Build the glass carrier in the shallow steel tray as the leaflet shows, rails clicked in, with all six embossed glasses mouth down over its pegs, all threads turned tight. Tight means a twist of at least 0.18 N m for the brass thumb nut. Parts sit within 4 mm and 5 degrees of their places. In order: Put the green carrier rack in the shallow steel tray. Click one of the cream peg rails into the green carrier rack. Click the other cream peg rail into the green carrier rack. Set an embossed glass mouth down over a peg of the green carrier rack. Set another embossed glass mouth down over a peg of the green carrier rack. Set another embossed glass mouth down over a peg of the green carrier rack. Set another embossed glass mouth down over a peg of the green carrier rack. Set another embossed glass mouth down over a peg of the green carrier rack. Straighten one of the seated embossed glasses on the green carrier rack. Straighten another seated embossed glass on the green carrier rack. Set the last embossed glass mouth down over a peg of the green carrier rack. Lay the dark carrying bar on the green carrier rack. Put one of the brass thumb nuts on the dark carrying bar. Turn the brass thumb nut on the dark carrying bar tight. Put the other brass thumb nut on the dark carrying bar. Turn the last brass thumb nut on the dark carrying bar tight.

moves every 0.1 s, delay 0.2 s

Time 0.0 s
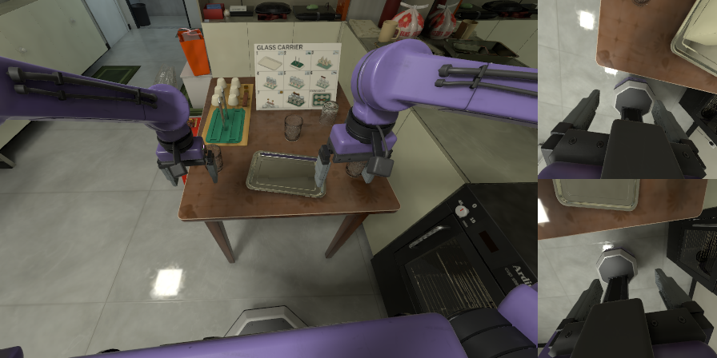C553 R537587317500600500599500510094e609532275 L448610334500600500599500510094e423511267

hold
R500498500 L500498500
R500492500e500492500 L500492500e500492500
R500483500e500483500 L500483500e500483500
R500474500e500474500 L500474500e500475500
R500466499e499469499 L500467500e500470498
R500465499e499468499 L500465500e500469498
R500466500e499469499 L500466500e500469498
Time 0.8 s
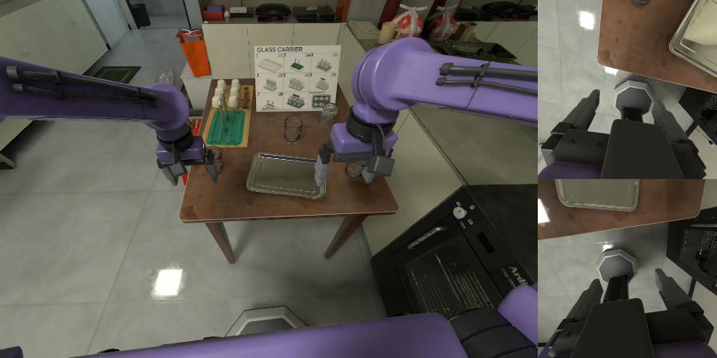C553 R537587317500600500599500510094e609531275 L448610334500600500599500510094e423511267

R500470500e500470500 L500469499e500470499
R500471500e500471500 L500471500e500471500
R500471500e500471500 L500471500e500471500
R500471500e500471500 L500471500e500471500
R500473500e500472501 L500473500e500472501
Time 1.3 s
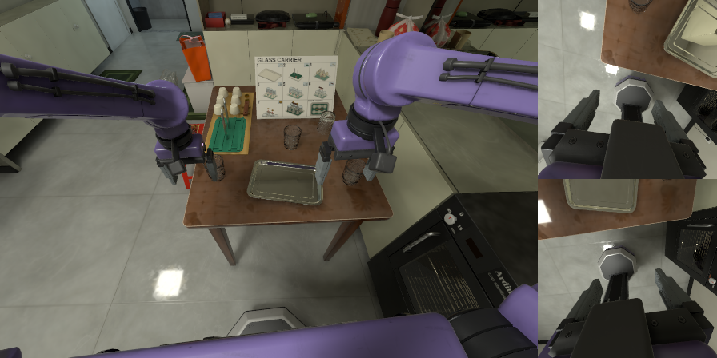C553 R537585317500600500599500510094e609531274 L448608334500600500599500510094e423510267

R500479500e501474502 L500479499e500474503
R500487500 Le500482503
L500494500
R500498500
hold
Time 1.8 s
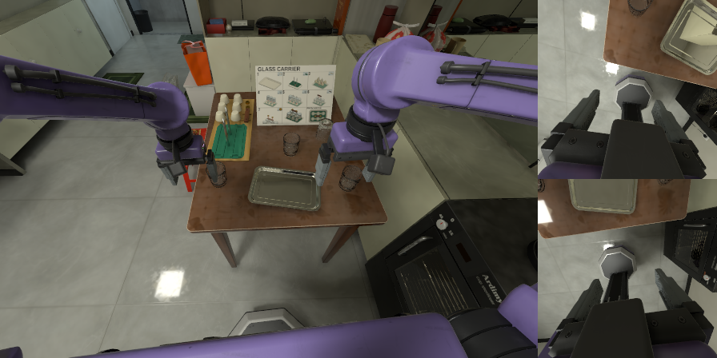C552 R537587317500600500599500510094e609531275 L449610334500600500599500510094e423511267

L500499500
hold
hold
hold
B500500505
B500500513
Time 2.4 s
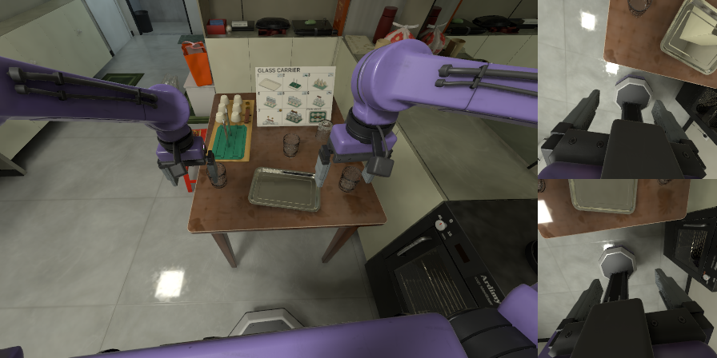C553 R537587317500600500599500510094e609531275 L448610334500600500599500510094e423511268

B500500524
R498500500 L498500500 B500500534
B501500544
L498500499 B501500553
B501500561
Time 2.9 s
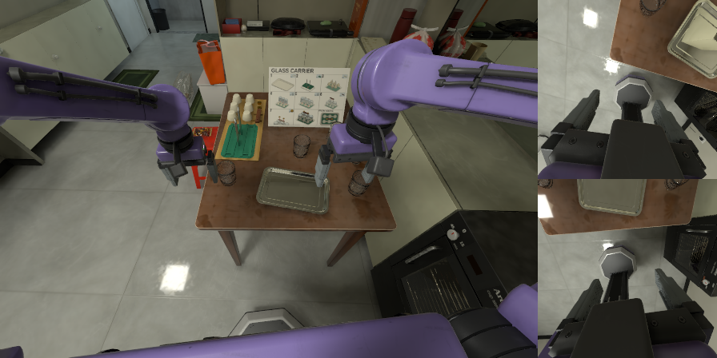C553 R537587317500600500599500510094e610531273 L448610334500600500599500510094e424511269

L499500499 B500500567
R499499500 B501500573
B501500578
B501500583
R499500500 L499500500 B501500585
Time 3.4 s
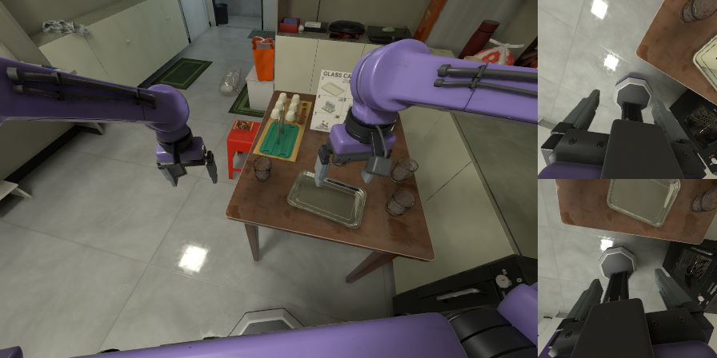C552 R536587318500600500599500510094e610531272 L448610334500600500599500510094e424511269

B501500587
B501500587
B501500586
B501500584
B501500581
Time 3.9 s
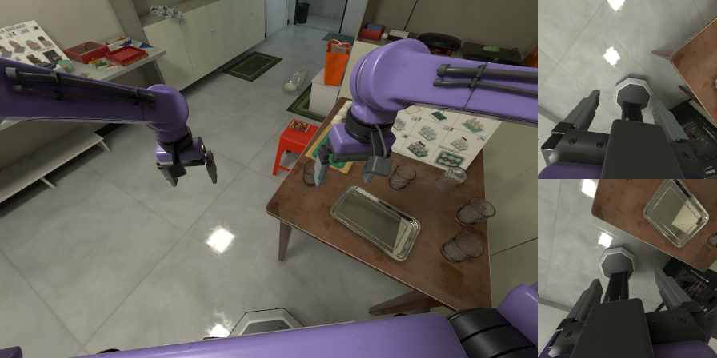C553 R536587317500600500599500510094e611531271 L448610334500600500599500510094e425511269

B501500576
B501500570
B501500563
B500500556
B500500547
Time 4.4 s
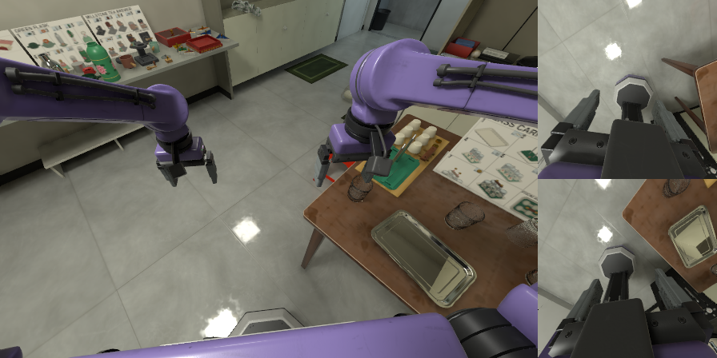C553 R536587317500600500599500510094e610531272 L448610334500600500599500510094e424511269

L501499500 B500500538
R501500499 B501500528
L502500501 B501500519
R502500500
B503500502
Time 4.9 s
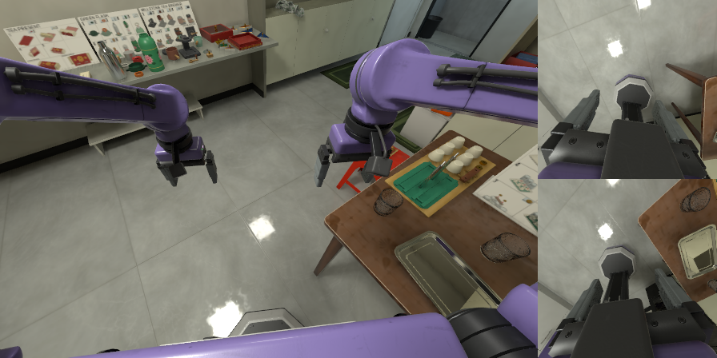C552 R536587317500600500599500510094e609531274 L448610334500600500599500510094e424511268

B510500499
B520500500
B530500500
L499502505 B538500500
B545500500
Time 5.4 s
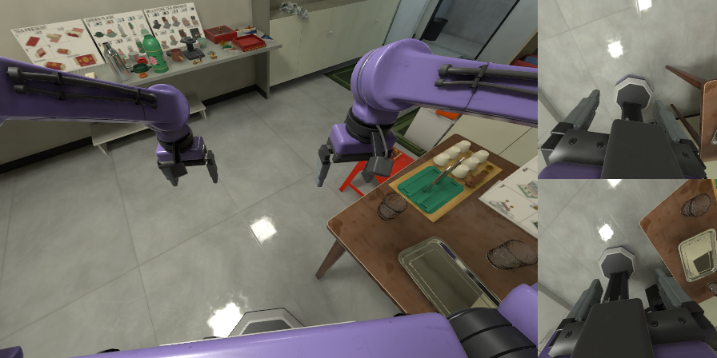C552 R537587318500600501599500510094e609532275 L448610335500600501599500510094e423511268

B552500500
B559500501
B564500501
B569500501
B572500500
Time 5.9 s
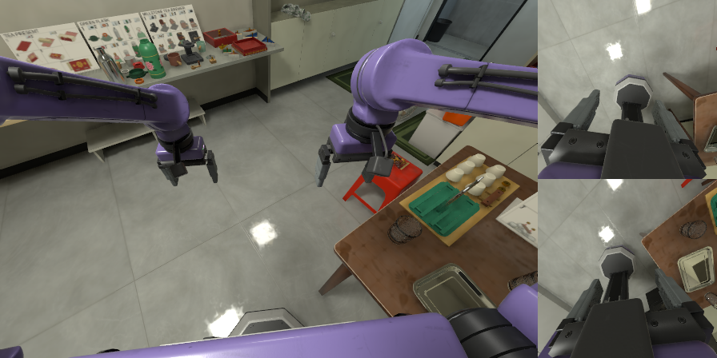C552 R537587318500600500599500510094e609531272 L448610334500600500599500510094e423511265

B575500500
B575500500
B575500501
B574500501
B572500500
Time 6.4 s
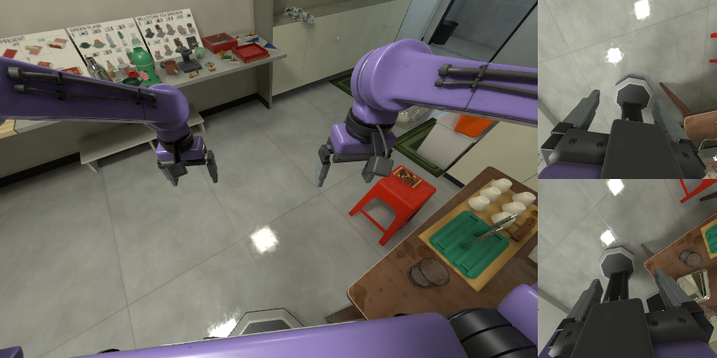C553 R537587317500600500599500510094e609531271 L448610334500600500599500510094e424511263

B569500500
B564500500
B559500501
B552500500
B545500500
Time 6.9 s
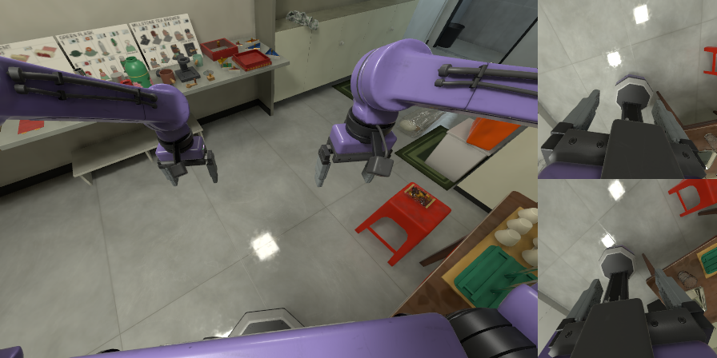C553 R537587317500600500599500510094e609531271 L448610334500600500599500510094e424511264

B537500500
B529500501
B520500500
B511500500
B504500499
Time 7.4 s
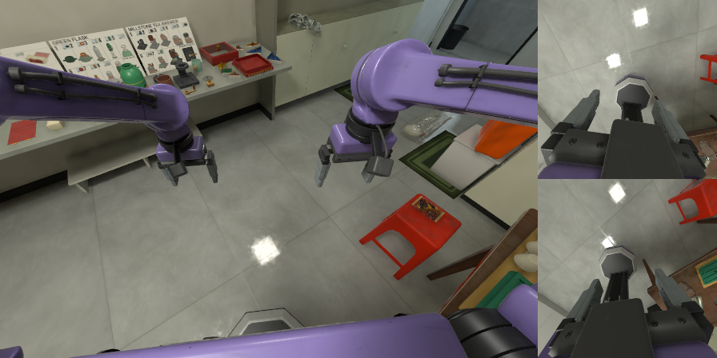C553 R537587317500600500599500510094e609531273 L448610334500600500599500510094e423511266

B503500495
B506500489
B510500483
B513500478
R501501503 B516500472
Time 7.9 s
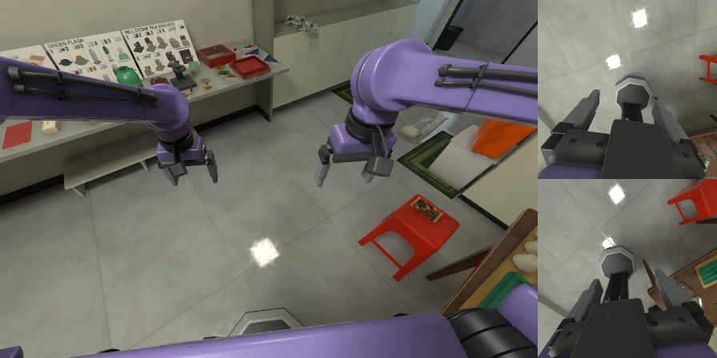C552 R537587318500600500599500510094e609531276 L448610335500600500599500510094e423511268

L501500501 B520499466
B523499461
R501500499 B526499457
B529499453
B532499447
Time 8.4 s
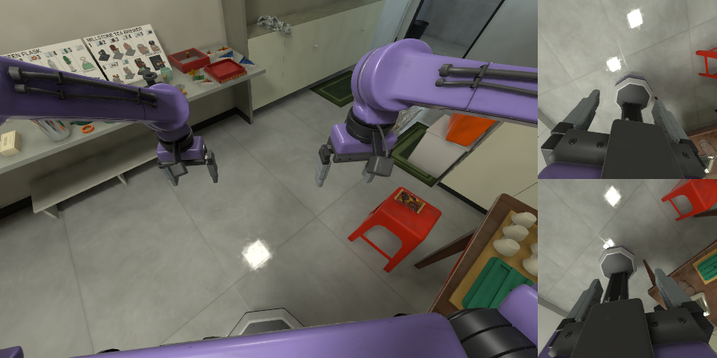C552 R537587318500600500599500510094e609531275 L449610334500600500599500510094e424511268

L501501501 B535498442
B537498437
R502500500 B540497433
B542497430
B545497426
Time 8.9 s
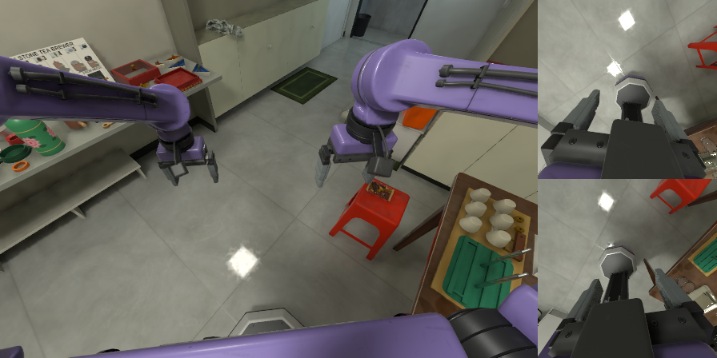C553 R537587317500600500599500510094e609531275 L449610334500600500599500510094e423511264

B546497424
B548496420
B550496417
L502499500 B552496416
B552496414
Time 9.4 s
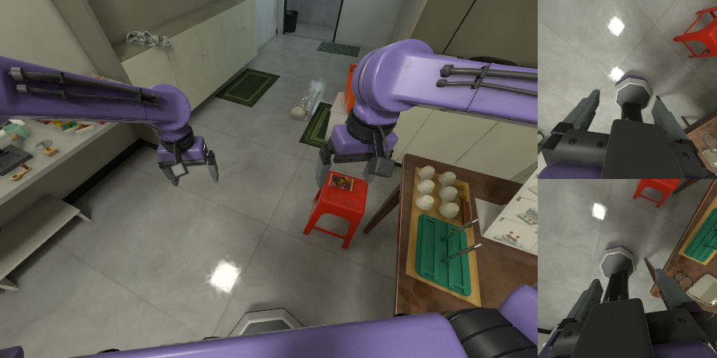C553 R537587317500600500599500510094e609532275 L449610334500600500599500510094e423511263

B553495411
B554495410
B555495410
B555495410
B555495409
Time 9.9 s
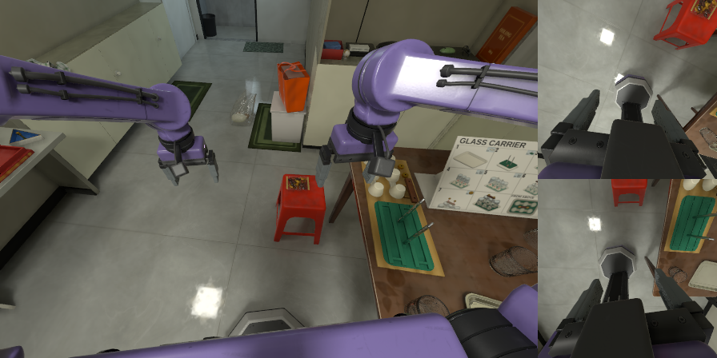C553 R537587317500600500599500510094e608532275 L449610334500600500599500510094e423511263

B555495409
B555495410
B555495410
B554495412
B553495413
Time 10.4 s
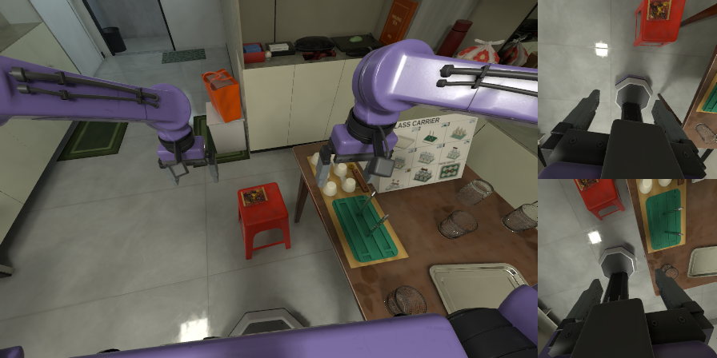C553 R537587317500600500599500510094e610532274 L449610334500600500599500510094e424511268

B551495416
B550495418
B548495420
B547496424
B545496428
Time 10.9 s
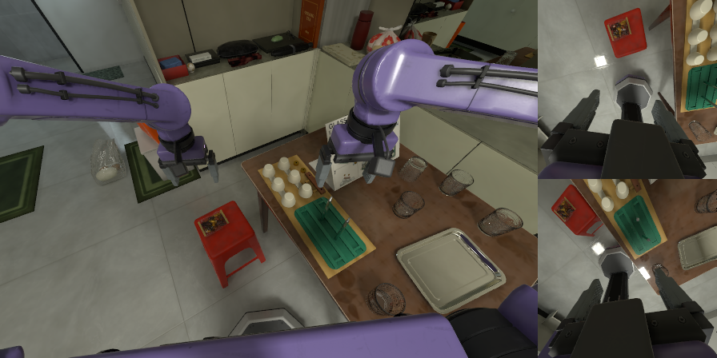C553 R537587317500600500599500510094e608532275 L449610334500600500599500510094e423511263

B543496431
B541496434
B538497440
L500499499 B535497446
B532498450
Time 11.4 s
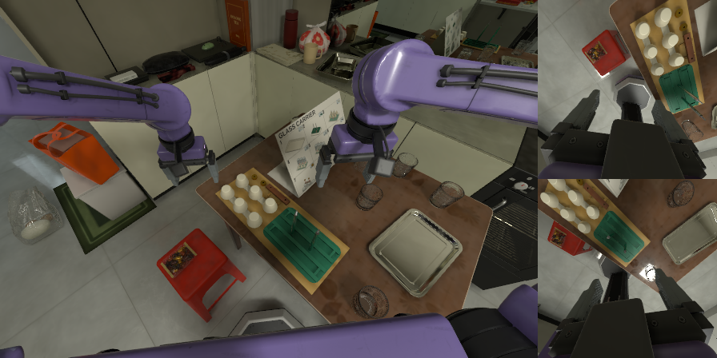C553 R537587317500600500599500510094e609532275 L449610334500600500599500510094e423511264

B530498455
B527498461
L499500499 B524499465
B521499471
R499499499 B518499475
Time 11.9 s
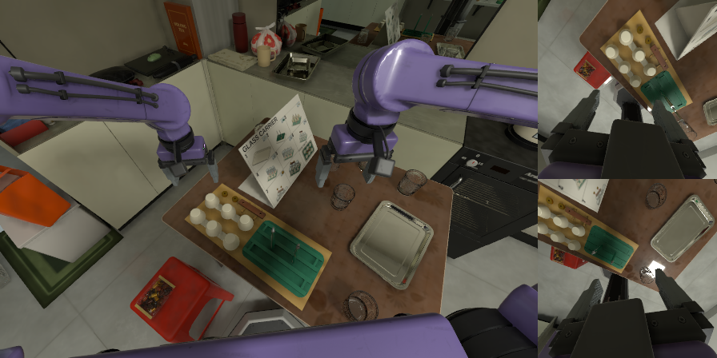C553 R537587317500600500599500510094e609532274 L449610334500600500599500510094e423511265

B514499479
B511499484
R499500499 L499499498 B508499488
B504499493
hold
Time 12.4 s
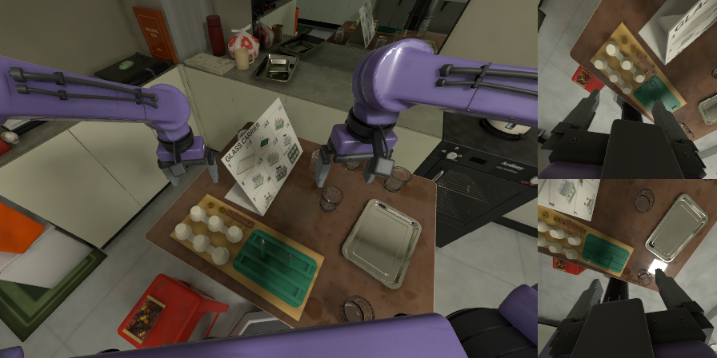C553 R537587317500600500599500510094e609531274 L449610334500600500599500510094e423511266

hold
hold
hold
hold
hold
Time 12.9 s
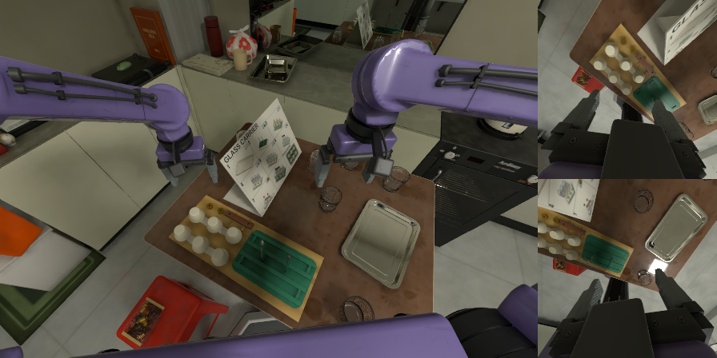C552 R537587317500600500599500510094e609531275 L448610334500600500599500510094e423511268

hold
hold
R491516492500506500460 L496516495500505500474 B500500500
R483535485500512500460 L493533491500510500500
R473555477500519500464e486497516 L488552485500515500500
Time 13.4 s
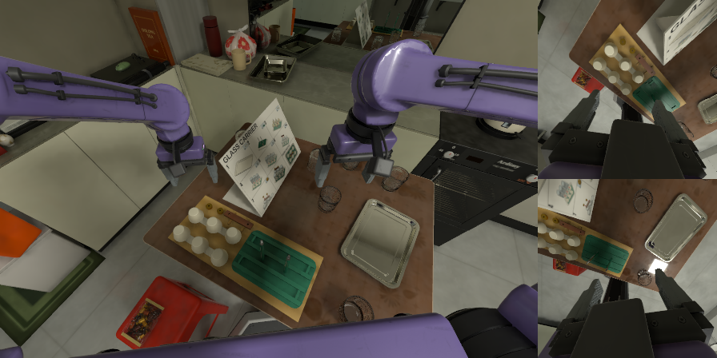C553 R537587317500600500600500510094e609531275 L448610334500600500600500510094e423511267

R467566472500522500500e478495523 L485562482500518500500
R463572469500524500500e469494530 L484568480500520500500
R463574466500525500500e459493535 L484570479500521500500
R462575466500525501500e449494539 L485570479500521500500
R463574466500525501500e440497541 L484570479500520500500
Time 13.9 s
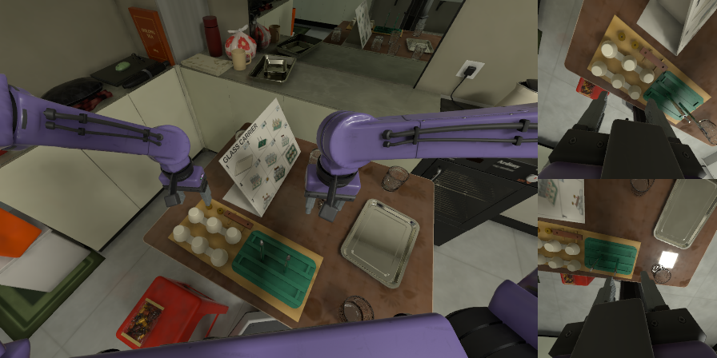C553 R526609308501600500599499484047e603530281 L444631328500600500599500489068e420515273

R466567469500523502500e437500537 L484571479500520500500
R471557473500520502500e441503531 L484570480501520500500
R481538481500513502500e459504520 L486563481501519499500
R490521489500507501500e477503511 L489553484501517499500
L493534489
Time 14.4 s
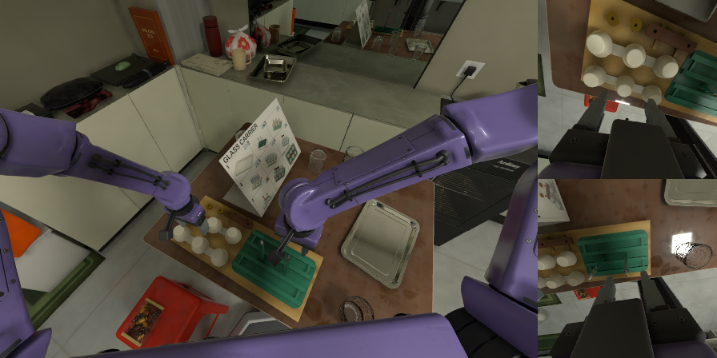C553 R514634298501600500590499457047e580528296 L438656321500600499594500465068e419528285

R499502498 L497518494500506500500
hold
hold
hold
hold
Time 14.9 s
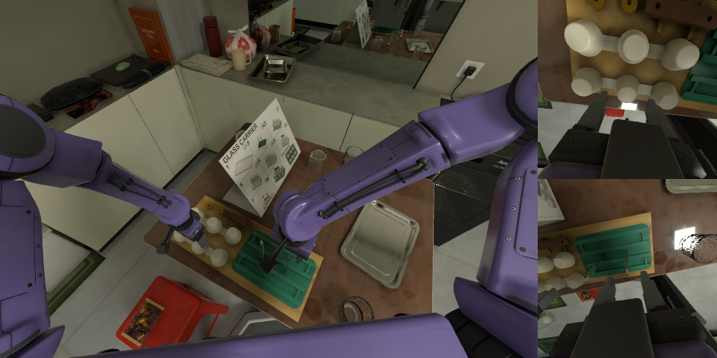C553 R511639295500600500587500451047e574529299 L435670317500600500587500451068e420536291

R500518501 L500516500
R500536501e481518516 L500530500
R501556501e472529524 L499536500
R500562501e469536526 L499531501
R500554500e474533522 L499519501501500500500
R500539499
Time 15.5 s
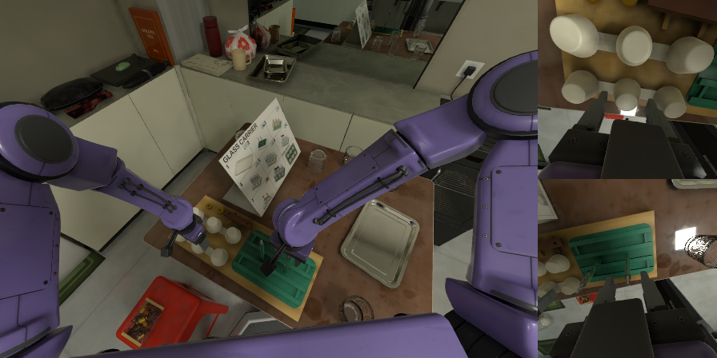C553 R511650295501600500587499451047e570533302 L435678317500600499587499451068e422542295

R501522499
hold
hold
R500501500500500500460 L500500500500500500460
R499500500500500500460 L500500500500500500460
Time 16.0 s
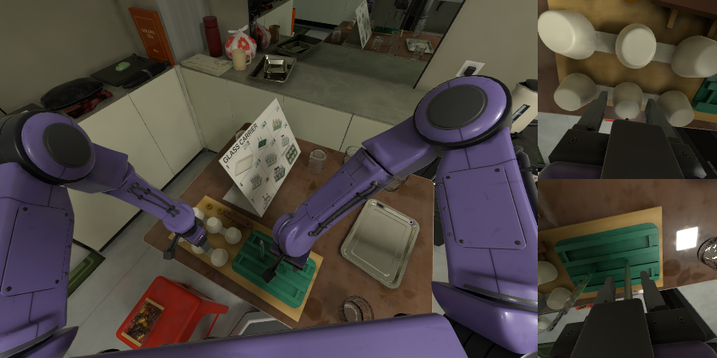C552 R511663295500600500587500451047e562542309 L435681317500600500587500451068e424546297

R499500500500500500466 L500500500500500500460
R500500500 L500500499500500500490
R500496500 L500500500500500500490
R500477500 L500500500500500500490
R500457500e520471483 L500500500
R499457499e521472483
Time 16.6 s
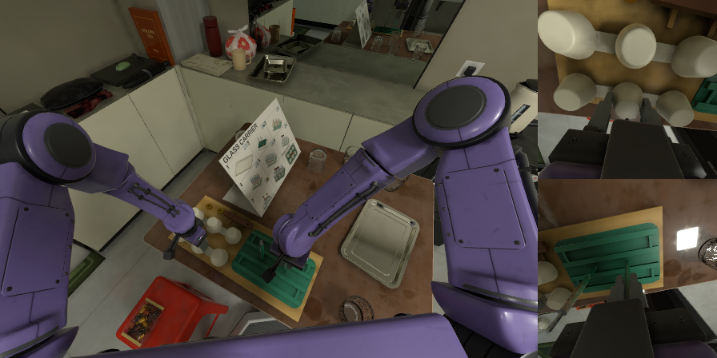C553 R511663295500600500587500451012e562542308 L435681317500600500587500451049e424545297

R499471499 L500496499
L500477499
R500495500 L500457500
R500497500 L500458500
L501472499
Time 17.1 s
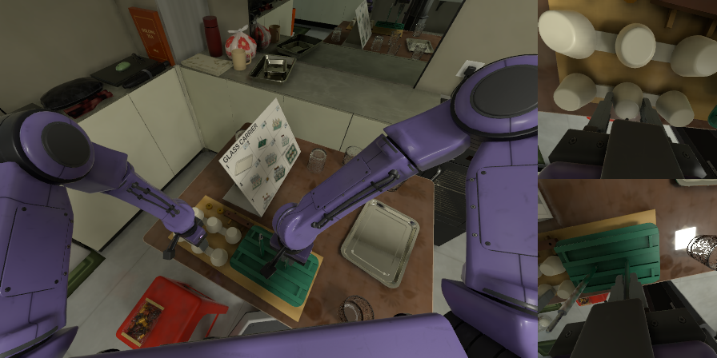C553 R511651295501600500587499451012e567535304 L435680317500600500587500451049e424544296

R500498499501500501500 L500488498
hold
hold
hold
R505485503500495501500 L497483497500505500500
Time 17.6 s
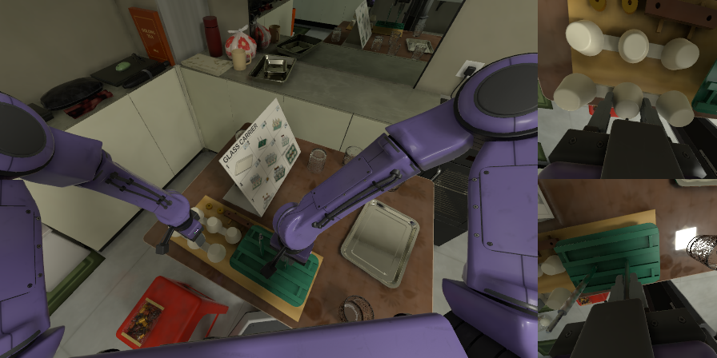C552 R511651295500600500587500451012e568534304 L435669317500600501587500451049e421535291

R513471507500489501500 L493465494500510500500
R527464517501482501500e554492479 L489446490500515500500e467464461
R541468525501478500500e568500474 L488435487500518501500e460460450
R553476532501476500500e575510470 L487429486500520501500e457462441
R560482535500475500500e575517465 L486426486499520501500
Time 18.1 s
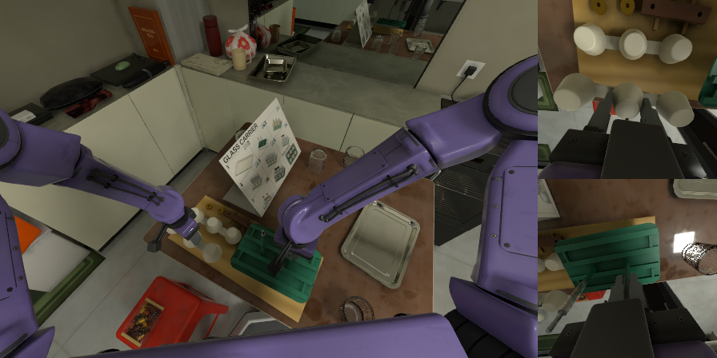C553 R515644297500600500591500459012e576532300 L433661316500600501583500444049e416529285

R563487536500475500500e571523462 L486426487499520500500
R565491535501475500500e565528459 L485426486499520500500
R565493534501474500500e558532458 L485426486499521500500
R566495533501474500500e551534458 L486428485499520500500e467497434
R563497529500476500500e543535461 L489437487499518500500e449525446
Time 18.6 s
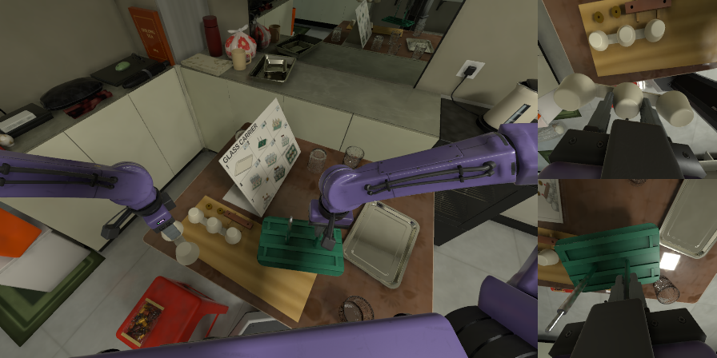C553 R536637310500600500600500492012e604538287 L428633311500600501566500425049e399517260

R559499527500478500500e535534465 L490448489499515501500e440546461
R557501525500479500500e529535467 L491462493499511501500e446551476
R560503525501478500500e526538467 L491477497500507501500e467537488
R565506524501476500500e523542466
R570509522501475500500e520545466 L499496500
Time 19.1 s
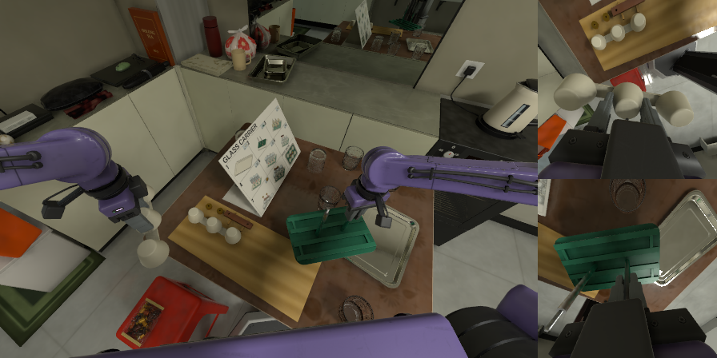C552 R560636322500600500597500524012e621551273 L423610306501600500547500412049e380525240

R572513518500474500500e515544470
R571517516500475500500e511541473
R569522512500475500500
R567526510500475500500
R560531507501476499500
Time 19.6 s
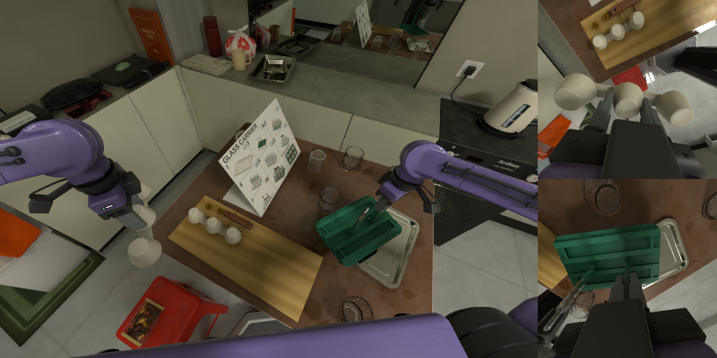C553 R586640331499600500583500555012e628567260 L422607306500600500544500410049e376530239

R547536504500480499500
R531533502500486499500
R516523500
hold
R501502499500499500500
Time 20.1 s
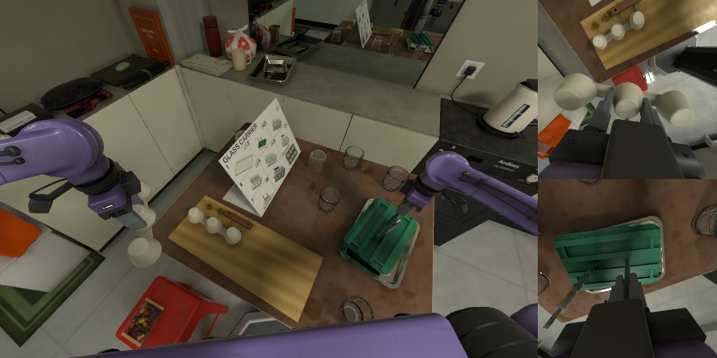C553 R607652333500600500563500577012e629575255 L422607306500600500544500410049e376530239

R501499499
hold
hold
R500508500499496500500
R500517500498493500500
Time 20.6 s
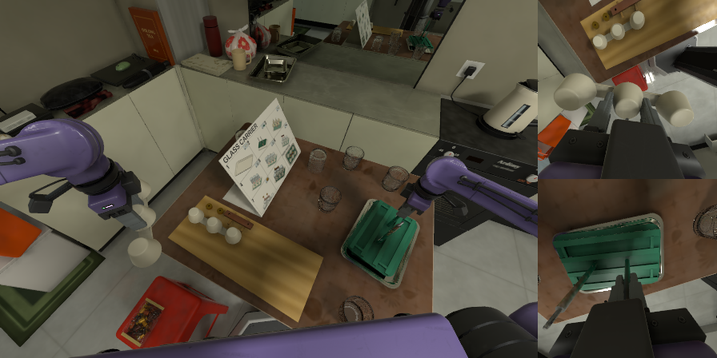C553 R609655333500600501561499579012e630574256 L422607306500600500544500410049e377530239

R501523500498493499500
R501521500
R500516500
R500511499
hold
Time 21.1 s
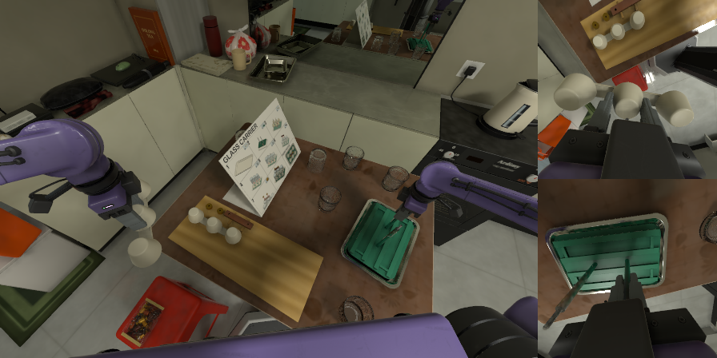C553 R609661334501600499556500583012e628568261 L422607306500600500544500410049e377530239

R500503499500500500534
hold
hold
hold
hold
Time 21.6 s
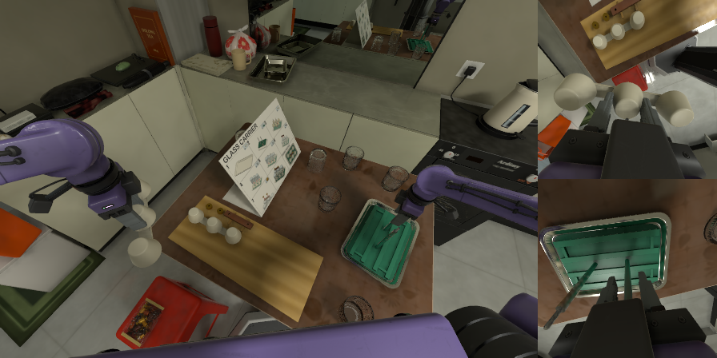C553 R609664334501600500556500583046e627567264 L422607306500600500544500410049e377530239

R500500500
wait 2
R500477500
R499454500
R497437500
R493436499
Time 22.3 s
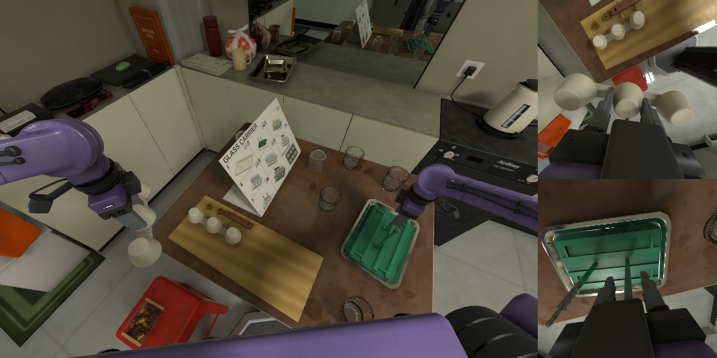C553 R610662333501600499556500583046e628567263 L422607306500600500544500410049e377530239

R477444496500500500500
R459456493500500501522
R440477490500501501500
R429496487501502502500
R424513485
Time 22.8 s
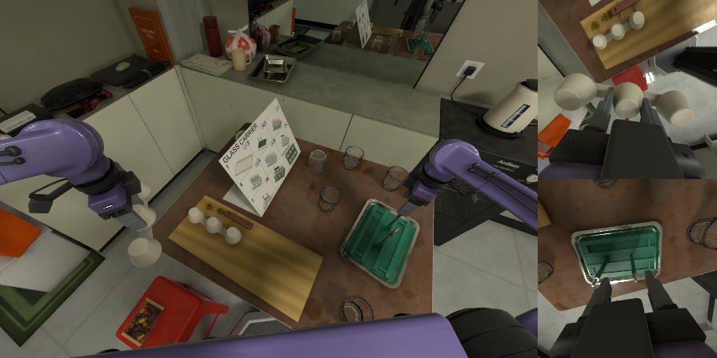C553 R602640333500600500556500583068e630578254 L422607306500600500544500410049e377530239

R423522484501502502500e486448540
R423527483501502502500e478450549
R422529482501502503500e472462554
R422530481501502504500
R422529480501502504500
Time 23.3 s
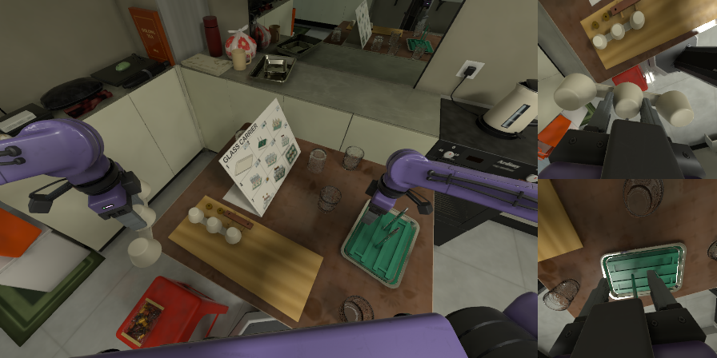C553 R574645328500600502559499581068e626561266 L422607306500600500544500410049e377529239

R422528478501502504500e452485560
R421526479501502504500e447492559
R420524481e441499557
R419522484501502503500e435503554
R417519489502502503500e430507549
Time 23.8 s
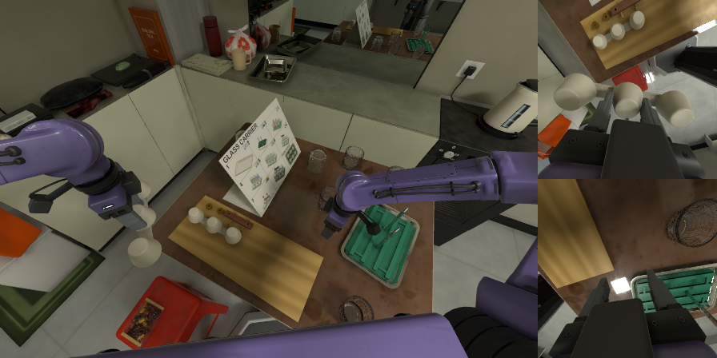C553 R544656321497600503561499579068e610551289 L422607306500600500544500410049e377530239

R416517494502502504500e427511542
R415514501502502504500e426515535
R416512506e428515527
R416510511501502503500e430520521
R417509515501502503500e432520514
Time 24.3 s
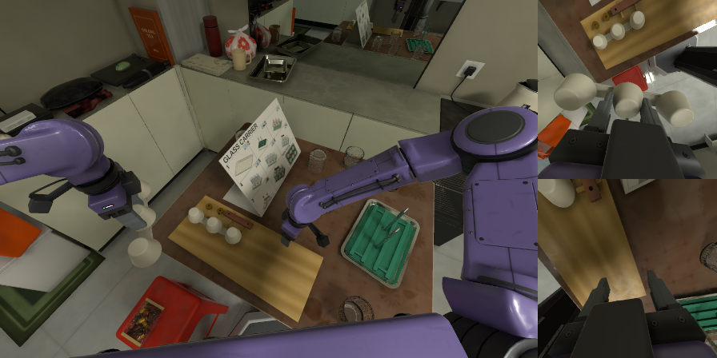C553 R513663318495600506563499578068e583553308 L422607306500600500544500410049e377530239

R417507518502503503500e434524509
R418507520502502503500e435527504
R418506522502502503500e438528499
R419506523502502503500e436531494
R419505525502502503500e436533489
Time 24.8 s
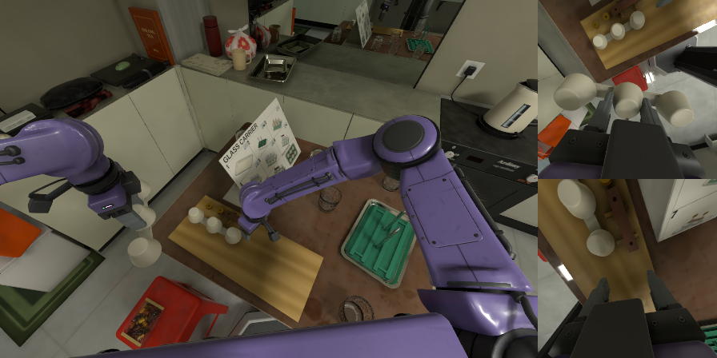C553 R482666325493599507565499576068e556561314 L422607306500600500544500410049e377530239

R421505525502502503500e436536482
R428505523502502503500e440538478
R439505519
R459504513
R477501507
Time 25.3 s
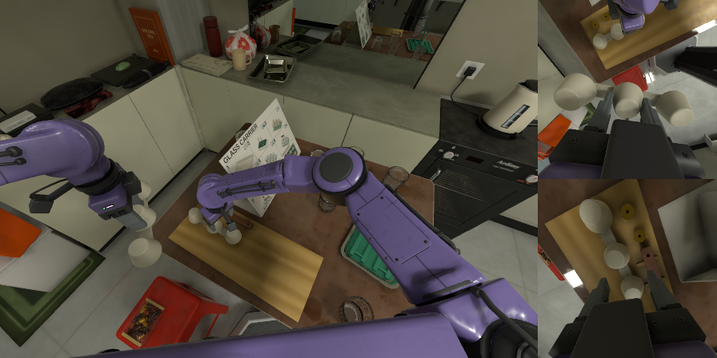C553 R452669335490599509567500574068e532575309 L422607306500600500544500410049e377530239

hold
hold
hold
hold
R499516500
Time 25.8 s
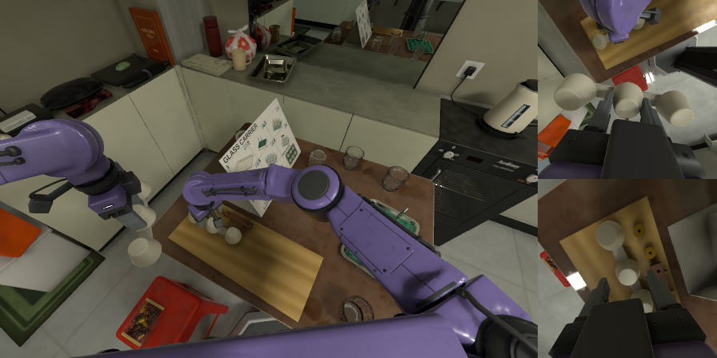C553 R444669337489599510568500574068e522581304 L422607306500600500544500410049e377530239

R500531500
R500538499
R499531500
R499519500
hold
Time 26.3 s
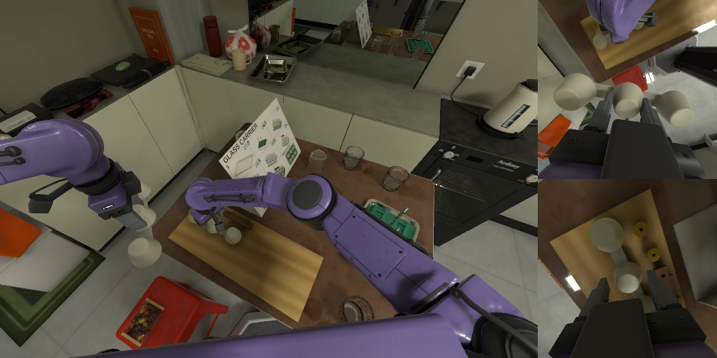C553 R444678337489599510568500574068e520586302 L422607306500600500544500410049e377530239

hold
R500501500500501500460
R500500500500501500460
R500500500500500500460
R500500500500500500490
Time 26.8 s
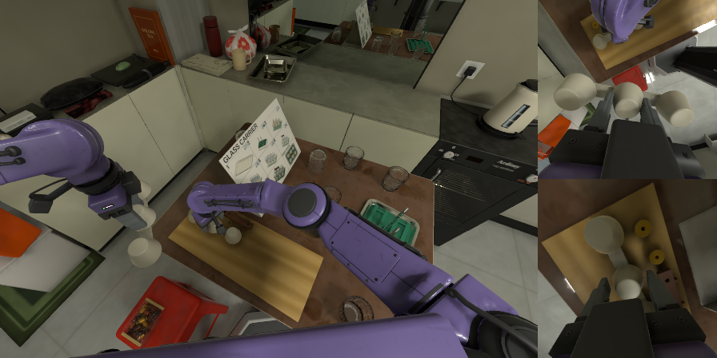C553 R444681337489599510568500573052e518589300 L422607306500600500544500410049e377530239

R501496500500500500490
R501477500500500500490
R501457500e514470516
R500457500
R500471499
hold
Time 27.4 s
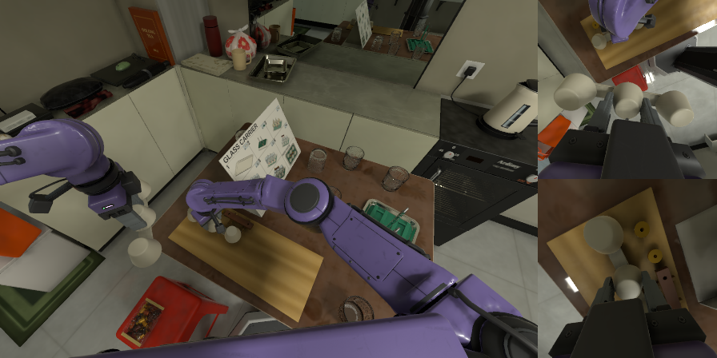C553 R444676337489599511568500573050e520585302 L422607306500600500544500410049e377530239

R500496500
hold
hold
hold
hold
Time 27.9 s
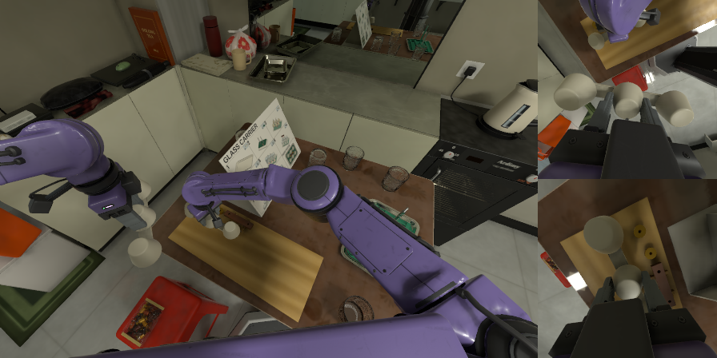C553 R444669337489599510568500573050e522581304 L422607306500600500544500410049e377530239

R510483497
R521468495
R539454493e548450523
R554450492e559446522
R566452492e568449518
R572455492e572452511
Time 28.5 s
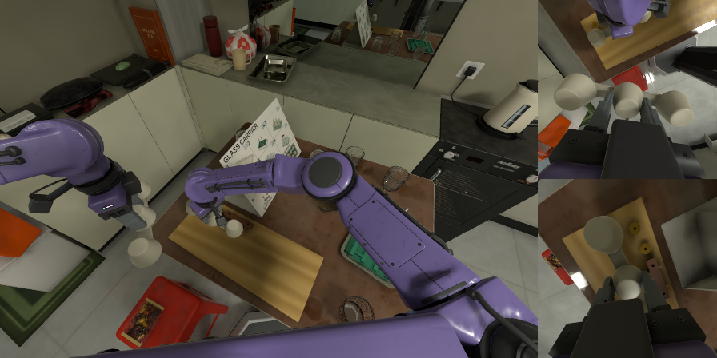C553 R449662336489599511568500573050e528573308 L423607306500600500544500410049e377530239

R576461493e574458504
R578464494e576463497
R580468495e578468490
R581470496e578475484
R582472498e579481478
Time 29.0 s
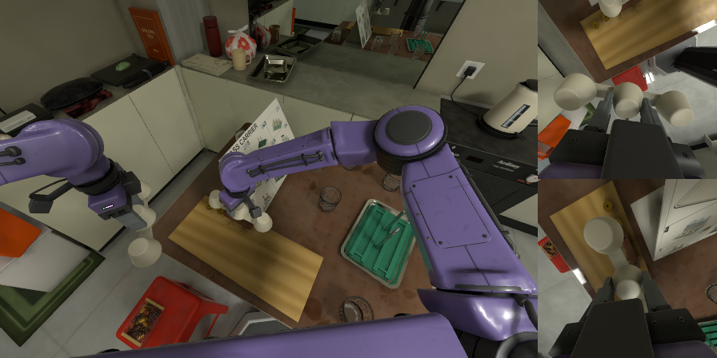C553 R475645334489599511568500573050e556555312 L422607306500600500544500410049e377530239

R582474499e578487472
R582476501e577493466
R582478502e575499460
R583480506e571505456
R583481509e565511453
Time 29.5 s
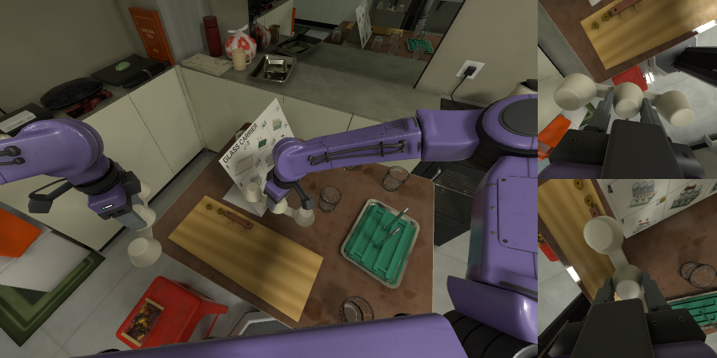C553 R507634333488599511568500573050e586547304 L422607306500600500544500410049e377530239

R582485516e557516454
R579489522e547519458
R570494527
R558498527
R539500520
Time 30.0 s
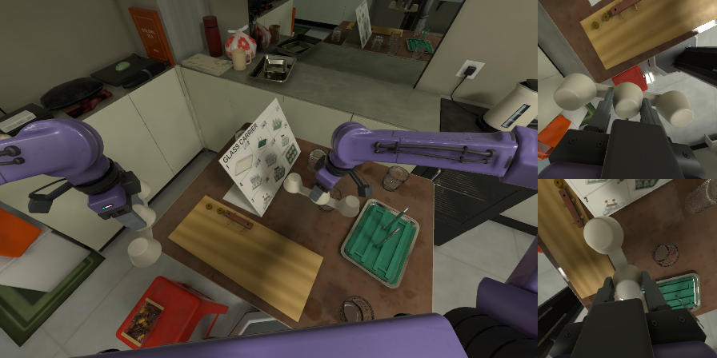C553 R535628337488599511568500573050e611551287 L422607306500600500544500410049e377530239

R521500512
hold
hold
hold
hold
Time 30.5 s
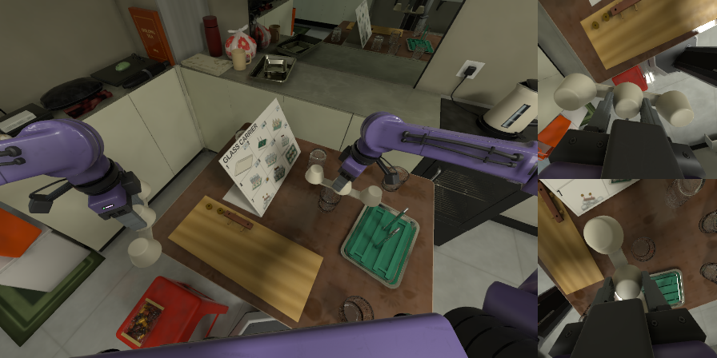C553 R553627345489599510568500573050e617555281 L422607306500600500544500410049e377530239

B500500499
B502500489
B504500472
R502500500 B506500453
L502500502 B507500445
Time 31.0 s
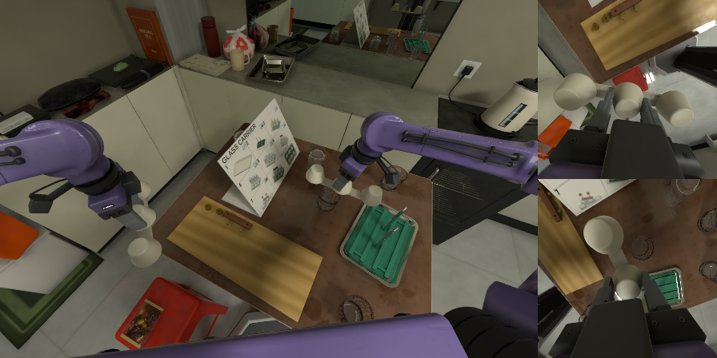C552 R553627345489599510568500573050e617555283 L423607306500600500544500410049e377530238

L503499501 B508500446
B506500459
B503500477
B503500489
R497498498 L497500497 B506500485
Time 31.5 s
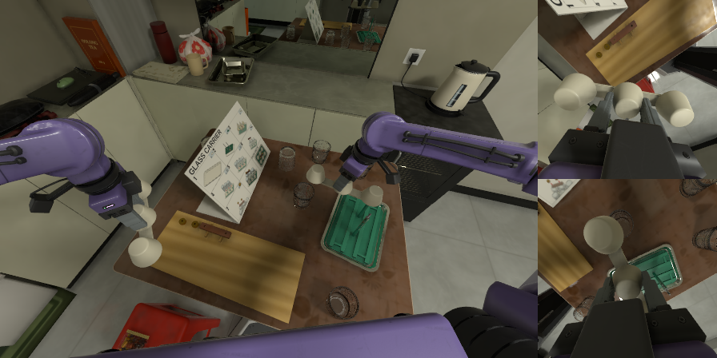C553 R554627345489599510568500573050e616555280 L422607306500600500544500410049e376529239

B510500471
R501501502 L501500502 B515499455
B520499443
R503501501 L503499503 B523499433
R502500500 B525498427
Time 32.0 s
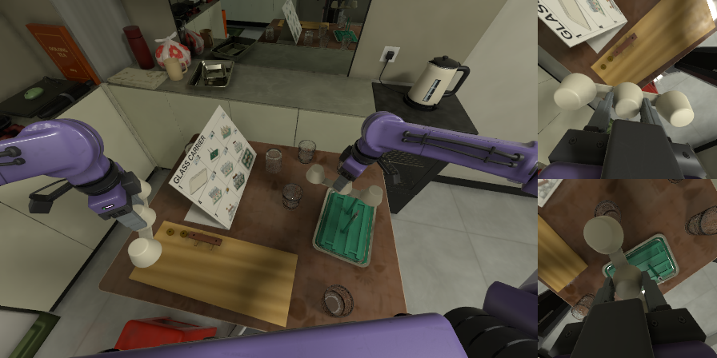C552 R554627345490599510568499573050e618555282 L423607306500600501544500410049e378530239

B527498420
B527498420
B527498422
B526498425
B524498431
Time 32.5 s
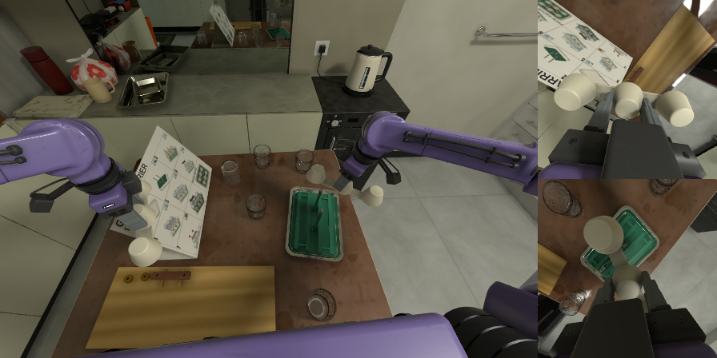C553 R554627345489599510568500573050e616555283 L423607306500600500544500410049e377529234

B520499441
B516499452
B512499465
B507499479
R498499499 L499500498
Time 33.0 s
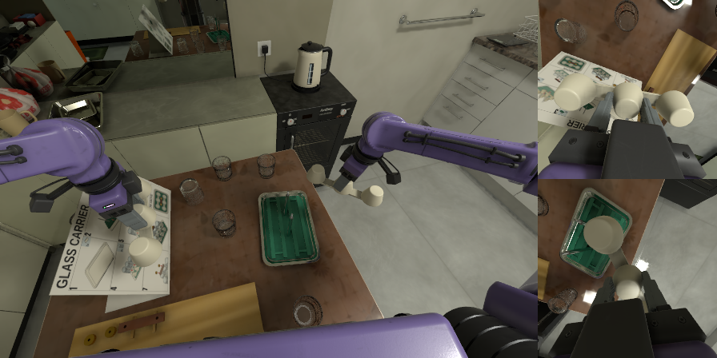C553 R554627345489599510568500573050e616555281 L423607306500600500544500410049e377529236

L498500497
hold
R499499500
hold
hold
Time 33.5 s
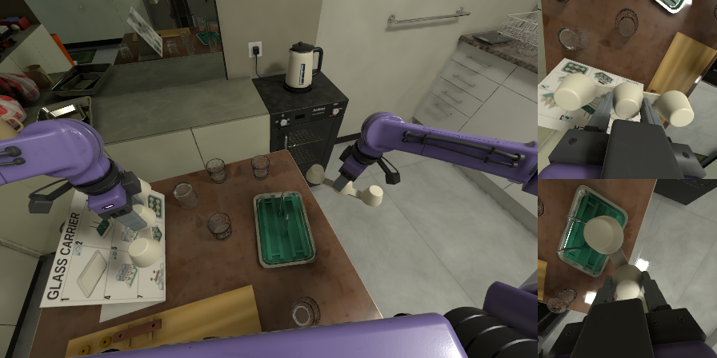C552 R554627345489599510568500573050e617555281 L423607306500600500544500410049e377530239

R500500500
hold
hold
L514508507e502502519 B500500500
L530518516500501500500e511497538
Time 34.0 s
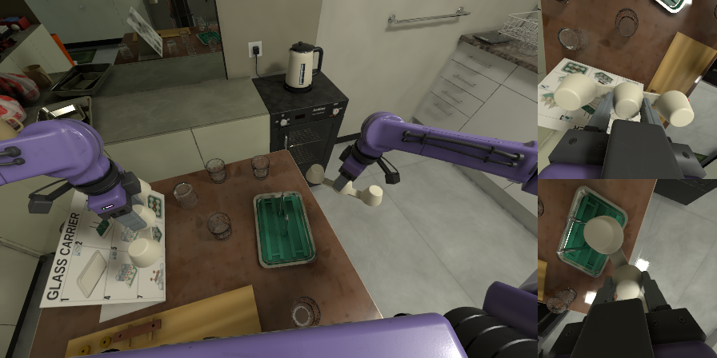C553 R553627345489599510568500573050e617555281 L422607306500600500544500410049e377530239

L547529525500503500500e524492558
L558536529500505499500e535491568
L564541530501507499500e546491571
L567543527501508499500
L567546524501509499500
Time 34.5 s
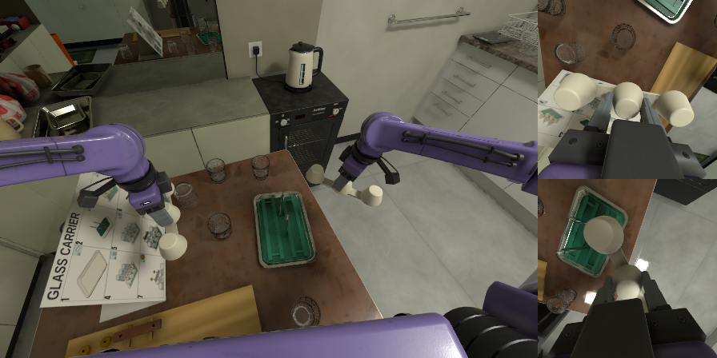C553 R553627345489599510568500573050e617555281 L436616313499600499541500409049e383527253

L567547520501509498500
L567550518501509498500
L566551517501508498500e556528552
L565553516501508499500e556535548
L563553517501508499500
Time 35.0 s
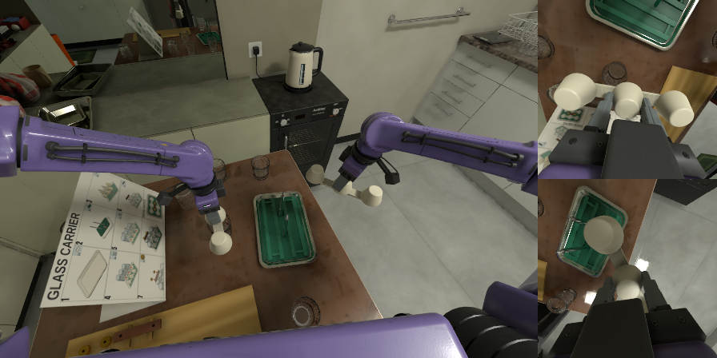C553 R553627345489599510568500573050e617555281 L461634322499600499531500405049e404529279

R500499500 L562554518501509499500
L560555520501509499500
L558556523501509499500
L555557524501508499500
L546554522501507499500e541561513
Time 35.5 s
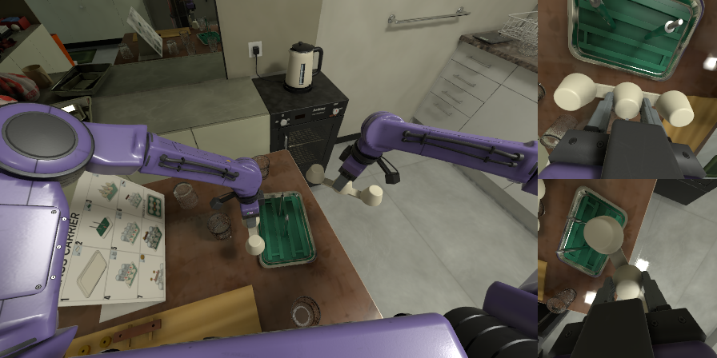C553 R553627345489599510568500573050e617555281 L484655329499600499520499402049e426544296

L535548517e530555507
L521533511e518538503
Le507522501
hold
hold
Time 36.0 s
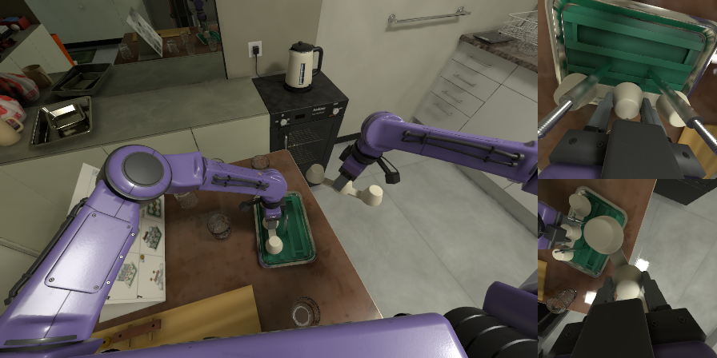C553 R553627345489599510568500573050e617554281 L499673336500600499513499401049e442566302

hold
L500500500
L500501500
L499509499
L499516499
L499520499
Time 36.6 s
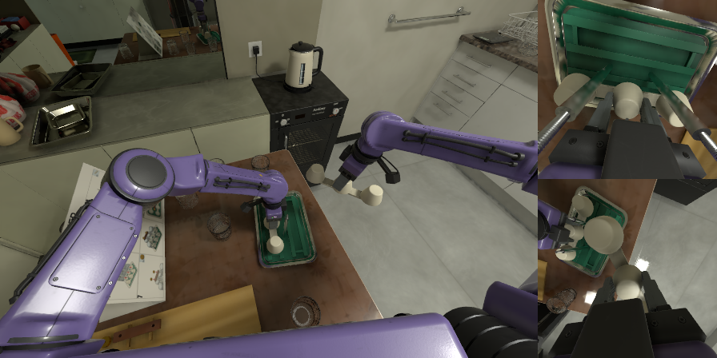C553 R553627345489599510568500573050e617554281 L500674337500600500513500401049e443568302

L499518499
L500514499
L500512499
L500511499
L500510500
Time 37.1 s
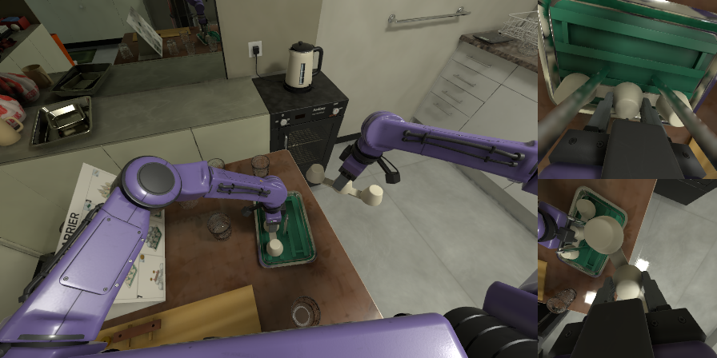C553 R553627345489599510568500573050e617554281 L500681336500600500513500401049e444572302

L500512500
L500514500
hold
L500512500
L500507500
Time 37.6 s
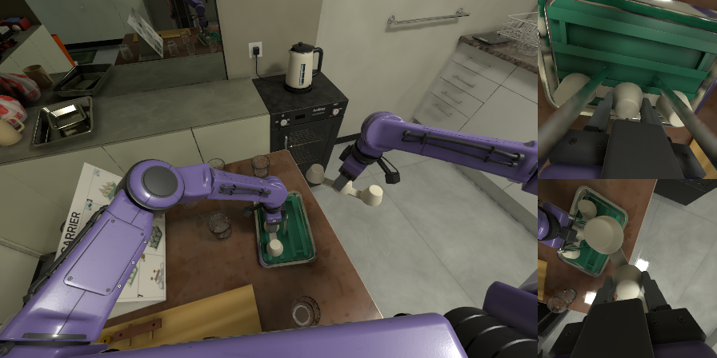C552 R554627346489599510568500573050e617555282 L500682337500600499513499401049e445575303

L500501500
L500497500
L499493500
hold
hold
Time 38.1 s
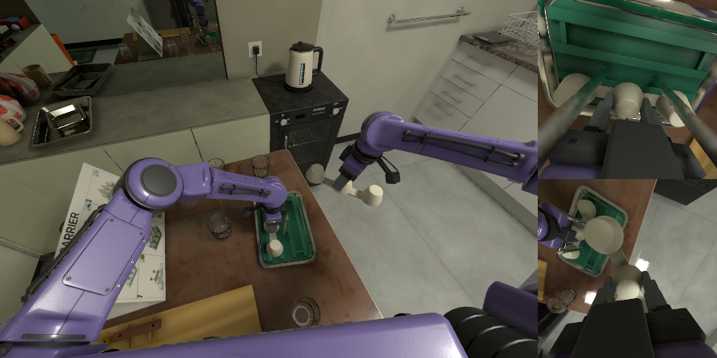C553 R553627345489599510568500573050e617554281 L500682336500600499513499401049e445574302

hold
hold
hold
R487496497 L501502500
R474493495500502500500 L501506500500500500515
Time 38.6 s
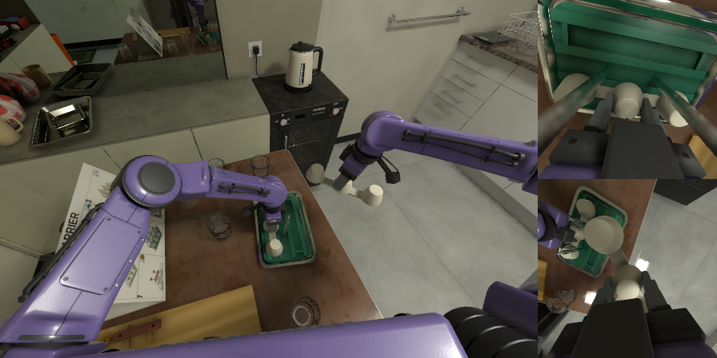C553 R553627345489599510568500573050e617554281 L500680336500600500513500401049e445572302

R463500495500509500500 L501506500
R460513497500519500500
R463526498500527500500 L500502500
R468535498500532500500e471494528 L500498500
R472538497500534501500e471498527 L501481500
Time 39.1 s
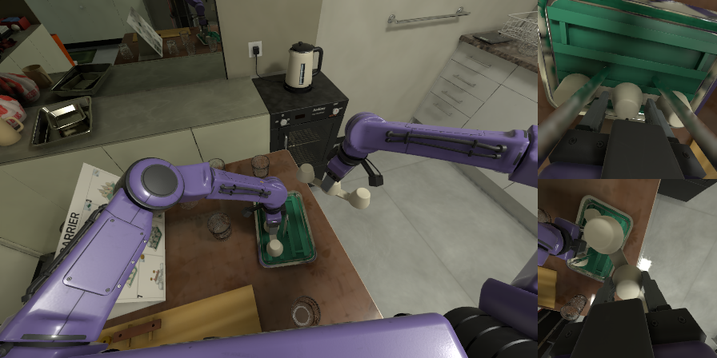C552 R543628344491599511576500565050e612551286 L500682337500600500513500401064e445573302

R475540495500535501500e469500527 L499462499
R475540493500536501500e466500527 L490452497500496500500
R475540491500536501500e463501527 L477452494500491500500e472457497
R474541491500536500500e461504526 L460457491500483500500e462454495
R475543491500534500500 L445462490500475500530e455452490
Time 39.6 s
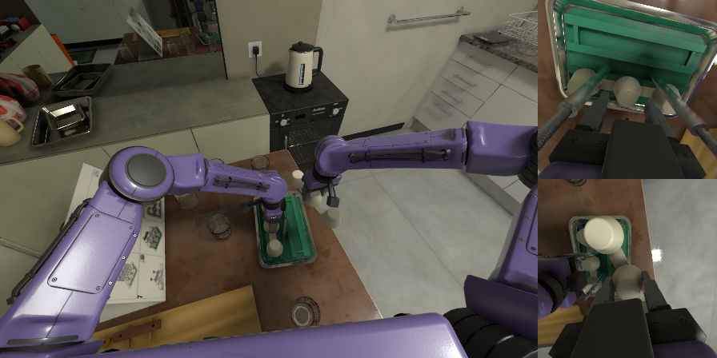C553 R532643343496599514597500525050e599549297 L499672336500600500514500401064e443567302

R475551492500526500500 L433467493499470500500e451455486
R477558493500517501500 L427472496499467500500e450461483
R483560497 L424482497499466500500e451469481
R490556500 L425492497499467500500e456478482
R496539502 L432505493499473500500e462488485
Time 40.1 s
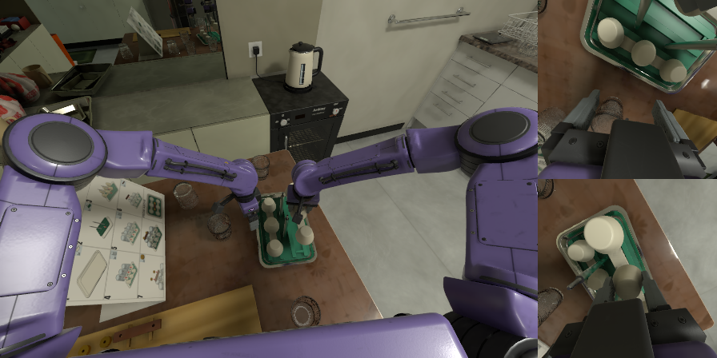C553 R523662340502599513599500488050e584553307 L477658334500600501547500412094e427549298

R499522502501500500500 L445514490499481501500e471496489
R500508501 L464514490499489501500
L481509493
L493503497500498500500
hold
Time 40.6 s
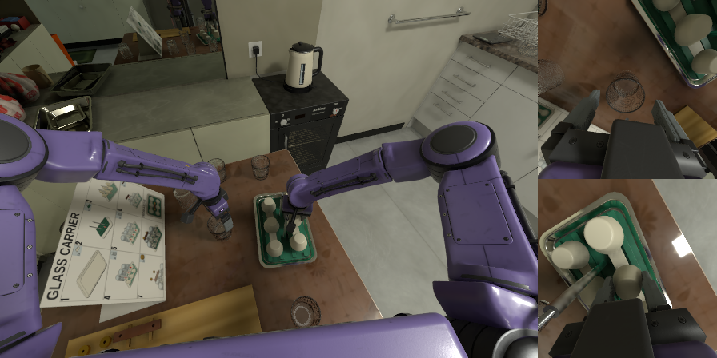C553 R521674340502599514599500486050e578562311 L455660331500600500571500429094e413544293

hold
hold
R500508500 L499520499
R501516500501500500500 L499537499
R501520501 L499544499
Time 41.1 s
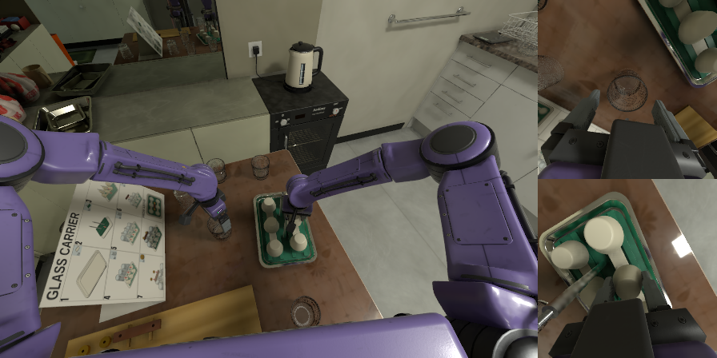C553 R521674340502599514599500486050e578562311 L453660331500600500572500430094e411544292

R501518502 L500536500
R501514500 L500521500
R500511499 L501509499501500500460
R500510499 L501503499501500500460
R500510499 L500500499500500500460
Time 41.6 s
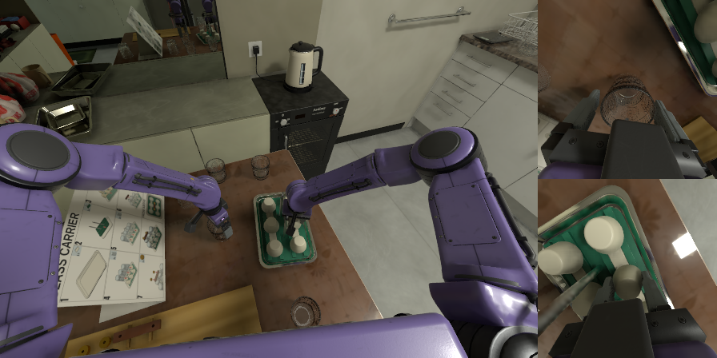C553 R521681340502599515599500486050e576566312 L453674330500600500572500430094e415551296

R500512500500500501500 L500500500500500500490
R500514500 L500500501500500500490
L500500502500500500490
R500512500 L500497502
R500507500 L500477502e491486493
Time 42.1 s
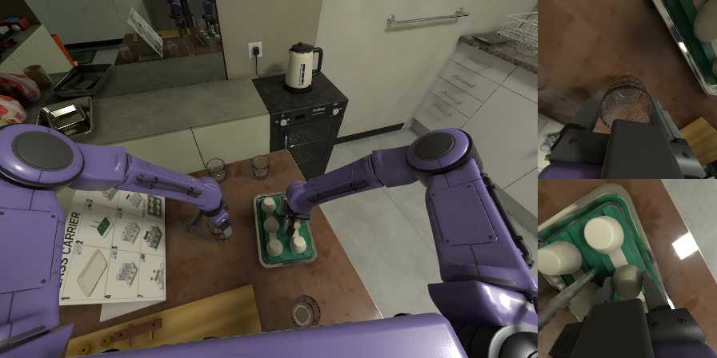C552 R521682342502599516599500486050e575567314 L453674331500600501572500430081e416552298

R500501500e504502499 L500458502e486473486
R500497500 L500458502
R500494499 L500471501
R500493500
hold
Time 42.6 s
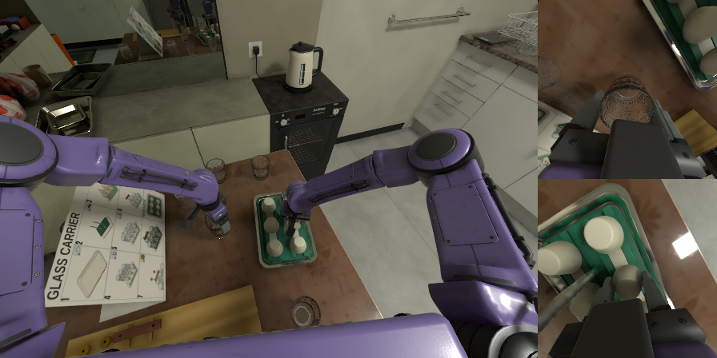C553 R522681341502599515599500486050e575567312 L453664330500600501572500430081e413546294

hold
hold
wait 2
R500501498
R500504498500499500515 L501499499499500499500
R500505497 L507495501496498493500
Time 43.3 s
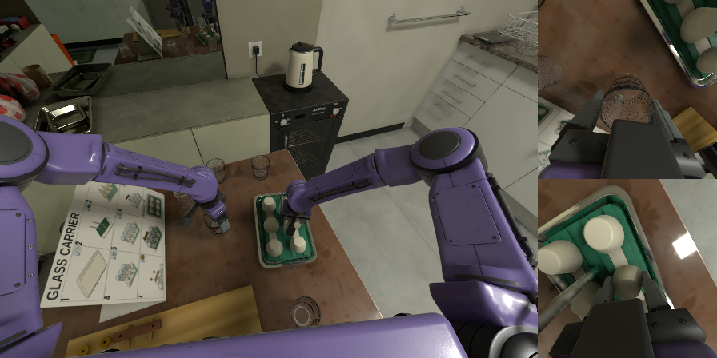C553 R521680340502599515599500486049e576566312 L453662330500600500572500430081e412544292

L513491503492495485500
L521486505489492477500
R499498499 L526482508487490471500
R499481497 L529479510487489467500
R499462494500500501500e515475493 L530477512487489466500
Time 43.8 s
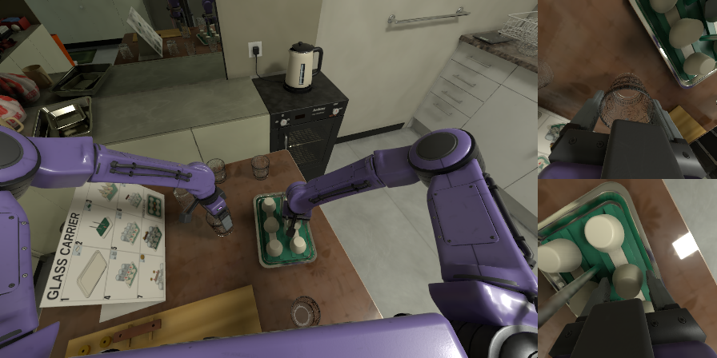C553 R521682340502599515599500487064e575567312 L456660331512599494573487433081e406548292

R498448492499499507500 L531476513488489465500
R497441490498497515500 L531476514489489464500
R498436490497495524500e567481466 L532475515490489464500
R501431491496494531530e580495454 L531474516491488463500
R505428499494494536500e582510446 L531473516492489463500
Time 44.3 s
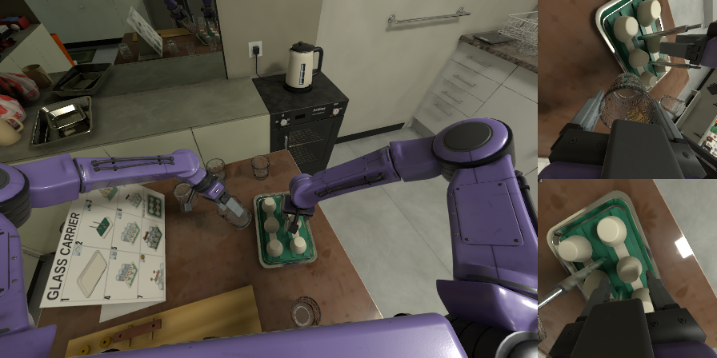C553 R521668338496599514599506488064e583559309 L469652335555582482566445449081e394564289

R510426509493494538500e573520444 L530473515492488463500
R511426521492493538500e555524452 L529473515494489463500
R510426529492493538500e536526466 L529472514494488463500
R505425533492493539500 L528472514496488462500
R499426534491493538500 L528471513497488462500
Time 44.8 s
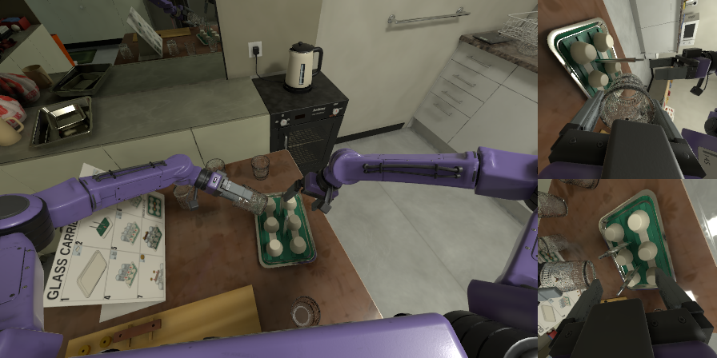C552 R523642338453588505588547493094e611560291 L480642341589544486537414466081e390581286

R490436529492494535500 L527472511498489462500
R481449521493495530500 L527472509499489462500e519552490
R482469512495496521500 L526473509500489462500
R488483506 L525473507501489463500
L523476506502490466500
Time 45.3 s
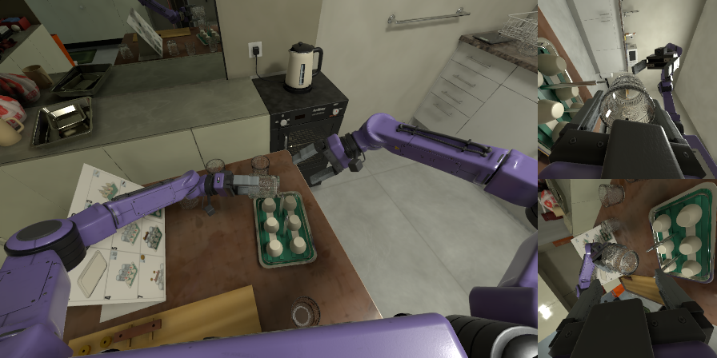C553 R521616350419558491558581492094e614567288 L491632346600496499496404472081e394598283

R499498501500500502500 L519480504502491471500
R500500500 L513487503502493480500
R498501500 L507492501501496489500
R486508498
R473515496
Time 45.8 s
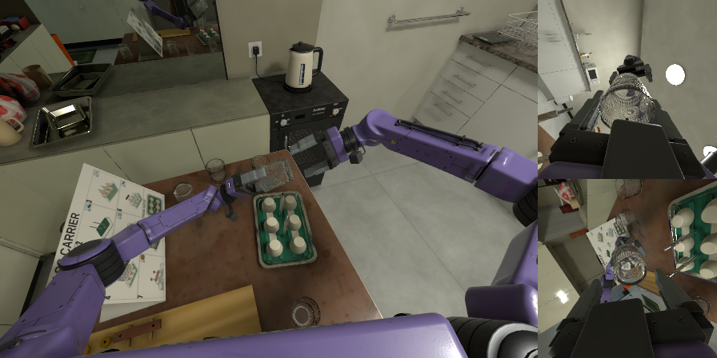C553 R519612351413549488550586491094e613568290 L499623349589455511460415467081e406614280

R469517495
R474514496500500500460
R484508497500500500460 L500500500
R493504498500500500460
R496502498500500500490
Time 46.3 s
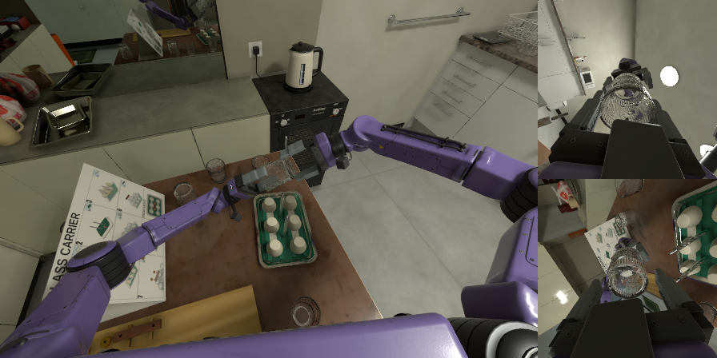C553 R511616350413549488550586491086e610569293 L500622349587451512458416466081e407616280

R497501498500500500490
R497501498500500500490
hold
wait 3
L503497500500500500513
hold
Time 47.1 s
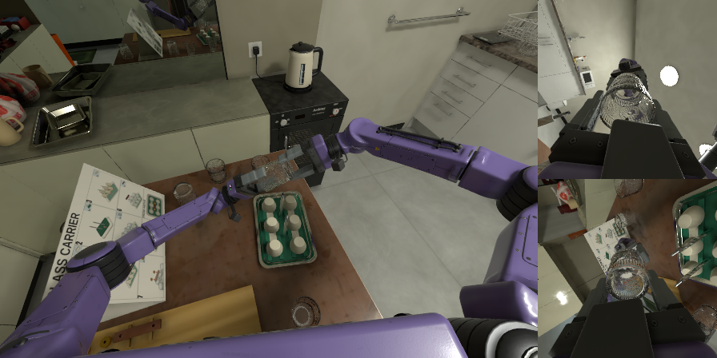C553 R509617350413549489550586491071e609569294 L499623349587451511457416466081e407616280

hold
hold
L490506498
L471517496
R504498500501499496500 L458525495499501504500
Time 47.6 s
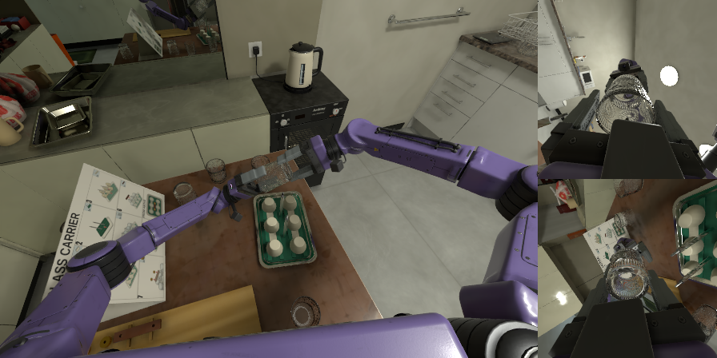C553 R509618350414549488550586491071e609570294 L500622349587451511457416466094e407616280

R510498499502498488500 L456527497499503511500
R516497496503497478500 L460524503498506519500
R522498492505496470500e497467498 L463522509498508527500
R524497488506495466500 L462521514498510533500
R522496484507495464500 L459521517499511536500
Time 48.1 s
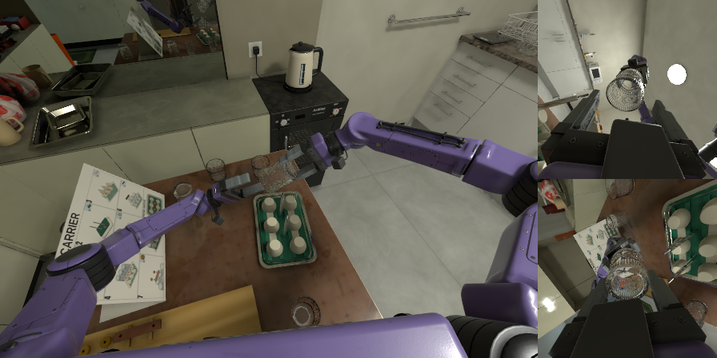C553 R512617349421560488561579494071e609566294 L486631348592462509467411469094e401614278

R517495481507495463500 L456519517500511538500
R511497479508495462500 L452518516501511538500
R507504480509495462500e467457508 L451516513502511538500
R506513484509495462500 L449515511503511538500
R507526490509495466500 L448514509504511538500
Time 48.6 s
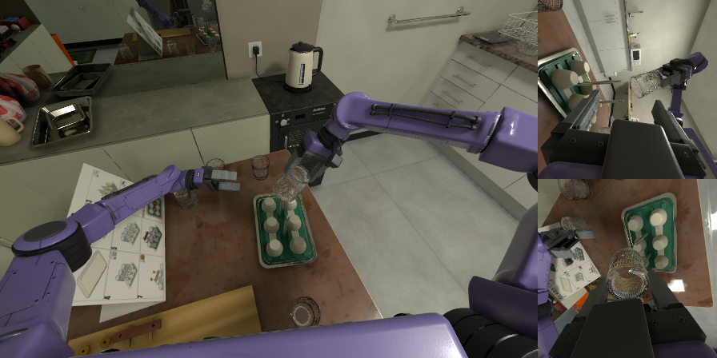C553 R518616343459591491591541505071e604550294 L470639354599509495507405471094e395598284

R506540494507496473500 L446514509505511538500
R505550497505497481500e467501519 L445513508506511538500
R503555498e478514519 L445513508508511538500
R502547499 L445513508509512537500e504474506
R501531499 L444514509510512537500e504478505
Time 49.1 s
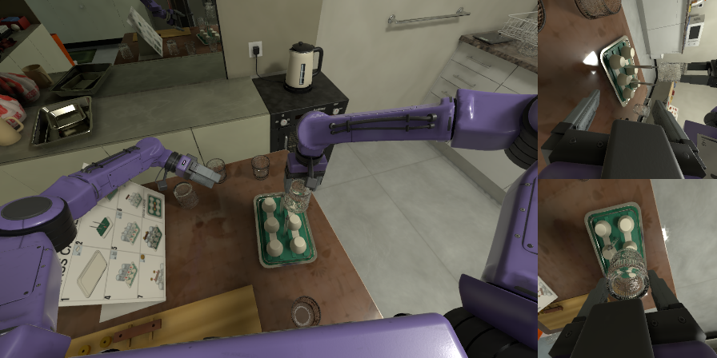C553 R521629339498600499599502513071e589540300 L449644358581556484547421462094e396584289

L444515510511512536500
L445517511512511536500
L447519513513512536500
L449523514514512535500
L457525514514511533500
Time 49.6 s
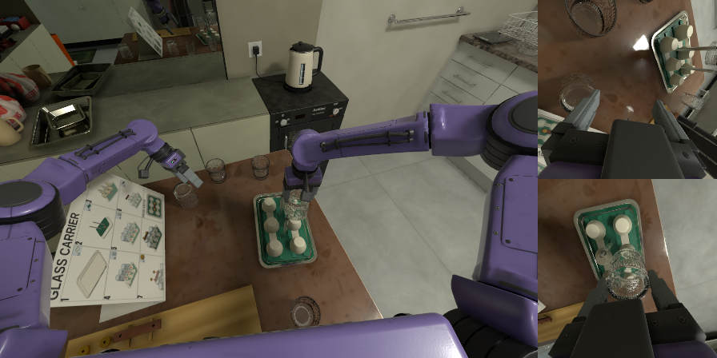C553 R521639339501600500599500513071e585544304 L427650362542589485571457445094e396575291

L468527511514510529500
L480522508511508522500
L491515504
hold
hold
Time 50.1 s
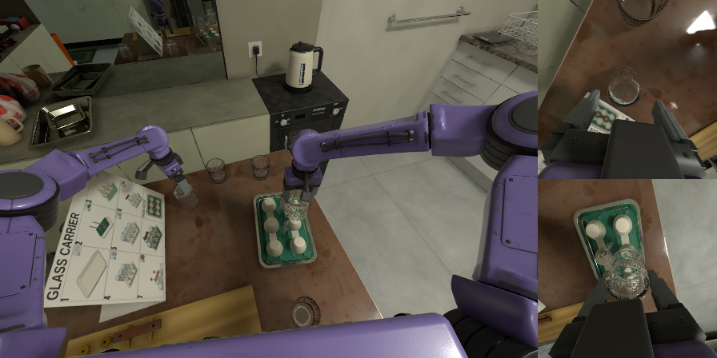C553 R521639339500600500599500513071e585544303 L412659367503600498572497431094e398570292

hold
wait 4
L500501499
hold
hold
hold
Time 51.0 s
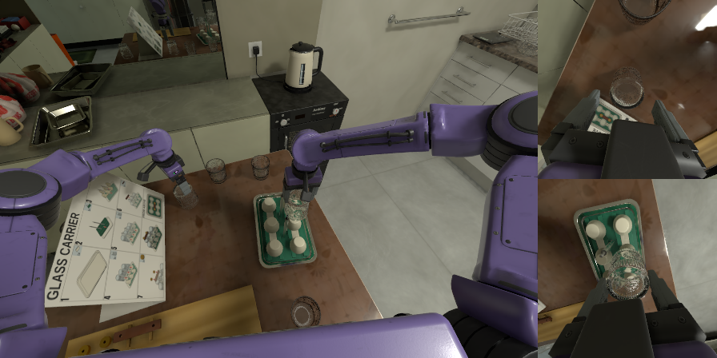C553 R521639339500600500599500513071e585544304 L412660367500600500571500430094e398570292

hold
R500521500 L500514499
R500543501500501500500 L500527499
R500561501e485531517 L500533499
R500564501e485532516 L500529501
R500554500e488530513 L499518501
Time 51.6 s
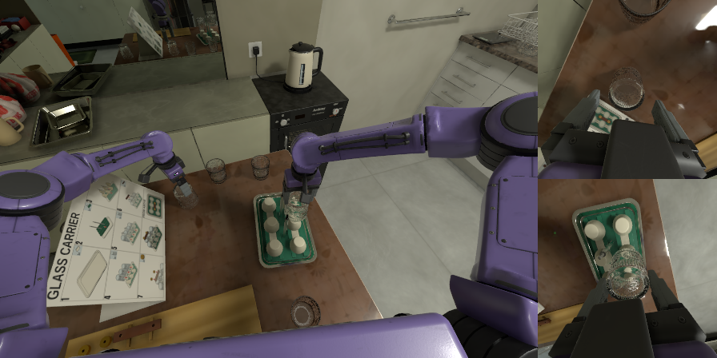C552 R521644339500600500599500513071e584546305 L412664367500600500571500430094e399571293

R501541499e491524509 L500509500501500501460
R501526498 L500502499501500501460
R500516499 L500500499501500500460
R500509500 L500500499500500500490
R500505500500500500510 L500500500500500500490
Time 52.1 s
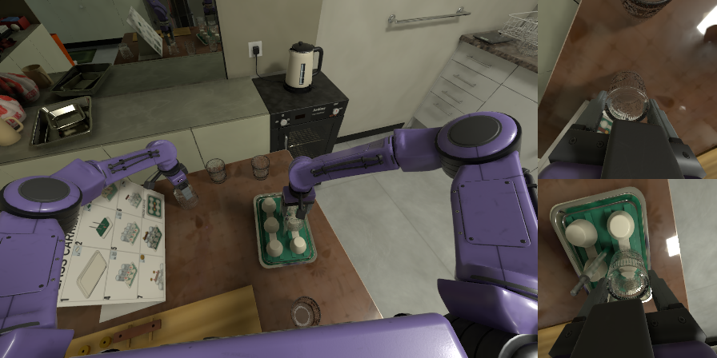C553 R521663339501600499599500512071e580557310 L412671366500600500571500430072e401576293

R500502500500500500509 L500500500500500500490
hold
hold
L500496500
L500477500e492486496
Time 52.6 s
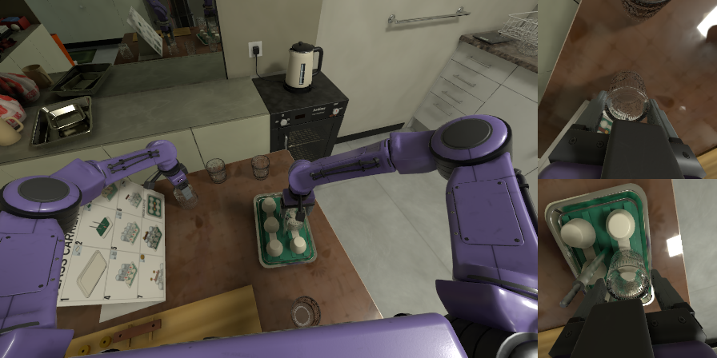C553 R521667340500600500599500512080e579558310 L412671367500600500571500430072e401576294

L500457500e486476492
L500456500
L500469499
hold
hold
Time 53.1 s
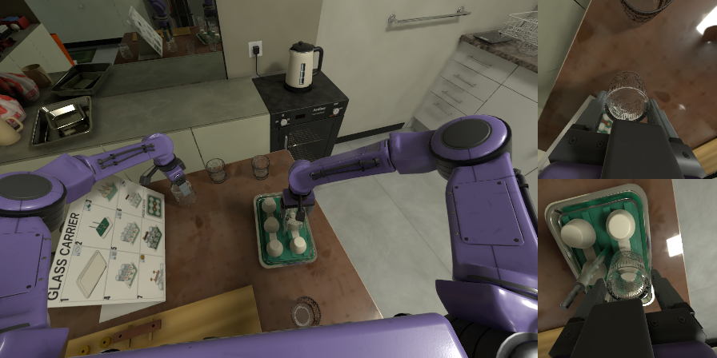C553 R521667339500600499599500512080e579558310 L412662366500600501571500430072e398571292

hold
hold
hold
hold
R500499499
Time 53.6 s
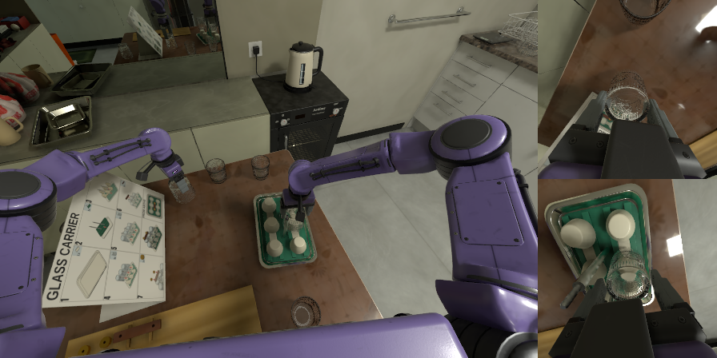C553 R521667339500600499599500512080e579558310 L412659366500600500571500430072e398569291

L501498500
R500499499
hold
hold
hold
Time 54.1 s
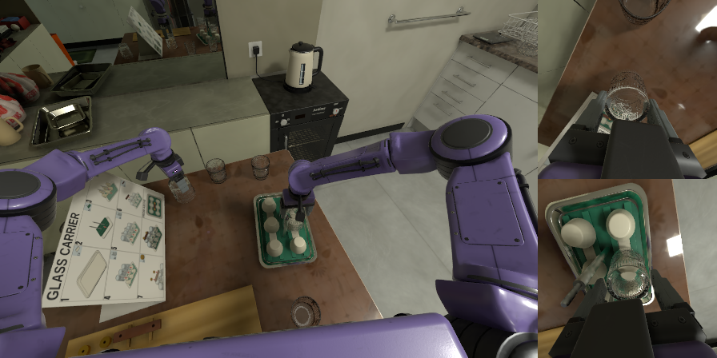C553 R521666339500600499599500512080e579558310 L412659367500600500571500430072e398569291

hold
R500481500 L515493493500503500500
R500461500e509478492 L532486485500508500500
R501445499e515470487 L550478476500515500500
R504439496500499500500e518469484 L561473470500522500500
R513437492500493500500e526469478 L566471466500526500500
R523435488500485499514e536471472 L568470465499528500500
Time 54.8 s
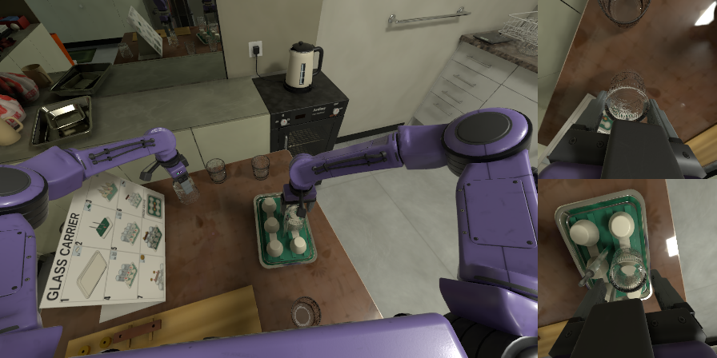C553 R521658339500600500599500512080e581553308 L420656363500600500567500426072e397565290

R536437484500477499500e548478464 L567468464499529500500
R546442480500470499500 L566465462499530500500
R555449477499467500500 L563462460500530500500
R560453475499465500500 L560459458500530500500e509477498
R564458475499465500500 L557457457500530500500
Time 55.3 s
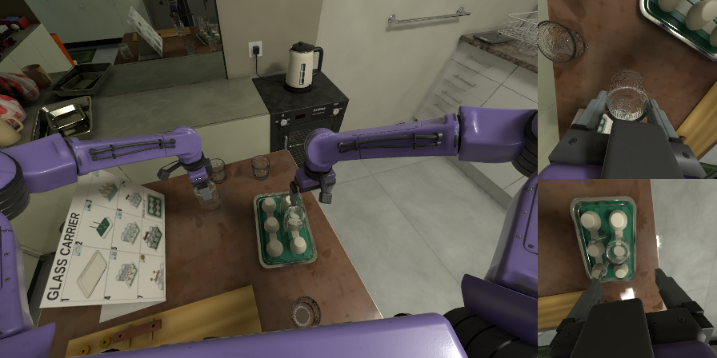C553 R528636336501600501596499527094e596543297 L443646352500600500540500408072e399555290

R566462475499465499500e558531439 L555456458499530500500
R569468475499464499500 L557456461499530500500
R569475474499465499500 L560457465499529500500
R563487476499469499500 L565461469500529500500e534482508
R553498480499476499500 L569464473500529500500e541487511
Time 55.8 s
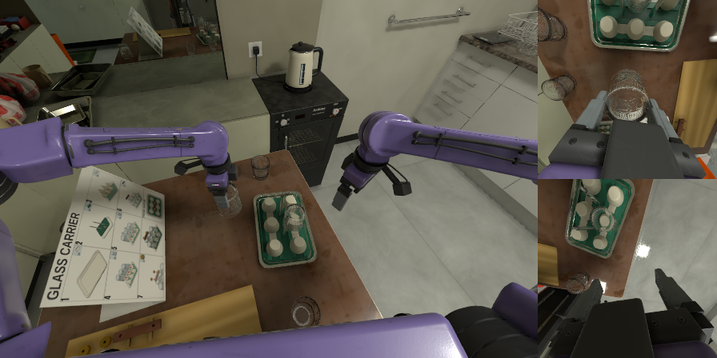C553 R554617326500600501571500571094e620550274 L467629335500600501496501400072e403545289

R535504486499485499500 L572469476500529500500e547492513
L574473479500529500500e553495513
R507502497 L576480480500530499500
L576489481500530499500
L572508482500530499500
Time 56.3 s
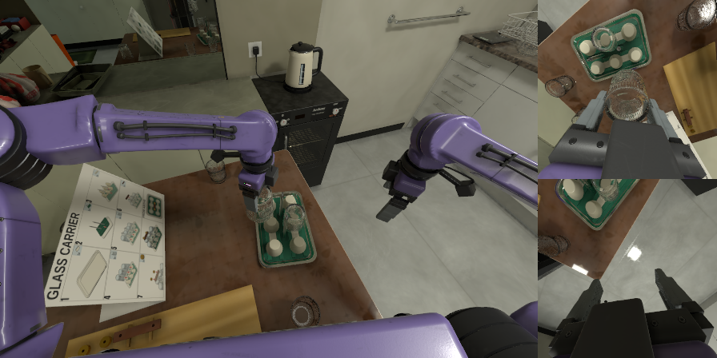C552 R572614320499600501547500588094e629569257 L491616325499600500462500407072e418540293

L564529485500528500500e555530513
L547551489500524500500
L530565494500519499500
L514567497500512499500
L505560499e509534507
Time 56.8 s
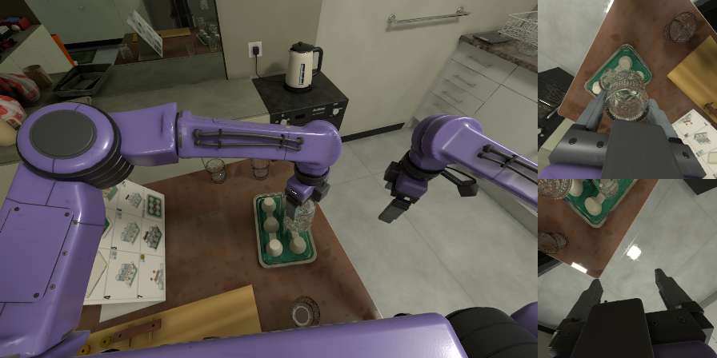C552 R574614319500600500546500589094e629570257 L520619318499600500427499432071e441547298

L501541499e505526505
Le501515503
hold
L499502500
hold
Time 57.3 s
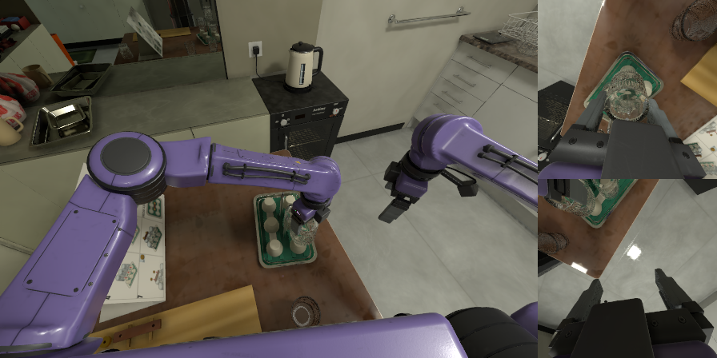C553 R574614319500600500546500589094e629570257 L524640317500600500420500440072e446559300

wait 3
L499500500
hold
hold
L499522501500501499500
L499544501499501499500
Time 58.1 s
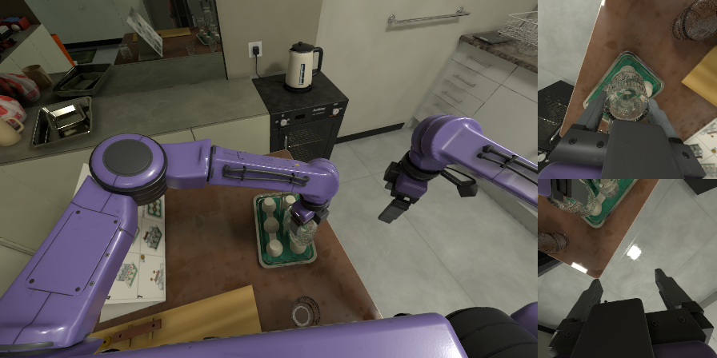C553 R574614319500600500546500589094e629570257 L524641317500600500420500440072e446560301

L499562501e506536502
Re500501500 L499563500e509539501
L499554500
L499541499
L500527499
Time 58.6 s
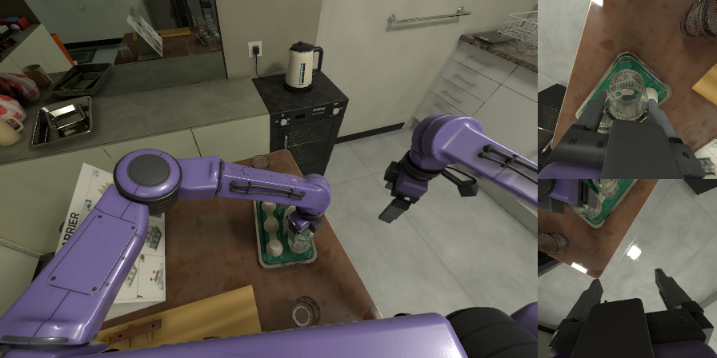C553 R574614319500600500546500589094e629570257 L524658317500600499420500440071e448568301

L500517499
hold
L500504500500500500510
L500501500500500500509
hold
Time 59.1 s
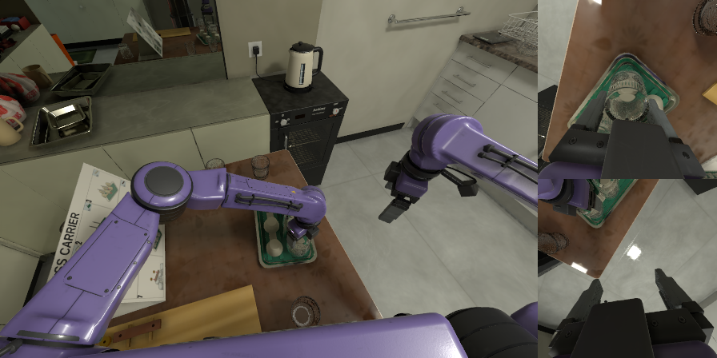C553 R574614319500600500546500589094e629570257 L524668317500600499420500440074e450575301

hold
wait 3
L500481500
L499462500500499500500e492478502
L498447502498493498500e484468502
L494444504496486497500e478469502
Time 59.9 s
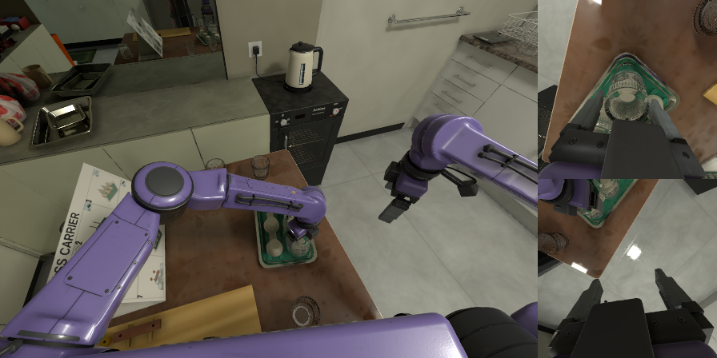C553 R574614319500600500546500589094e629570257 L524667317500600499420500440081e450575301

L484446513494477494500e468471502
L473449522492471492514e456474501
L462456532492467490500e446479499
L454463538492466489500e441485496
L448472541493466489500e440491493
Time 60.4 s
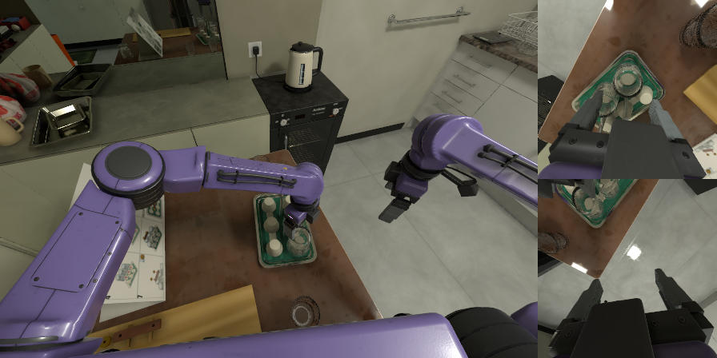C552 R574614319500600500546500589094e629570257 L521649319505600496430501429083e441563302

L444479542494466488500e438496489
L441488541495465488500e439501486
L439496540497465488500e441505483
L438504540498466488500e444509480
L437510540500466487500e447512478
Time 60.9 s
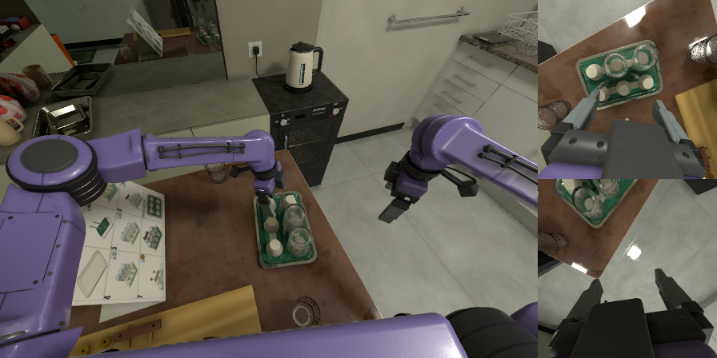C553 R574614319500600500546500589094e629570257 L501636336525597494473501404094e417559299

L439514542501466487500e454514478
L440517544502465487500e460517479
L443519548503465487500
L445520551504465488500
L447521555506466489500
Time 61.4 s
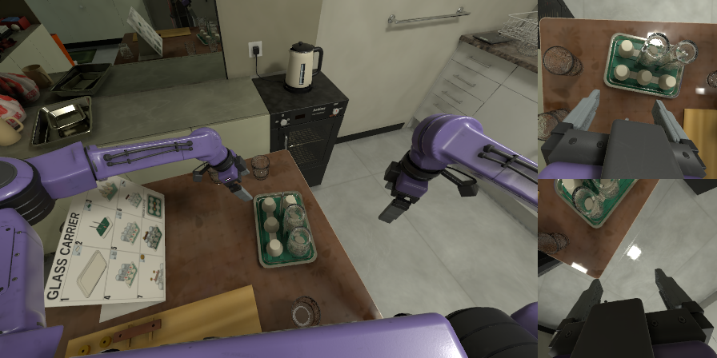C553 R574614319500600500546500589094e629570257 L477639352541591508519500402094e398564291

L449521558507466489500
Re501500500 L452521561508466490500e499519499
L454521563509465490500e506520505
L456522565510465491500e514520510
L460522564511466492500e522516514
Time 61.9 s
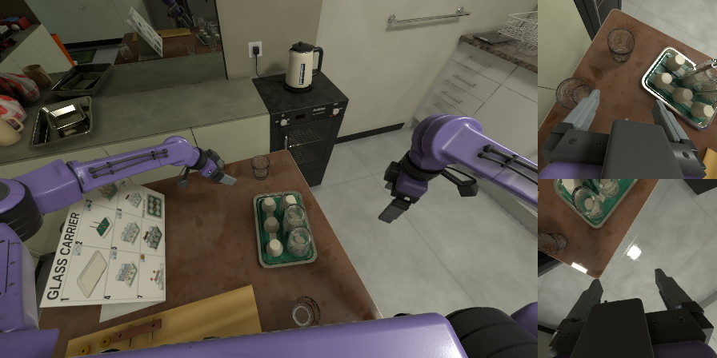C553 R574614319500600500546500589094e629570257 L459646371545583532558500418094e392571288

L468523558511469494500e530512518
L478520549510473496500e533510518
L489514533507482497500e528507516
hold
hold
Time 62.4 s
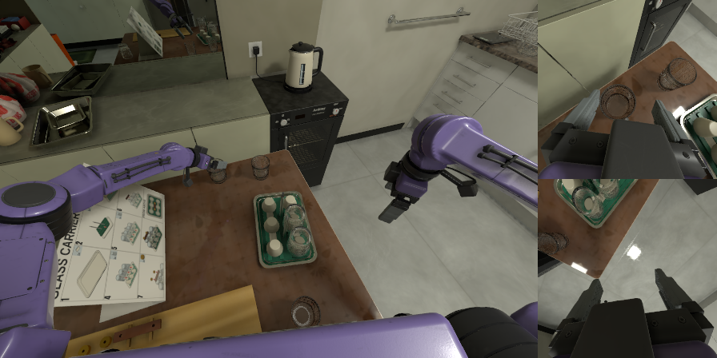C553 R574614319500600500546500589094e629570257 L443656394533573559588499452094e399578292

hold
L500500501
hold
hold
L502521503
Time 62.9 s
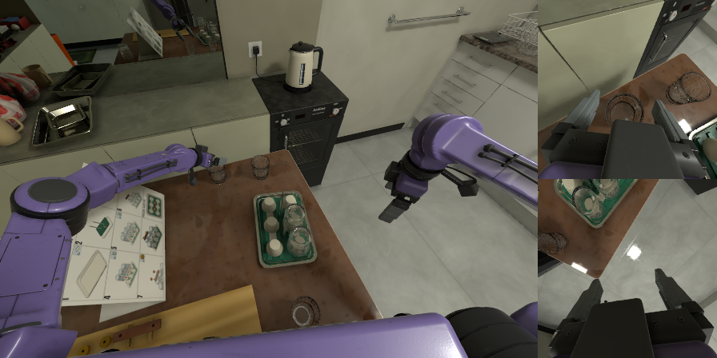C553 R574614319500600500546500589094e629570257 L441658401527570566593500463094e404578295

L504539505
L504546506
L503537506
L501522504
hold
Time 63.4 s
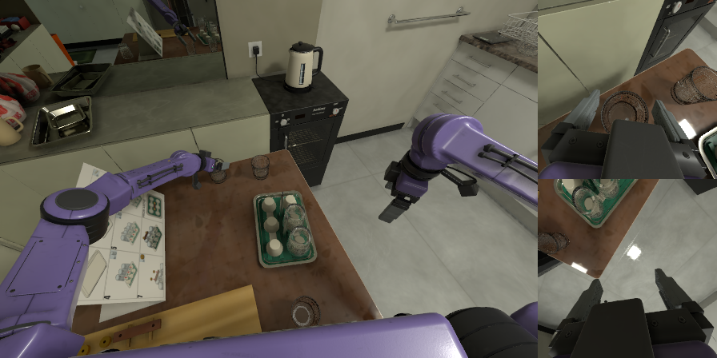C553 R574614319500600500546500589094e629570257 L442668402527570566593500462094e408587295

hold
L500501500500500500460
L500501500500500500460
L500501500500500500460
L500501500500500500490
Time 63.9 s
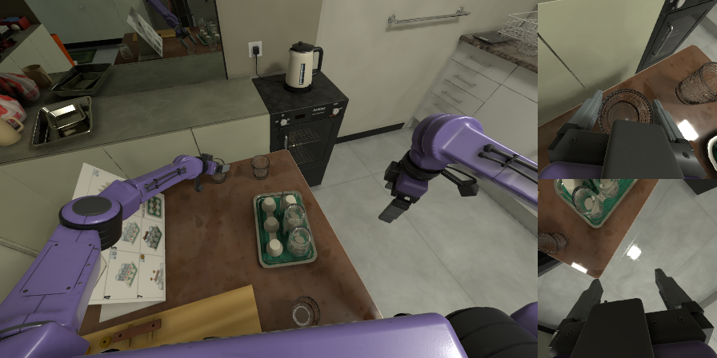C552 R574614319500600500546500589094e629570257 L442671403527570566593500462083e411593295

L500497500500500500490
L501477501500500500490
L500458500
L500456501e484463502
L499470498
hold
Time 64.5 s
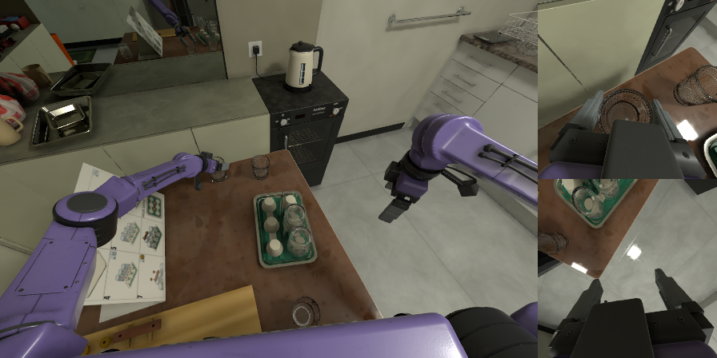C553 R574614319500600500546500589094e629570257 L442669403527570567593500462082e409588295

hold
hold
hold
hold
hold
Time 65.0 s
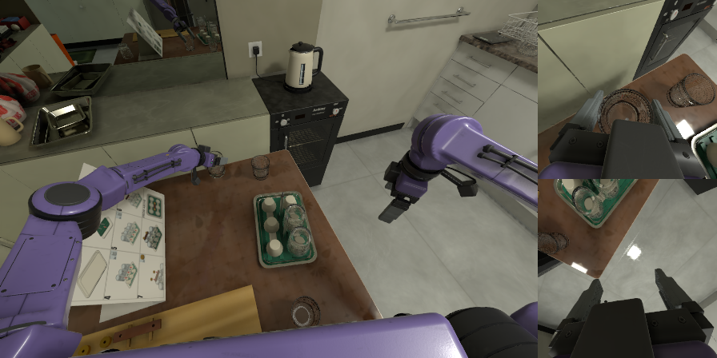C553 R574614319500600500546500589094e629570257 L442660403527570566593500462082e406582295

hold
R492497506495503504500 L507493488500498492500
R483495512489506509500 L516487475499495484500
R473491520482510514500 L527479459499493474500
R466488525479512518500 L532476448498492468500
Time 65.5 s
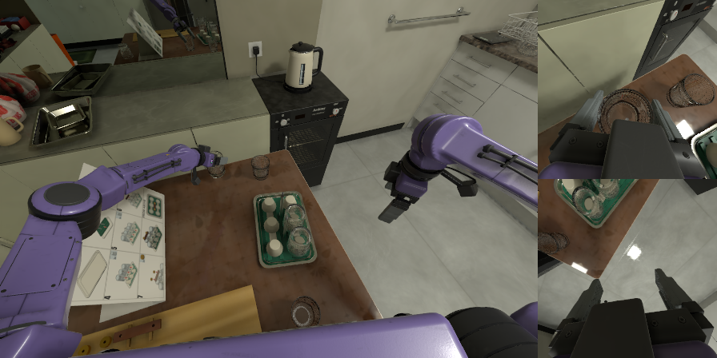C553 R574614319500600500546500589094e629569257 L442660403527570566593500462082e406582295

R462485530478514520500 L534474442498492465500
R460484533478514522500 L533474439498491464500
R458483534479515524500 L534472440500490464500
R456483535480515525500 L535471442502490463500
R456482536481515526500 L537470444503490463500
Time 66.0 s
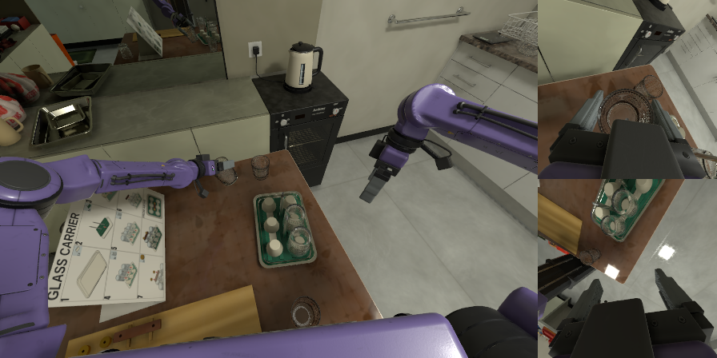C553 R561610328476594475555535576094e621552273 L454651385546555570588462472082e400563292

R457482536482515526500 L540469446504491463500
R458482537483515527500e476512534 L543468449505491463500
R460482536484515527500e478517532 L546468452506491463500
R465483533486513525500e482520526 L550468458507490463500
R472485527488511522500 L553468462508490463500
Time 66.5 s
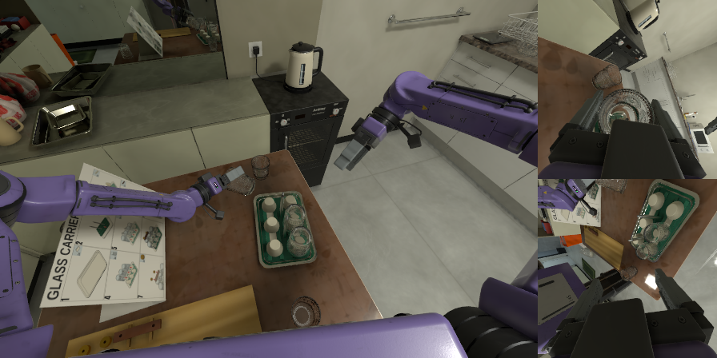C553 R545603342442571460550570552094e610549288 L469640363556528578563425481082e392563287

R482490518492508515500 L555468467509490464500
R490495509496505509500 L556467470510491464500
L556466473511491464500
R499499500 L556465475512491464500
L554462482513490465500
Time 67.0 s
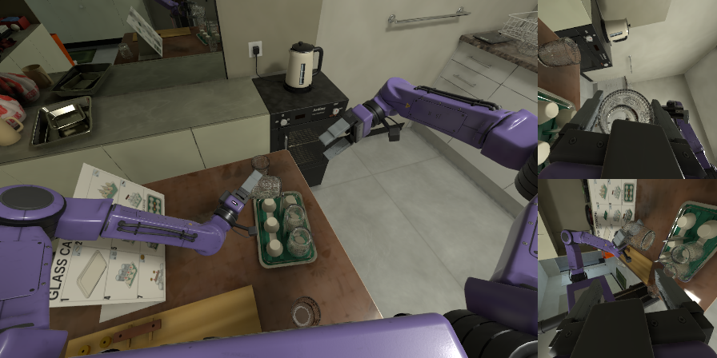C553 R535598351422548460536587534094e604555295 L487629350552496585528407478082e397579290

L550461490513490466500
L539463504512491470500
R498501499 L526468515510493475500
R487507493 L513478516507496484500
R475513488 L505488510504498491500
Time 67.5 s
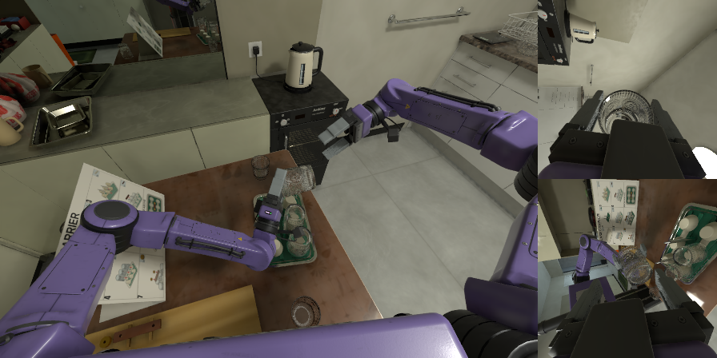C553 R534598352420546461534588533094e605556295 L509613343528459587484409462082e419599295

R471516486 L501495504
R475513488500500500460
R485508492500500500460
R494504496500500500460
R496500497500500501460
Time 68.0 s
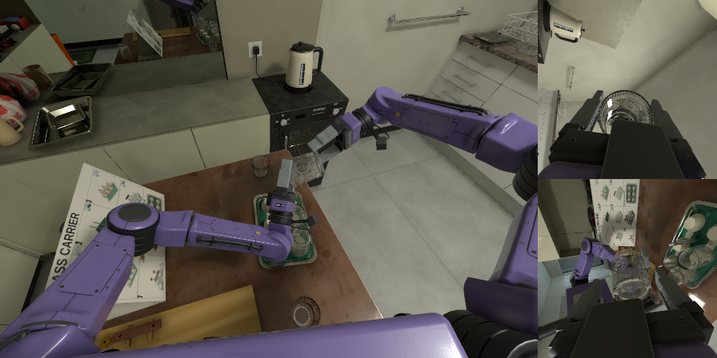C553 R527602349420546461534588533092e604556296 L513608347518450585473415455082e426601295

R497499498500500501490
R496499498500500501490
R496499498500500501490
hold
hold
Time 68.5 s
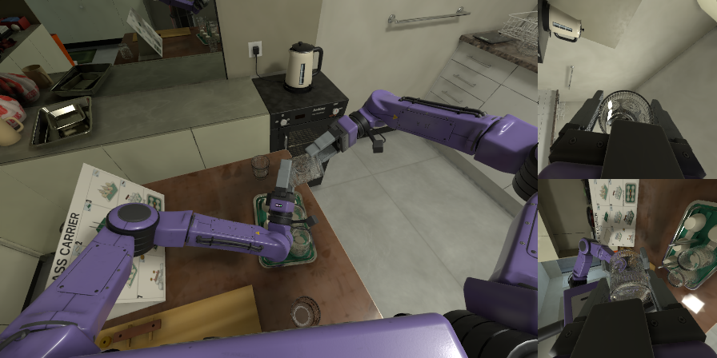C553 R526603348420546461535588534069e604556296 L512608347518450585473415455082e426601295

hold
hold
L502499500499500501512
hold
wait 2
L497506490
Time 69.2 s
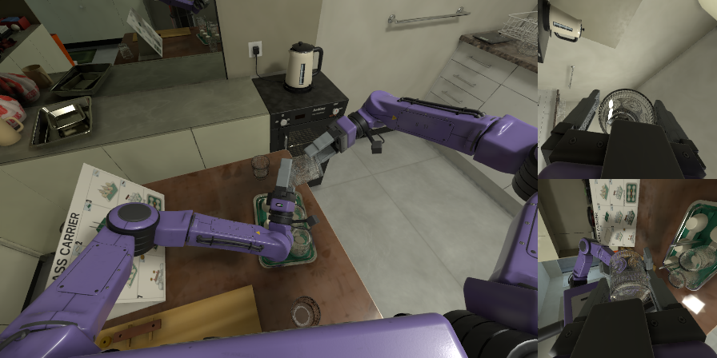C553 R525604348420546461534588534069e604556296 L513608347518450585473415456094e426601295

L494517472
R503499504501501496500 L482523464
R507499512504502490500 L466521471e471515486
R509502524508504482500 L447515487497498500500
R507509534510505476500 L430511502490495501500
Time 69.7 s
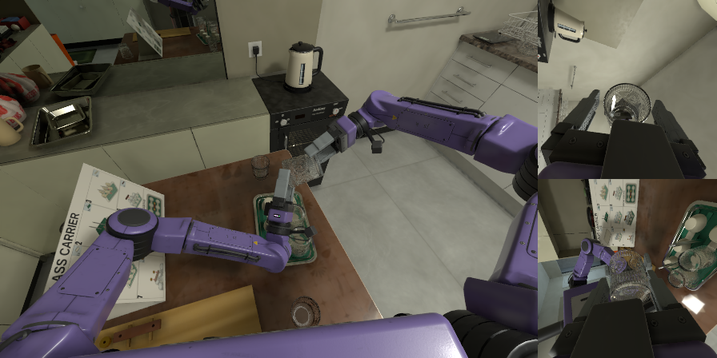C553 R525604348420546462535588534069e604556296 L511611341518451585473414456094e424604294

R503518539512506471500 L419509511483493502500
R500529538513507469500 L413508515479491503500
R497537530513507468500 L411505516476490503500
R495543520512507468500 L410503515475489503500e433455468
R492545510512507467500 L410501514475489502500e434455458
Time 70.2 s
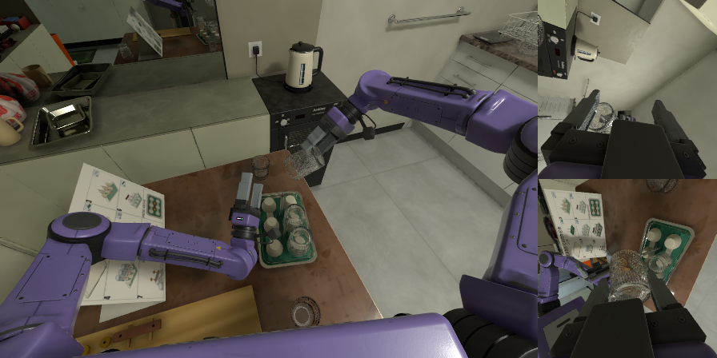C553 R528610361440576475564565541069e596549299 L483617341514467593478407470094e403599289

R488544502511507467500 L409499513475489501500
R485541496511507467500 L409497511475489500500
R482538491510507466500e438477506 L410494510475489499500
R482537489509506471500 L411492508474489498500
R483537488506504479500 L413489507474490498500
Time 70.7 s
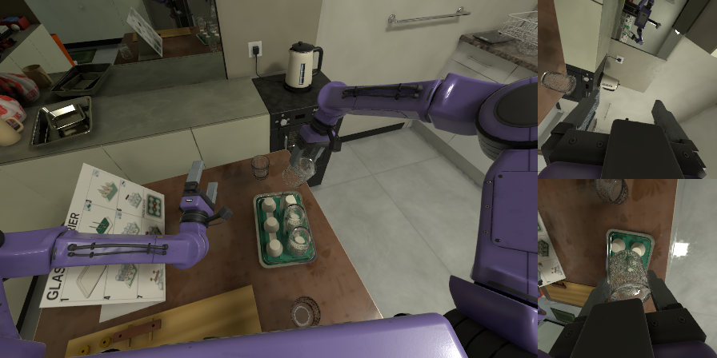C553 R524627364477597492588524541069e580540303 L448617347500500600484401500094e378581273

R487532490504502488500 L413487506474490497500
R492521493 L415486505475490496500
L415485503475490495500
R499502499 L416484501475490495500
L415484500476490494500
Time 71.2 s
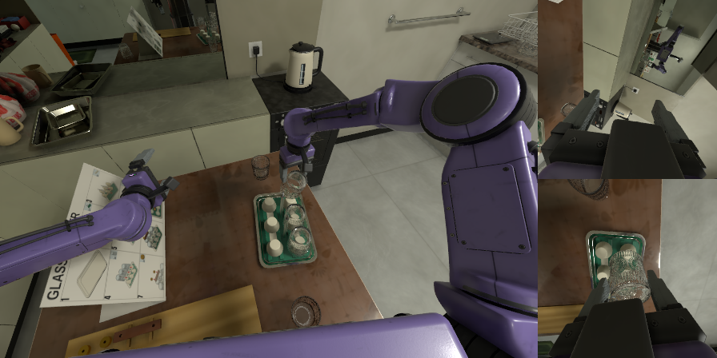C553 R519639361500600500593500537069e562537306 L417614350488531594480406528094e365571244

L415485499476490494500
L415487497475490493500
L415490495475490492500
L415494492475490492500
L415501489476490491500
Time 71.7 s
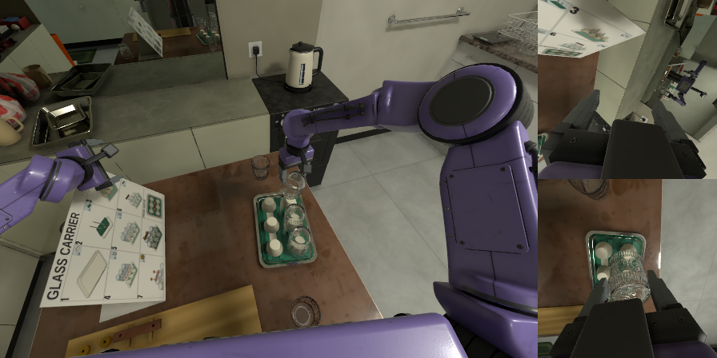C553 R518640361500600500593500538069e561537306 L380607350478563575467423555094e363572230

L418511484476490491500
L422525478476490490500
L430540473477490490500
L440553469477490489500
L453564467477490489500e502503524
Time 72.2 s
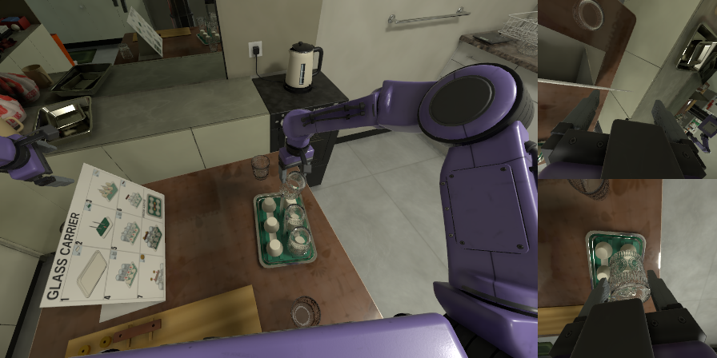C553 R518640361500600500593500538069e561537306 L347611345480586547450450571094e363568235

L463572466477490489500e505505528
L473578468478490488500
L481581472478490487500
L488578478481491489500
L494571486486493492500
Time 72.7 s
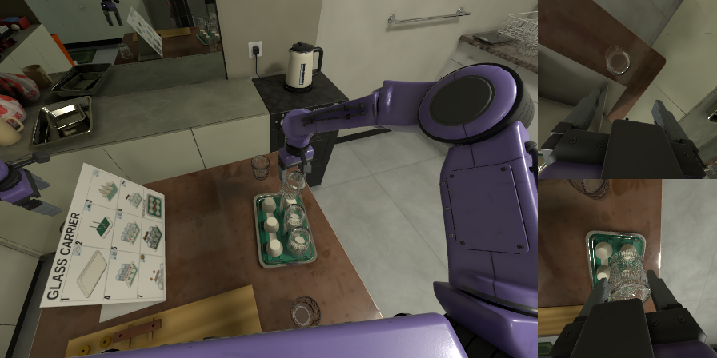C553 R518640361500600500593500538069e561537306 L331637333491598516435482574094e365569245

L497554492492496495500
L499533496
hold
hold
hold
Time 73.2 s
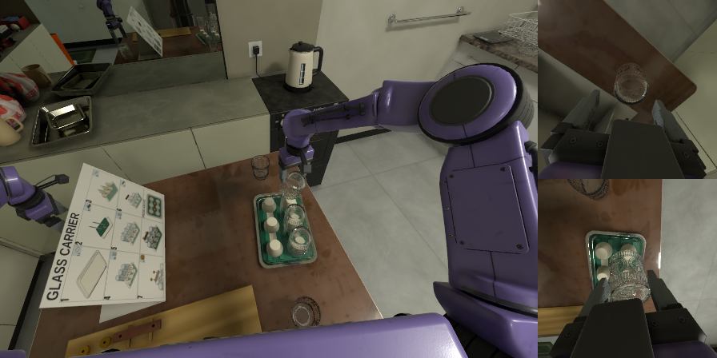C553 R518640360500600500593500538069e561537306 L328660328500600500429500570094e370576261

hold
hold
hold
R501521500 L495514500
R501543500500500499500 L490527500
R501561500 L490534500
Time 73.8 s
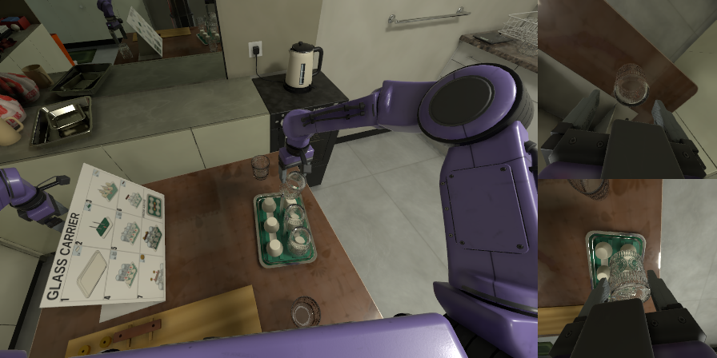C553 R518640361500600500593500538069e561537306 L328661328500600500429500570094e370577261

R500564501 L493530501
R500554501e491535512 L497519500
R501541499 L500509499500499501460
R501526498 L500502498500499501460
R501517498 L501500499500500500460
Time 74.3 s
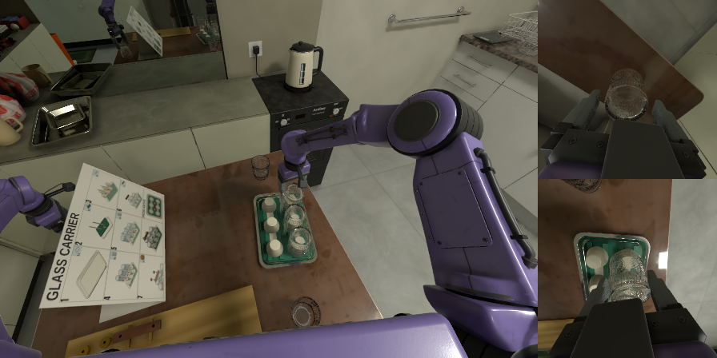C553 R518659361501600500593499537069e557549310 L326671328500600500429500570094e375584267

L500500500500500500490
R501508499500500500510 L500500500500500500490
R501508498499500501509 L500500501500500500490
hold
hold
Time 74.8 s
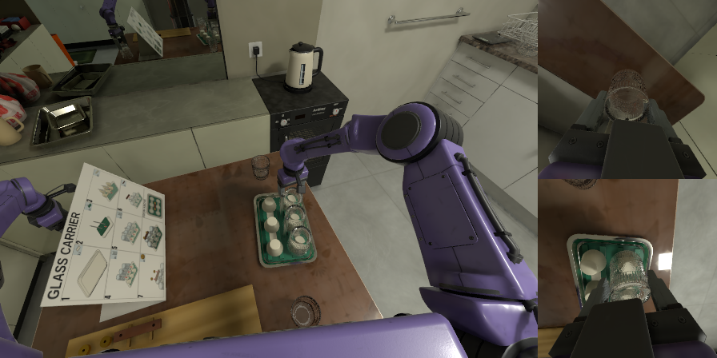C552 R518665362501600501593498538069e556553313 L326671328500600500429500570071e376585269

L500496500
L500476500
L500457500
L501456500
L501470498
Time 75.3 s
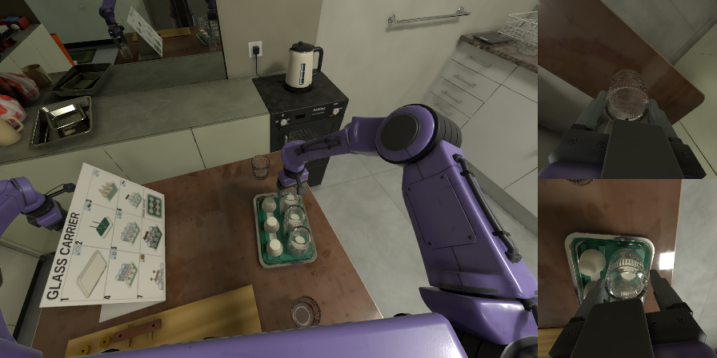C553 R518667361501600500593500538078e556554312 L326670328500600500429500570071e375584268

hold
L500496500
hold
hold
hold
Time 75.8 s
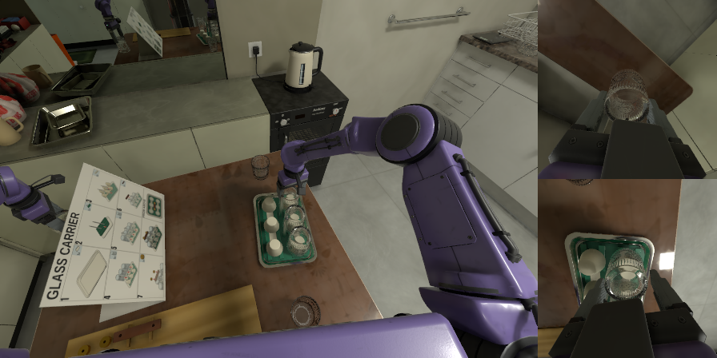C552 R518666361500600500593500538078e556554313 L325659328500600500429500570071e371577263

L501498499
R501489500 L501488499
R500471500 L500470500500501500500
R502454501 L501449500500502500500
R507445502 L503432498500504500500
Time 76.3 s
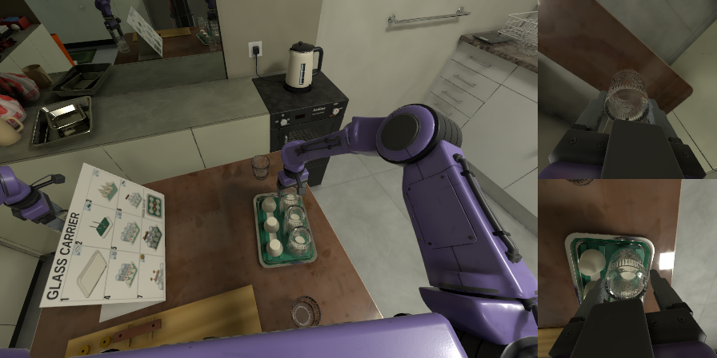C553 R518666361500600500593500538078e556554312 L326659328500600500429500570071e371577263

R517443500e522464486 L507422497500506500500
R529442495500500500500e531461481 L511417496500507500500
R540444485500499500517e540458475 L517417495500507500500
R547448475500496500500e546457468 L523419493499508500500
R550452466500493500500e551460462 L533423490499508500500
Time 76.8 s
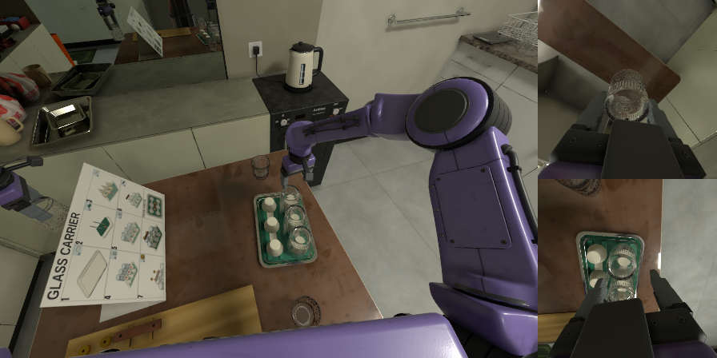C553 R522647361500600500593500537078e562541308 L327635328500600500433500574071e368567256

R551456460499490500500e553465457 L542428488499508500500
R552459456499488500500e555471452 L552436488500507500500
R552462454499487500500e555477448 L561444489500507500500
R552464453499488500500e555482443 L569454491500508499500
R552466452499491499500e553488439 L575462494499508499500
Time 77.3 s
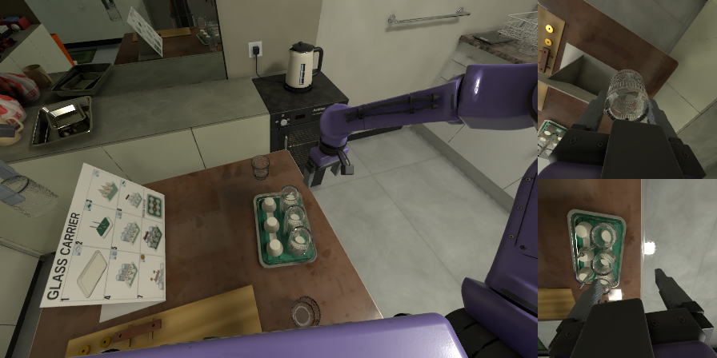C553 R541628350500600501589500546094e582525293 L339606324499600500441499580071e366559245

R547472455499494499500e545494442 L571472496499507499500
R539480463e535498452 L560482499499506500500
R530487471498498500500e528504463 L547489500
R524491476e541526472 L538494502500503500500
R521493478e560562478 L534495502500503499500
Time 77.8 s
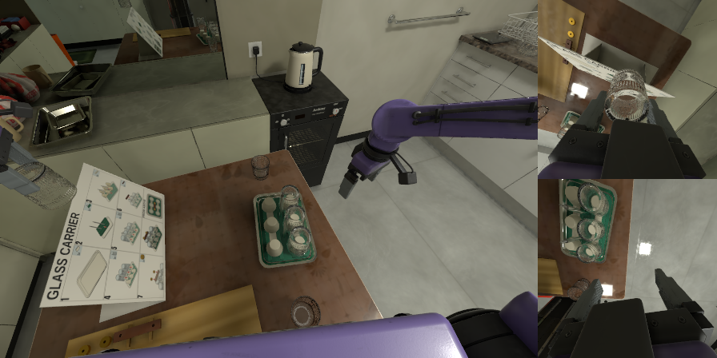C552 R559615332500600501583500556094e601521271 L365592322500600500448500586071e365557241

R523496478e572599480 L539496503500504499500
R529503476e566628479 L554495504500505500500
R530508479e546626481 L568496506500506500500
R523508486 L577499508500507500500
L581503510500508499500
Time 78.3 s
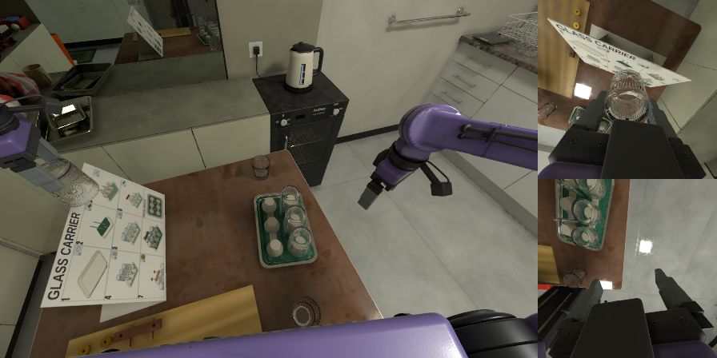C553 R569612323499600499582501557094e624545260 L381591323500600500453500588071e367555243

R504503497500500498500 L581507511500508499500e515488536
L581510511500508499500
L582512511500507499500
L583514511500508499500
R502500500 L583517510500508499500
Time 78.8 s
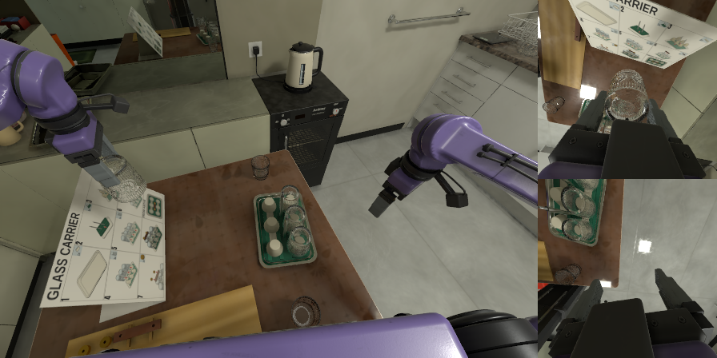C553 R574614319500600500582500557094e630568257 L411592327499600499462500592071e371550255

L581521510500508499500
L580525510500507499500
L578529510500507499500
L577533509501508499500
L575536508501508499500e545515544
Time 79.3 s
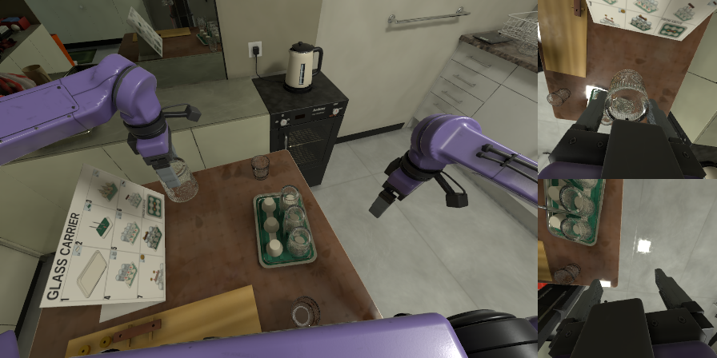C553 R574614319500600500582500557094e629568257 L442599331499600499471501596071e383547273

L574540507501508499500
L571544507500508499500
L569548506500508499500
L566551505501507499500
L565553504501505499500
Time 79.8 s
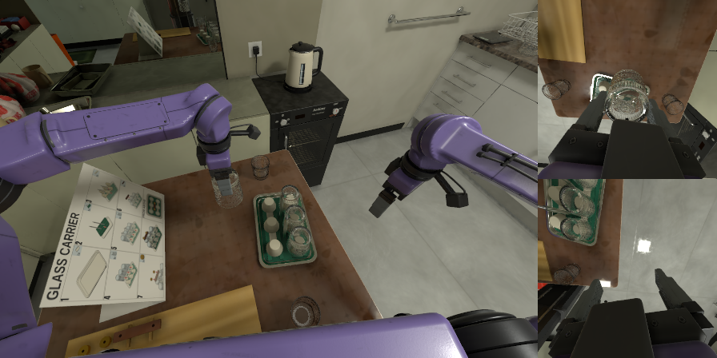C553 R574614319500600500582500557094e629568257 L471613334500600499481501598071e401551290

L559553504
L548551503
L534543502
L519529501
hold
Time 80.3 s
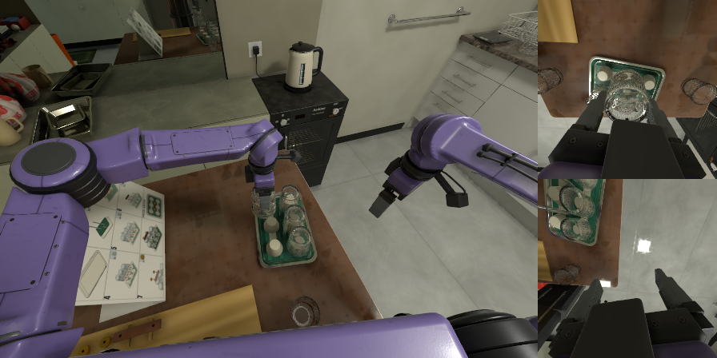C553 R574614319500600500582500557094e629568257 L495633336500600499488501599071e421562300

L502505501
hold
hold
hold
hold
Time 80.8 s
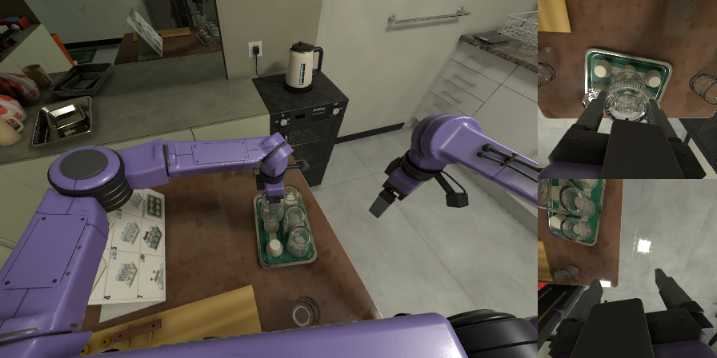C553 R574614319500600500582500557094e629568257 L500641336500600499488501599071e426567302

L499521500
L498543499
L498561499
L499563499
L500553499
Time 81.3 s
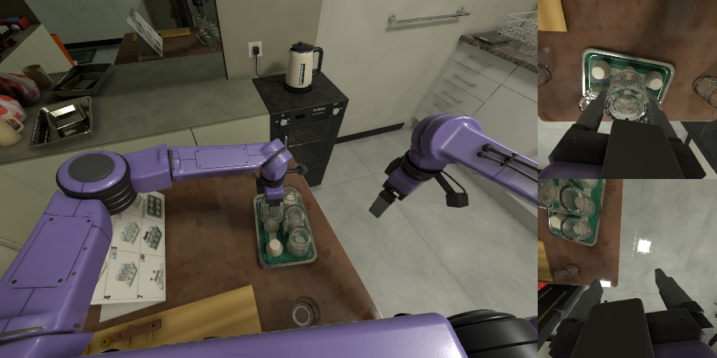C552 R574614319500600500582500557094e629568257 L500648337500600499488501599071e427569302

L500541499
L500527499
L499517500
L499509500
L499504500501501500510
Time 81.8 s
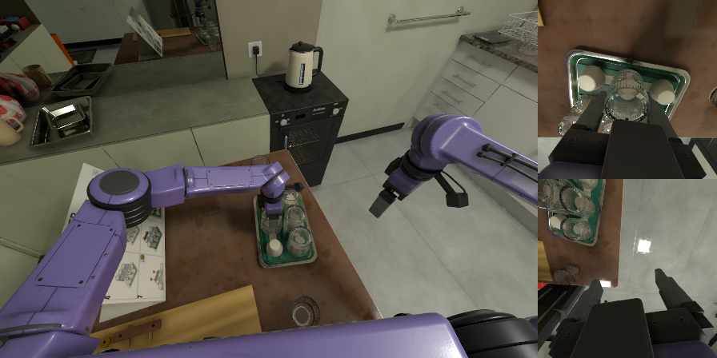C553 R574614319500600500582500557094e629568257 L500666336500600499488501599071e430581302

L500501500500501500508
hold
L500500500500500500500
hold
hold
hold
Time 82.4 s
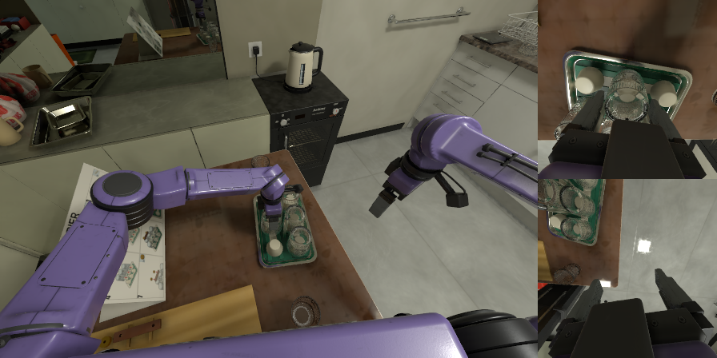C553 R574614319500600500582500557094e629568257 L500668336500600500488500599079e430582301

R488504511500501500500e492464514 L500481500
R474510524e481439532 L499464500
R459516541e465423554 L491453499504505500500
R448521554e452436568 L480455499509511500500e469470497
R442523563505500504500 L469456498515517500500
R440525567510501507500 L460455498519522500515
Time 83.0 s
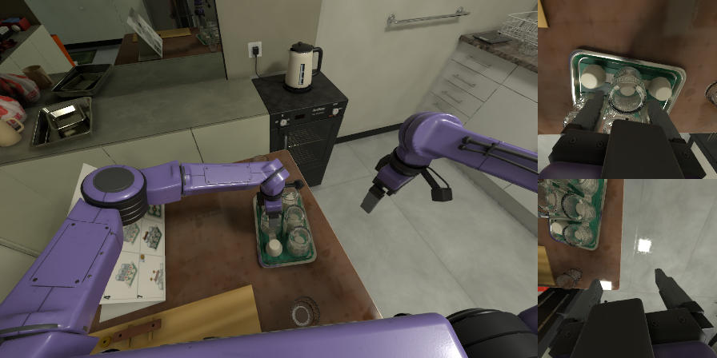C552 R568617325501600499583500555094e624553264 L499660337500600501489499599079e427577302

R441525569515503510500 L456452496522525499500
R443525569518504511500e462506547 L454450495523526497500
R443525568519504512500 L454449494523527495500
R442526568519504512500 L454449494522527494500
R441527567519505512500 L455449493522527492500
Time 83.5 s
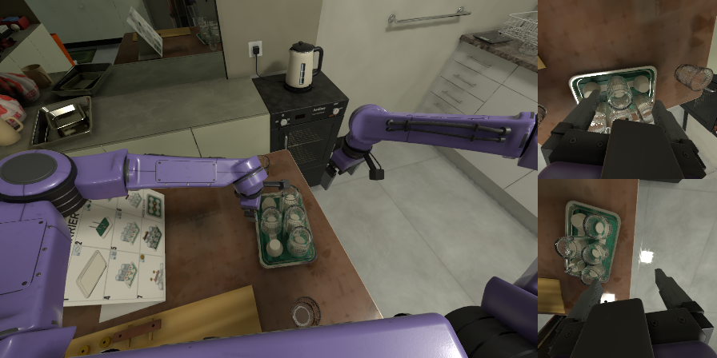C553 R547626350494599510585500553094e606542288 L485642336505597525516475595094e407563296

R440527566519505511500e454521538 L455449493521527491500
R440528563519505511500e451524535 L456449492521527489500
R439530560519505511500e447529533 L456448492520527487500
R438532557520504510500e442530529 L457448491519527485500
R436534554520504510500e437534525 L457447490517527484500
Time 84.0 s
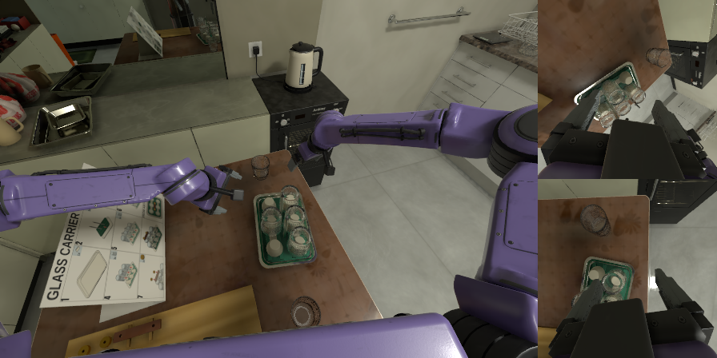C553 R525636376482593533588500548094e589549304 L468622333528584546543446573094e378559272

R435536551520504509500e433540520 L456447490517527483500
R434537547519504509500e430547514 L457447490516526482500
R439535540517504508500e434550508 L461451492514524482500
R447530533514503507500e442551501 L468458493511521483500
R463520522 L478471495508515487500
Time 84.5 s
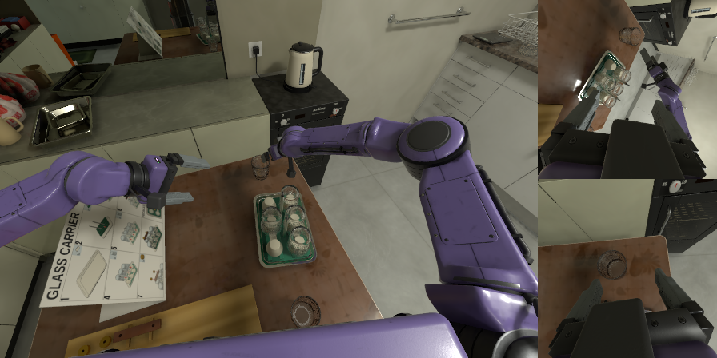C553 R501650397475579556591499542094e565563314 L451602329561564547550423540094e364568239

R480511513 L488483497
hold
hold
R500500501
hold
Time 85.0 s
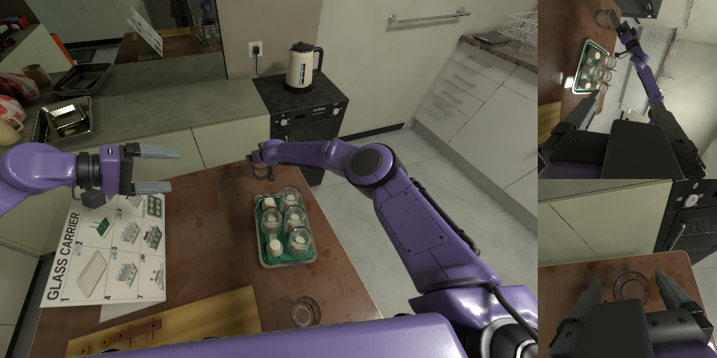C553 R487658405472570565592500540094e549577314 L442591327578549539543413523094e363571230

R500502501
R499519503
R499537506
R498543507
R497536508
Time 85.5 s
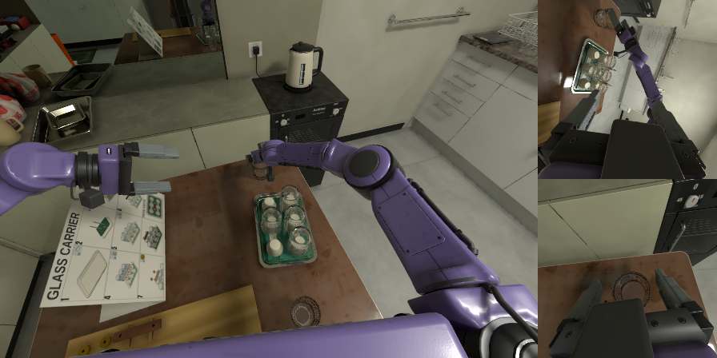C553 R487658406472570566592500539094e548578314 L442591327578548539543412522094e363571230

R498522506
hold
hold
R501501500501500500460
R500501500500500500460
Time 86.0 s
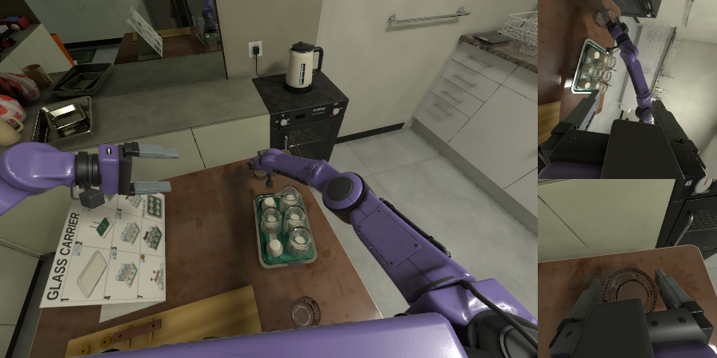C553 R486671408472570565592500540094e540593309 L442591327578548539543412522094e363571230

R500500500500500500460
R500500500500500500490
R500498500500500500490
R500479500500500500490
R500459500
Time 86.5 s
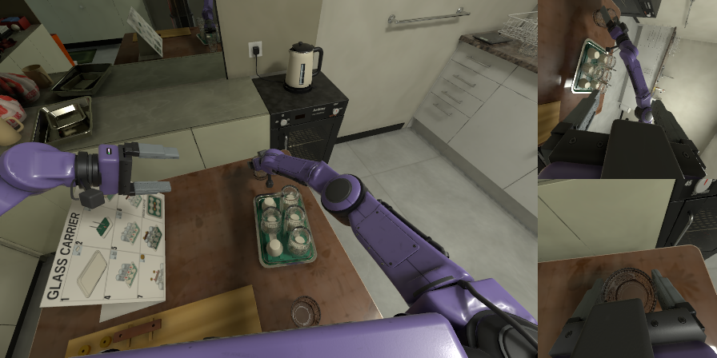C553 R486672408472570566592500540083e540594309 L442591327578548539543412522094e363571230

R501455500e521456515
R502468498
hold
hold
hold
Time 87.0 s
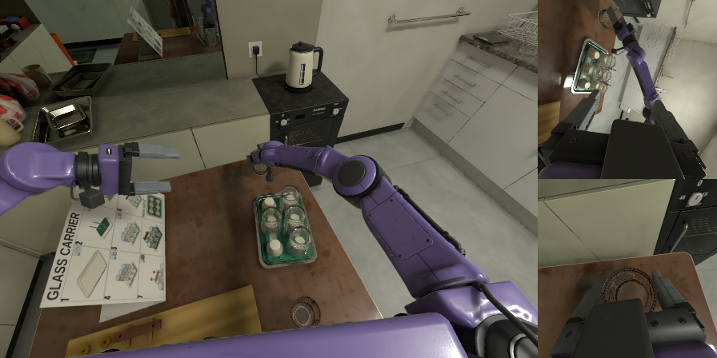C553 R486661408472570566592500540083e545582313 L442591327578548539543412522094e363571230

hold
hold
hold
R496492497496498507500 L512498504499491504500
R492484493492496515500 L524495509499482507500
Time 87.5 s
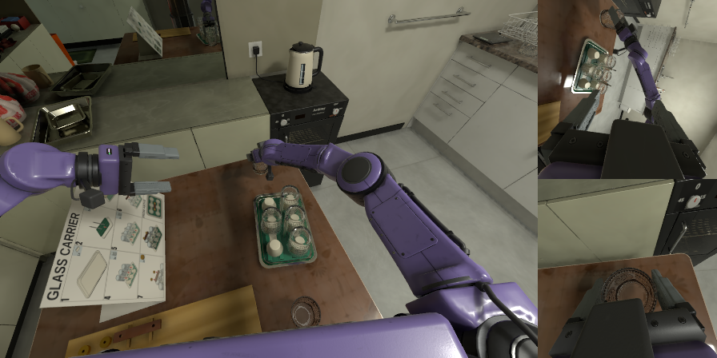C553 R486660408472570566592500540083e546581313 L442591327578548539543412522094e363571230

R489475489489494522500 L537492513498474510500
R489469485487493525500 L544489515498471510500
R489465481485492527500 L545488514498470510500
R489463476483492529500 L540488513498471509500
R490462471482491530500 L529490510499477506500e516473548
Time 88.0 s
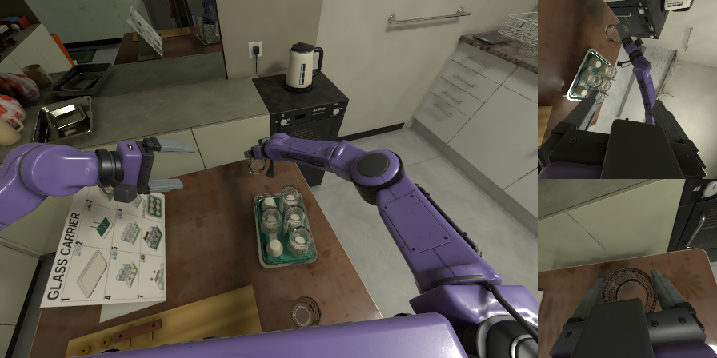C553 R483655405456570557588520543083e554581314 L451590330563557553545418535094e364568236

R492462466481491531500 L517492507500485503500
R494463463480490531500
R495465460479490531500 L502498500
R496466458478490530500
R498467458477491529500e523528485
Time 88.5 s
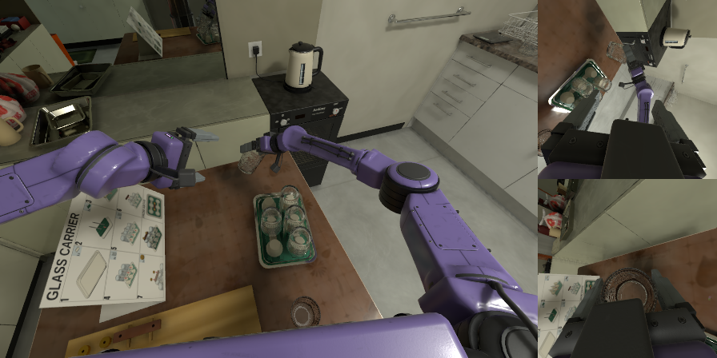C553 R479641394426558535568561541083e570588311 L462587334542562566540422548094e368558252

R499468458476491529500e519527485
R499468458476491528500e515526485
R499468458475490528500
R498467458474490527500
R496466459473490526500
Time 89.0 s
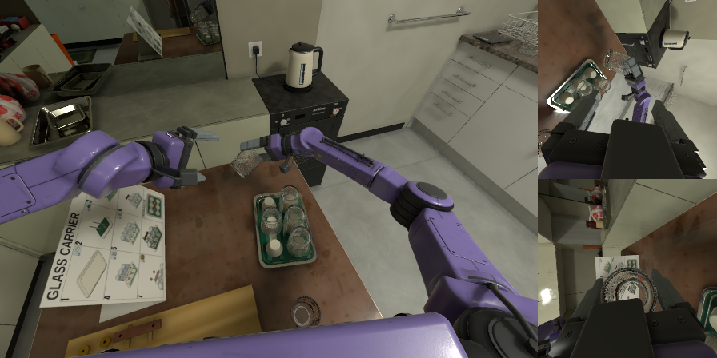C553 R478629378406532510534591523083e580598306 L462587334541562567539422548094e368558253

R495465461473490525500
R493465463472490525500
R490464466471490524500
R484466469470490523500
R479466475470491522500
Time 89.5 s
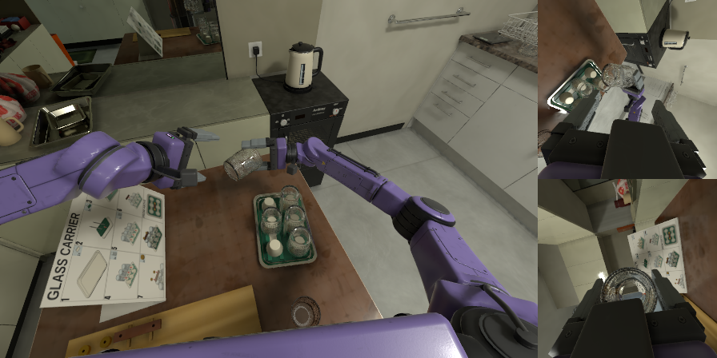C553 R477616363400499493500600491083e583605301 L462587334541562567540422548094e368558253

R476471481472492520500e478521495
R475475487475493517500
R480483492482494512500 L504506506
L511515517
R495496499495498504500 L515521523
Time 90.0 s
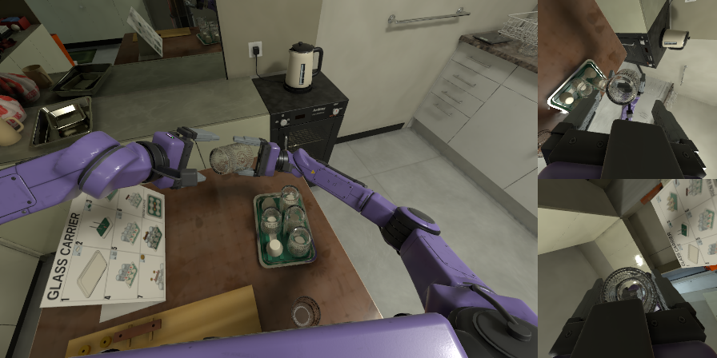C553 R470605354406469488477587456083e577612299 L462587334541562567540422548094e368558253

L515520522500500500460
R500500501499500501500 L510515515500500500460
L505508507501500500460
L502503503501500500490
L502502502501500500490
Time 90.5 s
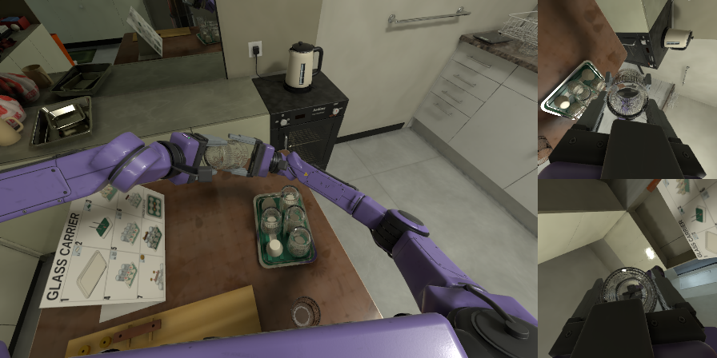C553 R467602353409459489472578444083e574614298 L466593340541563566540422549070e371557260

L502502503501500500490
hold
hold
hold
hold
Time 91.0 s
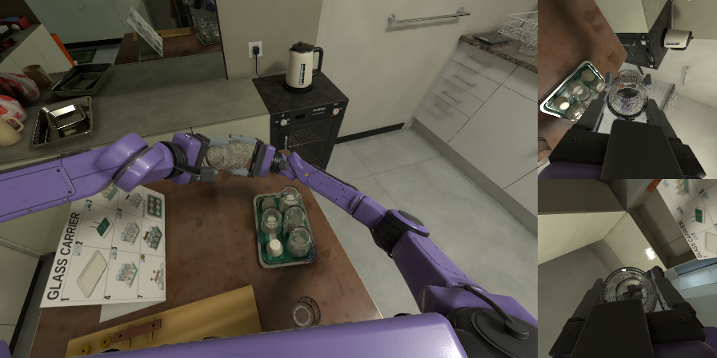C553 R467603354409459489472578444082e574614299 L466593341541562567540422548070e372557261

hold
hold
R496496495501499500512
hold
hold
hold
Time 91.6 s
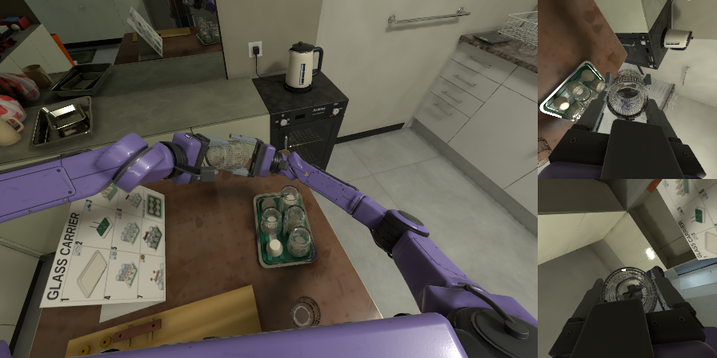C553 R467602354409459488472578444091e574614299 L466594341541562567540422548070e372557261

R505502500
R522510502
R541517505 L499495497
R555517506 L497484488
R563511504e536500485 L500474483498500501500
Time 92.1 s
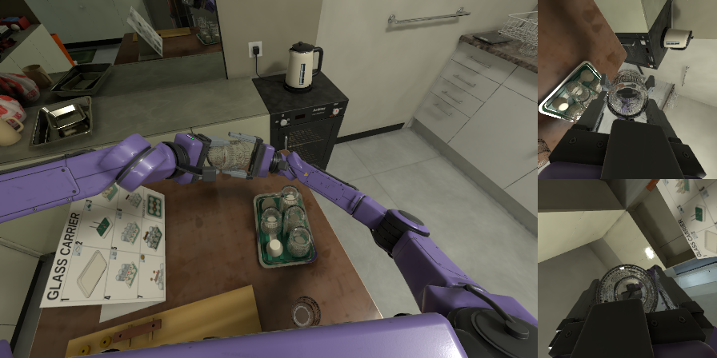C553 R468602353409460488472578444094e575614299 L467594342541562567540422548070e372557262

R569504502500500500500 L515479494492500505500
R575500501500500500474 L533494511485500510500
R580500502 L545517529478501514500
R584500505 L549536538474501517500
R585501504e535489481 L545551537472501518500
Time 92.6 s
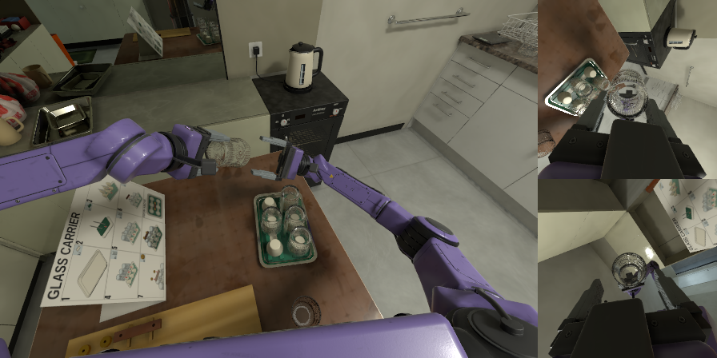C552 R492606355409460489473579444076e589613294 L469588340538568562543427553070e375552265

R583499502e531487483 L540559531472501518500
R581498500e529483486 L535564524472501518500
R580498501 L532568519472501518500
R573498502 L530572515473501518500
R562499502 L528572512475501517500
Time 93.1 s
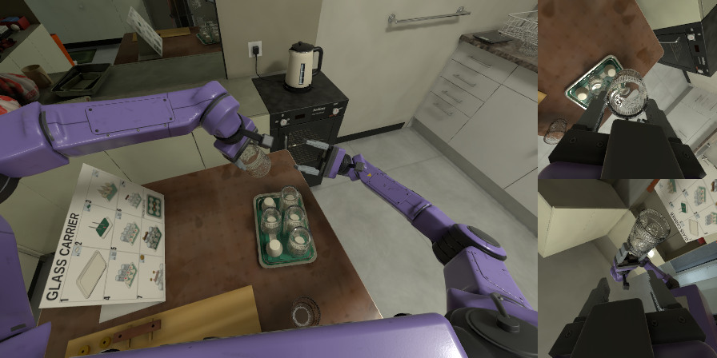C553 R523607356409460489472578444068e603608286 L486607353519593531557464574070e405546290

R541499501 L523566509482501512500
L517555506
L509536503
hold
hold
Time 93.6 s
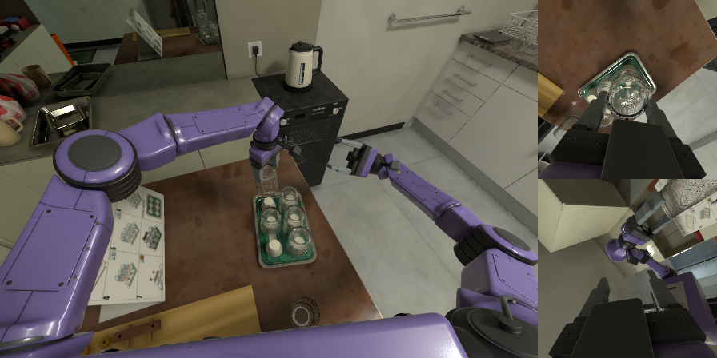C553 R545606356409460489472578444068e608603283 L496633358500600500562500579070e436560301

R500500499 L499502500
hold
hold
L500522499500500501500
L501545498
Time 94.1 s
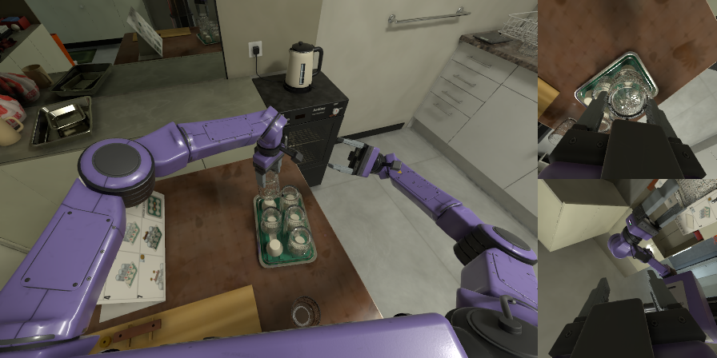C553 R546606356409460488472578444068e608603284 L497638358500600500562500579070e439563302

L501562498
L501564499
L500554500
L500541499
L500527499
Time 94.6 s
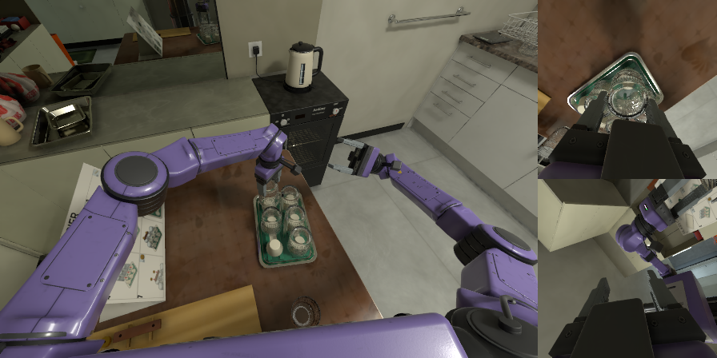C553 R546606356409460488472578444068e609603284 L498651358499600500562501579070e442572302

L500516499
L500508500
L500504500500500500510
L499503500500500500509
hold
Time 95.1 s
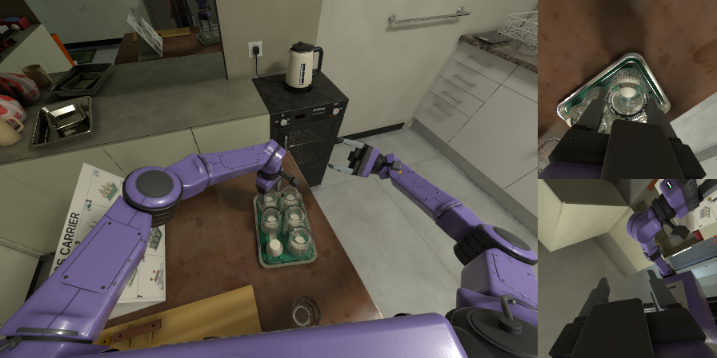C553 R546606356409460488472578444068e609603284 L498665358499600500562501579070e444579302

hold
hold
hold
L500500500
L500497501
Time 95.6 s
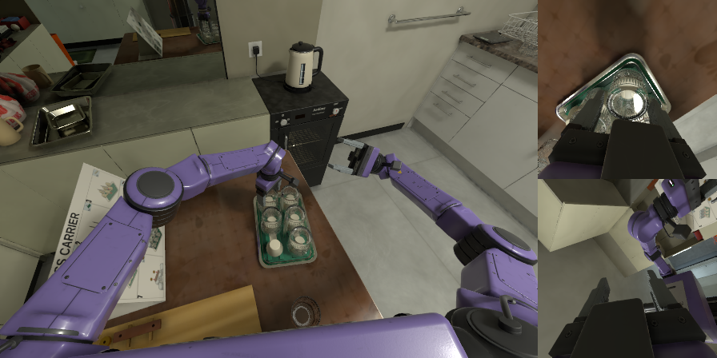C553 R546606356409460488472578444068e609603284 L498666358499600500562501579079e444580301

L500481501
L500464498
L495459487
L490466473
L484476458
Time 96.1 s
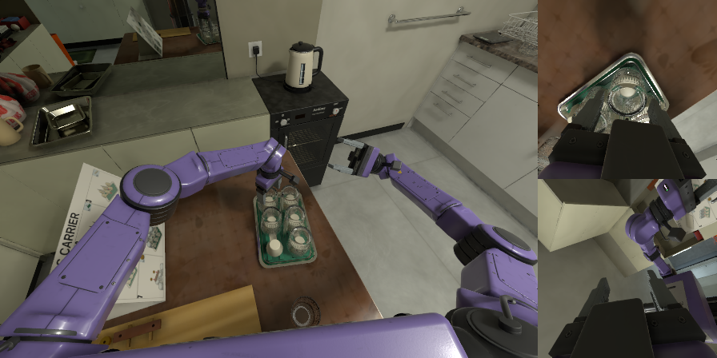C553 R546606356409460488472578444068e609603284 L498662358499600500562501579079e443577302

L480482448500500500489
L477484441
L476485438
L478487442
L481489450
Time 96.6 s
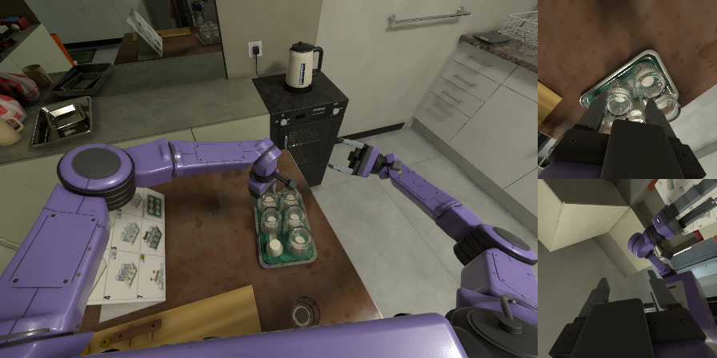C553 R546606356409460488472578444068e609603284 L492651344499600501562500579068e427565301

L487493466
hold
hold
hold
hold
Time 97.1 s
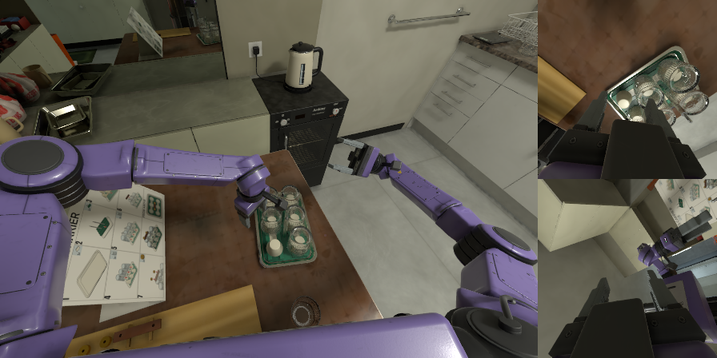C552 R546606356409460488472578444068e609603284 L486647327499600501562500579068e415558298

hold
R495506500501501492519 L483492495500497500500
R490513501502502484500 L465483489500494500500
R483521502503503474500 L445473484500490499500
R479526502503504469500 L433468479499488499500
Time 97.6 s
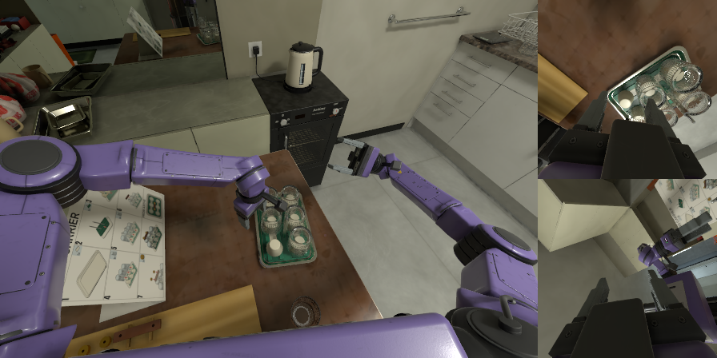C553 R545607356409461488473579444086e609603284 L485647325498600501562501579068e414558298

R477529502503504465500e512481496 L426466477499487499500
R477532502503505464500 L425465476499487500500
R479533503503505464500 L425464477499487500500
R480533503503505464500 L425464477499486501500
R481532503503505463500 L424464476499486500500
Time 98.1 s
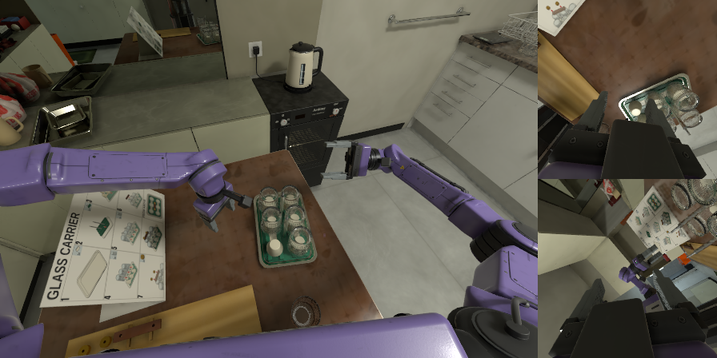C553 R539615357401494491500585448087e613596283 L463637320500600501551500586068e391551283

R481532503502505463500 L425465476499487500500e454513424
R482531503501505463500 L432468478499488500500
R483531503501505464500e492485516 L443473481499490501500
R484530504501504464500e488487519 L462482488499493501500
R485530504500504464500 L480491493
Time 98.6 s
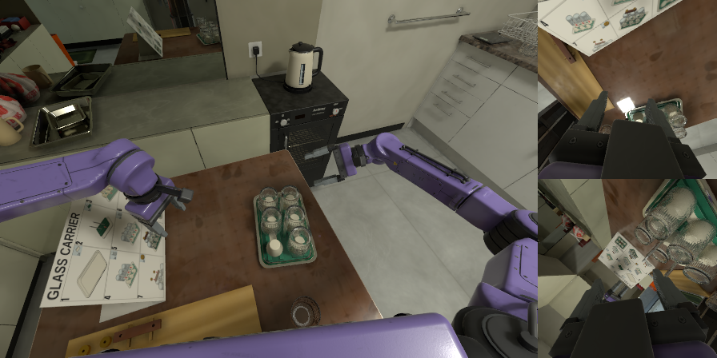C552 R530629358411546498540576449087e614589285 L432622310501600501533499594068e370552254

R486529504500505464500 L492497498499498501500
R486529504500505463500
R486528503499505463500
R486527503499505463500e458485535
R487525502498505464500e451487535
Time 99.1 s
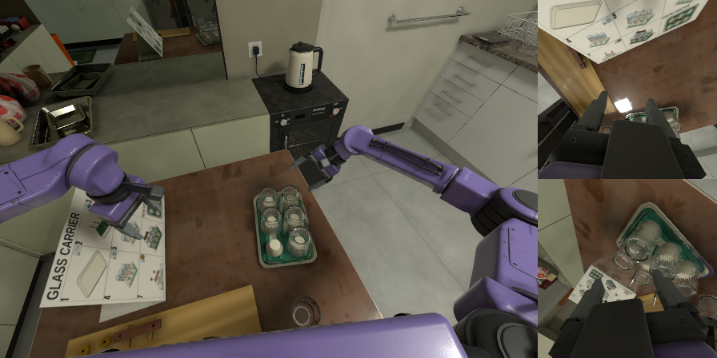C553 R523641359442582501568549445087e607583294 L422617307500600500527500596068e366556244

R489524502498504465500e446489533
R491523502498504469500e447492528
R494522501499503475500
R496516501500502484500
hold
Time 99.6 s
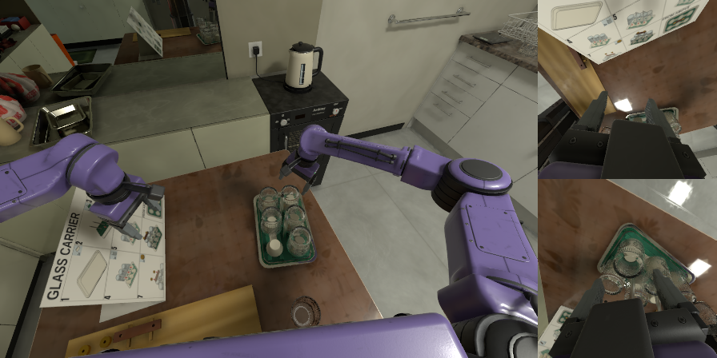C553 R519651360486599500579511440087e589578307 L422617307500600500527500596068e366556245

R500503500 L501499499
hold
hold
hold
hold
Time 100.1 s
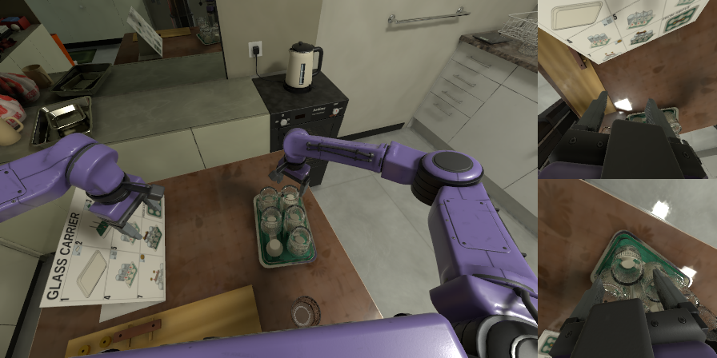C553 R518655360500600501579500439087e581578311 L422617307500600500527500596068e366556245

hold
R500501500
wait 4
R500509500 L500500500
R500518500
R500522500499500500500
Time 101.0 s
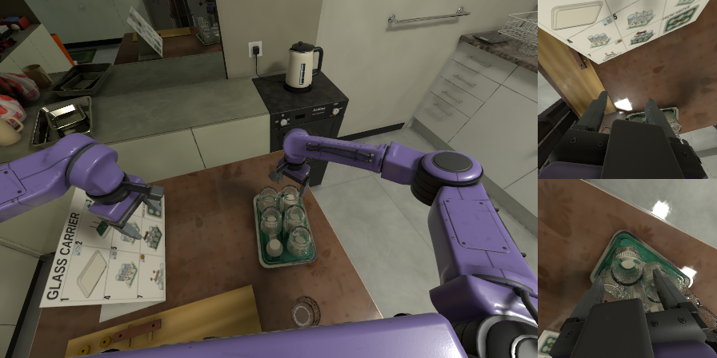C553 R518656360500600501579500439087e581578311 L422617307500600500527500596068e366556245

R500519501
R500516500
R500515500e496510500
R500514500e499510498
R500513500
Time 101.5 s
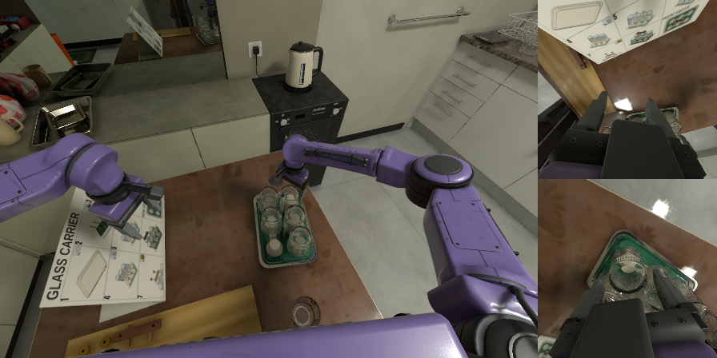C553 R517662361500600500579500439087e580581311 L422617307500600500527500596068e366556244

R500509500
R500505500
hold
hold
R500500500500500500460
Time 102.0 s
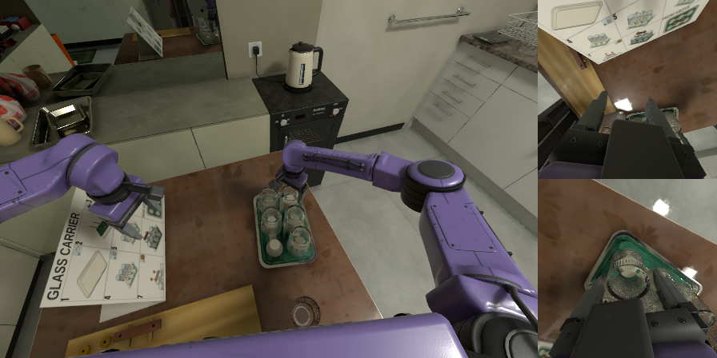C553 R517667361500600500579500439087e579584311 L422617307500600500527500596068e366556245

R500500500500500500460
R500500500500500500460
R500500500500500500490
R500500500500500500490
R500498500500500500490
R501496500
R502496501
R504497502
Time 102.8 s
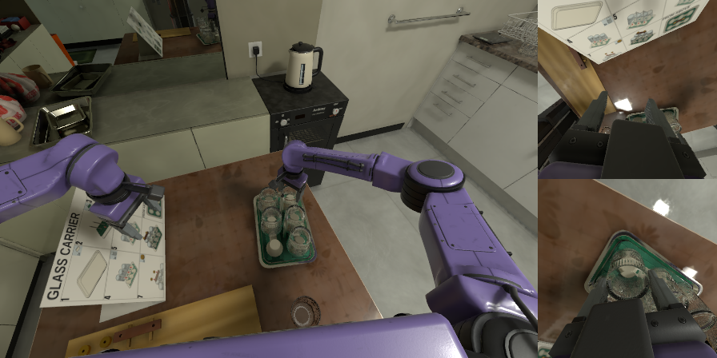C553 R517667361500600500579500439071e579584311 L422617307500600500527500596068e366556245

hold
R502501501
R501502500
hold
hold
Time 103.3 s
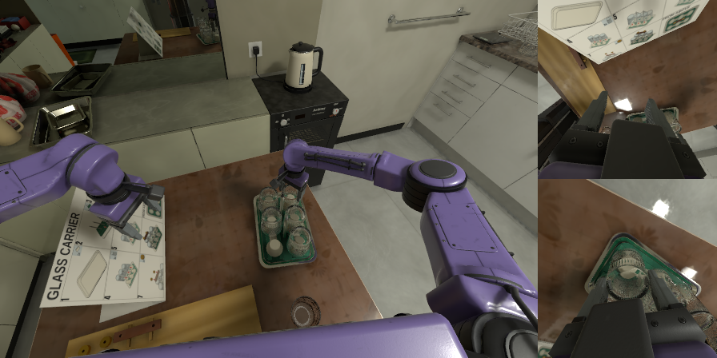C553 R518666361500600500579500439071e579584310 L422617307500600500527500596068e366556245

R500500500500500500516
hold
hold
hold
hold
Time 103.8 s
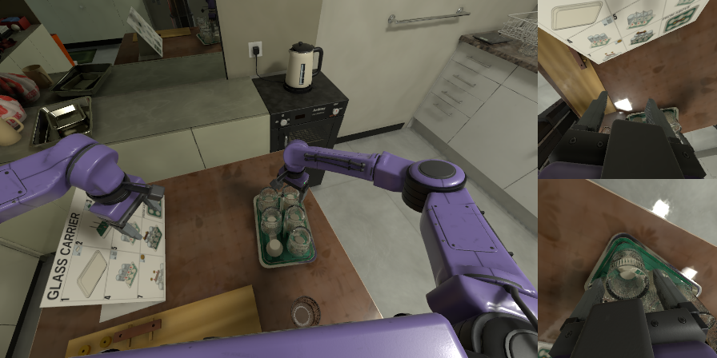C553 R518667361500600500579500439087e579584311 L422617307500600500527500596068e366556245

hold
R500481499
R500461499500499500500e510482499
R501443496501496500500e516473498
R502437488500492500500e519471496
R503438470500485500500e528470491
R503446451499478500489e532473486
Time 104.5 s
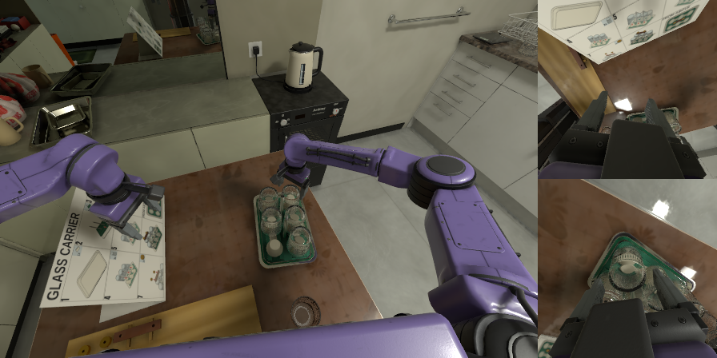C553 R518661361500600500579500439087e581580310 L422617307500600500527500596068e366556244

R505475440500473499500e533487485
R507508440499472499500e529503485
R507538455499479499500e517519490
R504550474499487500500
R502540489
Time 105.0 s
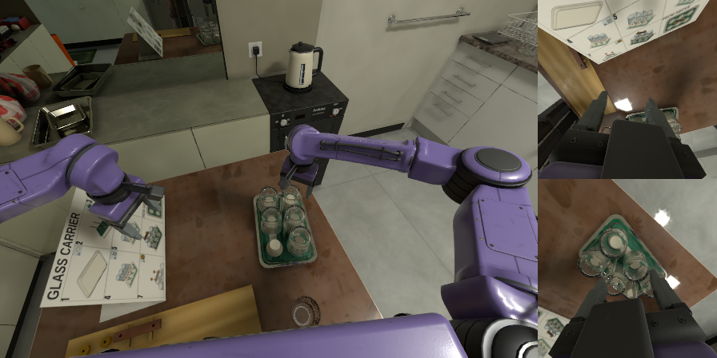C552 R520642345500600501593501463076e593572306 L422617307500600500527500596068e366556245

R500524496
hold
hold
hold
hold
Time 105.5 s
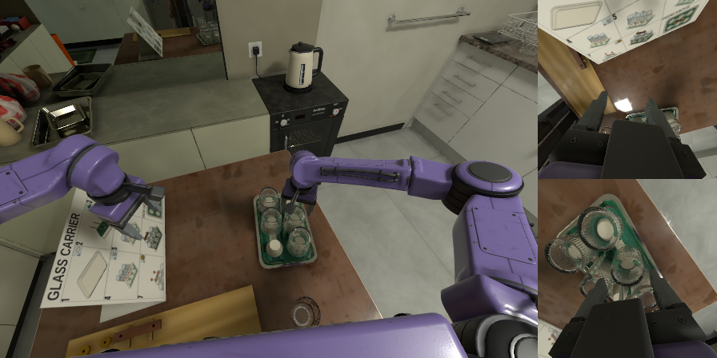C553 R521656338500600500597500474076e595578304 L422617307500600500527500596068e366556244

R501509500
R501518500
R501521500
R500519500
R500516500500500500500
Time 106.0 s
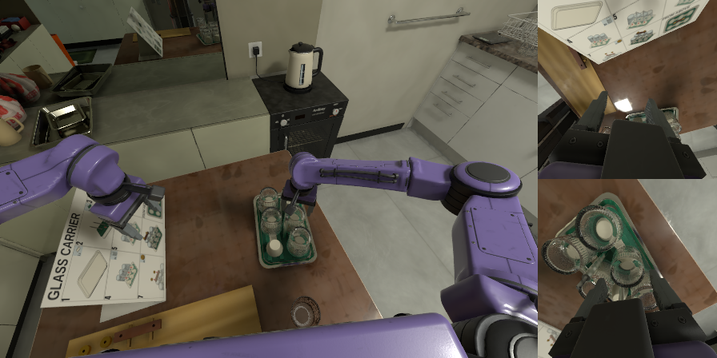C553 R521658338500600500597500474076e594579305 L422617307500600500527500596068e366556245

R500515500e498510500
R500515500
R500513500
R500509500
hold
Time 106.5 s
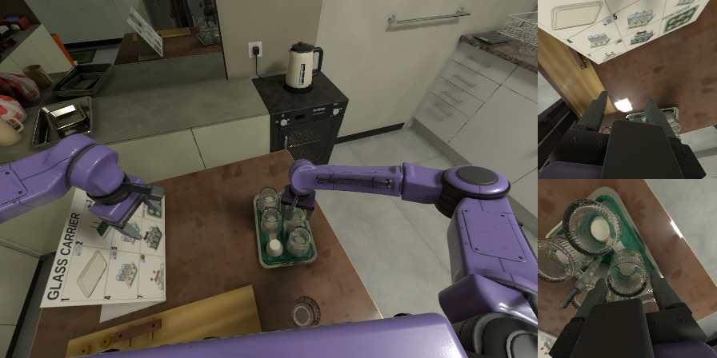C553 R521665338500600500597500474076e593582305 L422617307500600500527500596068e366556245

hold
hold
R500501499500500500460
R500500500500500500460
R500500500500500500490
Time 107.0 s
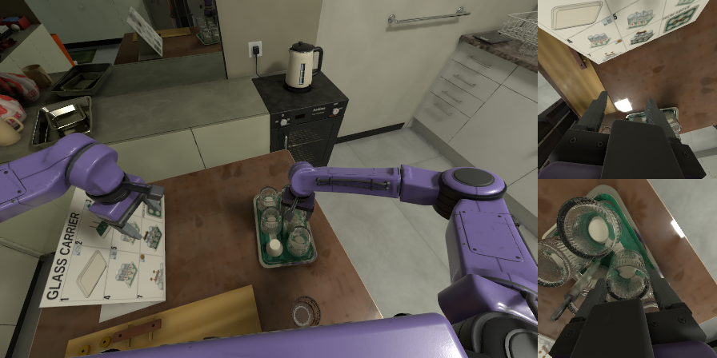C553 R521667338500600500597500474076e593583305 L422617307500600500527500596068e366556245

R500500500500500500490
R500500500500500500490
R500498500
R500497500
R501496502
R501497504
hold
R500501502
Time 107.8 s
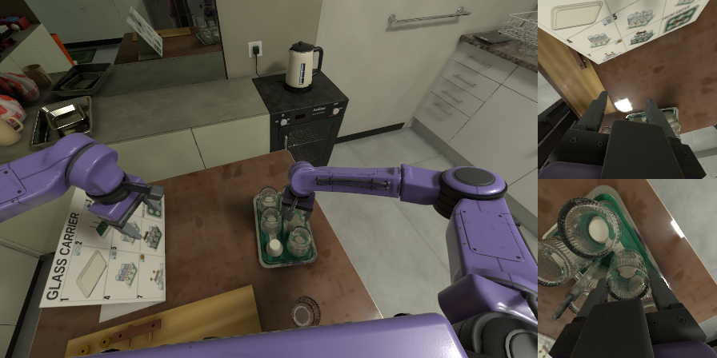C553 R521666338500600500597500474072e593583305 L422617307500600500527500596068e366556244

R500502501
R500503500
hold
R500501500500500500510
R500501500500500500505
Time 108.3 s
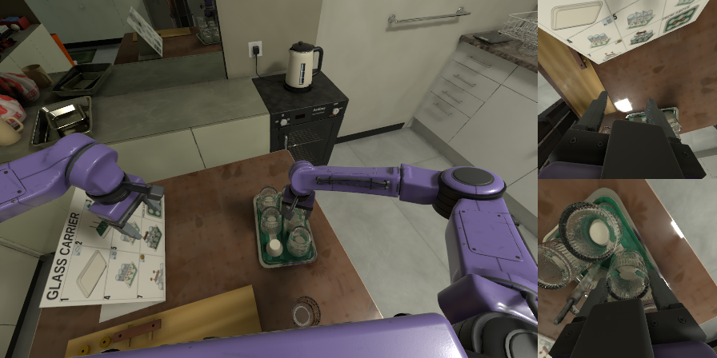C553 R521667339500600500597500474072e593583305 L422617307500600500527500596068e366556244

hold
hold
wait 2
R500480499e504492499
R500461500500499500500e506483499
R497444501500494500500e507476499
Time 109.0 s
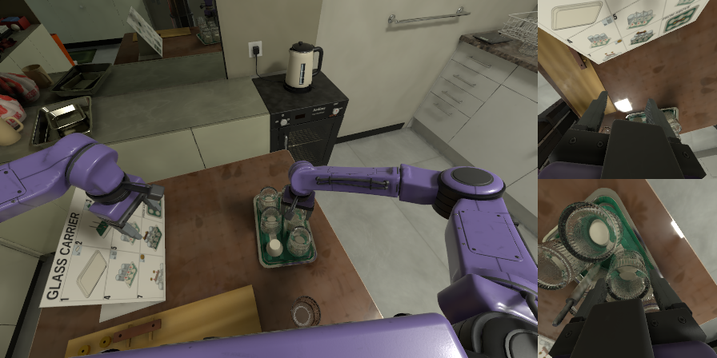C553 R521667339500600500597500474077e592583305 L422617307500600500527500596068e366556245

R495439502500488500500e503473501
R491433504500481500500e500473502
R489429505500477499492e496470503 Le500501500
R488431505499476500500e493472504
R490440504499478499500e493473503
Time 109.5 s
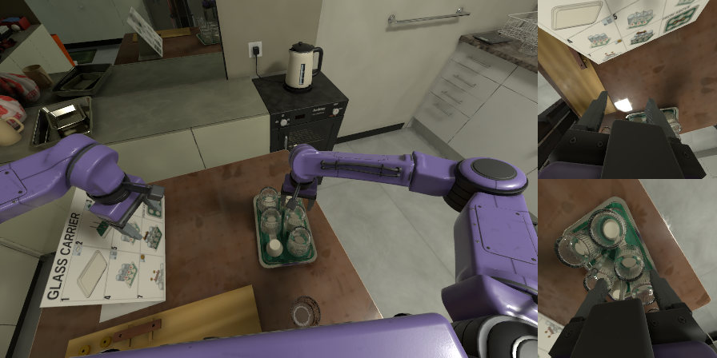C552 R520649340500600501599500484077e594575305 L422617307500600500527500596068e366556245

R493459503499485500500e495484502
Re497491501
hold
hold
R500499500
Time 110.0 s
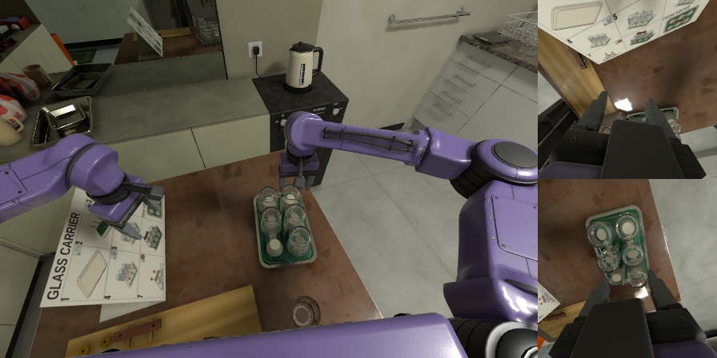C553 R517628341500600500600500509069e593567306 L422617307500600500527500596068e366556245

hold
B500500501
B498500508
B495500521
R499500499 B492500538
B490499553
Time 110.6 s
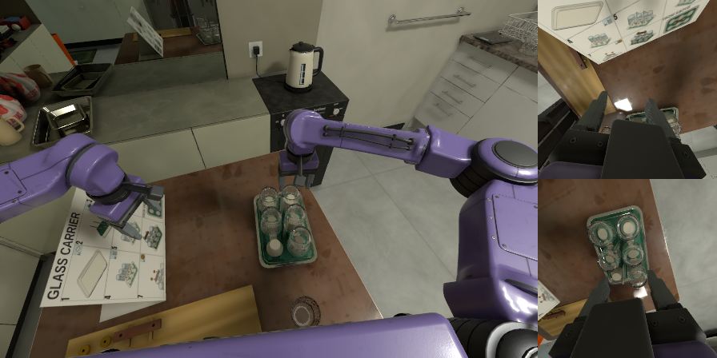C553 R516627341500600500600500510069e592566306 L422617307500600500527500596068e366556244

R497499498 L498500497 B487499564
L498500498 B485499572
R499500500500499500500 B484499575
L500499499 B484499577
B484499574
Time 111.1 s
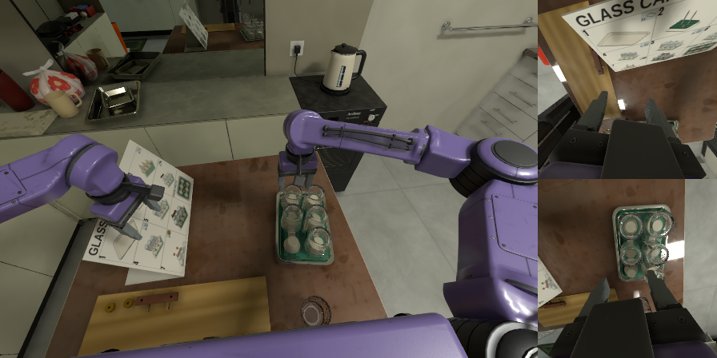C553 R516627341500600500600500510069e592566306 L422617307500600500527500596068e366556244

B485499568
B488499558
R501500500 B491500544
L502500501 B494500529
R503500501 B496500513
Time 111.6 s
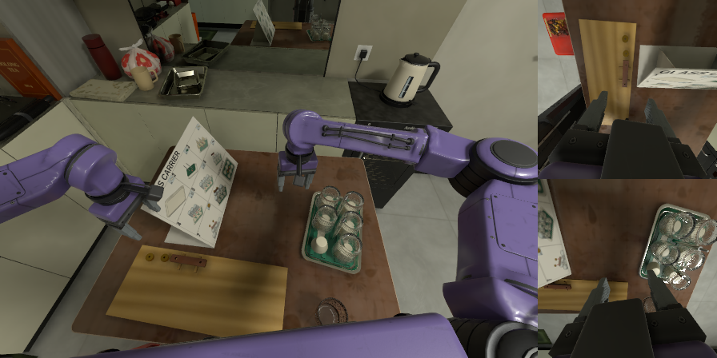C552 R516627342500600500599500510069e592566307 L422617307500600500527500596068e366557244

R503500501500501500500 L503500502 B492500500
B479500488
B463501479
R501497494501500500500 B450501472
R502496493 B442502469
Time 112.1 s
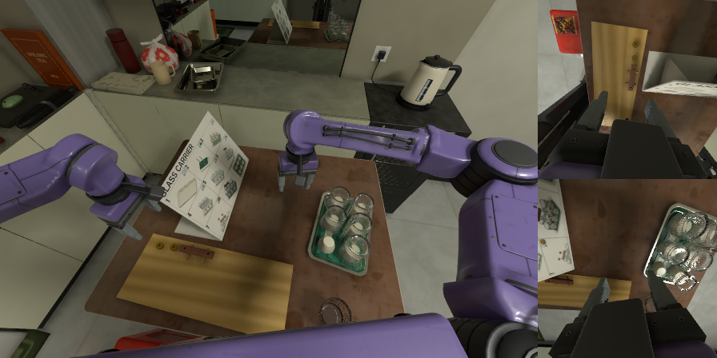C553 R516628341500600499600500510069e593566304 L422617306500600499527501596068e366556242

L501498496 B440502469
B445501471
B455501477
B468500483
B484500490
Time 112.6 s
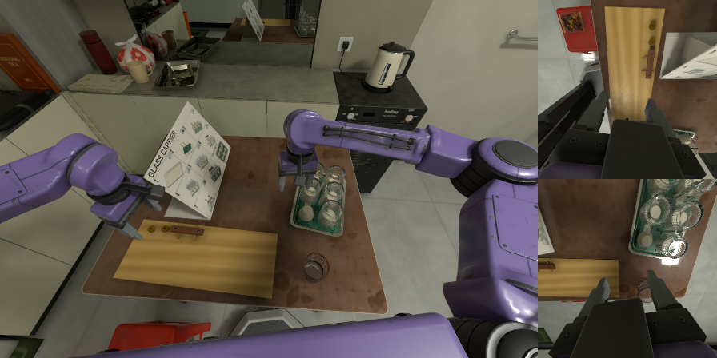C552 R516627342500600500600500510069e592566307 L422617307500600500527500596068e366556246

L499501503 B499500491
B510500480
B517500463
L502501503 B522499447
R503501500 B527498435
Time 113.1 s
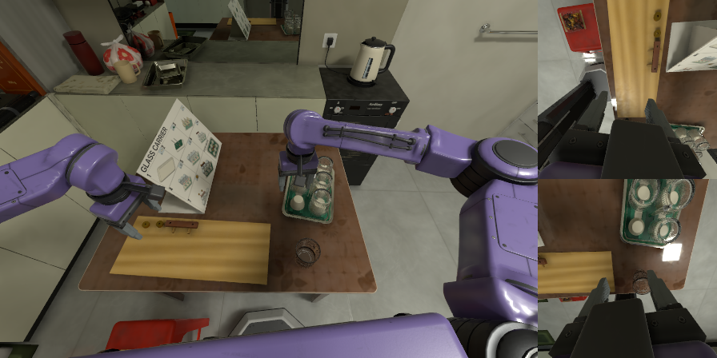C552 R517627342500600500600500510069e593566307 L422617307500600500527500596068e366556246

B530498427
B531498426
L500500502 B531498427
B529498432
B525499441
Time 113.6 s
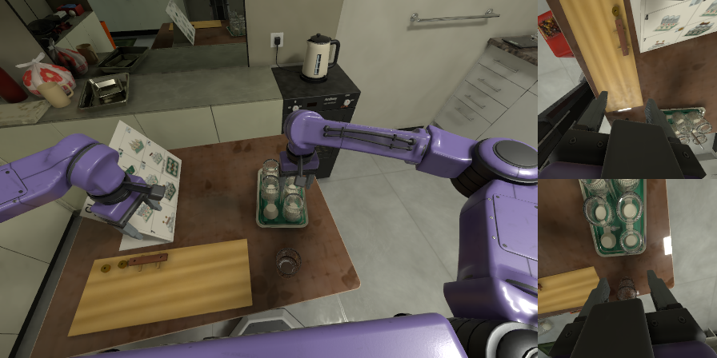C553 R517627341500600500600500510069e592566306 L422617307500600500527500596068e366556245

R501499499 B519499455
L500499497 B512500470
R499498498 B505500486
R497498498 L498500496
hold
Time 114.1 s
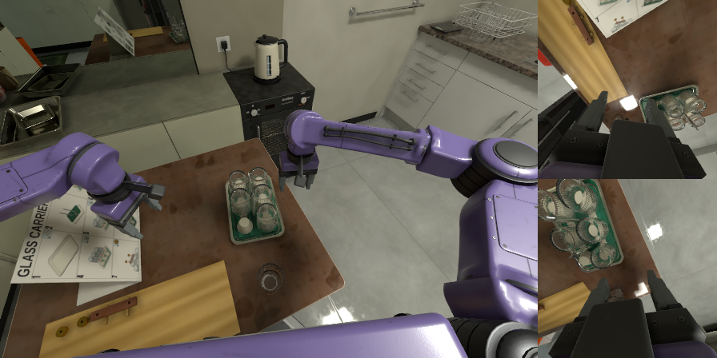C553 R517627341500600500600500510069e592566305 L422617307500600499527501596068e366556244

hold
L500500501
hold
hold
hold
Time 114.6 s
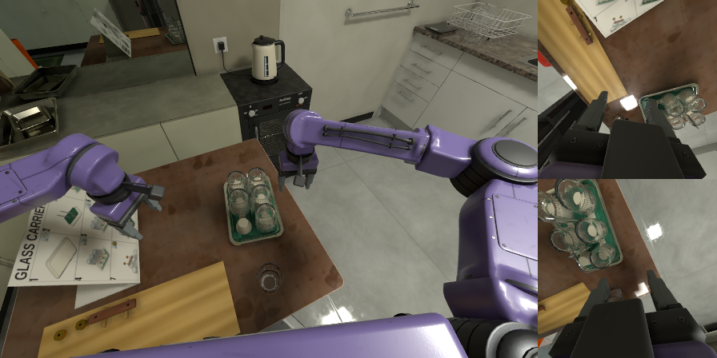C553 R516627341500600500600500510069e592566306 L422617307500600500527500596068e366556245

hold
L514508496500507500526
L530517492500514500500
L548527487500522500500
L558533485500526500500
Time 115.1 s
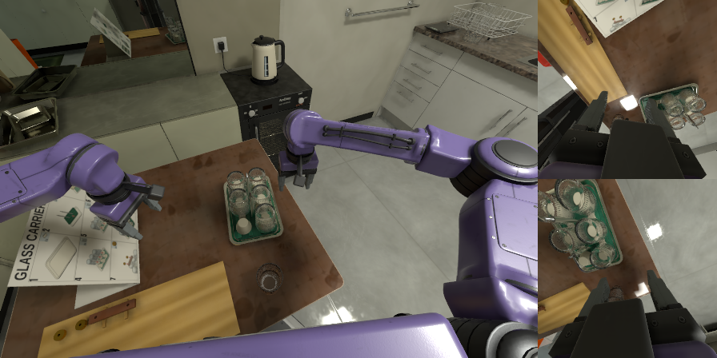C552 R516627341500600500600500510069e592566306 L423617307500600500528500596080e366556245

L564536483500529500500
L567538482500530499500
L568538481500530499500
L568538481500530498500
L568538481500530498500
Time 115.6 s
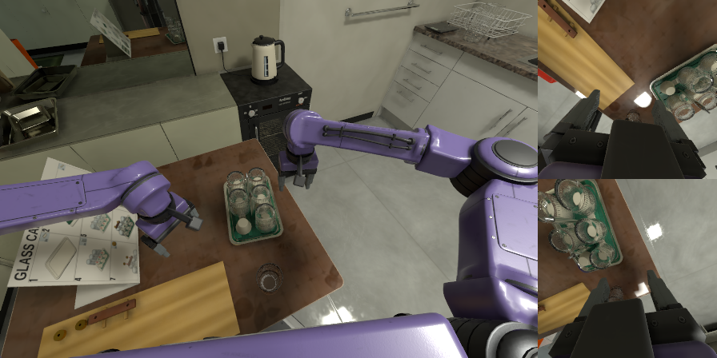C553 R516627341500600500600500510069e592566306 L443629302498600500558501582094e374551262

L568538481500530498500e557514560
L568538481500529499500e564519557
L568538481500529499500
L568538481500530499500
L567537481500530498500
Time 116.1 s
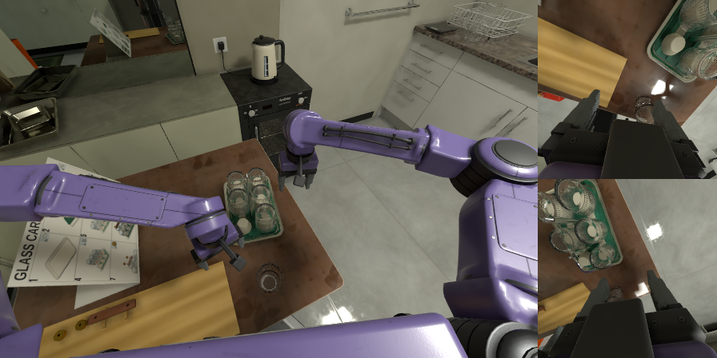C553 R516627341500600500600500510069e592566306 L469644295499600500585501553094e394553286

L561534483500528498500
L551528485500523498500
L534519490500516499500
L519510495
hold
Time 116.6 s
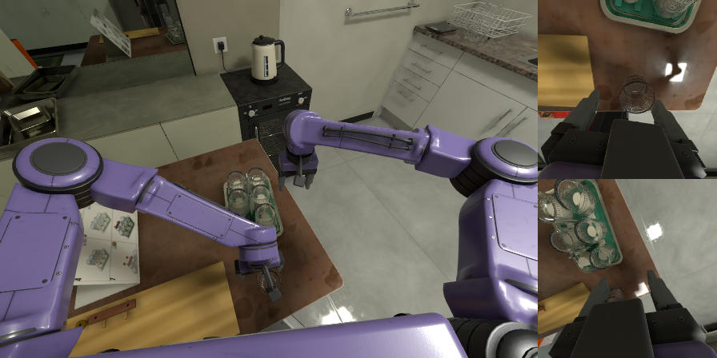C553 R516627341500600500600500510069e592566306 L493658288499600500598501518094e421562300

hold
hold
L500500500
L500503500
L500520499
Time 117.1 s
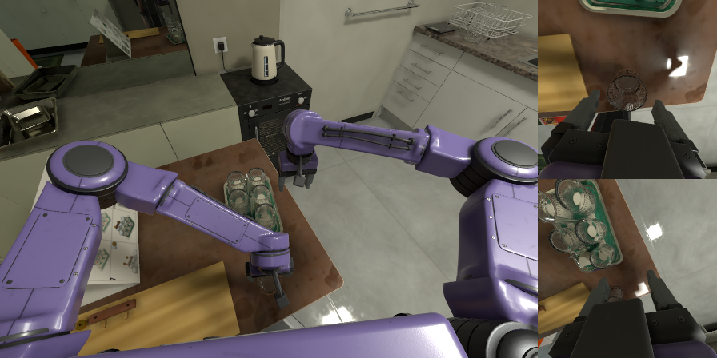C553 R516627341500600500600500510069e592566306 L498661287500600500599500511094e427564301

L500537498
L500542498
L500534499
L500520500
hold
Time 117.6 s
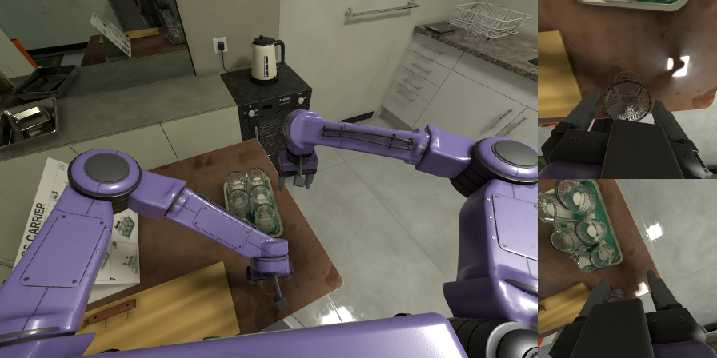C553 R516627341500600500600500510069e592566306 L498671286500600499599500511094e429569302

hold
L500501500501500500460
L500500500501500500460
L500500500501500500460
L500500500500500500490
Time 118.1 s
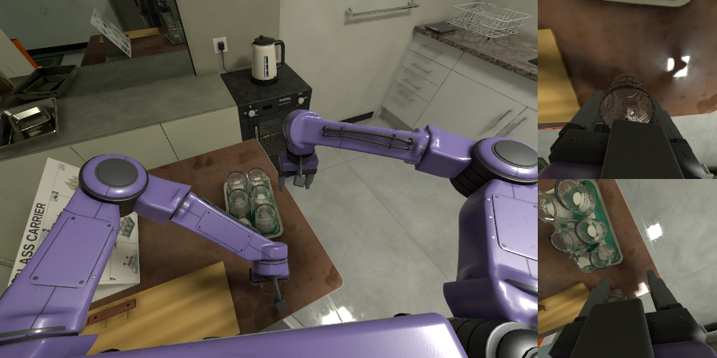C553 R516627341500600500600500510069e592566306 L498674287500600500599500511082e430572302

L500497500500500500490
L500477500500500500490
L500458500
L500457500
L499471499
hold
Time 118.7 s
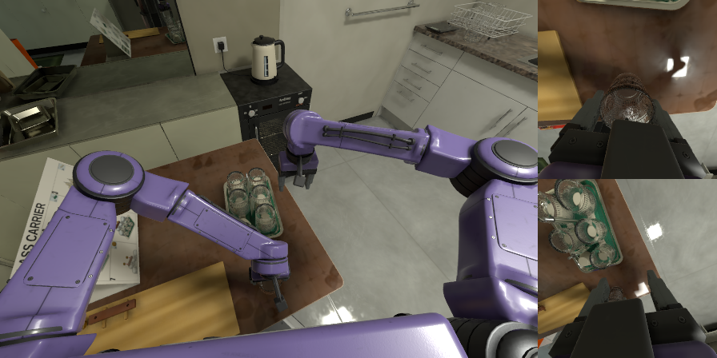C553 R516627341500600500600500510069e592566306 L498669286500600500599500511081e429569302

hold
hold
hold
R493495496499499508526 L498494501501499492500
R486489491498497517500 L496488504501499483500e456505491
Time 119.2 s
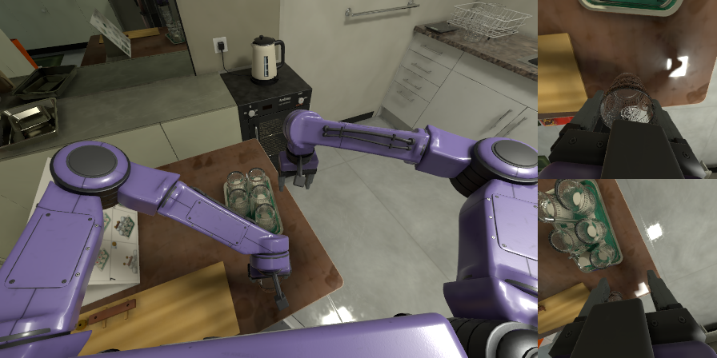C553 R516627341500600500600500510069e592566306 L498662286500600500599500511081e427564301

R477483486496496526500 L494485509502498474500e429511483
R471477482495495532500 L492484514502497468500e417516473
R467473480494494534500 L491484518503497464500e413522462
R467471479494494536500 L490484520504497463500
R467470478493494536500e520523484 L490484522505497463500
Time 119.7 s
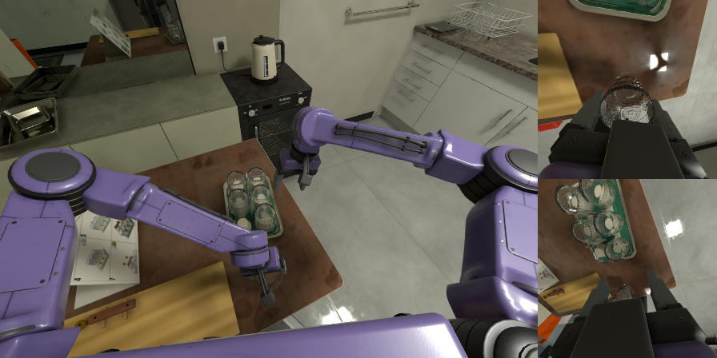C553 R511623338478598496597522513069e598569303 L496658289522598502597478512081e410566298

R469470478492495535500e517524485 L489485522505497463500
R475474482493495530500 L490486521504497467500
R481480487494496524500 L491487518504497471500
R487485491496497518500e505509495 L494488515503498474500e493478492
R491490494497498513500e503511495 L493488518505497475500e517451515
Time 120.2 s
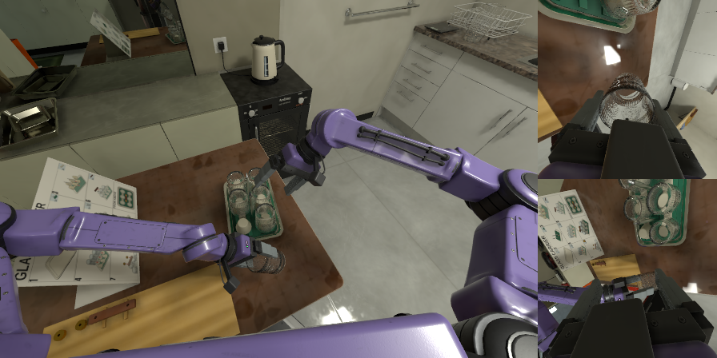C553 R498612330438577485576564516094e605577297 L493653297566575508574434513081e382575279

L490487522506496474500e524448523
L486486525506495473500e518469516
L485483523505497469500
L485481521506498466500
L484479521507498464500
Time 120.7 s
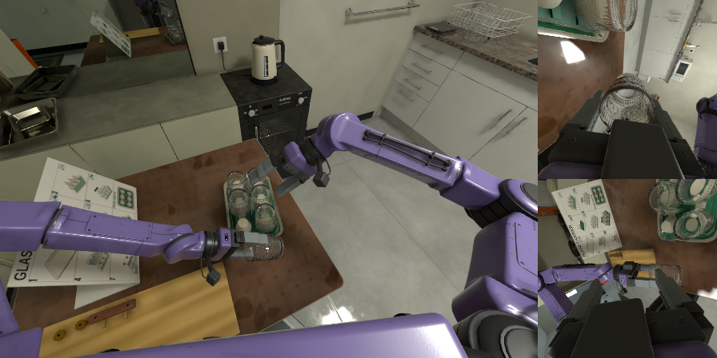C553 R495608327426565480563576515094e606581295 L490648304587547515546412511081e384563280

L484479521508497463500
L484477522508497463500
L483476521508497462500
L483474520509497462500
L483472518509497462500
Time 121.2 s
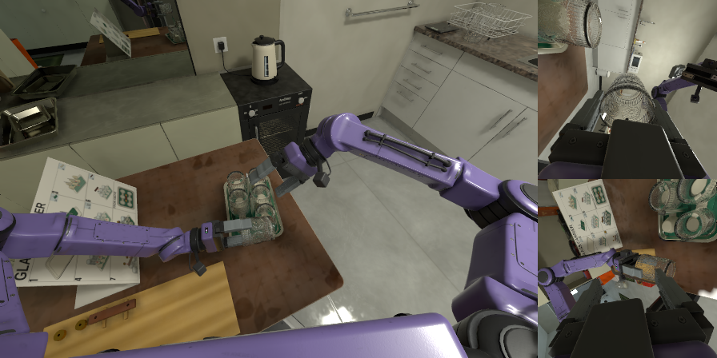C553 R495608327426565480563576515094e607581295 L484640313598501521500400504081e383575279

L485470516509496463500
L488468514509496465500
L496468513508497471500
R498502499 L504469511506498479500
R487511496 L506477508
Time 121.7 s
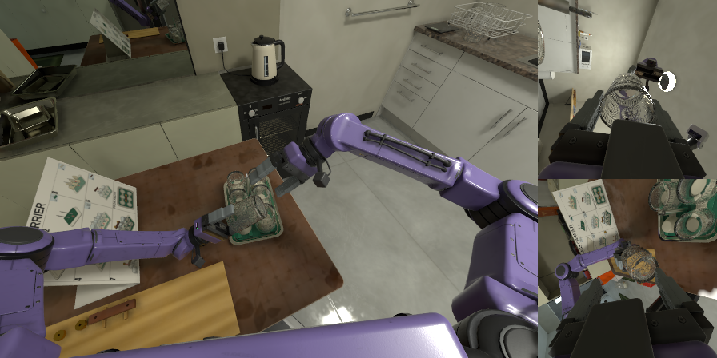C553 R495608327426565480563576515094e607581295 L478630320585452521452412492081e386593278

R477520494 L505486504501499494500
R474522493
R478518494500500500460
R487511496500500500460
R495505497500500500460
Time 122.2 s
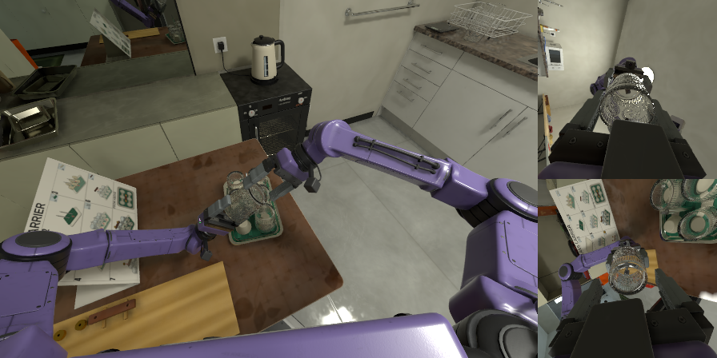C553 R489612326426564480563576515094e604583297 L479622323574436520437423487081e388598278

R497503497500500500490 L503497500
R498502498500500500490
R497502498500500500490
hold
hold
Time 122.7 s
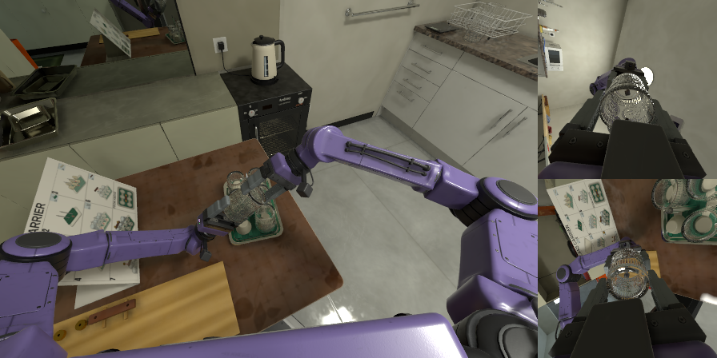C553 R487615325426565480563576515071e602583298 L478622323574436520437423486081e388598278

hold
hold
L503497500500500500513
hold
L502499500
hold
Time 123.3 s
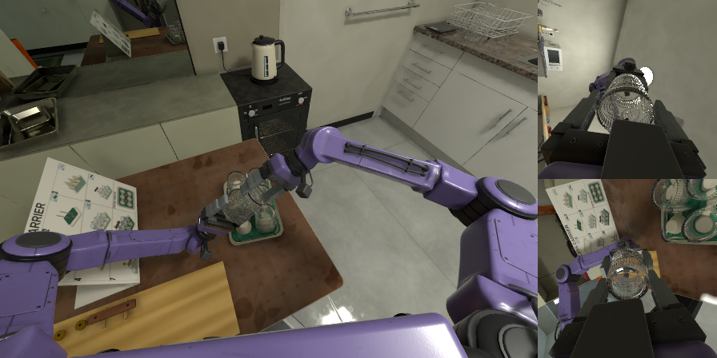C553 R486615325426565480563576515071e602584299 L479622323574436520437424486094e389598278

L497503499
L482515495e498504496
R501499502500502499500 L468528491500501501500
R500497509501506494500 L460536488499504505500
R497496515502512488500e492483509 L460536486498508511500
R490497519503517482500e481474517 L461532483497513519500
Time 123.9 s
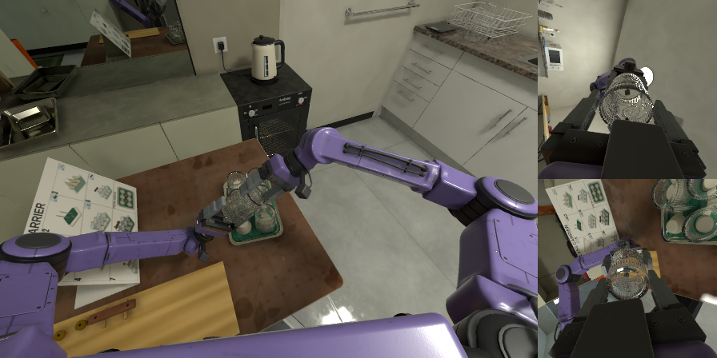C553 R486615325426565480563576515071e602584299 L475625322574436520437423487094e388599277

R482499519503521478500e469470523 L460528480496517526460
R475505515502523475500 L458523476497519530460
R471510510501524474500 L456519472498521532460
R472516509500525474500 L456517467500521533476
R475521508499525474500e435469520 L457515462502522533500
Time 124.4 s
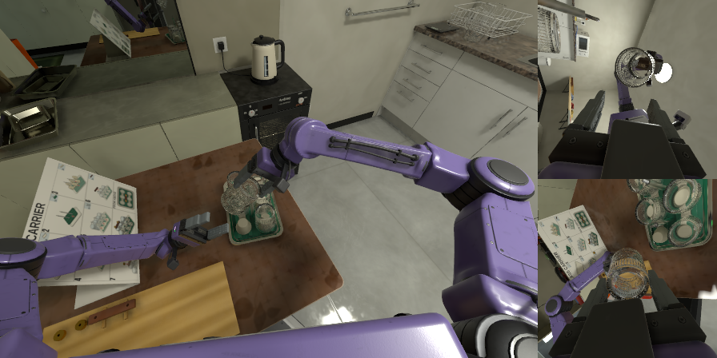C553 R482615331441581496581559501071e593575305 L460638315590457509457410499061e381592273

R482527509497525475500 L460514457504522533500
R488532507495525475500 L463514453505522533500
R495536505493525476500 L466514450507522533500
R499537502491524477500e445497503 L468515448509522532500
R502537500492520481500 L469516447512523531500
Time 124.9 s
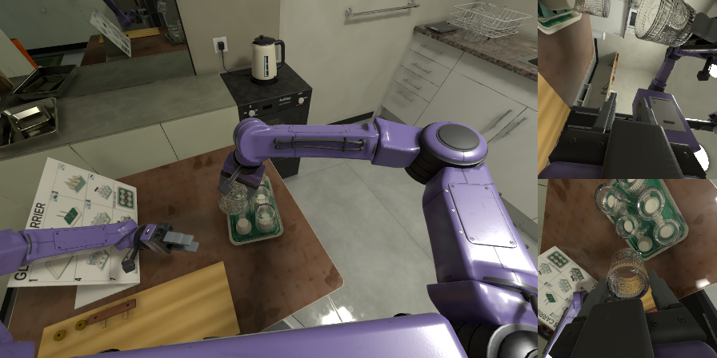C553 R473624335474596507592527471071e570563313 L444644301598499482499400503037e373575266

R503533499494514486500 L470517447513523531500e494461476
R502523499496508492500 L470518448515523530500
R502512499498504496500 L468518449517523529500
L466519451518523528500
L462520455520523527500
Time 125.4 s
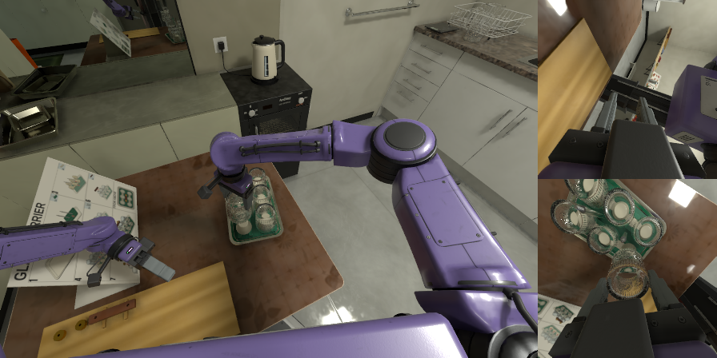C553 R473638335499600501585501447071e553563314 L431650281581542459539409484037e369560256

L458522461521523526500
L453524468523523525500
L449525478524523523500
L446526487525522522500
R500499500 L445526496527522520500e513477504
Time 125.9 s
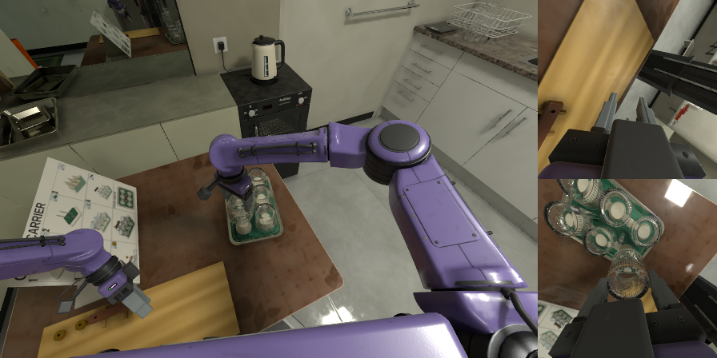C553 R473639335501600500584499446071e552564314 L416659264546577456557436449037e371545249

L446525503527522518500e513483509
L454521507524519515500e511488513
L463517509520516512500e513491520
L470513510518513509500e515493527
L473512510516512507500e508499517
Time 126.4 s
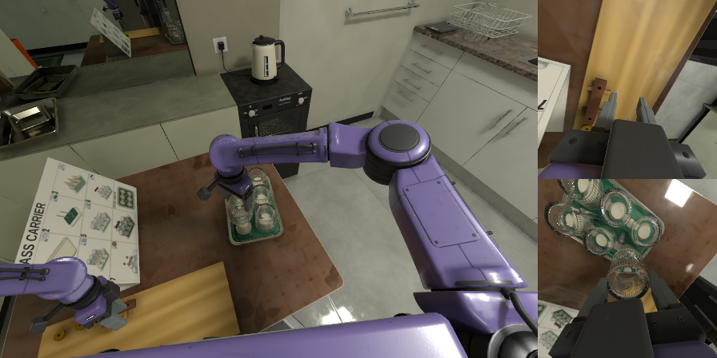C553 R473639335501600500584500446071e552564314 L396669261513596477551474418037e376536251

L471515511514511505500e495509500
L470517510511509504500e485516485
L475514507e484515482
L485508504504503502500e490509487
hold
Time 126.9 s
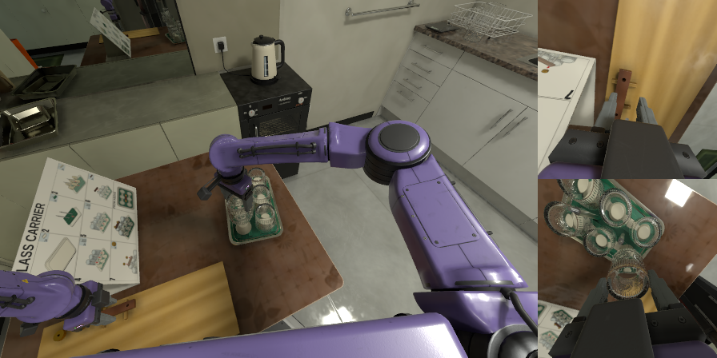C553 R473639335500600500584500446071e551564314 L383675265502600496538496408037e376537254

hold
hold
hold
hold
hold
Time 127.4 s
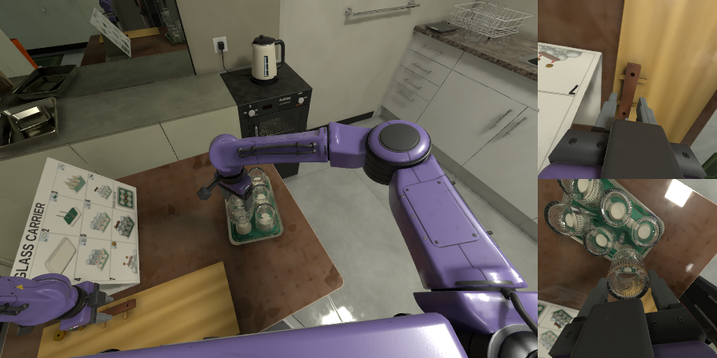C553 R473639335501600500584500446071e551564314 L380677266500600500536500407037e374539251

hold
R500498500
hold
hold
hold
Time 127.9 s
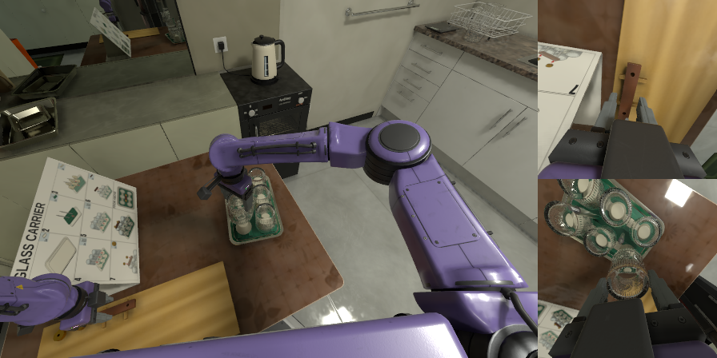C553 R473639335501600500584500446071e552564314 L380677266500600500536500407037e374539251

hold
hold
R501522499 L500511499
R501544499501500500500e495525502 L500521499
R501562499e492534501 L500527499e483524487
R500564499e491537500 L499525499e484529485
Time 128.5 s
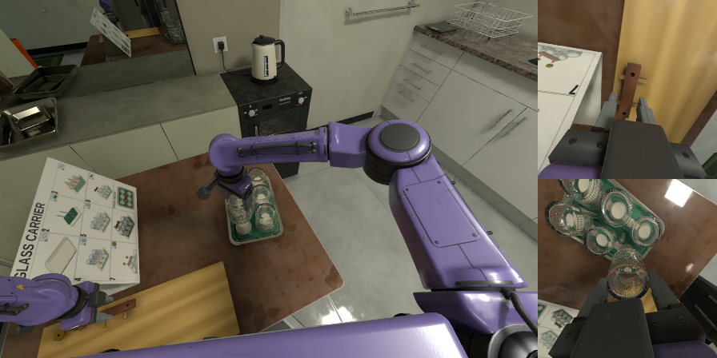C553 R473640335500600500584500446071e551564314 L380677266500600500536500407037e374540251

R500554499e492531498 L500517500e491520491
R501541500e494523498 L501508499500500500463
R501527499e496516498
R501517499
R500509499 L500500500
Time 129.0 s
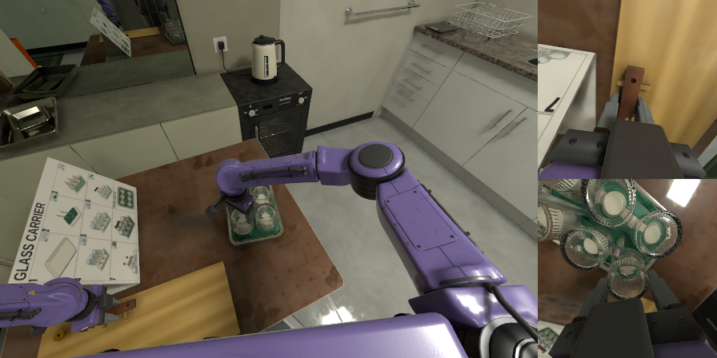C553 R474662335501600501584500446071e549576314 L380686266500600500536500407023e369550247

R500504500500500500510
R500501500500500500509
hold
hold
L500496500
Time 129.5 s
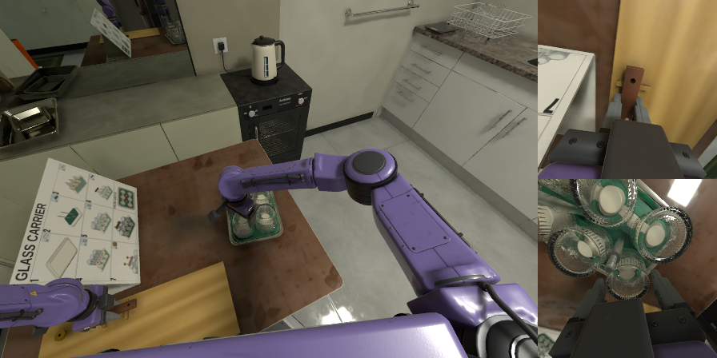C553 R473667335501600501584500446080e548580313 L380687266500600500536500407023e368551247

L500477500
L500458500
L500458500
L501472500
hold
hold
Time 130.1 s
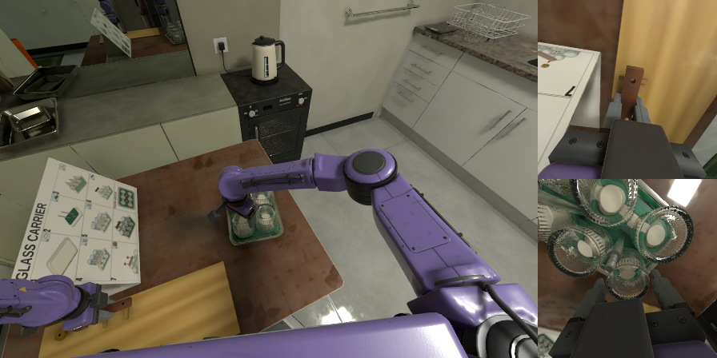C553 R474667335501600501584500446080e548580313 L380678266500600500536500407023e374540251

hold
hold
hold
hold
R501500500 L501499500
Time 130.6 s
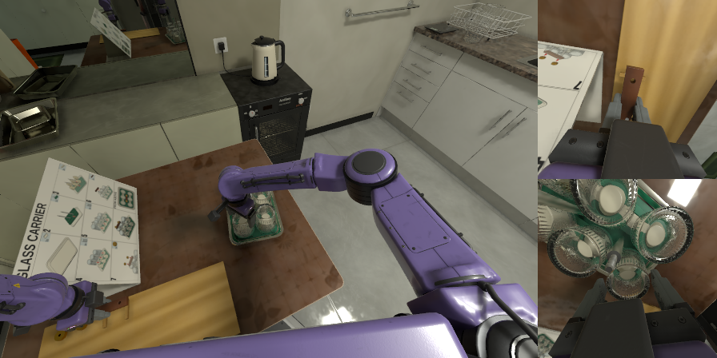C553 R474667335501600501584500446080e548580313 L380675266500600500536500407023e377537253

L501499500
R501500500
hold
hold
R500481500 L519497508
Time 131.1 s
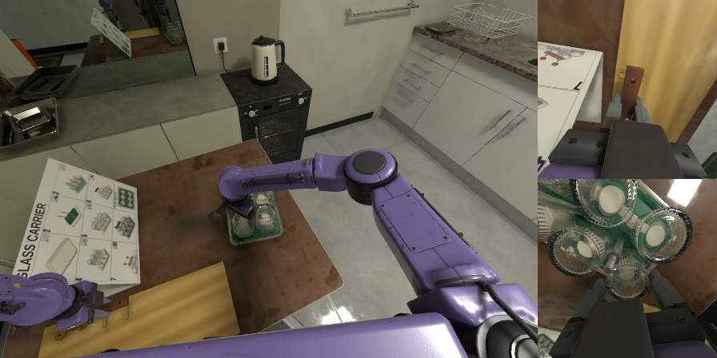C553 R474667335501600501584500446080e548580313 L380675266500600500536500407023e377537253

R502462500e508478503 L537494516
R511449498e520469504 L557490526
R526448494e533466503 L568487531501498500500
R544451491e551465500 L575485536501491500500
R559454488499500500488e562467496 L577485538501481500500
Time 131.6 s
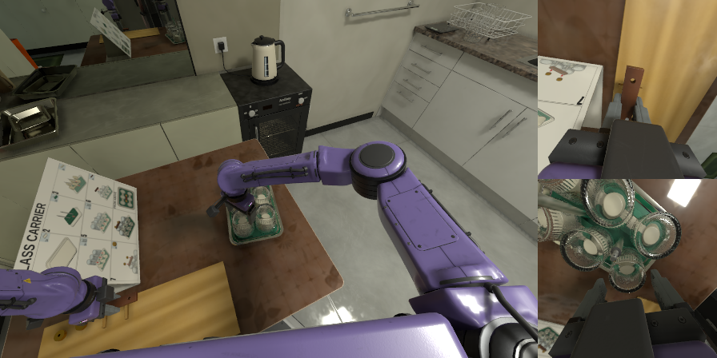C553 R475658335501600501584500446080e550574314 L389673270500600500536500407023e376537251

R569457485e573468489 L575484541500473500500
R574460483e576471482 L573483543500468500500
R577463482e576477475 L570480547500466499500
R579466481e577481467 L568478551501466499500e537497552
R581470480e577487459 L560475558501465498500e539492545
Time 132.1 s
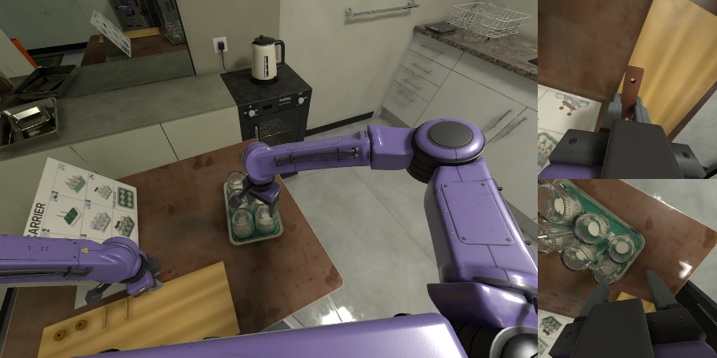C553 R492642332500600501584501446068e574561312 L414668283499600500553500415023e376543260

R581472479e575493452 L549472565500465499500e538491537
R581474479e573500444 L536470571500465498500e534491528
R581476480e569508437 L528469576500465499500e532493524
R582477482e563515431 L526470577501465499500e534496524
R582478484 L531472576501465499500e539499527
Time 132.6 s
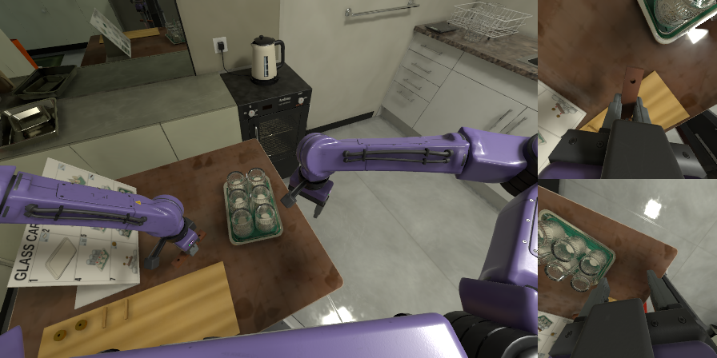C553 R526628324500600501584501446068e604556296 L438658307499600499588501452023e390541278

R583478488 L540476573501465499500e547502530
R583479492 L549480569500466499500e554506532
R576481498 L556483564500470499500e559511532
R564484501 L560486560501475499500e560517529
R543489502499500499500 L557488552501483500500e557521525
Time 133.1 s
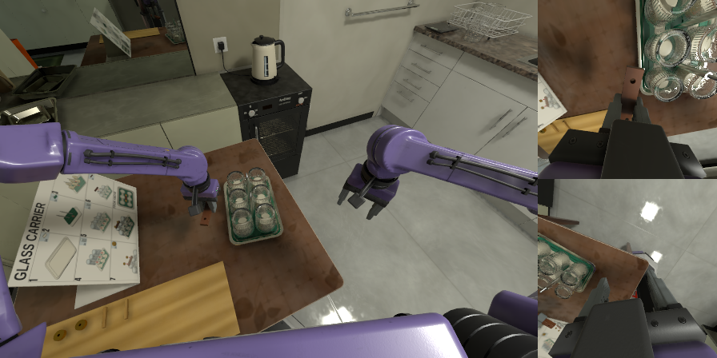C553 R557619318500600501584501446068e626564268 L451647337500600499600500498023e406540289

R524494502 L550491543e549522519
L534494528
hold
L506499506
hold
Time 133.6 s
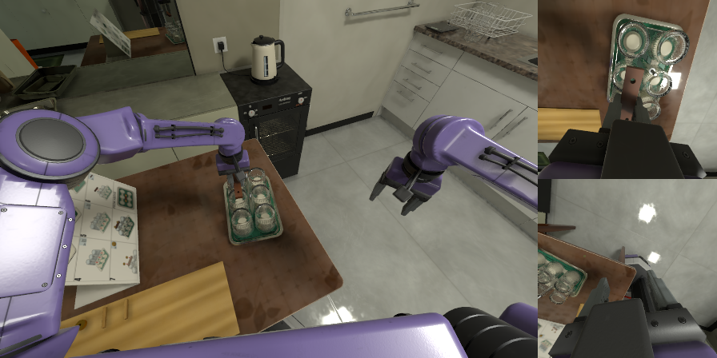C553 R574614319500600501584501446068e629571256 L471642356500600498598500521023e427548298

hold
hold
hold
hold
L498501500
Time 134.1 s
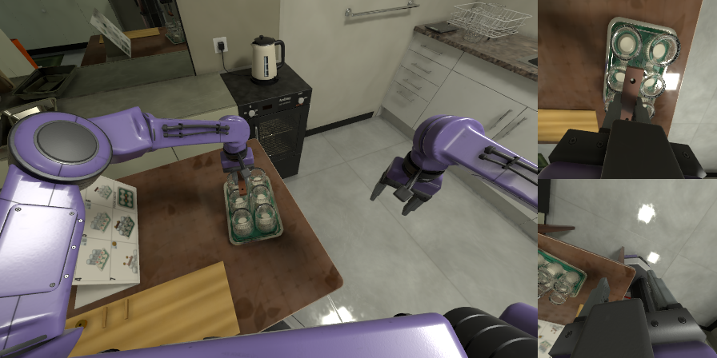C553 R575614319500600500584500446068e630571256 L473642358500600499598500521023e429549298

R499500500 L497501500
R499500500
hold
hold
hold
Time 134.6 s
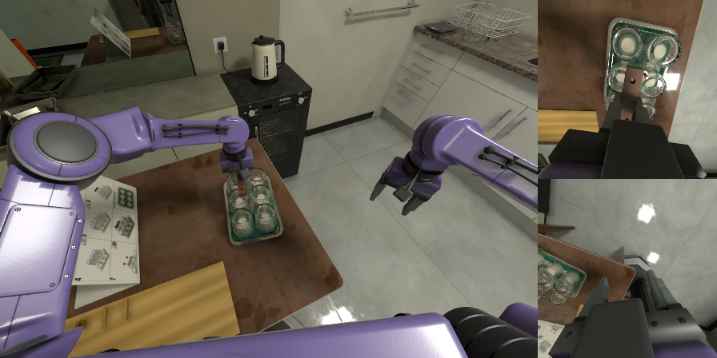C553 R574615319500600500584500446068e629570256 L473643358500600499598500521023e428549298

L508501502
L516502503
L520504504501500500500
L518505503
L512505502
L505505501
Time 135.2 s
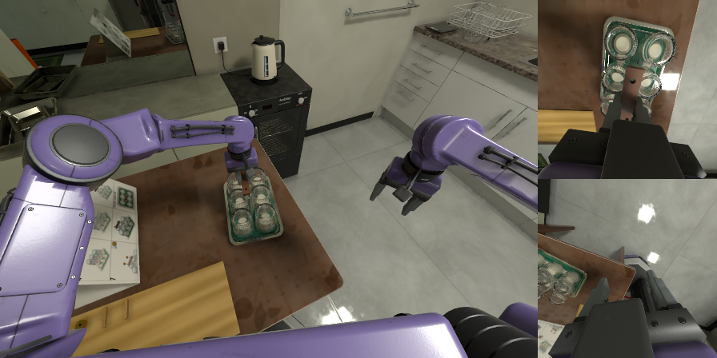C553 R574615319500600500584500446068e629570256 L477643359500600499598500521023e431550299

L501506500
L500508500
L500511500
L501514500
L500515500
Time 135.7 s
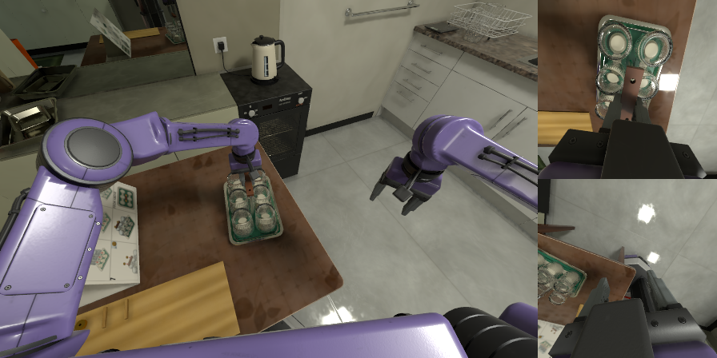C553 R574615319500600500584500446068e630570256 L479646359500600500598500521023e434552300

L500515500
L499513500
L500510500
L500506500
hold
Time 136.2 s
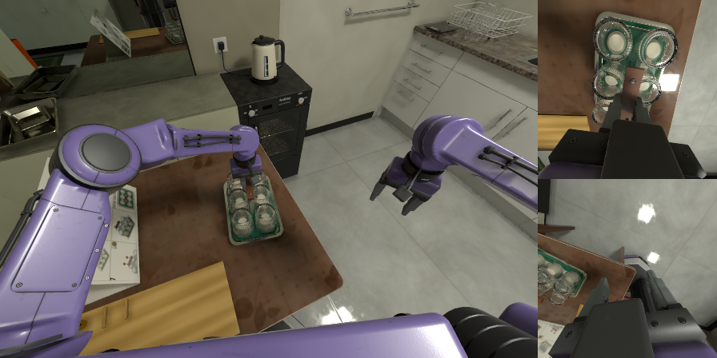C553 R574615319500600500584500446068e629570256 L479651359500600500598500521023e435555300

hold
hold
hold
L500501500500500500517
hold
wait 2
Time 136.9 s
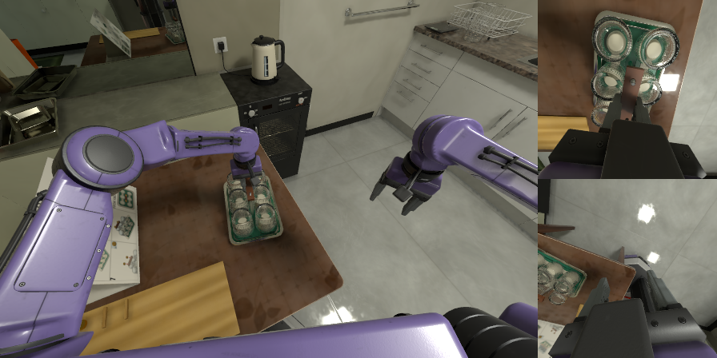C553 R574615319500600500584500446068e629570256 L479652359500600500598500521031e435556301

L500489500e495496499
L499470500
L492458498
L479457493
L461468486500498500500
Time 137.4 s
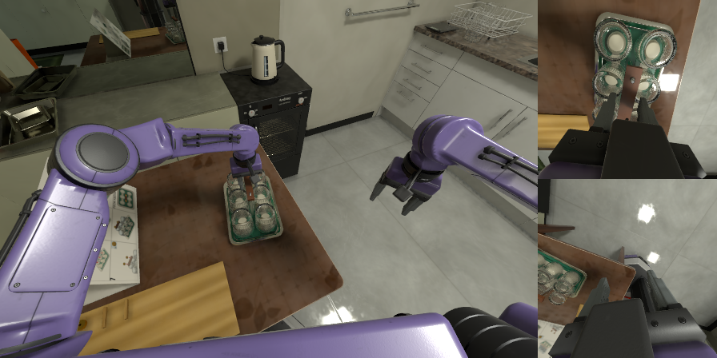C553 R574615319500600500584500446068e629570256 L479648359500600500598500521040e434555300

L442480481500494500500e452470481
L429491475499488500503e446473477
L423498470499483500500e444476473
L422502465499480500500e447477469
L423504461499478500500e449479466
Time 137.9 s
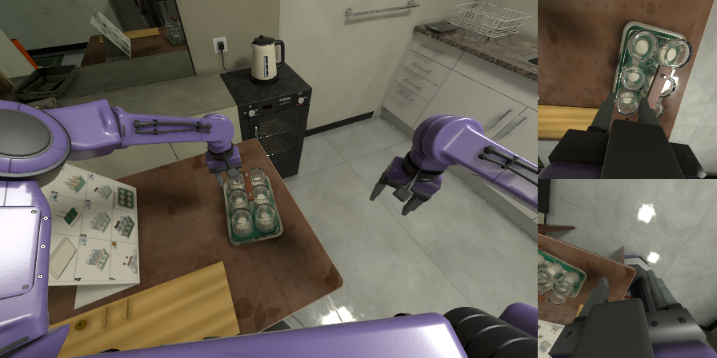C553 R574615319500600500584500446068e629570256 L461638353500600501596500528043e421542294

L426506456499478500500e452481463
L429508452499477500500e455483460
L432510447499477500500e459484458
L436511443499477500500e463486455
L440512439499478500500e467486454
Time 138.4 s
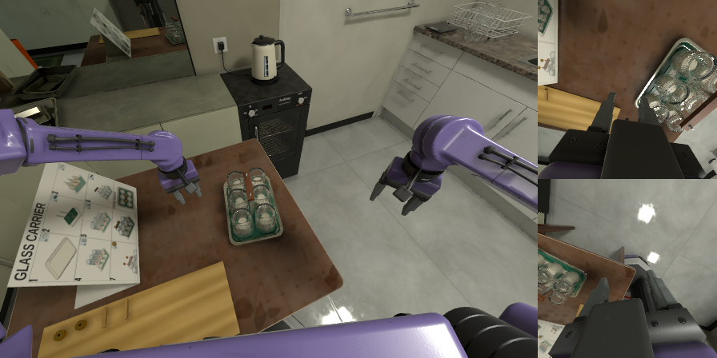C553 R574615319500600500584500446068e629570256 L432640338500600501584499554043e401534281

L445513436499478500500e471488453
L448514433499478501500e475488452
L451516431499477501500
L453516429499477501500
L454517428499477500500
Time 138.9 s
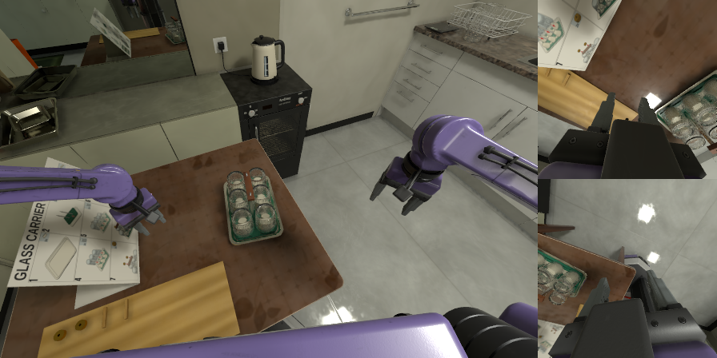C553 R574615319500600500584500446068e629570256 L410644314500600501565499576043e388528263

L456518427499478500500e504481470
L457519427499478500500e515479486
L456519428499478501500e517481496
L455519429500477501500e509489496
L454520431500477501500e498499493
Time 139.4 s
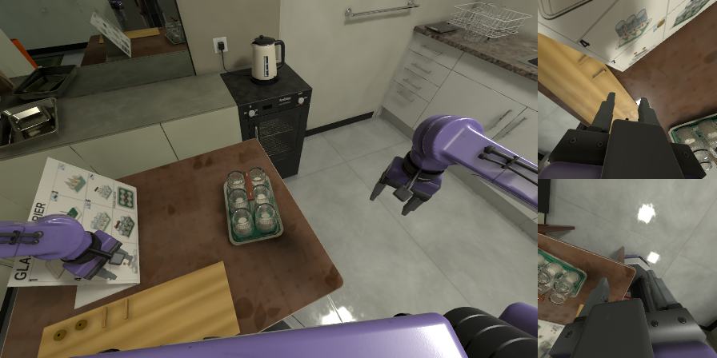C552 R574614319500600500584500446068e630570257 L393651287501600500539499592043e386523249

L453523432500477501500
L450526436499477501500
L446531442499477501500
L441535453499478501500e467534474
L436541467499478500500e466544481
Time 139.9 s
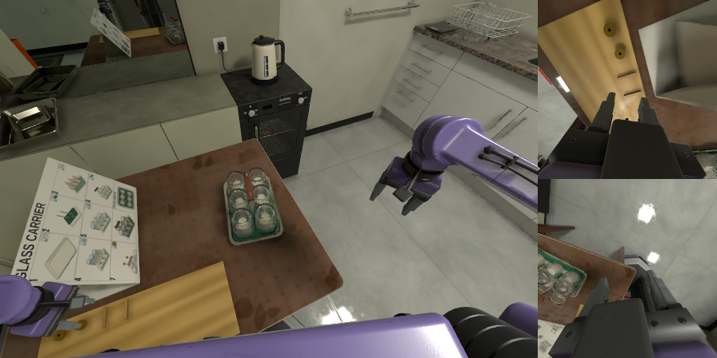C553 R574615319500600500584500446068e630570256 L375660261500600501509499600043e384522244

L438543483499479500500e469547492
L444542496500481500500e474546501
L458533503500486501500e481538504
L474520504
L488509503
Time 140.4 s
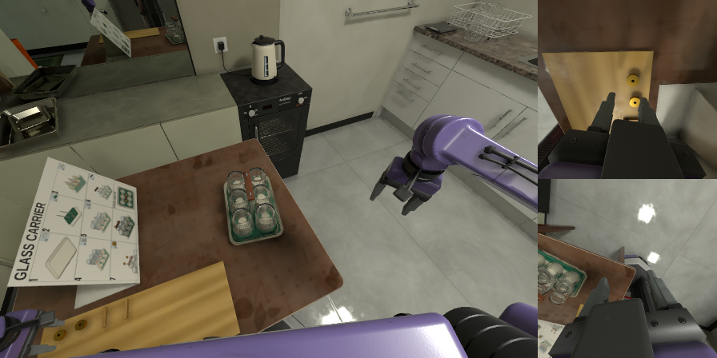C553 R574614319500600501584500446068e630570256 L352675251501600500481500598043e372538237

hold
hold
hold
hold
L500509500
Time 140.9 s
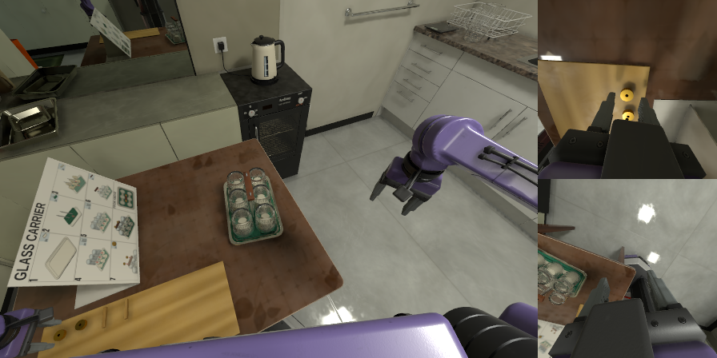C553 R574615319500600500584500446068e629570256 L347679252500600500477500597043e369544238

L501517500
L501523499
L501523500
L500516500
hold
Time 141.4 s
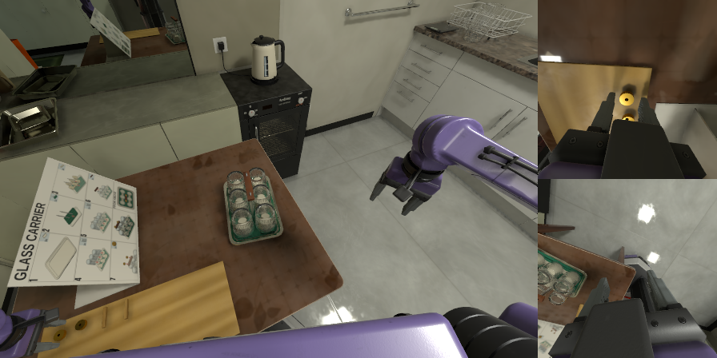C553 R574615319500600500584500446068e629570256 L347684252500600500477500597043e368547238

hold
L500500499500500500460
L500500500500500500460
L500500500500500500463
hold
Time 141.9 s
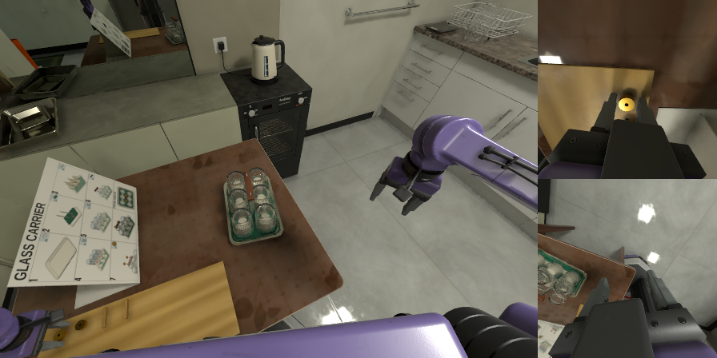C553 R574615319500600500584500446068e629570256 L348687252500600500477500597025e366551239

L500497500
L500483500
L500469499
L500469500
hold
hold
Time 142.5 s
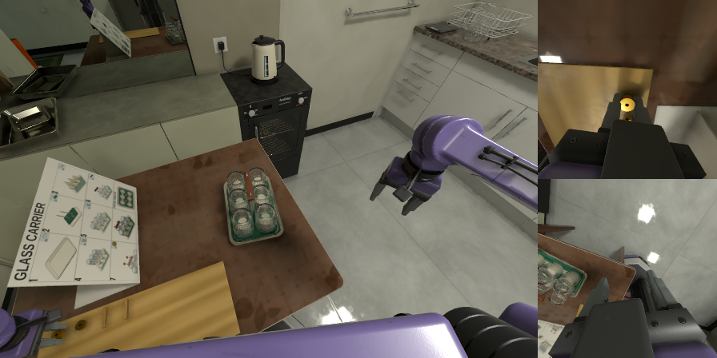C553 R574614319500600500584500446068e630570256 L348683252500600500477500597024e368548239

hold
L499500500
hold
L502497500
L514486499
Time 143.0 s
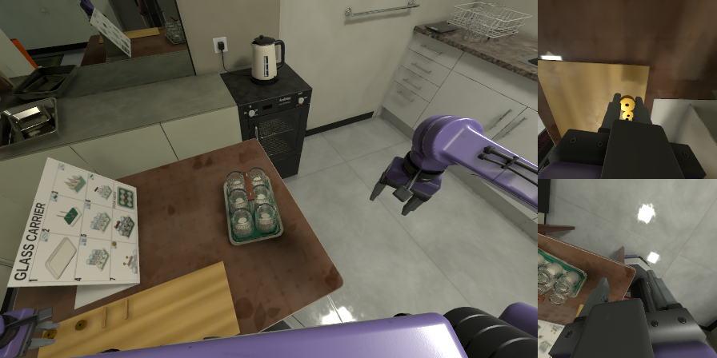C553 R574614319500600500584500446068e630570256 L348678252500600500477500597024e369543238

L527473499
L543461502
L555455506
L561455517500503499500
L563458528500505499500
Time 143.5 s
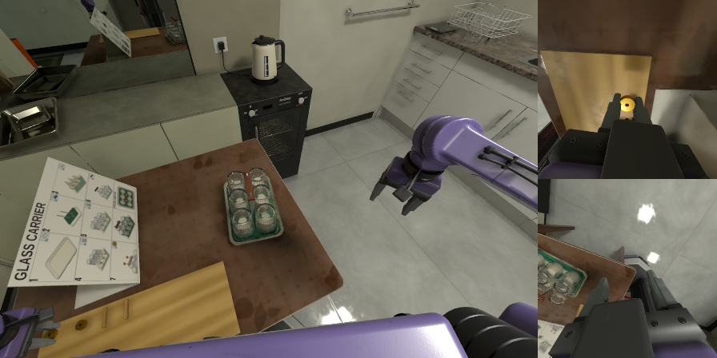C553 R574614319500600500584500446068e630570256 L354672252499600500477499597024e373536240

L559464541500507499500
L556469550499508499500
L552474558499509499500
L549478563500509499500
L547480567500509499500
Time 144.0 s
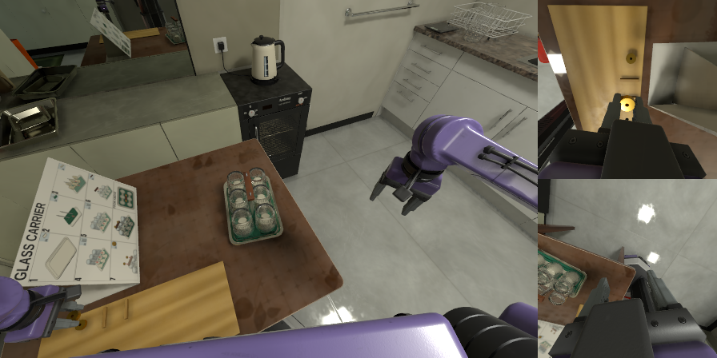C553 R574615319500600500584500446068e629570257 L376656263499600501482499598024e390519251

L547482568500508499500
L546483569500508499500e534495523
L547484569501508499500e531498522
L549484568501508499500e529500520
L551484567501508499500e529502521
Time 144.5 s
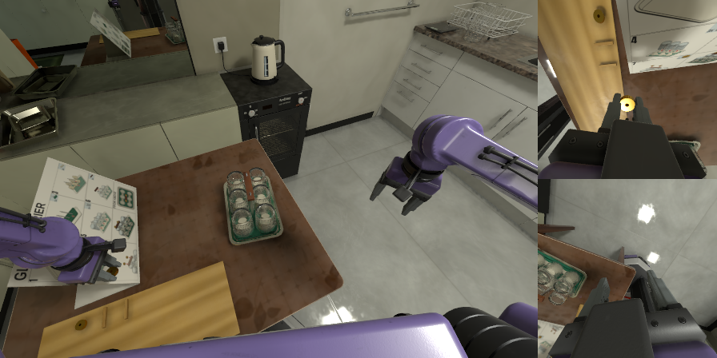C553 R574614319500600500584500446068e629570256 L394648288499600499493501600024e407514263

L553484565501508499500e530504521
L556484563501509499500e530505520
L560484559500509499500e531506519
L563483556500509499500e532507518
L567483551500508499500e533508517
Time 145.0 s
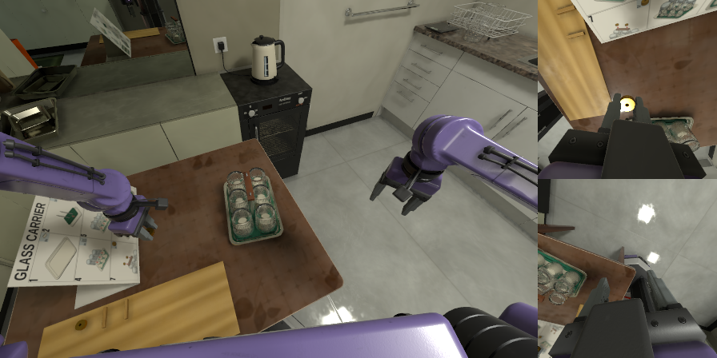C553 R574615319500600500584500446068e629570256 L413642313499600500504500600024e419514272

L569483547501508499500e534509515
L572484542501508499500e535510514
L574485538501508499500e535511513
L576486534500508500500e536513513
L577488532500508500500
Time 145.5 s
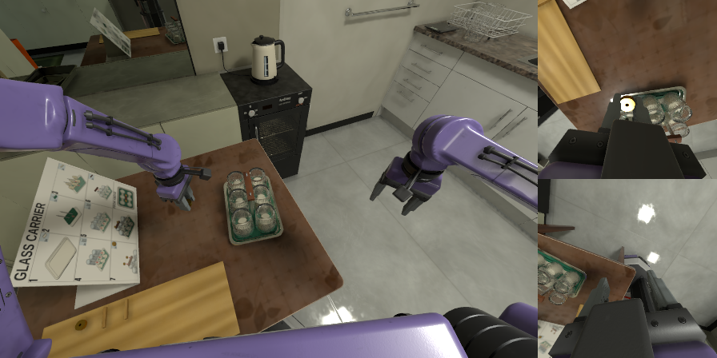C553 R574615319500600500584500446068e629570256 L438636333500600500515500599024e433517278

L577494529500508499500
L574503527500508499500e529528519
L560517520501507499500e519532522
L542529514501506499500e508533523
L522527508e501524517
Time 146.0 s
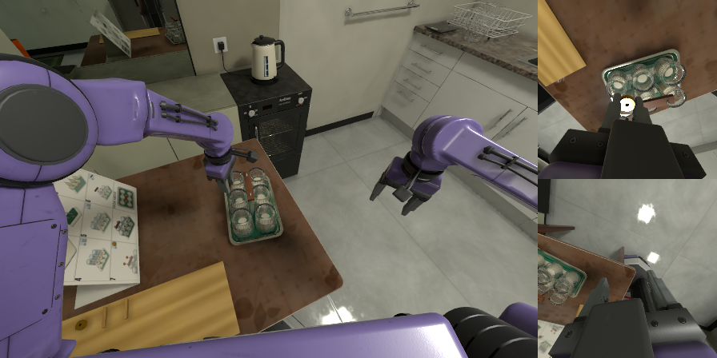C553 R574615319500600500584500446068e629570256 L465632345499600499525501597024e447525284

Le498514510
hold
hold
hold
hold
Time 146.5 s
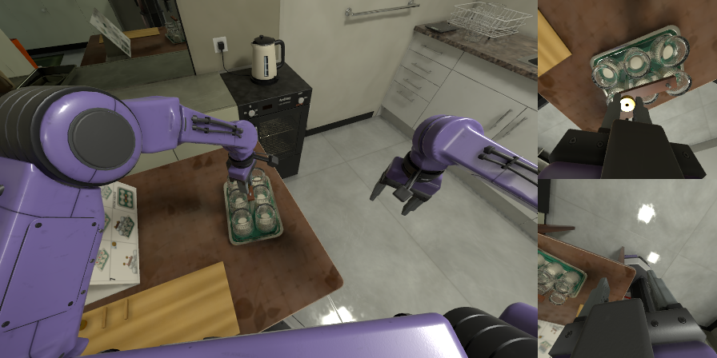C553 R574615319500600500584500446068e630570256 L479640349500600500531500595024e449533290

L505506498
L510511497e504508504
L510513496e502509505
L507511498e498509506
L503508499e498506504
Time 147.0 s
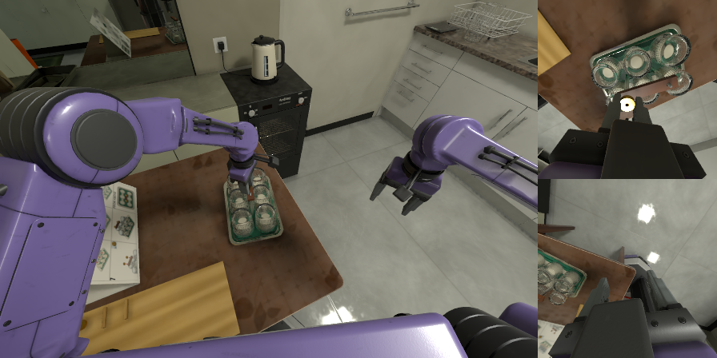C553 R574614319500600500584500446068e630570256 L480641349500600500531500595024e449534290

L501507499500500500500e499505503
L500507500e500505503
L500507500
L500506500
L499506500
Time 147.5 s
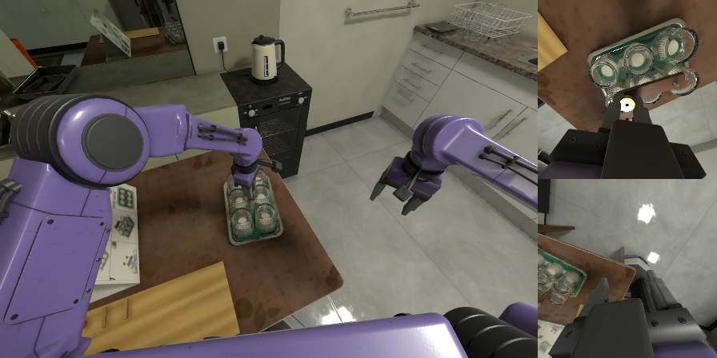C553 R574614319500600500584500446068e630570256 L481645348500600500531500595024e449537292

hold
hold
hold
hold
L500501500500523500500
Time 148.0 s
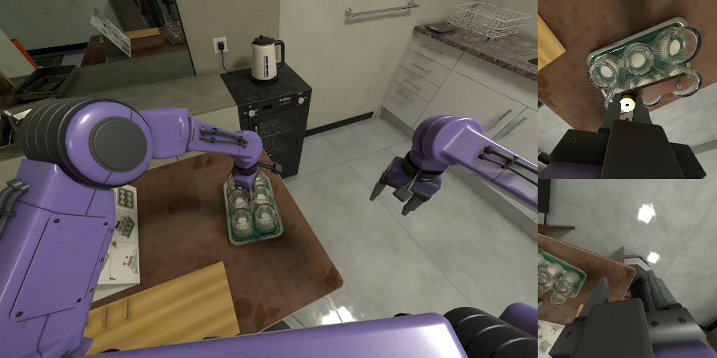C552 R574614319500600501584500446068e629570257 L481647349500600500531500595024e449538293

L500500500500546500500
L500500500500566500500
L500500500500574500500e472510509
L500500500500576500500
L499500500500577500500
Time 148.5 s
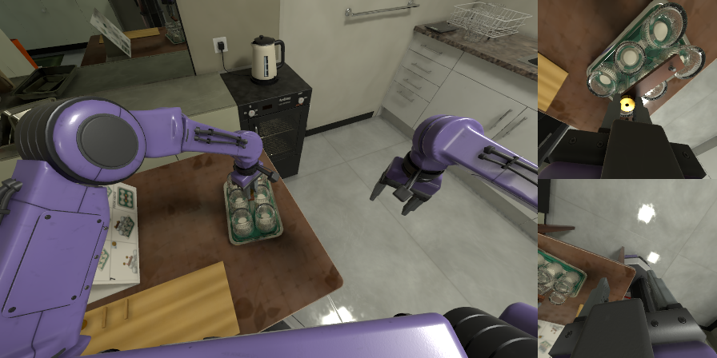C553 R574614319500600500584500446068e629570256 L481647348500600500570500572024e446539294

L499500500500577500500
L499500500500577500500e473517507
L500500500500577500500
L500500500500576500500
L500500500500577500500e477522506
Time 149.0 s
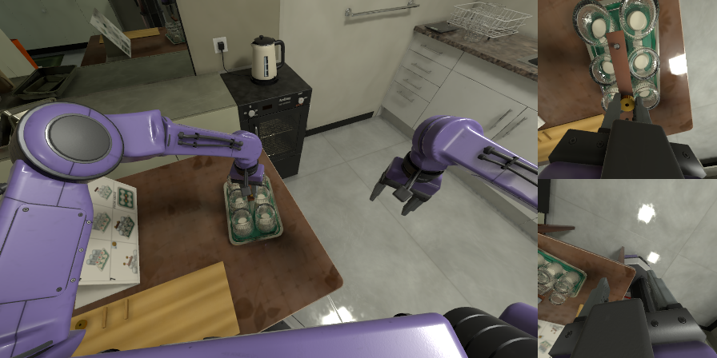C553 R574615319500600500584500446068e629570256 L481647348500600500597500476024e435544297

L500500500500577500500
L500500501500577500500
L500500501500577500500e482521503
L500500501500577500500
L500500500500577500500e484522502
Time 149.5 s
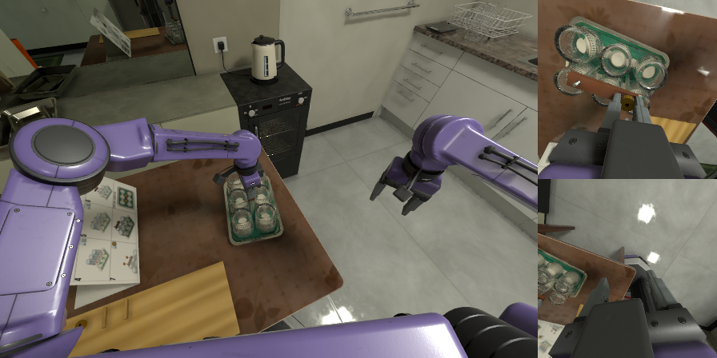C553 R574614319500600500584500446068e630570256 L481647348500600500539500408024e427551299

L500500500500576500500
L500500500500576500500
L500500500500577500500e489521501
L500500500500577500500
L500500500500577500500e490521500
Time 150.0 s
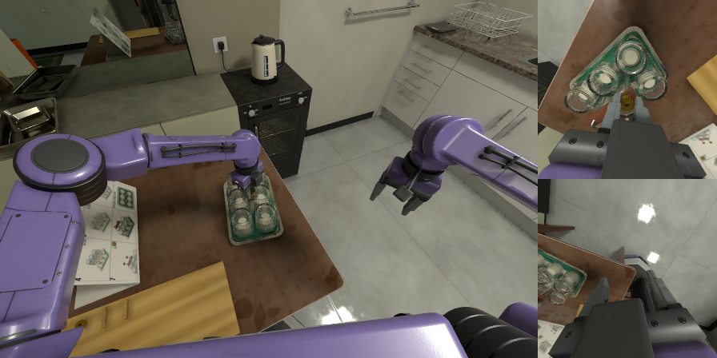C553 R574614319500600500584500446068e629570256 L481647348500600500433500426024e421559300

L500500500500577500500
L500500500500577500500e493521500
L500500500500573500500
L500500500500554500500
hold
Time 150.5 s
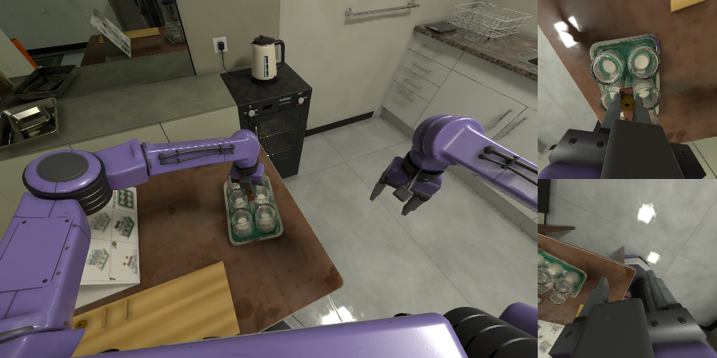C553 R574614319500600500584500446068e629570256 L481647348500600500402500520024e417567300

hold
hold
hold
hold
L500500500500501500510
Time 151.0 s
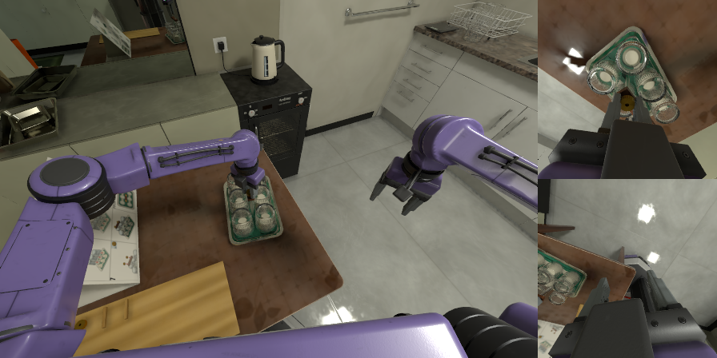C553 R574615319500600500584500446068e629570256 L481647348500600500416500554024e416570300

L500500500500501500509
hold
L500500500500500500500
L500500500500496500500
L500500500500476500500e501496500
L500499499500453500500
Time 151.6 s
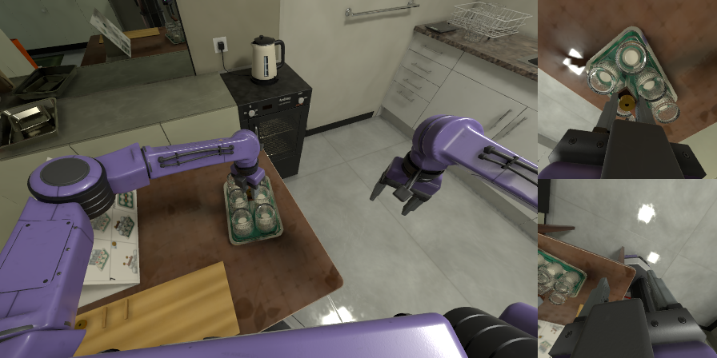C553 R574614319500600500584500446068e629570256 L481647349500600500416500555033e417570300

L500499499500433500500e504484500
L499499499500424500500
L500499500500421500500e507482500
L500499500500421500500
L500500500500420500500
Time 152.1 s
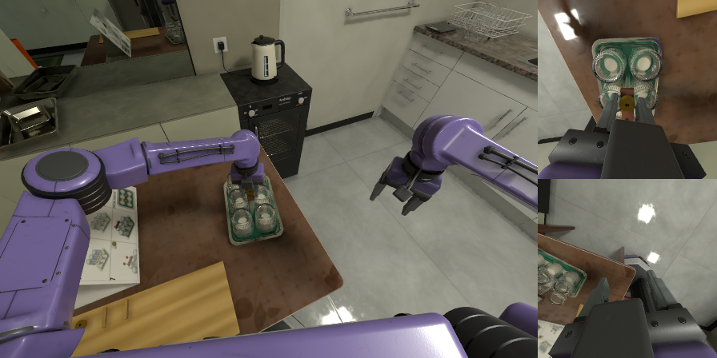C553 R574615319500600500584500446068e629570256 L481647348500600500401500489033e418566300

L500500500500420500500e511479499
L499500500500420500500
L499499500500420500500e512482499
L499499500500420500500
L500500500500420500500
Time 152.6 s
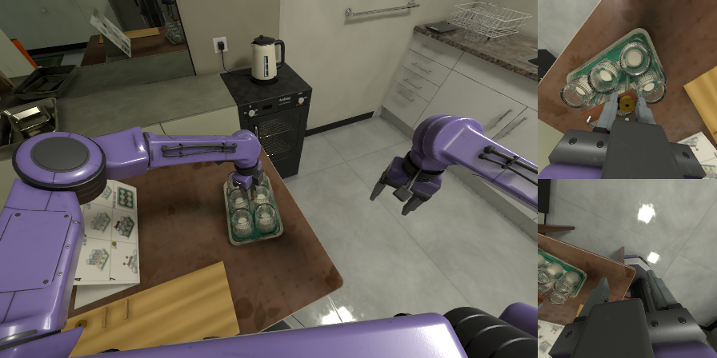C553 R574614319500600500584500446068e629570256 L481647348500600500462500407033e422558300

L500500500500420500500e518479497
L500500500500420500500
L499499500500420500500
L499499500500421500500e521481495
L500499500500421500500
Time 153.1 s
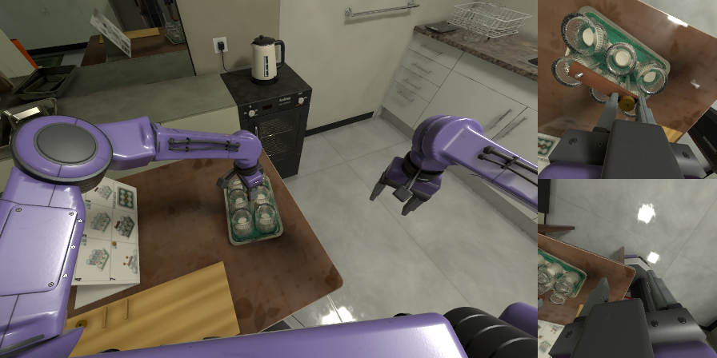C553 R574615319500600500584500446068e629570256 L481647348500600500564500423033e428550299

L500500500500421500500
L500500500500420500500
L500500500500420500500e525485492
L500499500500420500500
L499499500501420500500
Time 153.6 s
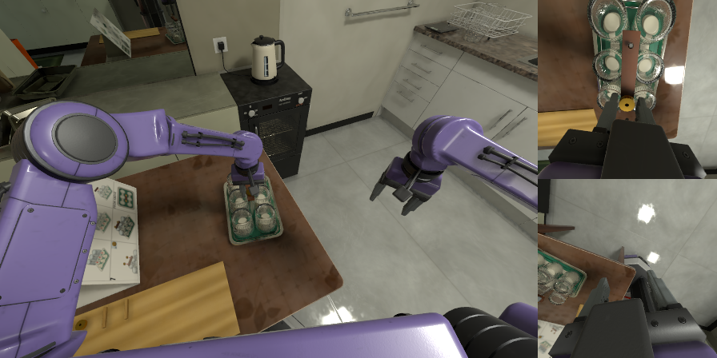C553 R574615319500600500584500446068e629570256 L481647348500600500598500519033e438543296

L499499501501420500500
L499500500501424500500e522493492
L500500501500444500500
L500500500
L499500500500487500500
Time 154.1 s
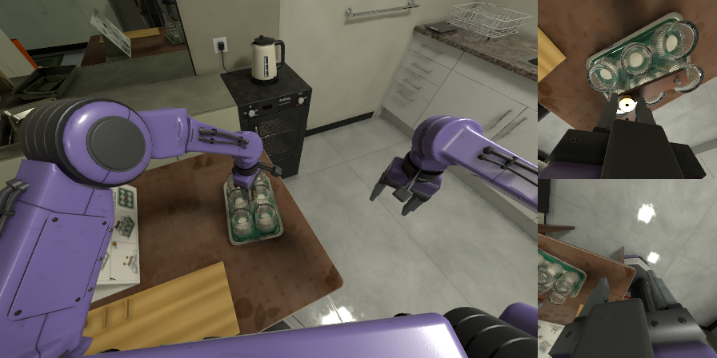C553 R574615319500600500584500446068e629570256 L481647348500600500531500595033e448538293

hold
hold
hold
hold
hold
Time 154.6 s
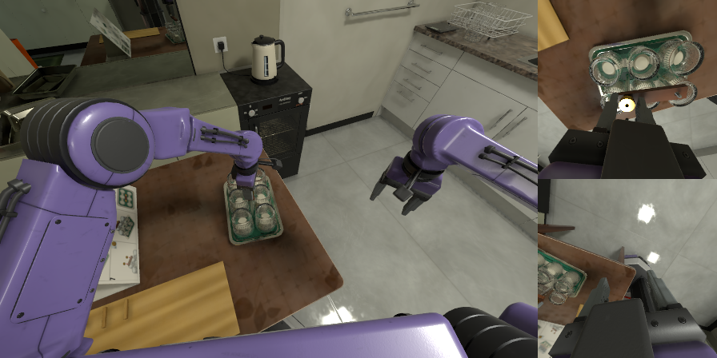C553 R574614319500600500584500446068e629570256 L481647348500600500513500599033e450538292

L500500500500500499467
hold
hold
L500500500500500500500
L500500500500513500500
L500500500500536500500
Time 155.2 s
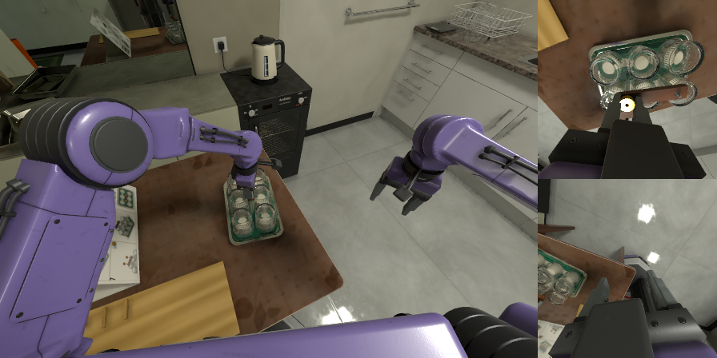C553 R574614319500600500584500446068e629570256 L481647348500600500513500599025e450538292

L500500500500558500500
L500500500500572500500e473509509
L500500500500577500500
L500500500500579500500
L500500500500579500500e471516509
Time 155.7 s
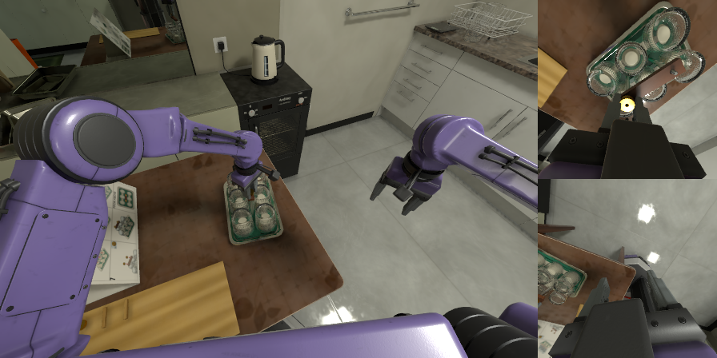C553 R574614319500600500584500446068e629570256 L481647348500600500557500582025e445539294

L500500500500579500500
L500500500500579500500
L500500500500580500500e475519506
L500500500500580500500
L500500500500580500500e477522505
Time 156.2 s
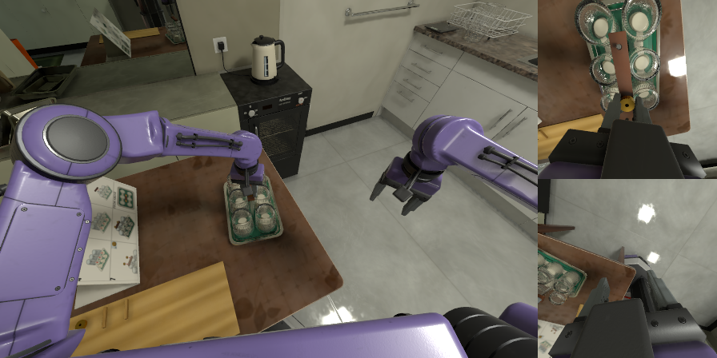C553 R574615319500600500584500446068e629570256 L481647348500600500598500479025e434545297

L500500500500580500500
L500500500500580500500e481523504
L499500500500579500500
L499500500500579500500e484521502
L500500500500579500500e485521501
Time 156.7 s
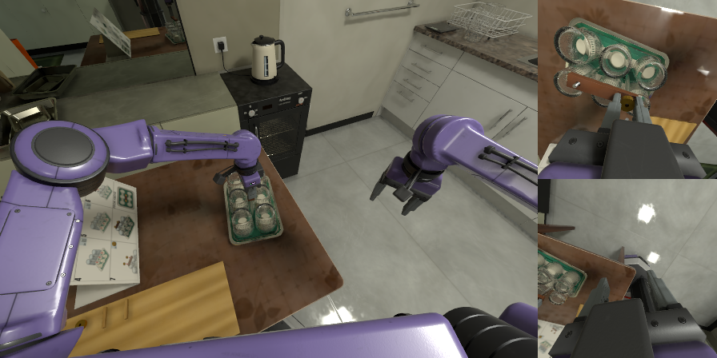C553 R574614319500600500584500446068e629570256 L481647348500600500528500404025e426553299

L499500500501580500500
L500500500501580500500e488521501
L500500500500580500500
L500500500500580500500e490522500
L500500501500580500500
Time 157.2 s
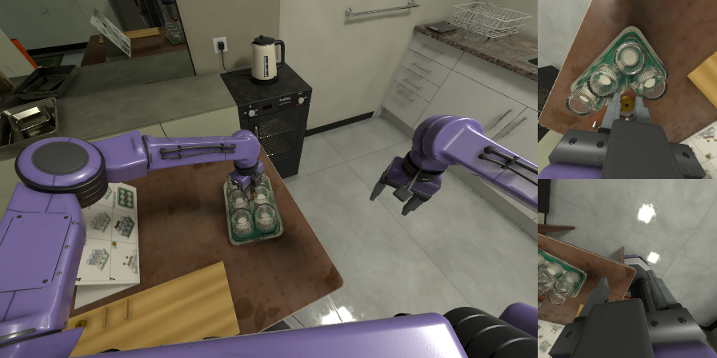C553 R574614319500600500584500446068e629570256 L481647348500600500429500430025e420561300

L500500501500580500500e492521499
L500500501500580500500
L500499501500567500500
L500499501501544500500e496511500
hold
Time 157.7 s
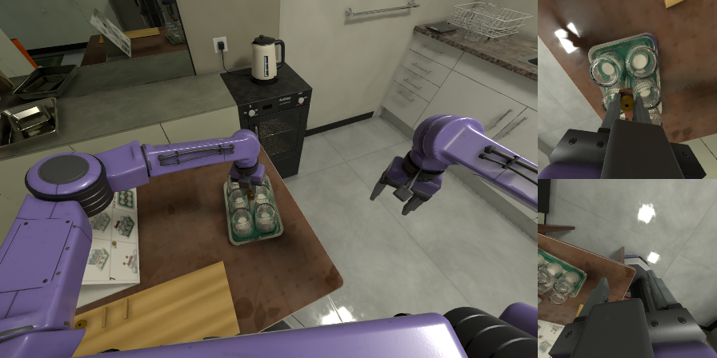C552 R574614319500600501584500446068e630570257 L481647348500600500404500529025e417568300

hold
L500499501500502500500
hold
hold
hold
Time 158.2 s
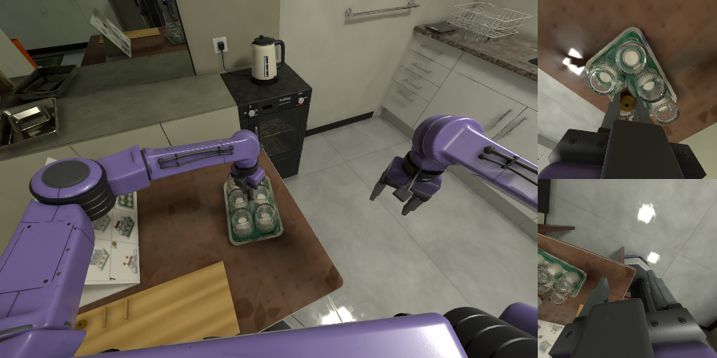C553 R574614319500600500584500446068e629570256 L481647348500600500416500555025e416572300

L500499500500499500510
L500499500500499500509
hold
hold
L500500500500487500500
L500500500500465500500
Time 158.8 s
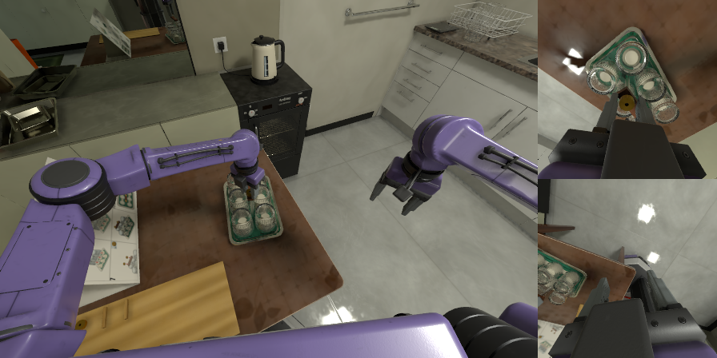C553 R574615319500600500584500446068e629570256 L481647348500600500416500554034e416572300

L501500500501442500500e504488501
L500500500500428500500
L501500499500423500500
L500500499500421500500e507481500
L500500500500421500500
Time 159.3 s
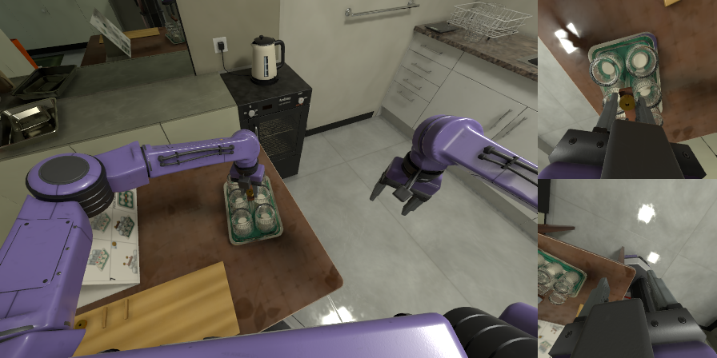C553 R574615319500600500584500446068e629570256 L481647348500600500400500510034e417569300

L499500500500420500500
L500500500500420500500e510480499
L500499500500420500500
L500499500500420500500
L500499500500420500500e514479498
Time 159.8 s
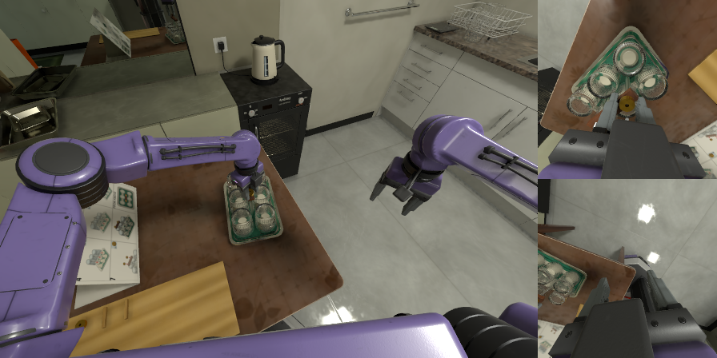C553 R574615319500600500584500446068e629570256 L481647348500600500444500417034e421560300

L499500500500420500500
L499500500500420500500
L499500500500421500500e518480496
L500499500500421500500
L500499500500421500500
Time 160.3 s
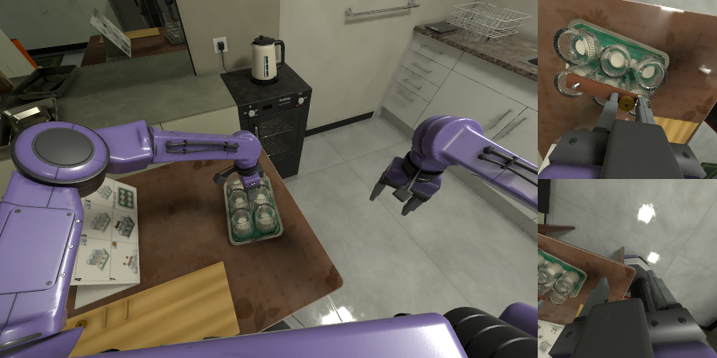C553 R574615319500600500584500446068e629570256 L481647348500600500546500411034e426552299

L500499500500420500500e522483495
L499500500500420500500
L499500500500420499500
L499500500500420499500
L500500500500420500500
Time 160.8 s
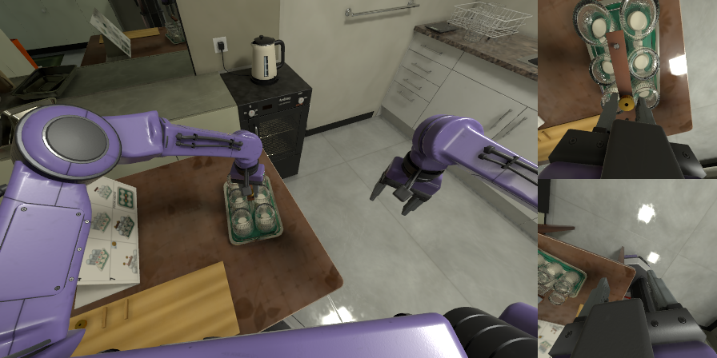C553 R574614319500600500584500446068e629570256 L481647348500600500600500498034e435545297

L500499500500420500500e528488492
L500499501500421500500
L500499501500434500500
L500500501500456500500
L500500500
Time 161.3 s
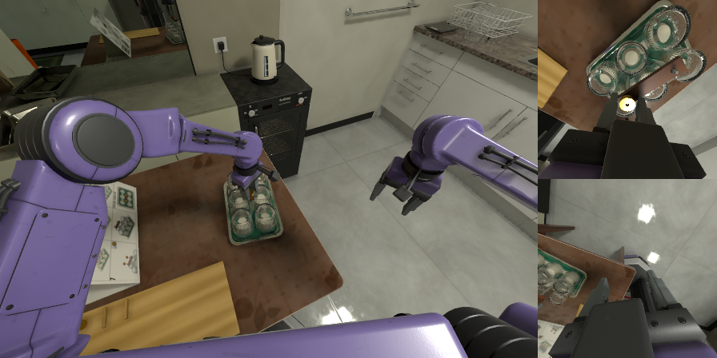C553 R574615319500600500584500446068e629570256 L481647348500600500549500587034e445539294

hold
hold
hold
hold
hold
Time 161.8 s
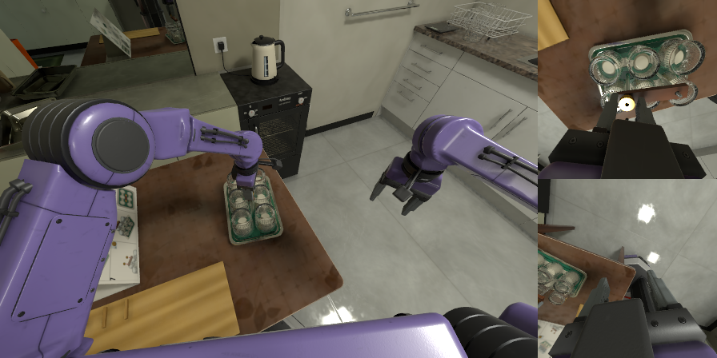C553 R574615319500600500584500446068e629570256 L481647348500600500513500599034e450538293

hold
L500500499
hold
hold
hold
L500500500500500500467
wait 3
L500500500500513500500
L500500500500536500500e485504505
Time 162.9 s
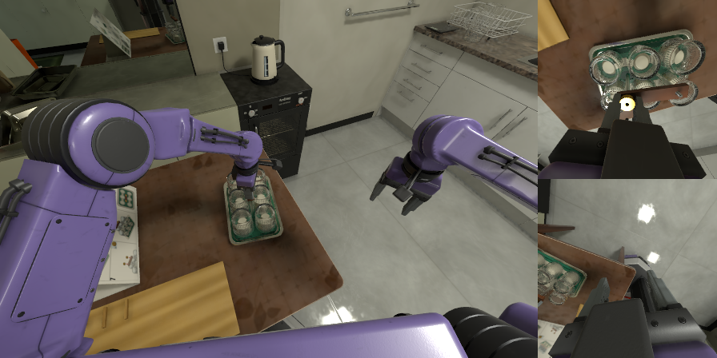C553 R574615319500600500584500446068e629570256 L481647348500600500513500599025e450538293

L500500500500558500500
L500500500500572500500
L500500500500577500500e471512509
L500500500500579500500
L500500500500579500500
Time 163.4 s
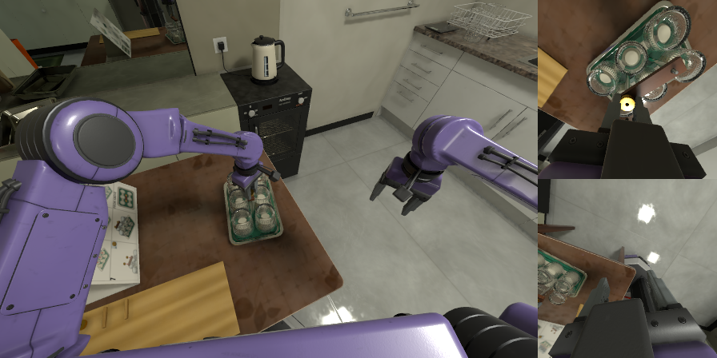C553 R574615319500600500584500446068e630570256 L482647348500600500566500575025e445540294

L501500500500579500500e472517507
L501500500500579500500
L501500500500579500500
L501500500499580500500e475521505
L501500500499580500500
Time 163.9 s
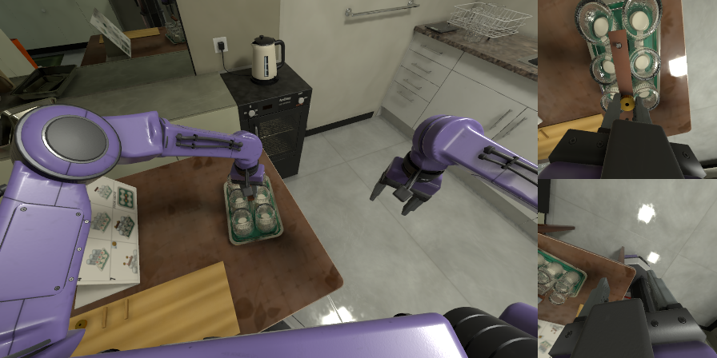C553 R574614319500600500584500446068e630570256 L481647348500600500598500479025e434545297

L501500500499580500500
L501500500500580500500e481523504
L502500500500579499500
L502500500500579499500
L502499500499579500500e487523502
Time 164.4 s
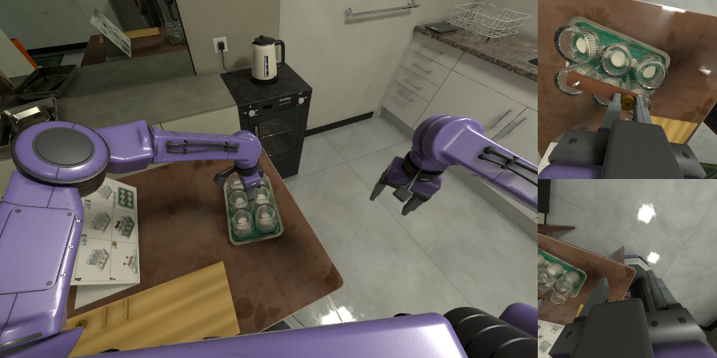C553 R574615319500600500584500446068e630570256 L481647348499600500528500404025e426553299

L502499500499580500500
L502499499499580500500
L502500499499580500500e489523500
L501500499500580500500
L501500499500580500500
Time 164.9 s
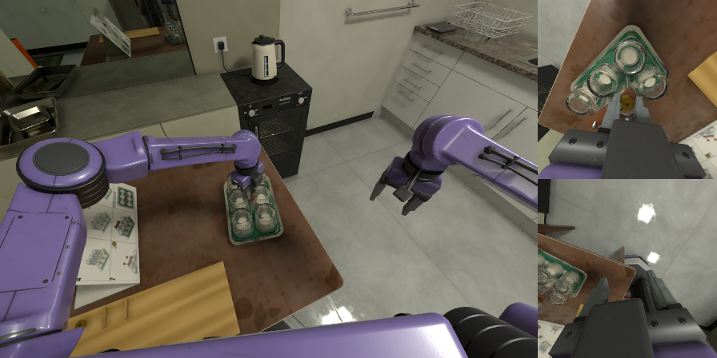C553 R574614319500600500584500446068e630570256 L481647348499600500429500430025e420561300

L501500499499580500500e492521499
L501500499499580500500
L501499499499567500500
L501499499500544500500
L500499499500522500500
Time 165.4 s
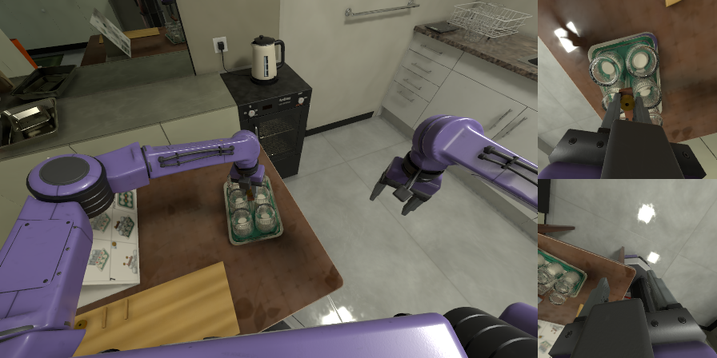C553 R574615319500600500584500446068e630570256 L481648348500600500404500529025e417570300

hold
hold
hold
hold
L500499499500500500510
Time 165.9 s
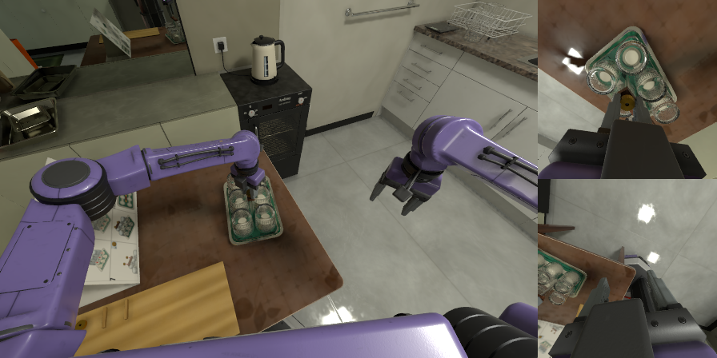C553 R574615319500600500584500446068e629570256 L481648348500600500416500554025e416572300

L500499499500500500508
hold
hold
L500501500500487500500
L500500500500464500500e503494501
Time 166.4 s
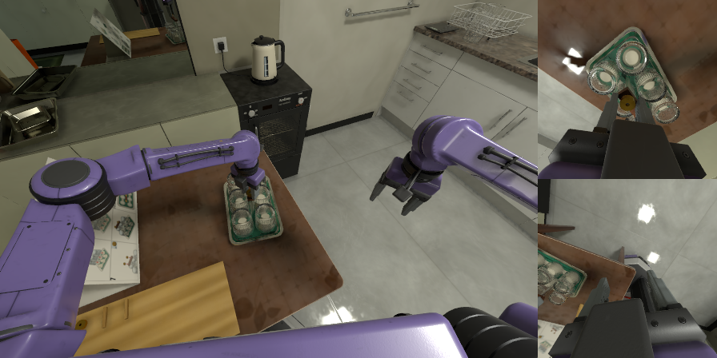C553 R574615319500600500584500446068e629570256 L481647348500600500416500554033e416572300

L500500500500442500500
L500500500500428500500e504486500
L500500500500423500500
L500500500500421500500
L500500500500421500500e508481500
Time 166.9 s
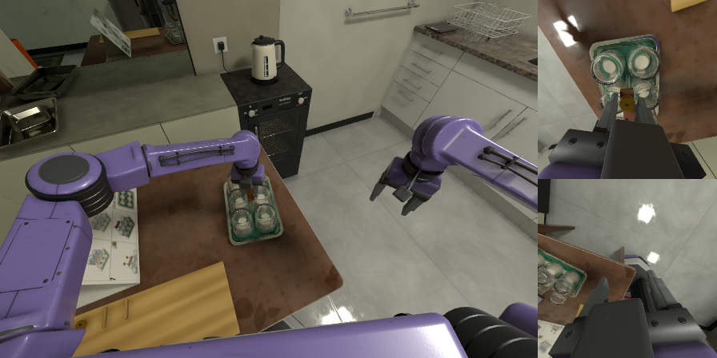C553 R574615319500600500584500446068e629570256 L481647348500600500400500510033e417569300

L500499500500420500500
L500499499500420500500
L500499500500420500500e511480499
L500500500500420500500
L500500500500421500500
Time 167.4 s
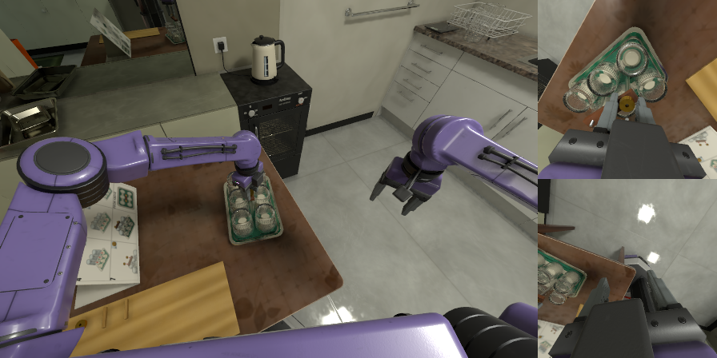C553 R574615319500600500584500446068e629570256 L482647348500600500453500412033e421561300

L499500500500421500500e514480497
L499500500500421500500
L500500500500420500500
L500499500500420500500e519480496
L500499500500420500500
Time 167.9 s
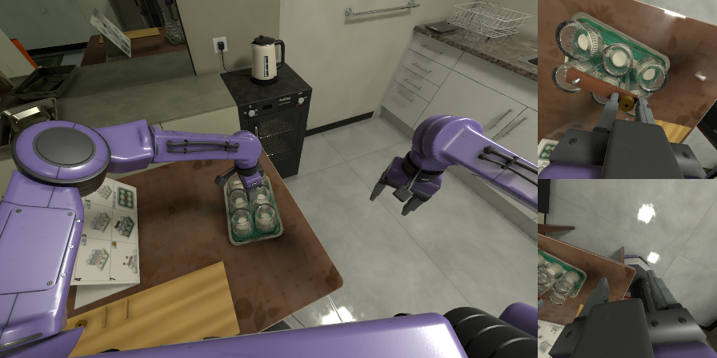C553 R574614319500600500584500446068e629570256 L482647348500600500554500416033e426553299

L500499500500420500500
L500500500500420500500e523483494
L500500500500421500500
L500500500500421500500
L499499500501421500500
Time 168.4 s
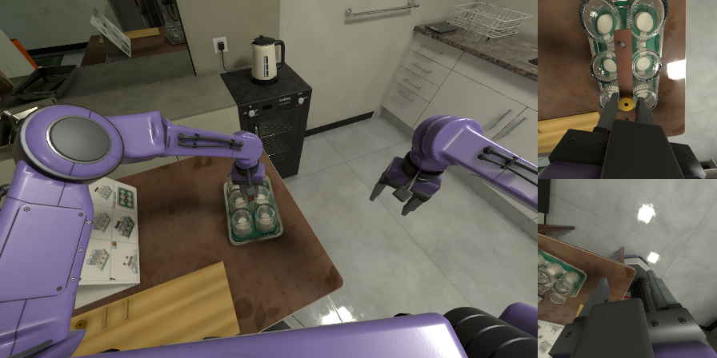C553 R574615319500600500584500446068e629570256 L482647348500600500600500508033e435545297

L499499500501420500500e527486491
L499499500500420500500
L500500500500433500500
L500500501500456500500
hold
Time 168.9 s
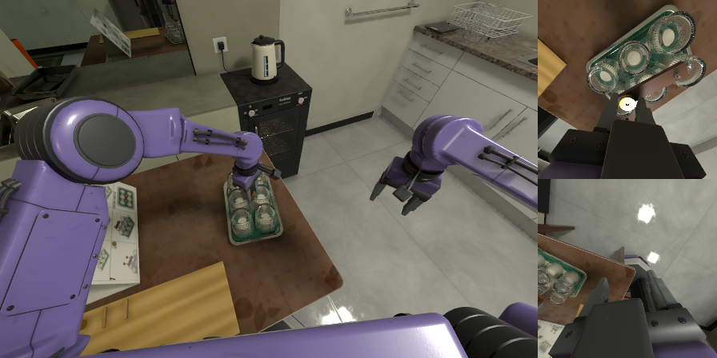C553 R574614319500600500584500446068e629570256 L481647348500600500540500591033e445539294

hold
hold
hold
hold
L500500500500500500467
hold
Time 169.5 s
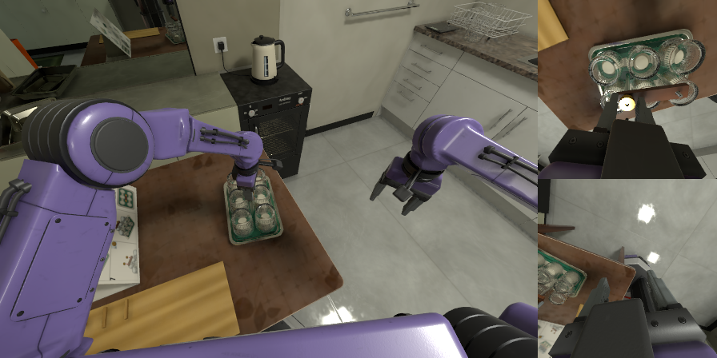C553 R574615319500600500584500446068e629570256 L482647348500600500513500599033e449538293

hold
hold
L500500500500513500500
L500500500500536500500
L500500500500558500500e477507507
L500500500500572500500
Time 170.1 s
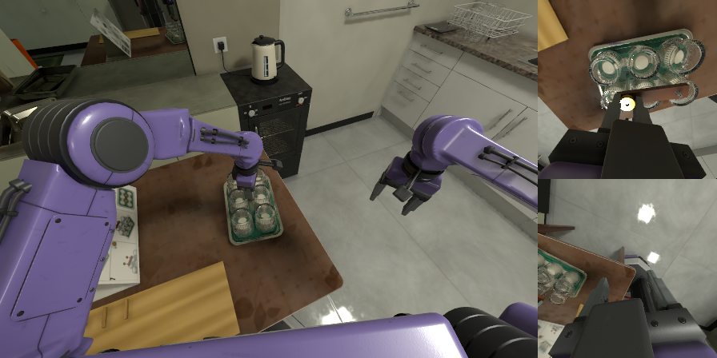C553 R574615319500600500584500446068e629570256 L482647348500600500515500599025e449538293

L500500500500577500500
L500500500500579499500e470514509
L500500500499580500500
L500500500499580500500e470519508
L500500500499580500500
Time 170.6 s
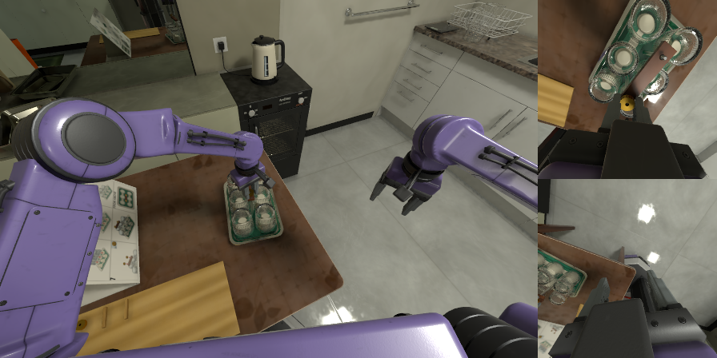C553 R574614319500600500584500446068e630570256 L482647348499600501586500551025e440541296

L501500500500579500500
L501500500500579500500e476522506
L501500500500580500500
L501500500500580500500
L501500500499580500500e482522503
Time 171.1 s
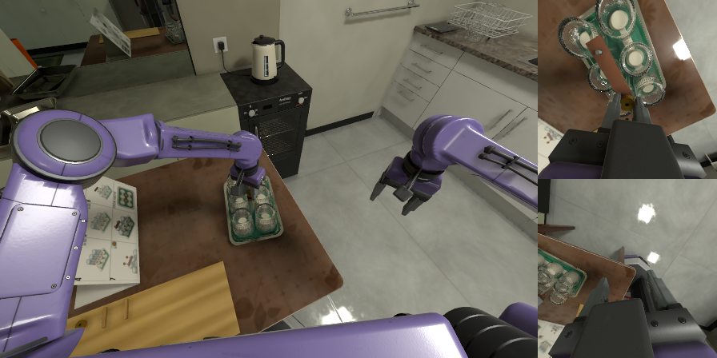C553 R574614319500600500584500446068e630570256 L481647348500600500586501448025e430548298

L501500500500580500500
L501500500500580500500e483524502
L501500500499580500500
L502500500499580500500
L502500499499580500500e490522501
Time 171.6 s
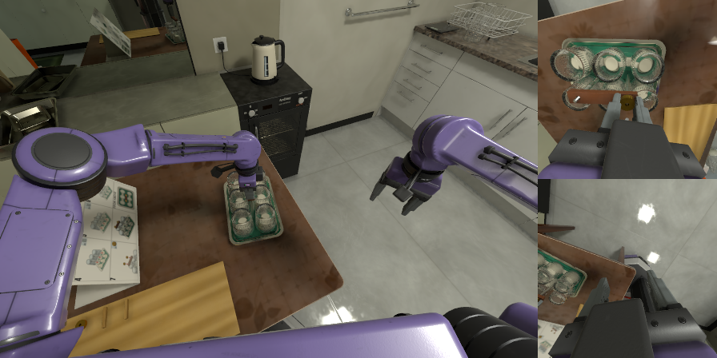C553 R574615319500600500584500446068e630570256 L481647348500600500506500400025e423557300

L501500499499580500500
L501500499499579500500e491521500
L501500499499580500500
L501500499500580500500e492520499
L501500499500580500500
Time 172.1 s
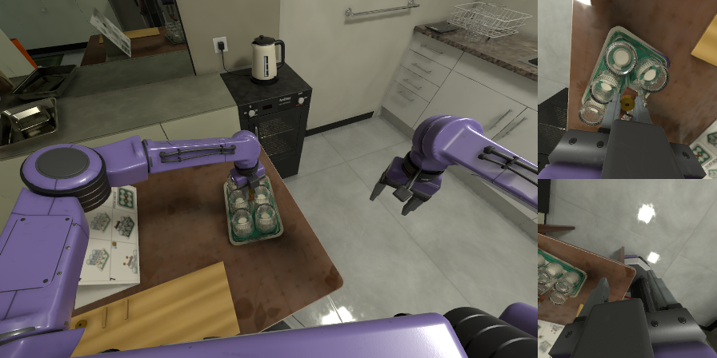C553 R574615319500600500584500446068e630570256 L481648348500600500410500457025e419565300

L501500499500567500500e495517500
L500499499500544500500
hold
hold
hold
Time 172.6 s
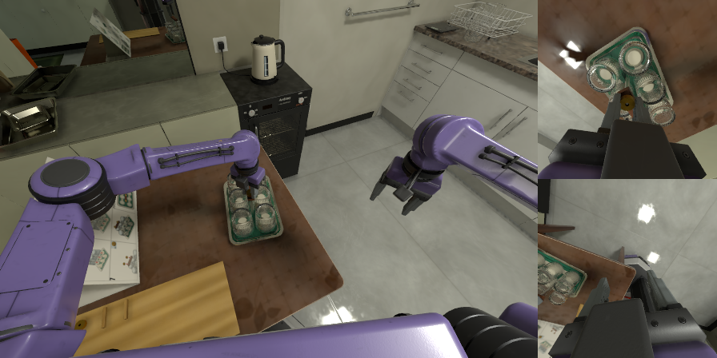C553 R574614319500600500584500446068e630570256 L482647348500600500413500550025e416571300

hold
hold
L500499499500500500510
L500499499500500500508
hold
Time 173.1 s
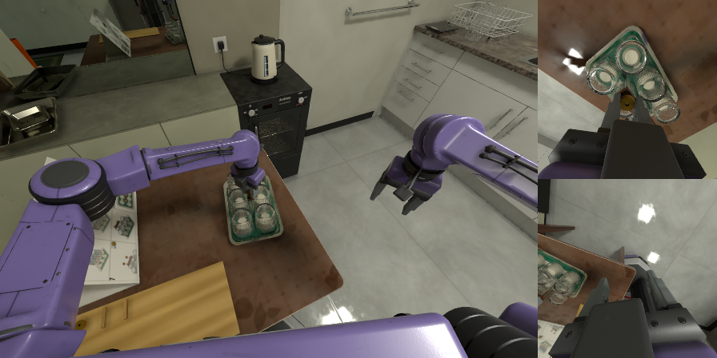C553 R574614319500600500584500446068e629570256 L481647348500600500417500555030e416572300

hold
L500501500500487500500
L500501500500465500500e503493501
L500500500500443500500
L500500500500429500500e506484501
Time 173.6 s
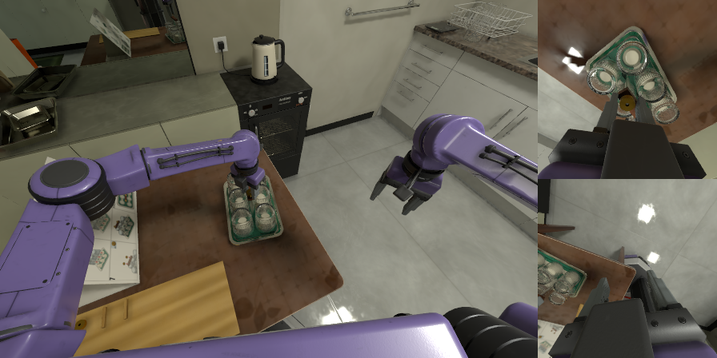C553 R574614319500600500584500446068e629570256 L482647348500600500414500551033e416571300

L500499500500423500500
L500500500500421500500e508483501
L500499500500420500500
L499500500500420500500e509482500
L500500500500420500500
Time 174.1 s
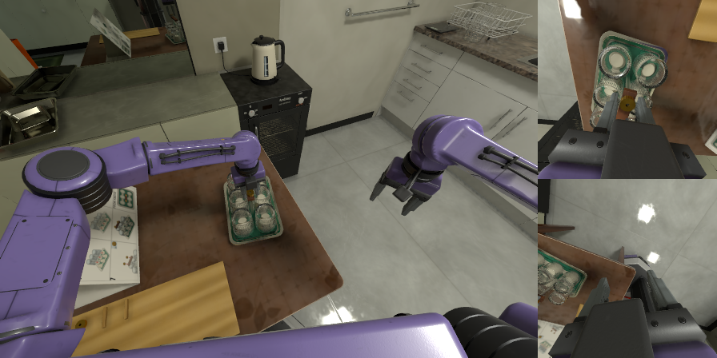C553 R574615319500600500584500446068e629570256 L482648348500600500408500460033e418566300

L500500499500420499500e510480499
L500499500500420499500
L500499500500420499500e512480498
L499499500500420500500
L500500500500420500500e515481497
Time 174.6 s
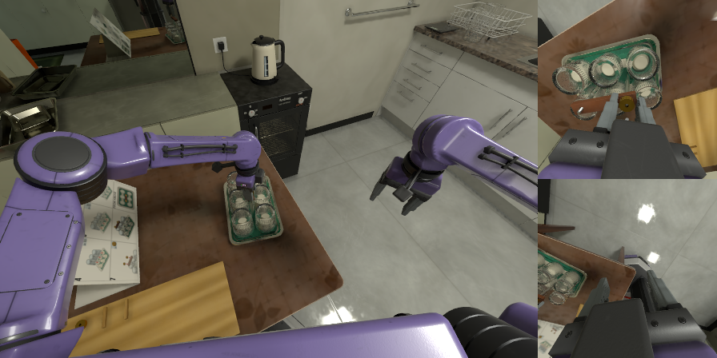C553 R574615319500600500584500446068e629570256 L482648348500600500492500400033e422558300

L500500500500420500500
L500500500500420500500
L499499500500420500500e521479495
L499499500500420500500
L500499500500421499500
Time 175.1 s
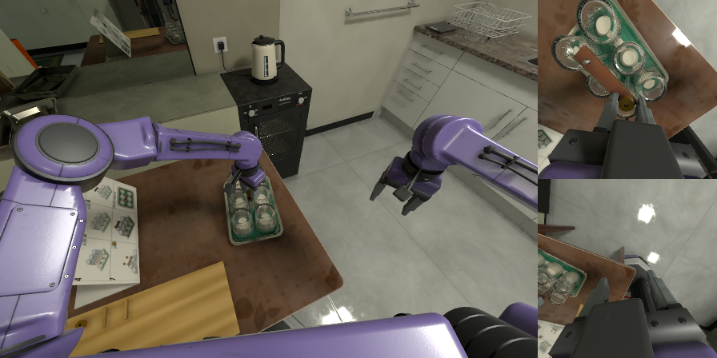C553 R574614319500600500584500446068e629570256 L482648348500600500584500446033e429550299

L500500500500421499500e524484494
L500500500500421499500
L500500500500420500500
L499500500500420500500e527487492
L499500500500420500500
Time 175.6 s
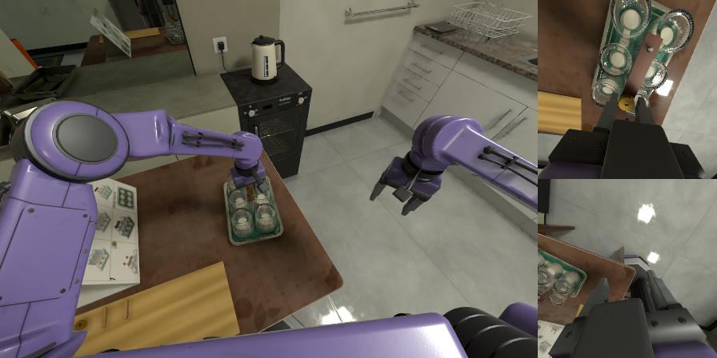C553 R574615319500600500584500446068e629570256 L482648348500600500588500548033e438543296

L500499500500433500500
L500499500500456500500
hold
hold
hold
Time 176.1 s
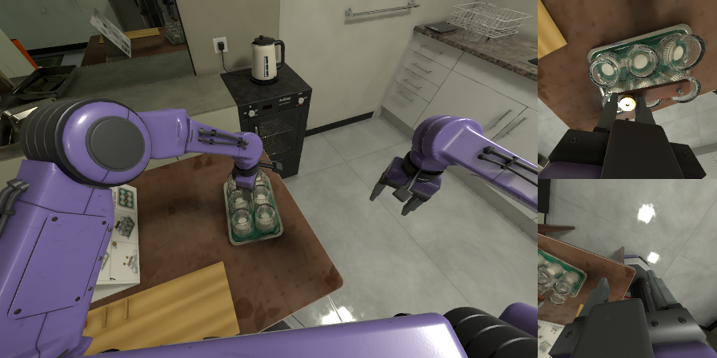C553 R574615319500600500584500446068e629570256 L481648348500600500518500598033e448539293

hold
hold
L500500500500500500495
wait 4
L500500500500500500495
L500500500500500500495
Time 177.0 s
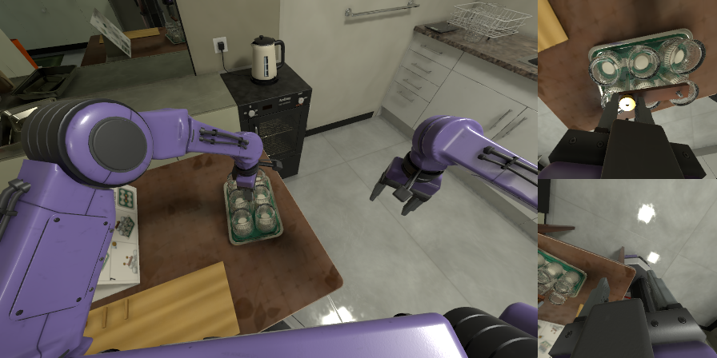C553 R574615319500600500584500446068e629570256 L482648348500600500514500599031e449538293

L500500500500500500495
hold
L500500500500500500495
L500500500500513500500
L500500500500536500504e485505505
L500500500500558500500
L500500500500572500500
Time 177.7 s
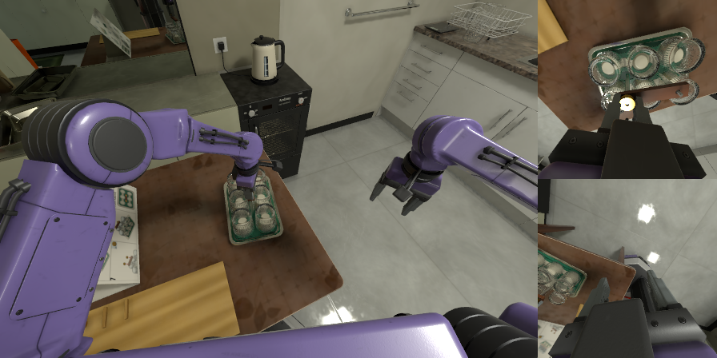C553 R574615319500600500584500446068e629570256 L482648348500600500520500598025e449539293

L500500500500577500500e470513509
L500500500500579500500
L500500500499580500500
L500500500499580500500
L500500500499580500500e474520507
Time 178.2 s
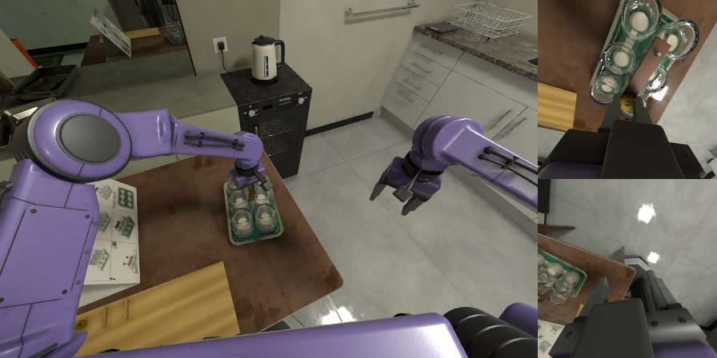C553 R574615319500600500584500446068e630570256 L482648348499600501591500540025e439542296

L501500500500580500500
L501500500500580499500
L501500500500580499500e478521504
L501500500500579500500
L501500500500579500500e480524503
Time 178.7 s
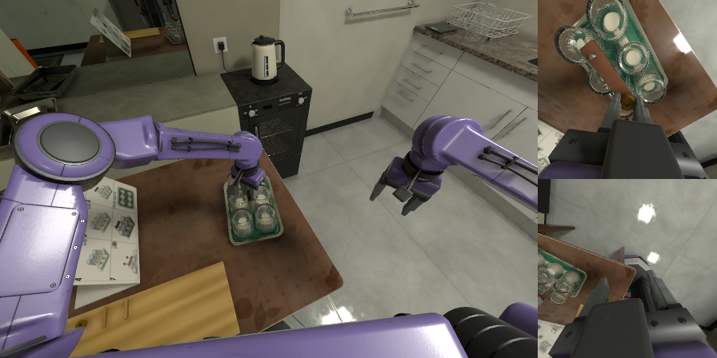C553 R574615319500600500584500446068e630570256 L481648348500600500579500438025e430549299

L501500500500580500500
L501500500500580500500
L501500500499580500500e487524502
L501500500500580500500
L501500500500580500500
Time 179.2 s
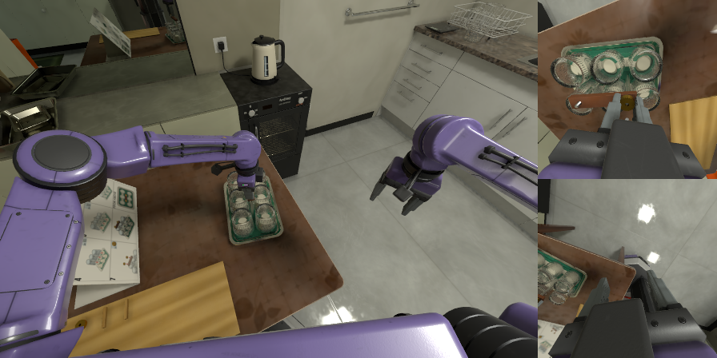C553 R574614319500600500584500446068e630570256 L481648348500600500483500401025e423557300

L501500500500580500500e490521500
L500500500500580500500
L500500500500580500500e490522499
L500500500500580500500
L500500500500580500500
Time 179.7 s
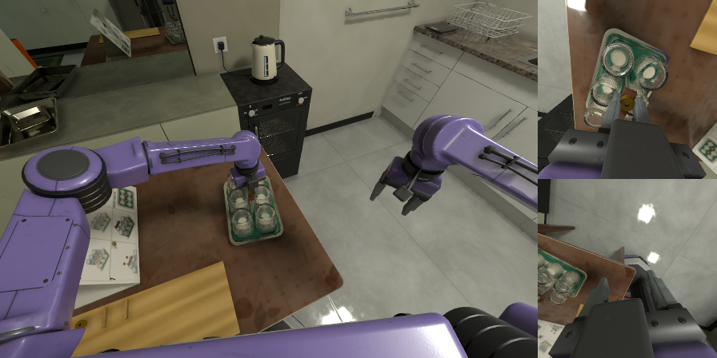C553 R574614319500600500584500446068e630570256 L482648348500600500405500468025e419565300

L500500500500567500500e496516499
L500500500500544500500
hold
hold
L500500499
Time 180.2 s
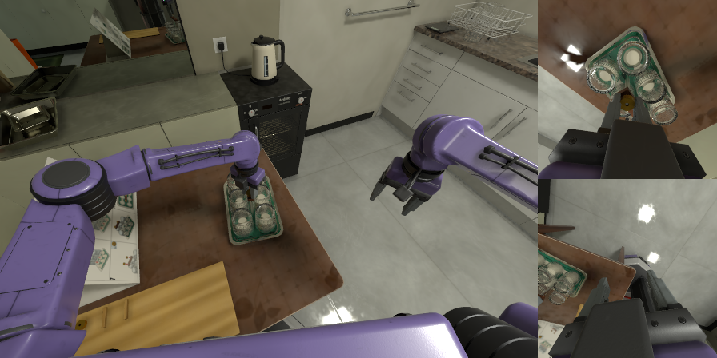C553 R574614319500600500584500446068e629570256 L481647348500600500415500553025e416572300

L500500499499502500500
hold
hold
hold
L500500499500501500510
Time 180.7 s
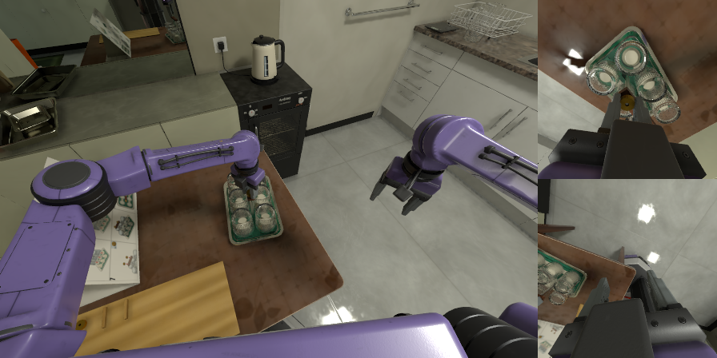C553 R574614319500600500584500446068e629570256 L481647348500600500417500556025e416572300

L500500499500500500509
hold
L500500500500500500500
L500500500500489500500
L500500500500469500500
L500500500500449500500e502489500
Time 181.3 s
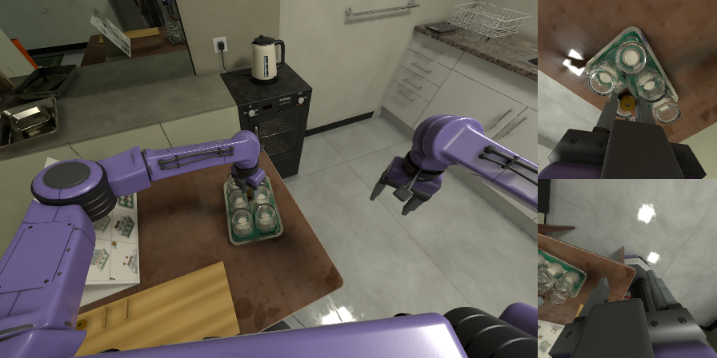C553 R574614319500600500584500446068e629570256 L482648348500600500417500556034e416572300

L500499500500436500500
L500500500500431500500e504486500
L500499500500430500500
L500500500500429500500e506484500
L500499500500429500500
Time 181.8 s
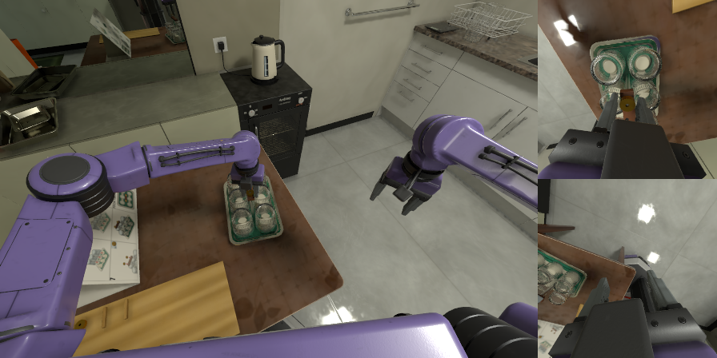C553 R574614319500600500584500446068e629570256 L481648348500600500400500499034e417568300

L500499500500429500500e508483500
L500500500500430500500
L500500500500441500500
L499500500500461500500
hold
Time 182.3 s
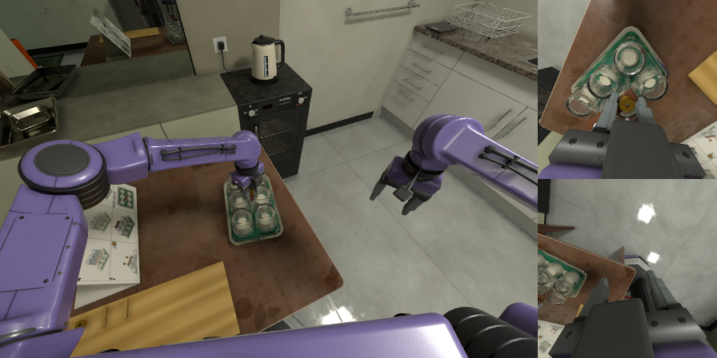C553 R574614319500600500584500446068e629570256 L482648348500600500443500418034e420562300

L499500500500493500500
hold
hold
hold
L500499500500500500495
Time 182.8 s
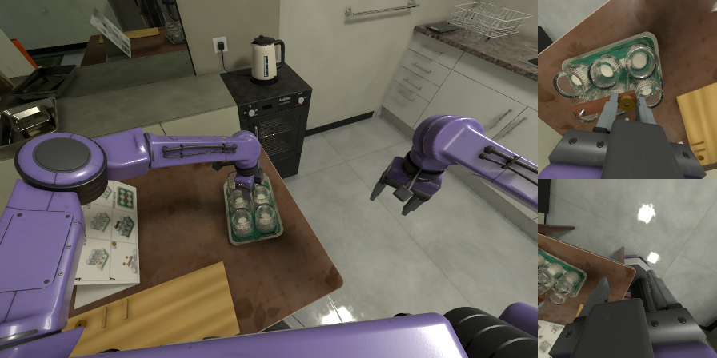C553 R574614319500600500584500446068e629570256 L481648348500600500474500403034e422559300

hold
L500499500500500500495
hold
L500500500500500500495
hold
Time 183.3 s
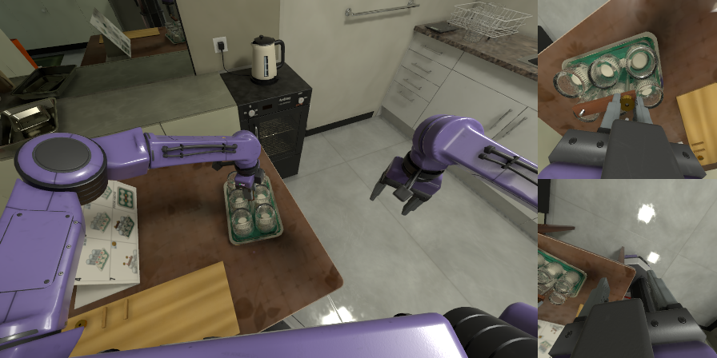C553 R574614319500600500584500446068e629570256 L481647348500600500474500403025e422559300

L500500500500513500495e496506500
L500500500500536500500
L500500500500558500500e491518501
L500500500500571500500
L500500500500576500500e490522500
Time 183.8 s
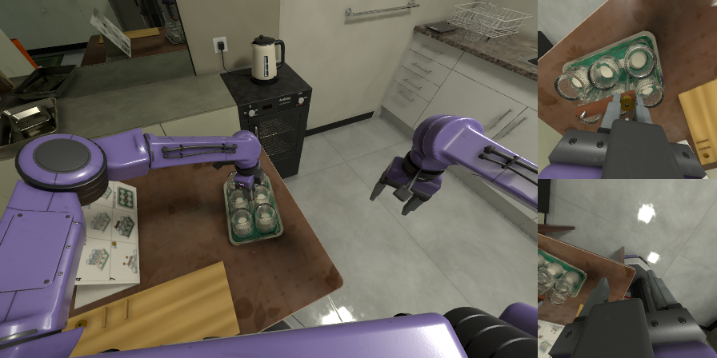C553 R574614319500600500584500446068e629570256 L481647348500600500464500407025e421560300

L500500500500579500500
L500500500500567500500
L500500500500544500500
hold
hold
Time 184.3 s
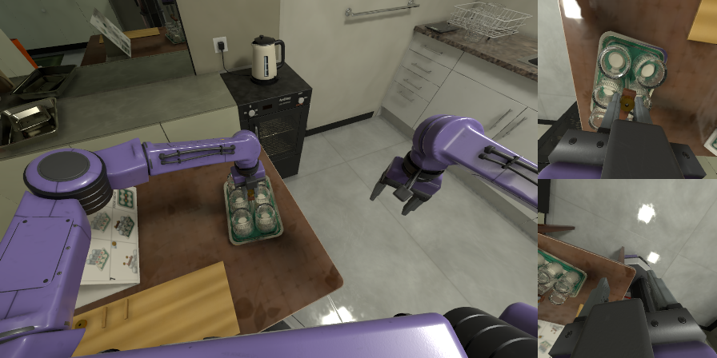C553 R574614319500600500584500446068e630570256 L482647348500600500403500477026e418567300

hold
L500500500500501500504
hold
hold
hold
hold
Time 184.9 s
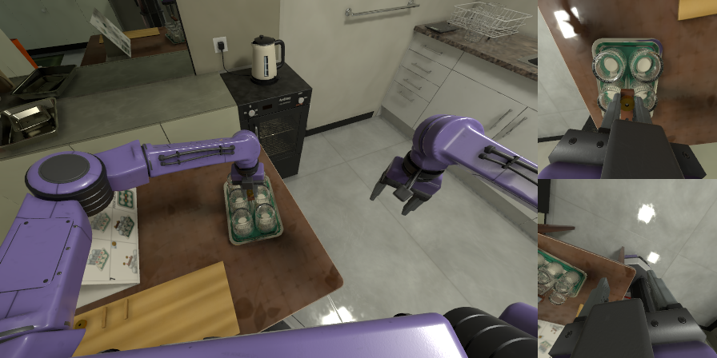C553 R574614319500600500584500446068e629570256 L481647348500600500400500497025e417568300

L500500500500518500500
L500500500500536500500e497511500
L500500500500552500500
L500500500500556500500
L500500500500543499500
L500500500500525499504
hold
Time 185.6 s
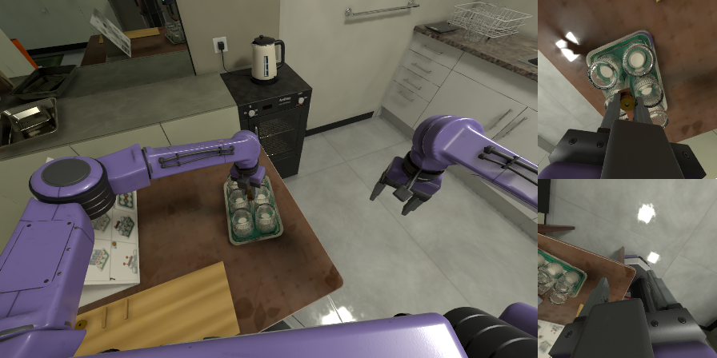C553 R574614319500600500584500446068e630570256 L481647348499600500408499539026e417571300

L501500500500503500500
hold
hold
hold
hold
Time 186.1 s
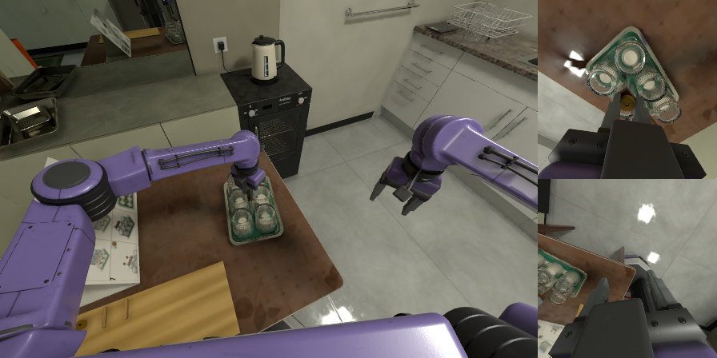C553 R574614319500600500584500446068e630570256 L482648348500600500419500558025e416572300

L500500500500500500510
L500500500500500500508
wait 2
L500500500500491500500e500501500
L500500500500473500500
L500500500500456500500
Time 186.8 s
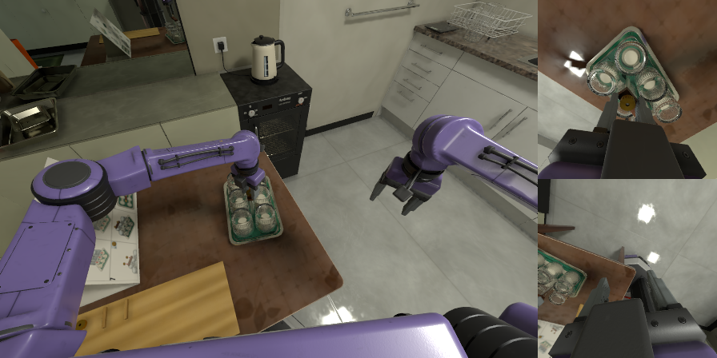C553 R574615319500600500584500446068e629570256 L482648348500600500419500558033e416572300

L500500500500445500500e502488500
L500500500500450500500
L500500500500467500500
hold
L500500499500494500500
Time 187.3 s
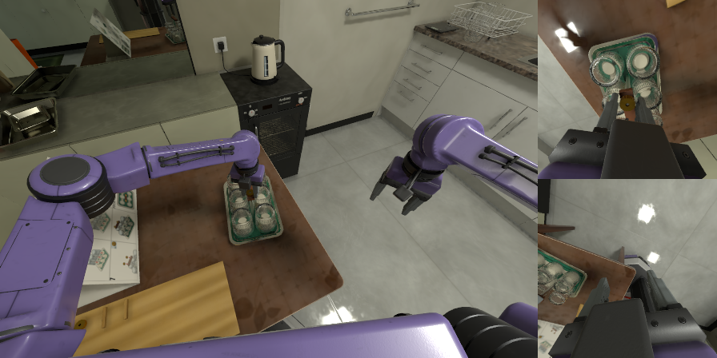C553 R574614319500600500584500446068e629570256 L482647348500600500402500518033e417569300

hold
hold
hold
hold
L500500500500500500495
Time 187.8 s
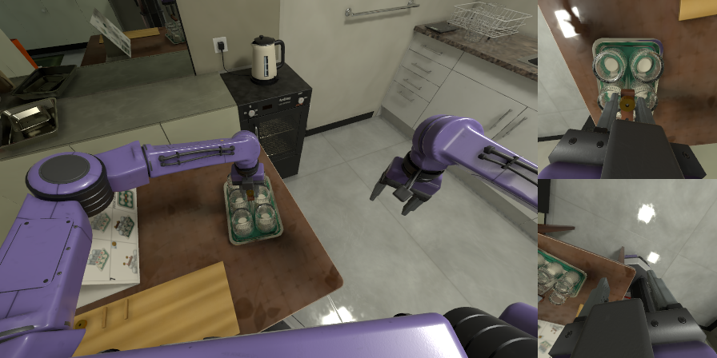C553 R574615319500600500584500446068e629570256 L482648348500600500400500496033e417568300

hold
L500500500500500500495
hold
L500500500500500500495
hold
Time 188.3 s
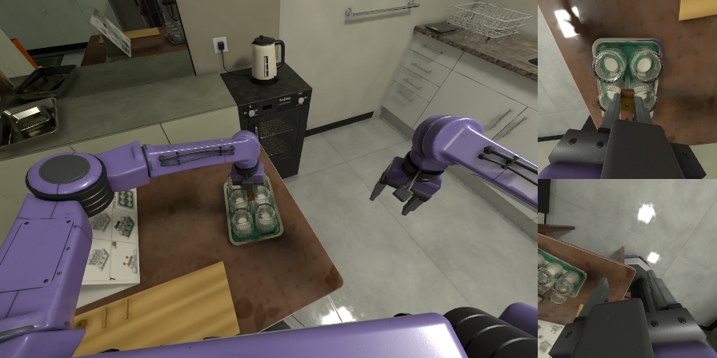C553 R574614319500600500584500446068e629570256 L482648348500600500400500496025e417568300

L500500500500510500495
L500500500500527500500e498508500
L500500500500545500500
L500500500500555500500
L500500500500550500500e497511499
L500500500500534500500
hold
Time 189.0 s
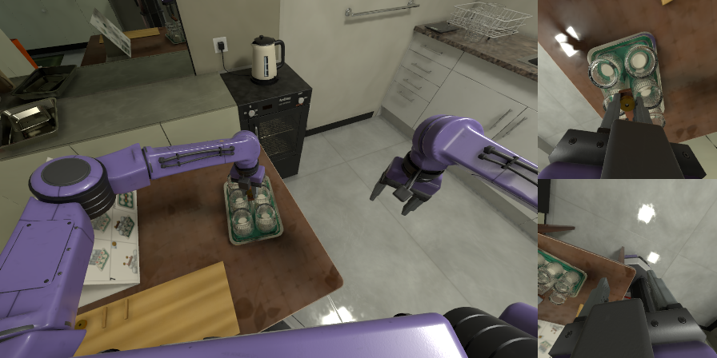C553 R574615319500600500584500446068e630570256 L482648348500600500405500532026e417571300

hold
L500500500500501500504
hold
hold
hold
hold
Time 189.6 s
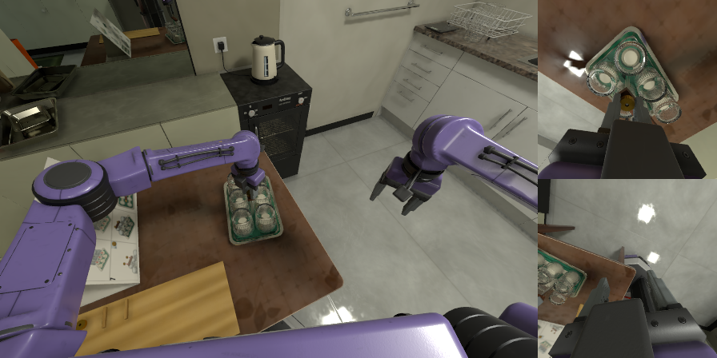C553 R574615319500600500584500446068e629570256 L482648348500600500418500558025e416573300

L500500500500500500516
hold
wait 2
L500492500
L500478500
L495464499e491484497
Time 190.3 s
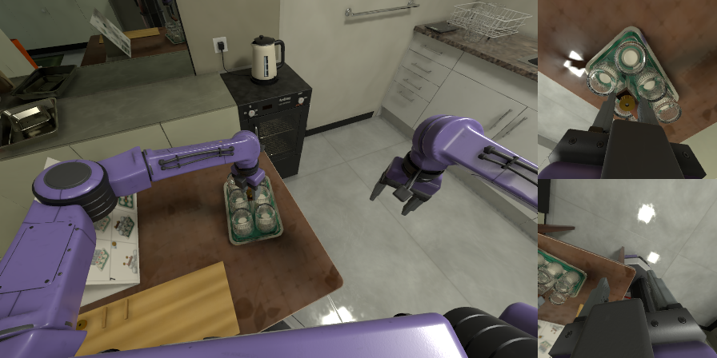C553 R574615319500600500584500446068e629570256 L482648348500600500418500558041e416573300

L486457497
L469462493500498500500
L449474489500493500500
L433489482500484500500e442488471
L425500476500472500500e439493465
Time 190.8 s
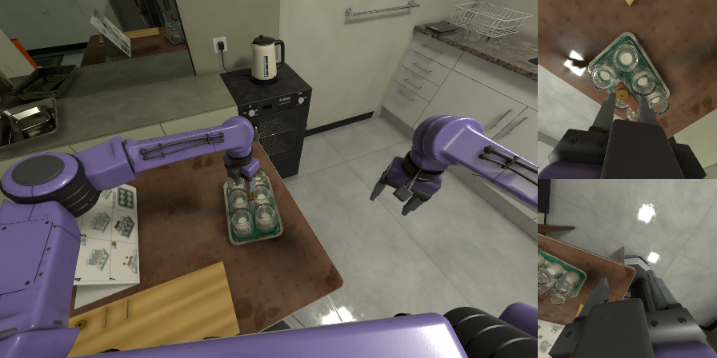C553 R574614319500600500584500446068e629570256 L476635347500600500418500557041e411567298

L424508470499463500500e438496458
L426513464499457500500e441498453
L430516457499455500500
L434518452499454500500
L438520447499454500500
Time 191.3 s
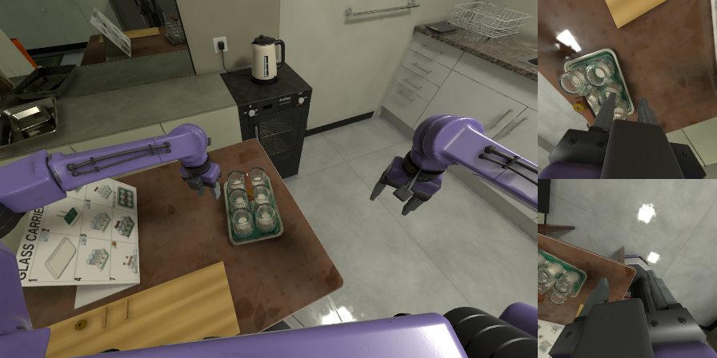C553 R574614319500600500584500446068e630570256 L449635337500600501402500520041e389563285

L441522443499455500500
L445523440499455500500e462515430
L448523439499455500500e467520424
L450524437499454500500
L451524436499454500500
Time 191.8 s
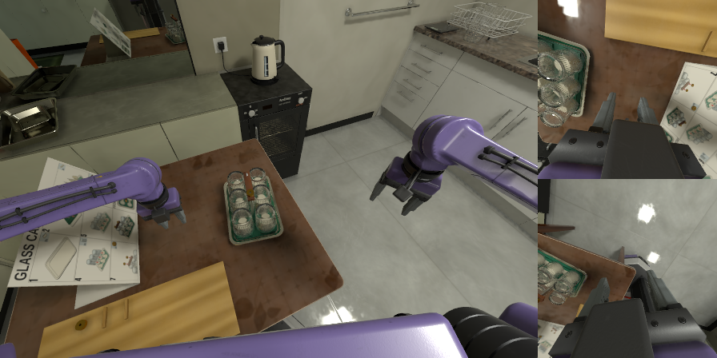C553 R574615319500600500584500446068e630571256 L425643317500600501408501461041e370565261

L452525435499454500500
L452525435499454500500
L453526435499454500500
L453526435499454501500
L453527436499454501500
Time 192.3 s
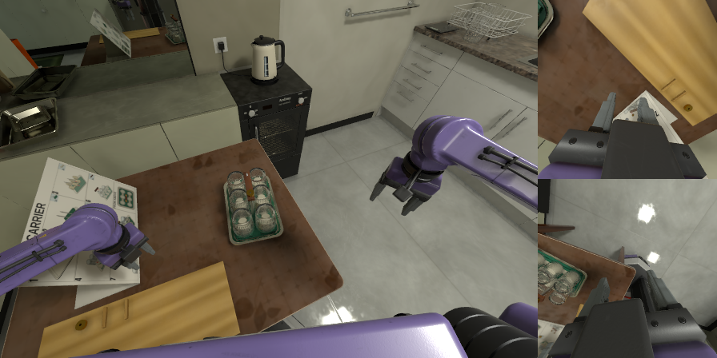C553 R574615319500600500584500446068e630570256 L406653293501600501447501415041e363575227

L451528437499454501500
L449530440499458500500
L446531443499463500500
L442533451499473501500
L437535461500484501500e521508475
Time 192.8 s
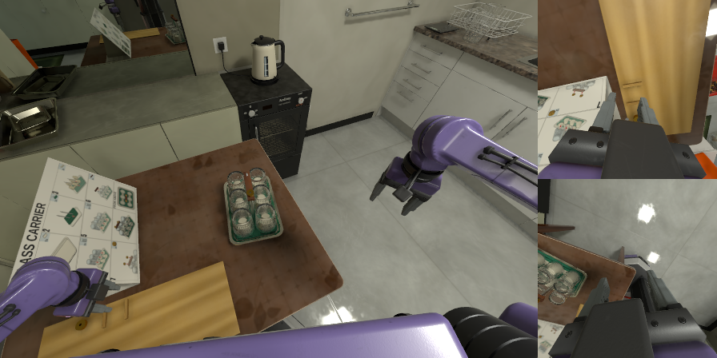C552 R574615319500600500584500446068e629570256 L387663269501600501504500400041e373580193

L438535475
L442533490
L456525500
L473515503
L487506503
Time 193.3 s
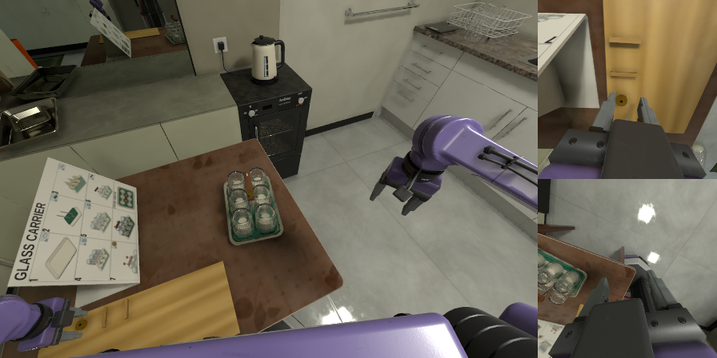C552 R574614319500600501584500446068e629570257 L364676257501600500523500403041e381582184

hold
hold
hold
hold
hold
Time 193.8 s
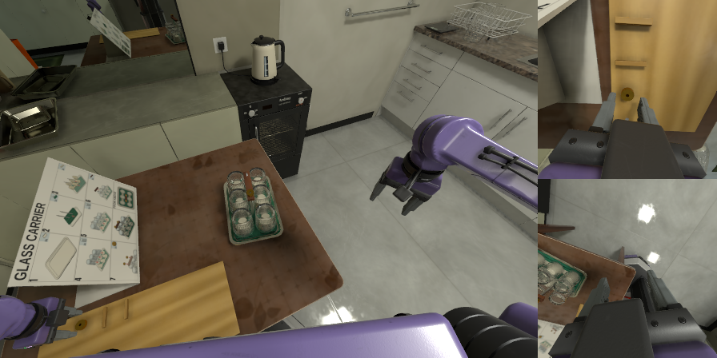C552 R574615319500600501584500446068e629570256 L359679258500600500523500403041e378584187

hold
L501500501
hold
hold
hold
L500509499
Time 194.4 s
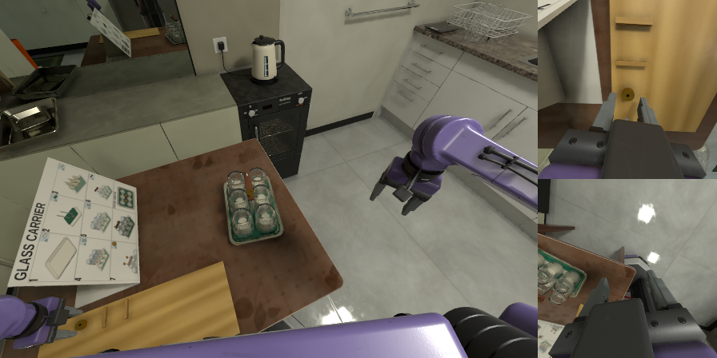C553 R574615319500600500584500446068e629570256 L359679258500600500523500403041e378584187

L500518498e497506506
L500523498e496507508
L500523499e496507508
Le497504506
L500509500
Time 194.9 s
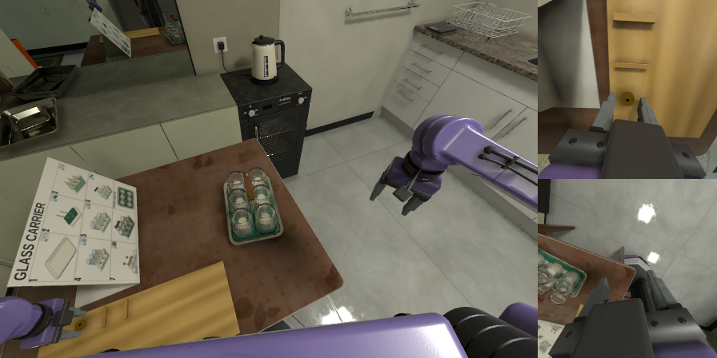C553 R574614319500600500584500446068e629570256 L359684258500600500523500403041e377585188

hold
L500501500500499500460
hold
hold
L500500500500500500500
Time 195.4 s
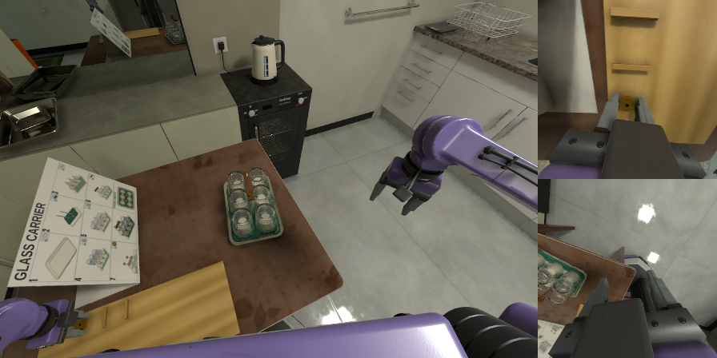C553 R574615319500600500584500446068e629570256 L359687258500600500523500403025e376586190

L500497500
L500483500
L500469500e508493486
L500469499
hold
hold
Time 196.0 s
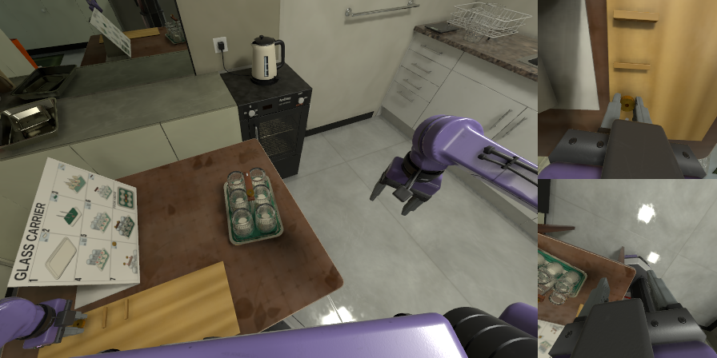C553 R574615319500600500584500446068e630570256 L359683258500600500524500403025e377585188

hold
hold
hold
L519494498500491500500
L538489498500482500500e508495489
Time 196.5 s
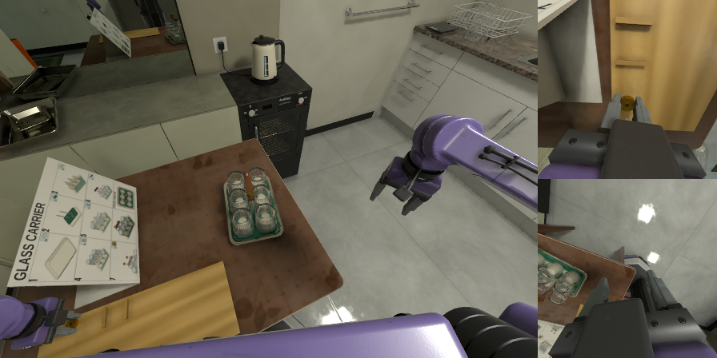C553 R574614319500600500584500446068e630570256 L359678258500600500524500403025e379583186

L559484502500472500500e508494489
L570481509500466500500e503496496
L573480523500463500500e490499512
L570480535500462499500e477500531
L564481548500462499500e465502554
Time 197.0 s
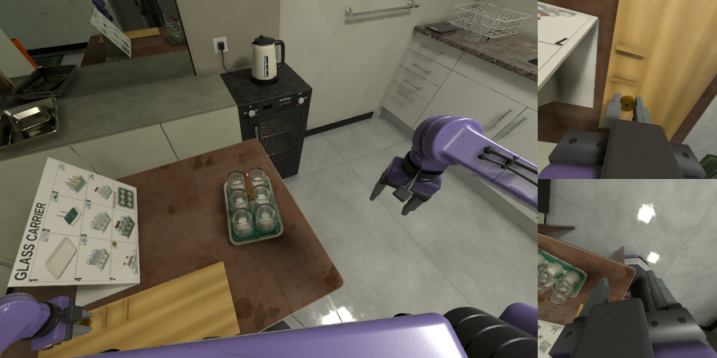C552 R574615319500600500584500446068e629570257 L373674258499600500546501411025e381582183

L558481557500462499500
L553482563500462499500
L550481566500462499500
L548481568500462499500
L547481569500462500500
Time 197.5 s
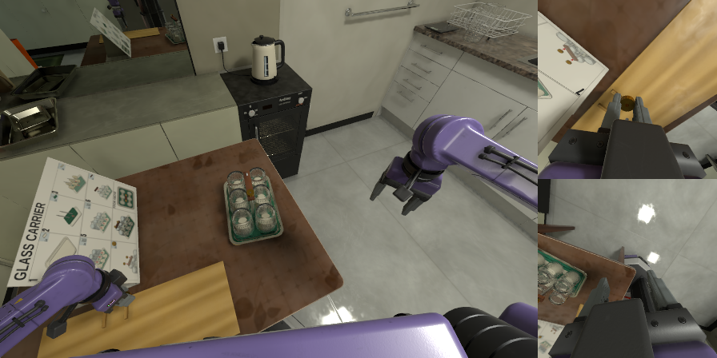C553 R574614319500600501584500446068e630570256 L398667276499600500583500445025e369582204

L546480569500462500500
L547479569501461500500
L548478569501461499500
L549477569501461499500
L550476568501462499500e541476573
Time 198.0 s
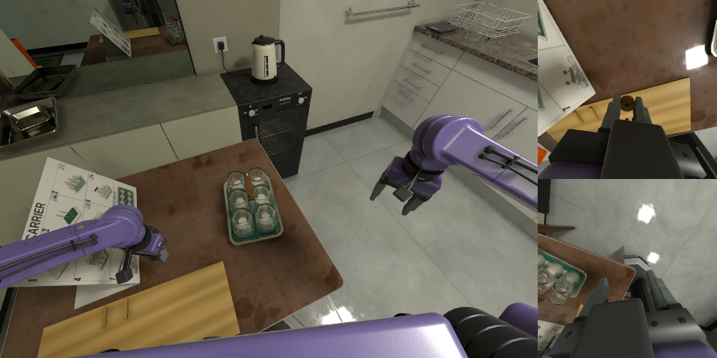C553 R574614319500600501584500446068e630570256 L414661299499600499599501487025e365569246

L551475567501462499500e545481565
L553474565501462499500
L554474564501462499500
L555473563501462499500
L555473563502462499500e561488544
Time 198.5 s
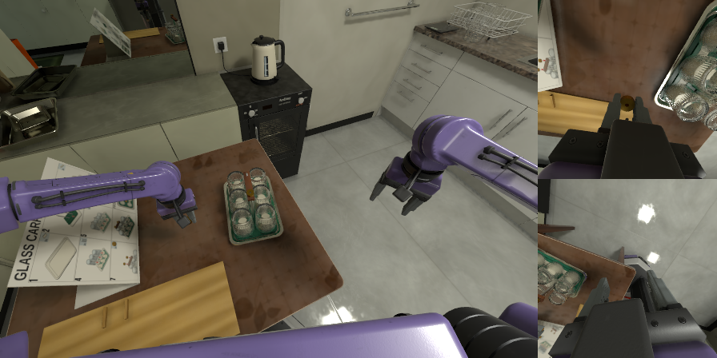C553 R574615319500600500584500446068e629570256 L435651327499600499590501543025e381559276

L556473562502462499500e563493539
L556474562501462499500e567498535
L557476561501464499500e574504533
L557480560501467499500e576511527
L550493551502477499500e570520522
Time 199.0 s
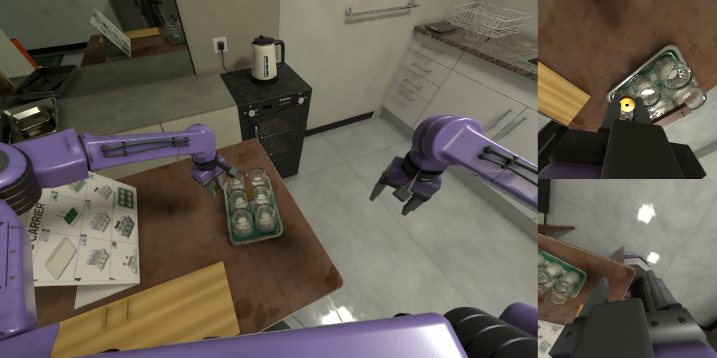C553 R574615319500600500584500446068e629570256 L455642351499600499558501581025e404555293

L540505540e557527515
L524510525
L512507513
hold
L501500502
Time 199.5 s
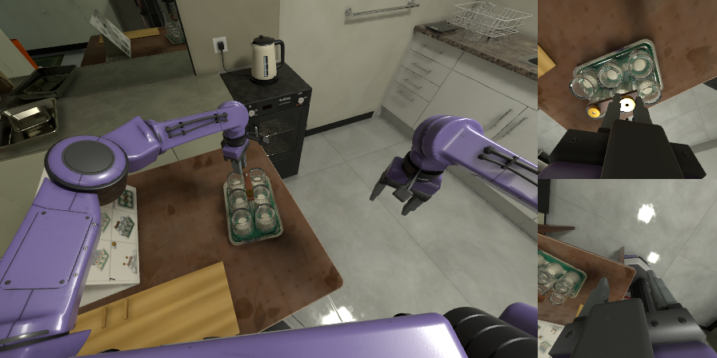C553 R574615319500600500584500446068e629570256 L473640369500600499532501595025e429562301

L500500501500500500500
hold
hold
hold
hold
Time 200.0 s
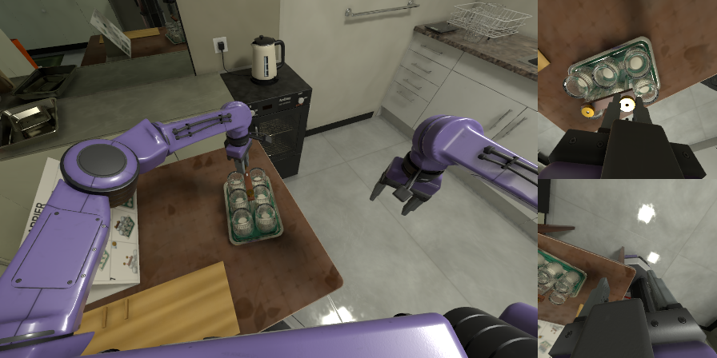C553 R574615319500600500584500446068e629570256 L474640371500600500531500595025e431563302

hold
hold
L500499500
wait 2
L505505498
L509510496
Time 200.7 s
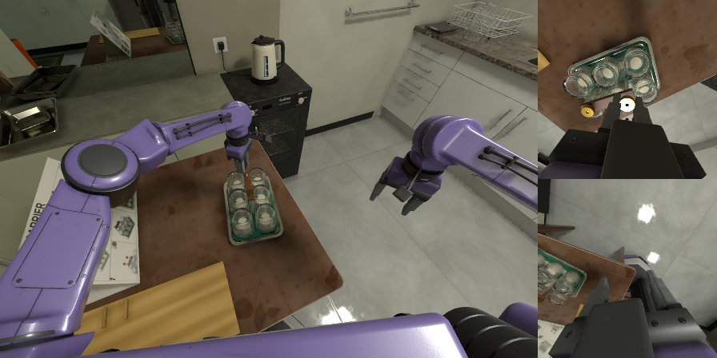C553 R574615319500600500584500446068e629570256 L474640371500600500531500595025e431563302

L510513496
L507511497
L503508499
L500506500
L499506500
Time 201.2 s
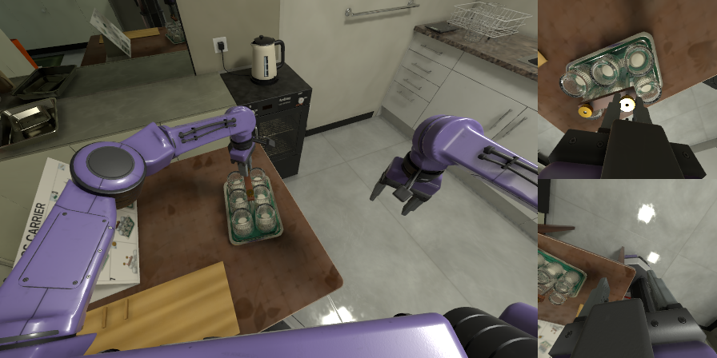C553 R574615319500600500584500446068e629570256 L477644370500600500531500595025e433565302

L500507500
L500507499
L500507500
hold
L500502500
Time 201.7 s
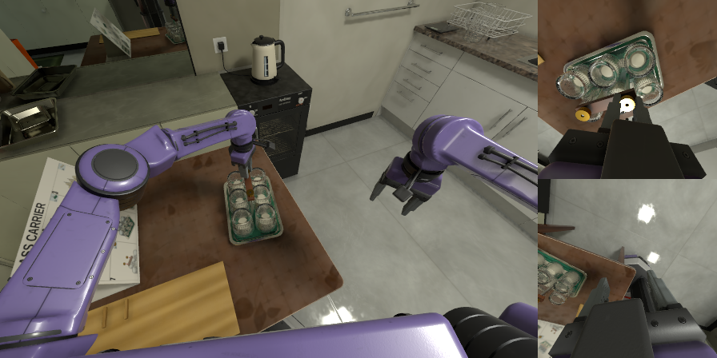C553 R574615319500600500584500446068e629570256 L477646370500600500531500595025e434566302

hold
hold
L500500500500524500500
L500500500500548500500e495508500
L500500500500569500500
L499500500500577500500
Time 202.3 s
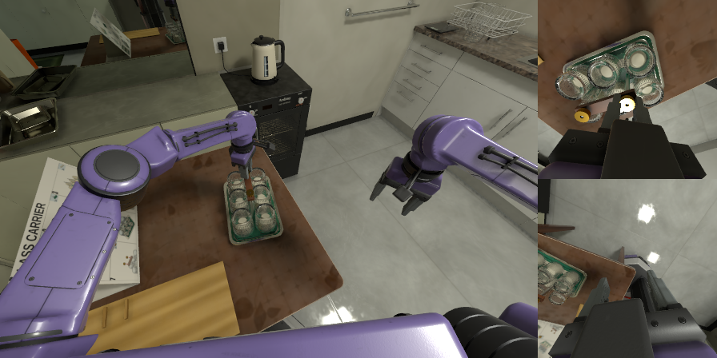C553 R574615319500600500584500446068e629570256 L477647370500600500535500594025e434567302

L499500500500580500500e494510500
L500500500500581500500
Re500500501 L500500500500581500500e494512500
L499500500500581500500
L499500500500581500500e496512500
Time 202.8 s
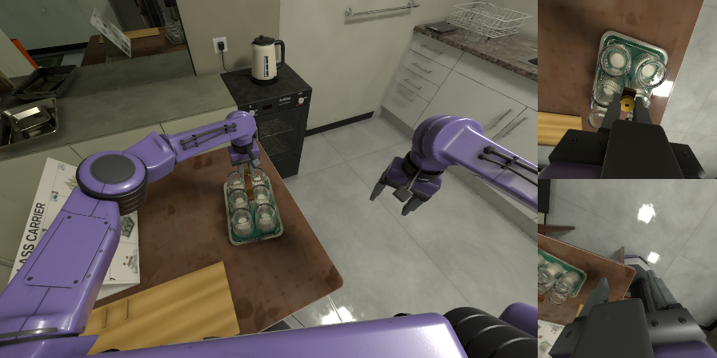C553 R574615319500600500584500446068e629570256 L477647370500600500597500523025e432570302

L499500500500581500500
L500500500500581500500e497511499
L500500500500581500500
L500500500500581500500e498512499
L500500500500581500500
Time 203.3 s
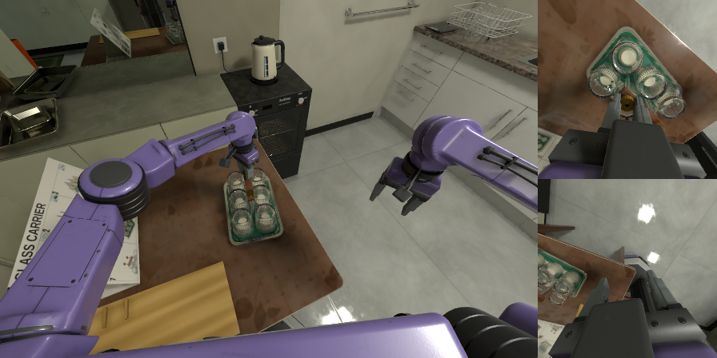C553 R574615319500600500584500446068e629570256 L477647370500600500565500424025e430575302

L500500500500581500500
L500500500500581500500e498510498
L500500500500580500500
L500500500500581500500
L500500500500581500500e499509498
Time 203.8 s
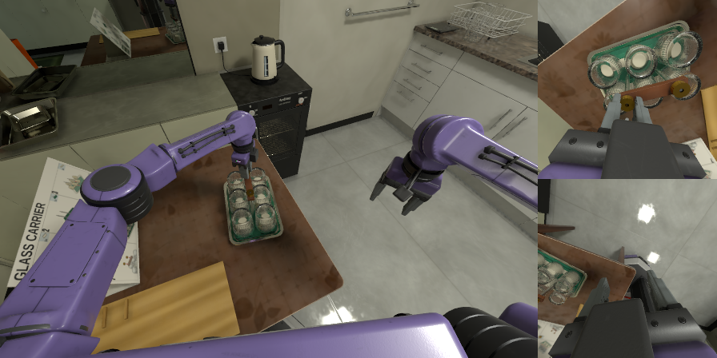C553 R574614319500600500584500446068e629570256 L477647370500600500463500407025e430578302

L500500500500581500500
L500500500500581500500e500512498
L500500500500581500500
L500500500500581500500
L500500500500577500500e500507498
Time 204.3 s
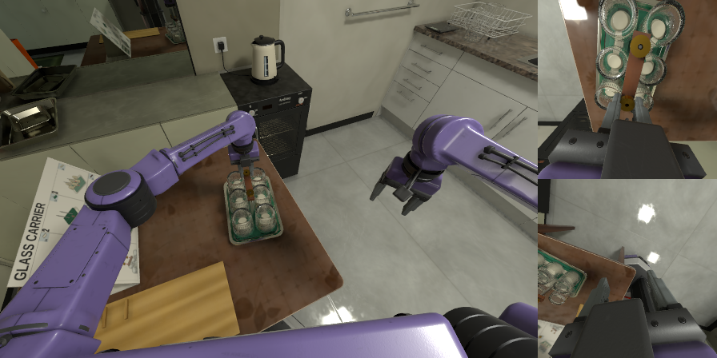C553 R574614319500600500584500446068e629570256 L477647370500600500401500489025e430582301

L500500500500557500500
hold
L500500500500514500500
hold
hold
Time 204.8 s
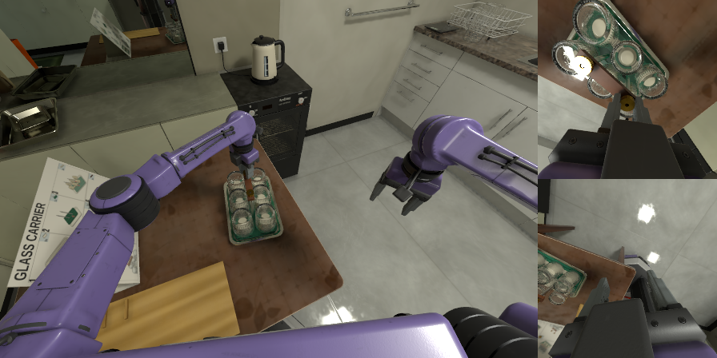C553 R574615319500600500584500446068e629570256 L477647370500600500430500571025e430585301

hold
L500500500500500500510
L500500500500500500508
hold
hold
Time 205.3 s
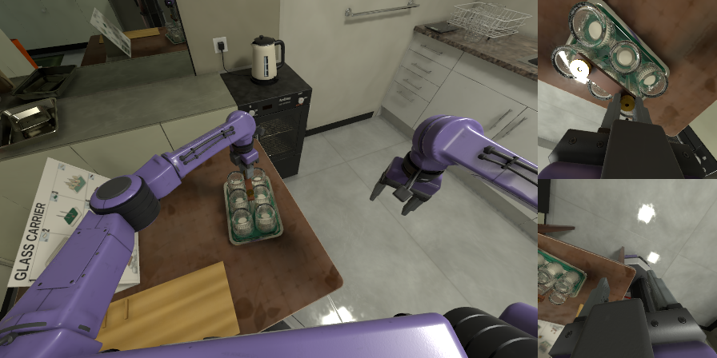C553 R574615319500600500584500446068e629570256 L477647370500600500433500574035e430585301

L499499499500496500500
L499499499500476500500
L499499500500453500500e499495501
L500499500500434500500
L500499500500424500500e500495501
L500499500500421500500
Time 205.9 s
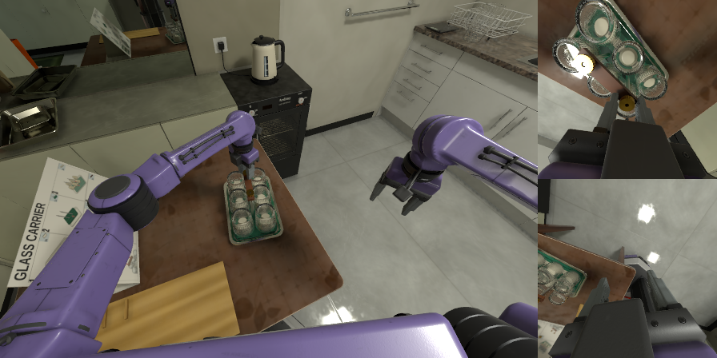C553 R574615319500600500584500446068e629570256 L477647370500600500420500560033e429584301

L500500500500420500500
L500500500500419500500e499492500
L500500500500419500500
L500499500500419500500
L500500500500419500500e501492501
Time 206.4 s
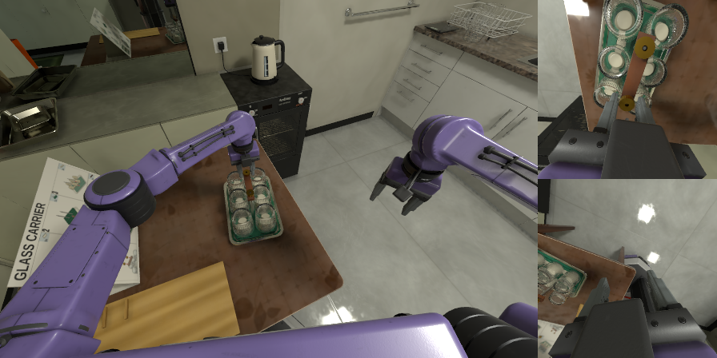C553 R574615319500600500584500446068e629570256 L477647370500600500404500472033e429581302

L500499500500420500500
L500500499500420500500e500494500
L499499500500420500500
L500500499500419500500
L500500500500419500500e504491501
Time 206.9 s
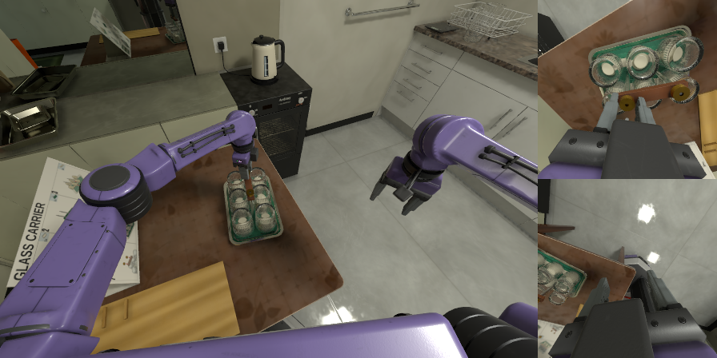C553 R574614319500600500584500446068e629570256 L477647370500600500491500400033e429577302

L500500500500419500500
L500500500500419499500
L500500500500420499500e503491501
L500499500500420499500
L500500499500420500500
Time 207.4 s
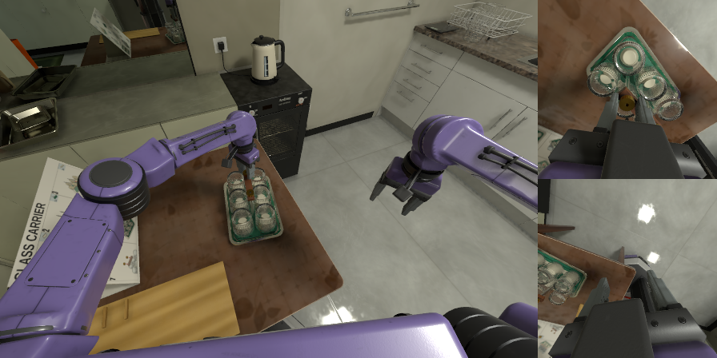C553 R574615319500600500584500446068e629570256 L477647370500600500584501446033e431574302

L499499500500419500500e504490500
L500500500500419500500
L499499500500419499500
L500500500500420499500e505490500
L499499500500420500500
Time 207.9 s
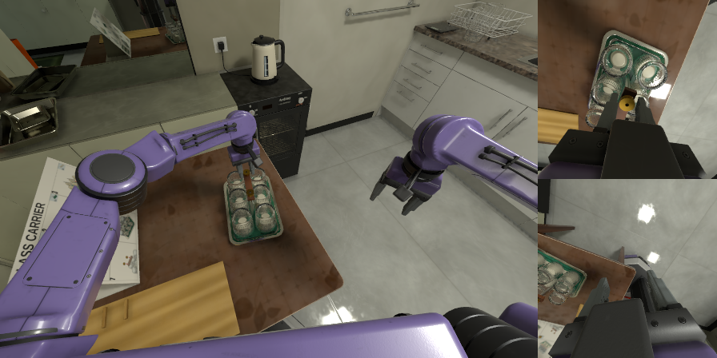C553 R574614319500600500584500446068e629570256 L477647370500600500587500549033e432569302

L500500500500423500500
L500499500500443500500
hold
hold
L499500500500496500500
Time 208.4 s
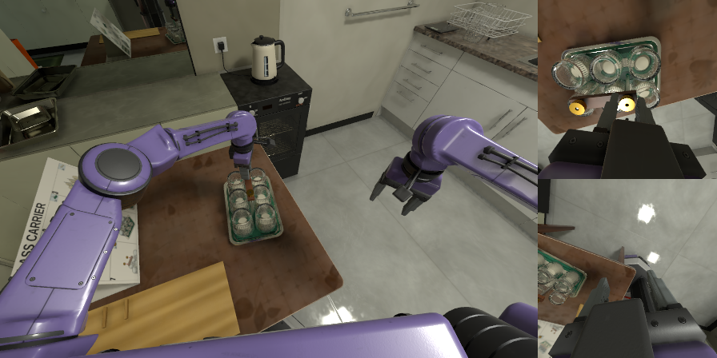C553 R574615319500600500584500446068e630570256 L477647370500600500510500599033e435565302

hold
hold
L500500500500500500467
hold
hold
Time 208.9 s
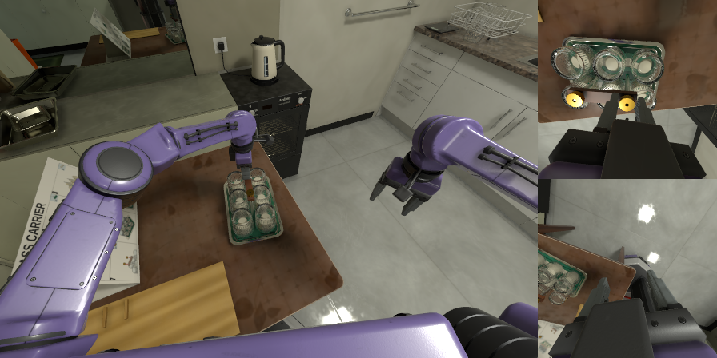C553 R574615319500600500584500446068e630570256 L477647370500600500491500600033e436565302

hold
L500500500500504500500e497504500
L500500500500524500500e495506500
L500500500500547500500
L500500500500567500500
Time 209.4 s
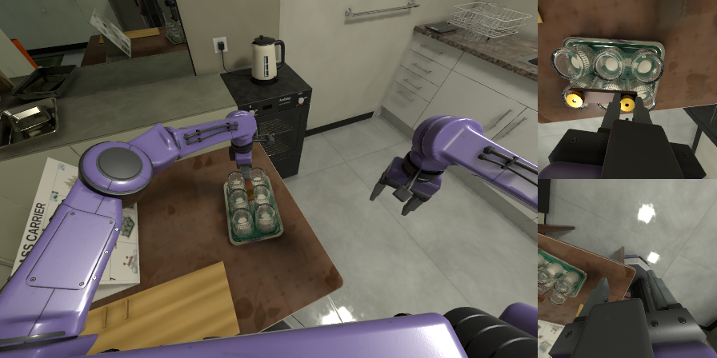C553 R574615319500600500584500446068e629570256 L477647370500600500493500600025e435565302

L500500500500576500500e493510500
L500500499500579500500
L500500499500580500500e493512501
L500500499500580500500
Re500500500 L500500499500580500500e495514500
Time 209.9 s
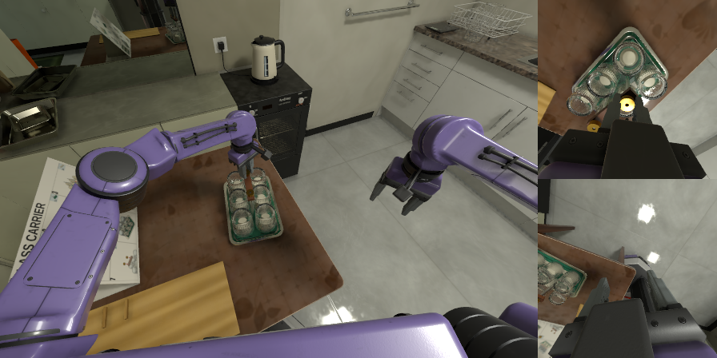C553 R574615319500600500584500446068e629570256 L477647370500600500573500568025e433568302

L500500499500580500500
L500500499500580500500
L500500499500580500500e497511500
L500500499500580500500
L499500499500580500500e497513500
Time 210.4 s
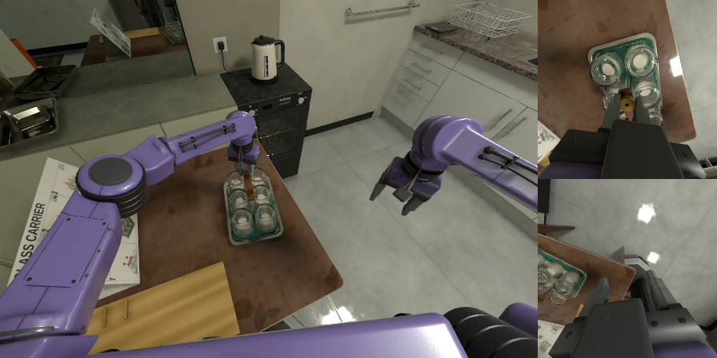C553 R574615319500600500584500446068e629570256 L477647370500600500595500468025e431572302

L499500499500580500500
L499500499500580500500
L499500499500580500500e498511499
L499500500500580500500
L499500500501580500500
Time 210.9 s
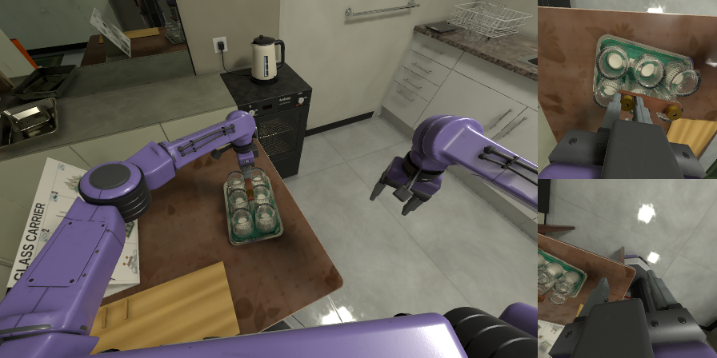C553 R574615319500600500584500446068e629570256 L477647370500600500517500401025e430576302

L499500500501580500500e499510500
L499500500501580500500
L500500500500580500500
L499500500500581500500e500508499
L500500500501581500500
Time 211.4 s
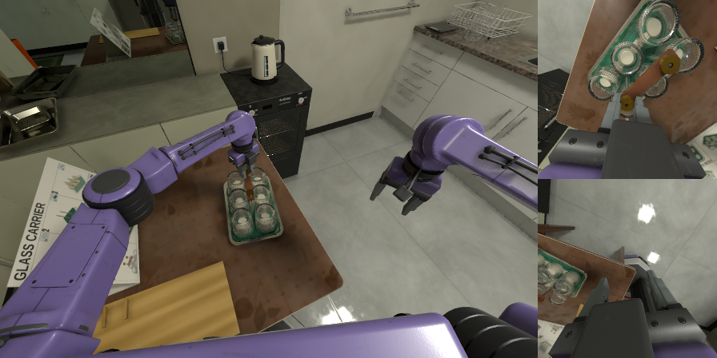C553 R574614319500600500584500446068e629570256 L477647370500600500421500438025e429580302

L500500500501580500500e499511499
L500500500500580500500
L500500500500576500500
L500500500500556500500
L500500500500533500500
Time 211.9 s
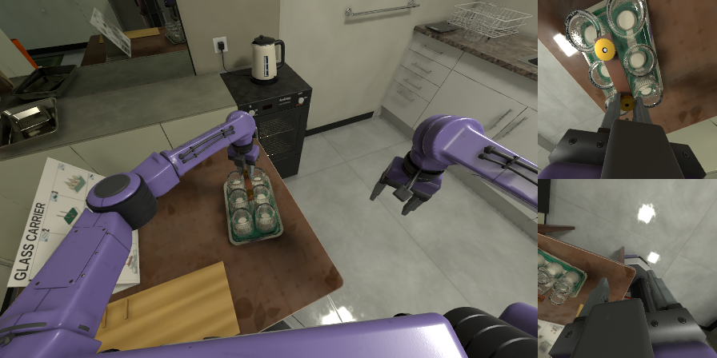C553 R574614319500600500584500446068e629570256 L477647370500600500405500530025e429583301

hold
hold
hold
hold
L500500500500500500510
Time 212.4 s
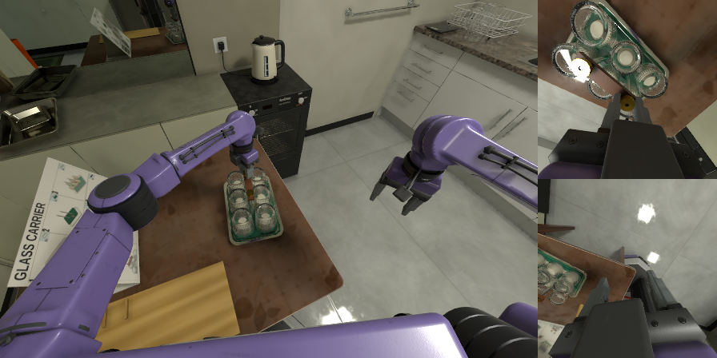C553 R574615319500600500584500446068e629570256 L477647370500600500431500572025e430584301

L500500500500500500508
hold
hold
L500500500500496500500
L500500500500476500500e500501499
L500500500500453500500
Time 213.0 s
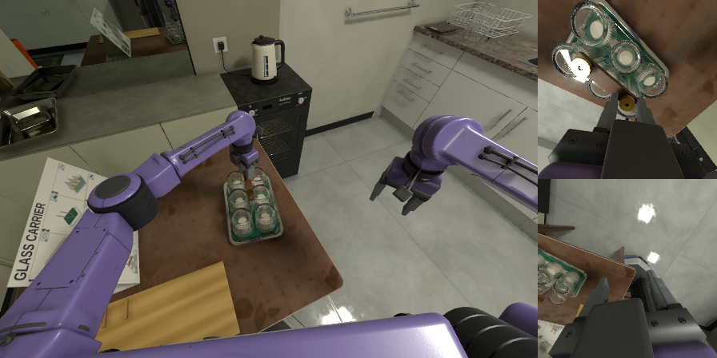C553 R574615319500600500584500446068e629570256 L477647370500600500431500572033e429584301

L500500500500434500500e500498500
L500500500500424500500
L500499500500421500500
L499499500500420500500e499493501
L499499500500420500500
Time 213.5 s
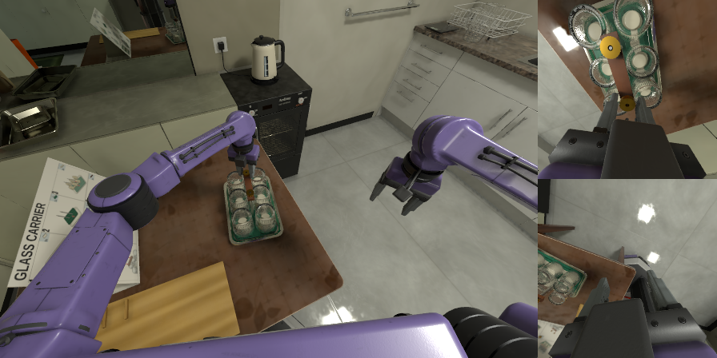C553 R574615319500600500584500446068e629570256 L477647370500600500401500512033e430583301

L499500500500420500500
L500500500500420500500e499492500
L500500499500420500500
L500500499500420500500
L500499500500419500500e503492502
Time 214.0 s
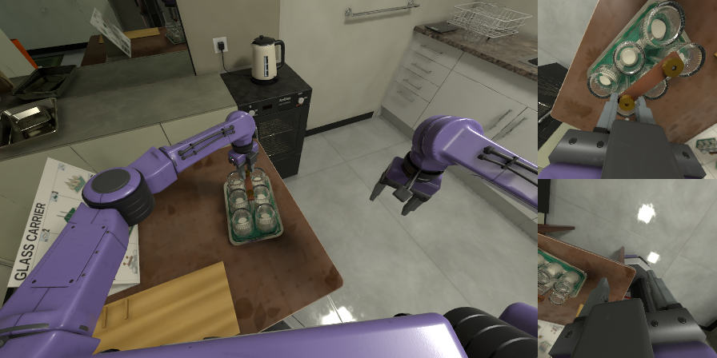C553 R574615319500600500584500446068e629570256 L477647370500600500443500418033e429580302

L500500500500419500500
L500500500500420500500
L500500500500420500500e503493501
L500499500500420500500
L500499500500420500500
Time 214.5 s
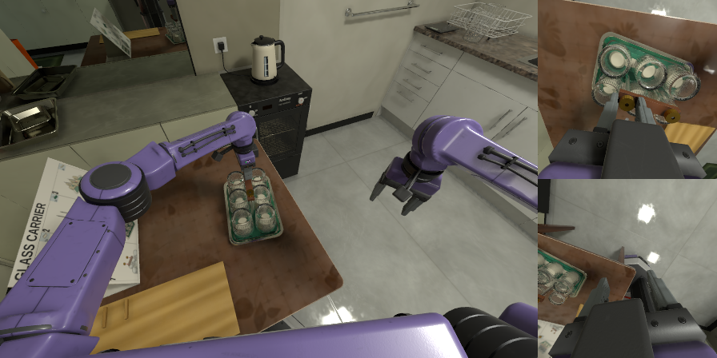C553 R574615319500600500584500446068e629570256 L477648370500600500545500411033e430576302

L500500499500420499500
L500500500500420499500e503490501
L500500499500420499500
L500500500500420500500e504491499
L499500500500419500500
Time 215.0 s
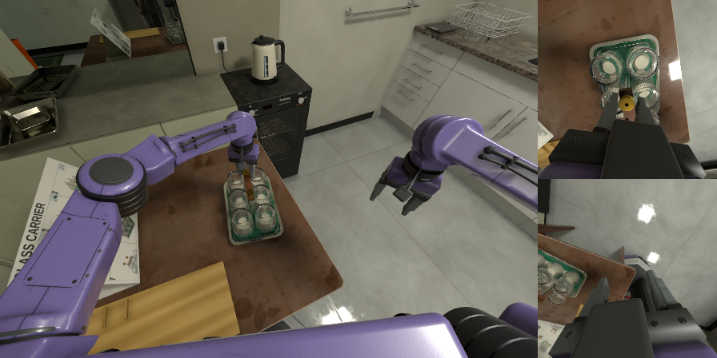C553 R574615319500600500584500446068e629570256 L477647370500600500600500498033e431572302

L499499500500419500500e504491500
L500499500500420500500
L500499500500420500500
L500500500500424500500
L500500500500444500500e504494499
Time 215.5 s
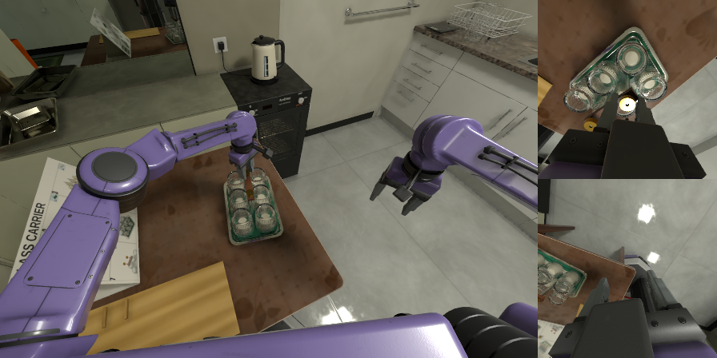C553 R574615319500600500584500446068e629570256 L477647370500600500549500587033e433568302

L500499500500467499500
hold
L499500500
hold
hold
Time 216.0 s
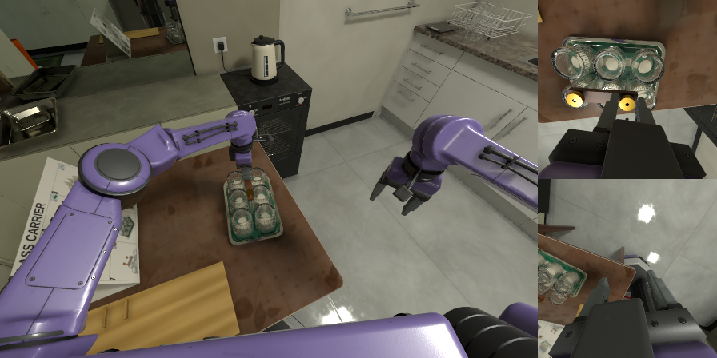C553 R574615319500600500584500446068e629570256 L477647370500600500491500600033e435566302

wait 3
L501500499
hold
hold
L500500500
hold
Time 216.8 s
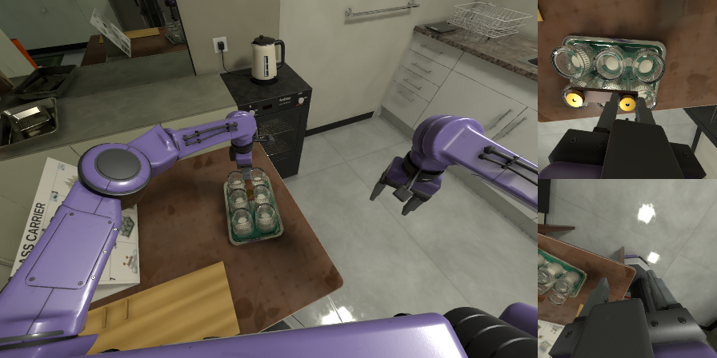C553 R574614319500600500584500446068e629570256 L477647370500600500491500600033e435566302

hold
hold
L500500500500500500467
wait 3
L500500499500513500500
L500500499500536500500
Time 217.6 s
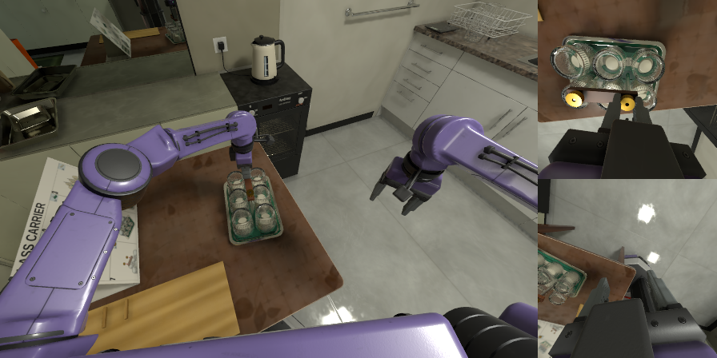C553 R574614319500600500584500446068e629570256 L477647370500600500491500600024e435566302

L500500499500558500500
L500500499500572500500e494511501
L500500500500578500500
L500500500500580500500
L500500500500580500500e493512500
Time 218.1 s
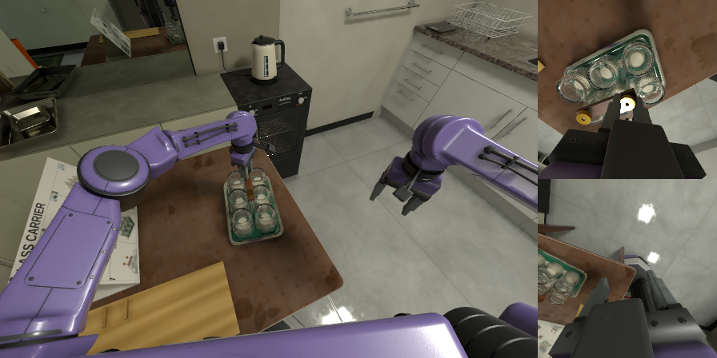C553 R574615319500600500584500446068e629570256 L477647370500600500547500588024e434567302

L500500500500580500500
L500500500500580500500
L500500500500581500500e495510499
L500500500500581500500
L501500500500581500500e497513500
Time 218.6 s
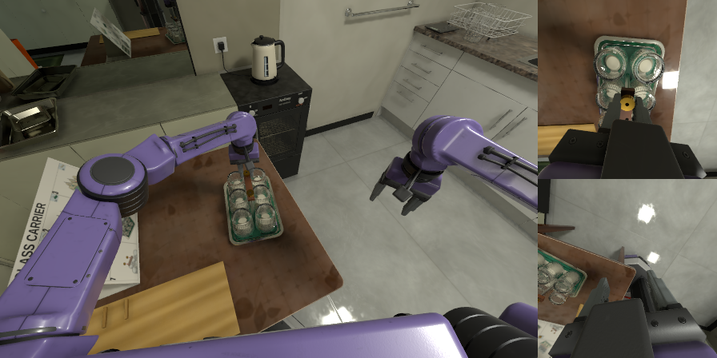C553 R574615319500600500584500446068e630570256 L477647370500600500599500511024e432572302

L501500500500580500500
L501500500500580500500
L501500500500580500500e499511500
L501500500500581500500
L501500500500581500500
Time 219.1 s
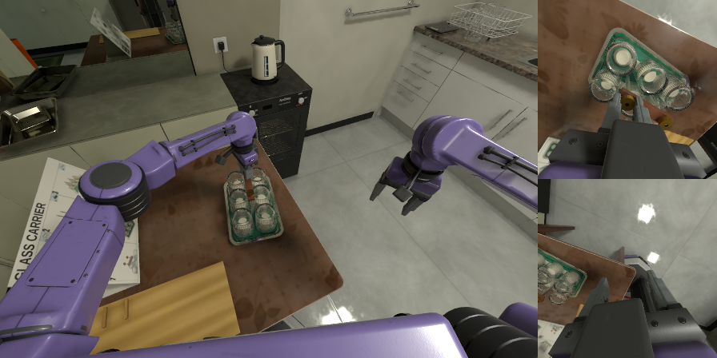C553 R574615319500600500584500446068e630570256 L477647370500600500547500412024e430576302

L501500500500581500500e499512499
L501500499500581500500
L501500499500580500500
L501500499500580500500e498508499
L501500499499581500500
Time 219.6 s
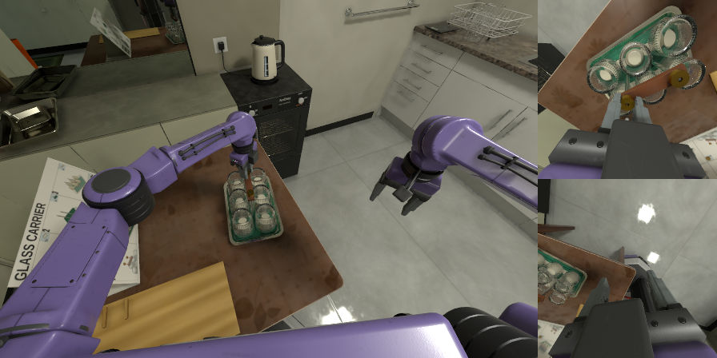C553 R574615319500600500584500446068e630570256 L477648370500600500444500417024e430580302

L501500499499581500500e501509498
L501500499499581500500
L501500499500581500500e500510498
L500500499500580500500
L500500499500568500500
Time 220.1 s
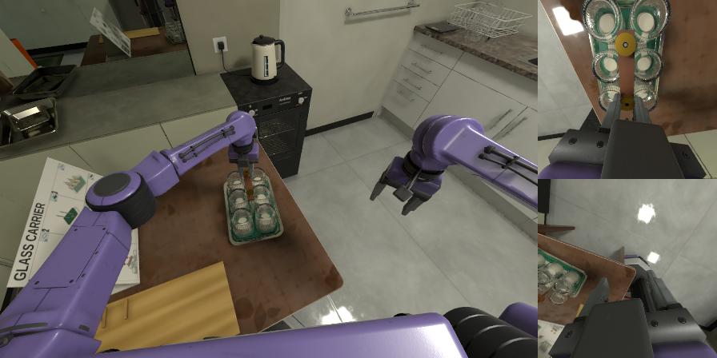C553 R574614319500600500584500446068e630570256 L477647370500600500401500511024e430582301

L500500499500545500500
hold
hold
hold
hold
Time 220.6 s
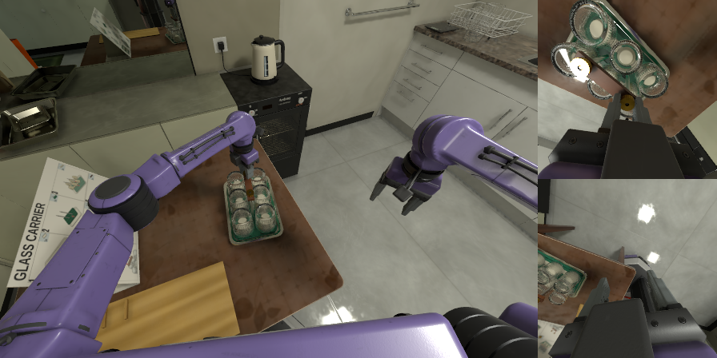C553 R574615319500600500584500446068e629570256 L477647370500600500432500573024e429584301

hold
L500500499500500500510
L500500499500500500509
hold
hold
L500500500500487500500e501502500
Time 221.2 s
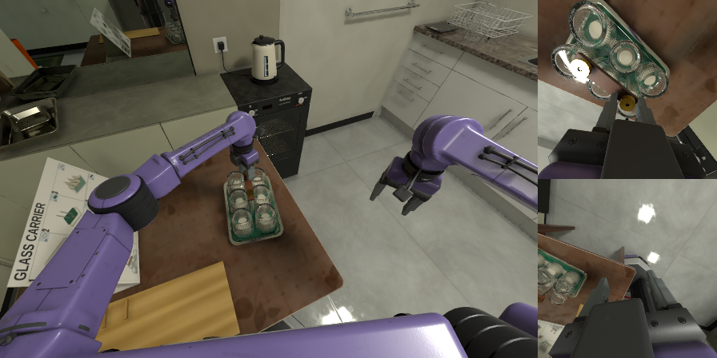C553 R574615319500600500584500446068e629570256 L477647370500600500432500574033e429584301

L500500500500464500500
L500500500500441500500
L500499500500427500500e500494501
L500499500500422500500
L500499500500420500500
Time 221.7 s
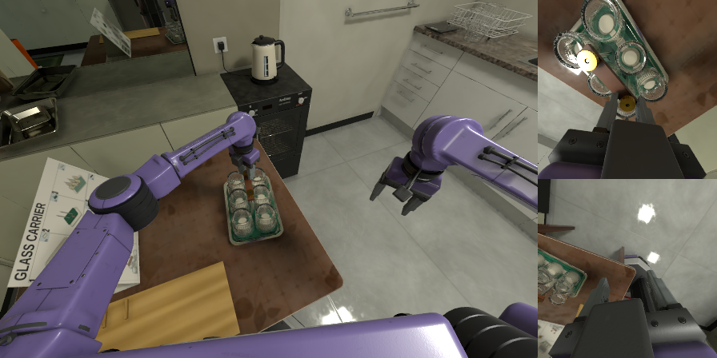C553 R574615319500600500584500446068e629570256 L477648370500600500415500552033e429584301

L499499500500420500500e499492501
L500500500500419500500
L500500500500420500500e500494500
L500500500500419500500
L500500500500420500500e501493500
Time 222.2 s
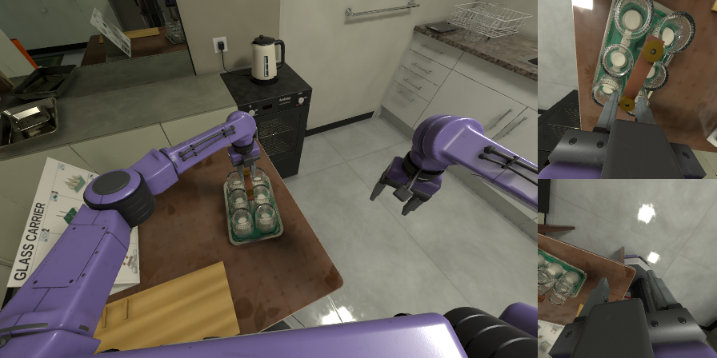C553 R574614319500600500584500446068e629570256 L477647370500600500413500451033e429581302

L500499500500419500500
L500500499500420500500e502493501
L499499500500419500500
L500500500500420499500
L499500500500419500500e501492500
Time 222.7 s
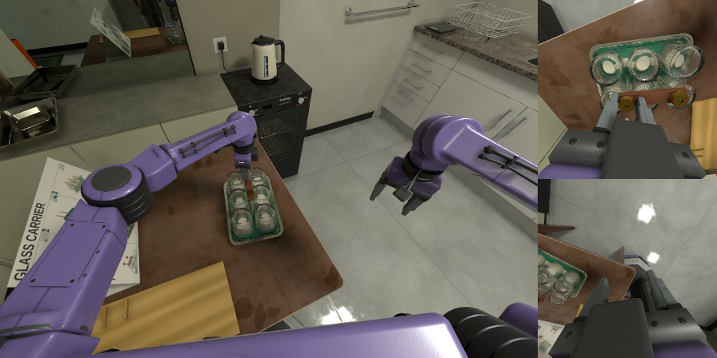C553 R574615319500600500584500446068e629570256 L477647370500600500503500400033e430578302

L500500500500420500500
L500500499500419500500
L500499500500420500500e504490499
L500499500500419500500
L500499500500420499500
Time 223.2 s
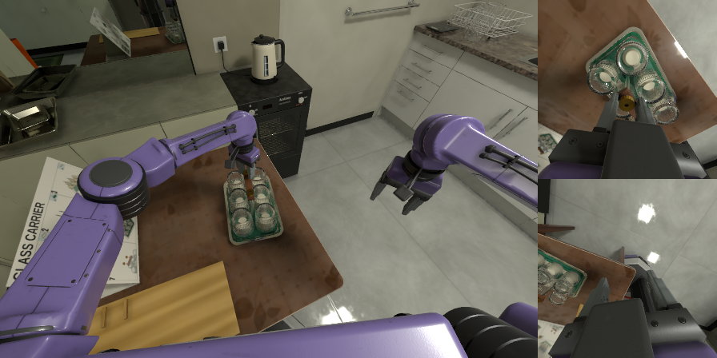C553 R574614319500600500584500446068e629570256 L477647370500600500590500456033e431573302

L499500500500419499500e503489500
L499500500500420500500
L500500500500419500500e504491499
L500500500500420500500
L500500500500419500500
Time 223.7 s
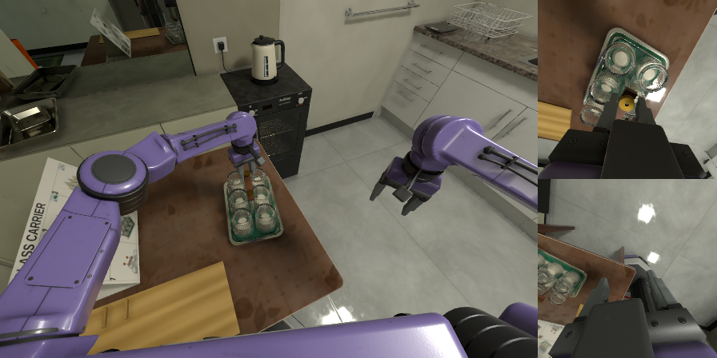C553 R574615319500600500584500446068e629570256 L477648370500600500581500559033e432570302

L500499500500432500500e506492500
L500499500500455500500
hold
hold
hold
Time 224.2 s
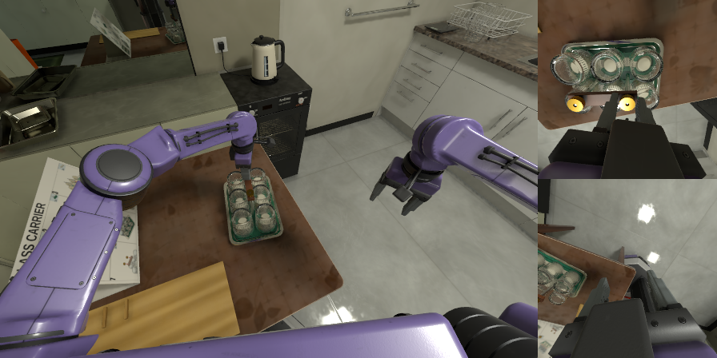C553 R574615319500600500584500446068e629570256 L477647370500600500497500600033e435566302

hold
hold
L500500500500500500467
hold
hold
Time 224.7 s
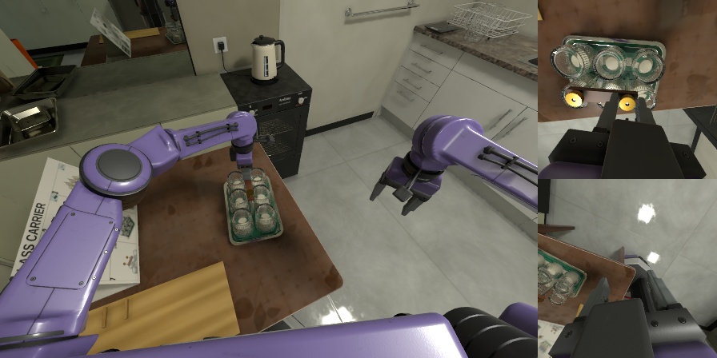C553 R574615319500600500584500446068e629570256 L477647370500600500490500600031e435566302

hold
L500500499500513500500
L500500499500536500500
L499500499500559500500e493507500
L499500500500573500500
L500500500500578500500
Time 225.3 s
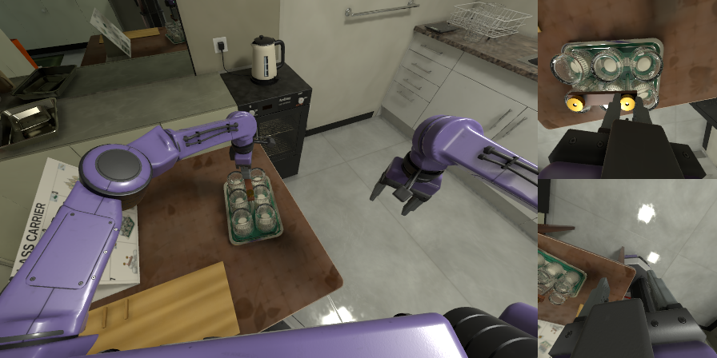C553 R574615319500600500584500446068e629570256 L477647370500600500509500600024e435566302

L500500500500580500500e493513500
L500500500500580500500
L500500500500581500500
Re500499500 L500500500500580500500e495512500
L500500500500581500500
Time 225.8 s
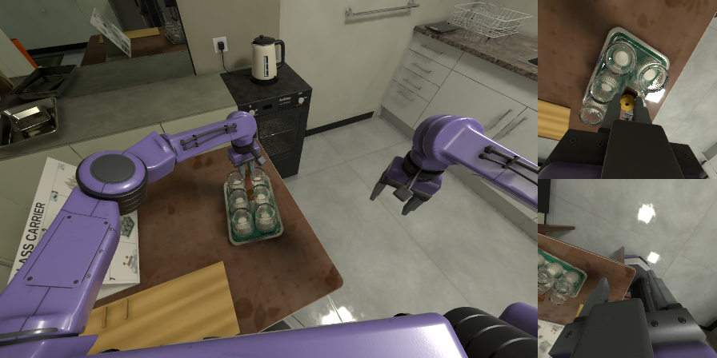C553 R574614319500600500584500446068e630570256 L477647370500600500591500542024e432570302

L500500500500580500500
L500500500500581500500e498510500
L501500500500581500500
L501500500500581500500e499512500
L501500500500580500500
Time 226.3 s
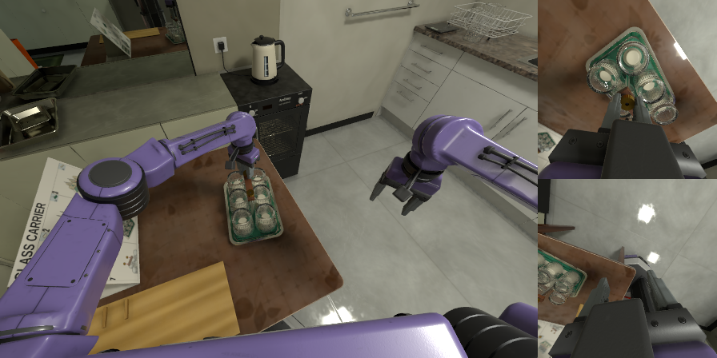C553 R574615319500600500584500446068e630571256 L477648370500600500580500439024e430574302

L501500500500580500500e498512499
L501500500500581500500
L501500500500581500500
L501500499500581500500e499510499
L501500499500581500500
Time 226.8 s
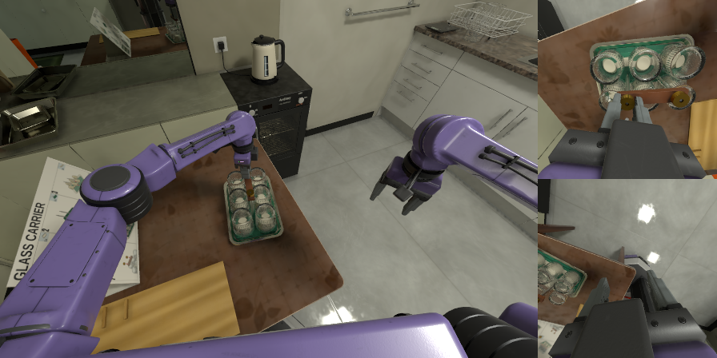C553 R574614319500600500584500446068e630570256 L477647370500600500484500401024e430578302

L501500499500581500500
L501500499500581500500e501511499
L501500499500581500500
L501500499500580500500
L501500499500580500500e500508498
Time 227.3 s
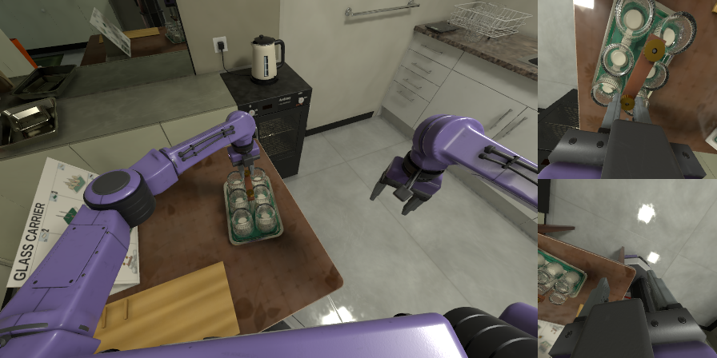C553 R574614319500600500584500446068e630570256 L477647370500600500409500458024e429581301

L500500499500580500500
L500500499500568500500
L500500499500545500500
hold
hold
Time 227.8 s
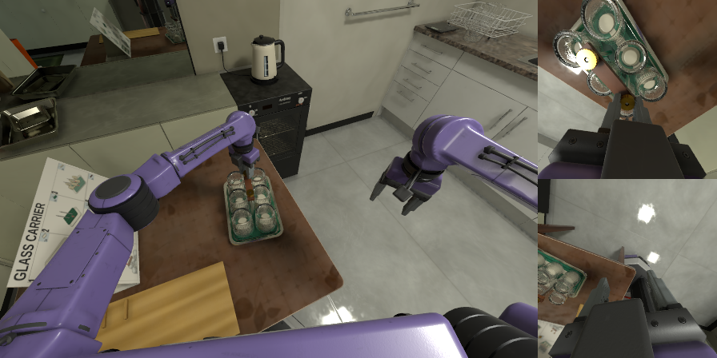C553 R574615319500600500584500446068e629570256 L477647370500600500424500565024e430584301

hold
hold
hold
L500500499500500500510
L499500499500500500509
hold
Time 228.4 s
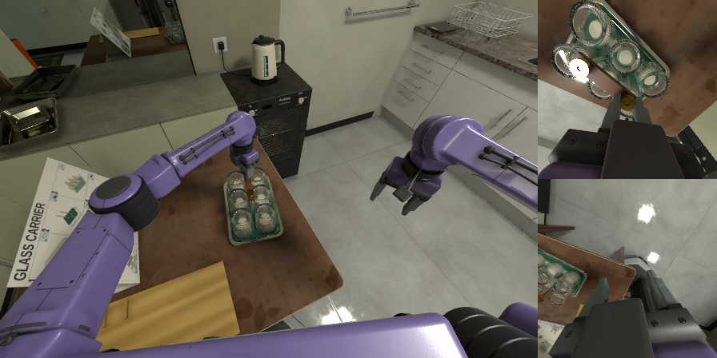C553 R574615319500600500584500446068e629570256 L477647370500600500432500574024e430584301

hold
L500500500500487500500e501502500
L500500500500464500500
L501500500500442500500
L500500500500428500500e500495501
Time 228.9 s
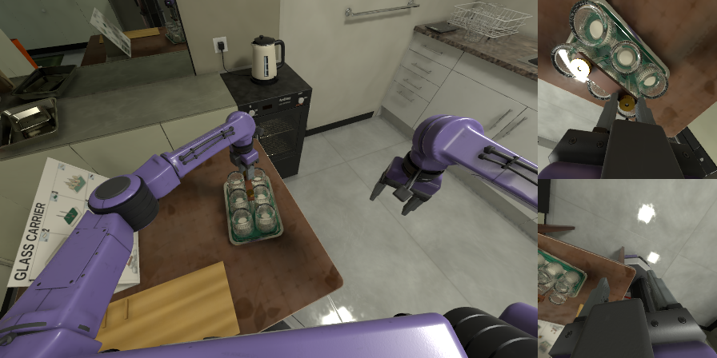C553 R574615319500600500584500446068e629570256 L477648370500600500428500570033e429585301

L500500500500422500500
L500500500500420500500
L500499500500420500500e499492501
L500499500500420500500
L500499500500420500500e502494502
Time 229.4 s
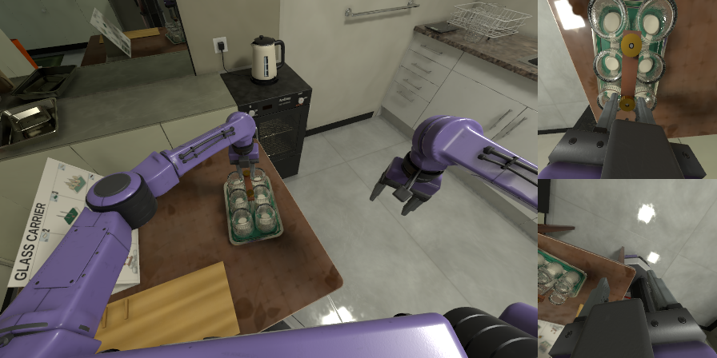C553 R574615319500600500584500446068e629570256 L477648370500600500402500481033e429583301

L500499500500419500500
L500500499500419500500e502493502
L500500499500419500500
L500500500500419500500e501494500
L500500500500419500500
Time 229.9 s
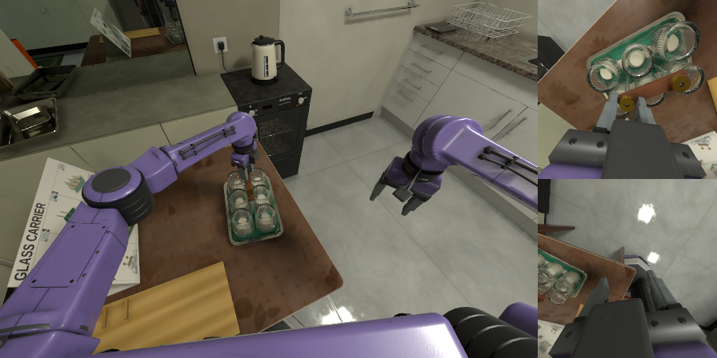C553 R574615319500600500584500446068e629570256 L477648370500600500471500404033e430579302

L499500500500420499500
L499500500500420499500
L499500500500420499500e502490501
L500499500499419500500
L500499500499419500500e505491500
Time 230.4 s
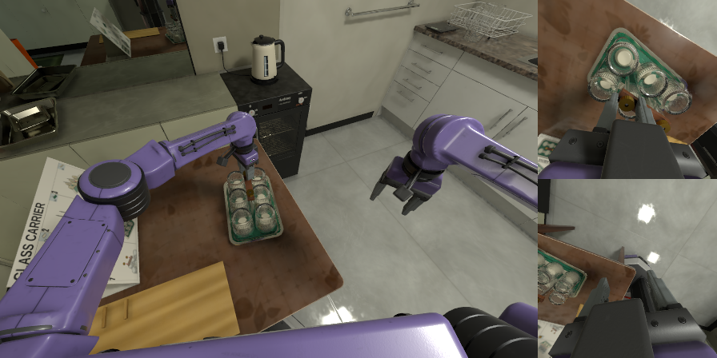C553 R574614319500600500584500446068e629570256 L477647370500600501570501429033e430575302

L500499500500419500500
L500500500500420500500e503492500
L500500500500420500500
L500500499500420500500
L500500500500419500500e505489499
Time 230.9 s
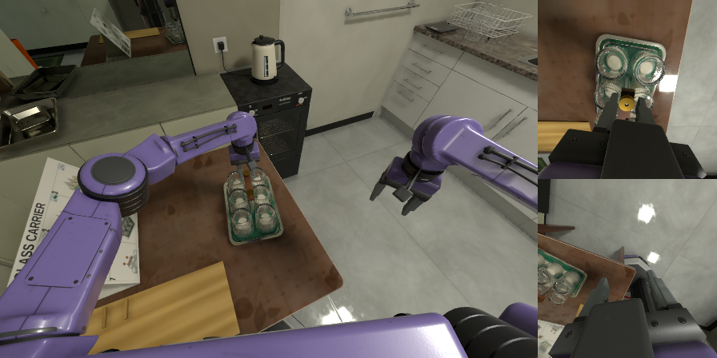C553 R574615319500600500584500446068e629570256 L477648370500600500596500529033e432571302

L500499500500419500500
L500500500500419500500e505490499
Re500502500 L499499500501432500500
L500500500500456500500
L500500500500478500500
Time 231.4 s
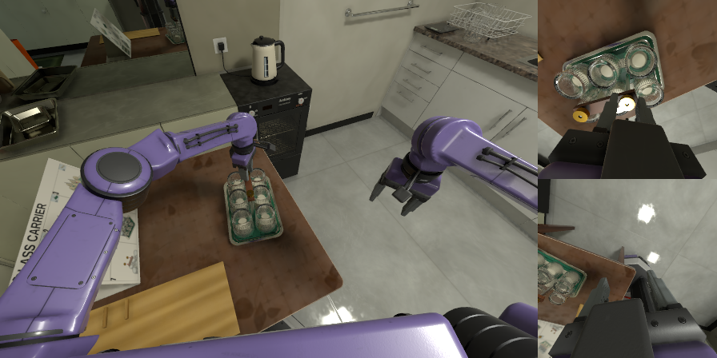C553 R574615319500600500584500446068e629571256 L477649370500600500519500598033e434569302

L500499500
hold
hold
hold
L500500500500500500495
hold
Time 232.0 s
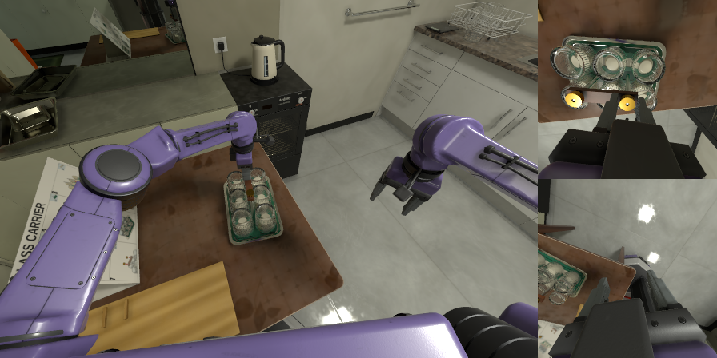C553 R574614319500600500584500446068e629570256 L477647370500600500490500600033e435567302

L500500500500500500495
hold
L500500500500500500495
hold
L500500500500513500495
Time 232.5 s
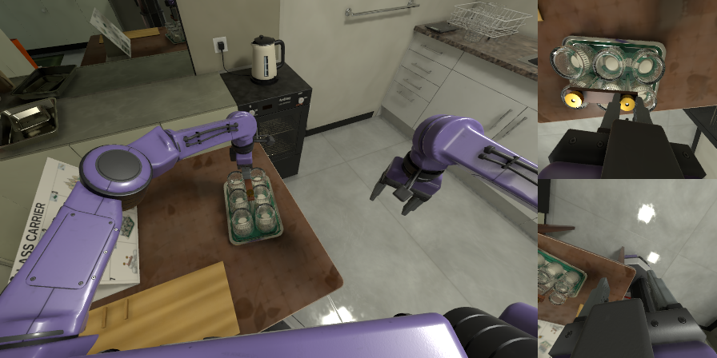C553 R574614319500600500584500446068e629570256 L477647370500600500490500600025e435567302

L500500500500536500500
L500500500500559500504
L500500500500573500500e493510500
L500500500500579500500
L500500500500580500500
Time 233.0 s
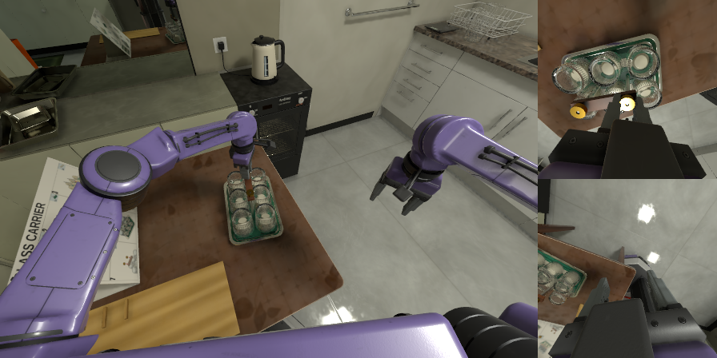C553 R574614319500600500584500446068e629570256 L477647370500600500528500596025e434567302

L500500500500581500500e493511500
L500500500500581500500
L500500500500581500500
L500500500500581500500e496511500
L500500500499580500500
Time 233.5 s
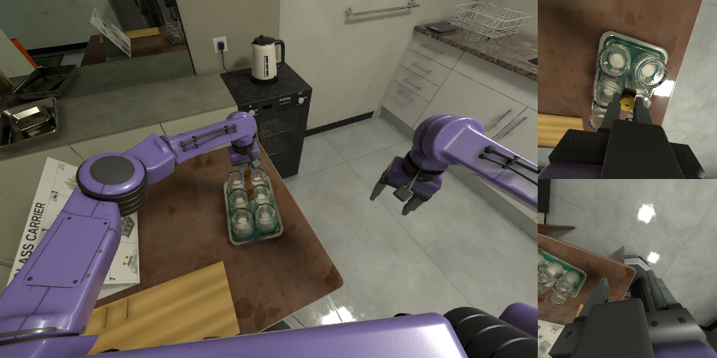C553 R574614319500600500584500446068e629570256 L477647370500600500598500521025e432571302

L500500500499581500500e498512499
L500500500500581500500
L500500500500581500500e497511499
L501500500500581500500
L501500500500581500500e499511499
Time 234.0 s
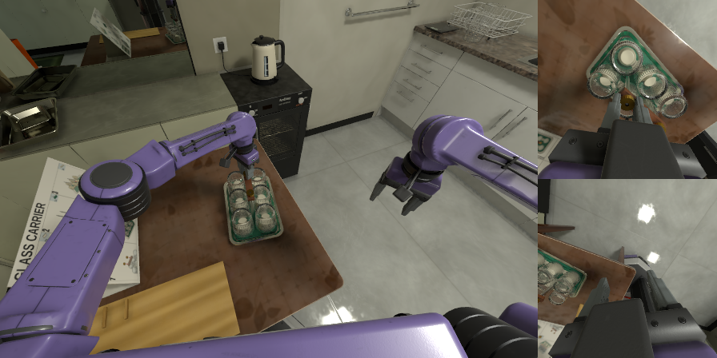C553 R574615319500600500584500446068e629570256 L477648370500600500564500423025e430575302

L501500500500581500500
L501500500500581500500e499511499
L500500500500581500500
L499500500500581500500
L499500500500581500500e499509499
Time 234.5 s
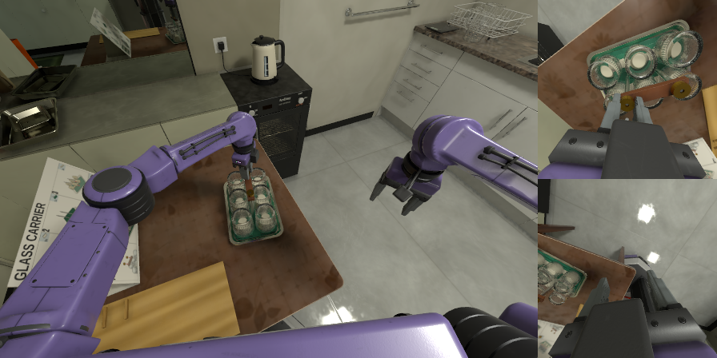C553 R574615319500600500584500446068e629570256 L477648370500600500462500408025e430579302

L500500500500582500504
L500500500500569500500
L500500500500546500500
hold
hold
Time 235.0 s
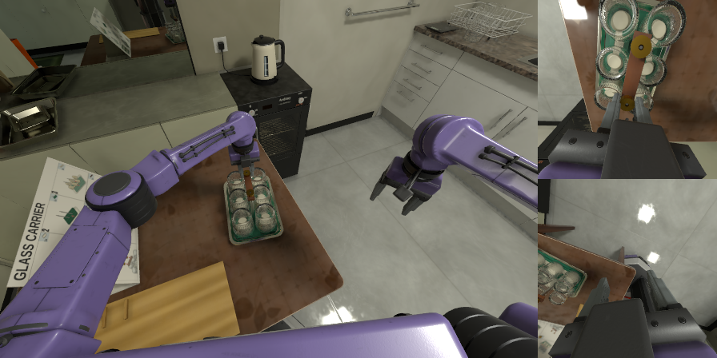C553 R574614319500600500584500446068e629570256 L477647370500600500401500485026e430582301

hold
hold
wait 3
L500500500500518500500e499504498
L500500500500536500500
L500500499500552500500
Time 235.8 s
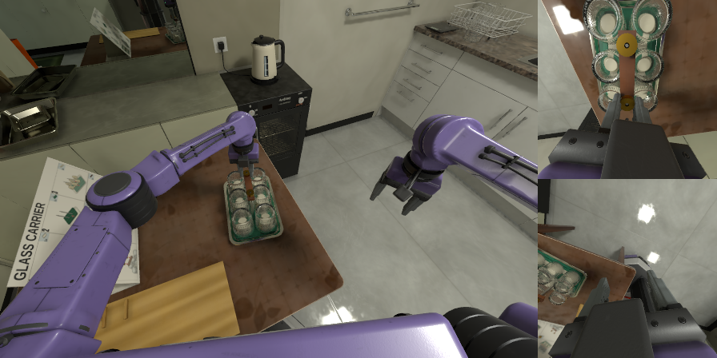C553 R574614319500600500584500446068e629570256 L477647370500600500400500498025e430582301

L500500499500556500500e500507499
L500500499500543500500
L500500500
hold
hold
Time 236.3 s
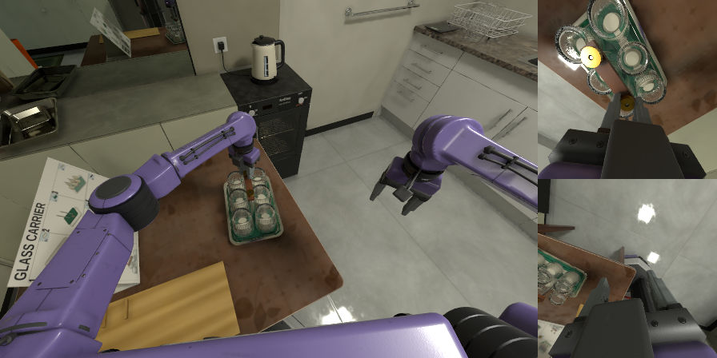C553 R574615319500600500584500446068e629570256 L477648370500600500416500555025e430584301

hold
hold
L500500500500501500516
hold
hold
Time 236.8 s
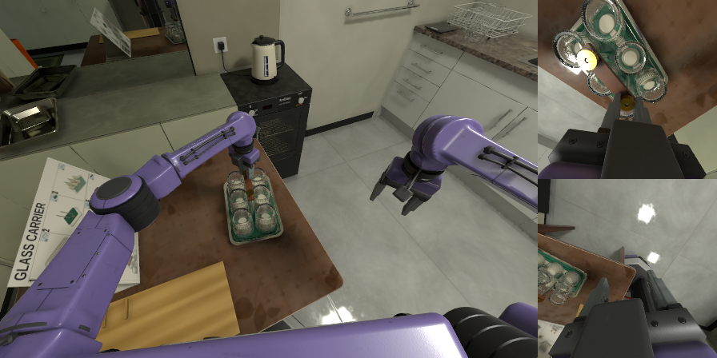C553 R574615319500600500584500446068e629570256 L477648370500600500419500559026e430585301

hold
L500498500
L500486500
L498472498
L488465489
L476465478e453486493
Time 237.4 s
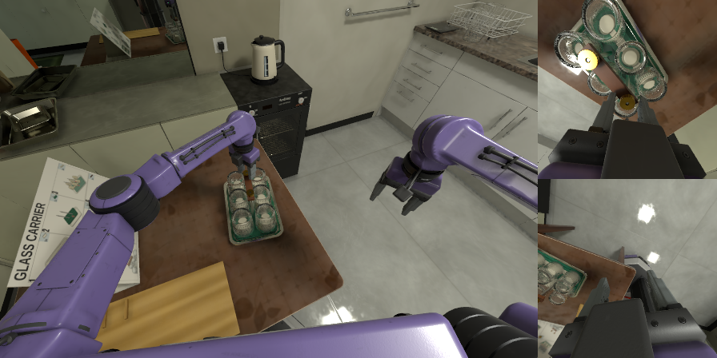C553 R574615319500600500584500446068e629570256 L477646370500600500419500559041e430584301

L462468464e435488486
L451468455500500500527e427488479
L446468449e425487471
L444469447
L449472451
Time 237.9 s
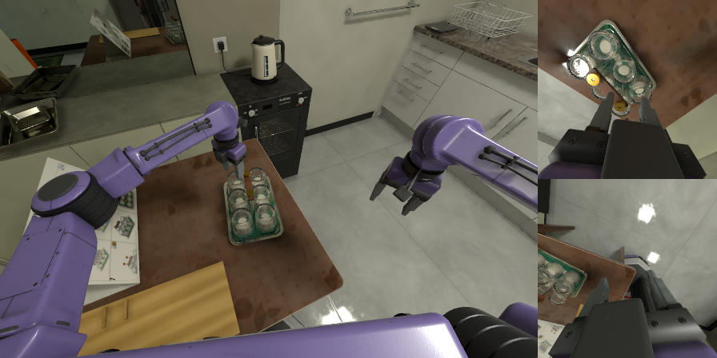C553 R574615319500600500584500446068e629570256 L466633359500600501419499559062e412579298

L457477458
L471485471
L484492484
hold
hold
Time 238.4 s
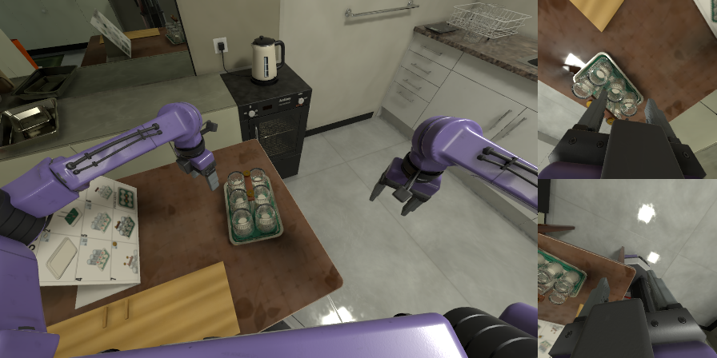C552 R574615319500600500584500446068e630571257 L449624343500600501419499559068e389574286

hold
hold
hold
hold
hold
L499499501
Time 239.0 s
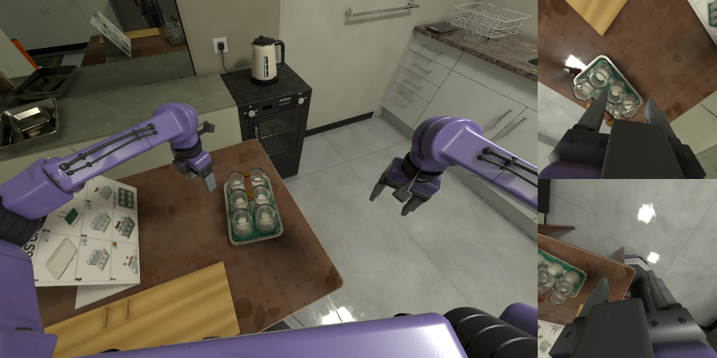C553 R574615319500600500584500446068e630571256 L448623342500600500419500559068e388573284

hold
hold
hold
hold
hold
hold
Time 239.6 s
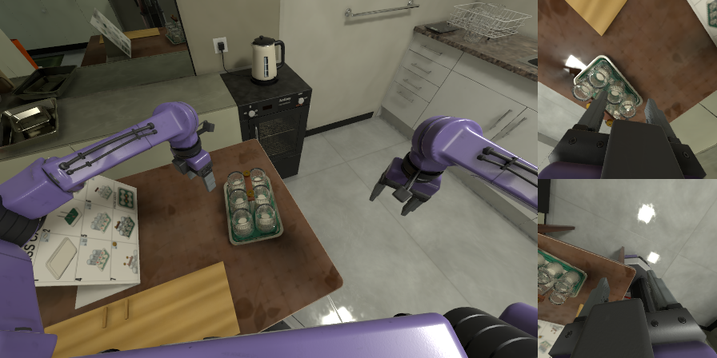C553 R574615319500600500584500446068e630571256 L448623343500600500419500559068e388573284

hold
hold
hold
hold
hold
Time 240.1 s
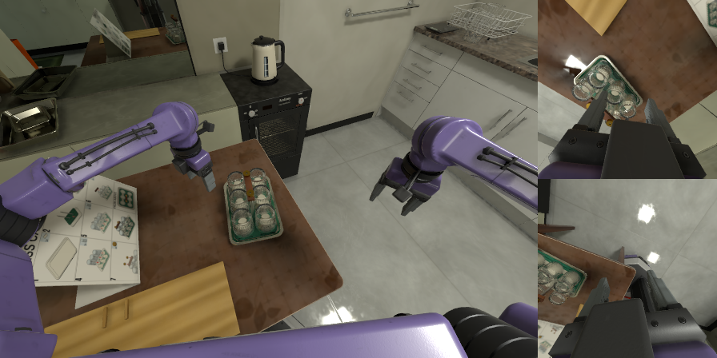C553 R574615319500600500584500446068e629571256 L448623343500600500419500559068e388573284

done
